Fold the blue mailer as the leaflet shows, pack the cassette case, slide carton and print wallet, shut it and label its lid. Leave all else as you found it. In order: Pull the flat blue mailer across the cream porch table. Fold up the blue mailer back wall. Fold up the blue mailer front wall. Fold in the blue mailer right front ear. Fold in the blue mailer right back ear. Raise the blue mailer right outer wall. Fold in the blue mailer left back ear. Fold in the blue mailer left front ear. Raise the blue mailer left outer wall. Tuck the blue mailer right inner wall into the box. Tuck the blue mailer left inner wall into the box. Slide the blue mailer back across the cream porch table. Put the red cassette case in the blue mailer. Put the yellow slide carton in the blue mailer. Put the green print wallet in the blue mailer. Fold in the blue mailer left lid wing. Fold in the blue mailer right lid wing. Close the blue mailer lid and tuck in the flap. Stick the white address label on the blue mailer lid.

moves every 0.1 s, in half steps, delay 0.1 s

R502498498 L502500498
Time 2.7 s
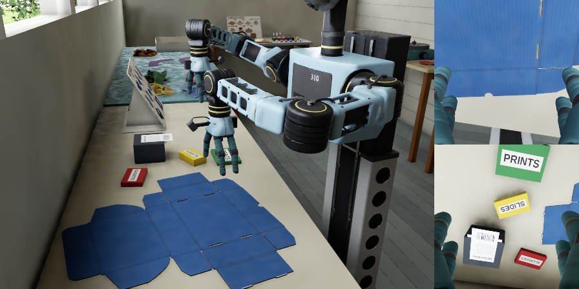C521 R486581589500600500536500407112t519434631i519566631m481566631r481434631e525548651 L502606500500600500464500593112t519566631i519434631m481434631r481566631e547560438

R502494498 L502494498
R502480498e498480500 L502480498e500482500
R504462500e500462500 L502462500e500462500
R504442500e500444500 L502442500e500446500
R504432500e498436498 L504432500e500438502
R504428498e498432498 L504428498e500436500
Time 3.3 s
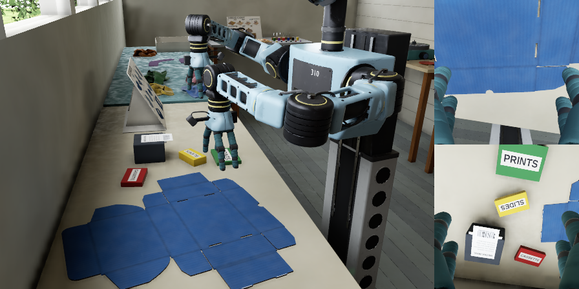C521 R486575589500600500536500407112t519434631i519566631m481566631r481434631e525541651 L502600500500600500464500593112t519566631i519434631m481434631r481566631e547553439

R502432498e498434498 L502434498e500438500
R502444498e498442500 L502444498e500444500
R502460498e500452500 L502460498e500454500
hold
hold
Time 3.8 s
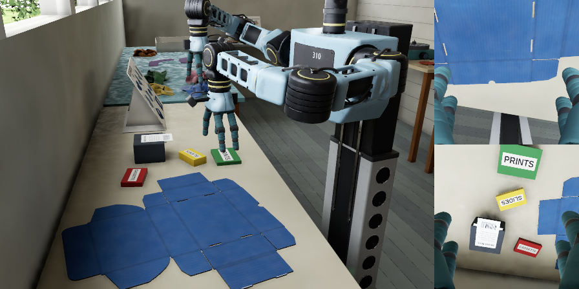C521 R486564589501600500536500407112t519434631i519566631m481566631r481434631e525530651 L502588500500600500464500593112t519566631i519434631m481434631r481566631e547542439

hold
hold
hold
B497505497
B491516491
B484529483
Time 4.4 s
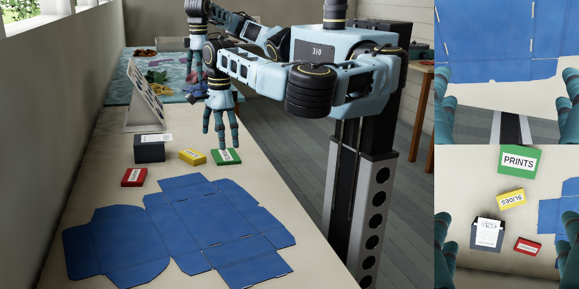C521 R486564589501600500536500407112t519434631i519566631m481566631r481434631e528530650 L502588500501600500464501593112t519566631i519434631m481434631r481566631e548542437

B478541476
B473549471
B470555468
B470557466
B471556467
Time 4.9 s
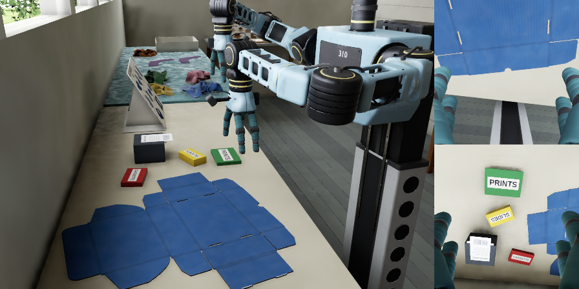C521 R512563580500600500527500404112t519434631i519566631m481566631r481434631e560530637 L520588491500600500473500596112t519566631i519434631m481434631r481566631e559542423

B473552469
B476545474
B481535479
L500500502 B487523486
B494510493
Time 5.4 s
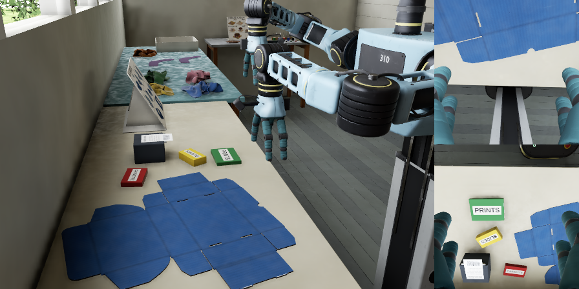C521 R536563570500600500517500402112t519434631i519566631m481566631r481434631e586530624 L535588480500600500483500599112t519566631i519434631m481434631r481566631e566542412

hold
hold
hold
hold
hold
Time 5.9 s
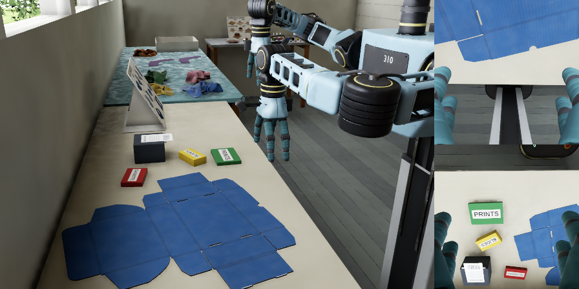C521 R536564571501600500517500401112t519434631i519566631m481566631r481434631e587530624 L534588481500600500483501599112t519566631i519434631m481434631r481566631e566542411

hold
hold
hold
hold
hold
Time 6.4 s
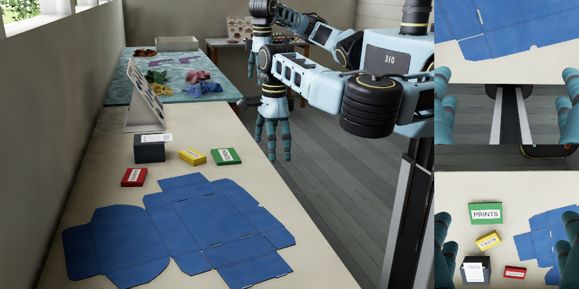C521 R537563571501600500517500401112t519434631i519566631m481566631r481434631e587530624 L535588481500600500483500599112t519566631i519434631m481434631r481566631e566542411

hold
E507501
E526502
E549504
E561505
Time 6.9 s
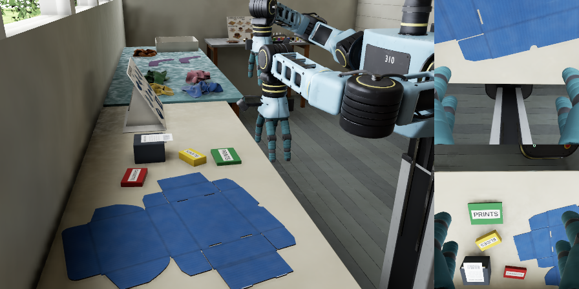C521 R537563571500600500517500401112t519434631i519566631m481566631r481434631e587530624 L535588481500600500483500599112t519566631i519434631m481434631r481566631e566542411

E551504
hold
hold
hold
hold
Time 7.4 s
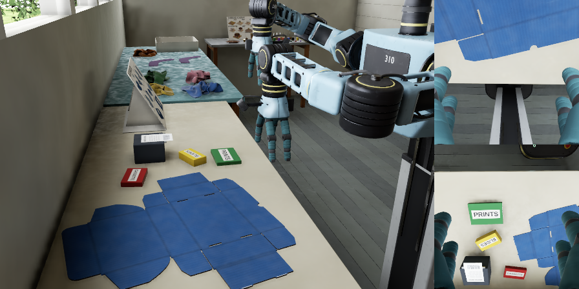C521 R537563571500600500517500401112t519434631i519566631m481566631r481434631e587530624 L535588481500600500483500599112t519566631i519434631m481434631r481566631e566542411

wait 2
R493506493t500502500i500498500m500498500r500502500 L498504488t500498500i500502500m500502500r500497500
R480514487t500505500i500495500m500495500r500505500 L490510472t500495500i500505500m500505500r500495500
R460526475e464476482 L480520450t500495500i500505500m500505500r500495500
R447534467t500504500i500496500m500496500r500504500 L472526435t500495500i500505500m500505500r500495500
R447536465t500504500i500496500m500496500r500504500 L472526437t500495500i500505500m500505500r500495500
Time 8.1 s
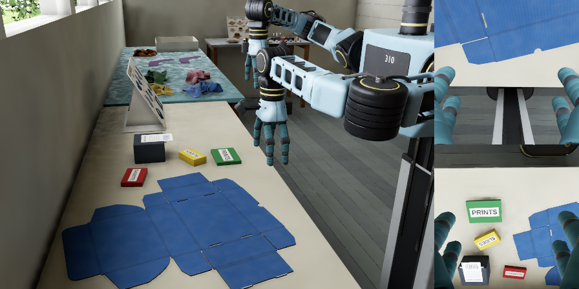C521 R531567568501600500517500401105t519439631i519561631m481561631r481439631e583527621 L532590475500600500483500599105t519560631i519439631m481439631r481560631e569543408

R456530470t500504500i500496500m500496500r500504500 L478522448t500495500i500505500m500505500r500495500
R475518482t500504500i500496500m500496500r500504500 L489512468t500496500i500504500m500504500r500496500
Rt500504500i500496500m500496500r500504500 Lt500496500i500504500m500504500r500496500
Rt500504500i500496500m500496500r500504500 L501500494t500496500i500504500m500504500r500496500
Rt500504500i500496500m500496500r500504500 Lt500496500i500504500m500504500r500496500
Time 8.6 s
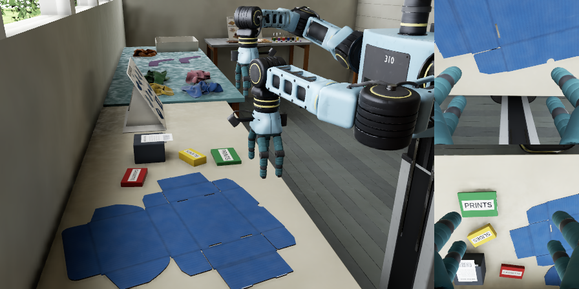C521 R525571564501600500517500401092t519446631i519555632m481555632r481445632e579524619 L529593468500600500483500599091t519553631i519446631m481446631r481554631e571544404

Rt500504500i500496500m500496500r500504500 Lt500496500i500504500m500504500r500496500
Rt500504500i500496500m500496500r500504500 Lt500496500i500504500m500504500r500496500
Rt500504500i500496500m500496500r500504500 Lt500496500i500504500m500504500r500496500
Rt500504500i500496500m500496500r500504500 Lt500495500i500504500m500504500r500496500
R504496499t500504500i500496500m500496500r500504500 L504498499t500495500i500504500m500504500r500496500
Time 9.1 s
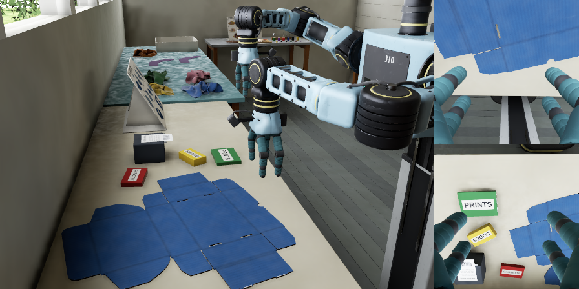C521 R525571564500600500517500401081t519452631i519549631m481549631r481451631e579524619 L529593468500600500483500599079t519547631i519451631m481451631r481548631e571544404

R505496497t500504500i500496500m500496500r500504500 Lt500495500i500504500m500504500r500496500
Rt500504500i500496500m500496500r500504500 Lt500495500i500504500m500504500r500496500
Rt500504500i500496500m500496500r500504500 Lt500495500i500504500m500504500r500495500
Rt500504500i500496500m500496500r500504500 Lt500495500i500504500m500504500r500495500
Rt500505500i500496500m500496500r500504500 Lt500495500i500504500m500504500r500495500
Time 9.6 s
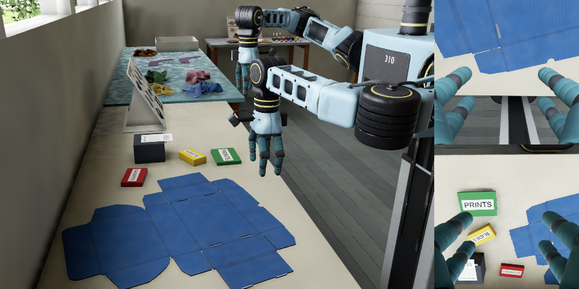C521 R526571564500600500517500401069t519458631i519544631m481544631r481456631e579524619 L529593468500600500483500599066t519539631i519457631m481457631r481542631e571544404

Rt500504500i500496500m500496500r500504500 Lt500495500i500505500m500505500r500495500
Rt500505500i500496500m500496500r500504500 Lt500495500i500505500m500505500r500495500
R503500492496498499500t500505500i500496500m500496500r500504500 Lt500495500i500505500m500505500r500495500
R500502478488492498500t500505500i500496500m500496500r500504500 Lt500495500i500505500m500505500r500495500
R497506455474484498500t500505500i500495500m500495500r500505500 Lt500495500i500505500m500505500r500495500
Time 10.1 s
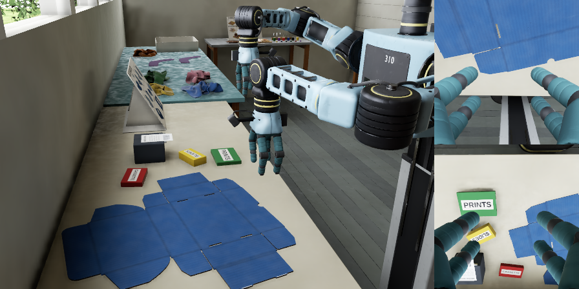C521 R526571563501600498518498402056t519466631i519538631m481538631r481462631e578524619 L529593468500600500483500599052t519531631i519463631m481463631r481535631e571544404

R492506428458474497500t500505500i500495500m500495500r500505500 Lt500495500i500505500m500505500r500495500
R484504400439466500500t500505500i500495500m500495500r500505500 Lt500495500i500505500m500505500r500495500
R474492374422462505500t500505500i500495500m500495500r500505500 Lt500495500i500505500m500505500r500495500
R459476357405464513500t500506500i500495500m500495500r500505500 Lt500495500i500505500m500505500r500495500
R438454350392474525500t500506500i500495500m500495500r500505500 Lt500494500i500505500m500505500r500495500
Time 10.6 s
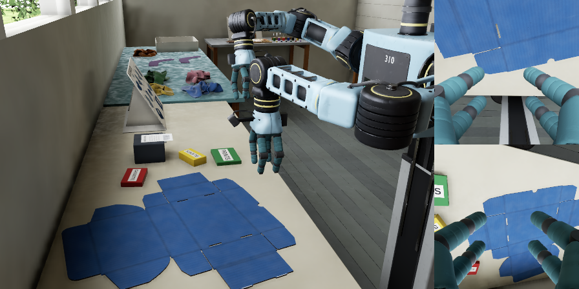C521 R522571542505591459539460417042t519473631i519531631m481531632r481469632e575525617 L529593468500600500483500599037t519524631i519470631m481470631r481529631e571544404

R408432359384488540500t500506500i500494500m500494500r500506500 Lt500494500i500506500m500506500r500494500
R369414385384512552500t500506500i500494500m500494500r500506500 Lt500494500i500506500m500506500r500494500
R327410429392538563500t500506500i500494500m500494500r500506500 Lt500494500i500506500m500506500r500494500
R293424480409564570500t500506500i500494500m500494500r500506500e472546487 Lt500494500i500506500m500506500r500494500
R284460517441580575500t500506500i500494500m500494500r500506500e465546480 Lt500494500i500506500m500506500r500494500
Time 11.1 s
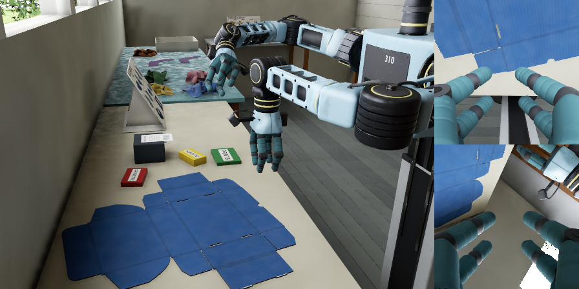C521 R494554519478536409556429458024t519483631i519523632m481523632r481477632e569532615 L529593468500600500483500599020t519514631i519479631m481478631r481520631e571544404

R307502525479580576500t500506500i500494500m500494500r500506500e458538471 Lt500495500i500506500m500506500r500494500
R351540506518570574500t500506500i500494500m500494500r500506500e452534462 Li500506500m500506500r500494500
R393560482546558566500i500494500m500494500r500506500e445524452 Li500506500m500506500r500494500
R421574475564550553500i500494500m500494500r500506500e444522448 Li500506500m500506500r500494500
R433584489569548534500i500494500m500494500r500506500e450534447 Lt500499499i500503499m500503499r500497499e500498500
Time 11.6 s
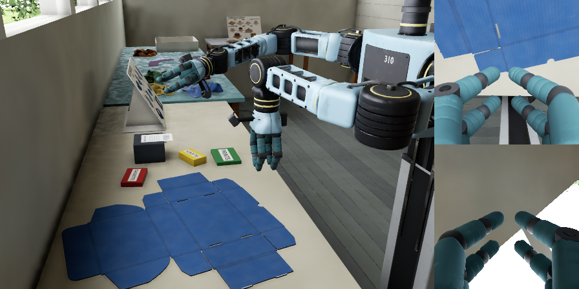C521 R462559520429516431561463429008t519491631i519515632m481515632r481485632e559538607 L529593468500600500483500599006t519509631i519487631m481487631r481512631e571544404

R441602514569548510500t500502499i500496499m500496499r500504499e458544450 Lt500500499i500503500m500503500r500498500
R455622541566546483500t500500499i500497500m500497500r500503500e467556456 Lt500501500i500502500m500502500r500499500
R477640553559540461500t500499500i500498500m500498500r500502500e476560462
R508650552552528446500e483562467
R534650542545514437500e489558470
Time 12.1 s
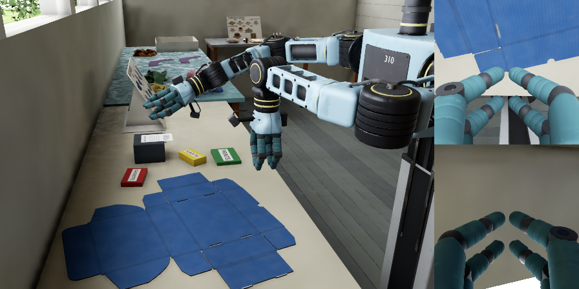C521 R453584528418546467536496407003t519490631i519510631m481510631r481490631e553548599 L529593468500600500483500599004t519510631i519490631m481490631r481510631e571543404

R554636527537502435500e494552475
R562614514528492442500e494542477
R562588504520488451500e497536481
R551562498512488463500e498528486
R535538498508492475500
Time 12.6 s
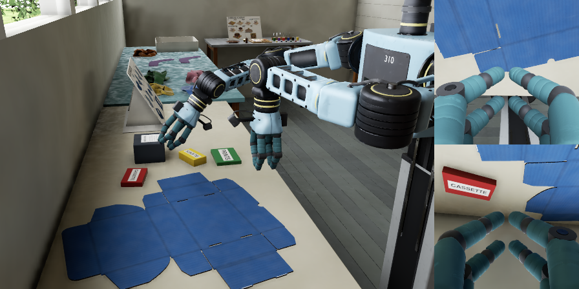C521 R464607531442578477539501408003t519490631i519510631m481510631r481490631e553557596 L529593468500600500483500599004t519510631i519490631m481490631r481510631e571543404

R520518499
R510506500501498494500
hold
hold
hold
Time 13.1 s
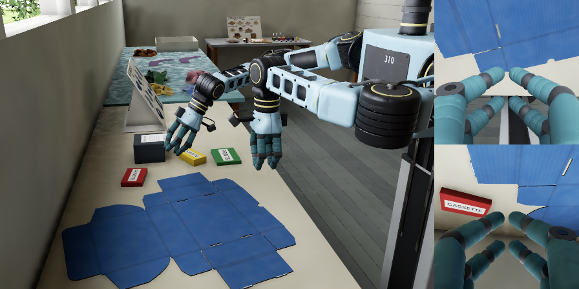C521 R467610531448582477540500409003t519490631i519510631m481510631r481490631e553558595 L529593468500600500483500599004t519510631i519490631m481490631r481510631e571543404

hold
R502498498 L505500505504500499500
L509504518513500496500
L516506539527500494500
L524508563544500491500e510526489
L530502586561496486500e515530484
L531490605578492483500e519536481
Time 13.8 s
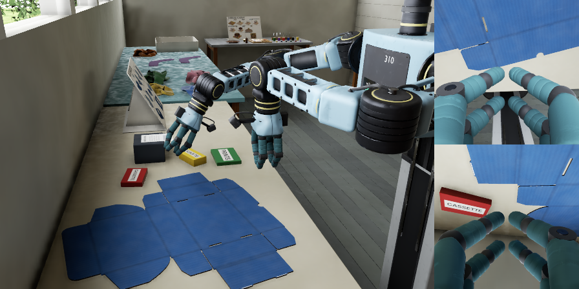C521 R467609531448582477540500409003t519490631i519510631m481510631r481490631e553558595 L532594475504599515483485598004t519510631i519490631m481490631r481510631e572547403

L529468618593484479500e524540478
L520442623607474477500e531548475
L503412616616460475500e537550470
L476386593622444474500e546556467
L440370557625428468500e552558466
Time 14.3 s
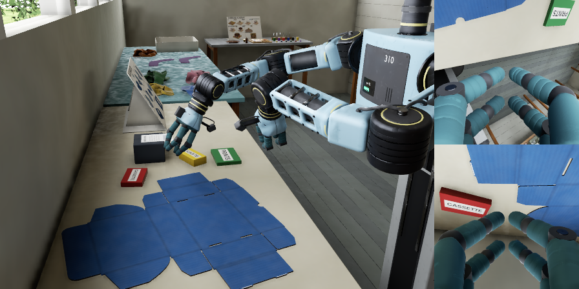C521 R467610531448582477540500409003t519490631i519510631m481510631r481490631e553558595 L536585500509567574464433565004t519510631i519490631m481490631r481510631e578555398

L403368508624412464500e558560467
L368384450617394457500e562558468
L344420391604380448500e568556469
L334466341591372440500e565550472
L344518304578368432500e560546482
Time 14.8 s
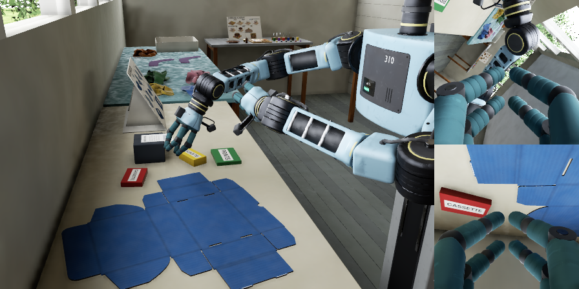C521 R467610531448582477540500409003t519490631i519510631m481510631r481490631e553558595 L512560497458500591433432469004t519510631i519490631m481490631r481510631e590565391

L370574280563366423500e555540485
L410626270549370415500e551536488
L458660278537378409500e544530493
L500664307532390408500e528526501
L529646353529402410500e506524511
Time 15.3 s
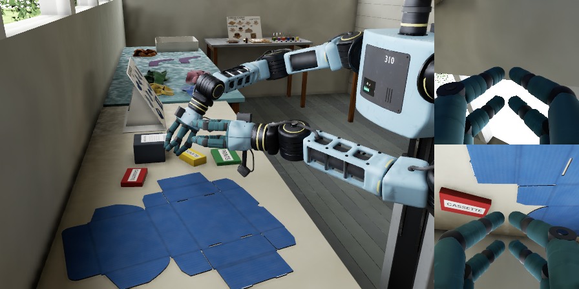C521 R467609531448582477540500409003t519490631i519510631m481510631r481490631e553558595 L489578453405515526472487405004t519510631i519490631m481490631r481510631e600571388

L550622395528416415500e491524519
L564602432523428421500
L575584454518440428500
L578570470513452435500
L574554480509462445500
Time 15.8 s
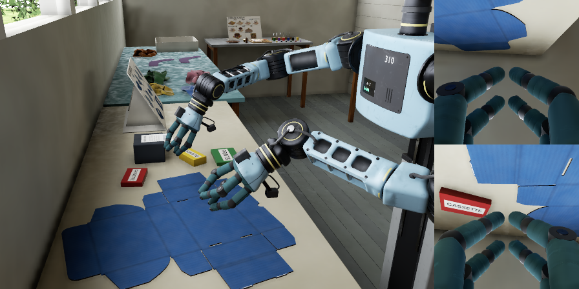C521 R467610531448582477540500409003t519490631i519510631m481510631r481490631e553558595 L500602433424564485524505403004t519510631i519490631m481490631r481510631e598575391

L565540488508472455500e487512518
L550526492504480466500e491512515
L533514497502488478500
hold
L508502499
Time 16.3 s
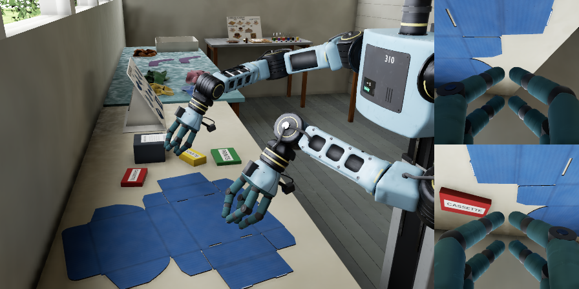C521 R467609531448582477540500409003t519490631i519510631m481510631r481490631e553558595 L511609431447581477540500408004t519510631i519490631m481490631r481510631e597577393

hold
hold
R495510495 L495510495
R483524491 L483524491
R466548482 L466546482
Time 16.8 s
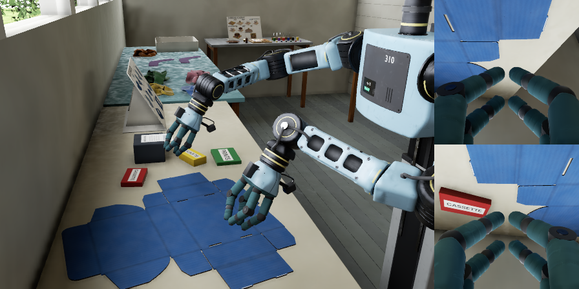C521 R466611531448582477540500409003t519490631i519510631m481510631r481490631e552558594 L510611430448582476541499409004t519510631i519490631m481490631r481510631e597577394

R452564474 L453566476502500500500
R442578468 L444580470
R441584466 L442586468
R446582469 L446582471
R454576474 L454574474
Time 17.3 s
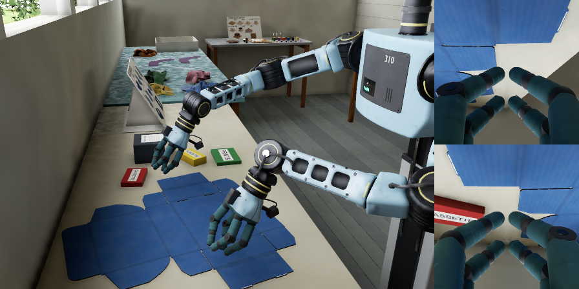C521 R454626525448582476541499409003t519490631i519510631m481510631r481490631e547564578 L499626425448582477541500409004t519510631i519490631m481490631r481510631e594580398

R471562481 L470562483
R488548490502500502500 L485548493
R507532495 L499532506
R520518499 L508518513
R538510504500504502500 L517508517500504500500
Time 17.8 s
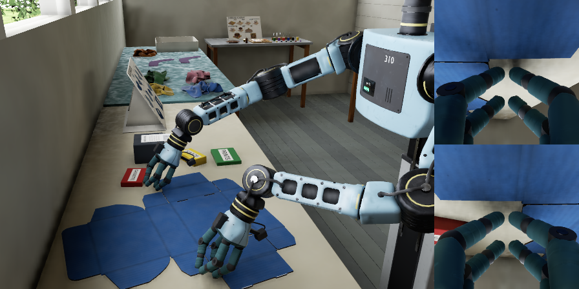C521 R451636522448582477541500409003t519490631i519510631m481510631r481490631e546568568 L495636423448582477541500409003t518510631i519491631m481490631r481510631e593582402

R553504511500506500500 L526504516500506500500t500499500
R568502517500510500500 L530504513500510500500
R579502523500512500500 L533504511500512500500
R585502526500514500500i500501500 L535504512500514500500
R589502527498514498500e532498574 L537504510500514500500
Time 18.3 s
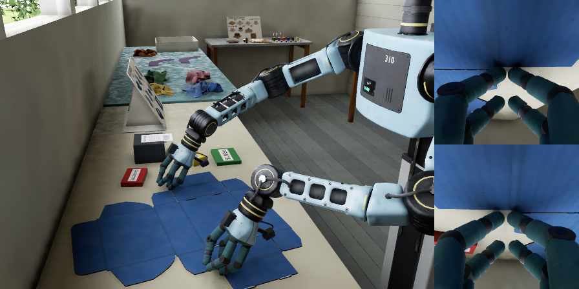C521 R464636525445581480535501406002t519490631i519508631m481510631r481490631e551569583 L500636426446582480535500406001t518509631i519492631m481490631r481510631e596583399

R589502527498514498500 L539504511500514500500i500498501
R587502527498514498500i500503501 L539504511500514498500t501501501
R587502525500514498500 L537504512500514498500i500497501
R587502525500514498500 L537504512500516498500
R587502525500514500500 L537504512500516500500t501502500
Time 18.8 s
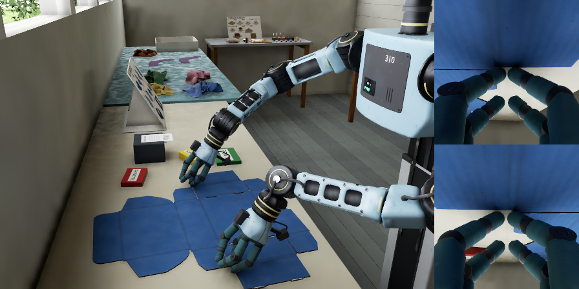C521 R481636531444582485525500403002t518490631i519509631m481510631r481490631e558569596 L507636428444582486525500403001t518509631i519491631m481490631r481510631e602582395

R587502525500514500500t500501500 L538504514500516500500i500497501
R585502524500514500500i500503501 L538504514500514500500
R582502522500514498500 L536504514500512498500
R570502518500512498500 L531504511500510498500i500496502
R553502513500510498500t500499500 L523504508500508498500
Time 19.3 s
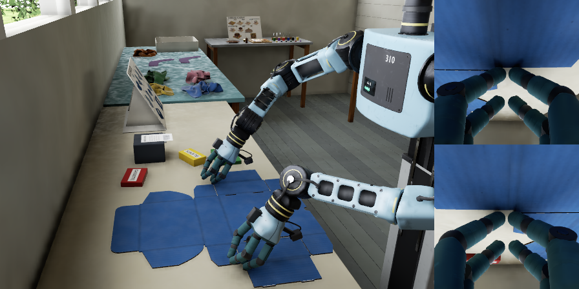C521 R497636535443582490516500401002t518491631i519509631m481510631r481490631e565569604 L514636431443582491516500401002t519510631i519492631m481490631r481510631e606580391

R533502508 L515504505
Li500495502
hold
Ri500503502
hold
Li500494502
B496500500
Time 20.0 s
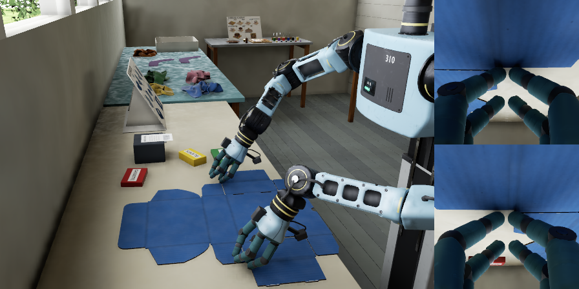C521 R501636536443582492513500401003t518490631i519509631m481510631r481490631e567569605 L515636431443582492514500401002t519510631i519492631m481490631r481510631e607580390

Lt500501501 B483500500
B467500500
Li500493502 B455499500
Lt501501501 B452499499
Ri500505502 B459500499
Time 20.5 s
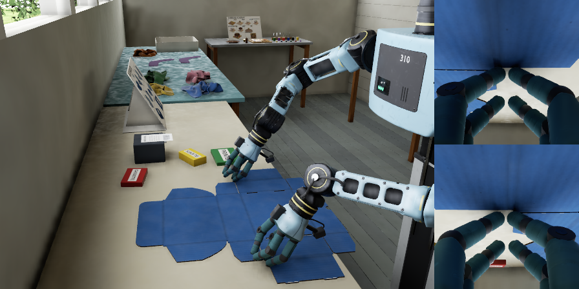C521 R518636539443582492513500401002t518490631i519509631m481510631r481490631e583569609 L532636435443582492514500401003t519510631i519490631m481490631r481510631e623580393

Ri500504501 B476500500
hold
Li500497501
hold
Ri500504501 Lt500501500i500498501
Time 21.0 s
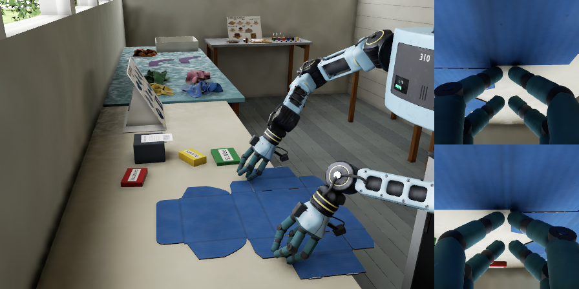C521 R523636540443582492514500401002t518490631i519508630m481510631r481490631e589569609 L537636436444582492514500401005t519509631i519488631m481490631r481510631e629580394

Ri500505502
Ri500505502 Li500499501
hold
Li500499501
Li500499501
Li500500501
Lt499501500
Ri500505503
hold
R500494500 L501494496t500511500i500487500m500488500r500512500
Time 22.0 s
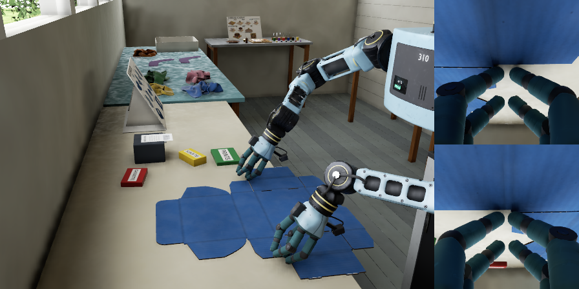C521 R523636540443582492513499401002t518490631i519509631m481510631r481490631e589569609 L537636436444582492514500401005t518511631i519490632m481490631r481510631e629580394

R497484504i500506502 L499484492t500523500i500471499m500476500r500524500
R502470500500500502500 L496468487502502500500t500532500i500455496m500467500r500534500
R513458496499498504500i500503501 L494454485508504499500t500529500i500451493m500469500r500531500
R536458480499496508500i500498499 L490452484516508499500i500476497m500479499r500521499
R560472455498492512500i500496499 L488460488527512496500i500497501
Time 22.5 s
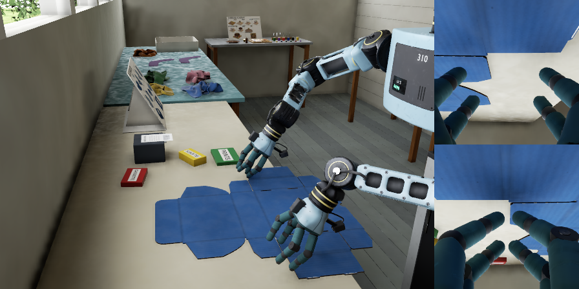C521 R524630540442581491514500401007t518490631i519513633m481510631r481490631e589567611 L536630434444583496512504401090t518548632i519441628m481454632r481546632e630576392

R582488433495490515500 L481472491535516496500i500507503
R594498420495488517500i500498499 L477478492541520495500i500507503
R601502415495488519500i500499499 L474480496543520495500i500504501
R603502416495486519500 L474482496545520495500
R605504414495486519500 L474482498545520495500
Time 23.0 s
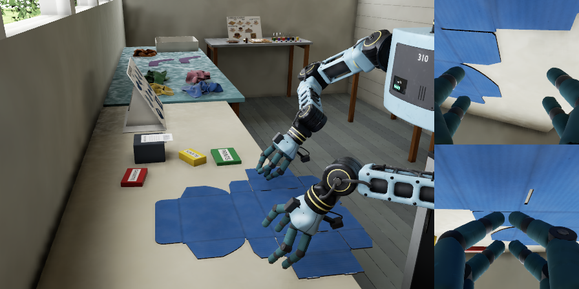C521 R542629525434573484522499402003t518490631i519510631m481510631r481490631e591574607 L532626433449582525501530405085t518550631i519449631m481450631r481550631e630572389

R605504414495486519500e505560448 L476482498545522495500
R605504414495488519500e506562440 L476482498545522495500
R603504416495488519500e509564435 L476484498545522495500
R596502423495488519500e513560435 L474484500545520495500
R582502433495490515500 L474484500545520495500
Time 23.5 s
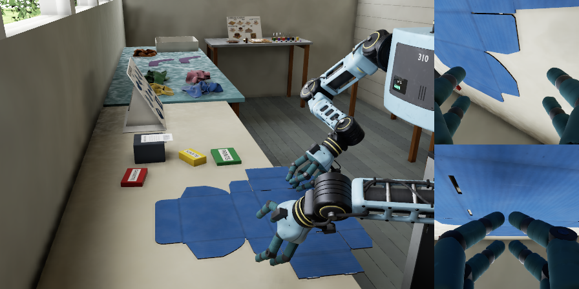C521 R562629507426563476531500405003t518490631i519510631m481510631r481490631e593587596 L527622433458571557489558419085t518550631i519449631m481450631r481550631e625574392

R561502451496492512500 L476484500545520495500
R537502472 L475484502545520495500
L475484502543518495500
L475484502541514497500
L481488505533508499500
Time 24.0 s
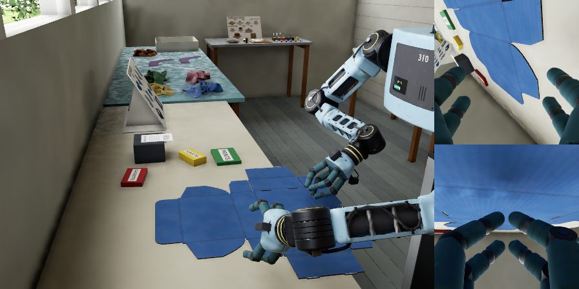C521 R570630501424559473534500406003t518490631i519510631m481510631r481490631e594592590 L522619433470550581483580443085t518550631i519449631m481450631r481550631e613577402

L485490504522502502500
L491494503512498502500
L496494501506496501500
hold
hold
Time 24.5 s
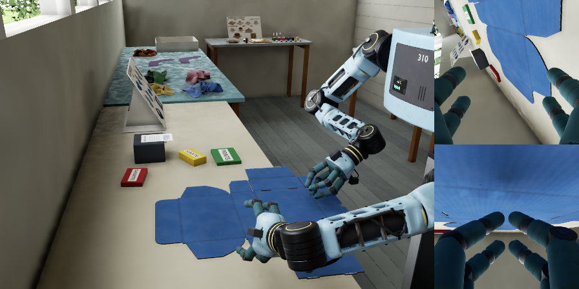C521 R570630501424559472534500406003t518490631i519510631m481510631r481490631e594592590 L519617433469541586482586452085t518550631i519449631m481450631r481550631e608577406

hold
hold
hold
R499500504 L503498505
hold
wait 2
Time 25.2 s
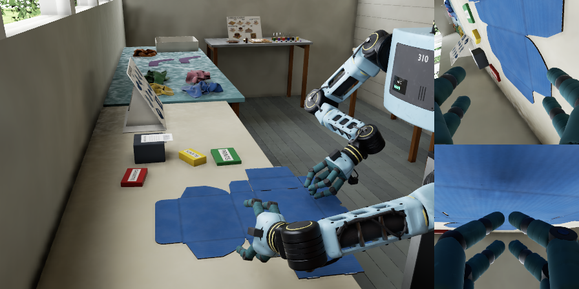C521 R570630501424559472534500406003t518490631i519510631m481510631r481490631e594592590 L519617434469541586482586452085t518550631i519449631m481450631r481550631e609577406

hold
R501506504 L501504504
R499512506 L499508506
R499522508500500502500 L496516510
R497528508 L496522512498496502500
R499530508 L496528513496494501500
R499528506 L495530515494494501500
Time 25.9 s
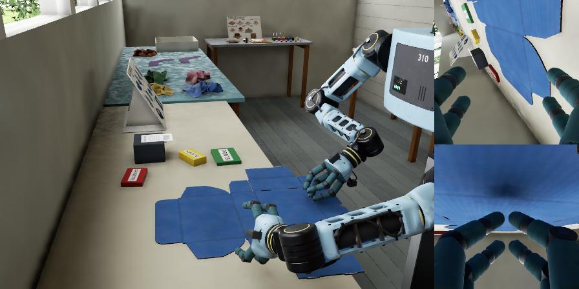C521 R569633502424558473534500406003t518490631i519510631m481510631r481490631e595592591 L518620435468542585482586452085t518550631i519449631m481450631r481550631e608578407

R502522502 L493528519
R502520502 L491526529496496501500
R502516502 L488520549500498500500
L487512569502502500500
R502506502 L488504587504506499500
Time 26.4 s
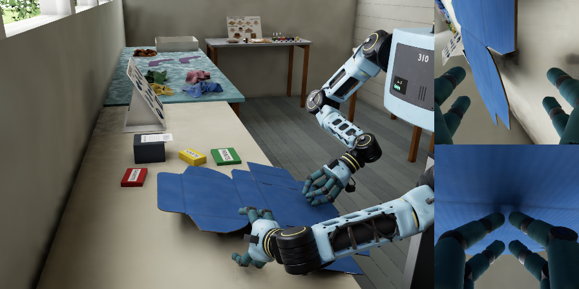C521 R569637502424558472534500406003t518491631i519510631m481510631r481490631e596592591 L516626440466543584483585449085t518550631i519449631m481450631r481550631e606580411

R502502502 L487500593504506499500
R500496502t501500501 L488500583
R500490500 L491500565502504498500
R496480499t502499501 L495500540
R488472498
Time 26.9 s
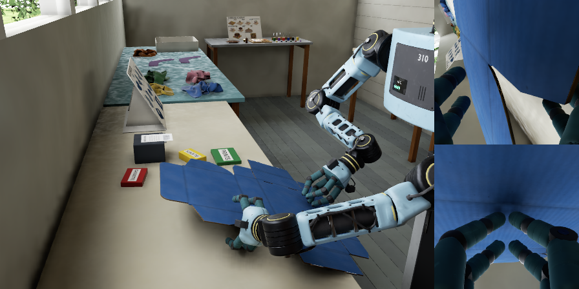C521 R569637502424558472534500406002t518492631i519510631m481510631r481490631e596592591 L514626456469541586482586452085t518550631i519449631m481450631r481550631e603581417

R466468494t501498500
R449468492t500499500e472478499 L502498502
R435480491t499500500
R433494491
R446512493 L504496503
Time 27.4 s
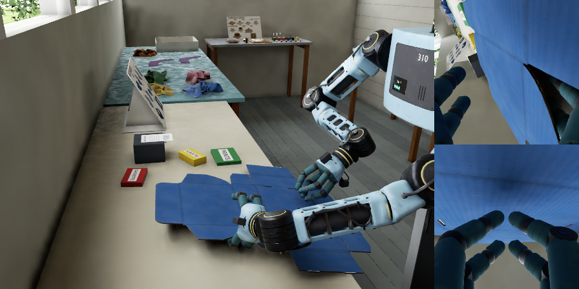C521 R560632501424559473534500406004t519490631i519510631m481510631r481490631e591589591 L513627458470541586482586452085t518550631i519449631m481450631r481551631e603581418

R468524497 L504494503502502502500
R486524500 L509482510504508503500
R496522501 L513470516507514505500
Rt500499500 L522454524508520511500e500494490
L531446523509524520500r500498501
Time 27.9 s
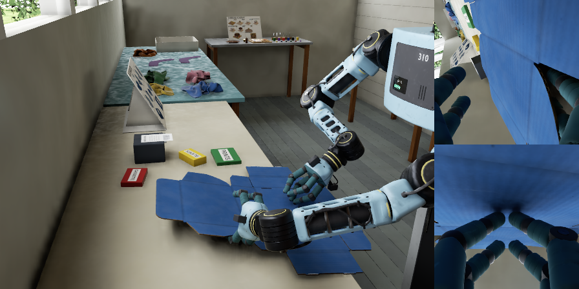C521 R555634500423558472534500406002t518491631i519510631m481510631r481490631e591589590 L515624459473539588479587455085t518550631i519449631m481450631r481553631e603581418

Rt501499500 L543442519510526528500r500497501
L557444513508528536500t501499500r500496501
Ri500501502 L567452511508528540500
Rt502500501 L574458508507528544500t501495501i500505501m500505501r500494502
Rt501501500i500499500m500496498r500504498 L580468509507528542500t501490502i500511501m500511501r500489502
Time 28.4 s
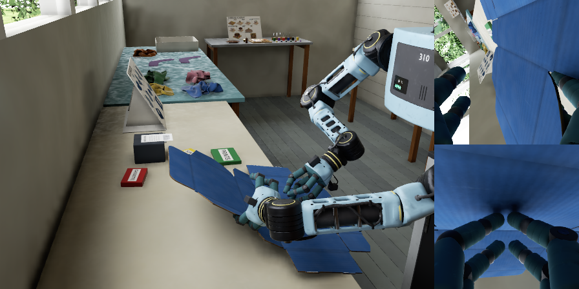C521 R555634500424558472534500406002t518490630i519508630m481510631r481490631e591589590 L524613461481530594453581465089t518555631i519449631m481450631r481553631e611584411

Rt501505498i500494498m500491496r500509496 L584476510509528542500t501485501i500517500m500517500r500484501
Rt501507497i500492496m500489495r500511495 L584486508509528542500t501485501i500515500m500515500r500486500
Rt501506498i500493497m500492497r500508497 L584494508509526542500t501489500i500509499m500509499r500490499
L585504504507526544500t500504500i500486500m500485500r500511499e552516482
Rt501502499 L585514504507526544500t500506499e547514485
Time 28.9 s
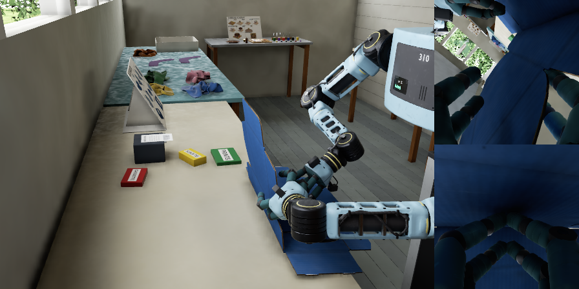C521 R555635500424558472534499406000t518494629i519507629m481506630r481494630e591589590 L540609462491520597426564480063t519545631i519466631m481467631r481536632e623588406

Rm500494497r500506497 L581522501507526542500t500506499m500485499
Rt500501500i500496499m500496498r500504498 L577532501507526542500
Rt501500500 L569538501506524537500t501499500i500497499
L561538502505522533500t501498501
L542530501504514523500t501497501
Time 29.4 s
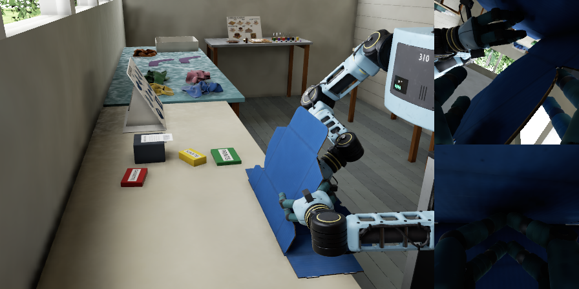C521 R555635500424558472534499406000t518494629i519507629m481506630r481494630e591589590 L556614462502515599408538496088t518554630i519450631m481449631r481550631e630591405

L522518502502508511500t501496501
Rt500501500m500495498 L493500503499498494500t501495501
Ri500495499r500505498 L471482503495490479500t501494501m500501501
L449470504493484466500t501494501
L436464506493480458500t501494501
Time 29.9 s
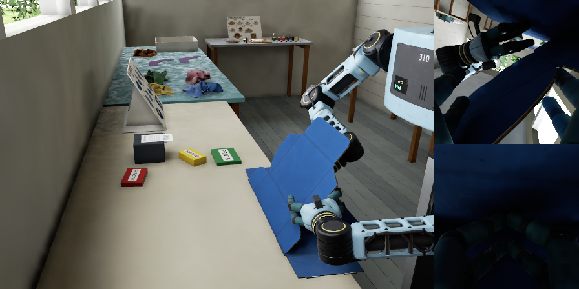C521 R555635500424558472534499406000t518494629i519507629m481506630r481494630e591589590 L557615462503514599407536498087t518552631i519449631m481449631r481550631e630591406

Ri500496499 L426466504493476454500
Rt501500500i500497499m500496498r500504498 L422472503494474452500
Ri500498500m500497499r500503499 L418480503493474454500e453478504
R499504506t500499500 L416488502493474454500
R499490504 L416498502491474454500t501500500
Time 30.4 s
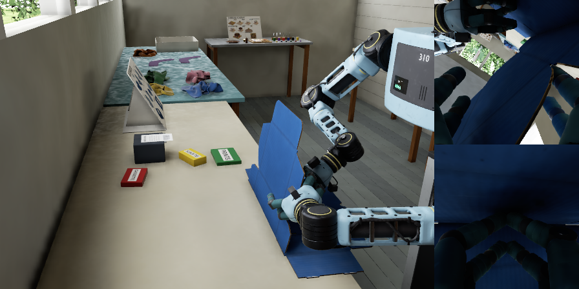C521 R555635500424558472534499406000t518494629i519507629m481507630r481494630e591589590 L543610463493519598423561483083t519548632i519449631m481450632r481550631e621588407

R501472506m500497499r500503499 L419506499491474454500t500500499
R515456509498500498500t500501500i500496499m500496498r500504498 L427512490493474458500t500501499
R536450514495498495500t500498502i500503502m500503501r500497501 L439512474494476464500t499502499
R567464523487498490500 L462510445496484475500t499502500
R592484533480498485500e532488554 L485506417496490485500
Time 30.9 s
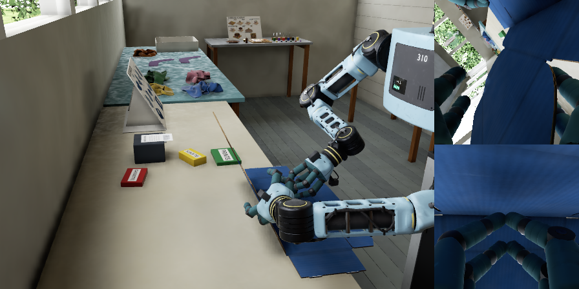C521 R557629501425560471534498406000t518491631i519507630m481508631r481492631e591587594 L527612460484527595448579469084t519549631i519449631m481450632r481550631e612584410

R611500541475500480500e544488562 L502502405
R622510545471500479500e554486568 L509500410
R628512548470502485500e564488565 L508498437
R630514548467504490500e569488562 L506498464
R628514548465502492500 L504498487
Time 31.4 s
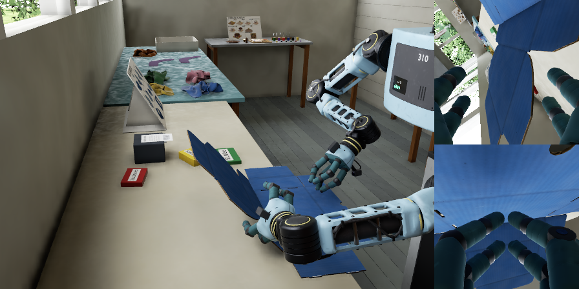C521 R580629509432562460533477408003t518490631i519509631m481509631r481491631e602585607 L527613444482528594452581467085t518550631i519449631m481450632r481550631e610580407

R622514545465500492500
R603512537471498489500
R581510528477496490500
R550506516
hold
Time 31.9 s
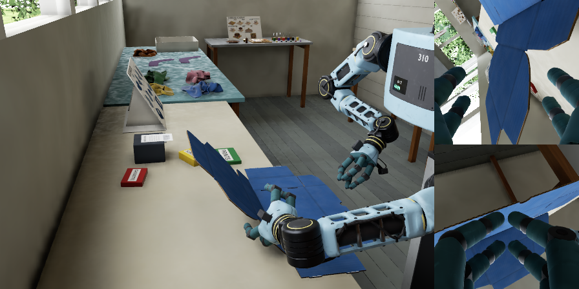C521 R601631517436556448531457415003t518490631i519509631m481509631r481491631e613580615 L527612443482529594452581466085t518550631i519449631m481450632r481550631e610580407

R508502503498500498500
hold
hold
hold
R502502502 L516488503t500488500i500512500m500510499r500488500
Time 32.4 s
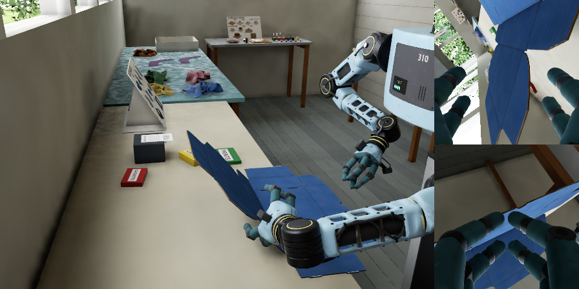C521 R603631517437557447530455416003t518490631i519509631m481509631r481491631e613580616 L527612443482529594452581466085t518550631i519449631m481450632r481550631e610580407

R502506502 L532476505
R502512502 L551464512496498497500t500495500i500511500m500510500
R502516502500498498500 L562460520491496494500t500497500i500505500m500505500e578500444
R502520502 L555468533482492489500t500496500i500504500m500504500r500496500
R500522502502498498500 L543482548472490485500t500490499i500512499m500512499r500488499
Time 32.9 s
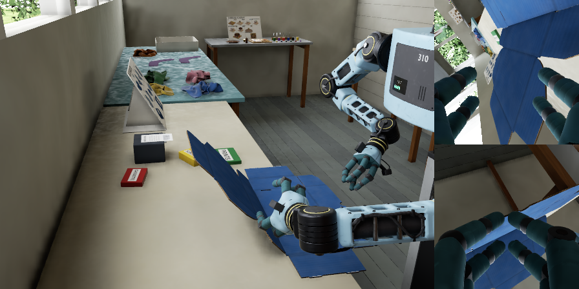C521 R603634518438557446531455416003t518490631i519509631m481509631r481491631e613580616 L535607445481534592455580461061t518539631i519462631m481461631r481538631e622581398

R499522504502498498500 L529496556464488482500t500497500i500506500m500506500r500494500
R497522504503498496500 L520504560461486481500t500502500i500498500m500498500r500503500
R499522504 L517506559461484481500m500495500
R500522502 L514508561459484481500
R502522502502500498500 L514508561459484481500i500497500
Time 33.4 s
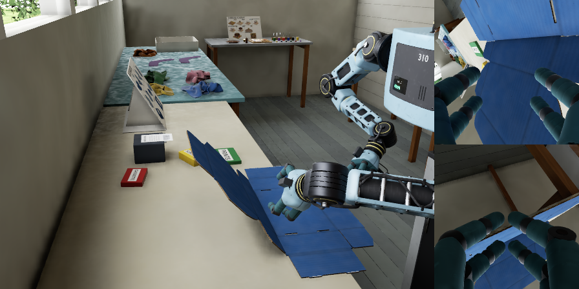C521 R602639518439559446531455416003t518490631i519509631m481509631r481491631e612580615 L540608456479559578470572437058t518537631i519463631m481463631r481537631e625576393

R502522502503498496500 L514508561459484481500
R501522504 L514508561459484481500
R499522504 L512508561459484479500
R499520504500498498500 L512510561459484479500
R500520502501498496500 L512510561457482479500
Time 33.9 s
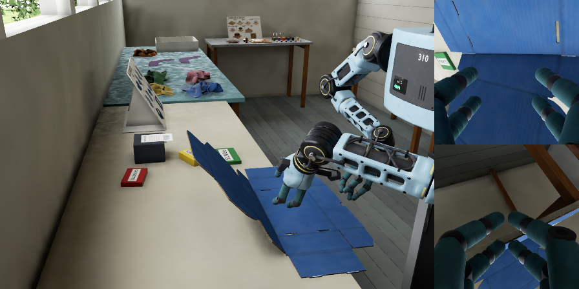C521 R602643519441560447531456416003t518490631i519509631m481509631r481491631e612581615 L542611468482582555487553416059t518538631i519462631m481462631r481538631e616574397

R500522502e491502494 L512510561457482481500
R500522502503500496500 L513510559457482481500
R500522502 L512510561457484481500
R502522502503498496500 L512510561457484481500
R502522502 L512510561457484481500
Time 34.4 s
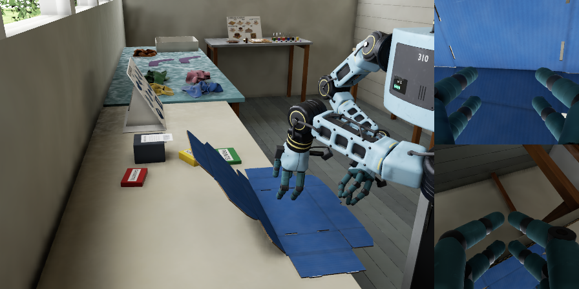C521 R602648519442562447530456416003t518490631i519509631m481509631r481491631e611582614 L545614480489596526504527404060t518538631i519462631m481462631r481538631e601572410

R499522504 L513512559459484481500
R500522502502498498500 L512526553464486484500
R498520502 L511546542470488487500
R490518498503500496500 L510574528
R480516497 L506594513490496496500
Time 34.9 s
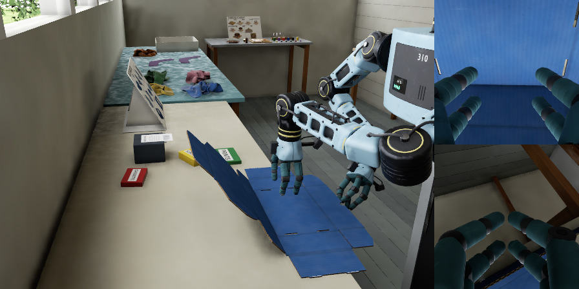C521 R601652520444564447531456415003t518490631i519509631m481509631r481491631e611582613 L546621489499600501515501401060t518538631i519462631m481462631r481538631e592571427

R469516493500500498500 L504596503
R459516491 L502586498e510522512
R455514492 L502566498
R455508492 L502550498
R466492494 L502536498
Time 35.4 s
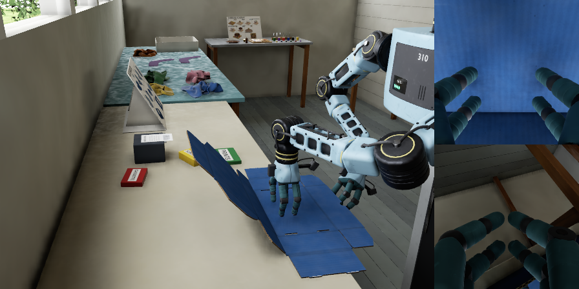C521 R593655518445564447530456415003t518490631i519509631m481509631r481491631e608582612 L547637490500600500515500401060t518538631i519462631m481462631r481538631e594576430

R478472496500498498500 L502526498
R494446499499496494500 L502522498500500500500
R500430500496494485500
R496418501496490475500e482436538 Lm500499501
R488416500493488466500e477422541 Li500499501r500499501
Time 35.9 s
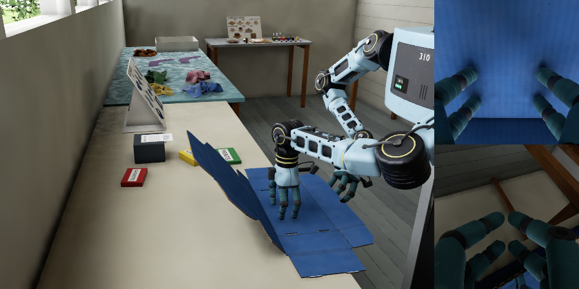C521 R592646518451567445530453417003t518490631i519509631m481509631r481491631e606576616 L547638490500600500515500401060t518538631i519463630m481463631r481539631e594576431

R480426497489484466500 Lm500498501
R477440494487482465500 Lt500500501
R475452494485480469500 Lr500498501
R467456492487482469500
R452452486499488467500 Lt501499501i500498501m500497501
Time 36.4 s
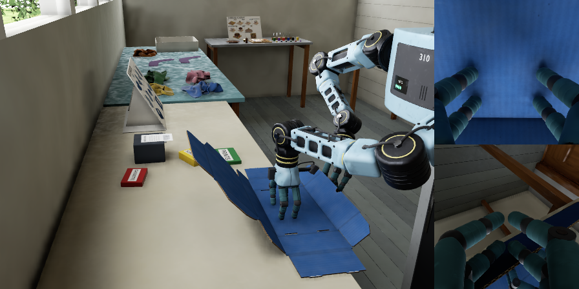C521 R589634518474572435527441424003t518490631i519509631m481509631r481491631e602562622 L547638490499600500515500401060t518538631i519463631m481463631r481539631e594576430

R438450482514494466500m500502500
R425456475522494463500 Lr500498500
R417470472521492461500 Li500498501
R410488471517490460500 Lm500496501r500498500
R407508472510488461500m500504502
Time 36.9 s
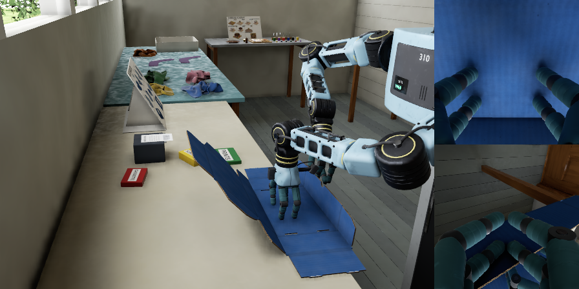C521 R576628514497582443517444419003t518490631i519509631m481509631r481490631e588553615 L547638490500600500515500401059t519538631i519462631m481463631r481538631e594576430

R413528475507490469500m500501501 Li500498501r500498500
R424542481504492476500e449508443
R447538487m500499500e466508460
R465526492r500492504 Li500498501r500498500
R495502495499502504500r500487507 Lm500496500r500500499
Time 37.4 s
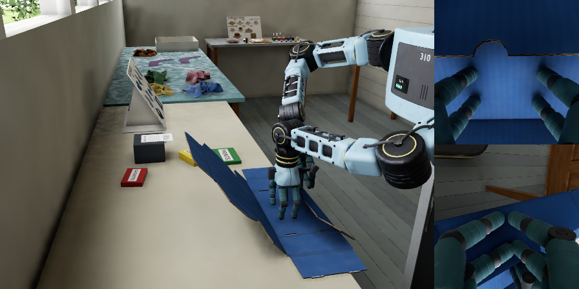C521 R565632512513583445512444418003t518490631i519509631m481513632r481502625e579553606 L547638490499600500515500401060t519539631i519462631m481462632r481537631e594576431

R524478500498504512500m500496499r500484509 Li500497501r500501500
R555468511496508524500r500482509
R581472526495510532500m500497499r500481508
R592488546486508534500r500485505 Lt500499500
R588502557481506529500 Lm500498500r500502500
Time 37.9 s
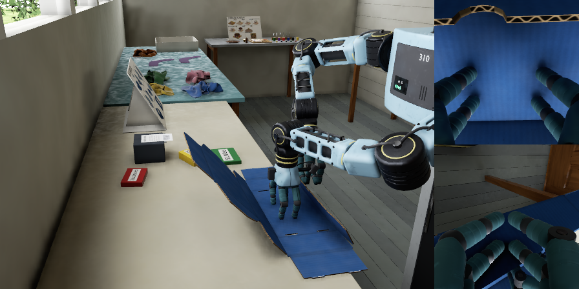C521 R575628515497582443517444419003t518490631i519509631m481510631r481485634e587552615 L547638490500600500515500401061t519538631i519461631m481461631r481537631e594576430

R573512559476500522500r500500499 Li500499500
R555514550477498516500r500507497
R535510532482496509500r500509497 Lm500498500
Lr500502501
hold
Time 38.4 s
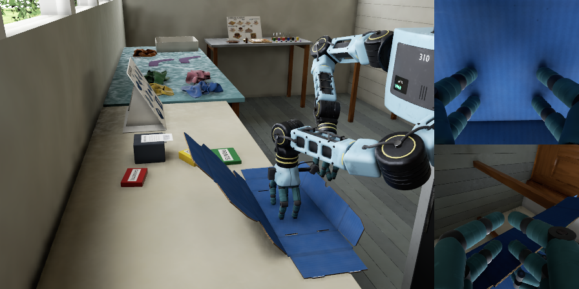C521 R586629524488572432524436427003t518490631i519509631m481509631r481489632e605550626 L547638490500600500515500401061t519539631i519462631m481461631r481537631e594576430

Rr500502499 Li500499501
Lt499498501m500499501r500503501
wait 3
R495502495
Lm500499500
hold
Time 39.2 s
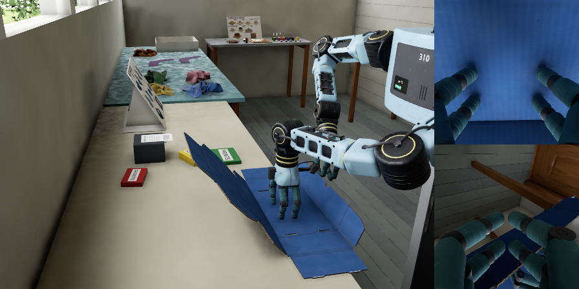C521 R586629524488572432524435428003t518490631i519509631m481509631r481491631e604551626 L547638490500600500515500401061t519539631i519462631m481462631r481538631e594576430

Lr500503500
Lt500497500
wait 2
R494506511501498494500
R489512529504498488500
R479518553507494481500 Lt499497500r500504500
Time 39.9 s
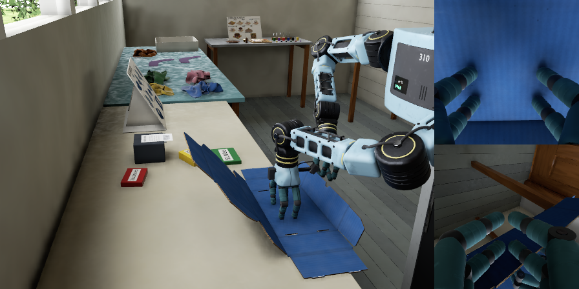C521 R585630525490572432524435428003t518490631i519509631m481509631r481491631e604550626 L547638490500600500515500401061t519539631i519462631m481461631r481537631e594576430

R474522569508492475500 Lr500504501
R467524576509490471500
R461522575507490469500 Lm500500501
R448518556504492474500e489504494 Lt500496501
R436512534503494482500
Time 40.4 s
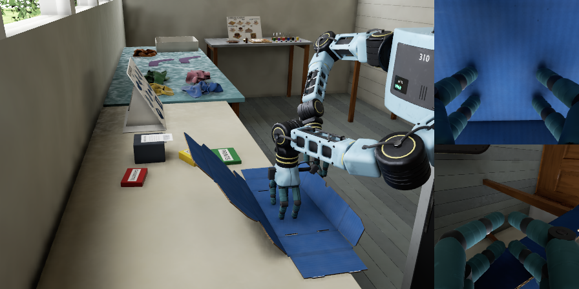C521 R580635539506577436517436425003t518490631i519509631m481509631r481491631e606547627 L547638490500600500515500401060t518538631i519462631m481462631r481538631e594576430

R428506506
R423502485 Lr500504500
R427498466
R431494452 Lt500496500
R439494441
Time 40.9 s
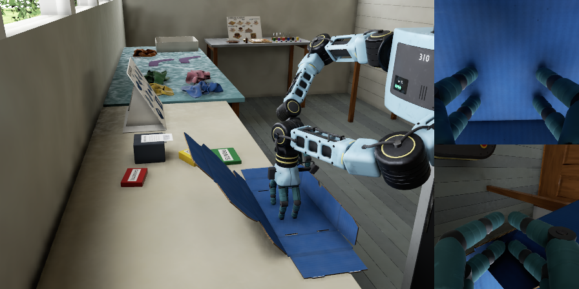C521 R566636539512577437515436425003t518490631i519509631m481509631r481491631e596549622 L547638490500600500515500401060t518538631i519462631m481462631r481540631e594576430

R442492436m500501500
R454496434m500502500 Lm500501500r500501500
R465500431
R485504433e454504460 Lr500499500
R501506435i500504501 Li500499500
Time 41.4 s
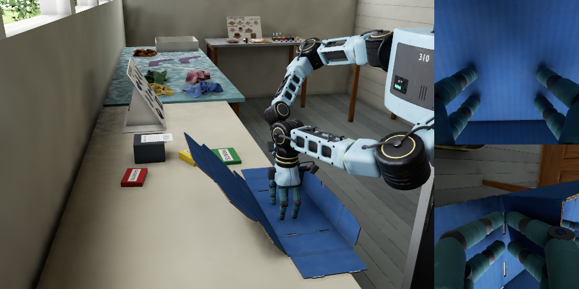C521 R556635527512577437515436425000t518490631i519506630m481509631r481491631e585552613 L547638490500600500515500401060t518538631i519462631m481462631r481540631e594576430

R517506444 Lt501497500
R526506454i500505501
R523504471 Lr500498500
R511502492i500504501
R492498525i500503501
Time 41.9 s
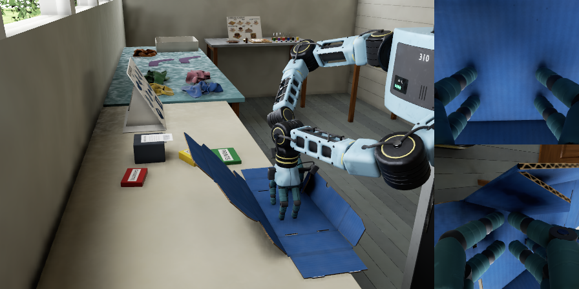C521 R559636517512577437515436425003t518490631i519510631m481510631r481491631e581552609 L547638490500600500515500401060t519538631i519461631m481461631r481540631e594576430

R472494556 Li500500501r500497501
R453488586i500501501
R441486602i500500501 Lm500502501
R424486605498504498500i500498500e526490525 Lr500496501
R405488598497508495500
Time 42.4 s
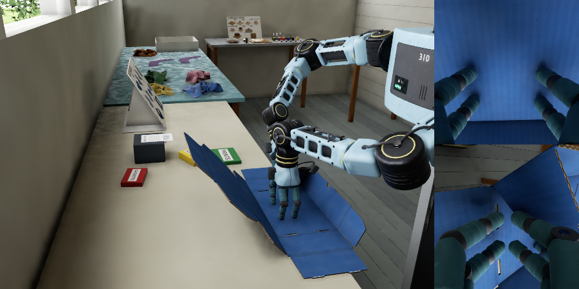C521 R552634531512577437515436425006t518490631i519512632m481510631r481491631e588551616 L547638490500600500515500401060t519538631i519462631m481461631r481540631e594576430

R387494585493512493500i500498499 Lm500502500r500495500
R374500572491518490500 Lt500498501i500500501
R365506546491520490500 Lr500494500
R358512523493520491500 Lm500503500
R357516497495520495500
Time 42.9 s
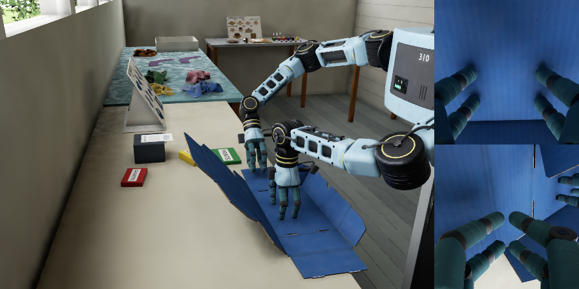C521 R529633546510573432503432427003t518490631i519510631m481510631r481491631e582555609 L547638490500600500515500401060t519538631i519462631m481462631r481539631e594576430

R360518479496520497500 Li500500501r500495500
R382516456500522502500 Lt500498500
R411514439501522506500
R446510424503518507500 Lr500495500
R472506422
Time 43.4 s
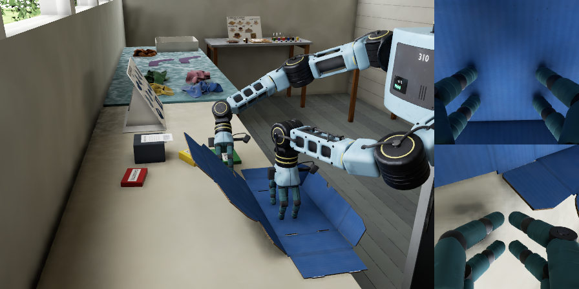C521 R505636540501571430493430429003t518490631i519510631m481510631r481491631e571563589 L547638490500600500515500401060t519538631i519462631m481462631r481538631e594576430

R495502442500502500500
R513498470497496495500 Lt500499500
R535496500495492491500
R552494519495492491500
R563488521497492493500 Li500501501
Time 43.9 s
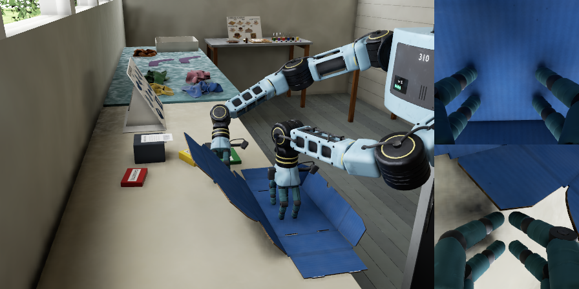C521 R506636533502570429492429430003t518490631i519510631m481510631r481491631e571563589 L547638490500600500515500401060t519537631i519461631m481462631r481538631e594576430

R567480511500492498500
R570476491502490500500 Lm500503501
R569476473505486505500i500499500
R570482459507484507500
R569486453509480510500
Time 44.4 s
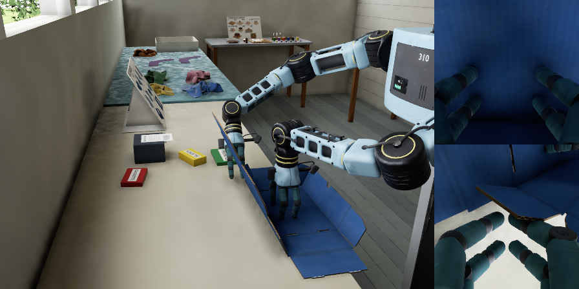C521 R519632533507571430496430429002t518490631i519509631m481510631r481491631e577559602 L547638490500600500515500401060t519538631i519462631m481462631r481539631e594576430

R567494450509478510500 Lt499499501
R565502448509478510500 Li500501500
R556508446507482509500 Lm500502500
R544512442505486507500i500502501
R528514440503490505500
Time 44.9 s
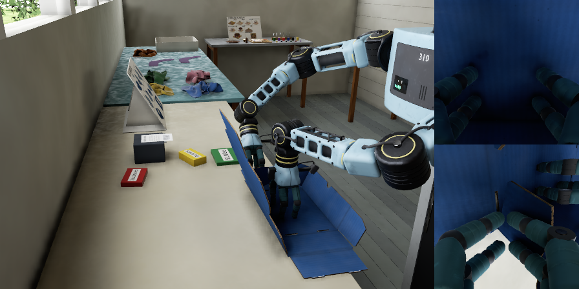C521 R532631523511576435511435425002t518490631i519508631m481506629r481491631e578557604 L547638490500600500515500401060t518539631i519463631m481463631r481538631e594576430

R514516438i500501500m500504502e477504466
R501516445m500505503
R495516457m500505503 Lt500498501i500500501
R493508481m500502501
R494502509 Lm500501501
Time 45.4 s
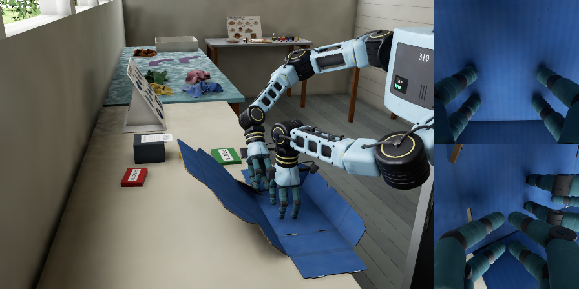C521 R535634513512576437515436425003t518490631i519510631m481511632r481491631e574558597 L547638490500600500515500401060t518538631i519462631m481462631r481537631e594576431

R496488548m500499499 Lt500499500
R495480578 Lt500499500r500498500
R492476586r500499501
R490478575 Lm500502500r500499500
R492486549 Lr500499501
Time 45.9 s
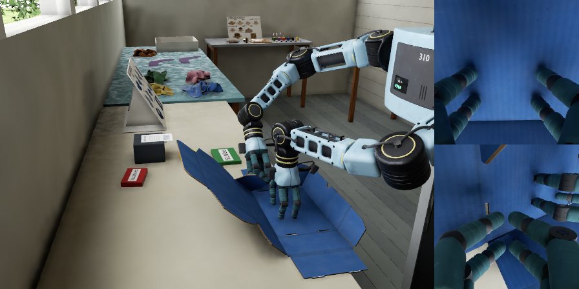C521 R533631524511576437515436425003t518490631i519510631m481510631r481491631e579556605 L547638490500600500515500401060t518538631i519462631m481462631r481536631e594576430

Lr500499501
R497498508 Lr500500501
hold
Lm500501500
hold
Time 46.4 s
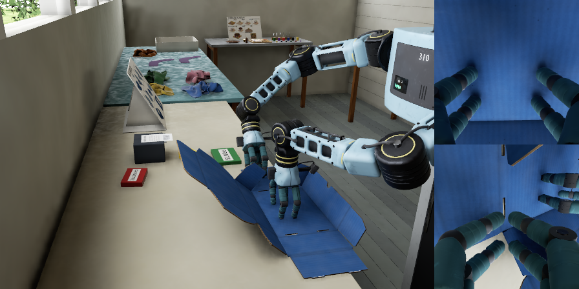C521 R532630529512576437515436425003t518490631i519510631m481510631r481490632e580556607 L547638490500600500515500401060t518538631i519462631m481462631r481537631e594576430

Lr500501500
R502502500r500500499 Li500499500
R515500509505502505500
R535500522509504510500e525476534 Lr500501501
R566498543517506517500 Lr500502501
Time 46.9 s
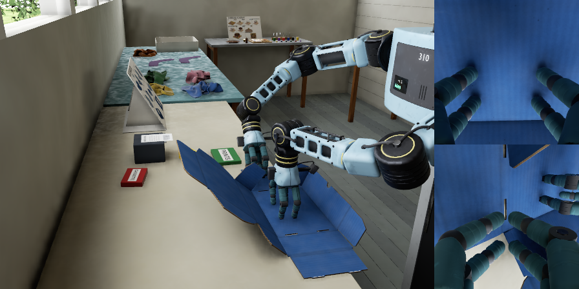C521 R534630530509578438515437423003t518490631i519510631m481510631r481490631e581554609 L547638490500600500515500401060t518538631i519462631m481462631r481537631e594576431

R593498562522508524500 Lm500500501
R609500567523508532500 Lt501498500
R612500561522508536500
R600502545517508541500 Lr500503501
R586506530513506545500 Li500499501
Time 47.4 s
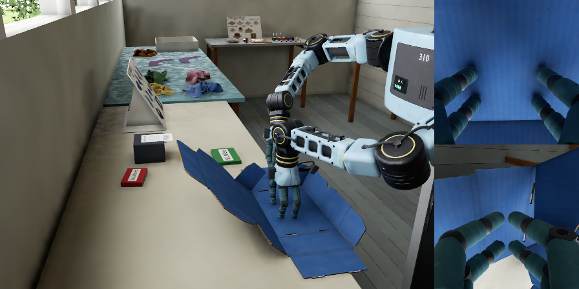C521 R554631543488586451522454414003t518490631i519510631m481510631r481490631e600547624 L547638490499600500515500401060t519538631i519462631m481462631r481537631e594576430

R576508519508506548500
R571510514506504548500
R567510511500502549500 Lt500498501r500504501
R563512512496498548500
R555526509496500546500 Lm500499501
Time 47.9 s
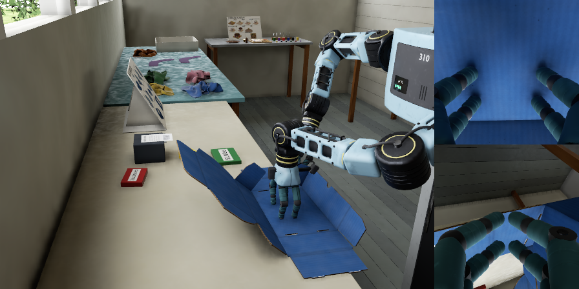C521 R568633547458579455532466412003t518490631i519510631m481510631r481490631e614545630 L547638490499600500515500401060t519538631i519462631m481463631r481537631e594576430

R546544506499504544500
R524570500491506541500 Lr500505500
R505594495478502537500 Li500498501
R484598489471498530500 Lm500499500
R468586487472494520500e454580460 Lm500499500
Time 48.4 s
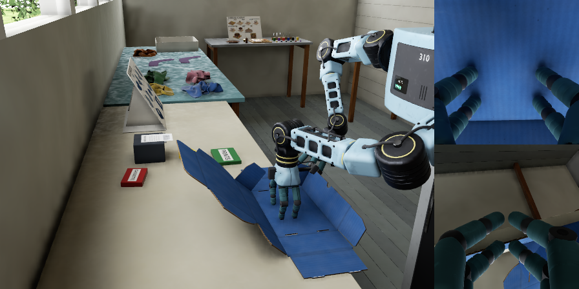C521 R572647548438561451539469413003t518490631i519510631m481510631r481490631e607556626 L547638490500600500515500401059t519538631i519462631m481462631r481540631e594576430

R452552484482496511500 Lt499499500
R443520489
R450484496502496498500 Li500498500r500501500
R463458504511490494500
R478440509520484489500
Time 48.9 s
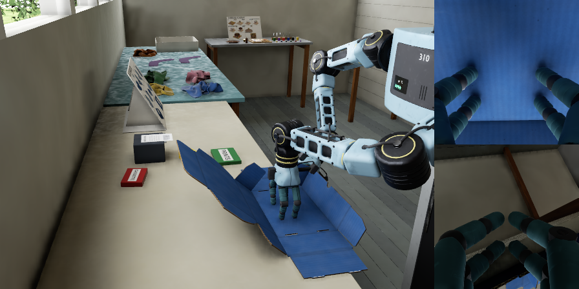C521 R563651547438555445543465417003t518490631i519510631m481510631r481490631e604560623 L547638490500600500515500401060t519538631i519462631m481462631r481540631e594576430

R487430506527478486500 Lm500499500r500500501
R491428494527474482500
R495428483527472482500m500499500 Lr500499500
R497430469525470482500
R499432457528470480500 Lm500499501
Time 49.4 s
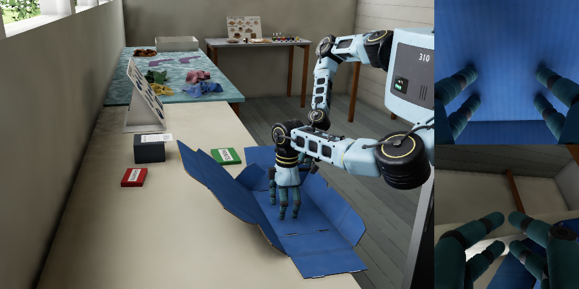C521 R562638547453571448554477419003t518490631i519510631m481509631r481490631e610548628 L547638490500600500516500401060t519538631i519462631m481462631r481540631e594576430

R505438446528468478500 Lr500498500
R508448437528468476500
R513456433526472478500 Lt500500501i500499501
R512464439519480483500
R507460459514492486500 Lr500497501
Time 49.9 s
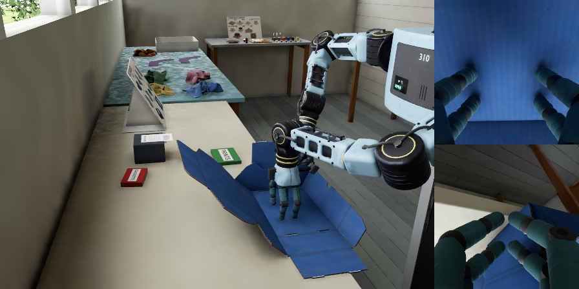C521 R563628536472585455566482427003t518490631i519510631m481508631r481490631e601546625 L547638490500600500516500401060t519538631i519462631m481462631r481539631e594576430

R496444485510504487500
R486422510509516483500m500502501
R481406529512524478500 Lr500497500
R478400535514528474500m500502501
R478402535516532474500 Lt499501500
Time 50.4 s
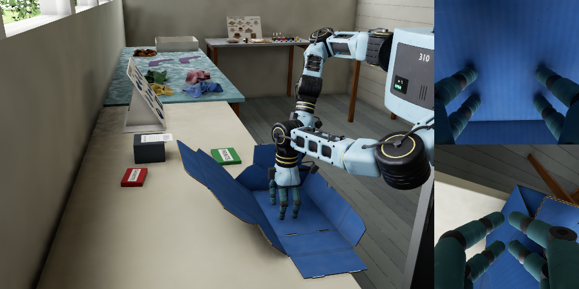C521 R561613538479591464556481419003t518490631i519510631m481509631r481490631e601542625 L547638490500600500516500401060t519537631i519462631m481462631r481539631e594576430

R476414524521534473500 Lr500496500
R468432507525534474500
R461456479527534474500 L503520496
R450482447531532475500e372456402 L503516496
R446502424532530477500e366460380 L503504496
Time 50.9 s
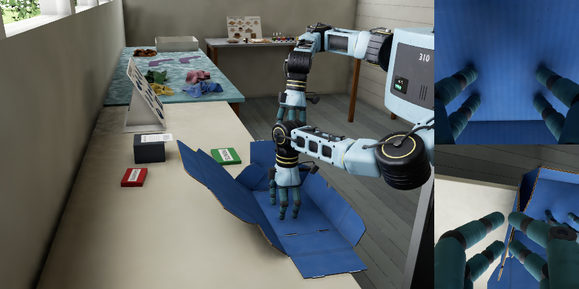C521 R555600539490598483532487406003t518490631i519509631m481510632r481490631e589536618 L547638490500600500516500401060t518538631i519462631m481462631r481539631e594576430

R449510419532526479500m500500499 L505482495
R461510431525520486500 L507464493i500499501r500496500
R479506454516512490500 L509452495
R494502477 L509456497t501500500i500501500m500501500r500501500
Li500501499r500502500
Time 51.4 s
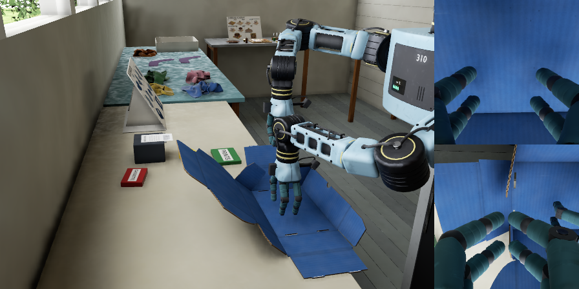C521 R547602527500600500519500402003t518490631i519509631m481510631r481490631e572532598 L547632489500600500515500401062t518538631i519461632m481461632r481536631e593575428

L504488501
Lr500502500
hold
hold
R502500498
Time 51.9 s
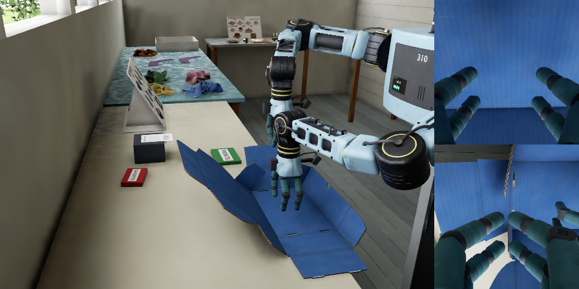C521 R547602527500600500519500402003t518490631i519509631m481510631r481490631e571532598 L548631489500600500515500401060t519538631i519462631m481462632r481538631e593574428

hold
L502500498
L503500496
hold
L503500496
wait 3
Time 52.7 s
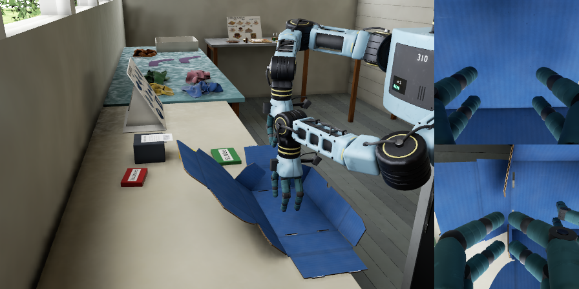C521 R547602527500600500519500402003t518490631i519509631m481510631r481490631e571532598 L548631489500600500515500401060t519538631i519462631m481462632r481538631e593575427

Rt500489499i500511500m500511500r500489500 L503500482506498503500t500495500i500505500m500504499r500495500
Rt500478499i500523500m500522500r500477500 L506498463513494504500
R503500494t500474500i500527500m500526500r500474500 L511500433525490508500t500495500i500505500m500505500r500495500
R501504484 L515498407535488512500t500495500i500505500m500505500r500495500
R497514457 L518498390540486515500t500495500i500505500m500505500r500495500
R493526430 L518498379544484517500t500495500i500505500m500505500r500495500
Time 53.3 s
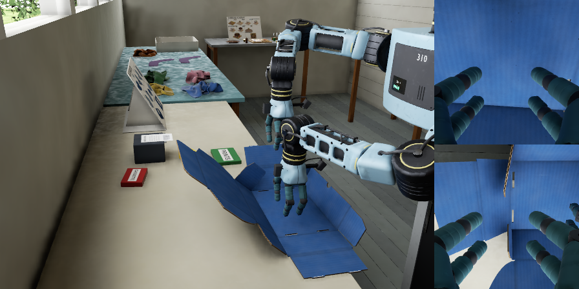C521 R547603526500600500519500402056t518463631i519535631m481535631r481465631e570532596 L549631479495599514520514403048t519531631i519468631m481467631r481532631e604576410

R490538403r500498500 L518500377544482517500t500495500i500505500m500505500r500495500e621482380
R488546389 L518500377544482517500t500495500i500505500m500505500r500495500
R488556391 L518500379544482515500t500494500i500505500m500505500r500494500
R490568401 L520500382546484516500t500494500i500505500m500505500r500494500
R493588430e485546418 L517500383546484516500t500494500i500505500m500505500r500494500
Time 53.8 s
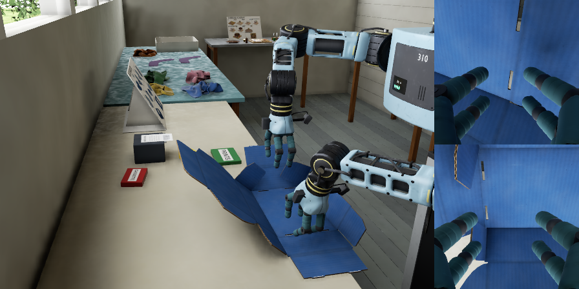C521 R544611506501600501519501402060t518462631i519538631m481537631r481463631e563538576 L552631455481589542528546416032t519523631i519475631m481474631r481524631e629571389

R497606459e493552442 L513500385544484517500t500494500i500505500m500505500r500494500
R499612484e498552461 L495502398536486514500t500494500i500505500m500505500r500494500
R501606496 L475504417529490509500t500494500i500505500m500505500r500494500
R502588502 L448510445520496501500t500494500i500505500m500505500r500494500
R499568504 L427514464513500494500t500495500i500505500m500505500r500494500
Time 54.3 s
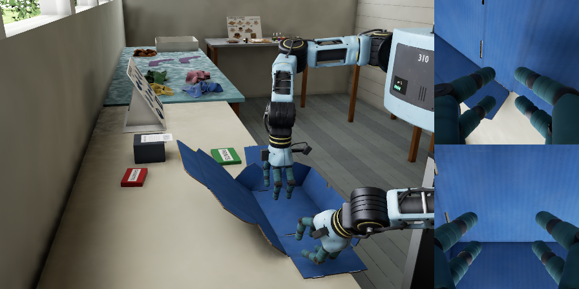C521 R544632499500600500519500402060t518462631i519538631m481537631r481463631e562548567 L551631435469572561530569434016t519514631i519482631m481481631r481516631e639568385

R501548504 L413516477508504491500i500505500m500505500r500495500
R501534504 L409518485506506491500i500505500m500505500
R502522502 L409516487506506491500i500505500m500505500
L408518491504506490500t500498499i500503499m500503499r500496499
L412516504504506490500t500499500i500502500m500503500r500499500
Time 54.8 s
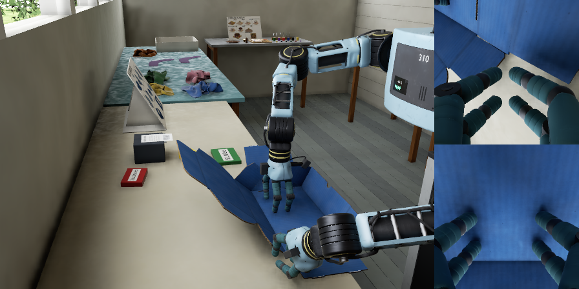C521 R544638499500600500519500402060t518461631i519538631m481537631r481462631e562551565 L534634429474569567531572438005t519510631i519489631m481488631r481510631e620576396

R501522504m500502501 L419514523501504492500
Rt501501500i500501501 L433508548t500501500
L449502564
Rt501502500m500503501 L472500560e476496524
Ri500501501r500500501 L497500542498500498500
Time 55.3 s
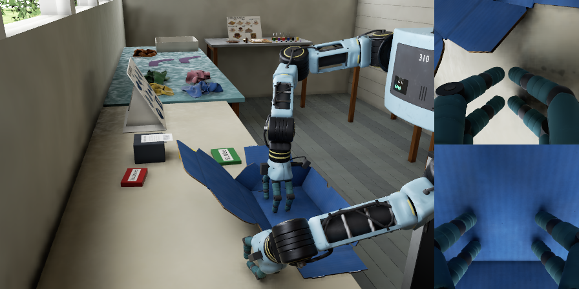C521 R543638499500600500520500402060t519461631i519538631m481537631r481462631e562551565 L520636436479569569533572438003t519510631i519490631m481491631r481509631e604575409

Rt500502501i500501501 L527498519
Rm500503501 L552496505
L566488503
Ri500501501 L569482509500502500500
L564476527498506502500
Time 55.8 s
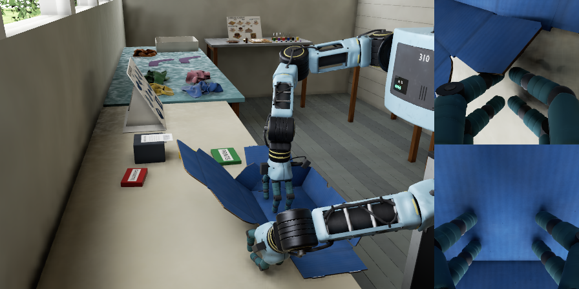C521 R543638499500600500520500402060t519462631i519538631m481537631r481462631e562551565 L527635439479570568533571438004t519510631i519490631m481491631r481509631e614577400

Rm500504501 L557474546495512503500
L553476561491516505500
L547480569489520506500
Rm500505501 L545488572489522506500
Ri500502501 L541496574489522506500
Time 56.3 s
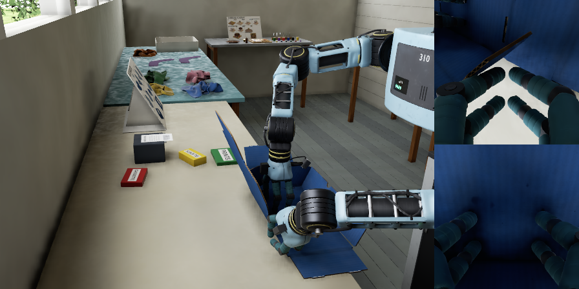C521 R543638499500600500520500402060t519462631i519538631m481537631r481462631e562551565 L539631449482573566526568432003t519510631i519491631m481491631r481509631e621576395

Rr500499501 L535504573489520504500e493498503
L525512571491516505500
L509514566493512503500
Ri500502501m500505500 L497516564m500495502
Rt500502501m500506500r500499500 L485516554m500494502
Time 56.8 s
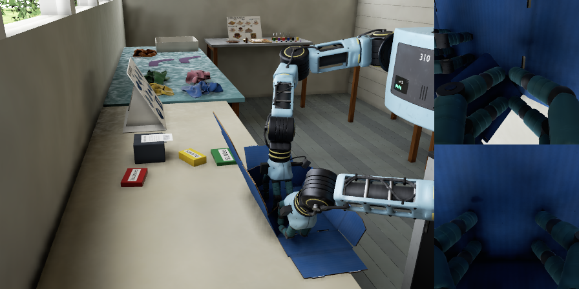C521 R543638499500600500520500402060t519462631i519538631m481537631r481462631e562551565 L545632462487576563515564425003t519510631i519491631m481494630r481510631e619577397

L481518543
L487512520
L495502495m500500501
L509490459m500501500
Rt500502500i500502501m500502500r500498500 L522480427
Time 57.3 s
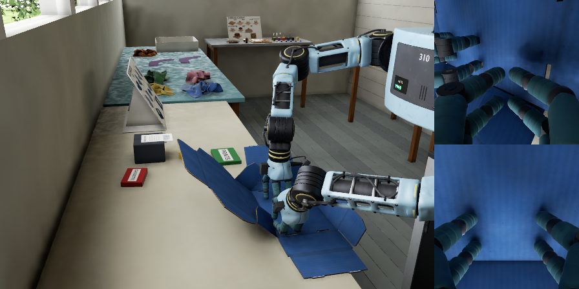C521 R543638499500600500520500402060t519462631i519538631m481540631r481463631e562551565 L543634468488577563514564425003t519510631i519491631m481489632r481509631e617578399

L542480408r500501500
Rm500501500 L562486405
L589498413
L612508425
Rm500500501 L629510432
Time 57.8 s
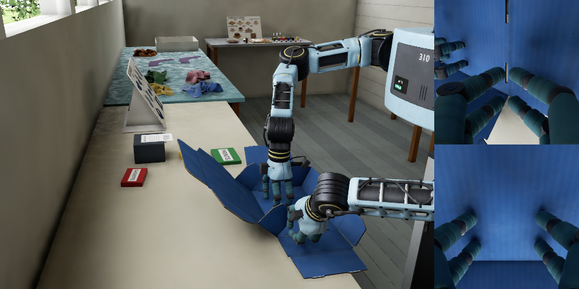C521 R543638499500600500520500402060t519462631i519538631m481540631r481462631e562551565 L554631450487577563514564425003t519510631i519491631m481490631r481510631e632571388

Rm500500501 L634508437
Rm500499500 L639506456
Ri500503501 L642506477
L641508505
L634510526
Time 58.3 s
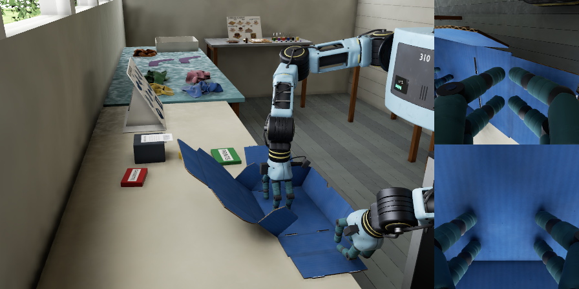C521 R543638499500600500520500402060t519461631i519537631m481539631r481462631e562551565 L581633440487577563514564424003t519510631i519491631m481490631r481510631e652553379

Rt500503501m500499500r500498501 L603510552
L564510569
Rm500498500 L518508576
L484508572
Ri500504500r500498500 L456506547
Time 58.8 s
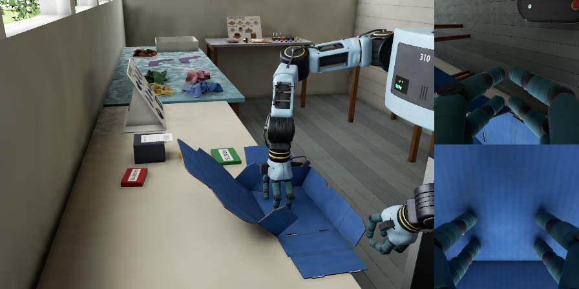C521 R543638499500600500520500402060t519461631i519537631m481539631r481462631e562551565 L597635451488577563514564425003t519510631i519491631m481490631r481510631e654552379

Rt500504500m500498500 L438504522e468554511
L424502506e462548512
L418498507
Ri500504501m500497500 L416494517
L420490527
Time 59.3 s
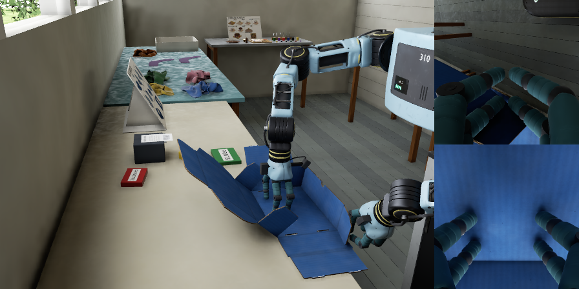C521 R543638499500600500520500402060t519462631i519538631m481539631r481462631e562551565 L584635455488577563514564425003t519510631i519491631m481491631r481510631e647563382

L423490536
L426492542
Rm500496500 L437498550
L452502557
Ri500505501 L472506560
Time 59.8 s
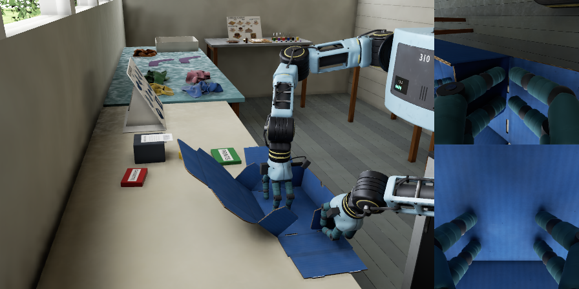C521 R543638499500600500520500402060t519461631i519538631m481539631r481462631e562551565 L570634463488577563514564425000t519510631i519494629m481491631r481510631e636573388

L490508561i500495502
L503508555i500495502
L511508544i500495502
Rt500504500 L509504518i500495502
L504500488
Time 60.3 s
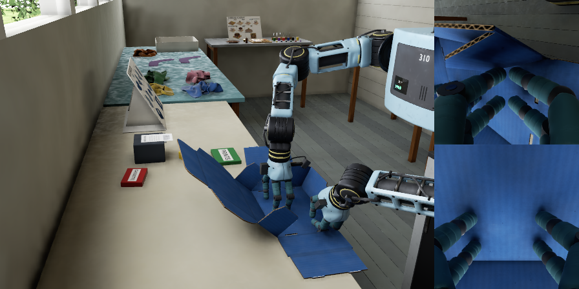C521 R543638499500600500520500402060t519462631i519538631m481538631r481462631e562551565 L569635473488577563514564425003t519510631i519490631m481491631r481510631e633577391

Rm500496501 L497492447i500499500
Rt500504500 L496488416i500502499
L497486410
L500486425
Ri500505501 L502490454
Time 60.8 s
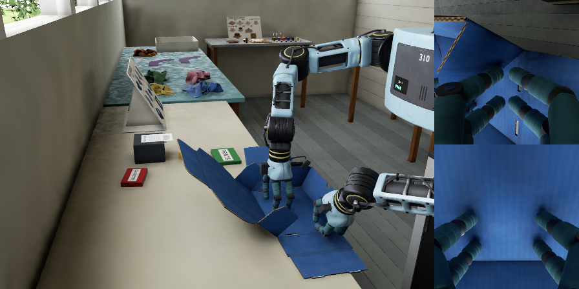C521 R543638499500600500520500402060t519462631i519538631m481538631r481462631e562551566 L569633462488577563514564425004t519510631i519490631m481491631r481510631e638571386

Rr500497500
hold
hold
hold
Rm500496500
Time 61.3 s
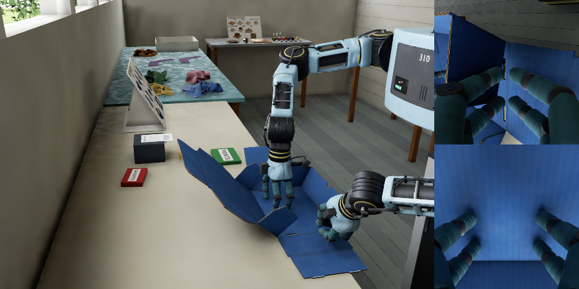C521 R543638499500600500520500402060t519462631i519538631m481538631r481462631e562551566 L569632457488577563514564425004t519510631i519490631m481491631r481510631e639570385

Rr500497501 L498500502
Rt500505501 L495502503
L493502503
hold
hold
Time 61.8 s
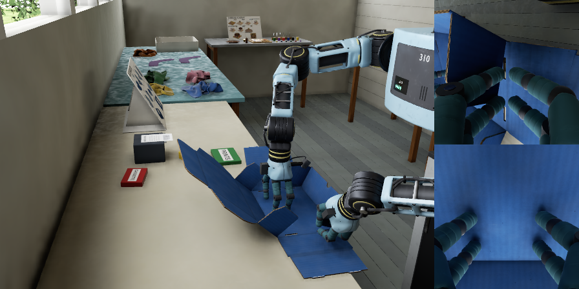C521 R543638499500600500520500402060t519462631i519538631m481538631r481462631e562551565 L568632458488577563514564425004t519510631i519490631m481491631r481510631e638570386

hold
Rt500505500 L501498492493498503500
Rm500497500r500497500 L507494483487496506500
L511490467478494513500
Ri500506501 L517486456469492517500
L526488456466492523500
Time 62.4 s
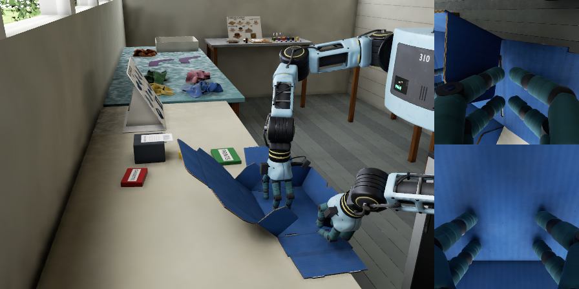C521 R543638499500600500520500402060t519462631i519538631m481538631r481462631e562551565 L569632454483581557513559420004t519510631i519490631m481491631r481510631e641566383

L533492463465492527500
L544500479468492533500
L552506494471492538500
L558510506475494540500
L557510511479496541500
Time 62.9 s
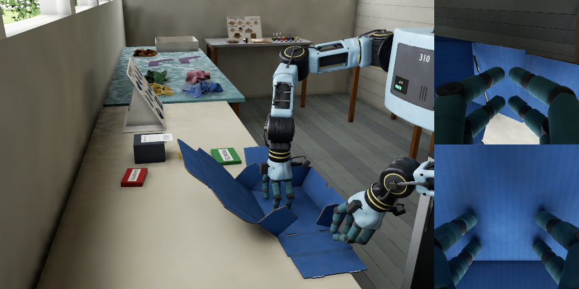C521 R543638499500600500520500402060t519462631i519538631m481538631r481462631e562551565 L577631448462586535508541409004t519510631i519490631m481491631r481510631e651556380

L549508512488500538500
L539506510496504536500
L531508507503506533500
Ri500506500m500497499 L530510505503506531500
L526516504498502526500
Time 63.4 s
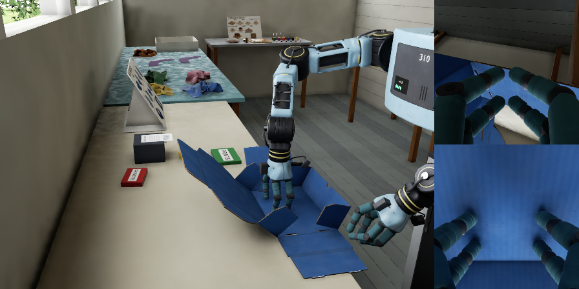C521 R543638499500600500520500402060t519462631i519538631m481538631r481462631e562551565 L586633449442575531498536407004t519510631i519490631m481491631r481510631e656552379

L521522506490496521500
Rt500504500m500499500 L517526507483490515500
Ri500505501m500502501r500496500 L512532504484488513500
L504558501492490521500
Rm500503501 L494588499505496529500
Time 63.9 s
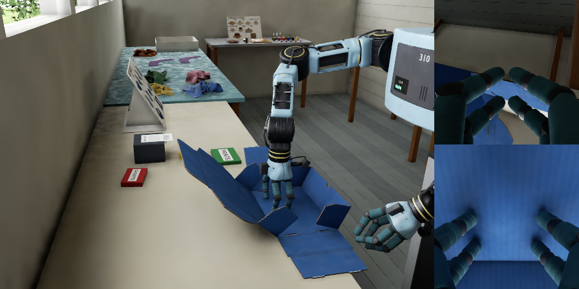C521 R543638499500600500520500402060t519462631i519539631m481536631r481462631e562551565 L590637450431569523497529404004t519510631i519490631m481491631r481510631e659560381

L480598497513502531500
Rt500503500i500504501m500503501 L468588495514504525500e507570534
Rm500504501 L455558491510504516500
L447526489505504507500
Ri500504501 L454490484500506498500
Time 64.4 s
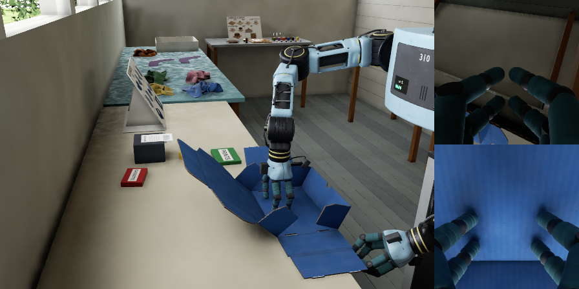C521 R543638499500600500519500402060t519463631i519539631m481536631r481461631e562551566 L584653449420553527491535407004t519510631i519490631m481491631r481510631e660573387

Ri500503501m500505501 L466462482495508491500
Rt500502501r500499501 L481442483488514484500
Rm500506501 L488432488483520479500
Rm500506500 L490428496480526474500
Ri500502501m500506500 L491426507479528470500
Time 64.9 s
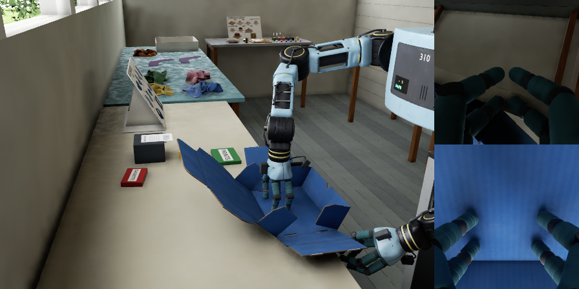C521 R543638499500600500519500402060t519463631i519539631m481536631r481461631e562551565 L579645446427561530486530406004t519510631i519490631m481490631r481510631e656562382

L489428518479530470500
Rm500504500 L489430533479532468500
Rt500502501r500501500 L490438549479534468500
Rt500502500i500502501m500501500 L490444559481532468500
Rm500497500 L489456567484528473500
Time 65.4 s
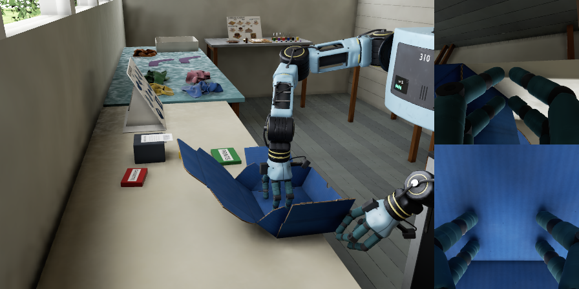C521 R543638499500600500519500402060t519462631i519539631m481542631r481460631e562551565 L577632450447579532472520406004t519510631i519490631m481491631r481510631e649556380

Rt500503500i500497500m500496500r500504500 L489462567487522478500
Rt500506499i500490499m500490499r500510499 L492462547491510482500
Rt500508499i500487499m500488499r500513499 L496452524495500483500m500499500
Ri500488499m500489499r500512499 L501430494498490477500
Rt500504500i500491500m500493500r500509500 L502410474499484467500
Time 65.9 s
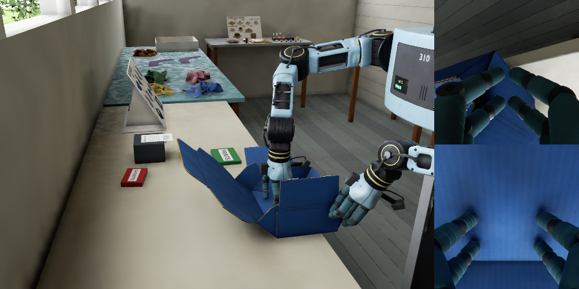C521 R543638498500600500519500402056t519465630i519537631m481536631r481463631e562551565 L576623459462588530466518408004t519510631i519490631m481491631r481510631e640560382

Rt500501500i500494500m500497500r500506500 L502400464498476465500
Rt500499501i500497501m500500501r500502501 L500402462493470466500m500499500
Rt500498501i500498501m500501501r500501501 L495410467490466472500
Ri500499501m500502501r500500501 L488424474486464475500
Ri500500501r500499501 L470452495484464475500m500499501
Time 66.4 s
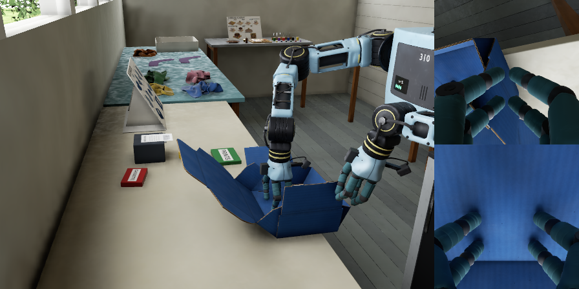C521 R543638498500600500519500402053t519466630i519535630m481532631r481465631e562551565 L576605452476595522488520403004t519510631i519490631m481491631r481510631e636554381

Rt500497500m500503500r500499500 L453478516480466472500e385530546
Rm500504500 L435504538479470468500
Rt500497501i500501501 L429518551477474468500
Rr500498501 L435522550480478474500i500498501m500501500
L447524540483482481500
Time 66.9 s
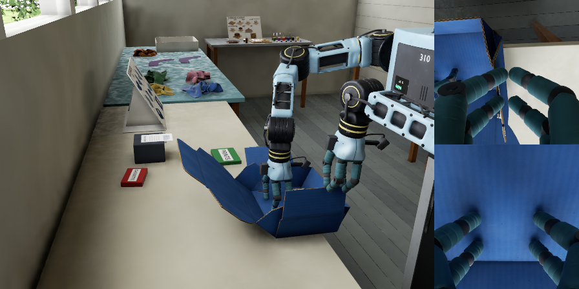C521 R543638498500600500519500402054t518465630i519536630m481535630r481465630e562551565 L567602455493600506512507401000t519510631i519495629m481489632r481510631e612561393

L467518525i500494503m500502499
L484510513495494495500i500493503
L493506505i500492503
Li500492504
Li500491504m500503499
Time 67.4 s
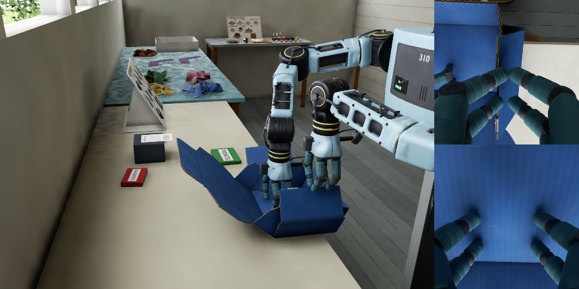C521 R543638498500600500519500402054t518466631i519536631m481535630r481465631e562551565 L562604460500600500518500402000t519510631i519494630m481488632r481510631e605562399

Lm500504499
Li500491503m500505498
L498502500i500491503m500506498
L499496496i500490503
L497486491500502500500m500507497
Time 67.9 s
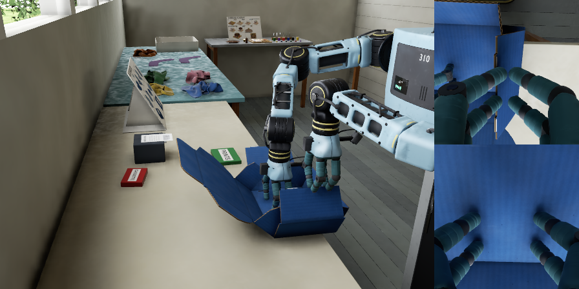C521 R543638498500600500519500402054t518466631i519536631m481535630r481465631e562551565 L562604460500600500518500402001t519510631i519492631m481487632r481510631e605562399

L497470483i500490503m500508497
L495460479500504502500i500489503
L495460479500504502500i500490503m500508497
L497466483m500499500e502474490
L498478489498502500500i500504499m500497501e499478494
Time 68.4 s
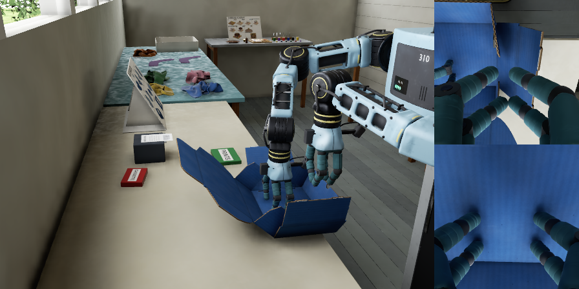C521 R543638498500600500519500402054t518466631i519536631m481535630r481465631e562551565 L561597456500600500516500401012t519510631i519482634m481494630r481510631e606559396

Li500507498e499484496
Li500507498m500498501
Li500505498
hold
hold
L495508505t500512500i500488500m500487500r500512500
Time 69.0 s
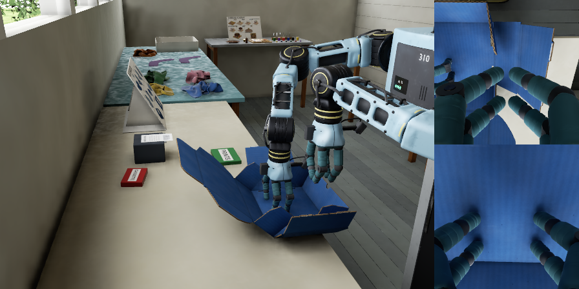C521 R543638498500600500519500402054t518466631i519536631m481535630r481465631e562551565 L561596455500600500515500401004t519510631i519490631m481491631r481510631e606557396

L489518506t500524500i500476500m500475500r500524500
L480532511t500527500i500473500m500472500r500527500
L473544514t500518500
L469552517
L467554517500502500500
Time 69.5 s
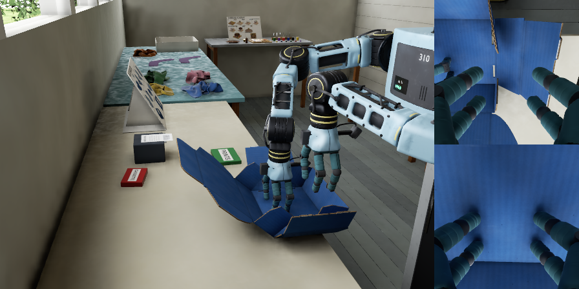C521 R543638498500600500519500402054t518466631i519536631m481535630r481465631e562551565 L558601456500600500515500401058t519538631i519464631m481464631r481536631e604559398

L466556519
L467556517
L467556515
L467556513
L468556507
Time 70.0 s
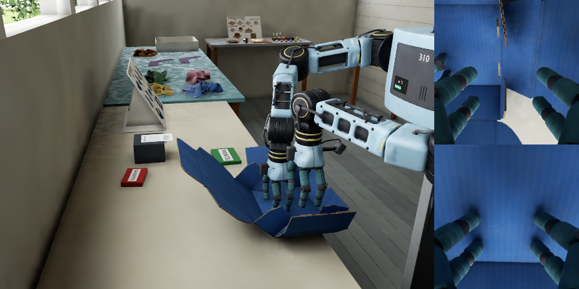C521 R543638498500600500519500402054t518466631i519536631m481535630r481465631e562551565 L551612459501600500514500401061t519539631i519461631m481461631r481538631e601563403

L469552503
L474544500
L480534499
L488520500
hold
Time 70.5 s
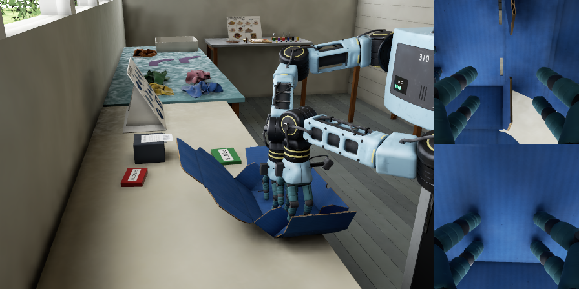C521 R543638498500600500519500402054t518466631i519536631m481535630r481465631e562551565 L546621460501600500514500401061t519539631i519461631m481461631r481538631e600566407

hold
hold
Lm500508500r500491500
Lm500513501r500487501
Lm500518498r500481498
Lm500518497r500482497
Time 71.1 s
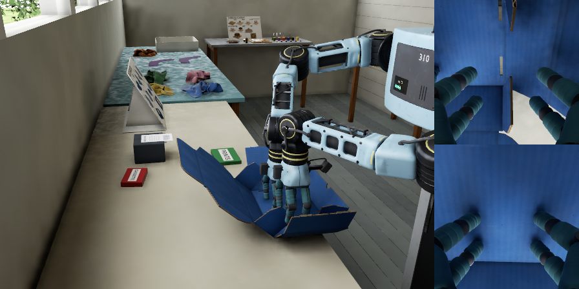C521 R543638498500600500519500402054t518466631i519536631m481535630r481465631e562551565 L546622460500600500514500401061t519539631i519461631m481469632r481530632e600566407

Lm500517496r500483496
Lm500515497r500485496
Lm500513497r500486497
Lm500513497r500487496
Lm500513496r500488496
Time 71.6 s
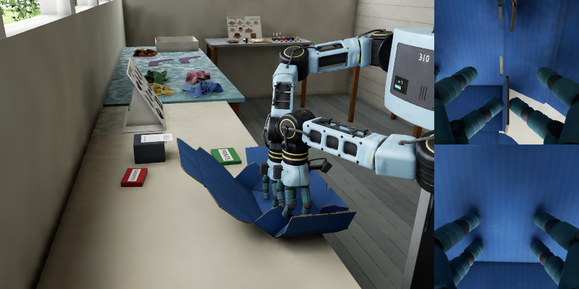C521 R543638498500600500519500402054t518466631i519536631m481535630r481465631e562551565 L546622460500600500514500401061t519539631i519461631m481491627r481507627e600566407

Lm500513495r500486494
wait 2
L505504505
L513508508m500513494
L526514512
L534520514
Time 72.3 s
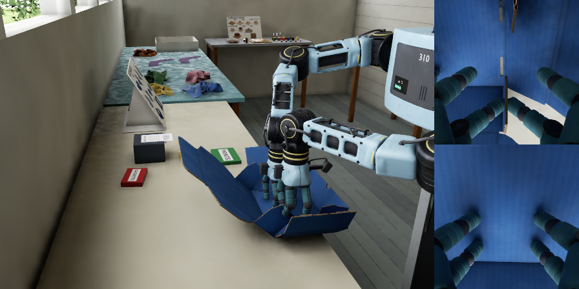C521 R543638498500600500519500402054t518466631i519536631m481535630r481465631e562551565 L547622460500600500514500401061t519539631i519461631m481493628r481506628e601567406

L540528513
L543534511
L539538509
L536540506
L526534504
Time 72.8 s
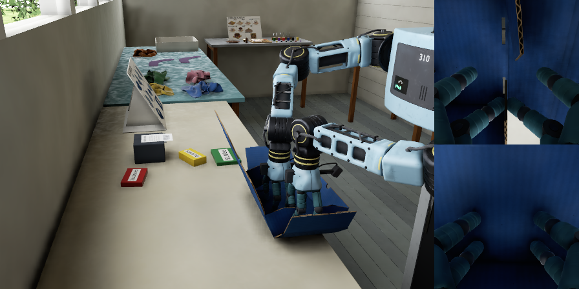C521 R543638498500600500519500402054t518466631i519536631m481535630r481465631e562551565 L555628462500600500514500401061t519539631i519461631m481493628r481506628e604570404

L518526503
hold
hold
hold
hold
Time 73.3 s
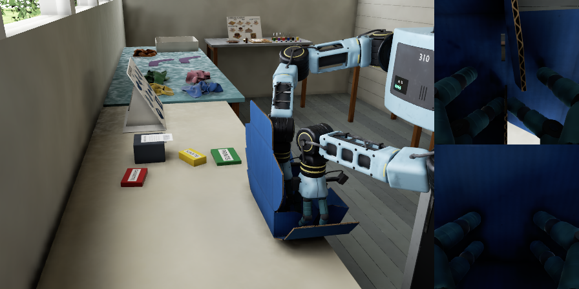C521 R543638498500600500519500402054t518466631i519536631m481535630r481465631e562551565 L557631463500600500514500401061t519539631i519461631m481492628r481506628e605571404

Lt500482500i500515500
Lt500478501i500513501
Lt500476499i500518498
Lt500477496i500518497
Lt500482495i500517496
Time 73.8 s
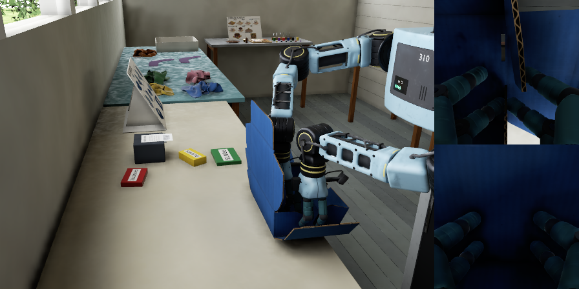C521 R543638498500600500519500402054t518466631i519536631m481535630r481465631e562551565 L557632463500600500514500401022t519515632i519477631m481492628r481506628e605571404

Li500515496
Li500514496
Lt500494498i500515495
hold
Lt500495498
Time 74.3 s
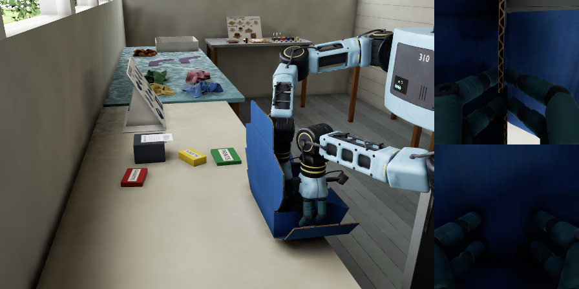C521 R543638498500600500519500402054t518466631i519536631m481535630r481465631e562551565 L557632463500600500514500401000t519504629i519490629m481492629r481506628e605571404

Lt500492496
Lt500488494
Lt500485491
Lt500483489
Lt500481487
L500504502
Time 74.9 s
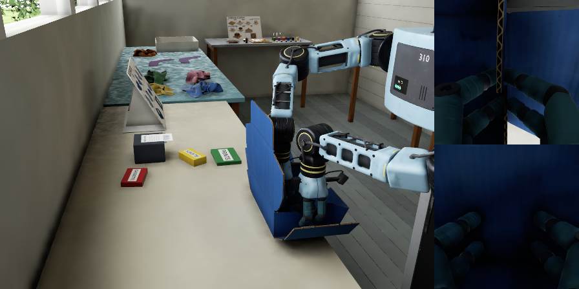C521 R543638498500600500519500402054t518466631i519536631m481535630r481465631e562551565 L557632463500600500514500401000t519501628i519488630m481492629r481506628e605571404

L497508504
L495514507
L492520511
L490526513
L489532514
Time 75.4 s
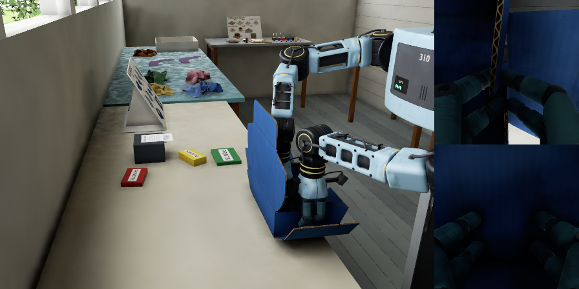C521 R543638498500600500519500402054t518466631i519536631m481535630r481465631e562551565 L557633464500600500514500401000t518498626i519485631m481492628r481506628e605572405

L489534514
R503518507 L494534513
R505510507500502500500 L496530510500500502500
R509492506500504500500 L499524508499500506500
R513472506500506500500 L499514504498500512500
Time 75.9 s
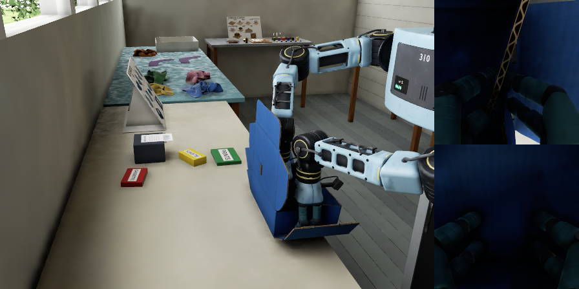C521 R543638498500600500519500402054t518465631i519536631m481536631r481465631e562551565 L556638466499600500514500401000t518497625i519484631m481493628r481506628e604574407

R511452506500506500500 L498504502497500520500t501503503e506494489
R503444505500506500500t500498500i500502500m500502501r500498500 L490500500496498522500t501506504
R493452503 L474498498495498519500t502507504
R485464504 L463498494495498515500t502502501i500513495r500486493
R483472503m500501500 L455500493498500512500t501496498i500509496m500514493
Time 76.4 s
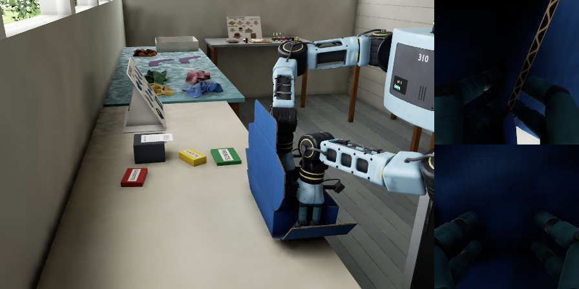C521 R544630500500600500515500401059t519462631i519538631m481538631r481463631e562546568 L553637466488599498514500401000t519506630i519491629m481492629r481507628e604572406

R481476505 L459506493498500510500t500489495i499507497
R481476505 L469514493498500510500
R481478505 L480520497498500512500
R485482504 L490524498498500512500t499492496
R489490502 L494526497t498489494
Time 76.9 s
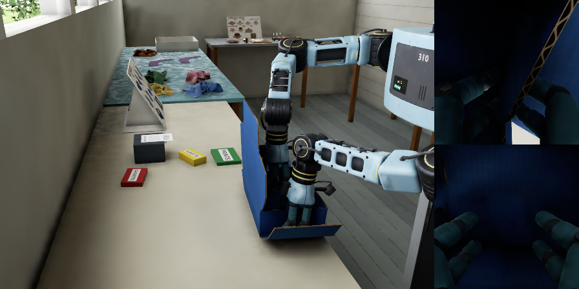C521 R541625500500600500515500401060t519462631i519538631m481538631r481462631e562544569 L547637465482598498514500401000t519504629i519489629m481492629r481506628e604572407

R492496501500500500500 L494528497t498486492
Lt498484491
Lt499482490
Lt500480489
hold
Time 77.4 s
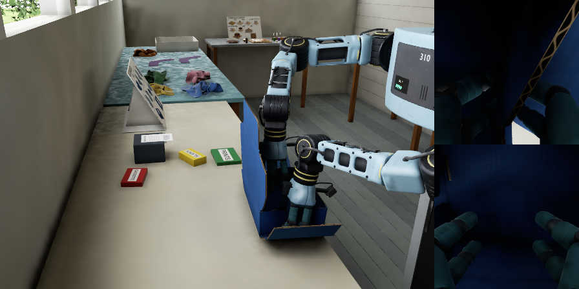C521 R540623500500600500515500401060t519462631i519538631m481538631r481462631e562544569 L547637465480598498514501401000t517502628i519489628m481492629r481506628e604572407

hold
R496502501 L494526501497498504500
R495502503
R493504505
hold
hold
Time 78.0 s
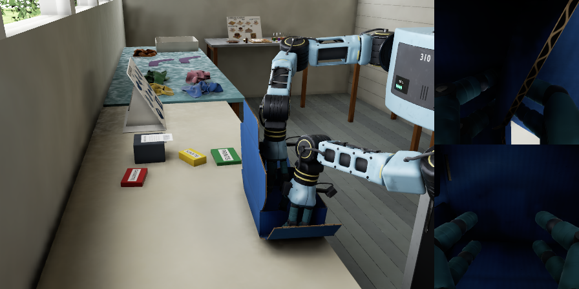C521 R540624501500600500515500401060t519462631i519538631m481538631r481462631e562544569 L547637465480598498514501401000t517501628i519488628m481492629r481506628e604573407

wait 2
Rt500498500i500502500m500502500r500497500
Rt500490502i500510502m500510502r500489502
Rt500480501i500520501m500520501r500480501
Rt500477500i500524500m500524500r500476500
Rt500482498i500519498m500519498r500481498
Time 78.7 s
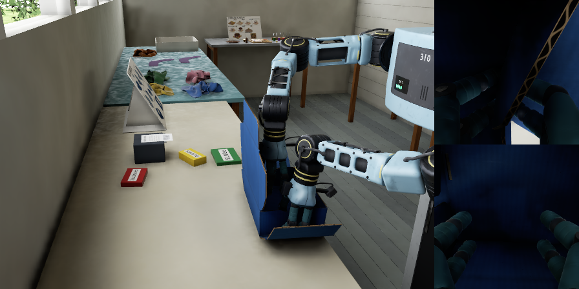C521 R539624501500600500515500401087t518447633i519551633m481551633r481449633e562544569 L547637465480598498514501401000t517501628i519488628m481492629r481506628e604573407

Rt500491498
hold
hold
R502486511500504500500t500502500i500498500m500498500r500502500e500484510
R508470524498506500500t500512500i500488500m500488500r500512500e503472533
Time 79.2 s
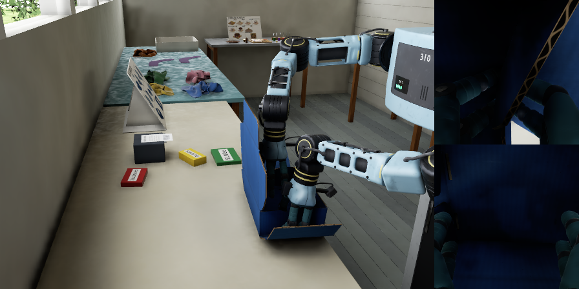C521 R539623501500600500514500401112t518435631i519565631m481565631r481435631e562544570 L547637465480598498514501401000t517501628i519488628m481492629r481506628e604572407

R512456553496510499500t500512500i500488500m500488500r500512500
R511450583494508499500t500511500i500489500m500489500r500511500
R503454614490506498500t500511500i500489500m500489500r500511500
R498464635488504496500t500512495i500489497m500489498r500511498
R492476647485502495500t500511490i500489492m500489493r500511493e568490643
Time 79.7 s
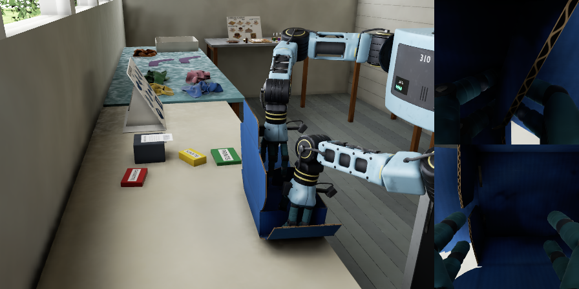C521 R541614517499600495509495401076t519455630i519547631m481548631r481452631e567538589 L547637465480598498514501401000t517501628i519488628m481492629r481506628e604573407

R489484650481500495500t500506492m500491490r500509490
R487496652474500496500t500503494i500495492m500494491r500506491
R487508654466500496500t500505499i500491499m500491499r500509499
R484520656462500496500t500501498i500498496m500499497r500501497
R483528653460500495500
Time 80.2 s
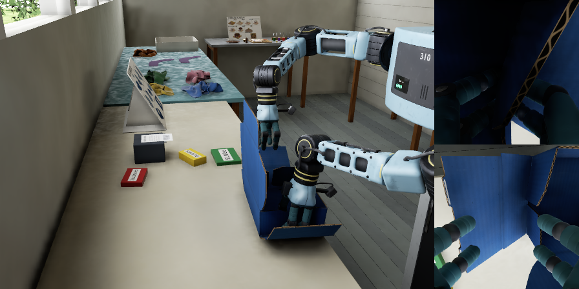C521 R540613547502597476509476403056t519464621i519536623m481536623r481464623e587540616 L547637465480598498514501401000t517501628i519488628m481492629r481506628e604572407

R483542639460500495500
R484560619462500496500
R488586587468500497500
R491602555472500497500
R495590519470500499500
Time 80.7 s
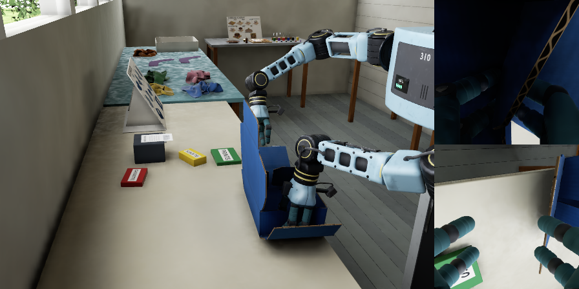C521 R538625569505587451508451413059t519462620i519538620m481538620r481462620e598545623 L547637465480598498514500401000t517501628i519488628m481492629r481506628e604572407

R497562491466500498500
R499526467460500497500e487520490
R500500451456500497500e486516489
R500482439458502497500
R501470431462502498500
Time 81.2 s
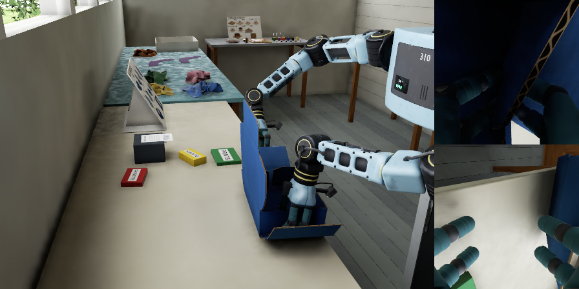C521 R538631563506571430507429429059t519462620i519538620m481538620r481462620e595550621 L547637465480598498514500401000t517501628i519488628m481492629r481506628e604572407

R502464425472500497500
R503460421478500498500
R504462415484500497500
R505466412486500498500
R505474410486500498500
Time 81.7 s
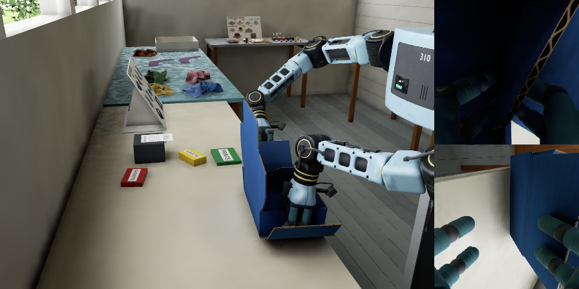C521 R540623547507559419506419441059t519462620i519538620m481538620r481462620e594551620 L547637465480598498514500401000t517501628i519488628m481492629r481506628e604572407

R505480410488500498500
R504486415490500498500
R503492419
R502500429502500500500
R503506434510500502500m500501500
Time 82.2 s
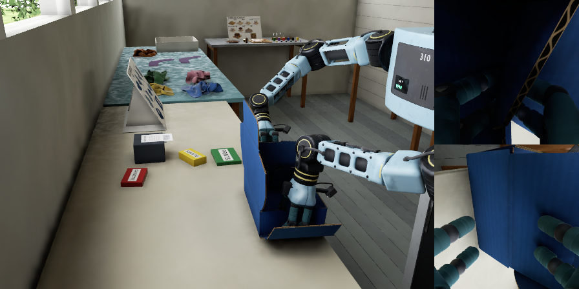C521 R541619530507554416505416446059t519462620i519538620m481538620r481462620e590553617 L547637465480598498514500401000t517501628i519488628m481492629r481506628e604572407

R502508439522500502500
R501510443532500501500
R502510452538500502500i500501501
R500512462542500503500i500502501
R498512473544500505500e454452460
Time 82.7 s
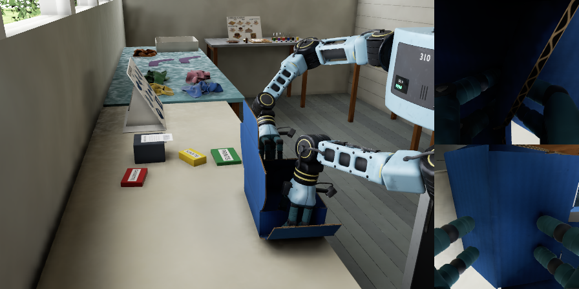C521 R543621520506570429506428431058t519462620i519537620m481538620r481462620e582549611 L547637465480598497514500401000t517501628i519488628m481492629r481506628e604572407

R497514483546500504500e453448454
R496514487546500504500i500502501e452444449
R495516491546500504500
R495518493546500506500
R495516493546500506500
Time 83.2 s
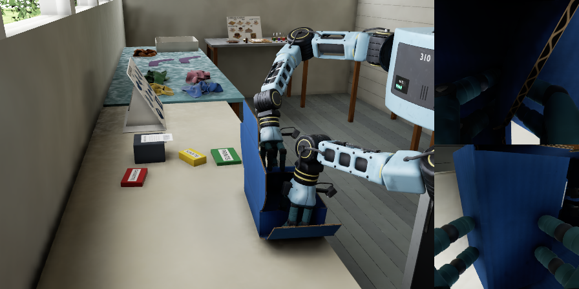C521 R543624517505588453508452412060t519462620i519538620m481538620r481462620e573539601 L547637465480598498514500401000t517501628i519488628m481492629r481506628e604573407

R495518495546502506500e465476440
R495520495546502504500
R494522497544502503500
R494524497542500503500
R494526501538500504500
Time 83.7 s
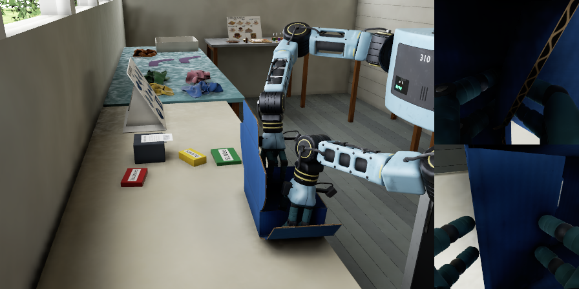C521 R543628517502598481509481402060t519462620i519539620m481538620r481462620e566535588 L547637465480598498514500401000t517501628i519488628m481492629r481506628e604573407

R495528505532500503500
R496528512524500502500
R495530515516500501500
R494532521512500502500m500499500e497524495
R494532523508500501500i500499500e501528508
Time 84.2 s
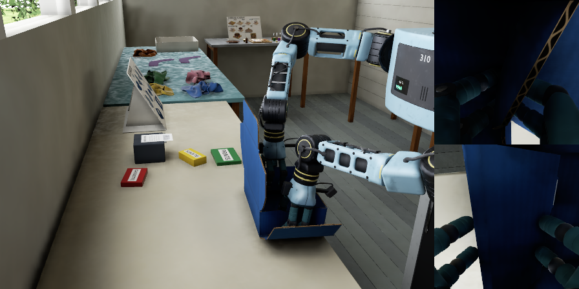C521 R542633519500600498509498400061t519462620i519539620m481538620r481462620e564536581 L547637465480598498514501401000t517501628i519488628m481492629r481506628e604573407

R493530527e502526511
R493528527i500499499
R493524529
R495520532e508514524
R494514536i500499500e510516528
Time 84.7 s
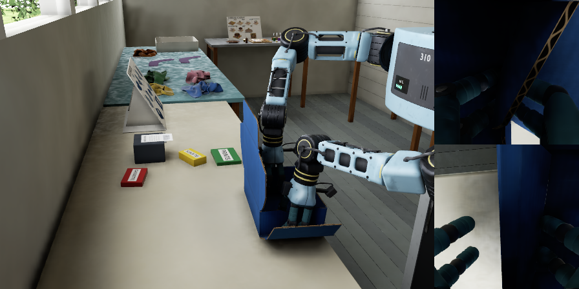C521 R542637525499600499509500400060t519462620i519539620m481538620r481462620e565540584 L547637465480598498514501401000t517501628i519488628m481492629r481506628e604572407

R494508537i500499500e513514535
R493502539498500500500e514508537
R493500541i500497500m500497500
R493498539496500499500i500495499m500495499
R494498534i500492498m500493499
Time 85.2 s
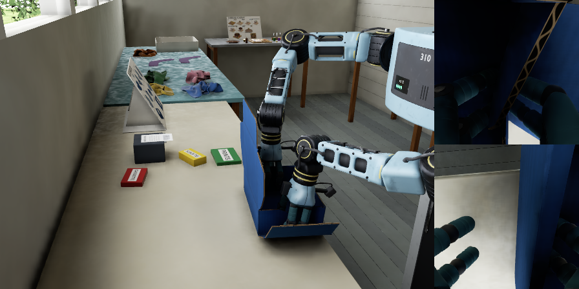C521 R541637530499600497509498400066t519462620i519544622m481544622r481462620e567541590 L546637465479598499514502401000t517498627i519484628m481492629r481506628e604573407

R494500525i500490497m500491498 L499526494
Ri500489496m500490497
Ri500488496m500489497
Ri500488495m500489496
R497498506i500489496m500490497
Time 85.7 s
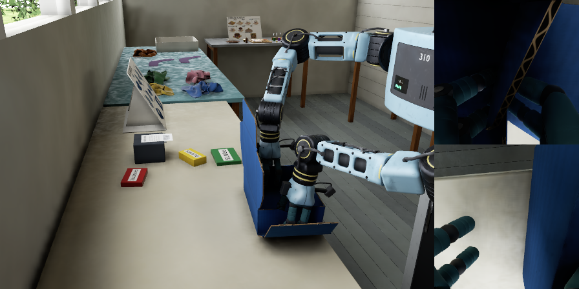C521 R541637533500600497509497400062t519462620i519540621m481540620r481462620e568541592 L546637466479598499514502401000t517498627i519484628m481492629r481506628e604573407

Ri500489496m500490497
R497498508
R494498509498500500500
R492500511496502499500
R491502515494502499500i500489496
R489506514492502499500m500490497
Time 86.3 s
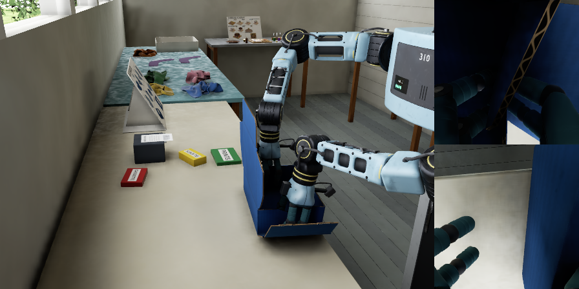C521 R541637532500600497509497400061t519462620i519539620m481539620r481462620e568541593 L546637465479598500514502401000t517497627i519484628m481492629r481506628e604573407

R491508515490500498500 Lt501504501
R492512513490500498500i500489496 Lt502507501
R494516511490502498500m500490498 Lt503508501
R494520511492502499500m500490498 Lt503506500
R494524511496502499500i500489497m500490498 Lt502502500
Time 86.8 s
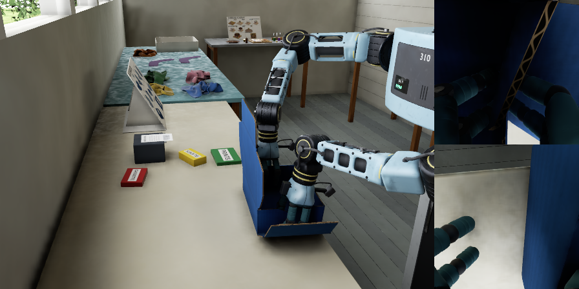C521 R540638532500600491509491401060t519462620i519538619m481538619r481462620e569543595 L546637466479598500515503401003t520504627i519485628m481492629r481506628e604573407

R494526513502500498500 Lt501497500
R494528513506500499500
R496530513m500491499
R496530513506502499500i500491499m500492500
R496528513506502499500
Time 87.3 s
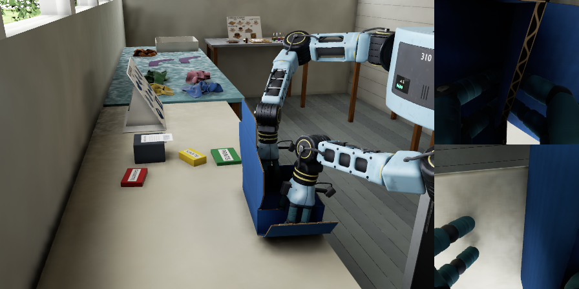C521 R540639532500600490509490401058t519462620i519537619m481537619r481462620e569543594 L546637465479598499515502401000t521503627i519488628m481492629r481506628e604573407

hold
Ri500492500 L499526496
Rm500493500
hold
Rm500493501
Ri500492501 Li500507499m500511495r500489495
R496526512506500499500 L498524498496502499500t500499500i500503500m500504499r500496499
R497526508508500499500m500493500 L498520500496502497500t500501500i500499500m500499500r500501500
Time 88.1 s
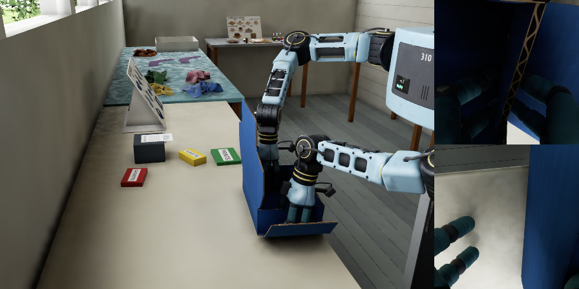C521 R540639532499600491509491401059t519462620i519537619m481537620r481462620e569543594 L546637465479598499514502401000t521503627i519488628m481492629r481507629e604573407

R498524502512500498500 L500516502497504493500t500504500i500497500m500497500r500503500
R499522496514500498500i500493500m500494500 L499510506498504489500t500506501i500495501m500495500r500505500
R499522496514498500500 L500500510498506486500t499515503i500489503m500490501r500510501
R501522496i500496500m500498500 L502490512498506486500t499519505i500485505r500509502
R502522500i500499500 L502468511498506486500t499521505i500482505m500494502r500508502
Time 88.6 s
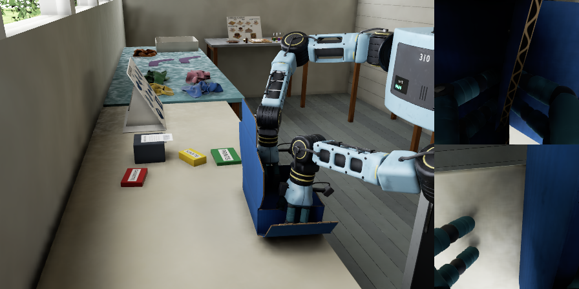C521 R539641530499600498510498401054t519462620i519532620m481532620r481462620e567544589 L546638466486599499512501401009t520510627i519484628m481485630r481513629e602572409

R504522503504500499500i500501501m500502500 L501448506500504486500t498517504i500488503m500497501r500506501
R503522505i500503501m500504500 L500424502500502488500t498512503i500501501r500503501
Ri500504502m500505501 L498406500502500488500t499499500
Ri500506502m500507501 L500396498500500488500t500494499i500506499
Ri500507503m500508502 L501396496500500490500t501492499i500506499
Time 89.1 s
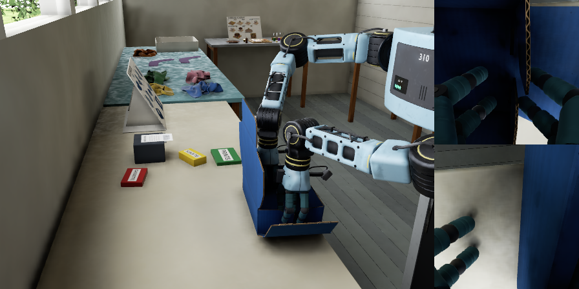C521 R540641530500600499510499401053t519462620i519531619m481531619r481462620e567544589 L546625467494600500510500401036t518527632i519475632m481481631r481521631e599567409

Ri500508503m500509502 L500412498499500492500t500492498i500512497m500510498r500489497
Ri500509503m500509502 L500434498499500494500t500487495i500522492m500520492r500479491
Ri500511503m500510502 L498460500t500499500i500500501m500498500r500502500
Ri500512503m500510502 L498482500501500496500m500491502
Ri500513503m500511502 Lt500506503m500488504r500512504
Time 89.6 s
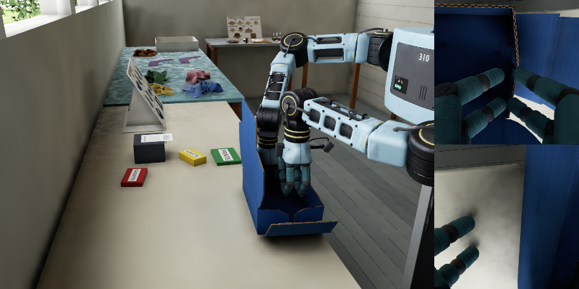C521 R540641530500600499510499401054t519462620i519532619m481535619r481462620e567544589 L547610466499600499510500401012t518516629i519488629m481489628r481511628e597562409

Ri500514503 Lt500503501i500495501
Ri500514503m500510502
Ri500514503
R502522502i500514503m500508502 Lt500502501i500497501m500497501r500503501
Rm500508502 Lt500513503i500487503m500486503r500514503
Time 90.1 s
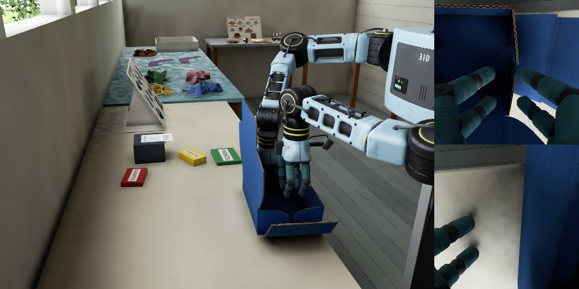C521 R540641530500600499510499401058t519462620i519537619m481539620r481462620e567544589 L547610466500600500510500401024t518520631i519480631m481480631r481520631e597562409

Ri500512503 Lt500529503i500470503m500470503r500530503
Rm500507502 Lt500536500i500461500m500461500r500539500
Lt500532497i500466497m500466497r500534497
Rm500506502
Rm500505502
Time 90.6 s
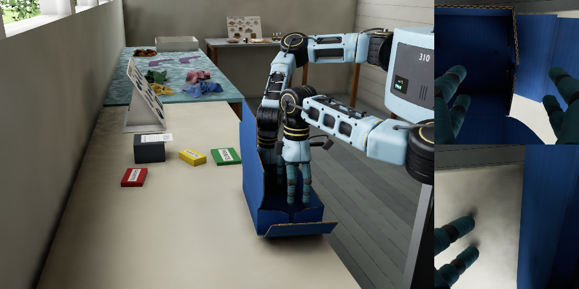C521 R540641530500600498510498401062t519462620i519541621m481540621r481462620e567544589 L547610466500600500510500401105t518561633i519440633m481440633r481560633e597562409

Ri500508502
Ri500507501m500504501
Ri500506501m500503501
Ri500505501 L500500500t500497500i500503500m500503500r500497500
L500502486504500501500t500488500i500512500m500512500r500488500
Ri500504501m500502501 L502502464508502501500i500512500
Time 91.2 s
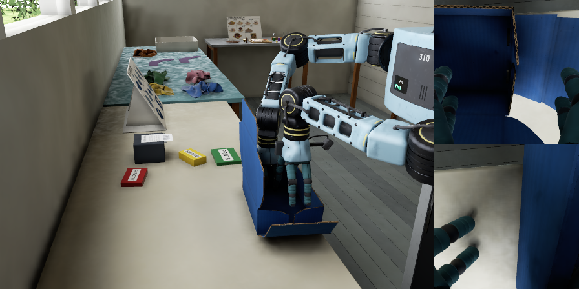C521 R540641530500600497510497401063t519462620i519541621m481540621r481462620e567544589 L547610466500600500510500400106t518561632i519438631m481438632r481562632e597562409

Ri500503501 L502506425518502503500t500490499i500511499m500511499r500489499
Rm500501501 L506508391528502503500t500490499i500511499m500510499r500489499
Ri500502501 L508510366536500502500t500489497i500511497m500511498r500489498e603490402
L510512354542500503500t500488489i500512489m500512490r500488490
Ri500502501m500501501 L512514352546500506500t500490497i500512500m500513500r500487500
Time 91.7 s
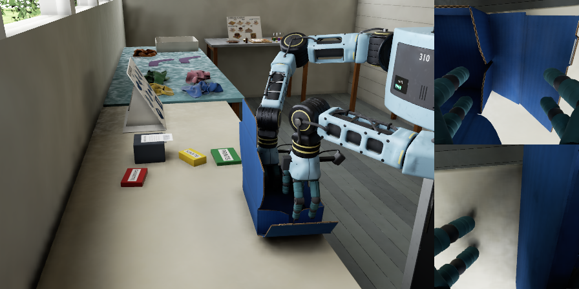C521 R540641530500600497510497401062t519462620i519540620m481539620r481462620e567544589 L548611445499598520509520402069t518542627i519457628m481456629r481544629e612562393

Ri500501501 L512520356546500506500t500500499i500502497m500502498r500498498
Rm500500501 L511542372544498505500t500498498i500503498m500504497r500496497
Ri500500501 L507570396540498505500t500488496i500518495m500518495r500482495
L505588432536500504500t500498496i500501496m500502495r500499495
Ri500500501m500500501 L502590466534500504500t500494498i500511496m500511497r500489497
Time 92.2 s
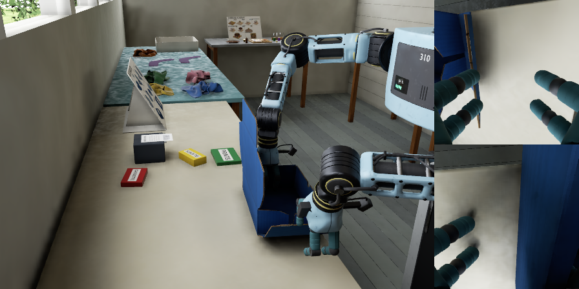C521 R540641530500600497510497401061t519462620i519540620m481539620r481462620e567544589 L550621421495587549508549413045t518532623i519470623m481471624r481530624e627562385

Ri500500501 L500566502536500504500t500507498i500492497m500491497r500509497
L497534532540500505500t500500499i500500499m500500499r500500499
Ri500499501 L495504554542500505500t500505499i500492499m500492498r500508498
Rm500500501 L495486568542500505500t500503499m500495498
L492474576536498504500i500495499e496516510
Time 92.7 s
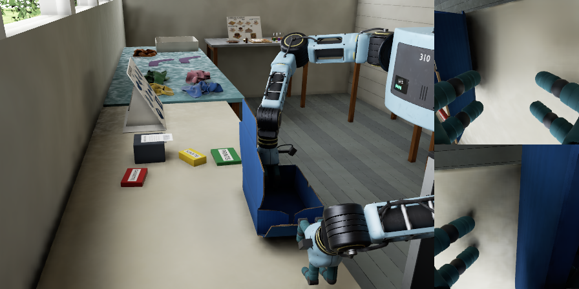C521 R540641529500600497510497401061t519462620i519540620m481539620r481462620e567544589 L550627427493571571506571430056t518537621i519465621m481465621r481536621e627569389

Ri500498501 L493468582528500503500
L492468588522500502500
Rm500499501 L491470592518500501500
L491476594516500501500
Ri500498501 L491478594514500500500
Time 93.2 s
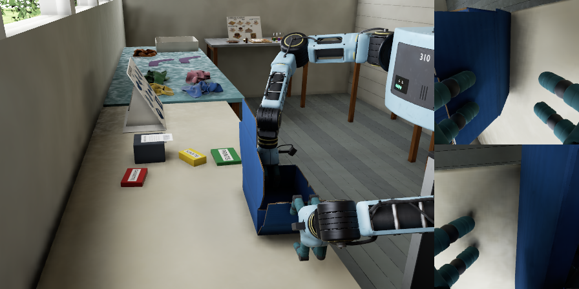C521 R540641529500600497510497401061t519462620i519539620m481538620r481462620e567544589 L548621444492558581505582442060t518538620i519462620m481462620r481538620e626572391

Ri500497501 L492484588
L492490584506500501500i500499500
L492498576498500500500
L492504570492500499500e478502511
L493506564480500499500
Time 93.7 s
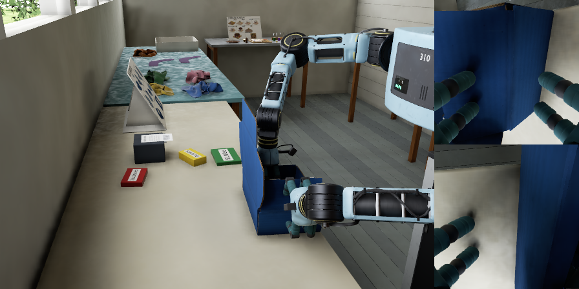C521 R540641529500600497510497401061t519462620i519539620m481538620r481462620e567544589 L547619460492556583505583445060t518538620i519462620m481462620r481538620e623575394

Ri500496502 L494508558470500497500
L494508548462500498500
L496508538458500497500
L495508530456500497500
L496510522456498497500
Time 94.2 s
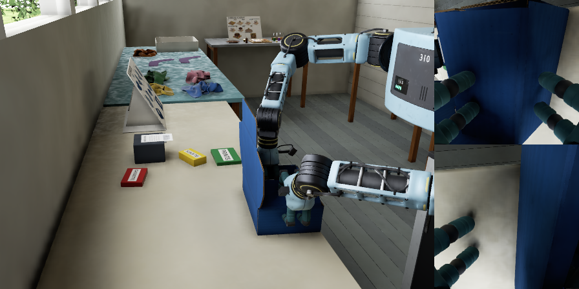C521 R540641529500600497510497401061t519462620i519539620m481538620r481462620e567544589 L546621468494574567506568427060t518538620i519462620m481463620r481538620e616572396

Ri500495502 L497512518456498495500m500499501
L498514514456500497500
L498514512454500496500
L498514512454500496500
Ri500494502 L498516512454500494500m500499500
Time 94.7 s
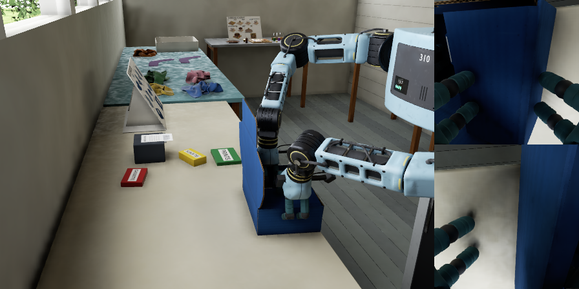C521 R540641529500600497510497401061t519462620i519539620m481538620r481462620e567544589 L546624470496591542508542410060t518538620i519462620m481462620r481538620e608569400

L498518510456500495500
L497520508456500495500
Rm500499502 L497520506458500497500
L498522502462500498500
Ri500493502 L500526498468500497500
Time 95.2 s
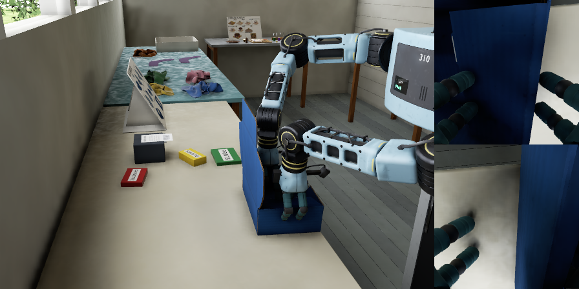C521 R540641529500600497510497401061t519462620i519539620m481538620r481462620e567544589 L546628471498599514509515401061t518538620i519462620m481461620r481538620e599567408

L501528492474500498500
L500530488482500497500i500501500
L501530484486500500500m500501500
Ri500492502 L501528480
L502528476494500499500e505500495
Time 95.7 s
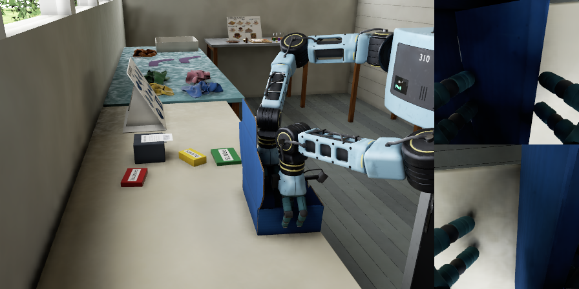C521 R540641529500600497510497401061t519462620i519539620m481538620r481462620e567544589 L546633468499600501509501400060t518538620i519462620m481461620r481538620e597568412

L502526474496500499500e506498491
Rm500498501 L503522472
Ri500491501 L503518470
L503512470
L501506468500500500500i500501501m500501501
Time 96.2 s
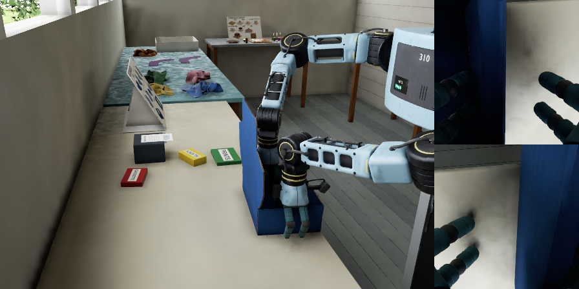C521 R540641529500600497510497401061t519462620i519539620m481538620r481462620e567544589 L547637462500600500509500400061t518538620i519461620m481461620r481538620e599567409

L502500466502500500500
L502498462i500503500m500504500
Ri500490501 L502498462502500498500i500506499
R503522509508500501500 L502498464502498498500i500509498m500509498
Ri500489501 L501498468i500512497m500512497
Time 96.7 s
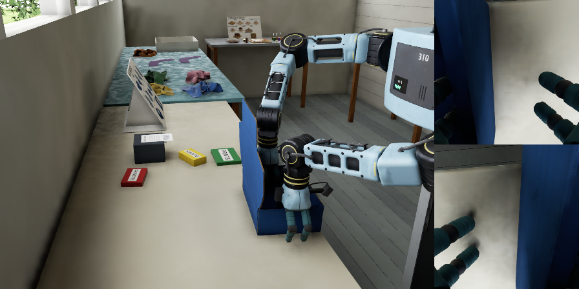C521 R540641530500600497510496401062t519462620i519540620m481539620r481462620e567544589 L547637458500600503509503400068t518538620i519454623m481454623r481538620e602567405

Li500514496m500514496
Ri500488501m500497501 Li500514495m500515495
Rm500497501 Li500514495m500514495
Li500514495m500514495
Li500514495m500514495
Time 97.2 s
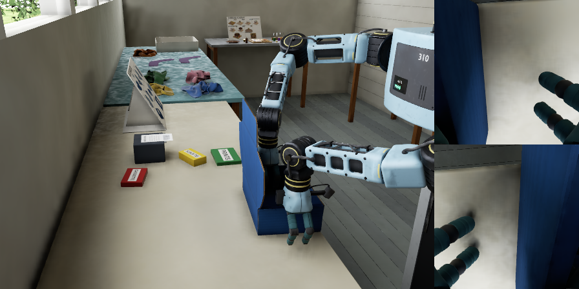C521 R540641529500600496510496401061t519462620i519540620m481539620r481462620e567544589 L547637457500600503509503400064t518538620i519459621m481459621r481538620e602567404

Ri500487500m500496501 L498498488502500500500i500514495m500514495
L498500488504500501500i500514495m500514495
L498504489506500501500i500513495m500513495
Rm500497501 L497508491508500501500m500513495
R500522512i500497502 L497512493510500502500
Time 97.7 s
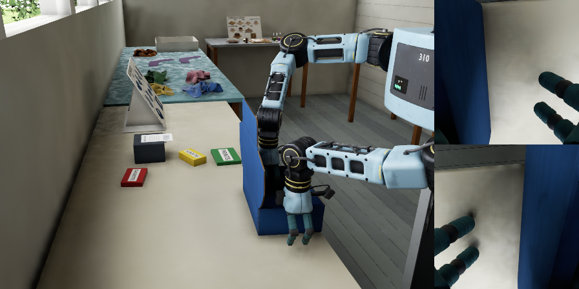C521 R540641529500600498510498401053t519462620i519531619m481537620r481462620e566544588 L547637456500600505509505401060t518538620i519462619m481462619r481538620e603567404

Ri500499502 L499514494510500502500
Ri500500502 L499518494510500502500m500511497
Ri500501503m500500502 L499518494i500510498
Ri500503503 L499522494500498500500i500509498m500509498
Ri500504503m500501502 L499524492496498499500i500508499m500509499
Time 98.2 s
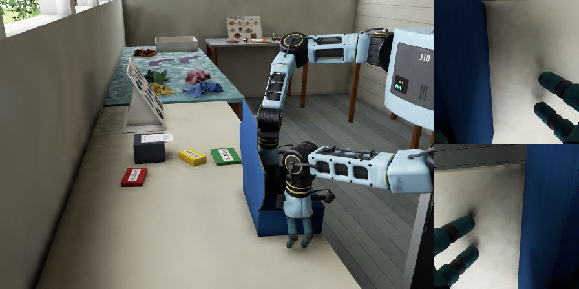C521 R540641529500600499510499401053t519462620i519532619m481536620r481462620e566544587 L547639457499599511508511401058t518538620i519465618m481465618r481538620e604568403

Ri500505503 L499524492492500499500m500508500
Ri500506503 L499524492i500507500m500507500
Ri500507503m500501502 L499524492i500507501
Ri500507503m500502502 Li500506501m500506501
Ri500507503 Li500506501
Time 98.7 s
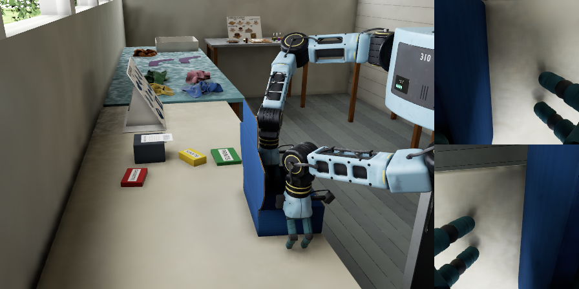C521 R540641529500600499510499401057t519462620i519535620m481537620r481462620e566544587 L547639457498600509508509401058t518538620i519465619m481465619r481538620e604568404

Ri500507503 Li500505501m500505501
Ri500507503m500502502
Rm500503502 L499522492496498497500i500504501m500504501
Ri500508503
hold
Ri500509503 Li500503500m500503500
R498520510 L499520492496500499500
R500516510498502500500i500510503 L499516492
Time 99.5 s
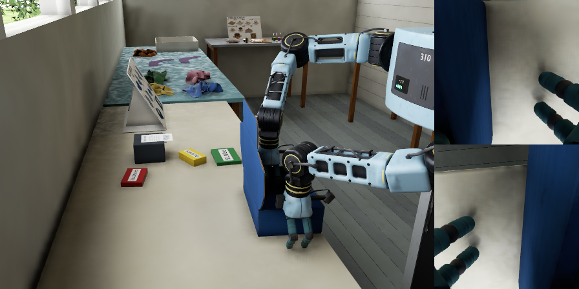C521 R540641529500600500510500401058t519462620i519536620m481537620r481462620e566544587 L547639457499600508509508401058t518538620i519464620m481464620r481538620e603568404

R500508512m500503501 L497510493494500499500i500502500m500502500
R500500512494502499500i500510502m500503501 L497504493492500497500
R489496506m500503501 L489500490i500502500
R474492500492498499500 L480498487494498499500
R455492490494496499500i500502500e494500485 L469498481496494499500m500503500
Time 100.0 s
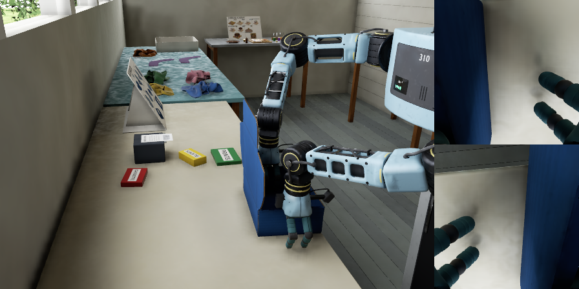C521 R539640530500600499509499400066t519462620i519544622m481541621r481462620e567544589 L546639456499600505508505400060t518538620i519462620m481462621r481538620e602568405

R440496482496492499500i500500499m500499499e487506465 L460498475498492500500
R431498474496490501500i500498499m500498499 L456500472498490500500m500503499
R428500472498490502500i500497499 L454500470500490500500
R437500477498492502500i500497499m500498499 L461500475500490500500m500504499
R452502482498494500500i500497498m500498499 L469500481500492500500m500504499
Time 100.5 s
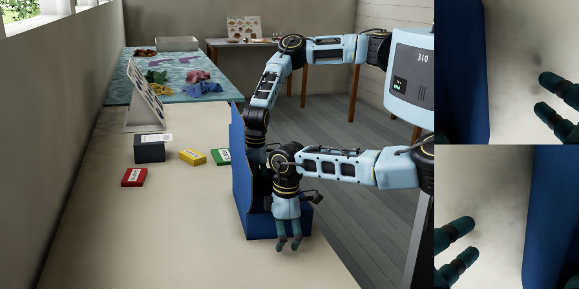C521 R527639526500600498515498401064t519462620i519542621m481540621r481462620e564546581 L538639452500600503513503401060t518538620i519462621m481461620r481538620e600567408

R471502489i500497498 L482500487i500503499
Ri500497499m500498500 L491500492
Rm500498500
Ri500497499m500497500
R500500502
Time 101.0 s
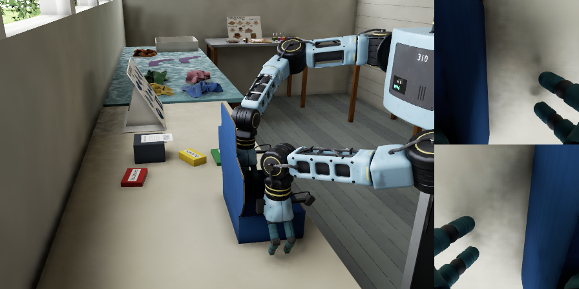C521 R522639524501600497517497401061t519462620i519540620m481539620r481462620e564547578 L535639450499600503516503401060t518538620i519462620m481461620r481538620e599567409

Lm500505499
hold
Ri500497500
B502499500
B503499500
Li500502499 B505498500
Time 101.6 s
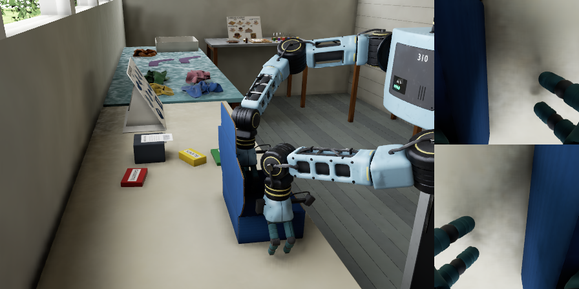C521 R522639524500600497517497401061t519462620i519539620m481538620r481462620e563547578 L534639450499600503516503401060t518538620i519462620m481462620r481538620e598567409

B506498500
Ri500496500 Lm500505499 B507497500
Rm500498499 Lm500505498 B508497500
B509496500
B510496499
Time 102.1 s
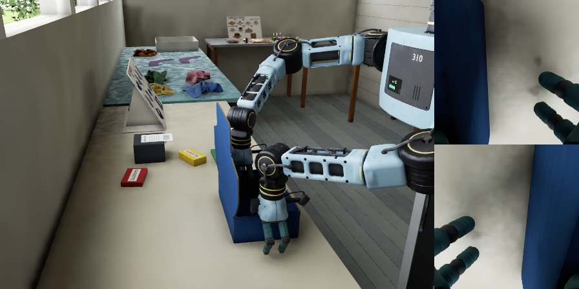C521 R518639524501600497517497401060t519462620i519539620m481538620r481462620e559547579 L531639451499600503516503401060t518538620i519462620m481462620r481538620e594567410

Lm500505499 B510496499
Rm500498500 B510496500
B510496500
Ri500496500 B509496500
B509496500
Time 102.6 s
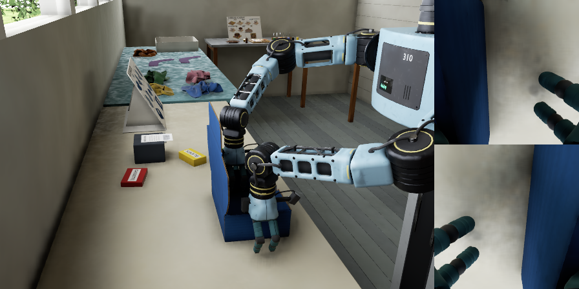C521 R512639526501600497517497401060t519462620i519539620m481538620r481462620e554547580 L525639452499600503516503401060t518538620i519462620m481462619r481538620e589567411

Lm500505500 B508496500
B508497500
B506497500
Ri500495499 B505498500
Li500502500 B503499500
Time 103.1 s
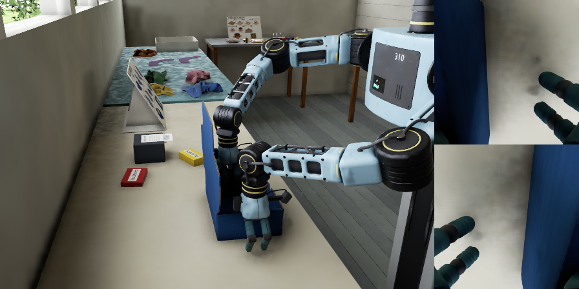C521 R508639527501600497517497401060t519462620i519538620m481538620r481462620e550547581 L521639453499600503516503401060t518538620i519462620m481462620r481538620e585567412

B502500500
hold
B501499500
B503499500
Rm500499500 B504498500
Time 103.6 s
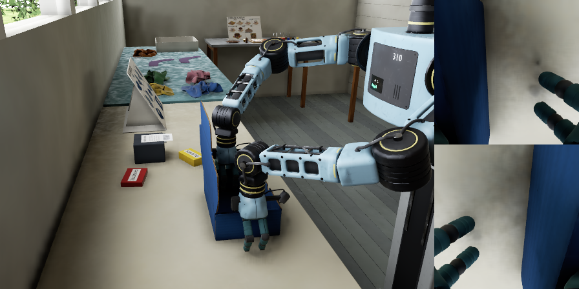C521 R508639527501600497517497401060t519462620i519538620m481538620r481462620e549547581 L520639453499600503516503401060t518538620i519462620m481462620r481538620e584567412

Li500503501m500506500 B505498500
B506497500
B508497500
B509496500
Lm500505499 B510496499
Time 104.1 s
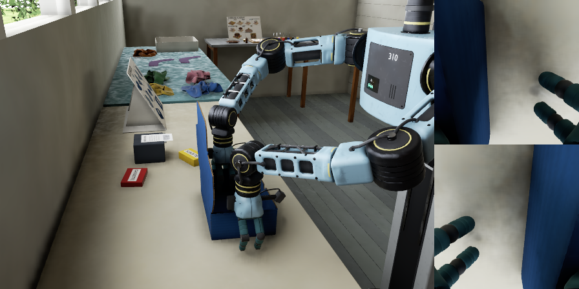C521 R504639528501600497516497401060t519462620i519538620m481538620r481462620e545547582 L517639454499600503516503401060t518538620i519462621m481462620r481538620e580567413

Li500502499 B510496499
Rm500499501 B510496500
B510496500
B510496500
B509496500
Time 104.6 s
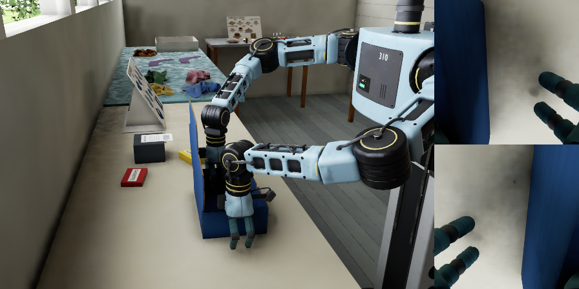C521 R499639529501600497516497401060t519462620i519538620m481538621r481462620e540547584 L511639456499600503516503401060t518538620i519462620m481462620r481538620e575567415

B508496500
Rm500499499 Lm500505499 B508497500
Ri500495500 B507497500
B506498500
B504498500
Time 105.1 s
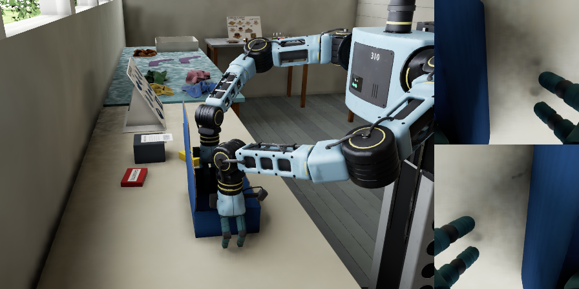C521 R494639530501600497516497401060t519462620i519538620m481538620r481462620e536547585 L507639457499600503516503401060t518538620i519462620m481462620r481538620e571567416

Rm500498500 Li500501500 B503499500
hold
Lm500504499 B502499500
Li500501499 B503498500
R499502504 B506498500
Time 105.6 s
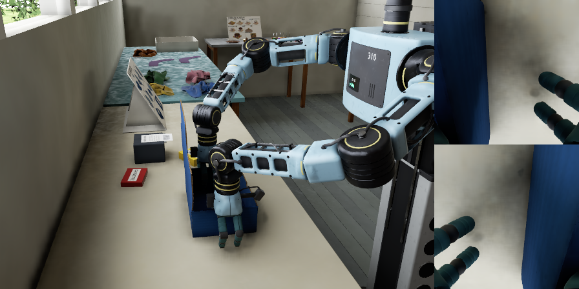C521 R493639531500600497516497401060t519462620i519538620m481538620r481462620e534547585 L506639457499600503516503401060t518538620i519462620m481462620r481538620e569567416

B507497500
B508497500
Ri500495499 Li500502500m500505499 B505498500
Rm500499499
hold
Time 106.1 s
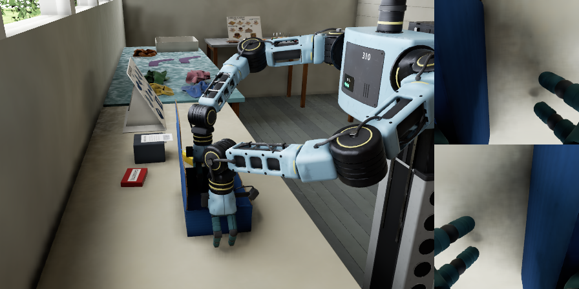C521 R489639531501600497516497401060t519462620i519538620m481538620r481462620e531547586 L502639458500600503516503401060t518538620i519462620m481462620r481538620e566567416

hold
hold
R502500500m500499500 L502498500
R503498496 L501498504
R503494492 L501494508
R504484488 L500482512
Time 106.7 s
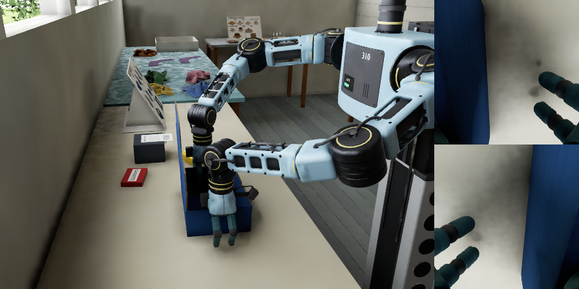C521 R490639531501600497516497401059t519462620i519537620m481538620r481462620e532547585 L502639458500600503516503401060t518538620i519462620m481462620r481538620e566567417

R505466485 L499466516500498500500
R504436487i500499500m500500501 L500436514i500499501
R505410495500498500500i500502500 L503410507m500499501
R505398517i500503500m500501500 L510398485i500499500m500497501
R507400542502498500500i500503501e515444547 L520400465498500500500m500496501
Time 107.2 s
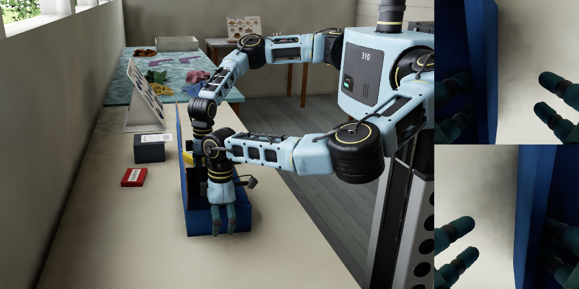C521 R490629529500600497517497401057t519462620i519535620m481538620r481462620e532541588 L502628460500600503517503401060t518538620i519462620m481465620r481538620e566563415

R511412571504500501500 L533412436496500499500e529460446
R512426589i500502500 L540426419
R512444587504500499500i500501500 L539444421496500497500
R511460571504500499500 L533462436496500497500
R507478546 L521478461
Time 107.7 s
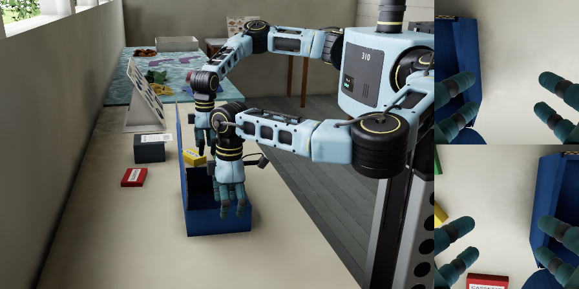C521 R492613543500600498517498401060t519462620i519538620m481538620r481462620e538532602 L508613448499600501517501401060t518538620i519462620m481462620r481538620e573556404

hold
L505496493
hold
R502498500
hold
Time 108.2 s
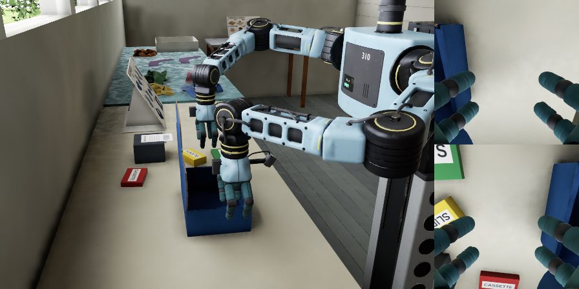C521 R492611547500600500517500401060t519462620i519538620m481538620r481462620e539532604 L510611444500600500517500401060t518538620i519462620m481462620r481538620e575555402

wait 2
R504498499 L502498498
R506496499 L504498499
R508496499
hold
R504498501
hold
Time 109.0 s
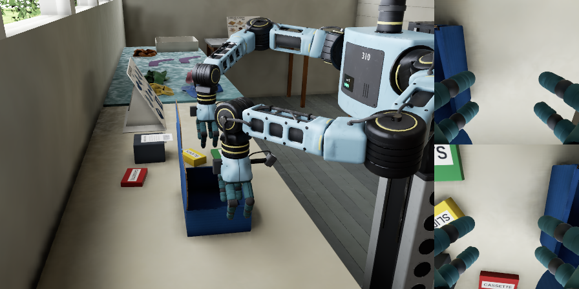C521 R493611547500600500517500401060t519462620i519538620m481538620r481462620e539532604 L510611444500600500517500401060t518538620i519462620m481462620r481538620e575555402

hold
Rm500500501
Rt500494505i500506505m500505505r500494505
Rt500485510i500515510m500515510r500485510
Rt500478510i500523510m500523510r500477510
Rt500482506i500521506m500521506r500479506
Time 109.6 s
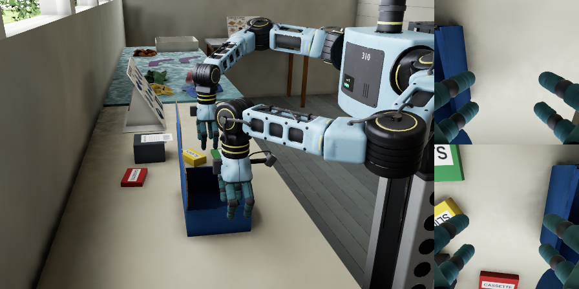C521 R493611547500600500517500401089t518447630i519552629m481552629r481448629e539532604 L510611444500600500517500401060t518538620i519462620m481462620r481538620e575555402

Rt500489502i500514502m500514502r500486502
Rt500494500
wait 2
Lr500501500
Lt500505504i500494504m500494504r500506504
Lt500515509i500485509m500485509r500515509
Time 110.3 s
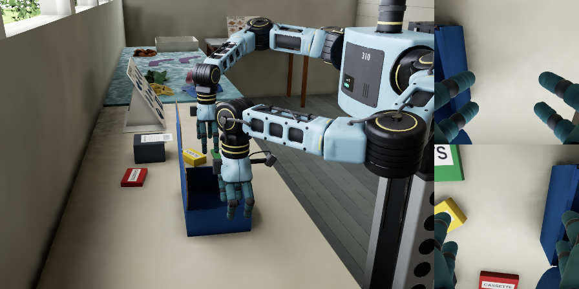C521 R493611547500600500517500401112t518434631i519566631m481566631r481434631e539532604 L510611444500600500517500401063t518540621i519461621m481461621r481539621e575555402

Lt500522510i500477510m500477510r500523510
Lt500518507i500479507m500479507r500521507
Li500486503m500486503r500514503
Lt500506500i500493501
hold
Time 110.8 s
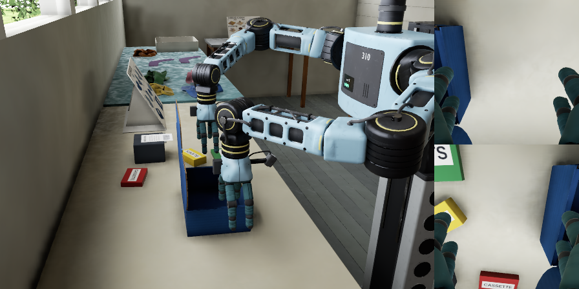C521 R493611547500600500517500401112t518434631i519566631m481566631r481434631e539532604 L510611444500600500517500401112t518565631i519434631m481435631r481565631e575555402

Lm500499500r500501500
R506498499
R522498500
R545498497
R578500494
R605500491
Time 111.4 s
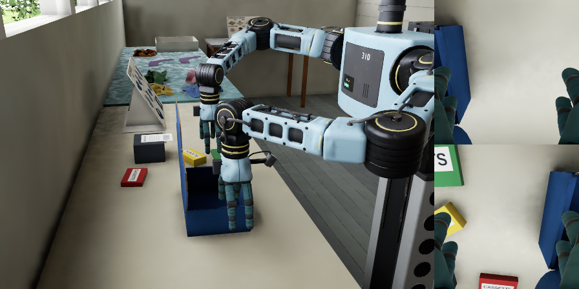C521 R498611546500600500517500401112t518434631i519566631m481566631r481434631e540531606 L510611444500600500517500401112t518566631i519434631m481434631r481566631e575555402

R621500489e525492534
R621500489
R603500492
R576500494
R545500497
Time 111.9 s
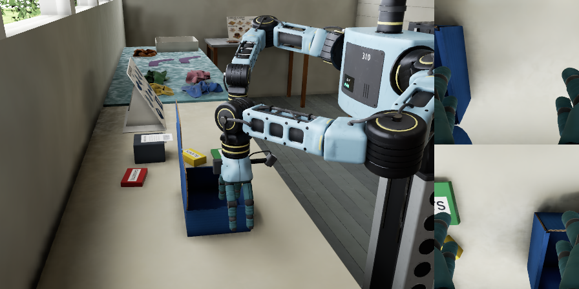C521 R519611545499600500517500401112t518434631i519566631m481566631r481434631e545530613 L510611444500600500517500401112t518566631i519434631m481434631r481566631e575555402

hold
hold
hold
R502498500
hold
B502498506
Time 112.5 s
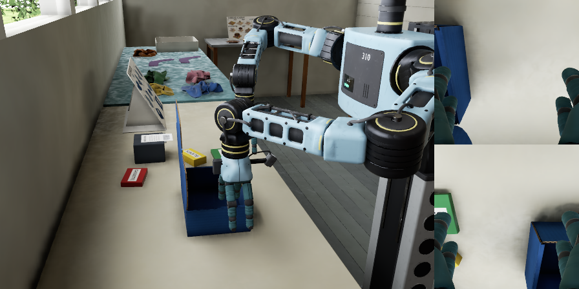C521 R522611544500600500517500401112t518434631i519566631m481566631r481434631e545531613 L510611444500600500517500401112t518566631i519434631m481434631r481566631e575555402

B507492519
B514485537
B520480553
B524476564
B526474569
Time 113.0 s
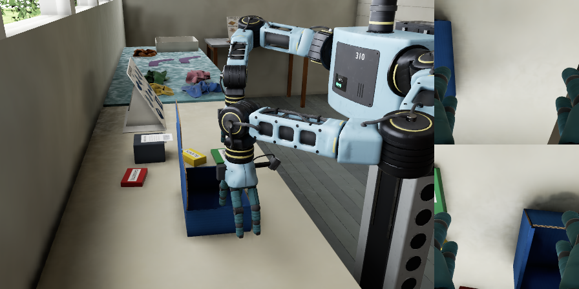C521 R510611536500600500531500405112t518434631i519566631m481566631r481434631e523531607 L512611434500600500530500405112t518566631i519434631m481434631r481566631e582555402

B526474569
B524476563
B520480552
B514486537
B507493519
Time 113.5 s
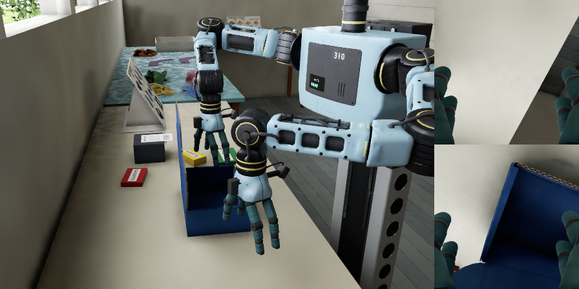C521 R494611521501600500549500413112t518434631i519566631m481566631r481434631e494530593 L517611422500600500549500413112t518566631i519434631m481434631r481566631e593555405

hold
hold
hold
hold
hold
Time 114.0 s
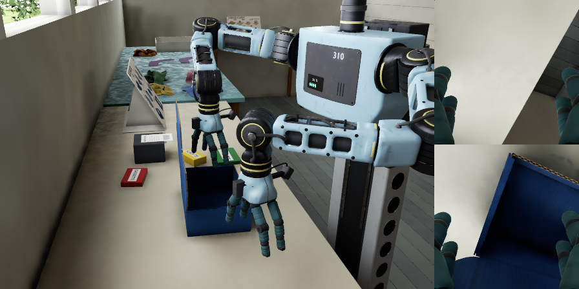C521 R495611520500600500550500414112t518434631i519566631m481566631r481434631e492531592 L519611421500600500550500413112t518566631i519434631m481434631r481566631e593555405

R497500521500494500500t500508500i500491500m500491500r500509500
R496498548500486500500t500512500i500488500m500488500r500512500
R489498588500474500500t500507501i500494502m500494502r500506502
R482498616500466500500t500515502i500476502m500476502r500524502
R482500616500464500500t500503501i500494501m500494501r500506501
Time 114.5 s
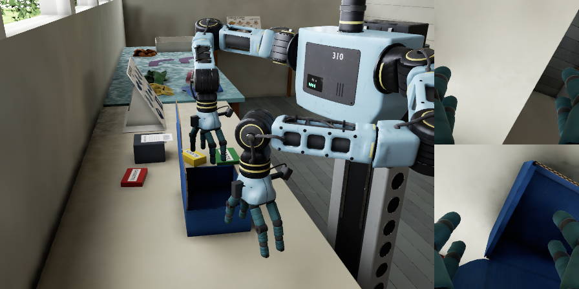C521 R493611531501600500560499420090t518446632i519553633m481553633r481447633e497533604 L518611421500600500550500413112t518566631i519434631m481434631r481566631e593555405

R486500602500468500500t500516501i500474500m500474500r500526500
R489500588502472501500t500495498i500507498m500507498r500493498
R489500581502474501500t500508499i500489499m500489499r500511499
R473502584502470501500t500492498i500514498m500514498r500486498
R454506584502462501500t500494499i500511498m500511498r500489498
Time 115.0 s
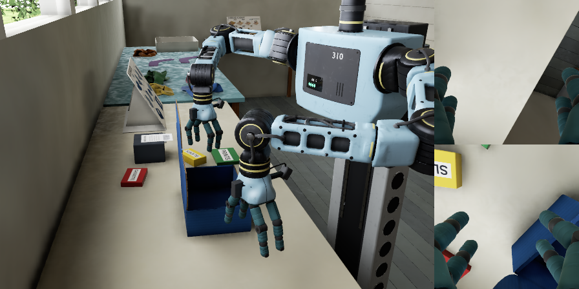C521 R489611549500600499575499434071t518454632i519541633m481541633r481459633e511539621 L518611421500600500550500413112t518566631i519434631m481434631r481566631e593555405

R422512561502456501500
R395518530502454501500
R391518502502460501500
R401516488502468501500
R416512482501474503500
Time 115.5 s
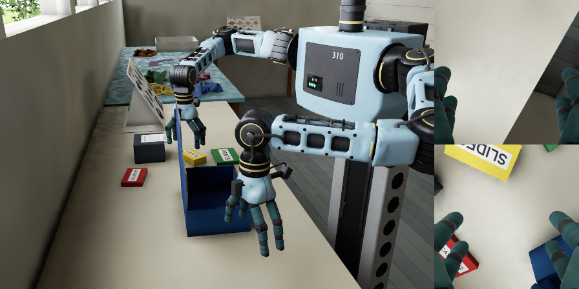C521 R470614556501600500591499458090t518447631i519553631m481553631r481447631e509539620 L518611421500600500550500413112t518566631i519434631m481434631r481566631e593555405

R425512483501476503500
R427512484500476504500
R427512484499476502500
R425512483499476502500
R421512481499476502500e459496438
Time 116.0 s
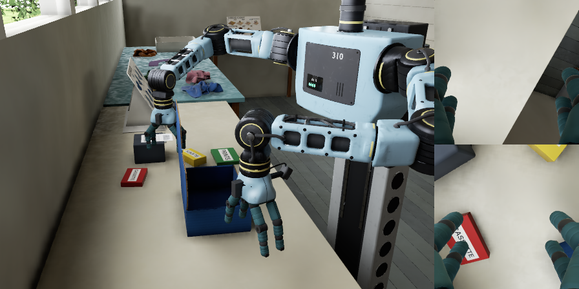C521 R455617554501600500597499474090t518447631i519553631m481553631r481447631e501537610 L518611421500600500550500413112t518566631i519434631m481434631r481566631e593555405

R404516478501470503500e453502420
R387520477501464503500e449508400
R391518477501464503500
R411516479498472503500
R446508486500482504500
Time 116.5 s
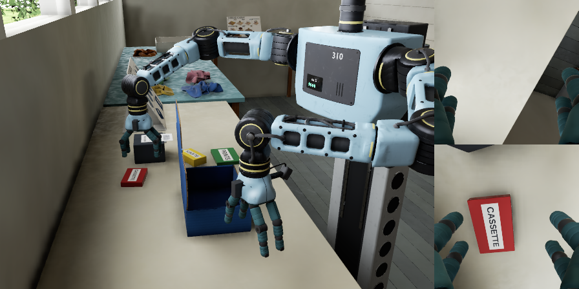C521 R435621550502600500600498496090t518447631i519553631m481553631r481447631e492539593 L518611421500600500550500413112t518566631i519434631m481434631r481566631e593555405

hold
hold
hold
hold
hold
hold
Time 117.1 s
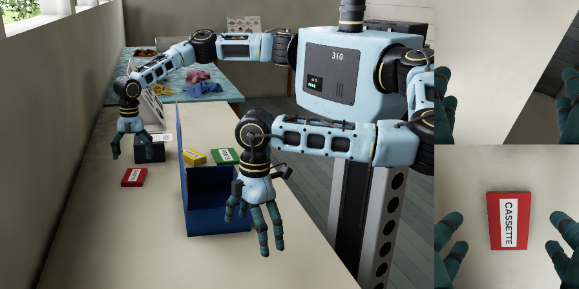C521 R431621549500600500600500500090t518447631i519553631m481553631r481447631e491540590 L518611421500600500550500413112t518566631i519434631m481434631r481566631e593555405

hold
hold
R505498498
hold
R503498499
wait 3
R505508496
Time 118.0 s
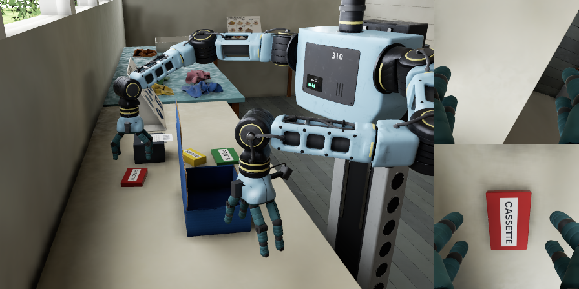C521 R431621548500600500600500500090t518447631i519553631m481553631r481447631e491540590 L518611421500600500550500413112t518566631i519434631m481434631r481566631e593555405

R506520490
R505540480
R506554473
R507560472
R505560475
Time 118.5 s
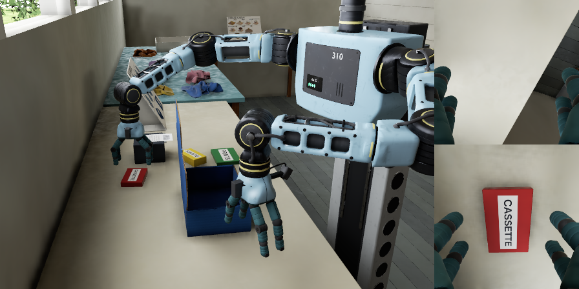C521 R432628545500600500600500500090t518447631i519553631m481553631r481447631e490544585 L518611421500600500550500413112t518566631i519434631m481434631r481566631e593555405

R504552484
R504544493
R503532499
R503522499
hold
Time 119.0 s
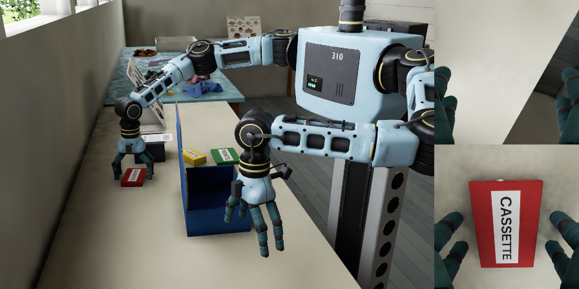C521 R432638543500600500600500500090t518447631i519553631m481553631r481447631e490549581 L518611421500600500550500413112t518566631i519434631m481434631r481566631e593555405

hold
hold
hold
R503498502t500511500i500488500m500488500r500512500
hold
Rt500511500i500489500m500488500r500512500
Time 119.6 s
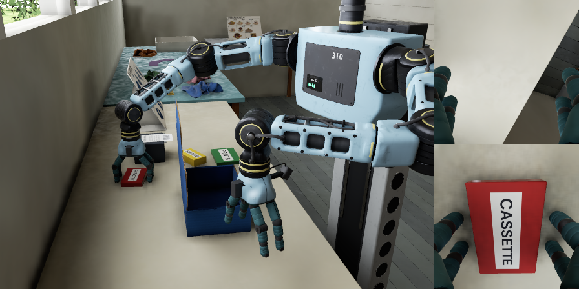C521 R432639543500600500600500500079t518452631i519548631m481548631r481452631e490550581 L518611421500600500550500413112t518566631i519434631m481434631r481566631e593555405

Rt500511500i500489500m500489500r500511500
Rt500501500i500498500m500498500r500502500
Rt500503500i500493500m500493500r500506500
Rt500506499i500487499m500487499r500511499
Rt500508499i500486499m500485499r500514499
R502492501
R502478501m500487499e497486498
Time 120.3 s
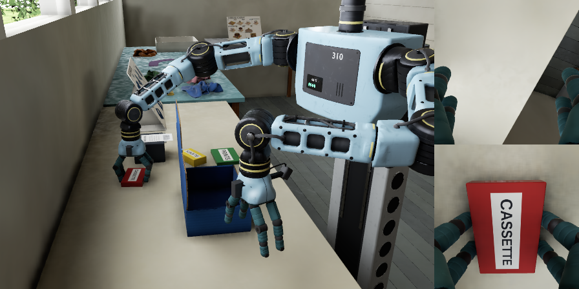C521 R432639543500600500600500500063t518460631i519540631m481540631r481461631e490550581 L518611421500600500550500413112t518566631i519434631m481434631r481566631e593555405

R502454501e498472508
R502426501e499462518
R504406500e501452523
R506396501
R518404508
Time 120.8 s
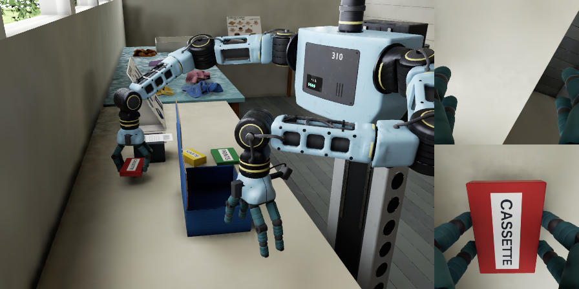C521 R432625543499600500600501500063t518460631i519540631m481540631r481461631e490541586 L518611421500600500550500413112t518566631i519434631m481434631r481566631e593555405

R541420521
R571444538499498497500
R600468555499496497500
R619486565
R632496571501496498500e570504616
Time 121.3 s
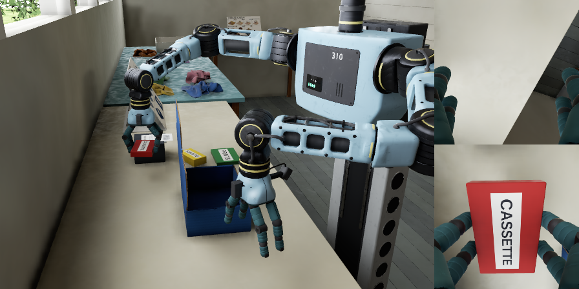C521 R446614550500600500600500501063t518460631i519540631m481540631r481461631e497536604 L518611421500600500550500413112t518566631i519434631m481434631r481566631e593555405

R637500571501496498500e581514613
R638500569e589524606
R637500571499496497500
R637500571499496497500
R638500574
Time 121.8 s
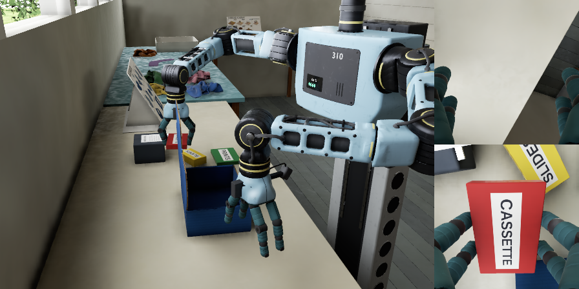C521 R472614565499600500600501504063t518460631i519540631m481540631r481461631e516541626 L518611421500600500550500413112t518566631i519434631m481434631r481566631e593555405

R637500571501496498500e639548572
R626500553502496497500e621542550
R605500521501496494500
R576500472501496494500
R543500421502496497500
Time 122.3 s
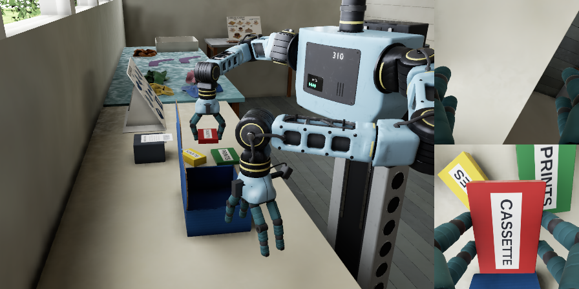C521 R495614573501600500600499506063t518460631i519540631m481540631r481461631e537548636 L519610421500600500550500413112t518566631i519434631m481434631r481566631e593556405

R517500381
R504500360500496500500
R502500351499496502500
R501498349497496501500
R502498347497496501500
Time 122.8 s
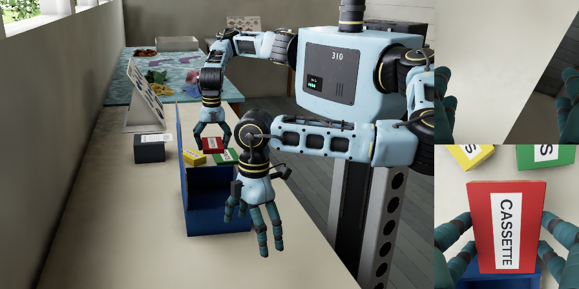C521 R497614547500600501600500509063t518460631i519540631m481540631r481461631e508539619 L518611421500600500550500413112t518566631i519434631m481434631r481566631e593555405

R502498347497496501500
R500498346497496501500
R501498344497496501500
R500498346497496501500
R502498347497496501500
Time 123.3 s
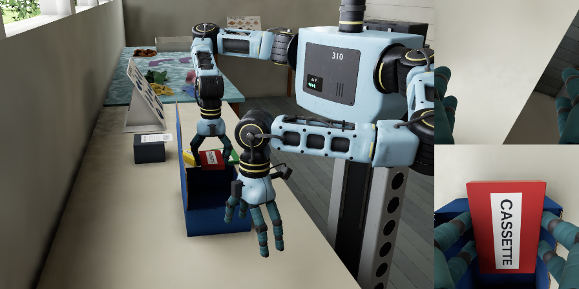C521 R496614516500600501599500511063t518460631i519540631m481540631r481461631e491535588 L518611421500600500550500413112t518566631i519434631m481434631r481566631e593555405

R502498363496496500500e482502366
R500498390
R501498425
hold
hold
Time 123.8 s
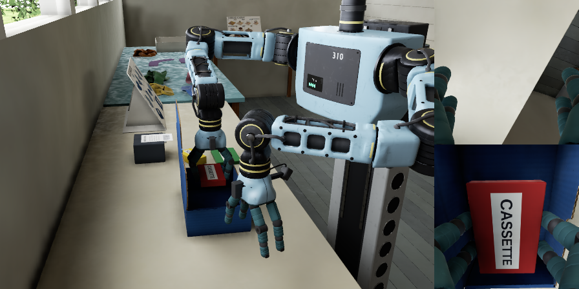C521 R496614495500600501599500513063t518460631i519540631m481540631r481461631e488535568 L518611421500600500550500413112t518566631i519434631m481434631r481566631e593555405

hold
R500498500
hold
R502500501
R502510501
R503526502
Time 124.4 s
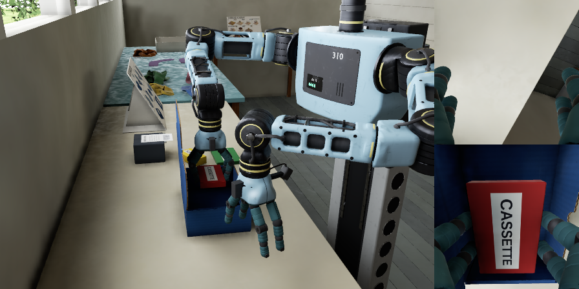C521 R496614495500600500599500513063t518460631i519540631m481540631r481461631e488536567 L518611421500600500550500413112t518566631i519434631m481434631r481566631e593555405

R503552502
R503574502
R502588501
R502590501
R502578501e504536477
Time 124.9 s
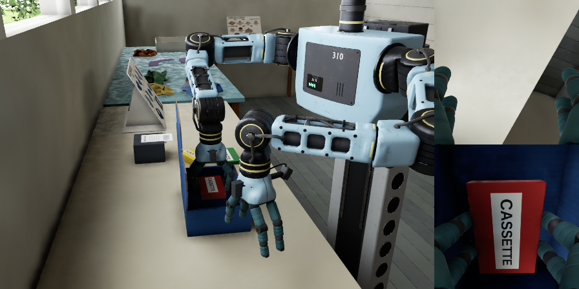C521 R496627494500600500599500513063t518460631i519540631m481540631r481461631e488543564 L518611421500600500550500413112t518566631i519434631m481434631r481566631e593555405

R503562502
R502542504
R502524504
R501512503
hold
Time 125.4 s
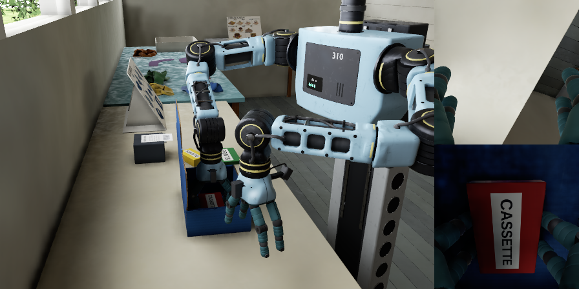C521 R496638495500600500599500513063t518460631i519540631m481540631r481461631e489547562 L518611421500600500550500413112t518566631i519434631m481434631r481566631e593555405

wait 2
Rt500504500i500494500m500494500r500506500
Rt500501500i500500501m500501500r500500501
Rt500498500i500502500m500502500r500498500
Rt500496500i500504500m500504500r500496500
Rt500491500i500508500m500508500r500492500
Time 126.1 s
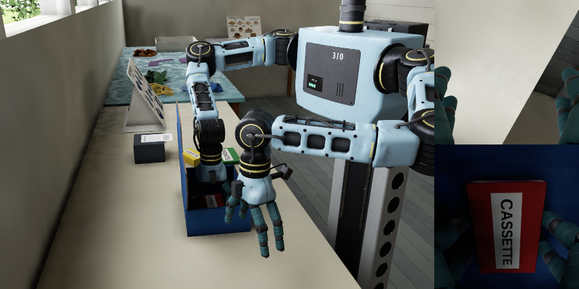C521 R496638495500600500599500513068t518458631i519542631m481543631r481458631e489547562 L518611421500600500550500413112t518566631i519434631m481434631r481566631e593555405

Ri500509500m500507500r500491500
Rt500496500i500509500m500504500r500494500
Ri500506499r500498500
R502490501
R502472501i500499500
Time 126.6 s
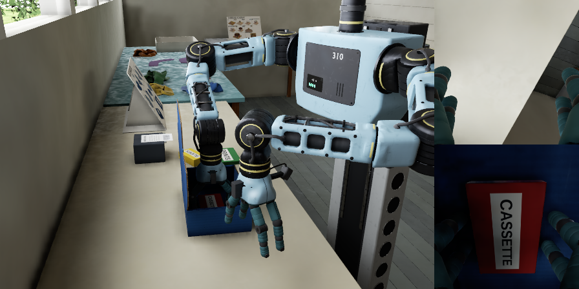C521 R496638495500600500599500513085t518451631i519552631m481549631r481451632e489547562 L518611421500600500550500413112t518566631i519434631m481434631r481566631e593555405

R502442501i500497500r500500499
R502410501
R501392510500498500500
R500390525500496500500e498444540
R501412556503492499500i500499500
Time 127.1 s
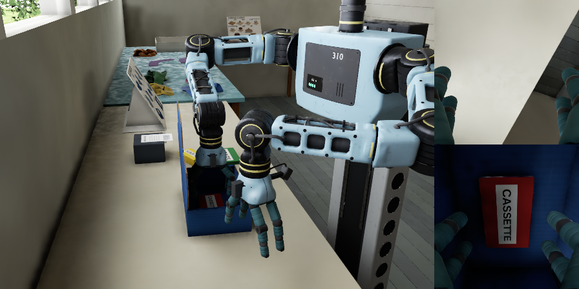C521 R496622496500600499599500514082t518451631i519550631m481549631r481451631e488539567 L518611421500600500550500413112t518566631i519434631m481434631r481566631e593555405

R500442592503486499500
R499470612503482499500
R500488610501482498500
R499496596501486498500
R500500585501488498500
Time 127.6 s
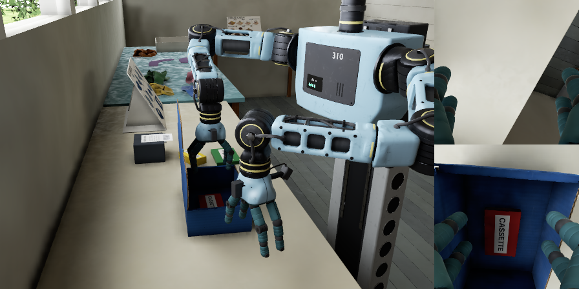C521 R496614514500600499597500524082t518451631i519549631m481549631r481451631e490535587 L518611421500600500550500413112t518566631i519434631m481434631r481566631e593555405

R500502581502488501500
R499500578502488501500
R501500579502488501500e533498576
R498500580501488498500
R498500593501486498500
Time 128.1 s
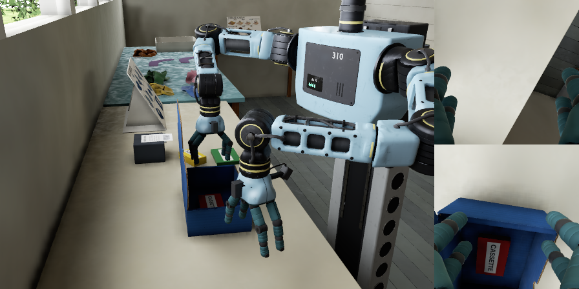C521 R495614530500600500595500532082t518451631i519549631m481549631r481451631e497536603 L518611421500600500550500413112t518566631i519434631m481434631r481566631e593555405

R495500614500482500500
R487504633502478501500
R472508643502476501500
R463512631503478499500
R457512609503482499500
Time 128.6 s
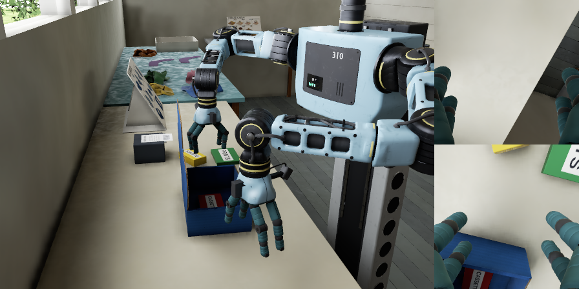C521 R491615555500600499589500545082t518451631i519549631m481549631r481451631e516541625 L518611421500600500550500413112t518566631i519434631m481434631r481566631e593555405

R460512587502486501500
R460510574502488501500
R457510579502486501500e544516523
R447514597502482501500
R444514602502482501500
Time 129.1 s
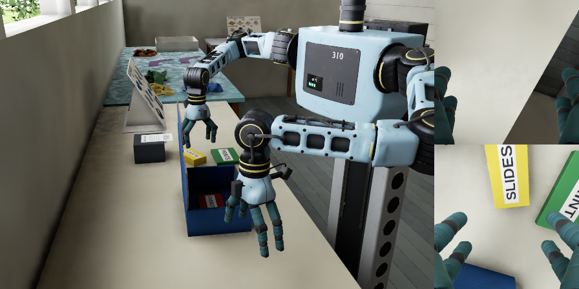C521 R482618572501600499584500554082t518451631i519549631m481549631r481451631e527545632 L518611421500600500550500413112t518566631i519434631m481434631r481566631e593555405

R452514592502484501500
R467508566502488501500
R482504536
hold
hold
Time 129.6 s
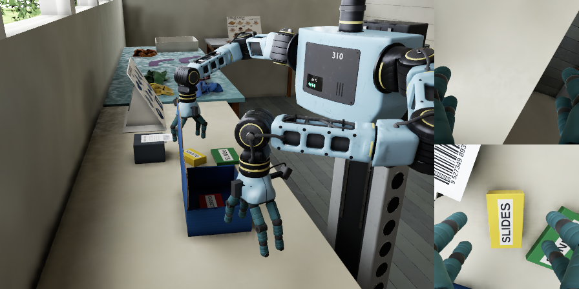C521 R475620585501600500579500561082t518451631i519549631m481549631r481451631e531546634 L518611421500600500550500413112t518566631i519434631m481434631r481566631e593555405

R502498501
hold
R503500499
R506510494
R511522488
R516540479
R521552475
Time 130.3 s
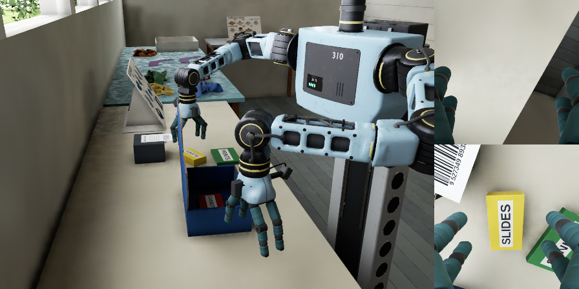C521 R476622584501600500579499561082t518451631i519549631m481549631r481451631e530545633 L518611421500600500550500413112t518566631i519434631m481434631r481566631e593555405

R517556478
R513554485
R508548493
R506544497
R503534499
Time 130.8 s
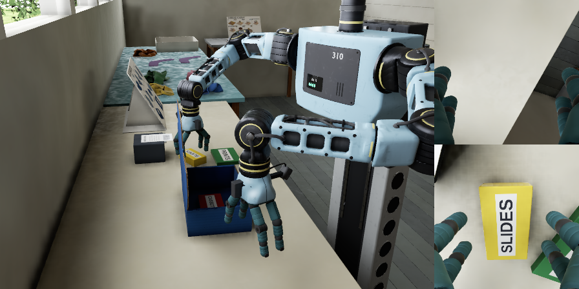C521 R478633581501600500579499561082t518451631i519549631m481549631r481451631e524544631 L518611421500600500550500413112t518566631i519434631m481434631r481566631e593555405

R503526499
hold
hold
hold
hold
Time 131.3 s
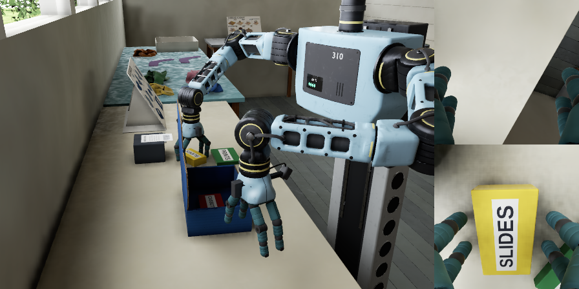C521 R478637581501600500579499561082t518451631i519549631m481549631r481451631e523544630 L518611421500600500550500413112t518566631i519434631m481434631r481566631e593555405

Rt500506500i500494500m500495500r500507500
Rt500512500i500488500m500489500r500513500
Rt500512500i500488500m500489500r500513500
Rt500512500i500488500m500489500r500513500
Rt500512500i500488500m500489500r500512500
Rt500505500i500489500m500488500r500506500
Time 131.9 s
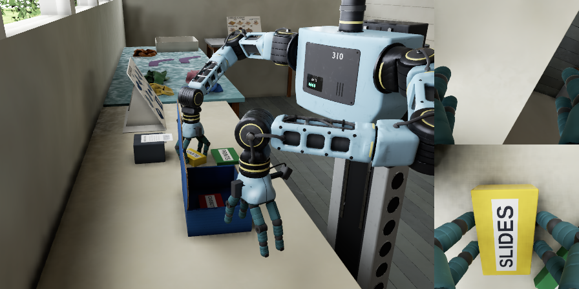C521 R478637581501600500579500561054t518466631i519536631m481537631r481466631e523544630 L518611421500600500550500413112t518566631i519434631m481434631r481566631e593555405

Rt500501500i500497500m500497500r500502500
Rt500505499i500492499m500493499r500508499
Rt500509498i500487498m500489498r500514498
Rt500510498i500486497m500487497r500515497
R502496501
R502484501
R503466499r500513498
R503438499
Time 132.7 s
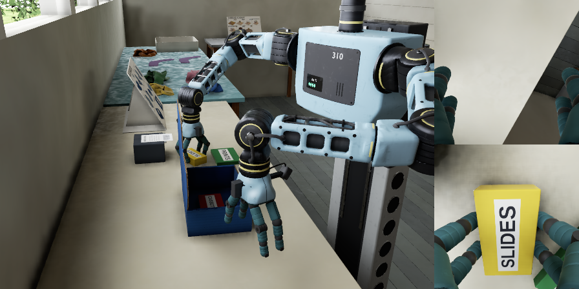C521 R478636581500600500579500561050t518468631i519534631m481534631r481468631e524544631 L518611421500600500550500413112t518566631i519434631m481434631r481566631e593555405

R503414499
R507400495
R516400488500502500500
R538420466500508500500
R559444441500514500500
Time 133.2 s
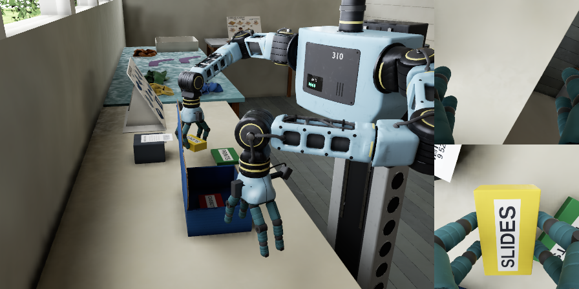C521 R479619580500600500580500560050t518468631i519534631m481534631r481468631e531544634 L518611421500600500550500413112t518566631i519434631m481434631r481566631e593555405

R574470413500520500500
R575486396501522498500
R558496395501520498500
R536498403499518497500
R519500414498514499500
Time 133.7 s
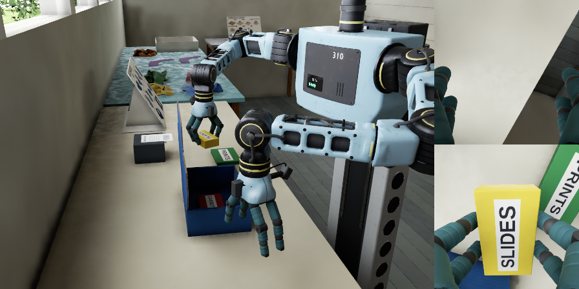C521 R492614562500600501587500550050t518468631i519534631m481534631r481468631e521543629 L518611421500600500550500413112t518566631i519434631m481434631r481566631e593555405

R511500419498514499500
R509500423498512499500
R508498422498512499500
R508498422497512501500
R506498421499512502500
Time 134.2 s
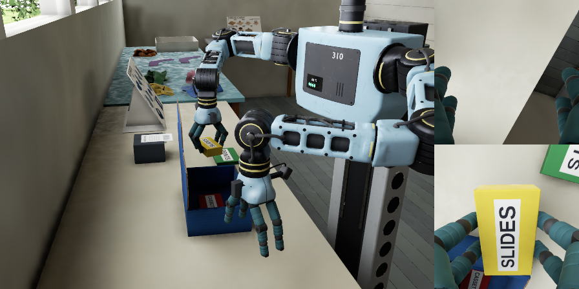C521 R493614546500600501591499541050t518468631i519534631m481534631r481468631e507541617 L518611421500600500550500413112t518566631i519434631m481434631r481566631e593555405

R508498422500512500500
R507498423500512500500e445490423
R507498423498514499500e454490423
R507498423497514501500e458490423
R505498422497514501500
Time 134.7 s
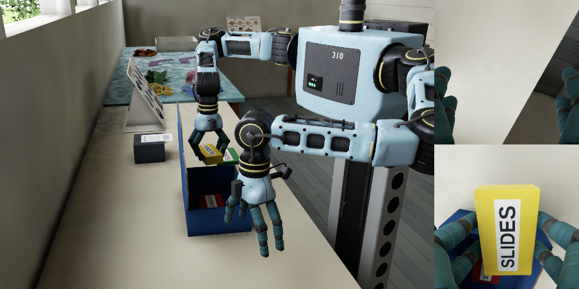C521 R494615530501600501594499533050t518468631i519534631m481534631r481468631e496539602 L518611421500600500550500413112t518566631i519434631m481434631r481566631e593555405

R505498422499512502500
R505498422500512500500
R507498419500512500500
R509498399497516501500
R510498381497518501500
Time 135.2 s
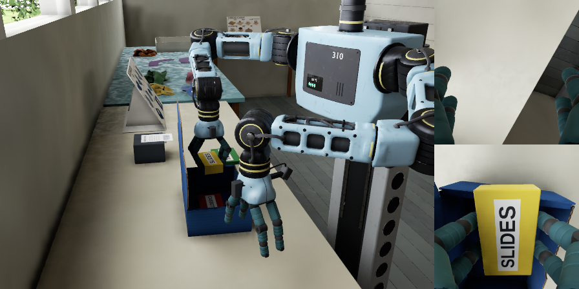C521 R495614514500600501597499524050t518468631i519534631m481534631r481468631e490539585 L518611421500600500550500413112t518566631i519434631m481434631r481566631e593555405

R510498386497518501500e486504386
R508498405500516500500e493502406
R506498441e500498440
hold
hold
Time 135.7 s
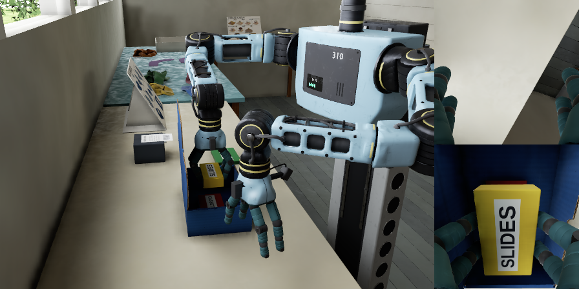C521 R496615495501600501599499514050t518468631i519534631m481534631r481468631e488540568 L518611421500600500550500413112t518566631i519434631m481434631r481566631e593555405

R502498501497500501500
hold
hold
R501512503
R502530504
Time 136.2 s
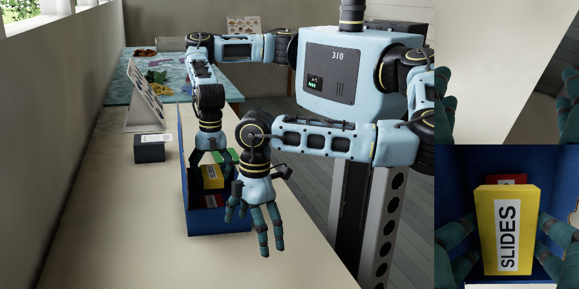C521 R496614494500600500599500514050t518468631i519534631m481534631r481468631e488540568 L518611421500600500550500413112t518566631i519434631m481434631r481566631e593555405

R504558505
R505578503
R503580502
R503570502
R502548501
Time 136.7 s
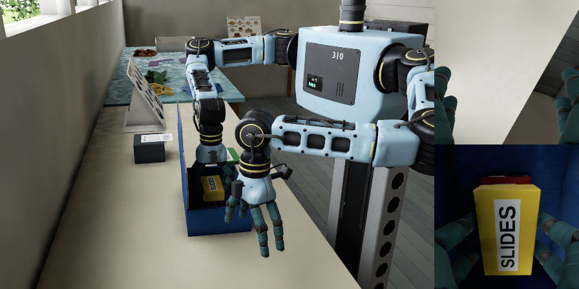C521 R497627494501600500599499514050t518468631i519534631m481534631r481468631e489546566 L518611421500600500550500413112t518566631i519434631m481434631r481566631e593555405

R501530503
hold
hold
R502500501
hold
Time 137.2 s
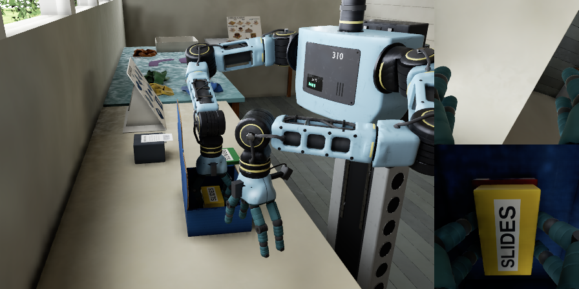C521 R497632495500600500599500514051t518468631i519534631m481535631r481468631e489548565 L518611421500600500550500413112t518566631i519434631m481434631r481566631e593555405

hold
Rt500504499i500493499m500494499r500507499
Rt500501500i500501500m500501500r500501500
Rt500498500i500502500m500502500r500498500
Rt500496500i500504500m500504500r500496500
Rt500489500i500509500m500509500r500488500
Rt500478500i500521500m500521500r500477500
Rt500475501i500525500m500525500r500473500
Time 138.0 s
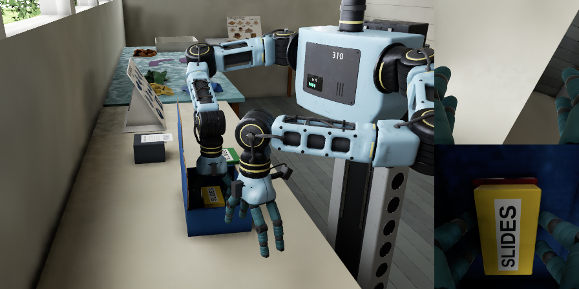C521 R497632495500600500599500514074t518455631i519545631m481545632r481456632e489548565 L518611421500600500550500413112t518566631i519434631m481434631r481566631e593555405

Rt500481500
Rm500510499
hold
R502490501
R502474501
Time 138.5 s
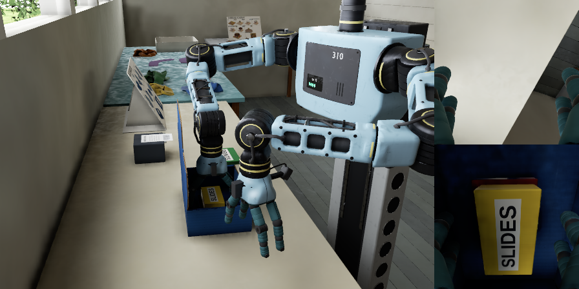C521 R497632495500600500599500514112t518436631i519564631m481564631r481436631e489548565 L518611421500600500550500413112t518566631i519434631m481434631r481566631e593555405

R501446503e496468507
R503418506
R503410523
R508422551
R510450584
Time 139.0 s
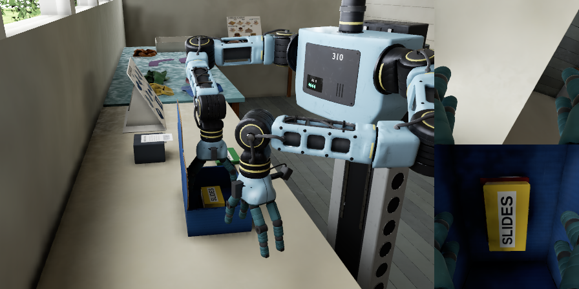C521 R497618497500600500599500513112t518436631i519564631m481564631r481436631e488541570 L518611421500600500550500413112t518566631i519434631m481434631r481566631e593556405

R513476615
R516496638501498498500
R517506648
R520512652503496499500e549502645
R520512652e568504644
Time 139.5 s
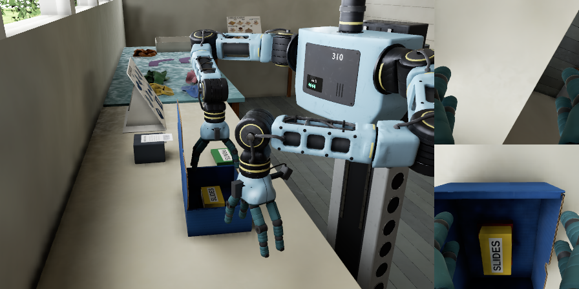C521 R500616523500600499599500515112t518436631i519564631m481564631r481436631e493540597 L518611421500600500550500413112t518566631i519434631m481434631r481566631e593556405

R520512652504498498500
R521512650503498495500
R520512652504498489500
R518512651504496484500
R520512652503496483500
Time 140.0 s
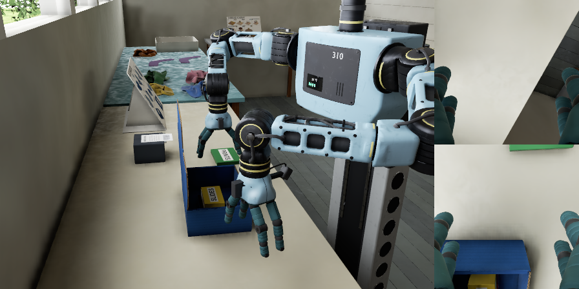C521 R503618553505600500599496516112t518436631i519564631m481564631r481436631e515542625 L518611421500600500550500413112t518566631i519434631m481434631r481566631e593555405

R520512652498498483500e661514585
R520512652496498491500e671510567
R521512650495498497500e680506552
R521510634497498505500
R517508608500498509500
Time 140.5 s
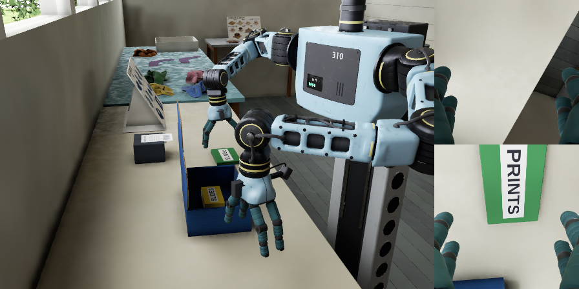C521 R506621582510599496598490518112t518436631i519564631m481564631r481436631e549544639 L518611421500600500550500413112t518566631i519434631m481434631r481566631e593556405

R512506576
hold
R503500520502500504500
hold
hold
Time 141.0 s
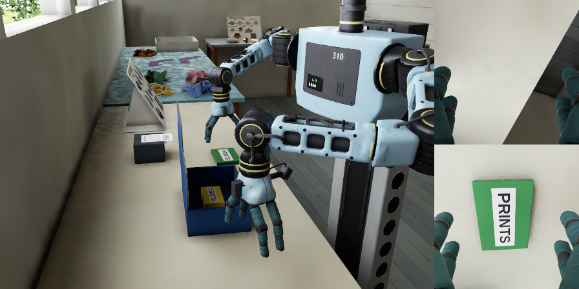C521 R507621591507600497598494519112t518436631i519564631m481564631r481436631e560542639 L518611421500600500550500413112t518566631i519434631m481434631r481566631e593556405

R504500500
hold
R503502499
R504512493
R505528487501500503500
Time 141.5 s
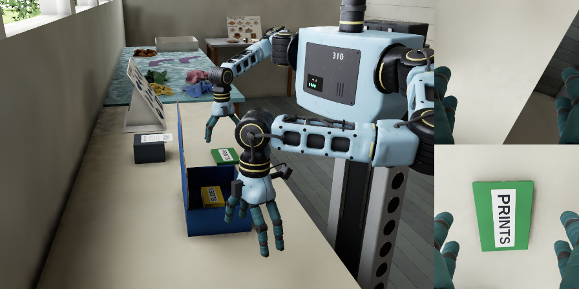C521 R507622591506600497598494519112t518436631i519564631m481564631r481436631e559542639 L518611421500600500550500413112t518566631i519434631m481434631r481566631e593556405

R507552476503500506500e463506500
R510570471506500510500e445502499
R509572473505500512500e434496495
R509566480e432488494
R506550490e444486493
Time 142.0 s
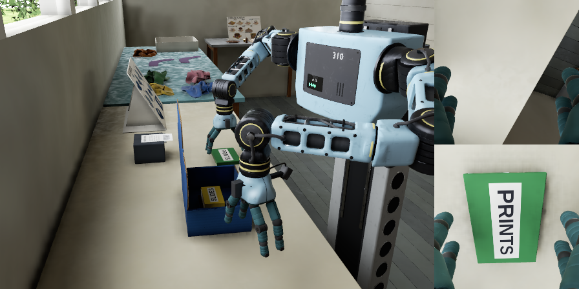C521 R508634586501600500598499519112t518436631i519564631m481564631r481436631e549542639 L518611421500600500550500413112t518566631i519434631m481434631r481566631e593555405

R506534494e458492492
R503518499
hold
hold
hold
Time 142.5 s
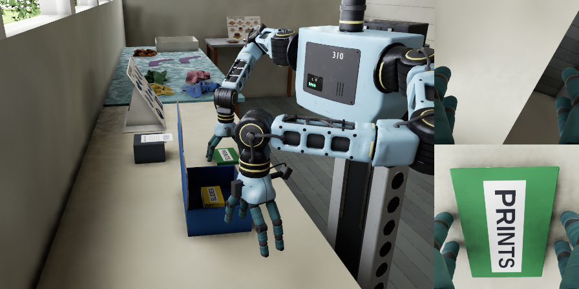C521 R509639586500600500598500519112t518436631i519564631m481564631r481436631e544541638 L518611421500600500550500413112t518566631i519434631m481434631r481566631e593555405

Rt500505500i500494500m500494500r500506500
Rt500512500i500488500m500488500r500512500
Ri500488500m500488500r500512500
Rt500511500i500488500m500488500r500511500
Rt500511500i500488500m500488500r500511500
Rt500502500i500497500m500497500r500503500
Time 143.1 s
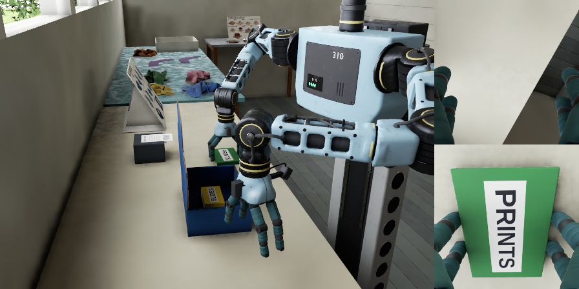C521 R509639586500600500598500519087t518449631i519552631m481552631r481448631e544541638 L518611421500600500550500413112t518566631i519434631m481434631r481566631e593555405

Rt500504500i500492501m500492501r500507501
Rt500507501i500486502m500486502r500513502
R501498498t500508501
R501486498m500486501r500513501
R501472498t500508501
R500444500498500492500
R502422501495500485500
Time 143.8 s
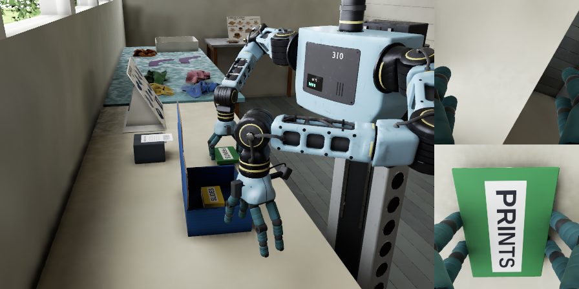C521 R509635586501600500598499518084t518450631i519550632m481550632r481450632e546540638 L518611421500600500550500413112t518566631i519434631m481434631r481566631e593555405

R500404500493500480500e538498506
R500400496492500477500
R497410477496500479500
R494428453499500481500
R489454418505500487500
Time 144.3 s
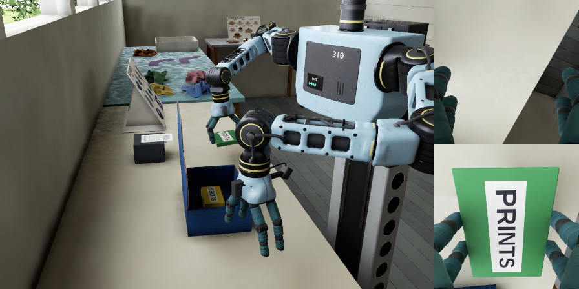C521 R508617583515599496597486519084t518450631i519550632m481550632r481450632e549539639 L518611421500600500550500413112t518566631i519434631m481434631r481566631e593555405

R485474388510500494500
R486488368511500504500
R486496359509502512500
R488498355503502523500
R489498353498504529500
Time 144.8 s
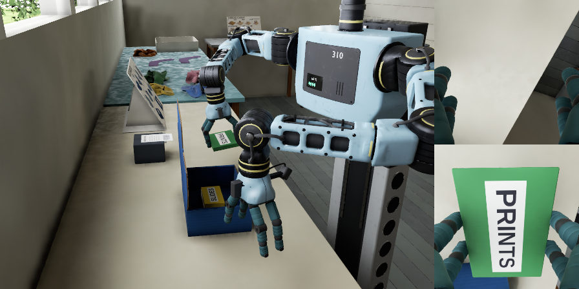C521 R505614558512599503598487517084t518450631i519550632m481550632r481450632e519542628 L518611421500600500550500413112t518566631i519434631m481434631r481566631e593555405

R486498354495502525500
R486498354493502517500
R483498355494502510500e400504368
R484498353494504506500e415502358
R483498355
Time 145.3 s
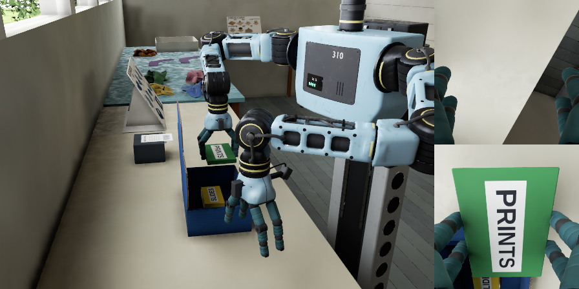C521 R501615529501600501599499515084t518450631i519550632m481550632r481450632e496543603 L518611421500600500550500413112t518566631i519434631m481434631r481566631e593555405

R483496355
R482496357497502501500
R484498362
R487498385497502501500
R491498414497502501500
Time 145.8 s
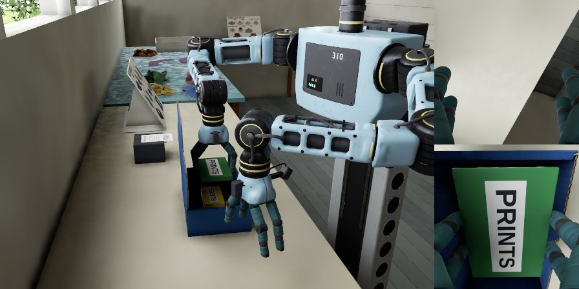C521 R498614501501600501599499514084t518450631i519550632m481550632r481450632e488545575 L518611421500600500550500413112t518566631i519434631m481434631r481566631e593555405

R494498450
hold
hold
hold
hold
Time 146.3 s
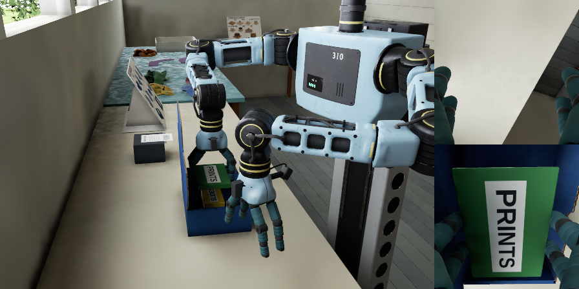C521 R497614495500600500599500513084t518450631i519550632m481550632r481450632e488545569 L518611421500600500550500413112t518566631i519434631m481434631r481566631e593555405

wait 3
R501498503
R498500503
hold
hold
R502498501
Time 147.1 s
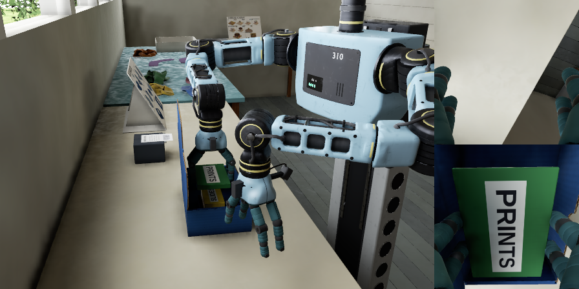C521 R496614495500600500599500513084t518450631i519550632m481550632r481450632e488545570 L518611421500600500550500413112t518566631i519434631m481434631r481566631e593555405

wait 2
R502508501
R502522501
R502542504e501512494
R503554502
R502556504
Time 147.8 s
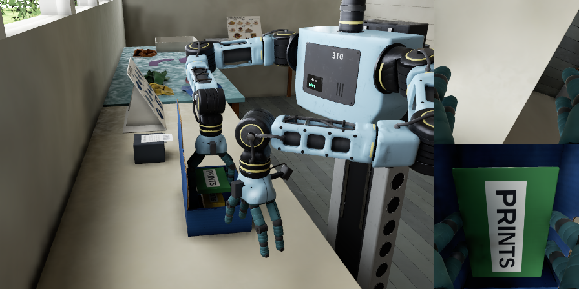C521 R496620495500600500599500513084t518450631i519550632m481550632r481450632e488547569 L518611421500600500550500413112t518566631i519434631m481434631r481566631e593555405

R502546501
R502532501
R502520501
hold
hold
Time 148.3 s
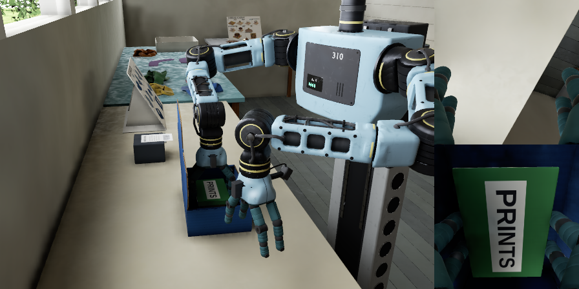C521 R497627495500600500599500513084t518450631i519550632m481550632r481450632e489550568 L518611421500600500550500413112t518566631i519434631m481434631r481566631e593555405

hold
R501500503t500506501i500491501m500490501r500510501
Rt500502500i500497500m500497500r500503500
Rt500499500i500501500m500501500r500499500
Rt500497500i500503500m500503500r500497500
Rt500495500i500505500m500505500r500495500
Rt500492500i500508500m500507500r500492500
Rt500495500i500505500r500495500
hold
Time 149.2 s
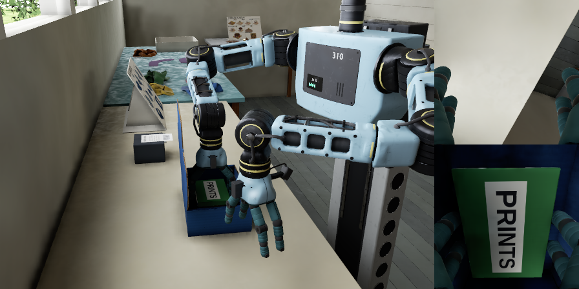C521 R497627495500600500599500513099t518442631i519557632m481557631r481442631e489550568 L518611421500600500550500413112t518566631i519434631m481434631r481566631e593555405

R502496501
R502484501
R501466503
R501444510
R502430522
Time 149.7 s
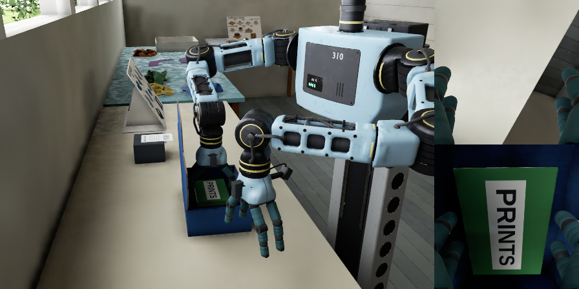C521 R497624495500600500599500513101t518441631i519559632m481559631r481441631e489548569 L518611421500600500550500413112t518566631i519434631m481434631r481566631e593555405

R501436547
R500452573
R499470598
R499482615e518480609
R500490622
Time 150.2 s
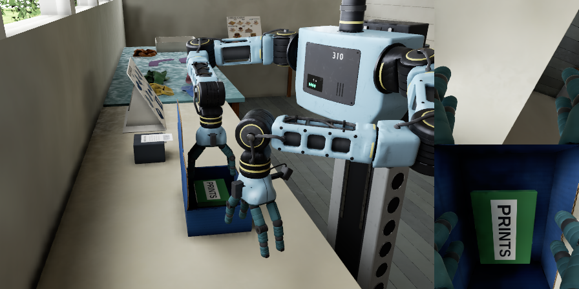C521 R496614507500600499599500513101t518441631i519559632m481559631r481441631e490544585 L518611421500600500550500413112t518566631i519434631m481434631r481566631e593555405

R501492625i500501500
R502494623
R502494623
R501494620
R501494616
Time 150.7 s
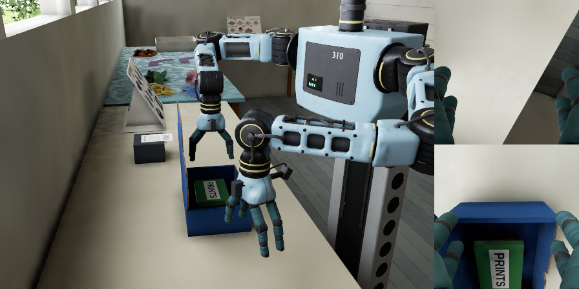C521 R496612531500600499599500513102t518441631i519560631m481559631r481441631e500542609 L518611421500600500550500413112t518566631i519434631m481434631r481566631e593555405

R500494597
R501496574
R500498544
hold
hold
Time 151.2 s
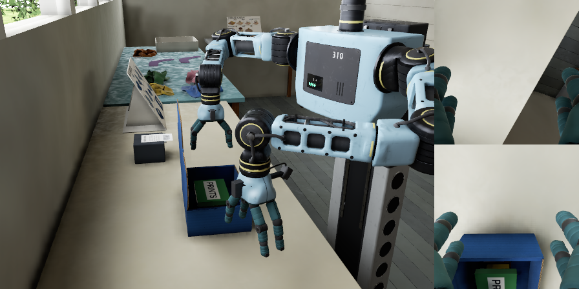C521 R496611547500600499599500513102t518441631i519560631m481559631r481441631e511542621 L518611421500600500550500413112t518566631i519434631m481434631r481566631e593555405

hold
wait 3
R504498500
hold
hold
hold
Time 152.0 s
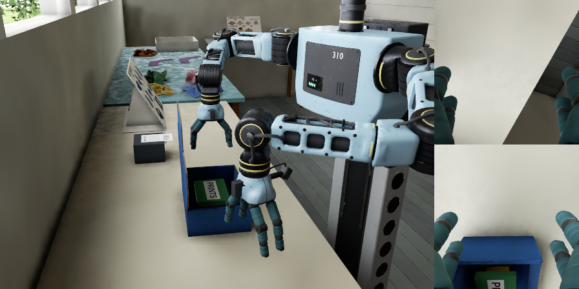C521 R496611548500600500599500513102t518441631i519560631m481559631r481441631e511542622 L518611421500600500550500413112t518566631i519434631m481434631r481566631e593555405

B500501499
B497504491
B491510476
B485518459
B481525445
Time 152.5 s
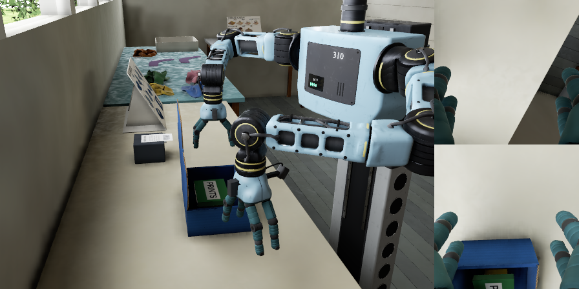C521 R501611553501600500600499507102t518441631i519560631m481559631r481441631e521542625 L516611425501600500545500410112t518566631i519434631m481434631r481566631e590555404

R508496497 B478530435
B476532430
B476532429
B478530434
B481526443
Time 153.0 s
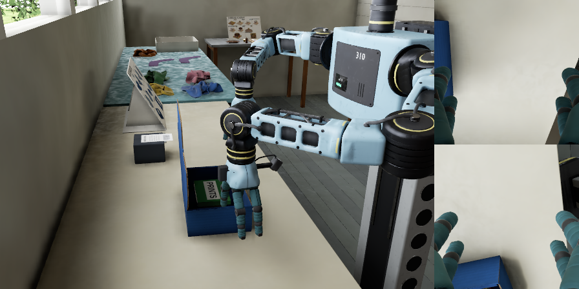C521 R528611566500600500599500483102t518441631i519560631m481559631r481441631e564542632 L512611439500600500522500402112t518566631i519434631m481434631r481566631e578555401

B486519456
B491512472
hold
hold
hold
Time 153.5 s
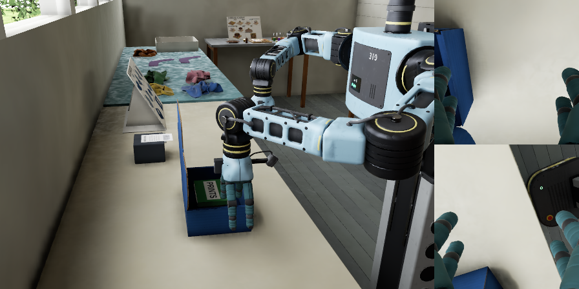C521 R538611570500600500597500475102t518441631i519560631m481559631r481441631e580542632 L511611444500600500513500401112t518566631i519434631m481434631r481566631e573555401

hold
hold
hold
hold
hold
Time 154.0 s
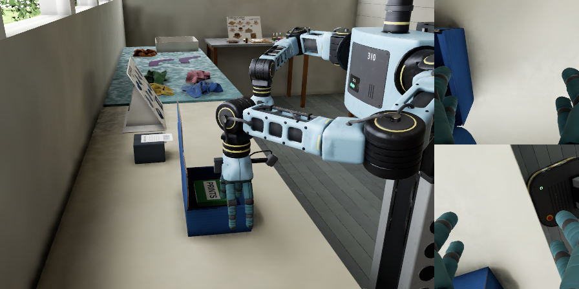C521 R538611570500600500597500475102t518441631i519560631m481559631r481441631e580542632 L511611444500600500513500401112t518566631i519434631m481434631r481566631e574555401

hold
hold
R485494494496498501500t500502500i500499500m500498500r500501500 L500496498502506502500t500498500i500503500m500502500r500497500
R463488487488496502500t500512500i500489500m500489500r500511500 L494494497503512506500t500488500i500512500m500512500r500488500
R428480477479494505500m500489500 L487490494506522513500t500488500
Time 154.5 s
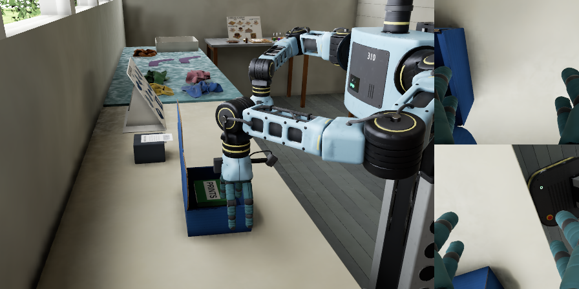C521 R536611569500600498597500475096t518445631i519557632m481556631r481444632e579542632 L510610444499600501511501401108t518562631i519438632m481437632r481562632e574555400

R401474469469492506500t500511500i500490500m500489500r500511500 L481486492510530517500t500489500i500511500m500511500r500490500
R382470463465490508500t500511500i500490500m500489500r500510500 L477484491512536520500t500489500i500511500m500511500r500490500
R372466460461488509500t500511500i500489500m500489500r500511500 L477482491511540522500t500488500i500511500m500511500r500490500
R366466457458488511500t500511500i500490500m500489500r500511500 L475480491511542522500t500489500i500511500m500511500r500490500
R366466459458488511500t500511500i500490500m500489500r500511500 L475480489513542522500t500489500i500511500m500511500r500490500
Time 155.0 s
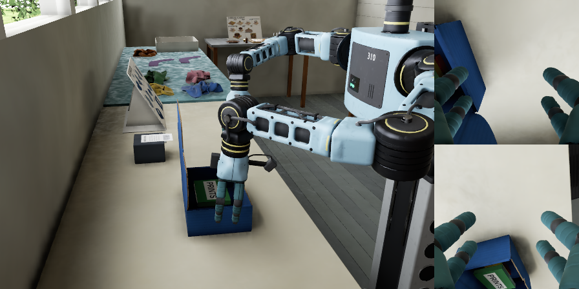C521 R513605562497597475598498483061t518463631i519541632m481539631r481461632e570541628 L505607443488599509486508401071t518542631i519455632m481455632r481546632e577555397

R364466459458490511500t500512500i500489500m500488500r500511500e431504455 L475480489513542522500t500488500i500511500m500511500r500490500
R364464459458490511500t500507500i500489500m500488500r500512500e430504449 L475482489513540522500t500488500i500511500m500511500r500490500
R364466457458490511500t500506499i500488499m500495499r500507499 L475482489513540522500t500488500i500511500m500511500r500489500
R366466457458490511500i500494499m500494499r500506499 L475482489513540522500t500495500i500512500m500512500r500489500
R375470456460490511500t500501500m500499500r500502500 L475482491513542522500t500495499i500506499m500506499r500488499
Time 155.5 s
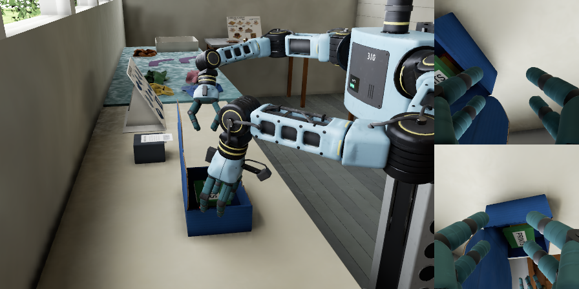C521 R486598552496585448600499491034t518476631i519526631m481527631r481474631e555543617 L500604441478595524457512411039t518526631i519471632m481471632r481531632e581555395

R387474451465490510500t500503500i500495499m500494499r500506499 L475482491511542524500i500506499m500506499r500494499
R420488446473494509500t500501500i500497500m500498500r500502500 L473482489511542524500t500499500i500503499m500503499r500498499
R456500436483496506500t500503499i500495499m500495499r500505499 L475482489513540524500t500495499i500509498m500509498r500493498
R488510432t500500501i500500501m500500501r500500501e475510461 L475482489513540522500t500501500i500501500m500501500r500499500
R507516432496500503500t500499500r500499500e487504476 L475480491513540522500t500495499i500508498m500508498r500491498
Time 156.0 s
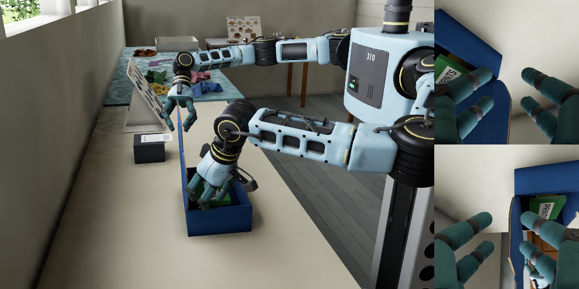C521 R470596541495575433600502496028t518478631i519522630m481522631r481478631e545548603 L494600440473588539431511428026t518522630i519479630m481479630r481522630e582556395

R513516445e492504485 L473480491513542522500t500501501i500498501m500498501r500501501
R513512459r500499500 L473482491513542524500t500501501
R509508477 L473482493511542524500
L475482493511540524500
L474484495511540522500
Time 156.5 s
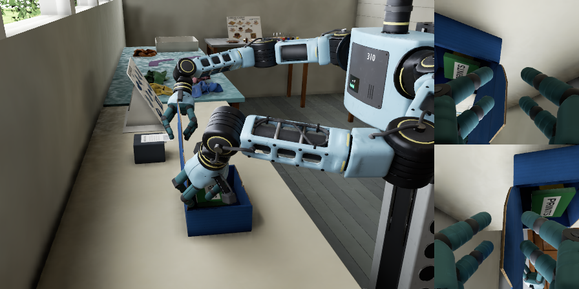C521 R471599533495574433600503495030t518477631i519523632m481523632r481477631e544548602 L488597438474580554412504452029t518523631i519478631m481478631r481523631e578557397

L476486501512536520500
L479496520508528515500
L485504538505520511500e472502527
L491512555503510506500
L496516564
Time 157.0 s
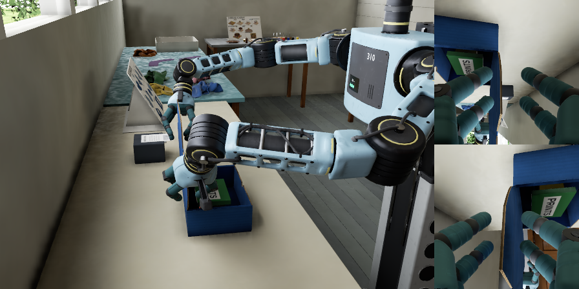C521 R471599533495574433600503495030t518477631i519523632m481523632r481477631e544548602 L484596442478574563405497470029t518523631i519477631m481477631r481523631e573558403

L498516560
L500512546
L500508528
hold
hold
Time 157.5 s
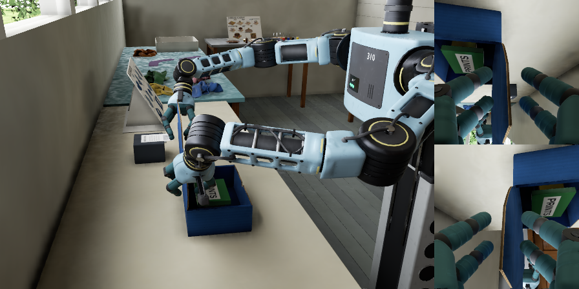C521 R471599533495574433600503496030t518477631i519523632m481523632r481477631e544548602 L483599451477574564405497470029t518523631i519477631m481477631r481523631e572560405

hold
L504498501
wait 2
R504498497500498498500t500504500i500494499m500494499r500505500 L502498502500502500500t500495500i500505500m500505500r500495500
R505498495500494498500 L501500506500506498500
R503500490501490496500t500504500i500494499m500494499r500505500 L501500510499508496500t500494500i500505500m500505500r500495500
R503502488502488496500t500504500i500495500m500495500r500505500 L498500514499510496500t500494500i500505500m500505500r500495500
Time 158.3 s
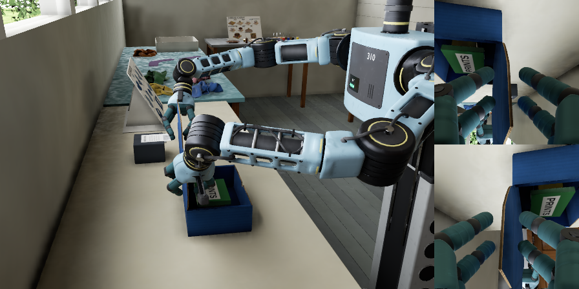C521 R472598532496574433600502497023t518480631i519519631m481519631r481480631e543548600 L483599452479574564404497471021t518518631i519481631m481481631r481519631e570560406

R503502488502490496500t500504500i500496500m500496500r500505500 L498500512499510496500t500495500i500505500m500505500r500495500
R503500490t500504500i500496500m500496500r500505500 L499500508t500494500i500505500m500505500r500495500
R505498495500496498500t500504500i500496500m500496500r500505500 Lt500494500i500505500m500505500r500495500
R504498499500498500500t500504500i500496500m500496500r500505500 Lt500494500i500505500m500505500r500495500
Rt500504500i500496500m500496500r500505500 L504498502t500494500i500505500m500505500r500495500
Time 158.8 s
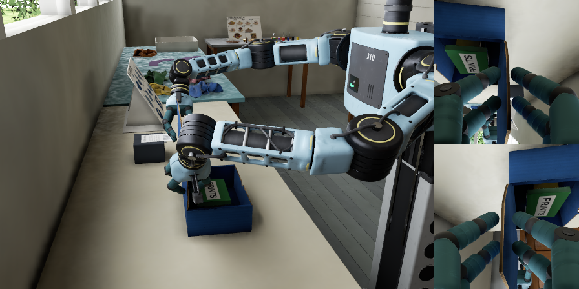C521 R472599530502574433600500503011t518486631i519513631m481513631r481487631e542549597 L482599453484575565403500476005t518510631i519488631m481488631r481512631e568559408

R504500501500502500500t500504500i500496500m500496500r500505500 L504498502500498500500i500505500m500505500r500495500
R506500501500508500500t500504500i500496500m500496500r500505500 L508498503500492500500t500500499i500505500m500501500r500495500
R512500500500516500500t500504500i500496500m500496500r500505500 L512500503500484500500t500497498i500502499m500502499r500499499
R518498500500526500500t500499500i500496500m500501500r500501500 L517500506500472500500t500489495i500512494m500513494r500489494
R524498499500534500500t500503498i500496498m500494497r500505497 L521500507500464500500t500481491i500522487m500524487r500478487
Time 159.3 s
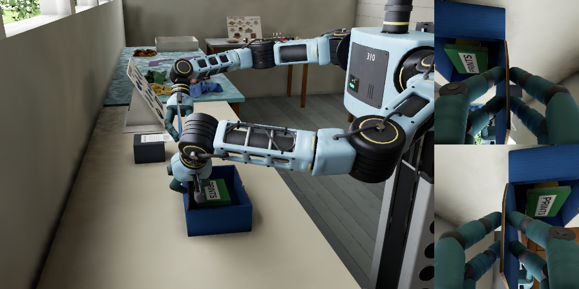C521 R472599530498575433600500498001t518491631i519508631m481510631r481493632e543548601 L483599454481575564404500471000t518508631i519492631m481491631r481507631e571560405

R526498499500540500500t500511495i500485492m500482491r500517491 L525498509500460500500t500477487i500529481m500530481r500472482
R527498497500542500500t500519490i500476485m500472484r500527483 L525498509502456500500r500474483e543496461
R525498495498544500500t500520489i500475483m500470481r500529481 L523498511502454500500t500479488
R523498493498546500500 L521498511502454500500r500475484
R521498493498548500500e519474527 L519498512502454500500
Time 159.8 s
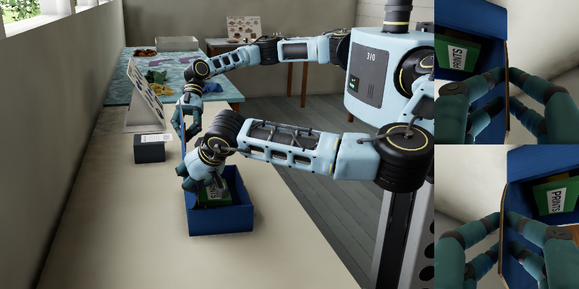C521 R476599530480575437595500470000t518492630i519505629m481508630r481495630e550546611 L487599455463575555417499445000t518506631i519493630m481492631r481505630e580560397

R521498491500548500500i500476484e514466520 L518498514502452500500
R522498489498548502500 L518500516502452502500
R524500487498548504500 L518500518501452504500
R524500487498548504500 L518502518501452506500
R524502485497548506500 L518502520501452506500
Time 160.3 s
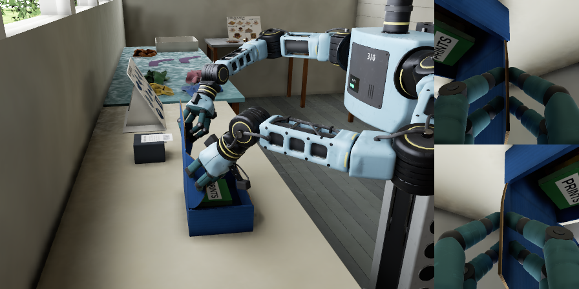C521 R480599529459574447580501440000t518492630i519505629m481508630r481495630e552540614 L490599457446574540439499421000t518506631i519493630m481492631r481505630e585559394

R522502483497548508500 L518502520503452508500
R522502483495548509500 L518504520503452510500
R523504481495548509500 L515504522502450512500
R521504480495548511500 L515506522502450512500
R519506480494548513500 L513506522504450513500
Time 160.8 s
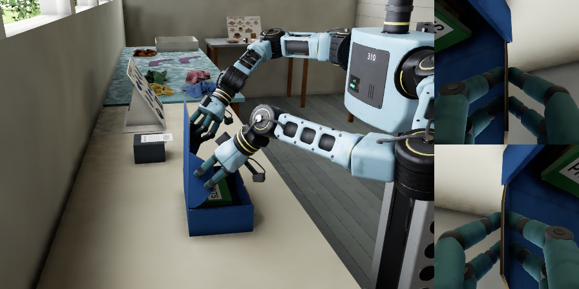C521 R484600527440570462556503417000t518492630i519505629m481507630r481494631e551543613 L493600460432570520469497405000t518506631i519493630m481493631r481505630e585563396

R519506480492548513500 L513506522504452515500
R519508480492548515500 L513508522504452517500e475538537
R519508480490548515500 L513508522504454517500
R519508480490546517500 L513510522506454519500
R516510482490544519500e471536442 L513510522505456521500
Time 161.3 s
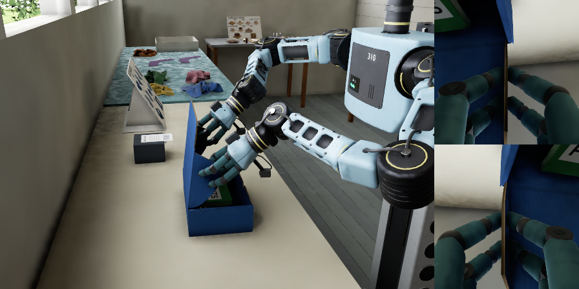C521 R487601524425563481526501403000t518492630i519505629m481507630r481494631e547550606 L496601464422563498501498400000t518506631i519493630m481493631r481506630e580571403

R520514484489540523500e477538447 L516514520505462525500
R522518489491532527500e482540449 L518518516502470531500
R527524493490522535500 L525526511499480536500
R529530498493512541500 L529530510496488544500
R530536500492504545500 L530536506494496548500
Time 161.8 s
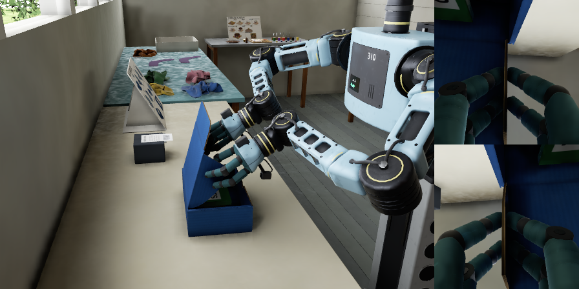C521 R491604522412548495503496400000t518492630i519505629m481507630r481494631e544558597 L499604467414547481524504403000t518505631i519493630m481493631r481506630e581579409

R528538502494502548500 L528538505494498550500
R528542504494500550500 L526540505492500547500
R524542503496500548500 L524540505492500545500
R520536503497500540500t500518491i500476485r500529480 L520534504493500539500
R516528502498500530500 L516526504494500530500
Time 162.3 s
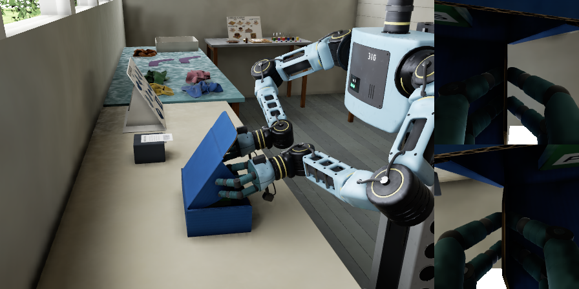C521 R496610522402517495504492400000t518492630i519505629m481507630r481494631e546569593 L504611468404517478523508403000t518505631i519493631m481493631r481506630e586586411

R510518501497500520500 L510516503496500518500
Re500508486
R504504499501500504500 L504502502498500504500
hold
hold
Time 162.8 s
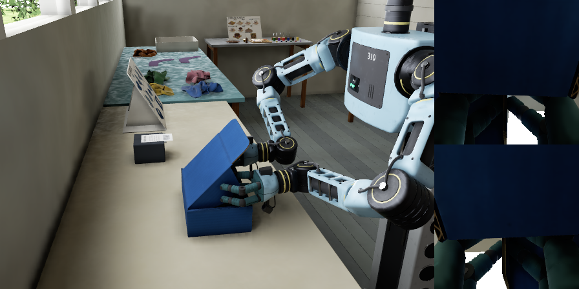C521 R498613522400506494505491401000t518492630i519505630m481507630r481494631e547571591 L505613468403506478522509403000t519505631i519493631m481493630r481506630e587588412

R502500500
Rt500509496i500487493m500485492r500516491
Rt500499500i500499500m500501500r500501500
Rt500498500i500502500m500502500r500498500
Rt500496500i500504500m500504500r500496500
Rt500490500i500512500m500511500r500488499
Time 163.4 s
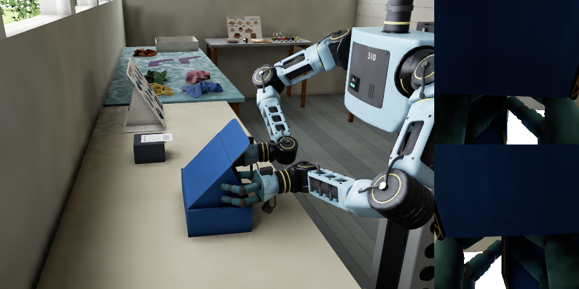C521 R498613522400506494505491401002t518489630i519507630m481509630r481490632e547571591 L505613468403506478522509403000t519505631i519493631m481493631r481506630e587588413

Rt500475500i500524501m500522501r500474499
Rt500467499i500527501m500526501r500470499
Rt500480499r500480499
Rt500495500i500512500r500492500
Rt500504501
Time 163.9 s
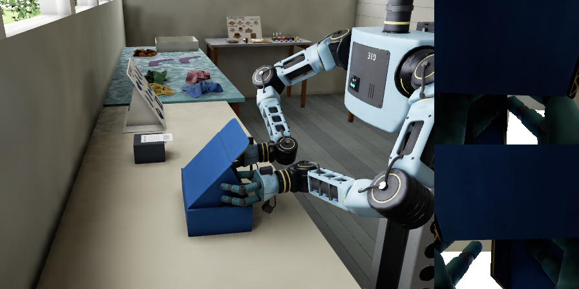C521 R498613522400506494505492400061t518458630i519535631m481536632r481462631e547571591 L505613468403506478522509403000t518505631i519493631m481493631r481506630e587588413

R512498503
R531498508498500500500
R559498515496500498500
R585498529493500493500
R588496551487502488500e539514559
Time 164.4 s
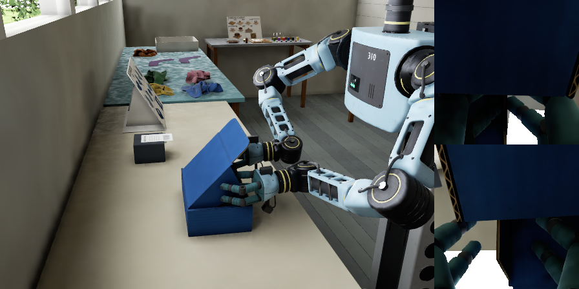C521 R505613524400507494505490401059t518462631i519538631m481537631r481462631e548572593 L505613468403506478522508403000t518505631i519493631m481493631r481506630e587588413

R568496581480504481500
R534492595475506477500
R504488593469506472500
R483482572466508469500
R472476547466510467500
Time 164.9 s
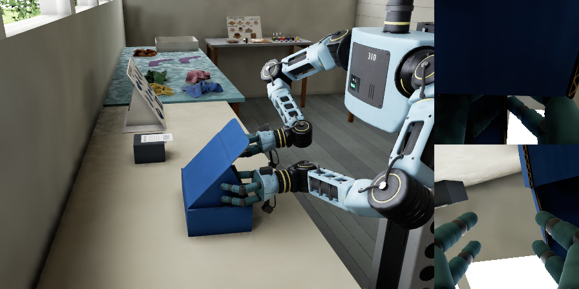C521 R512612540403523495499473404059t518462631i519538631m481537631r481462631e558567612 L505613468403506478522508403000t518505631i519493631m481493631r481506630e587588413

R467472524466512467500
R464470514466512467500
R465464508466514467500
R467456506466514465500e505454521 Lt500480489i500529480m500528481
R474440501466518465500e498454514
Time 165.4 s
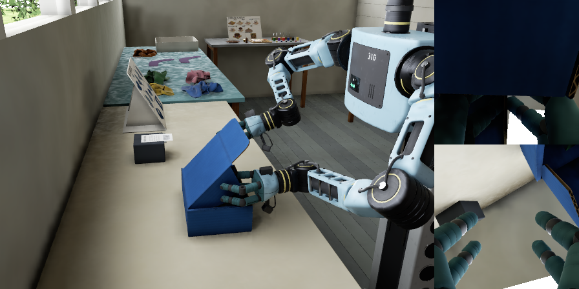C521 R505606544410544495482453414059t518462631i519538631m481538631r481462631e561558619 L505613468403506478522508403000t518506631i519493630m481493631r481506630e587588413

R482422496468520466500e493450509
R489408493470520466500e490450503
R493402491472522466500
R493400489472522466500
R496402487472522466500
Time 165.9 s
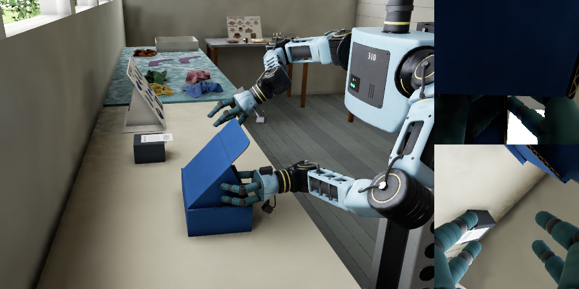C521 R502589543422563496458443429059t518462631i519538631m481538631r481462631e559548620 L505613468403506478522508403000t518506631i519493630m481493631r481506630e587588413

R495410475472524466500
R499424460472524466500
R502442438474526466500e439472440
R504456422476528465500e431468423
R506468406480530465500
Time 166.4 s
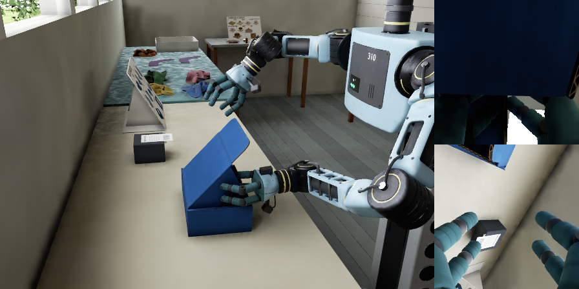C521 R502575535439579495433445450059t518462631i519538631m481538631r481462631e550542612 L505613468403506478522508403000t518506631i519493630m481493631r481506630e587588413

R505476394482530467500
R505488382482530467500
R505500368484530470500
R504508359486528470500e452498357
R504514355487528472500e464500352
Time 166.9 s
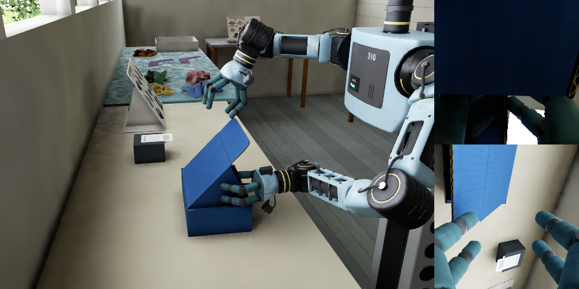C521 R502573511458591496413458472059t518462631i519538631m481538631r481462631e537540586 L505613468403506478522508403000t518506631i519493630m481493631r481506630e587588413

R508518370489526476500e480502370 L502500498498502502500
R517524399490520481500e490508400 L502500498496504501500
R524530435491514489500 L502500496494506499500
R534536470 L502500496492508499500
R537540493 L502500496492508499500
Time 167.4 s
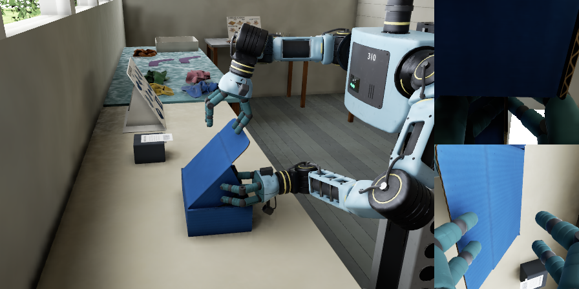C521 R506578491469595496406469487059t518462631i519538631m481538631r481462631e534541567 L505613468402506481519505402000t518506631i519493630m481493631r481506630e588587411

R538544503 L501500496494508499500
R534550504 L500498498
R526554505r500498500
R518560504t500498500
R508562503t500497500r500497500 L500494500500500500500
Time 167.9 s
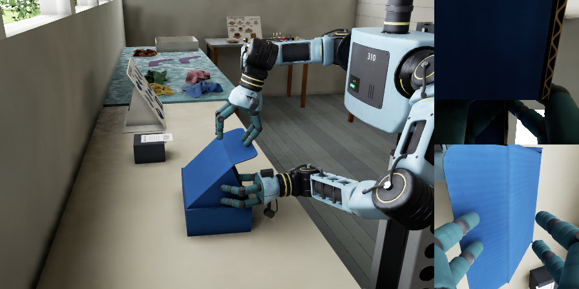C521 R512587491469595495406469488058t518464631i519538631m481538631r481464631e535546569 L505614467401506484516502401000t519506631i519493630m481493631r481505630e588586409

R502560502499498504500r500496500
R496554501t500496500
R496538501r500495500
R498518502500500502500
R502502502500500500500t501500500r500496501
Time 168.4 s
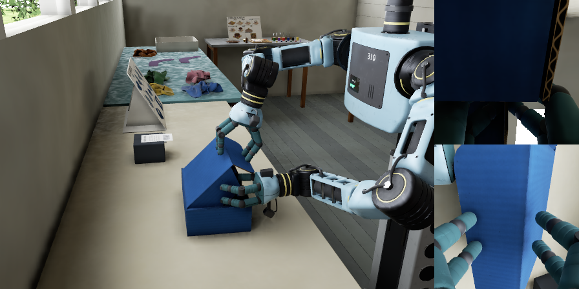C521 R511596491469595495406468487061t518460631i519538631m481538631r481462631e535550570 L505613467401505484516502401000t519506631i519493630m481493631r481505630e588586409

R504494502500500498500t500501500 L504498502500500500500
R504494502r500497501
Rt500501500
Rr500499500 L502498502
hold
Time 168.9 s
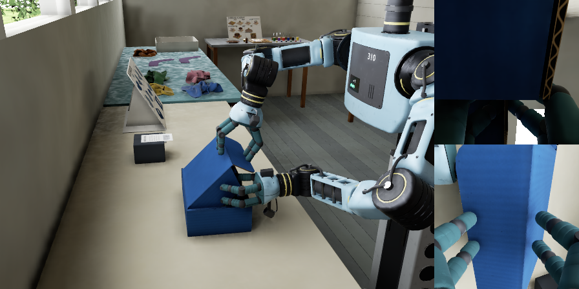C521 R512595491470595496406470487060t519461631i519538631m481538631r481460631e535550570 L505613467401505484516502401000t519506631i519493630m481493630r481506630e588586409

Rt500501500
Rr500501500
hold
hold
Rr500501500
L503496504
Rr500502500
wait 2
Rt500501501r500502500 Lt500485492i500523486m500523486r500481489
Lt500495498i500508496m500508496r500493497
Rr500502500 Lt500501500i500499500m500499500r500501500
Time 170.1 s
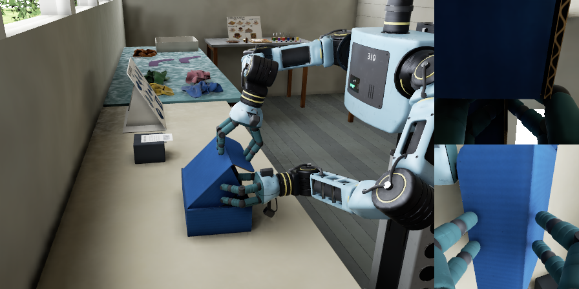C521 R512595491470595495406470487060t518462631i519538631m481538631r481461631e535550570 L505613467401505484516502401000t519506631i519493630m481493631r481506630e588586409

Lt500503500i500497500m500497500r500503500
Rr500499500 Lt500505500i500495500m500495500r500504500
Rr500499500 Lt500518499i500483500m500483500r500517500
Lt500526498i500480500m500480500r500527499
Lt500520499i500484500r500519500
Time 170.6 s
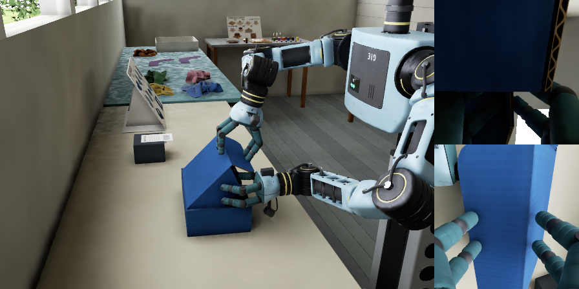C521 R512595491470595495406469487059t519462632i519538631m481538631r481462631e535550570 L506613467401505484516502401021t519519631i519482631m481482631r481517631e588586409

Rt500500499 Lt500507500m500491500r500509500
Lt500499501
L504500502
L520500504
Rr500501500 L543500508
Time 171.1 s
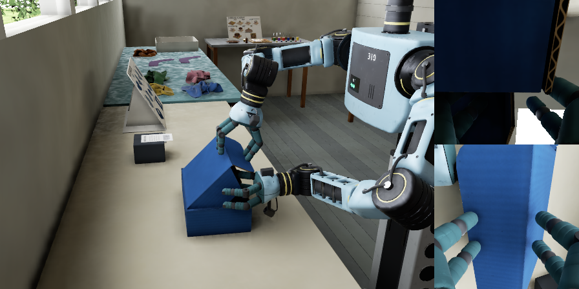C521 R512595491470595495406469487059t519462631i519538631m481538631r481461631e535550570 L506613467401505484516502401045t519531631i519470631m481470631r481531631e588586409

L577502510e524504489
L604504509500500498500e535504482
L607502495505504493500e542490467
R502500502 L594502474508508485500
L565498450513514475500
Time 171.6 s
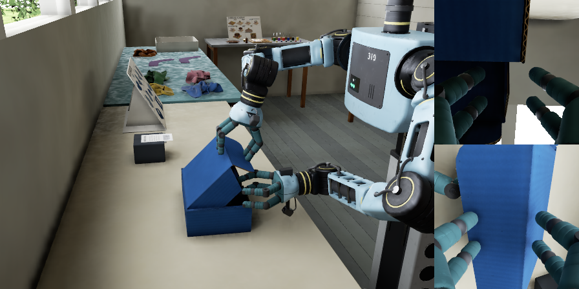C521 R512595491470595495406469487059t519462631i519538631m481538631r481461631e535550570 L522614468401508486515503401045t519531631i519470631m481470631r481531631e596585404

Rr500502501 L537498432518516468500
L512498437521518464500
L492500451521518462500
Rr500502500 L477500471521518460500
L468502486519516458500
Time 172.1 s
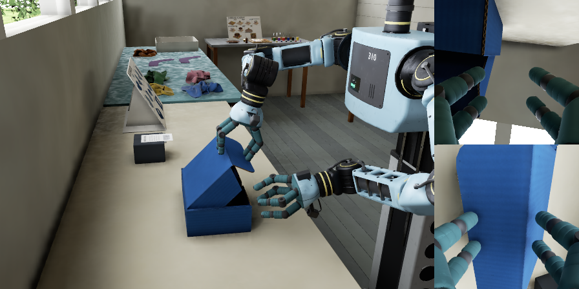C521 R512595491470595496406469487059t519462631i519538631m481538631r481461632e535550570 L527614457405531499505513401045t519531631i519470631m481470631r481531631e605568390

L461502493519516458500
L458502497519516458500
Rr500503500 L458502497521516458500
L458502499521516458500
L462504501519514464500
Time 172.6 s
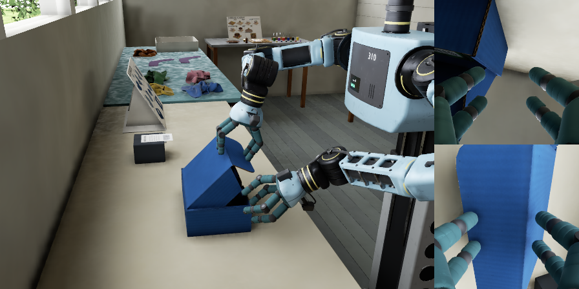C521 R512595491470595496406469487059t519462631i519538631m481538631r481461631e535550570 L519616455419556515500526403045t519531631i519470631m481470631r481531631e603559387

L469506504516512472500
L481514510510508481500
L491520511
L497526510503502494500
R500502502r500504500 L499526506
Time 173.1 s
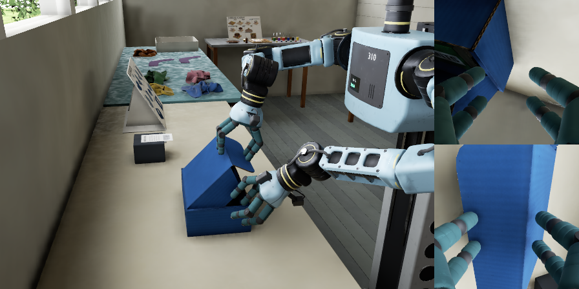C521 R512595491470595496406469487059t519462631i519538631m481538631r481461631e535550570 L514619456430567526498535406045t519531631i519470631m481470631r481531631e600558387

R498510502499500504500 L501520504
R496520501499500506500
R490534501499500510500 L501518504
R486542500499502510500 Li500502501
R480546499e502512500
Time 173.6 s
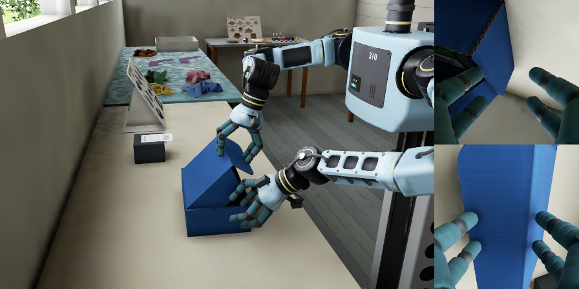C521 R511598491467594496407466487059t519462631i519538631m481538631r481462631e536552570 L514620457430566528498537407047t519531631i519468630m481470631r481531631e599558387

R476544499
R476536499498500498500 Li500503502
R480528499499500496500t500500501
R486518500
R492510503500500498500r500502500 Li500504502
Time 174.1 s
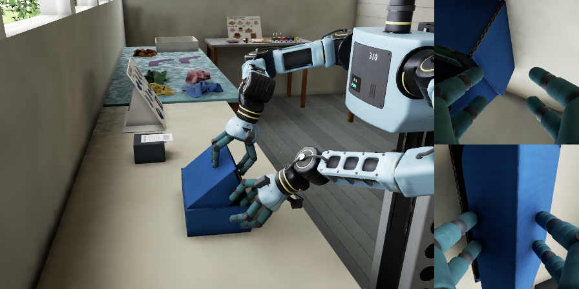C521 R508606490466594495407466488060t519462631i519538631m481538631r481463631e536554569 L514620457430566528498538407047t519531631i519468631m481470631r481531631e600558387

hold
hold
hold
R496508501r500501500 Li500504501
R496516501500502498500m500500499
R498530502500502500500t500501499
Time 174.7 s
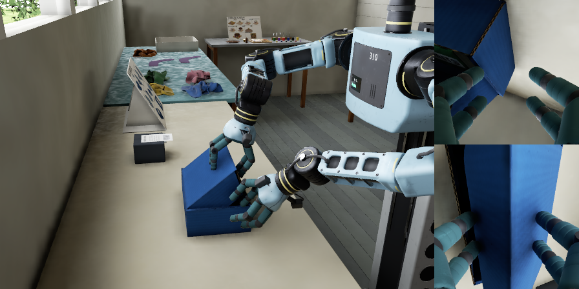C521 R507607490467594496406467488060t519461632i519538631m481538631r481462631e536554568 L514620457430566528498538407046t519531631i519469631m481470631r481531631e600558387

R506540503 Li500504501
R516540504
R530536506498502498500i500499500
R537530507i500498500 Li500504501
R543526508m500497501 L502516502492500499500
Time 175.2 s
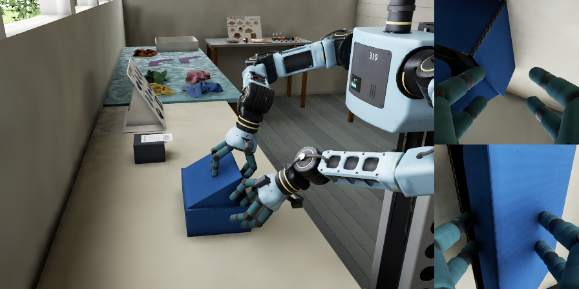C521 R510613491467594496406467489064t519461631i519542631m481541630r481461631e537558569 L514620457430566529498538408046t519531631i519469631m481470631r481531631e600558387

R539526507500500500500t500505500i500489499m500489500r500508499 L501508496
R533530506500500502500t500506500m500487500r500508499 L502496488492502499500i500505501
R522536505t500499500i500497500m500496500r500498500 L502474470
R512536503 L502448452494502501500i500507500
R508534501500500500500 L505432444i500504499
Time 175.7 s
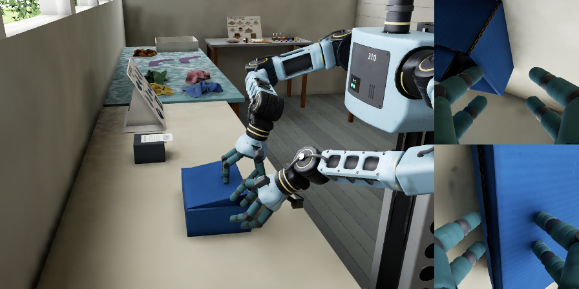C521 R515619492466594496407466490056t519464631i519536631m481537631r481466631e538561570 L514618454431567528497536407044t519531631i519471632m481470631r481531631e602555386

R506530503m500501500e502506496 L508434451i500499499
R504524502 L506454467i500497499
R502516502
Ri500500501m500499501 L501490494
Li500499500
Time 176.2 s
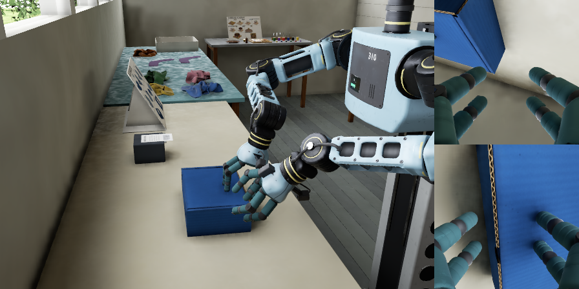C521 R516624492466594496407466490060t519462631i519538631m481539631r481463631e538562570 L515608446431567527497535406044t519531631i519471631m481470631r481531631e608549383

Li500499500
hold
hold
Rm500498500
hold
L500502502
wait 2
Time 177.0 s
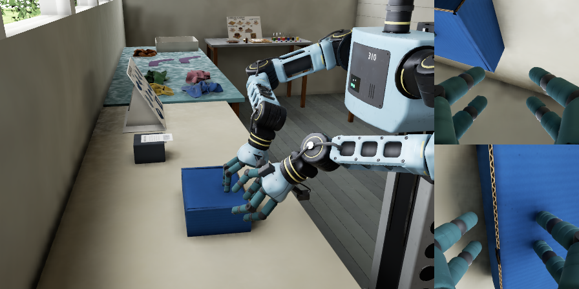C521 R516624492466594496407465490060t519462631i519538631m481539631r481463631e538562570 L515608446431567527497535406045t519531631i519470631m481470631r481531631e608549383

Ri500499500m500498500
hold
Rm500497499
hold
R502494502t500512501i500488500m500488500r500512501 L500500502500498498500t500488500i500512500m500512500r500488500
R502478502m500488500r500512500 L500498502503492494500
R504450502t500512500i500488500m500488500r500512500 L498496504505484491500t500487500i500513500m500512500r500488500
R505418505i500487500m500488500r500511500 L495494505506474485500t500494500i500506500m500505500r500495500
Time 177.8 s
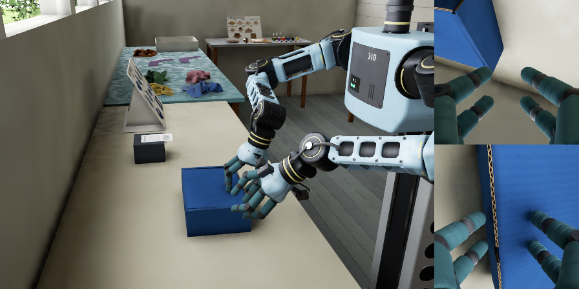C521 R516621492466594496407466490038t519474631i519528631m481528631r481473631e538561570 L514608445432568526501536407023t519519631i519480631m481480631r481520631e608549384

R502404518499500504500t500506500i500494500m500495500r500506500 L493494507508466481500t500495500i500506500m500505500r500495500
R491414541499500510500t500505500i500494500m500495500r500505500 L491494507509462479500t500498499i500502499m500502499r500498499e454508512
R475440573498500518500t500503499i500495498m500496499r500505498 L491494507509460477500t500493498i500509497m500509497r500491497e452504512
R461468602497498526500t500509497i500485495m500485496r500515495 L489494505509458477500t500499500i500501500m500502500r500497500
R452490623498498532500t500503499i500495499m500496499r500504499e525482622 L489492505509458477500t500496499i500507498m500506498r500494498
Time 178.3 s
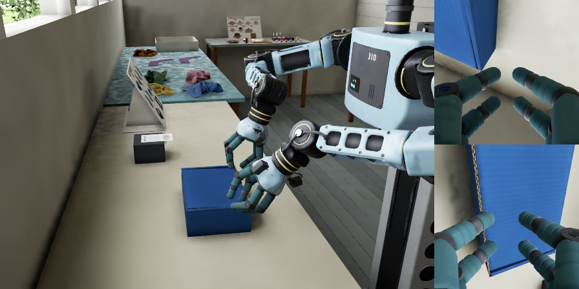C521 R513606500459591494410458490019t519482630i519517630m481518630r481484630e537555580 L512608446437577514530540413007t519512630i519488630m481488630r481513630e600551385

R447500634497498536500t500507498i500491497m500491497r500509497e538482628 L489492507509458477500t500502501i500498501m500498501r500501501
R444502636497500536500t500496502i500506502m500505502r500493502 L491494507509458477500
R444502636495500536500 L491494505511458477500
R444504636495500536500 L489494505511458477500i500498501
R444504638495500536500 L489494505511458475500r500501501
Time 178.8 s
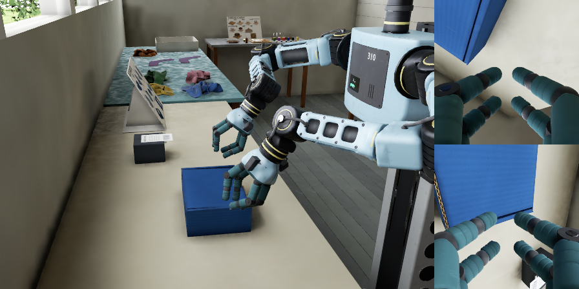C521 R501606527438578491423437491020t519481631i519517630m481517631r481482630e548552607 L510607446448586503560538429011t519514631i519487631m481486631r481513630e590552389

R444504638495500536500 L489494505509460475500
R444506638497498536500 L490494503509460477500
R444506636497498536500e589482576 L490494503509458477500
R444506636497498538500 L490494503511458477500
R444504636495500538500 L490494503511458477500
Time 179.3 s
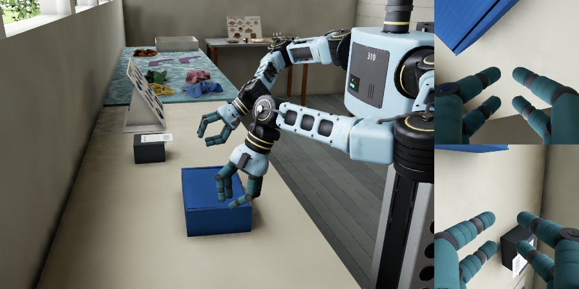C521 R488607555420560489441420492021t519481631i519519631m481518631r481481631e566550625 L508606447464593496583530453011t519514631i519486631m481486631r481514631e581553394

R444504636495500538500 L490494503511458477500
R444504636495500536500 L490494501509458477500
R444504636495498536500 L490494501509460477500
R447504628498498534500 L490496501511460475500
R453506617498498532500 L490496501511460477500e466494528
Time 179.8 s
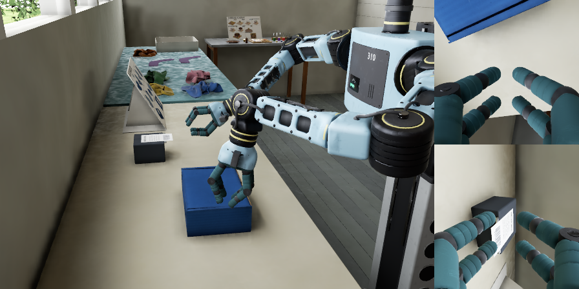C521 R476608582408537486463407495022t519481631i519519631m481519631r481481631e578549631 L506605447481598495596518480011t519514631i519486631m481486631r481514631e574554400

R464504592499498526500 L490496501511458477500
R476502560 L490496501509458477500
R488500531499500510500 L490496501509464479500
L494496499508472483500
L496496499505480491500
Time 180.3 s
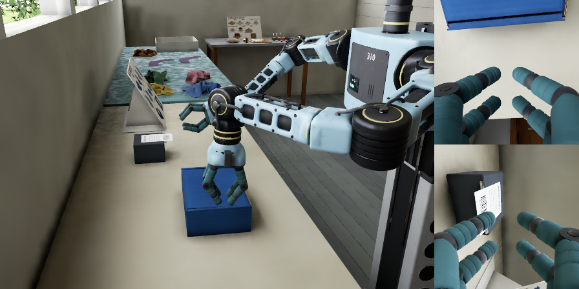C521 R471608595405526485474403496022t519481631i519519631m481519631r481481631e580550632 L504605448498600499600502508011t519514631i519486631m481486631r481514631e569553405

hold
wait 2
L502500498500500500500
hold
R502500498
R498510500
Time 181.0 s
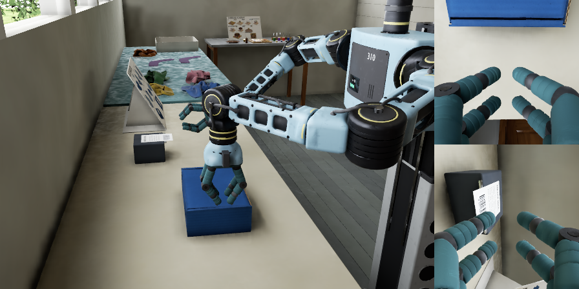C521 R471608595404526486475403496022t519481631i519519631m481519631r481481631e579550631 L503605448500600500599500513011t519514631i519486631m481486631r481514631e568553406

R492524499
R482548498
R474564497500498500500e455534472
R466566496e452538468
R460554495
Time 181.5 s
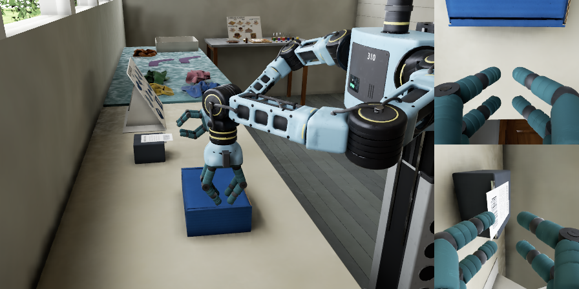C521 R466618595405526485475403496022t519481631i519519631m481519631r481481631e574555628 L503604448500600500599500513011t519514631i519486631m481486631r481514631e568553406

R459536493
R461520493
R467510494
R474504495
hold
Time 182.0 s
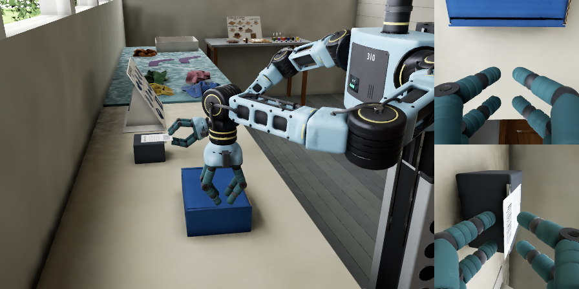C521 R459623593405526484475403496022t519481631i519519631m481519631r481481631e567560623 L503605448500600500599500513011t519514631i519486631m481486631r481514631e568553406

hold
hold
hold
Rt500506500i500496500m500495500r500504500
hold
Rt500506499i500496500m500495500
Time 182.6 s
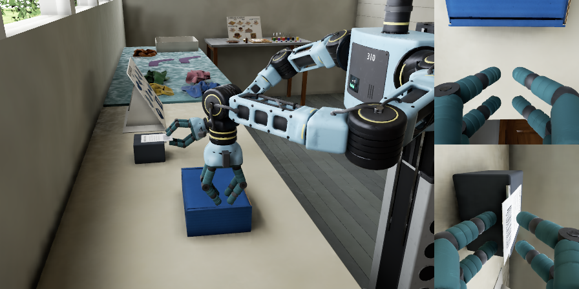C521 R458623593405526485474403496015t519485631i519516631m481516631r481484631e567561622 L503605448500600500599500513011t519514631i519486631m481486631r481514631e568553406

Rt500506499i500496500m500495500r500504500
Rt500505500i500496500m500495500r500504500
Rt500504500i500496500m500495500
Rt500504500i500496500m500495500r500504500
Rt500505500i500496500m500495500r500504500
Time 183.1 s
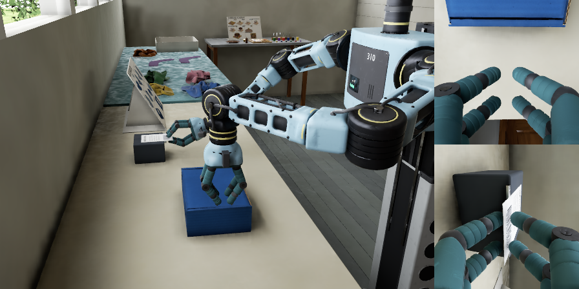C521 R458623593405526485474403496002t519492631i519511631m481509631r481488631e567561622 L503605448500600500599500513011t519514631i519486631m481486631r481514631e568553406

Ri500496500m500495500
Ri500501500m500499500r500504500
Rt500501500i500501500r500504501
Rm500500499
Rt500503499i500496499m500494498r500501499
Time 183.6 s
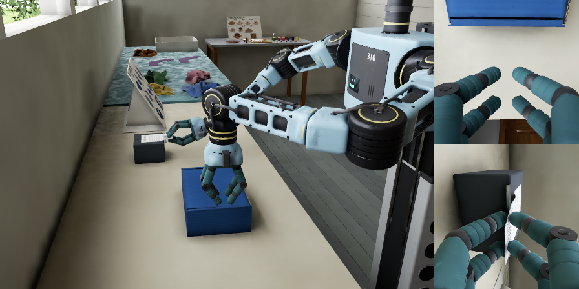C521 R458623593405526485474403496000t519494632i519511631m481509632r481493631e567561622 L503605448500600500599500513011t519514631i519486631m481486631r481514631e568553406

Ri500495498m500492497r500502498
R500496498
R500492498m500494498
R502484498i500497499
R504472499t500503498
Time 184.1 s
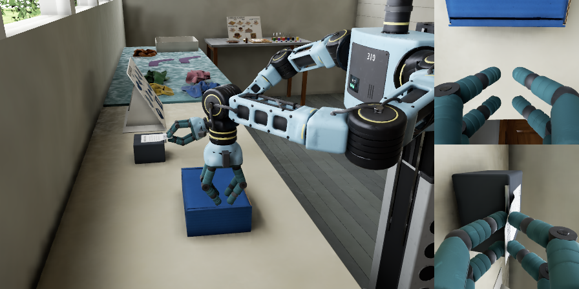C521 R458622593405526485475403496000t519495632i519509631m481507632r481492631e567560623 L503605448500600500599500513011t519514631i519486631m481486631r481514631e568553406

R508458501
R514444502r500503499
R518434502
R522428499
R527428493
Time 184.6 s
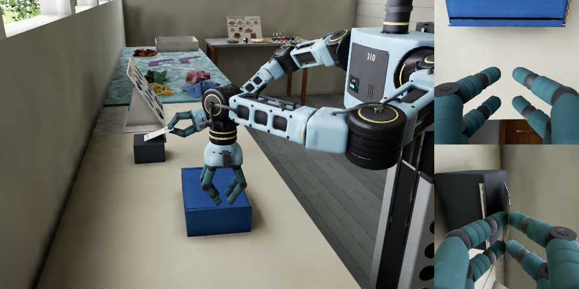C521 R460612594405526485474403496000t519495631i519509631m481506631r481492631e571555627 L503605448500600500599500513011t519514631i519486631m481486631r481514631e568553406

R534438472
R541454447
R549472417
R553486396e489498495
R555494384e475506487
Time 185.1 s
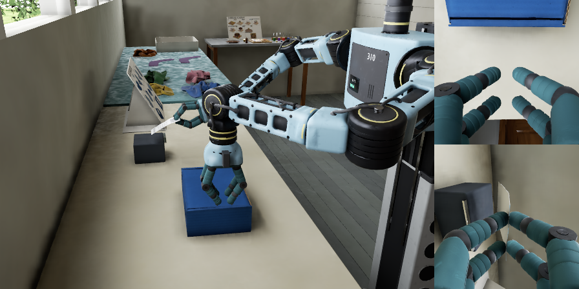C521 R468603583405526485474403496000t519495631i519509631m481506631r481492631e575551630 L503605448500600500599500513011t519514631i519486631m481486631r481514631e568553406

R556498378500502500500
R558500376r500504498
R558500376 L502498500
R558500378 L502498502
R558500378e445534453 L499498510
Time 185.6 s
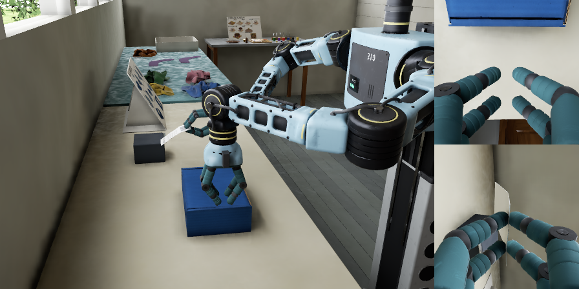C521 R479603558404526486474403496000t519495631i519509631m481506631r481492630e568555625 L503605448500600500599500513011t519514631i519486631m481486631r481514631e568553406

R558500378500500500500 L492498531
R558500378 L483498556
R558500378 L471496587
R558500378500502500500e442548416 L464496608
R558500378e445548408 L460494622
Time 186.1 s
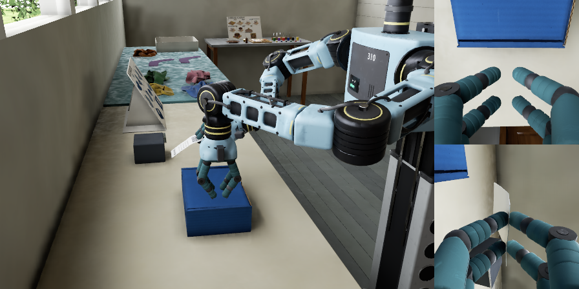C521 R490604534404526487474403496000t519495631i519509631m481506631r481492630e556564612 L499604460500600500599500513011t519514631i519486631m481486631r481514631e561553415

R560500379e450548399 L460496626
R560500379e459550394 L460494626
R558500378e466548389 L460494626
R554498388e475542392 L460494626
R547498401500500500500e484534401 L462496622
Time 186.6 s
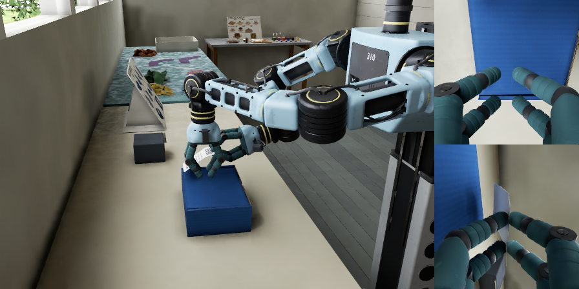C521 R501604510404526487474403496000t519495631i519509631m481506631r481492630e548574591 L490604485501600500599499513011t519514631i519486631m481486631r481514631e551551439

R535498430 L469496603501500504500
R521500458 L478496578503500506500
R512498481500500500500 L488496545
hold
hold
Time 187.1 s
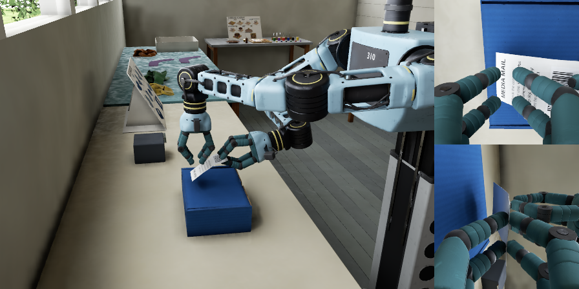C521 R506604500404526488474403497000t519495631i519509631m481506631r481492630e547577581 L485603500499600501599501513011t519514631i519486631m481486631r481514631e550548457

hold
hold
hold
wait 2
L504498497
hold
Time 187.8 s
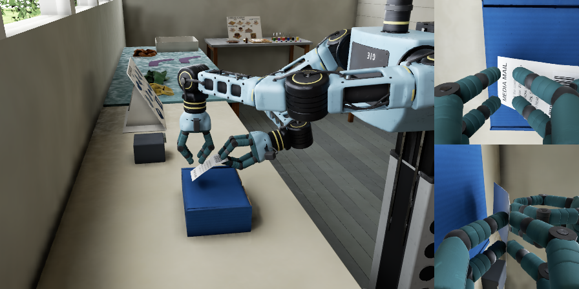C521 R506604500404526488474404497000t519495631i519509631m481506631r481492630e547577581 L485603500498600501599502513011t519514631i519486631m481486631r481514631e550548456

hold
L504498499
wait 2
R500506500 L504506499
R500512500500502500500 L506514501
R500524500500504500500 L510528501
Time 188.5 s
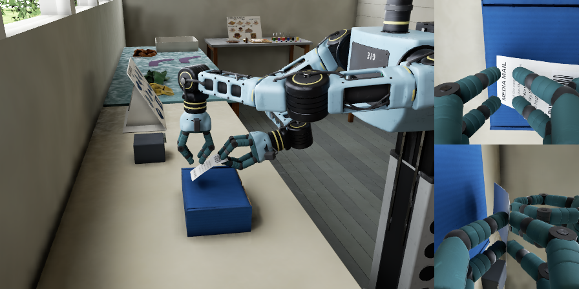C521 R505604500404526488474404497000t519495631i519509631m481506631r481492630e547577581 L486604500498600501599502513011t519514631i519486631m481486631r481514631e550549456

R502532500500506500500 L512538503
R502538500500508500500 L512548503
R500538500 L514552504500502500500
R500530500500506500500 L512550503
R500520500 L512546503
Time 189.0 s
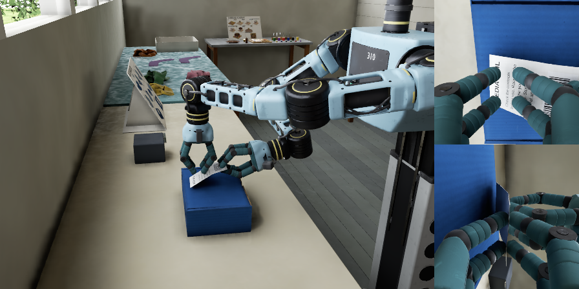C521 R505611501404526492474403498000t519495631i519509631m481506631r481492630e549581579 L487613501498600501599501512011t519514631i519486631m481486631r481514631e551554456

R502512500 L510540501
L508534501
L506524499500500502500
L506518499
Lr500503501
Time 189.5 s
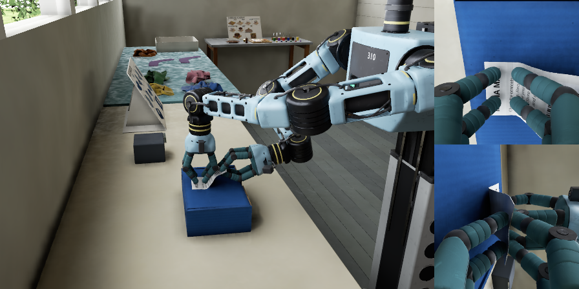C521 R506613500404526493474404498000t519495630i519509631m481506632r481493630e550581578 L488619501498600501599502512009t519511630i519486631m481486631r481511630e552557456

Lt500503501r500504501
Lt500504501m500500501
Lr500505502
Lt500505501r500506502
hold
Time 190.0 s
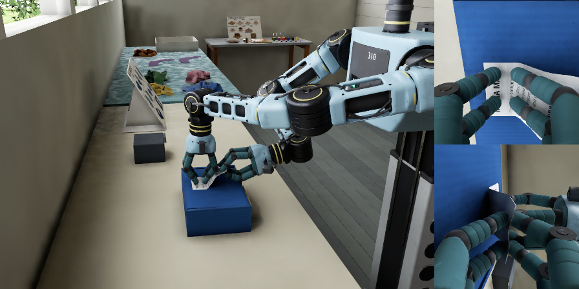C521 R506613500404526493474404498000t519495630i519509631m481506632r481493630e550581578 L488619501497600501599503512009t519512630i519487631m481487631r481511630e552557456

R498496500t500501500i500498500m500497499r500502500 Lt500506502i500499500r500507502
R498494500t500499500i500499500m500499500r500499500 Lm500499501
R498492500t500498500i500502500m500502500r500498500e492492499 Lt500506502r500508502
R498492500t500496500i500504500m500504500r500495500 Lt500506502
Rt500488500i500512500m500513499r500488501 Lt500506502m500498501r500508502
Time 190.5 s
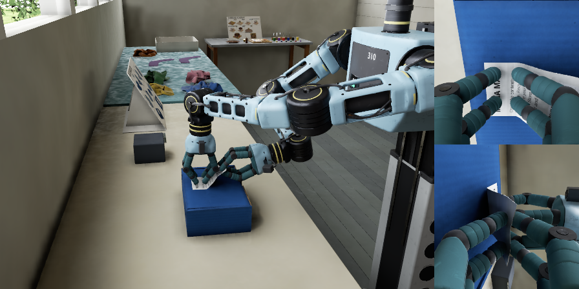C521 R505612500404526493474404498001t519493630i519510631m481508632r481492630e549581578 L488619501497600501599503512011t519513631i519486631m481487631r481513630e552557456

R500494500t500484500i500516500m500514499r500483501 Lt500506502r500507502
R504496501t500485500i500517500m500511499r500483501 Lr500508503
R512498502t500490500i500514500m500505500r500487500
R522500503i500508500m500501500r500491500 Lm500497502
R532500502t500497500i500498500m500499500r500497500
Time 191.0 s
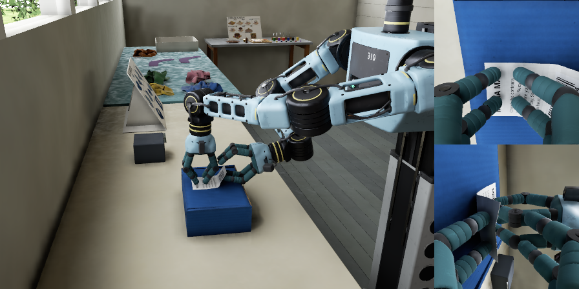C521 R507612501404526493474404498039t519473631i519529630m481521631r481473631e549581578 L488619501497600501599502512012t519514631i519486631m481487631r481514631e552557456

R536500503t500499500i500497500 Lm500496502
R538502501i500496500r500499500
R538500501i500496501
R534500500t500501500 Lt500501500m500496501r500502501
R528500500i500496500 Lt500498500m500496501r500500501
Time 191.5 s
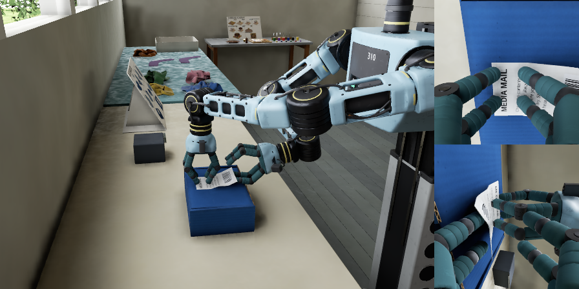C521 R512612502404526494474403498038t518470632i519524631m481520631r481470631e551583578 L489619501498600501599501512019t519521633i519486631m481486632r481521633e552557456

Rt500504499m500496499r500504500 Lt500496499i500501500m500501500r500497499
Lt500494498i500504499m500507498r500490498
Rt500505498i500497499m500496499r500505499 Lt500495498r500490497
Rt500504499r500504499 Lm500506498
Lt500499500i500498500m500499499r500492499
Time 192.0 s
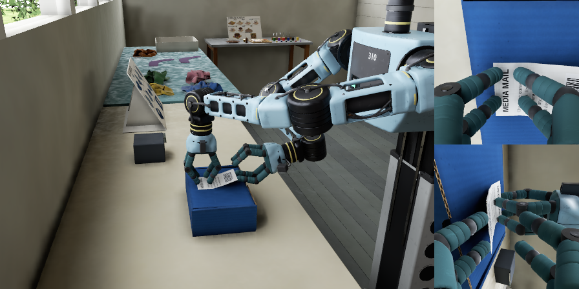C521 R515612501404526493474403498029t518475630i519520630m481516630r481475630e551583578 L489619501498600500599502512008t519514631i519489630m481487631r481522632e552557457

Rt500504501i500500501m500504501r500503501 Li500497501
Rr500503501 Lr500491499
R498500500t500503501r500503501 Lr500490499
R496500499t500502500i500497500m500499500r500502500 Lr500488498
Ri500501500m500501500r500502500 Lr500487498
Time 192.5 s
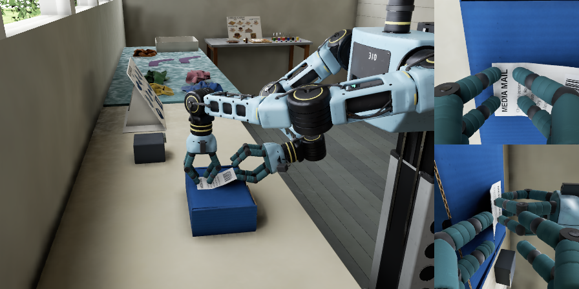C521 R515612501404526493474403498024t518479631i519519631m481519631r481479631e551583578 L489619501499600500599501512011t519514631i519487631m481486631r481520632e552557457

Ri500501500 Lr500486498
Lr500487498
Lm500500501
hold
hold
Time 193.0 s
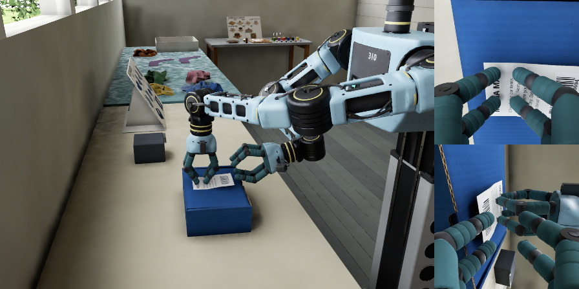C521 R514612501404526493474404498024t518480631i519520631m481520631r481480631e551583578 L489619501498600501599502512012t519514631i519486631m481486631r481511631e552557456

R494500515501500496500e494490515 Lr500494498
R490500535501498490500e493480539 L500510498502500502500
R480498566502496482500e496466576 Lr500495498
R473498587503496474500e503456603
R470500595502496472500e512450610 Lr500496498
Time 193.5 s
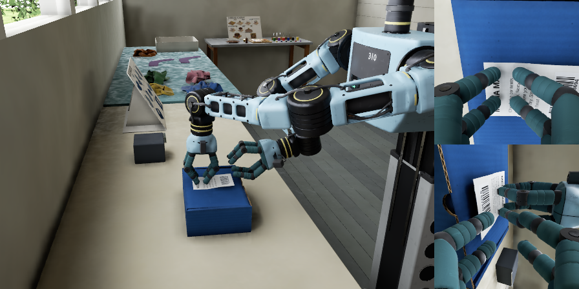C521 R512612510406534492466406496024t518480631i519520631m481520631r481480631e550579588 L489619501497600501599503512011t519514631i519486631m481486631r481512631e552557456

R473506589501496474500e518452599
R480518562502496482500 Lr500497498
R489526537501498490500 Lt500501500
R494526515 L506508499r500499499
R499520506 L516508500500500498500r500503501
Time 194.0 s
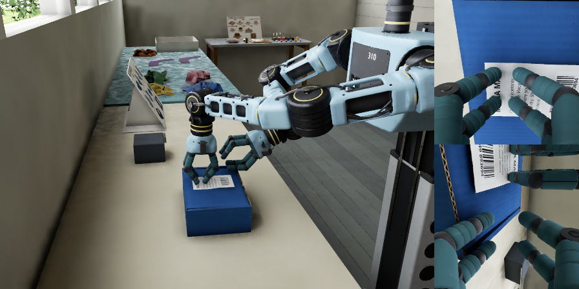C521 R508616522411545490455411495024t518480631i519520631m481520631r481482630e553573601 L489619501497600501599503512011t519514631i519487631m481487631r481509629e552557455

L530508502501500496500i500499500r500504502e501504476
Rr500496501 L540510503i500499500
R498510502t500496501r500494502 L548510504501500494500t500501501m500503500r500502501
Rr500492502 L552510505r500503501
Rt500495501r500491502 L554510505m500504500r500505501
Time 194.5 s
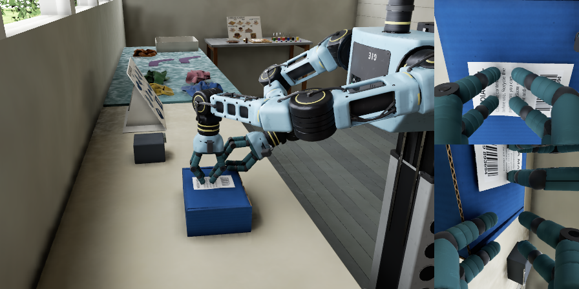C521 R508616522412546490454411495021t518483630i519520631m481520631r481485630e554573602 L496619502498600500599502512010t519512630i519486631m481484631r481511630e552558449

Rt500494501r500490503 L552510505501500496500m500504500
Rt500493501r500489503 L548512500t500502501m500507499
Rr500488503 L547514496501500494500t500500499r500500501
Rt500493502 L538514487t500499500m500516498r500499500
Rt500493502r500487503 L525514477501500492500m500521497
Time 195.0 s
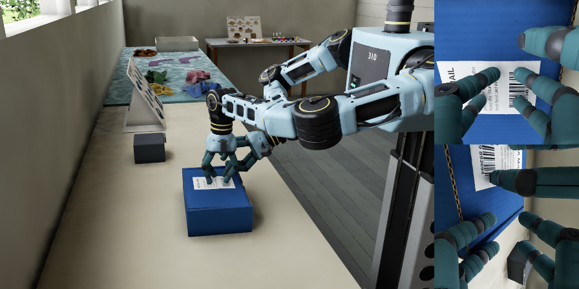C521 R508616522412546490454411495022t518482630i519520631m481520631r481484630e554573602 L504619502497600500599503511013t519514631i519486631m481472634r481515631e553560442

Rt500492502 L505512474m500520496
Rr500486502 L489512474m500521494
L474510481m500517495
Rt501493501r500486502 L462508485m500506498
Rr500485502 L453506488m500494502
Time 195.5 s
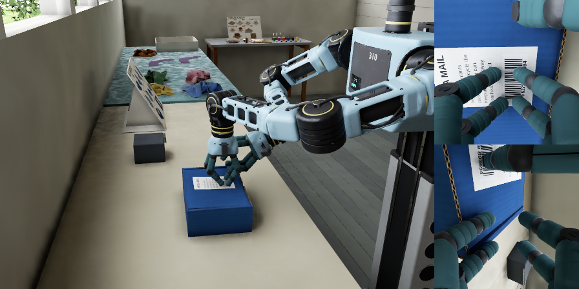C521 R508616522412546490454411495023t519480631i519520631m481520631r481483631e553573602 L502620498500600501599500511011t519515632i519487630m481497628r481514631e553560441

Rr500485502 L449506491t500499499m500490503
Rt500493501r500484502 L447506491i500498501
L448506493m500495501
R500512500t500493501r500484502 L454504494m500494501
R500508500r500484502 L462502495i500495502m500494502
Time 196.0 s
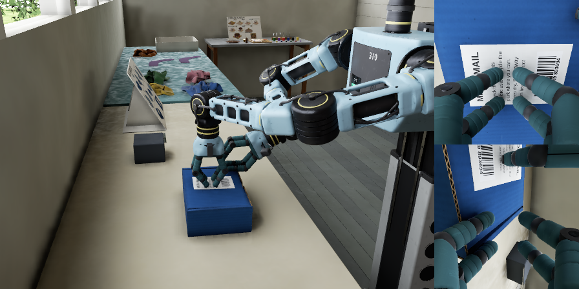C521 R508616522412546490454411495024t519480631i519520631m481520631r481482631e553573602 L493619497501600500599499511008t519514631i519489630m481490630r481515631e552558449

R500494500r500483502 L472488496m500493502
R502478500 L484472498i500493503m500493502
R502466500 L494462499i500493503m500493502
R504460501t500500499i500498500m500499500r500494501 L502458498i500499500m500499500
R506468499t500509497i500491497m500491497r500515496 L504468499i500502499m500502500
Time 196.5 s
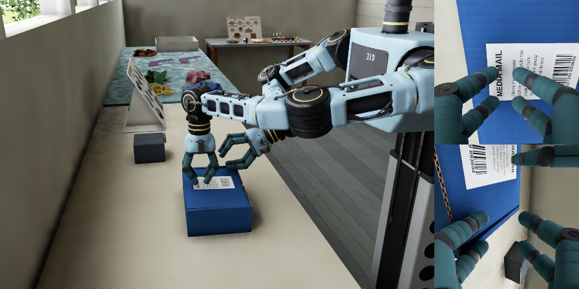C521 R508612522412546490454411495030t519474632i519520631m481520631r481468633e553572602 L489615496500600500599500511014t519514631i519483632m481483631r481514631e551555451

Rt500517495i500480492m500480493r500531491
Rt500503500i500502500m500502500r500506499
Rr500497502
Rm500511504r500491503
Ri500506502
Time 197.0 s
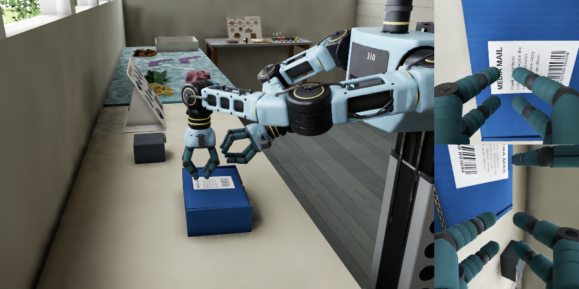C521 R508610522412545490455411495021t519480631i519518630m481518630r481481631e553571603 L489613496500600500599500511012t519514631i519486631m481486631r481514631e551554451

Rm500502501
hold
R504500499
hold
hold
R504498499
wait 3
R500494514t500489500i500511500m500511500r500489500e500486512 L510496483t500512501i500489500m500489500r500511500
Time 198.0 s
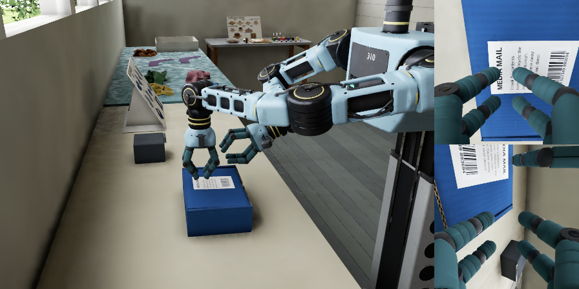C521 R508609522411545490455411495024t519480631i519520631m481520631r481480631e553571603 L489613496500600500599500511012t519514631i519486631m481486631r481514631e551554451

R498488532t500477500i500523500m500523500r500477500 L516494466t500524501i500477500m500477500r500523500
R496478562 L526488437t500527500i500473500m500473500r500527500e506500420
R493470584 L533484413
R492466596 L540480394
R492468594 L545480387
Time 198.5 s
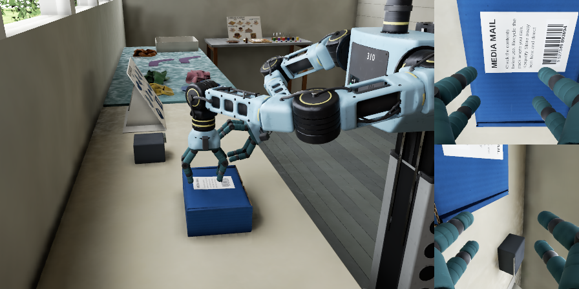C521 R507606534412546490455411495068t519457631i519542631m481542631r481458631e559564614 L493611484500600500599500511068t519542631i519459631m481459632r481541631e553555435

R495474572 L545480383
R496482548 L545478381
R499490524 L543478380
L543478380e554488408
L543480382e557484414
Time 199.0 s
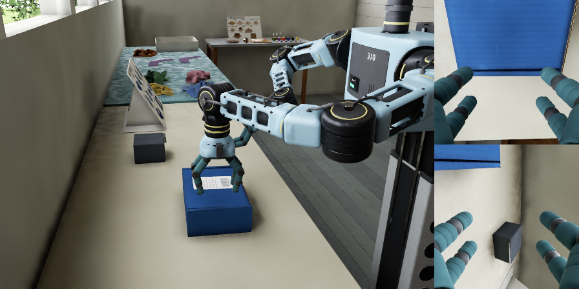C521 R506602544412545490455411495069t519457631i519543631m481542631r481457631e566558623 L502606461500600501599500511070t519543631i519457631m481457631r481543631e562555413

L542480388
L536484408
L529486431
L517492458
hold
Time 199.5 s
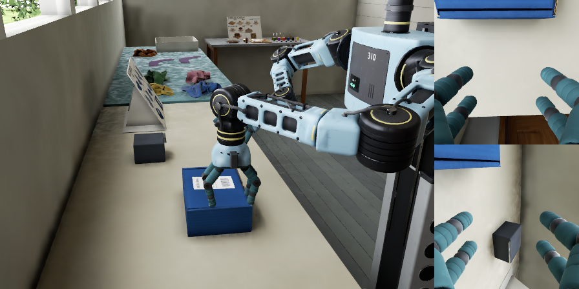C521 R506602544411545490455411495069t519457631i519543631m481542631r481457631e566558623 L508603443500600501599500511070t519543631i519457631m481457631r481543631e572552401

hold
hold
hold
R502498500
hold
R500498502
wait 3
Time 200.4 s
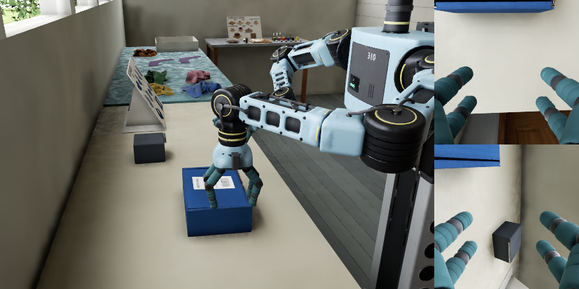C521 R506602544411545490455411495069t519457631i519543631m481542631r481457631e567558623 L508603443500600500599500511070t519543631i519457631m481457631r481543631e573552401

R502498500
hold
hold
hold
hold
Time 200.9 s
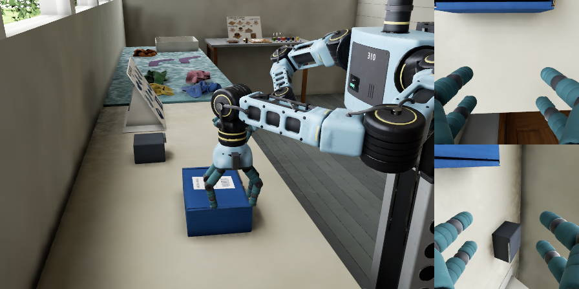C521 R506602544411545490455411495069t519457631i519543631m481542631r481457631e567558623 L508603443500600500599500511070t519543631i519457631m481457631r481543631e573552401

hold
hold
hold
hold
hold
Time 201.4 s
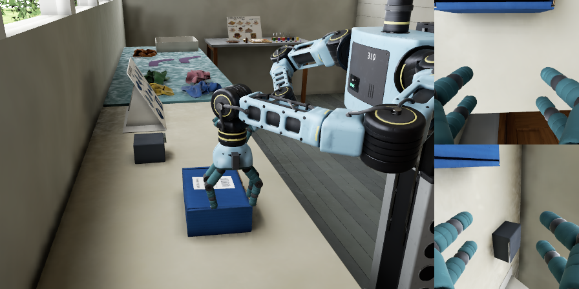C521 R506602544411545490455411495069t519457631i519543631m481542631r481457631e567558623 L508603443500600500599500511070t519543631i519457631m481457631r481543631e573552401

done
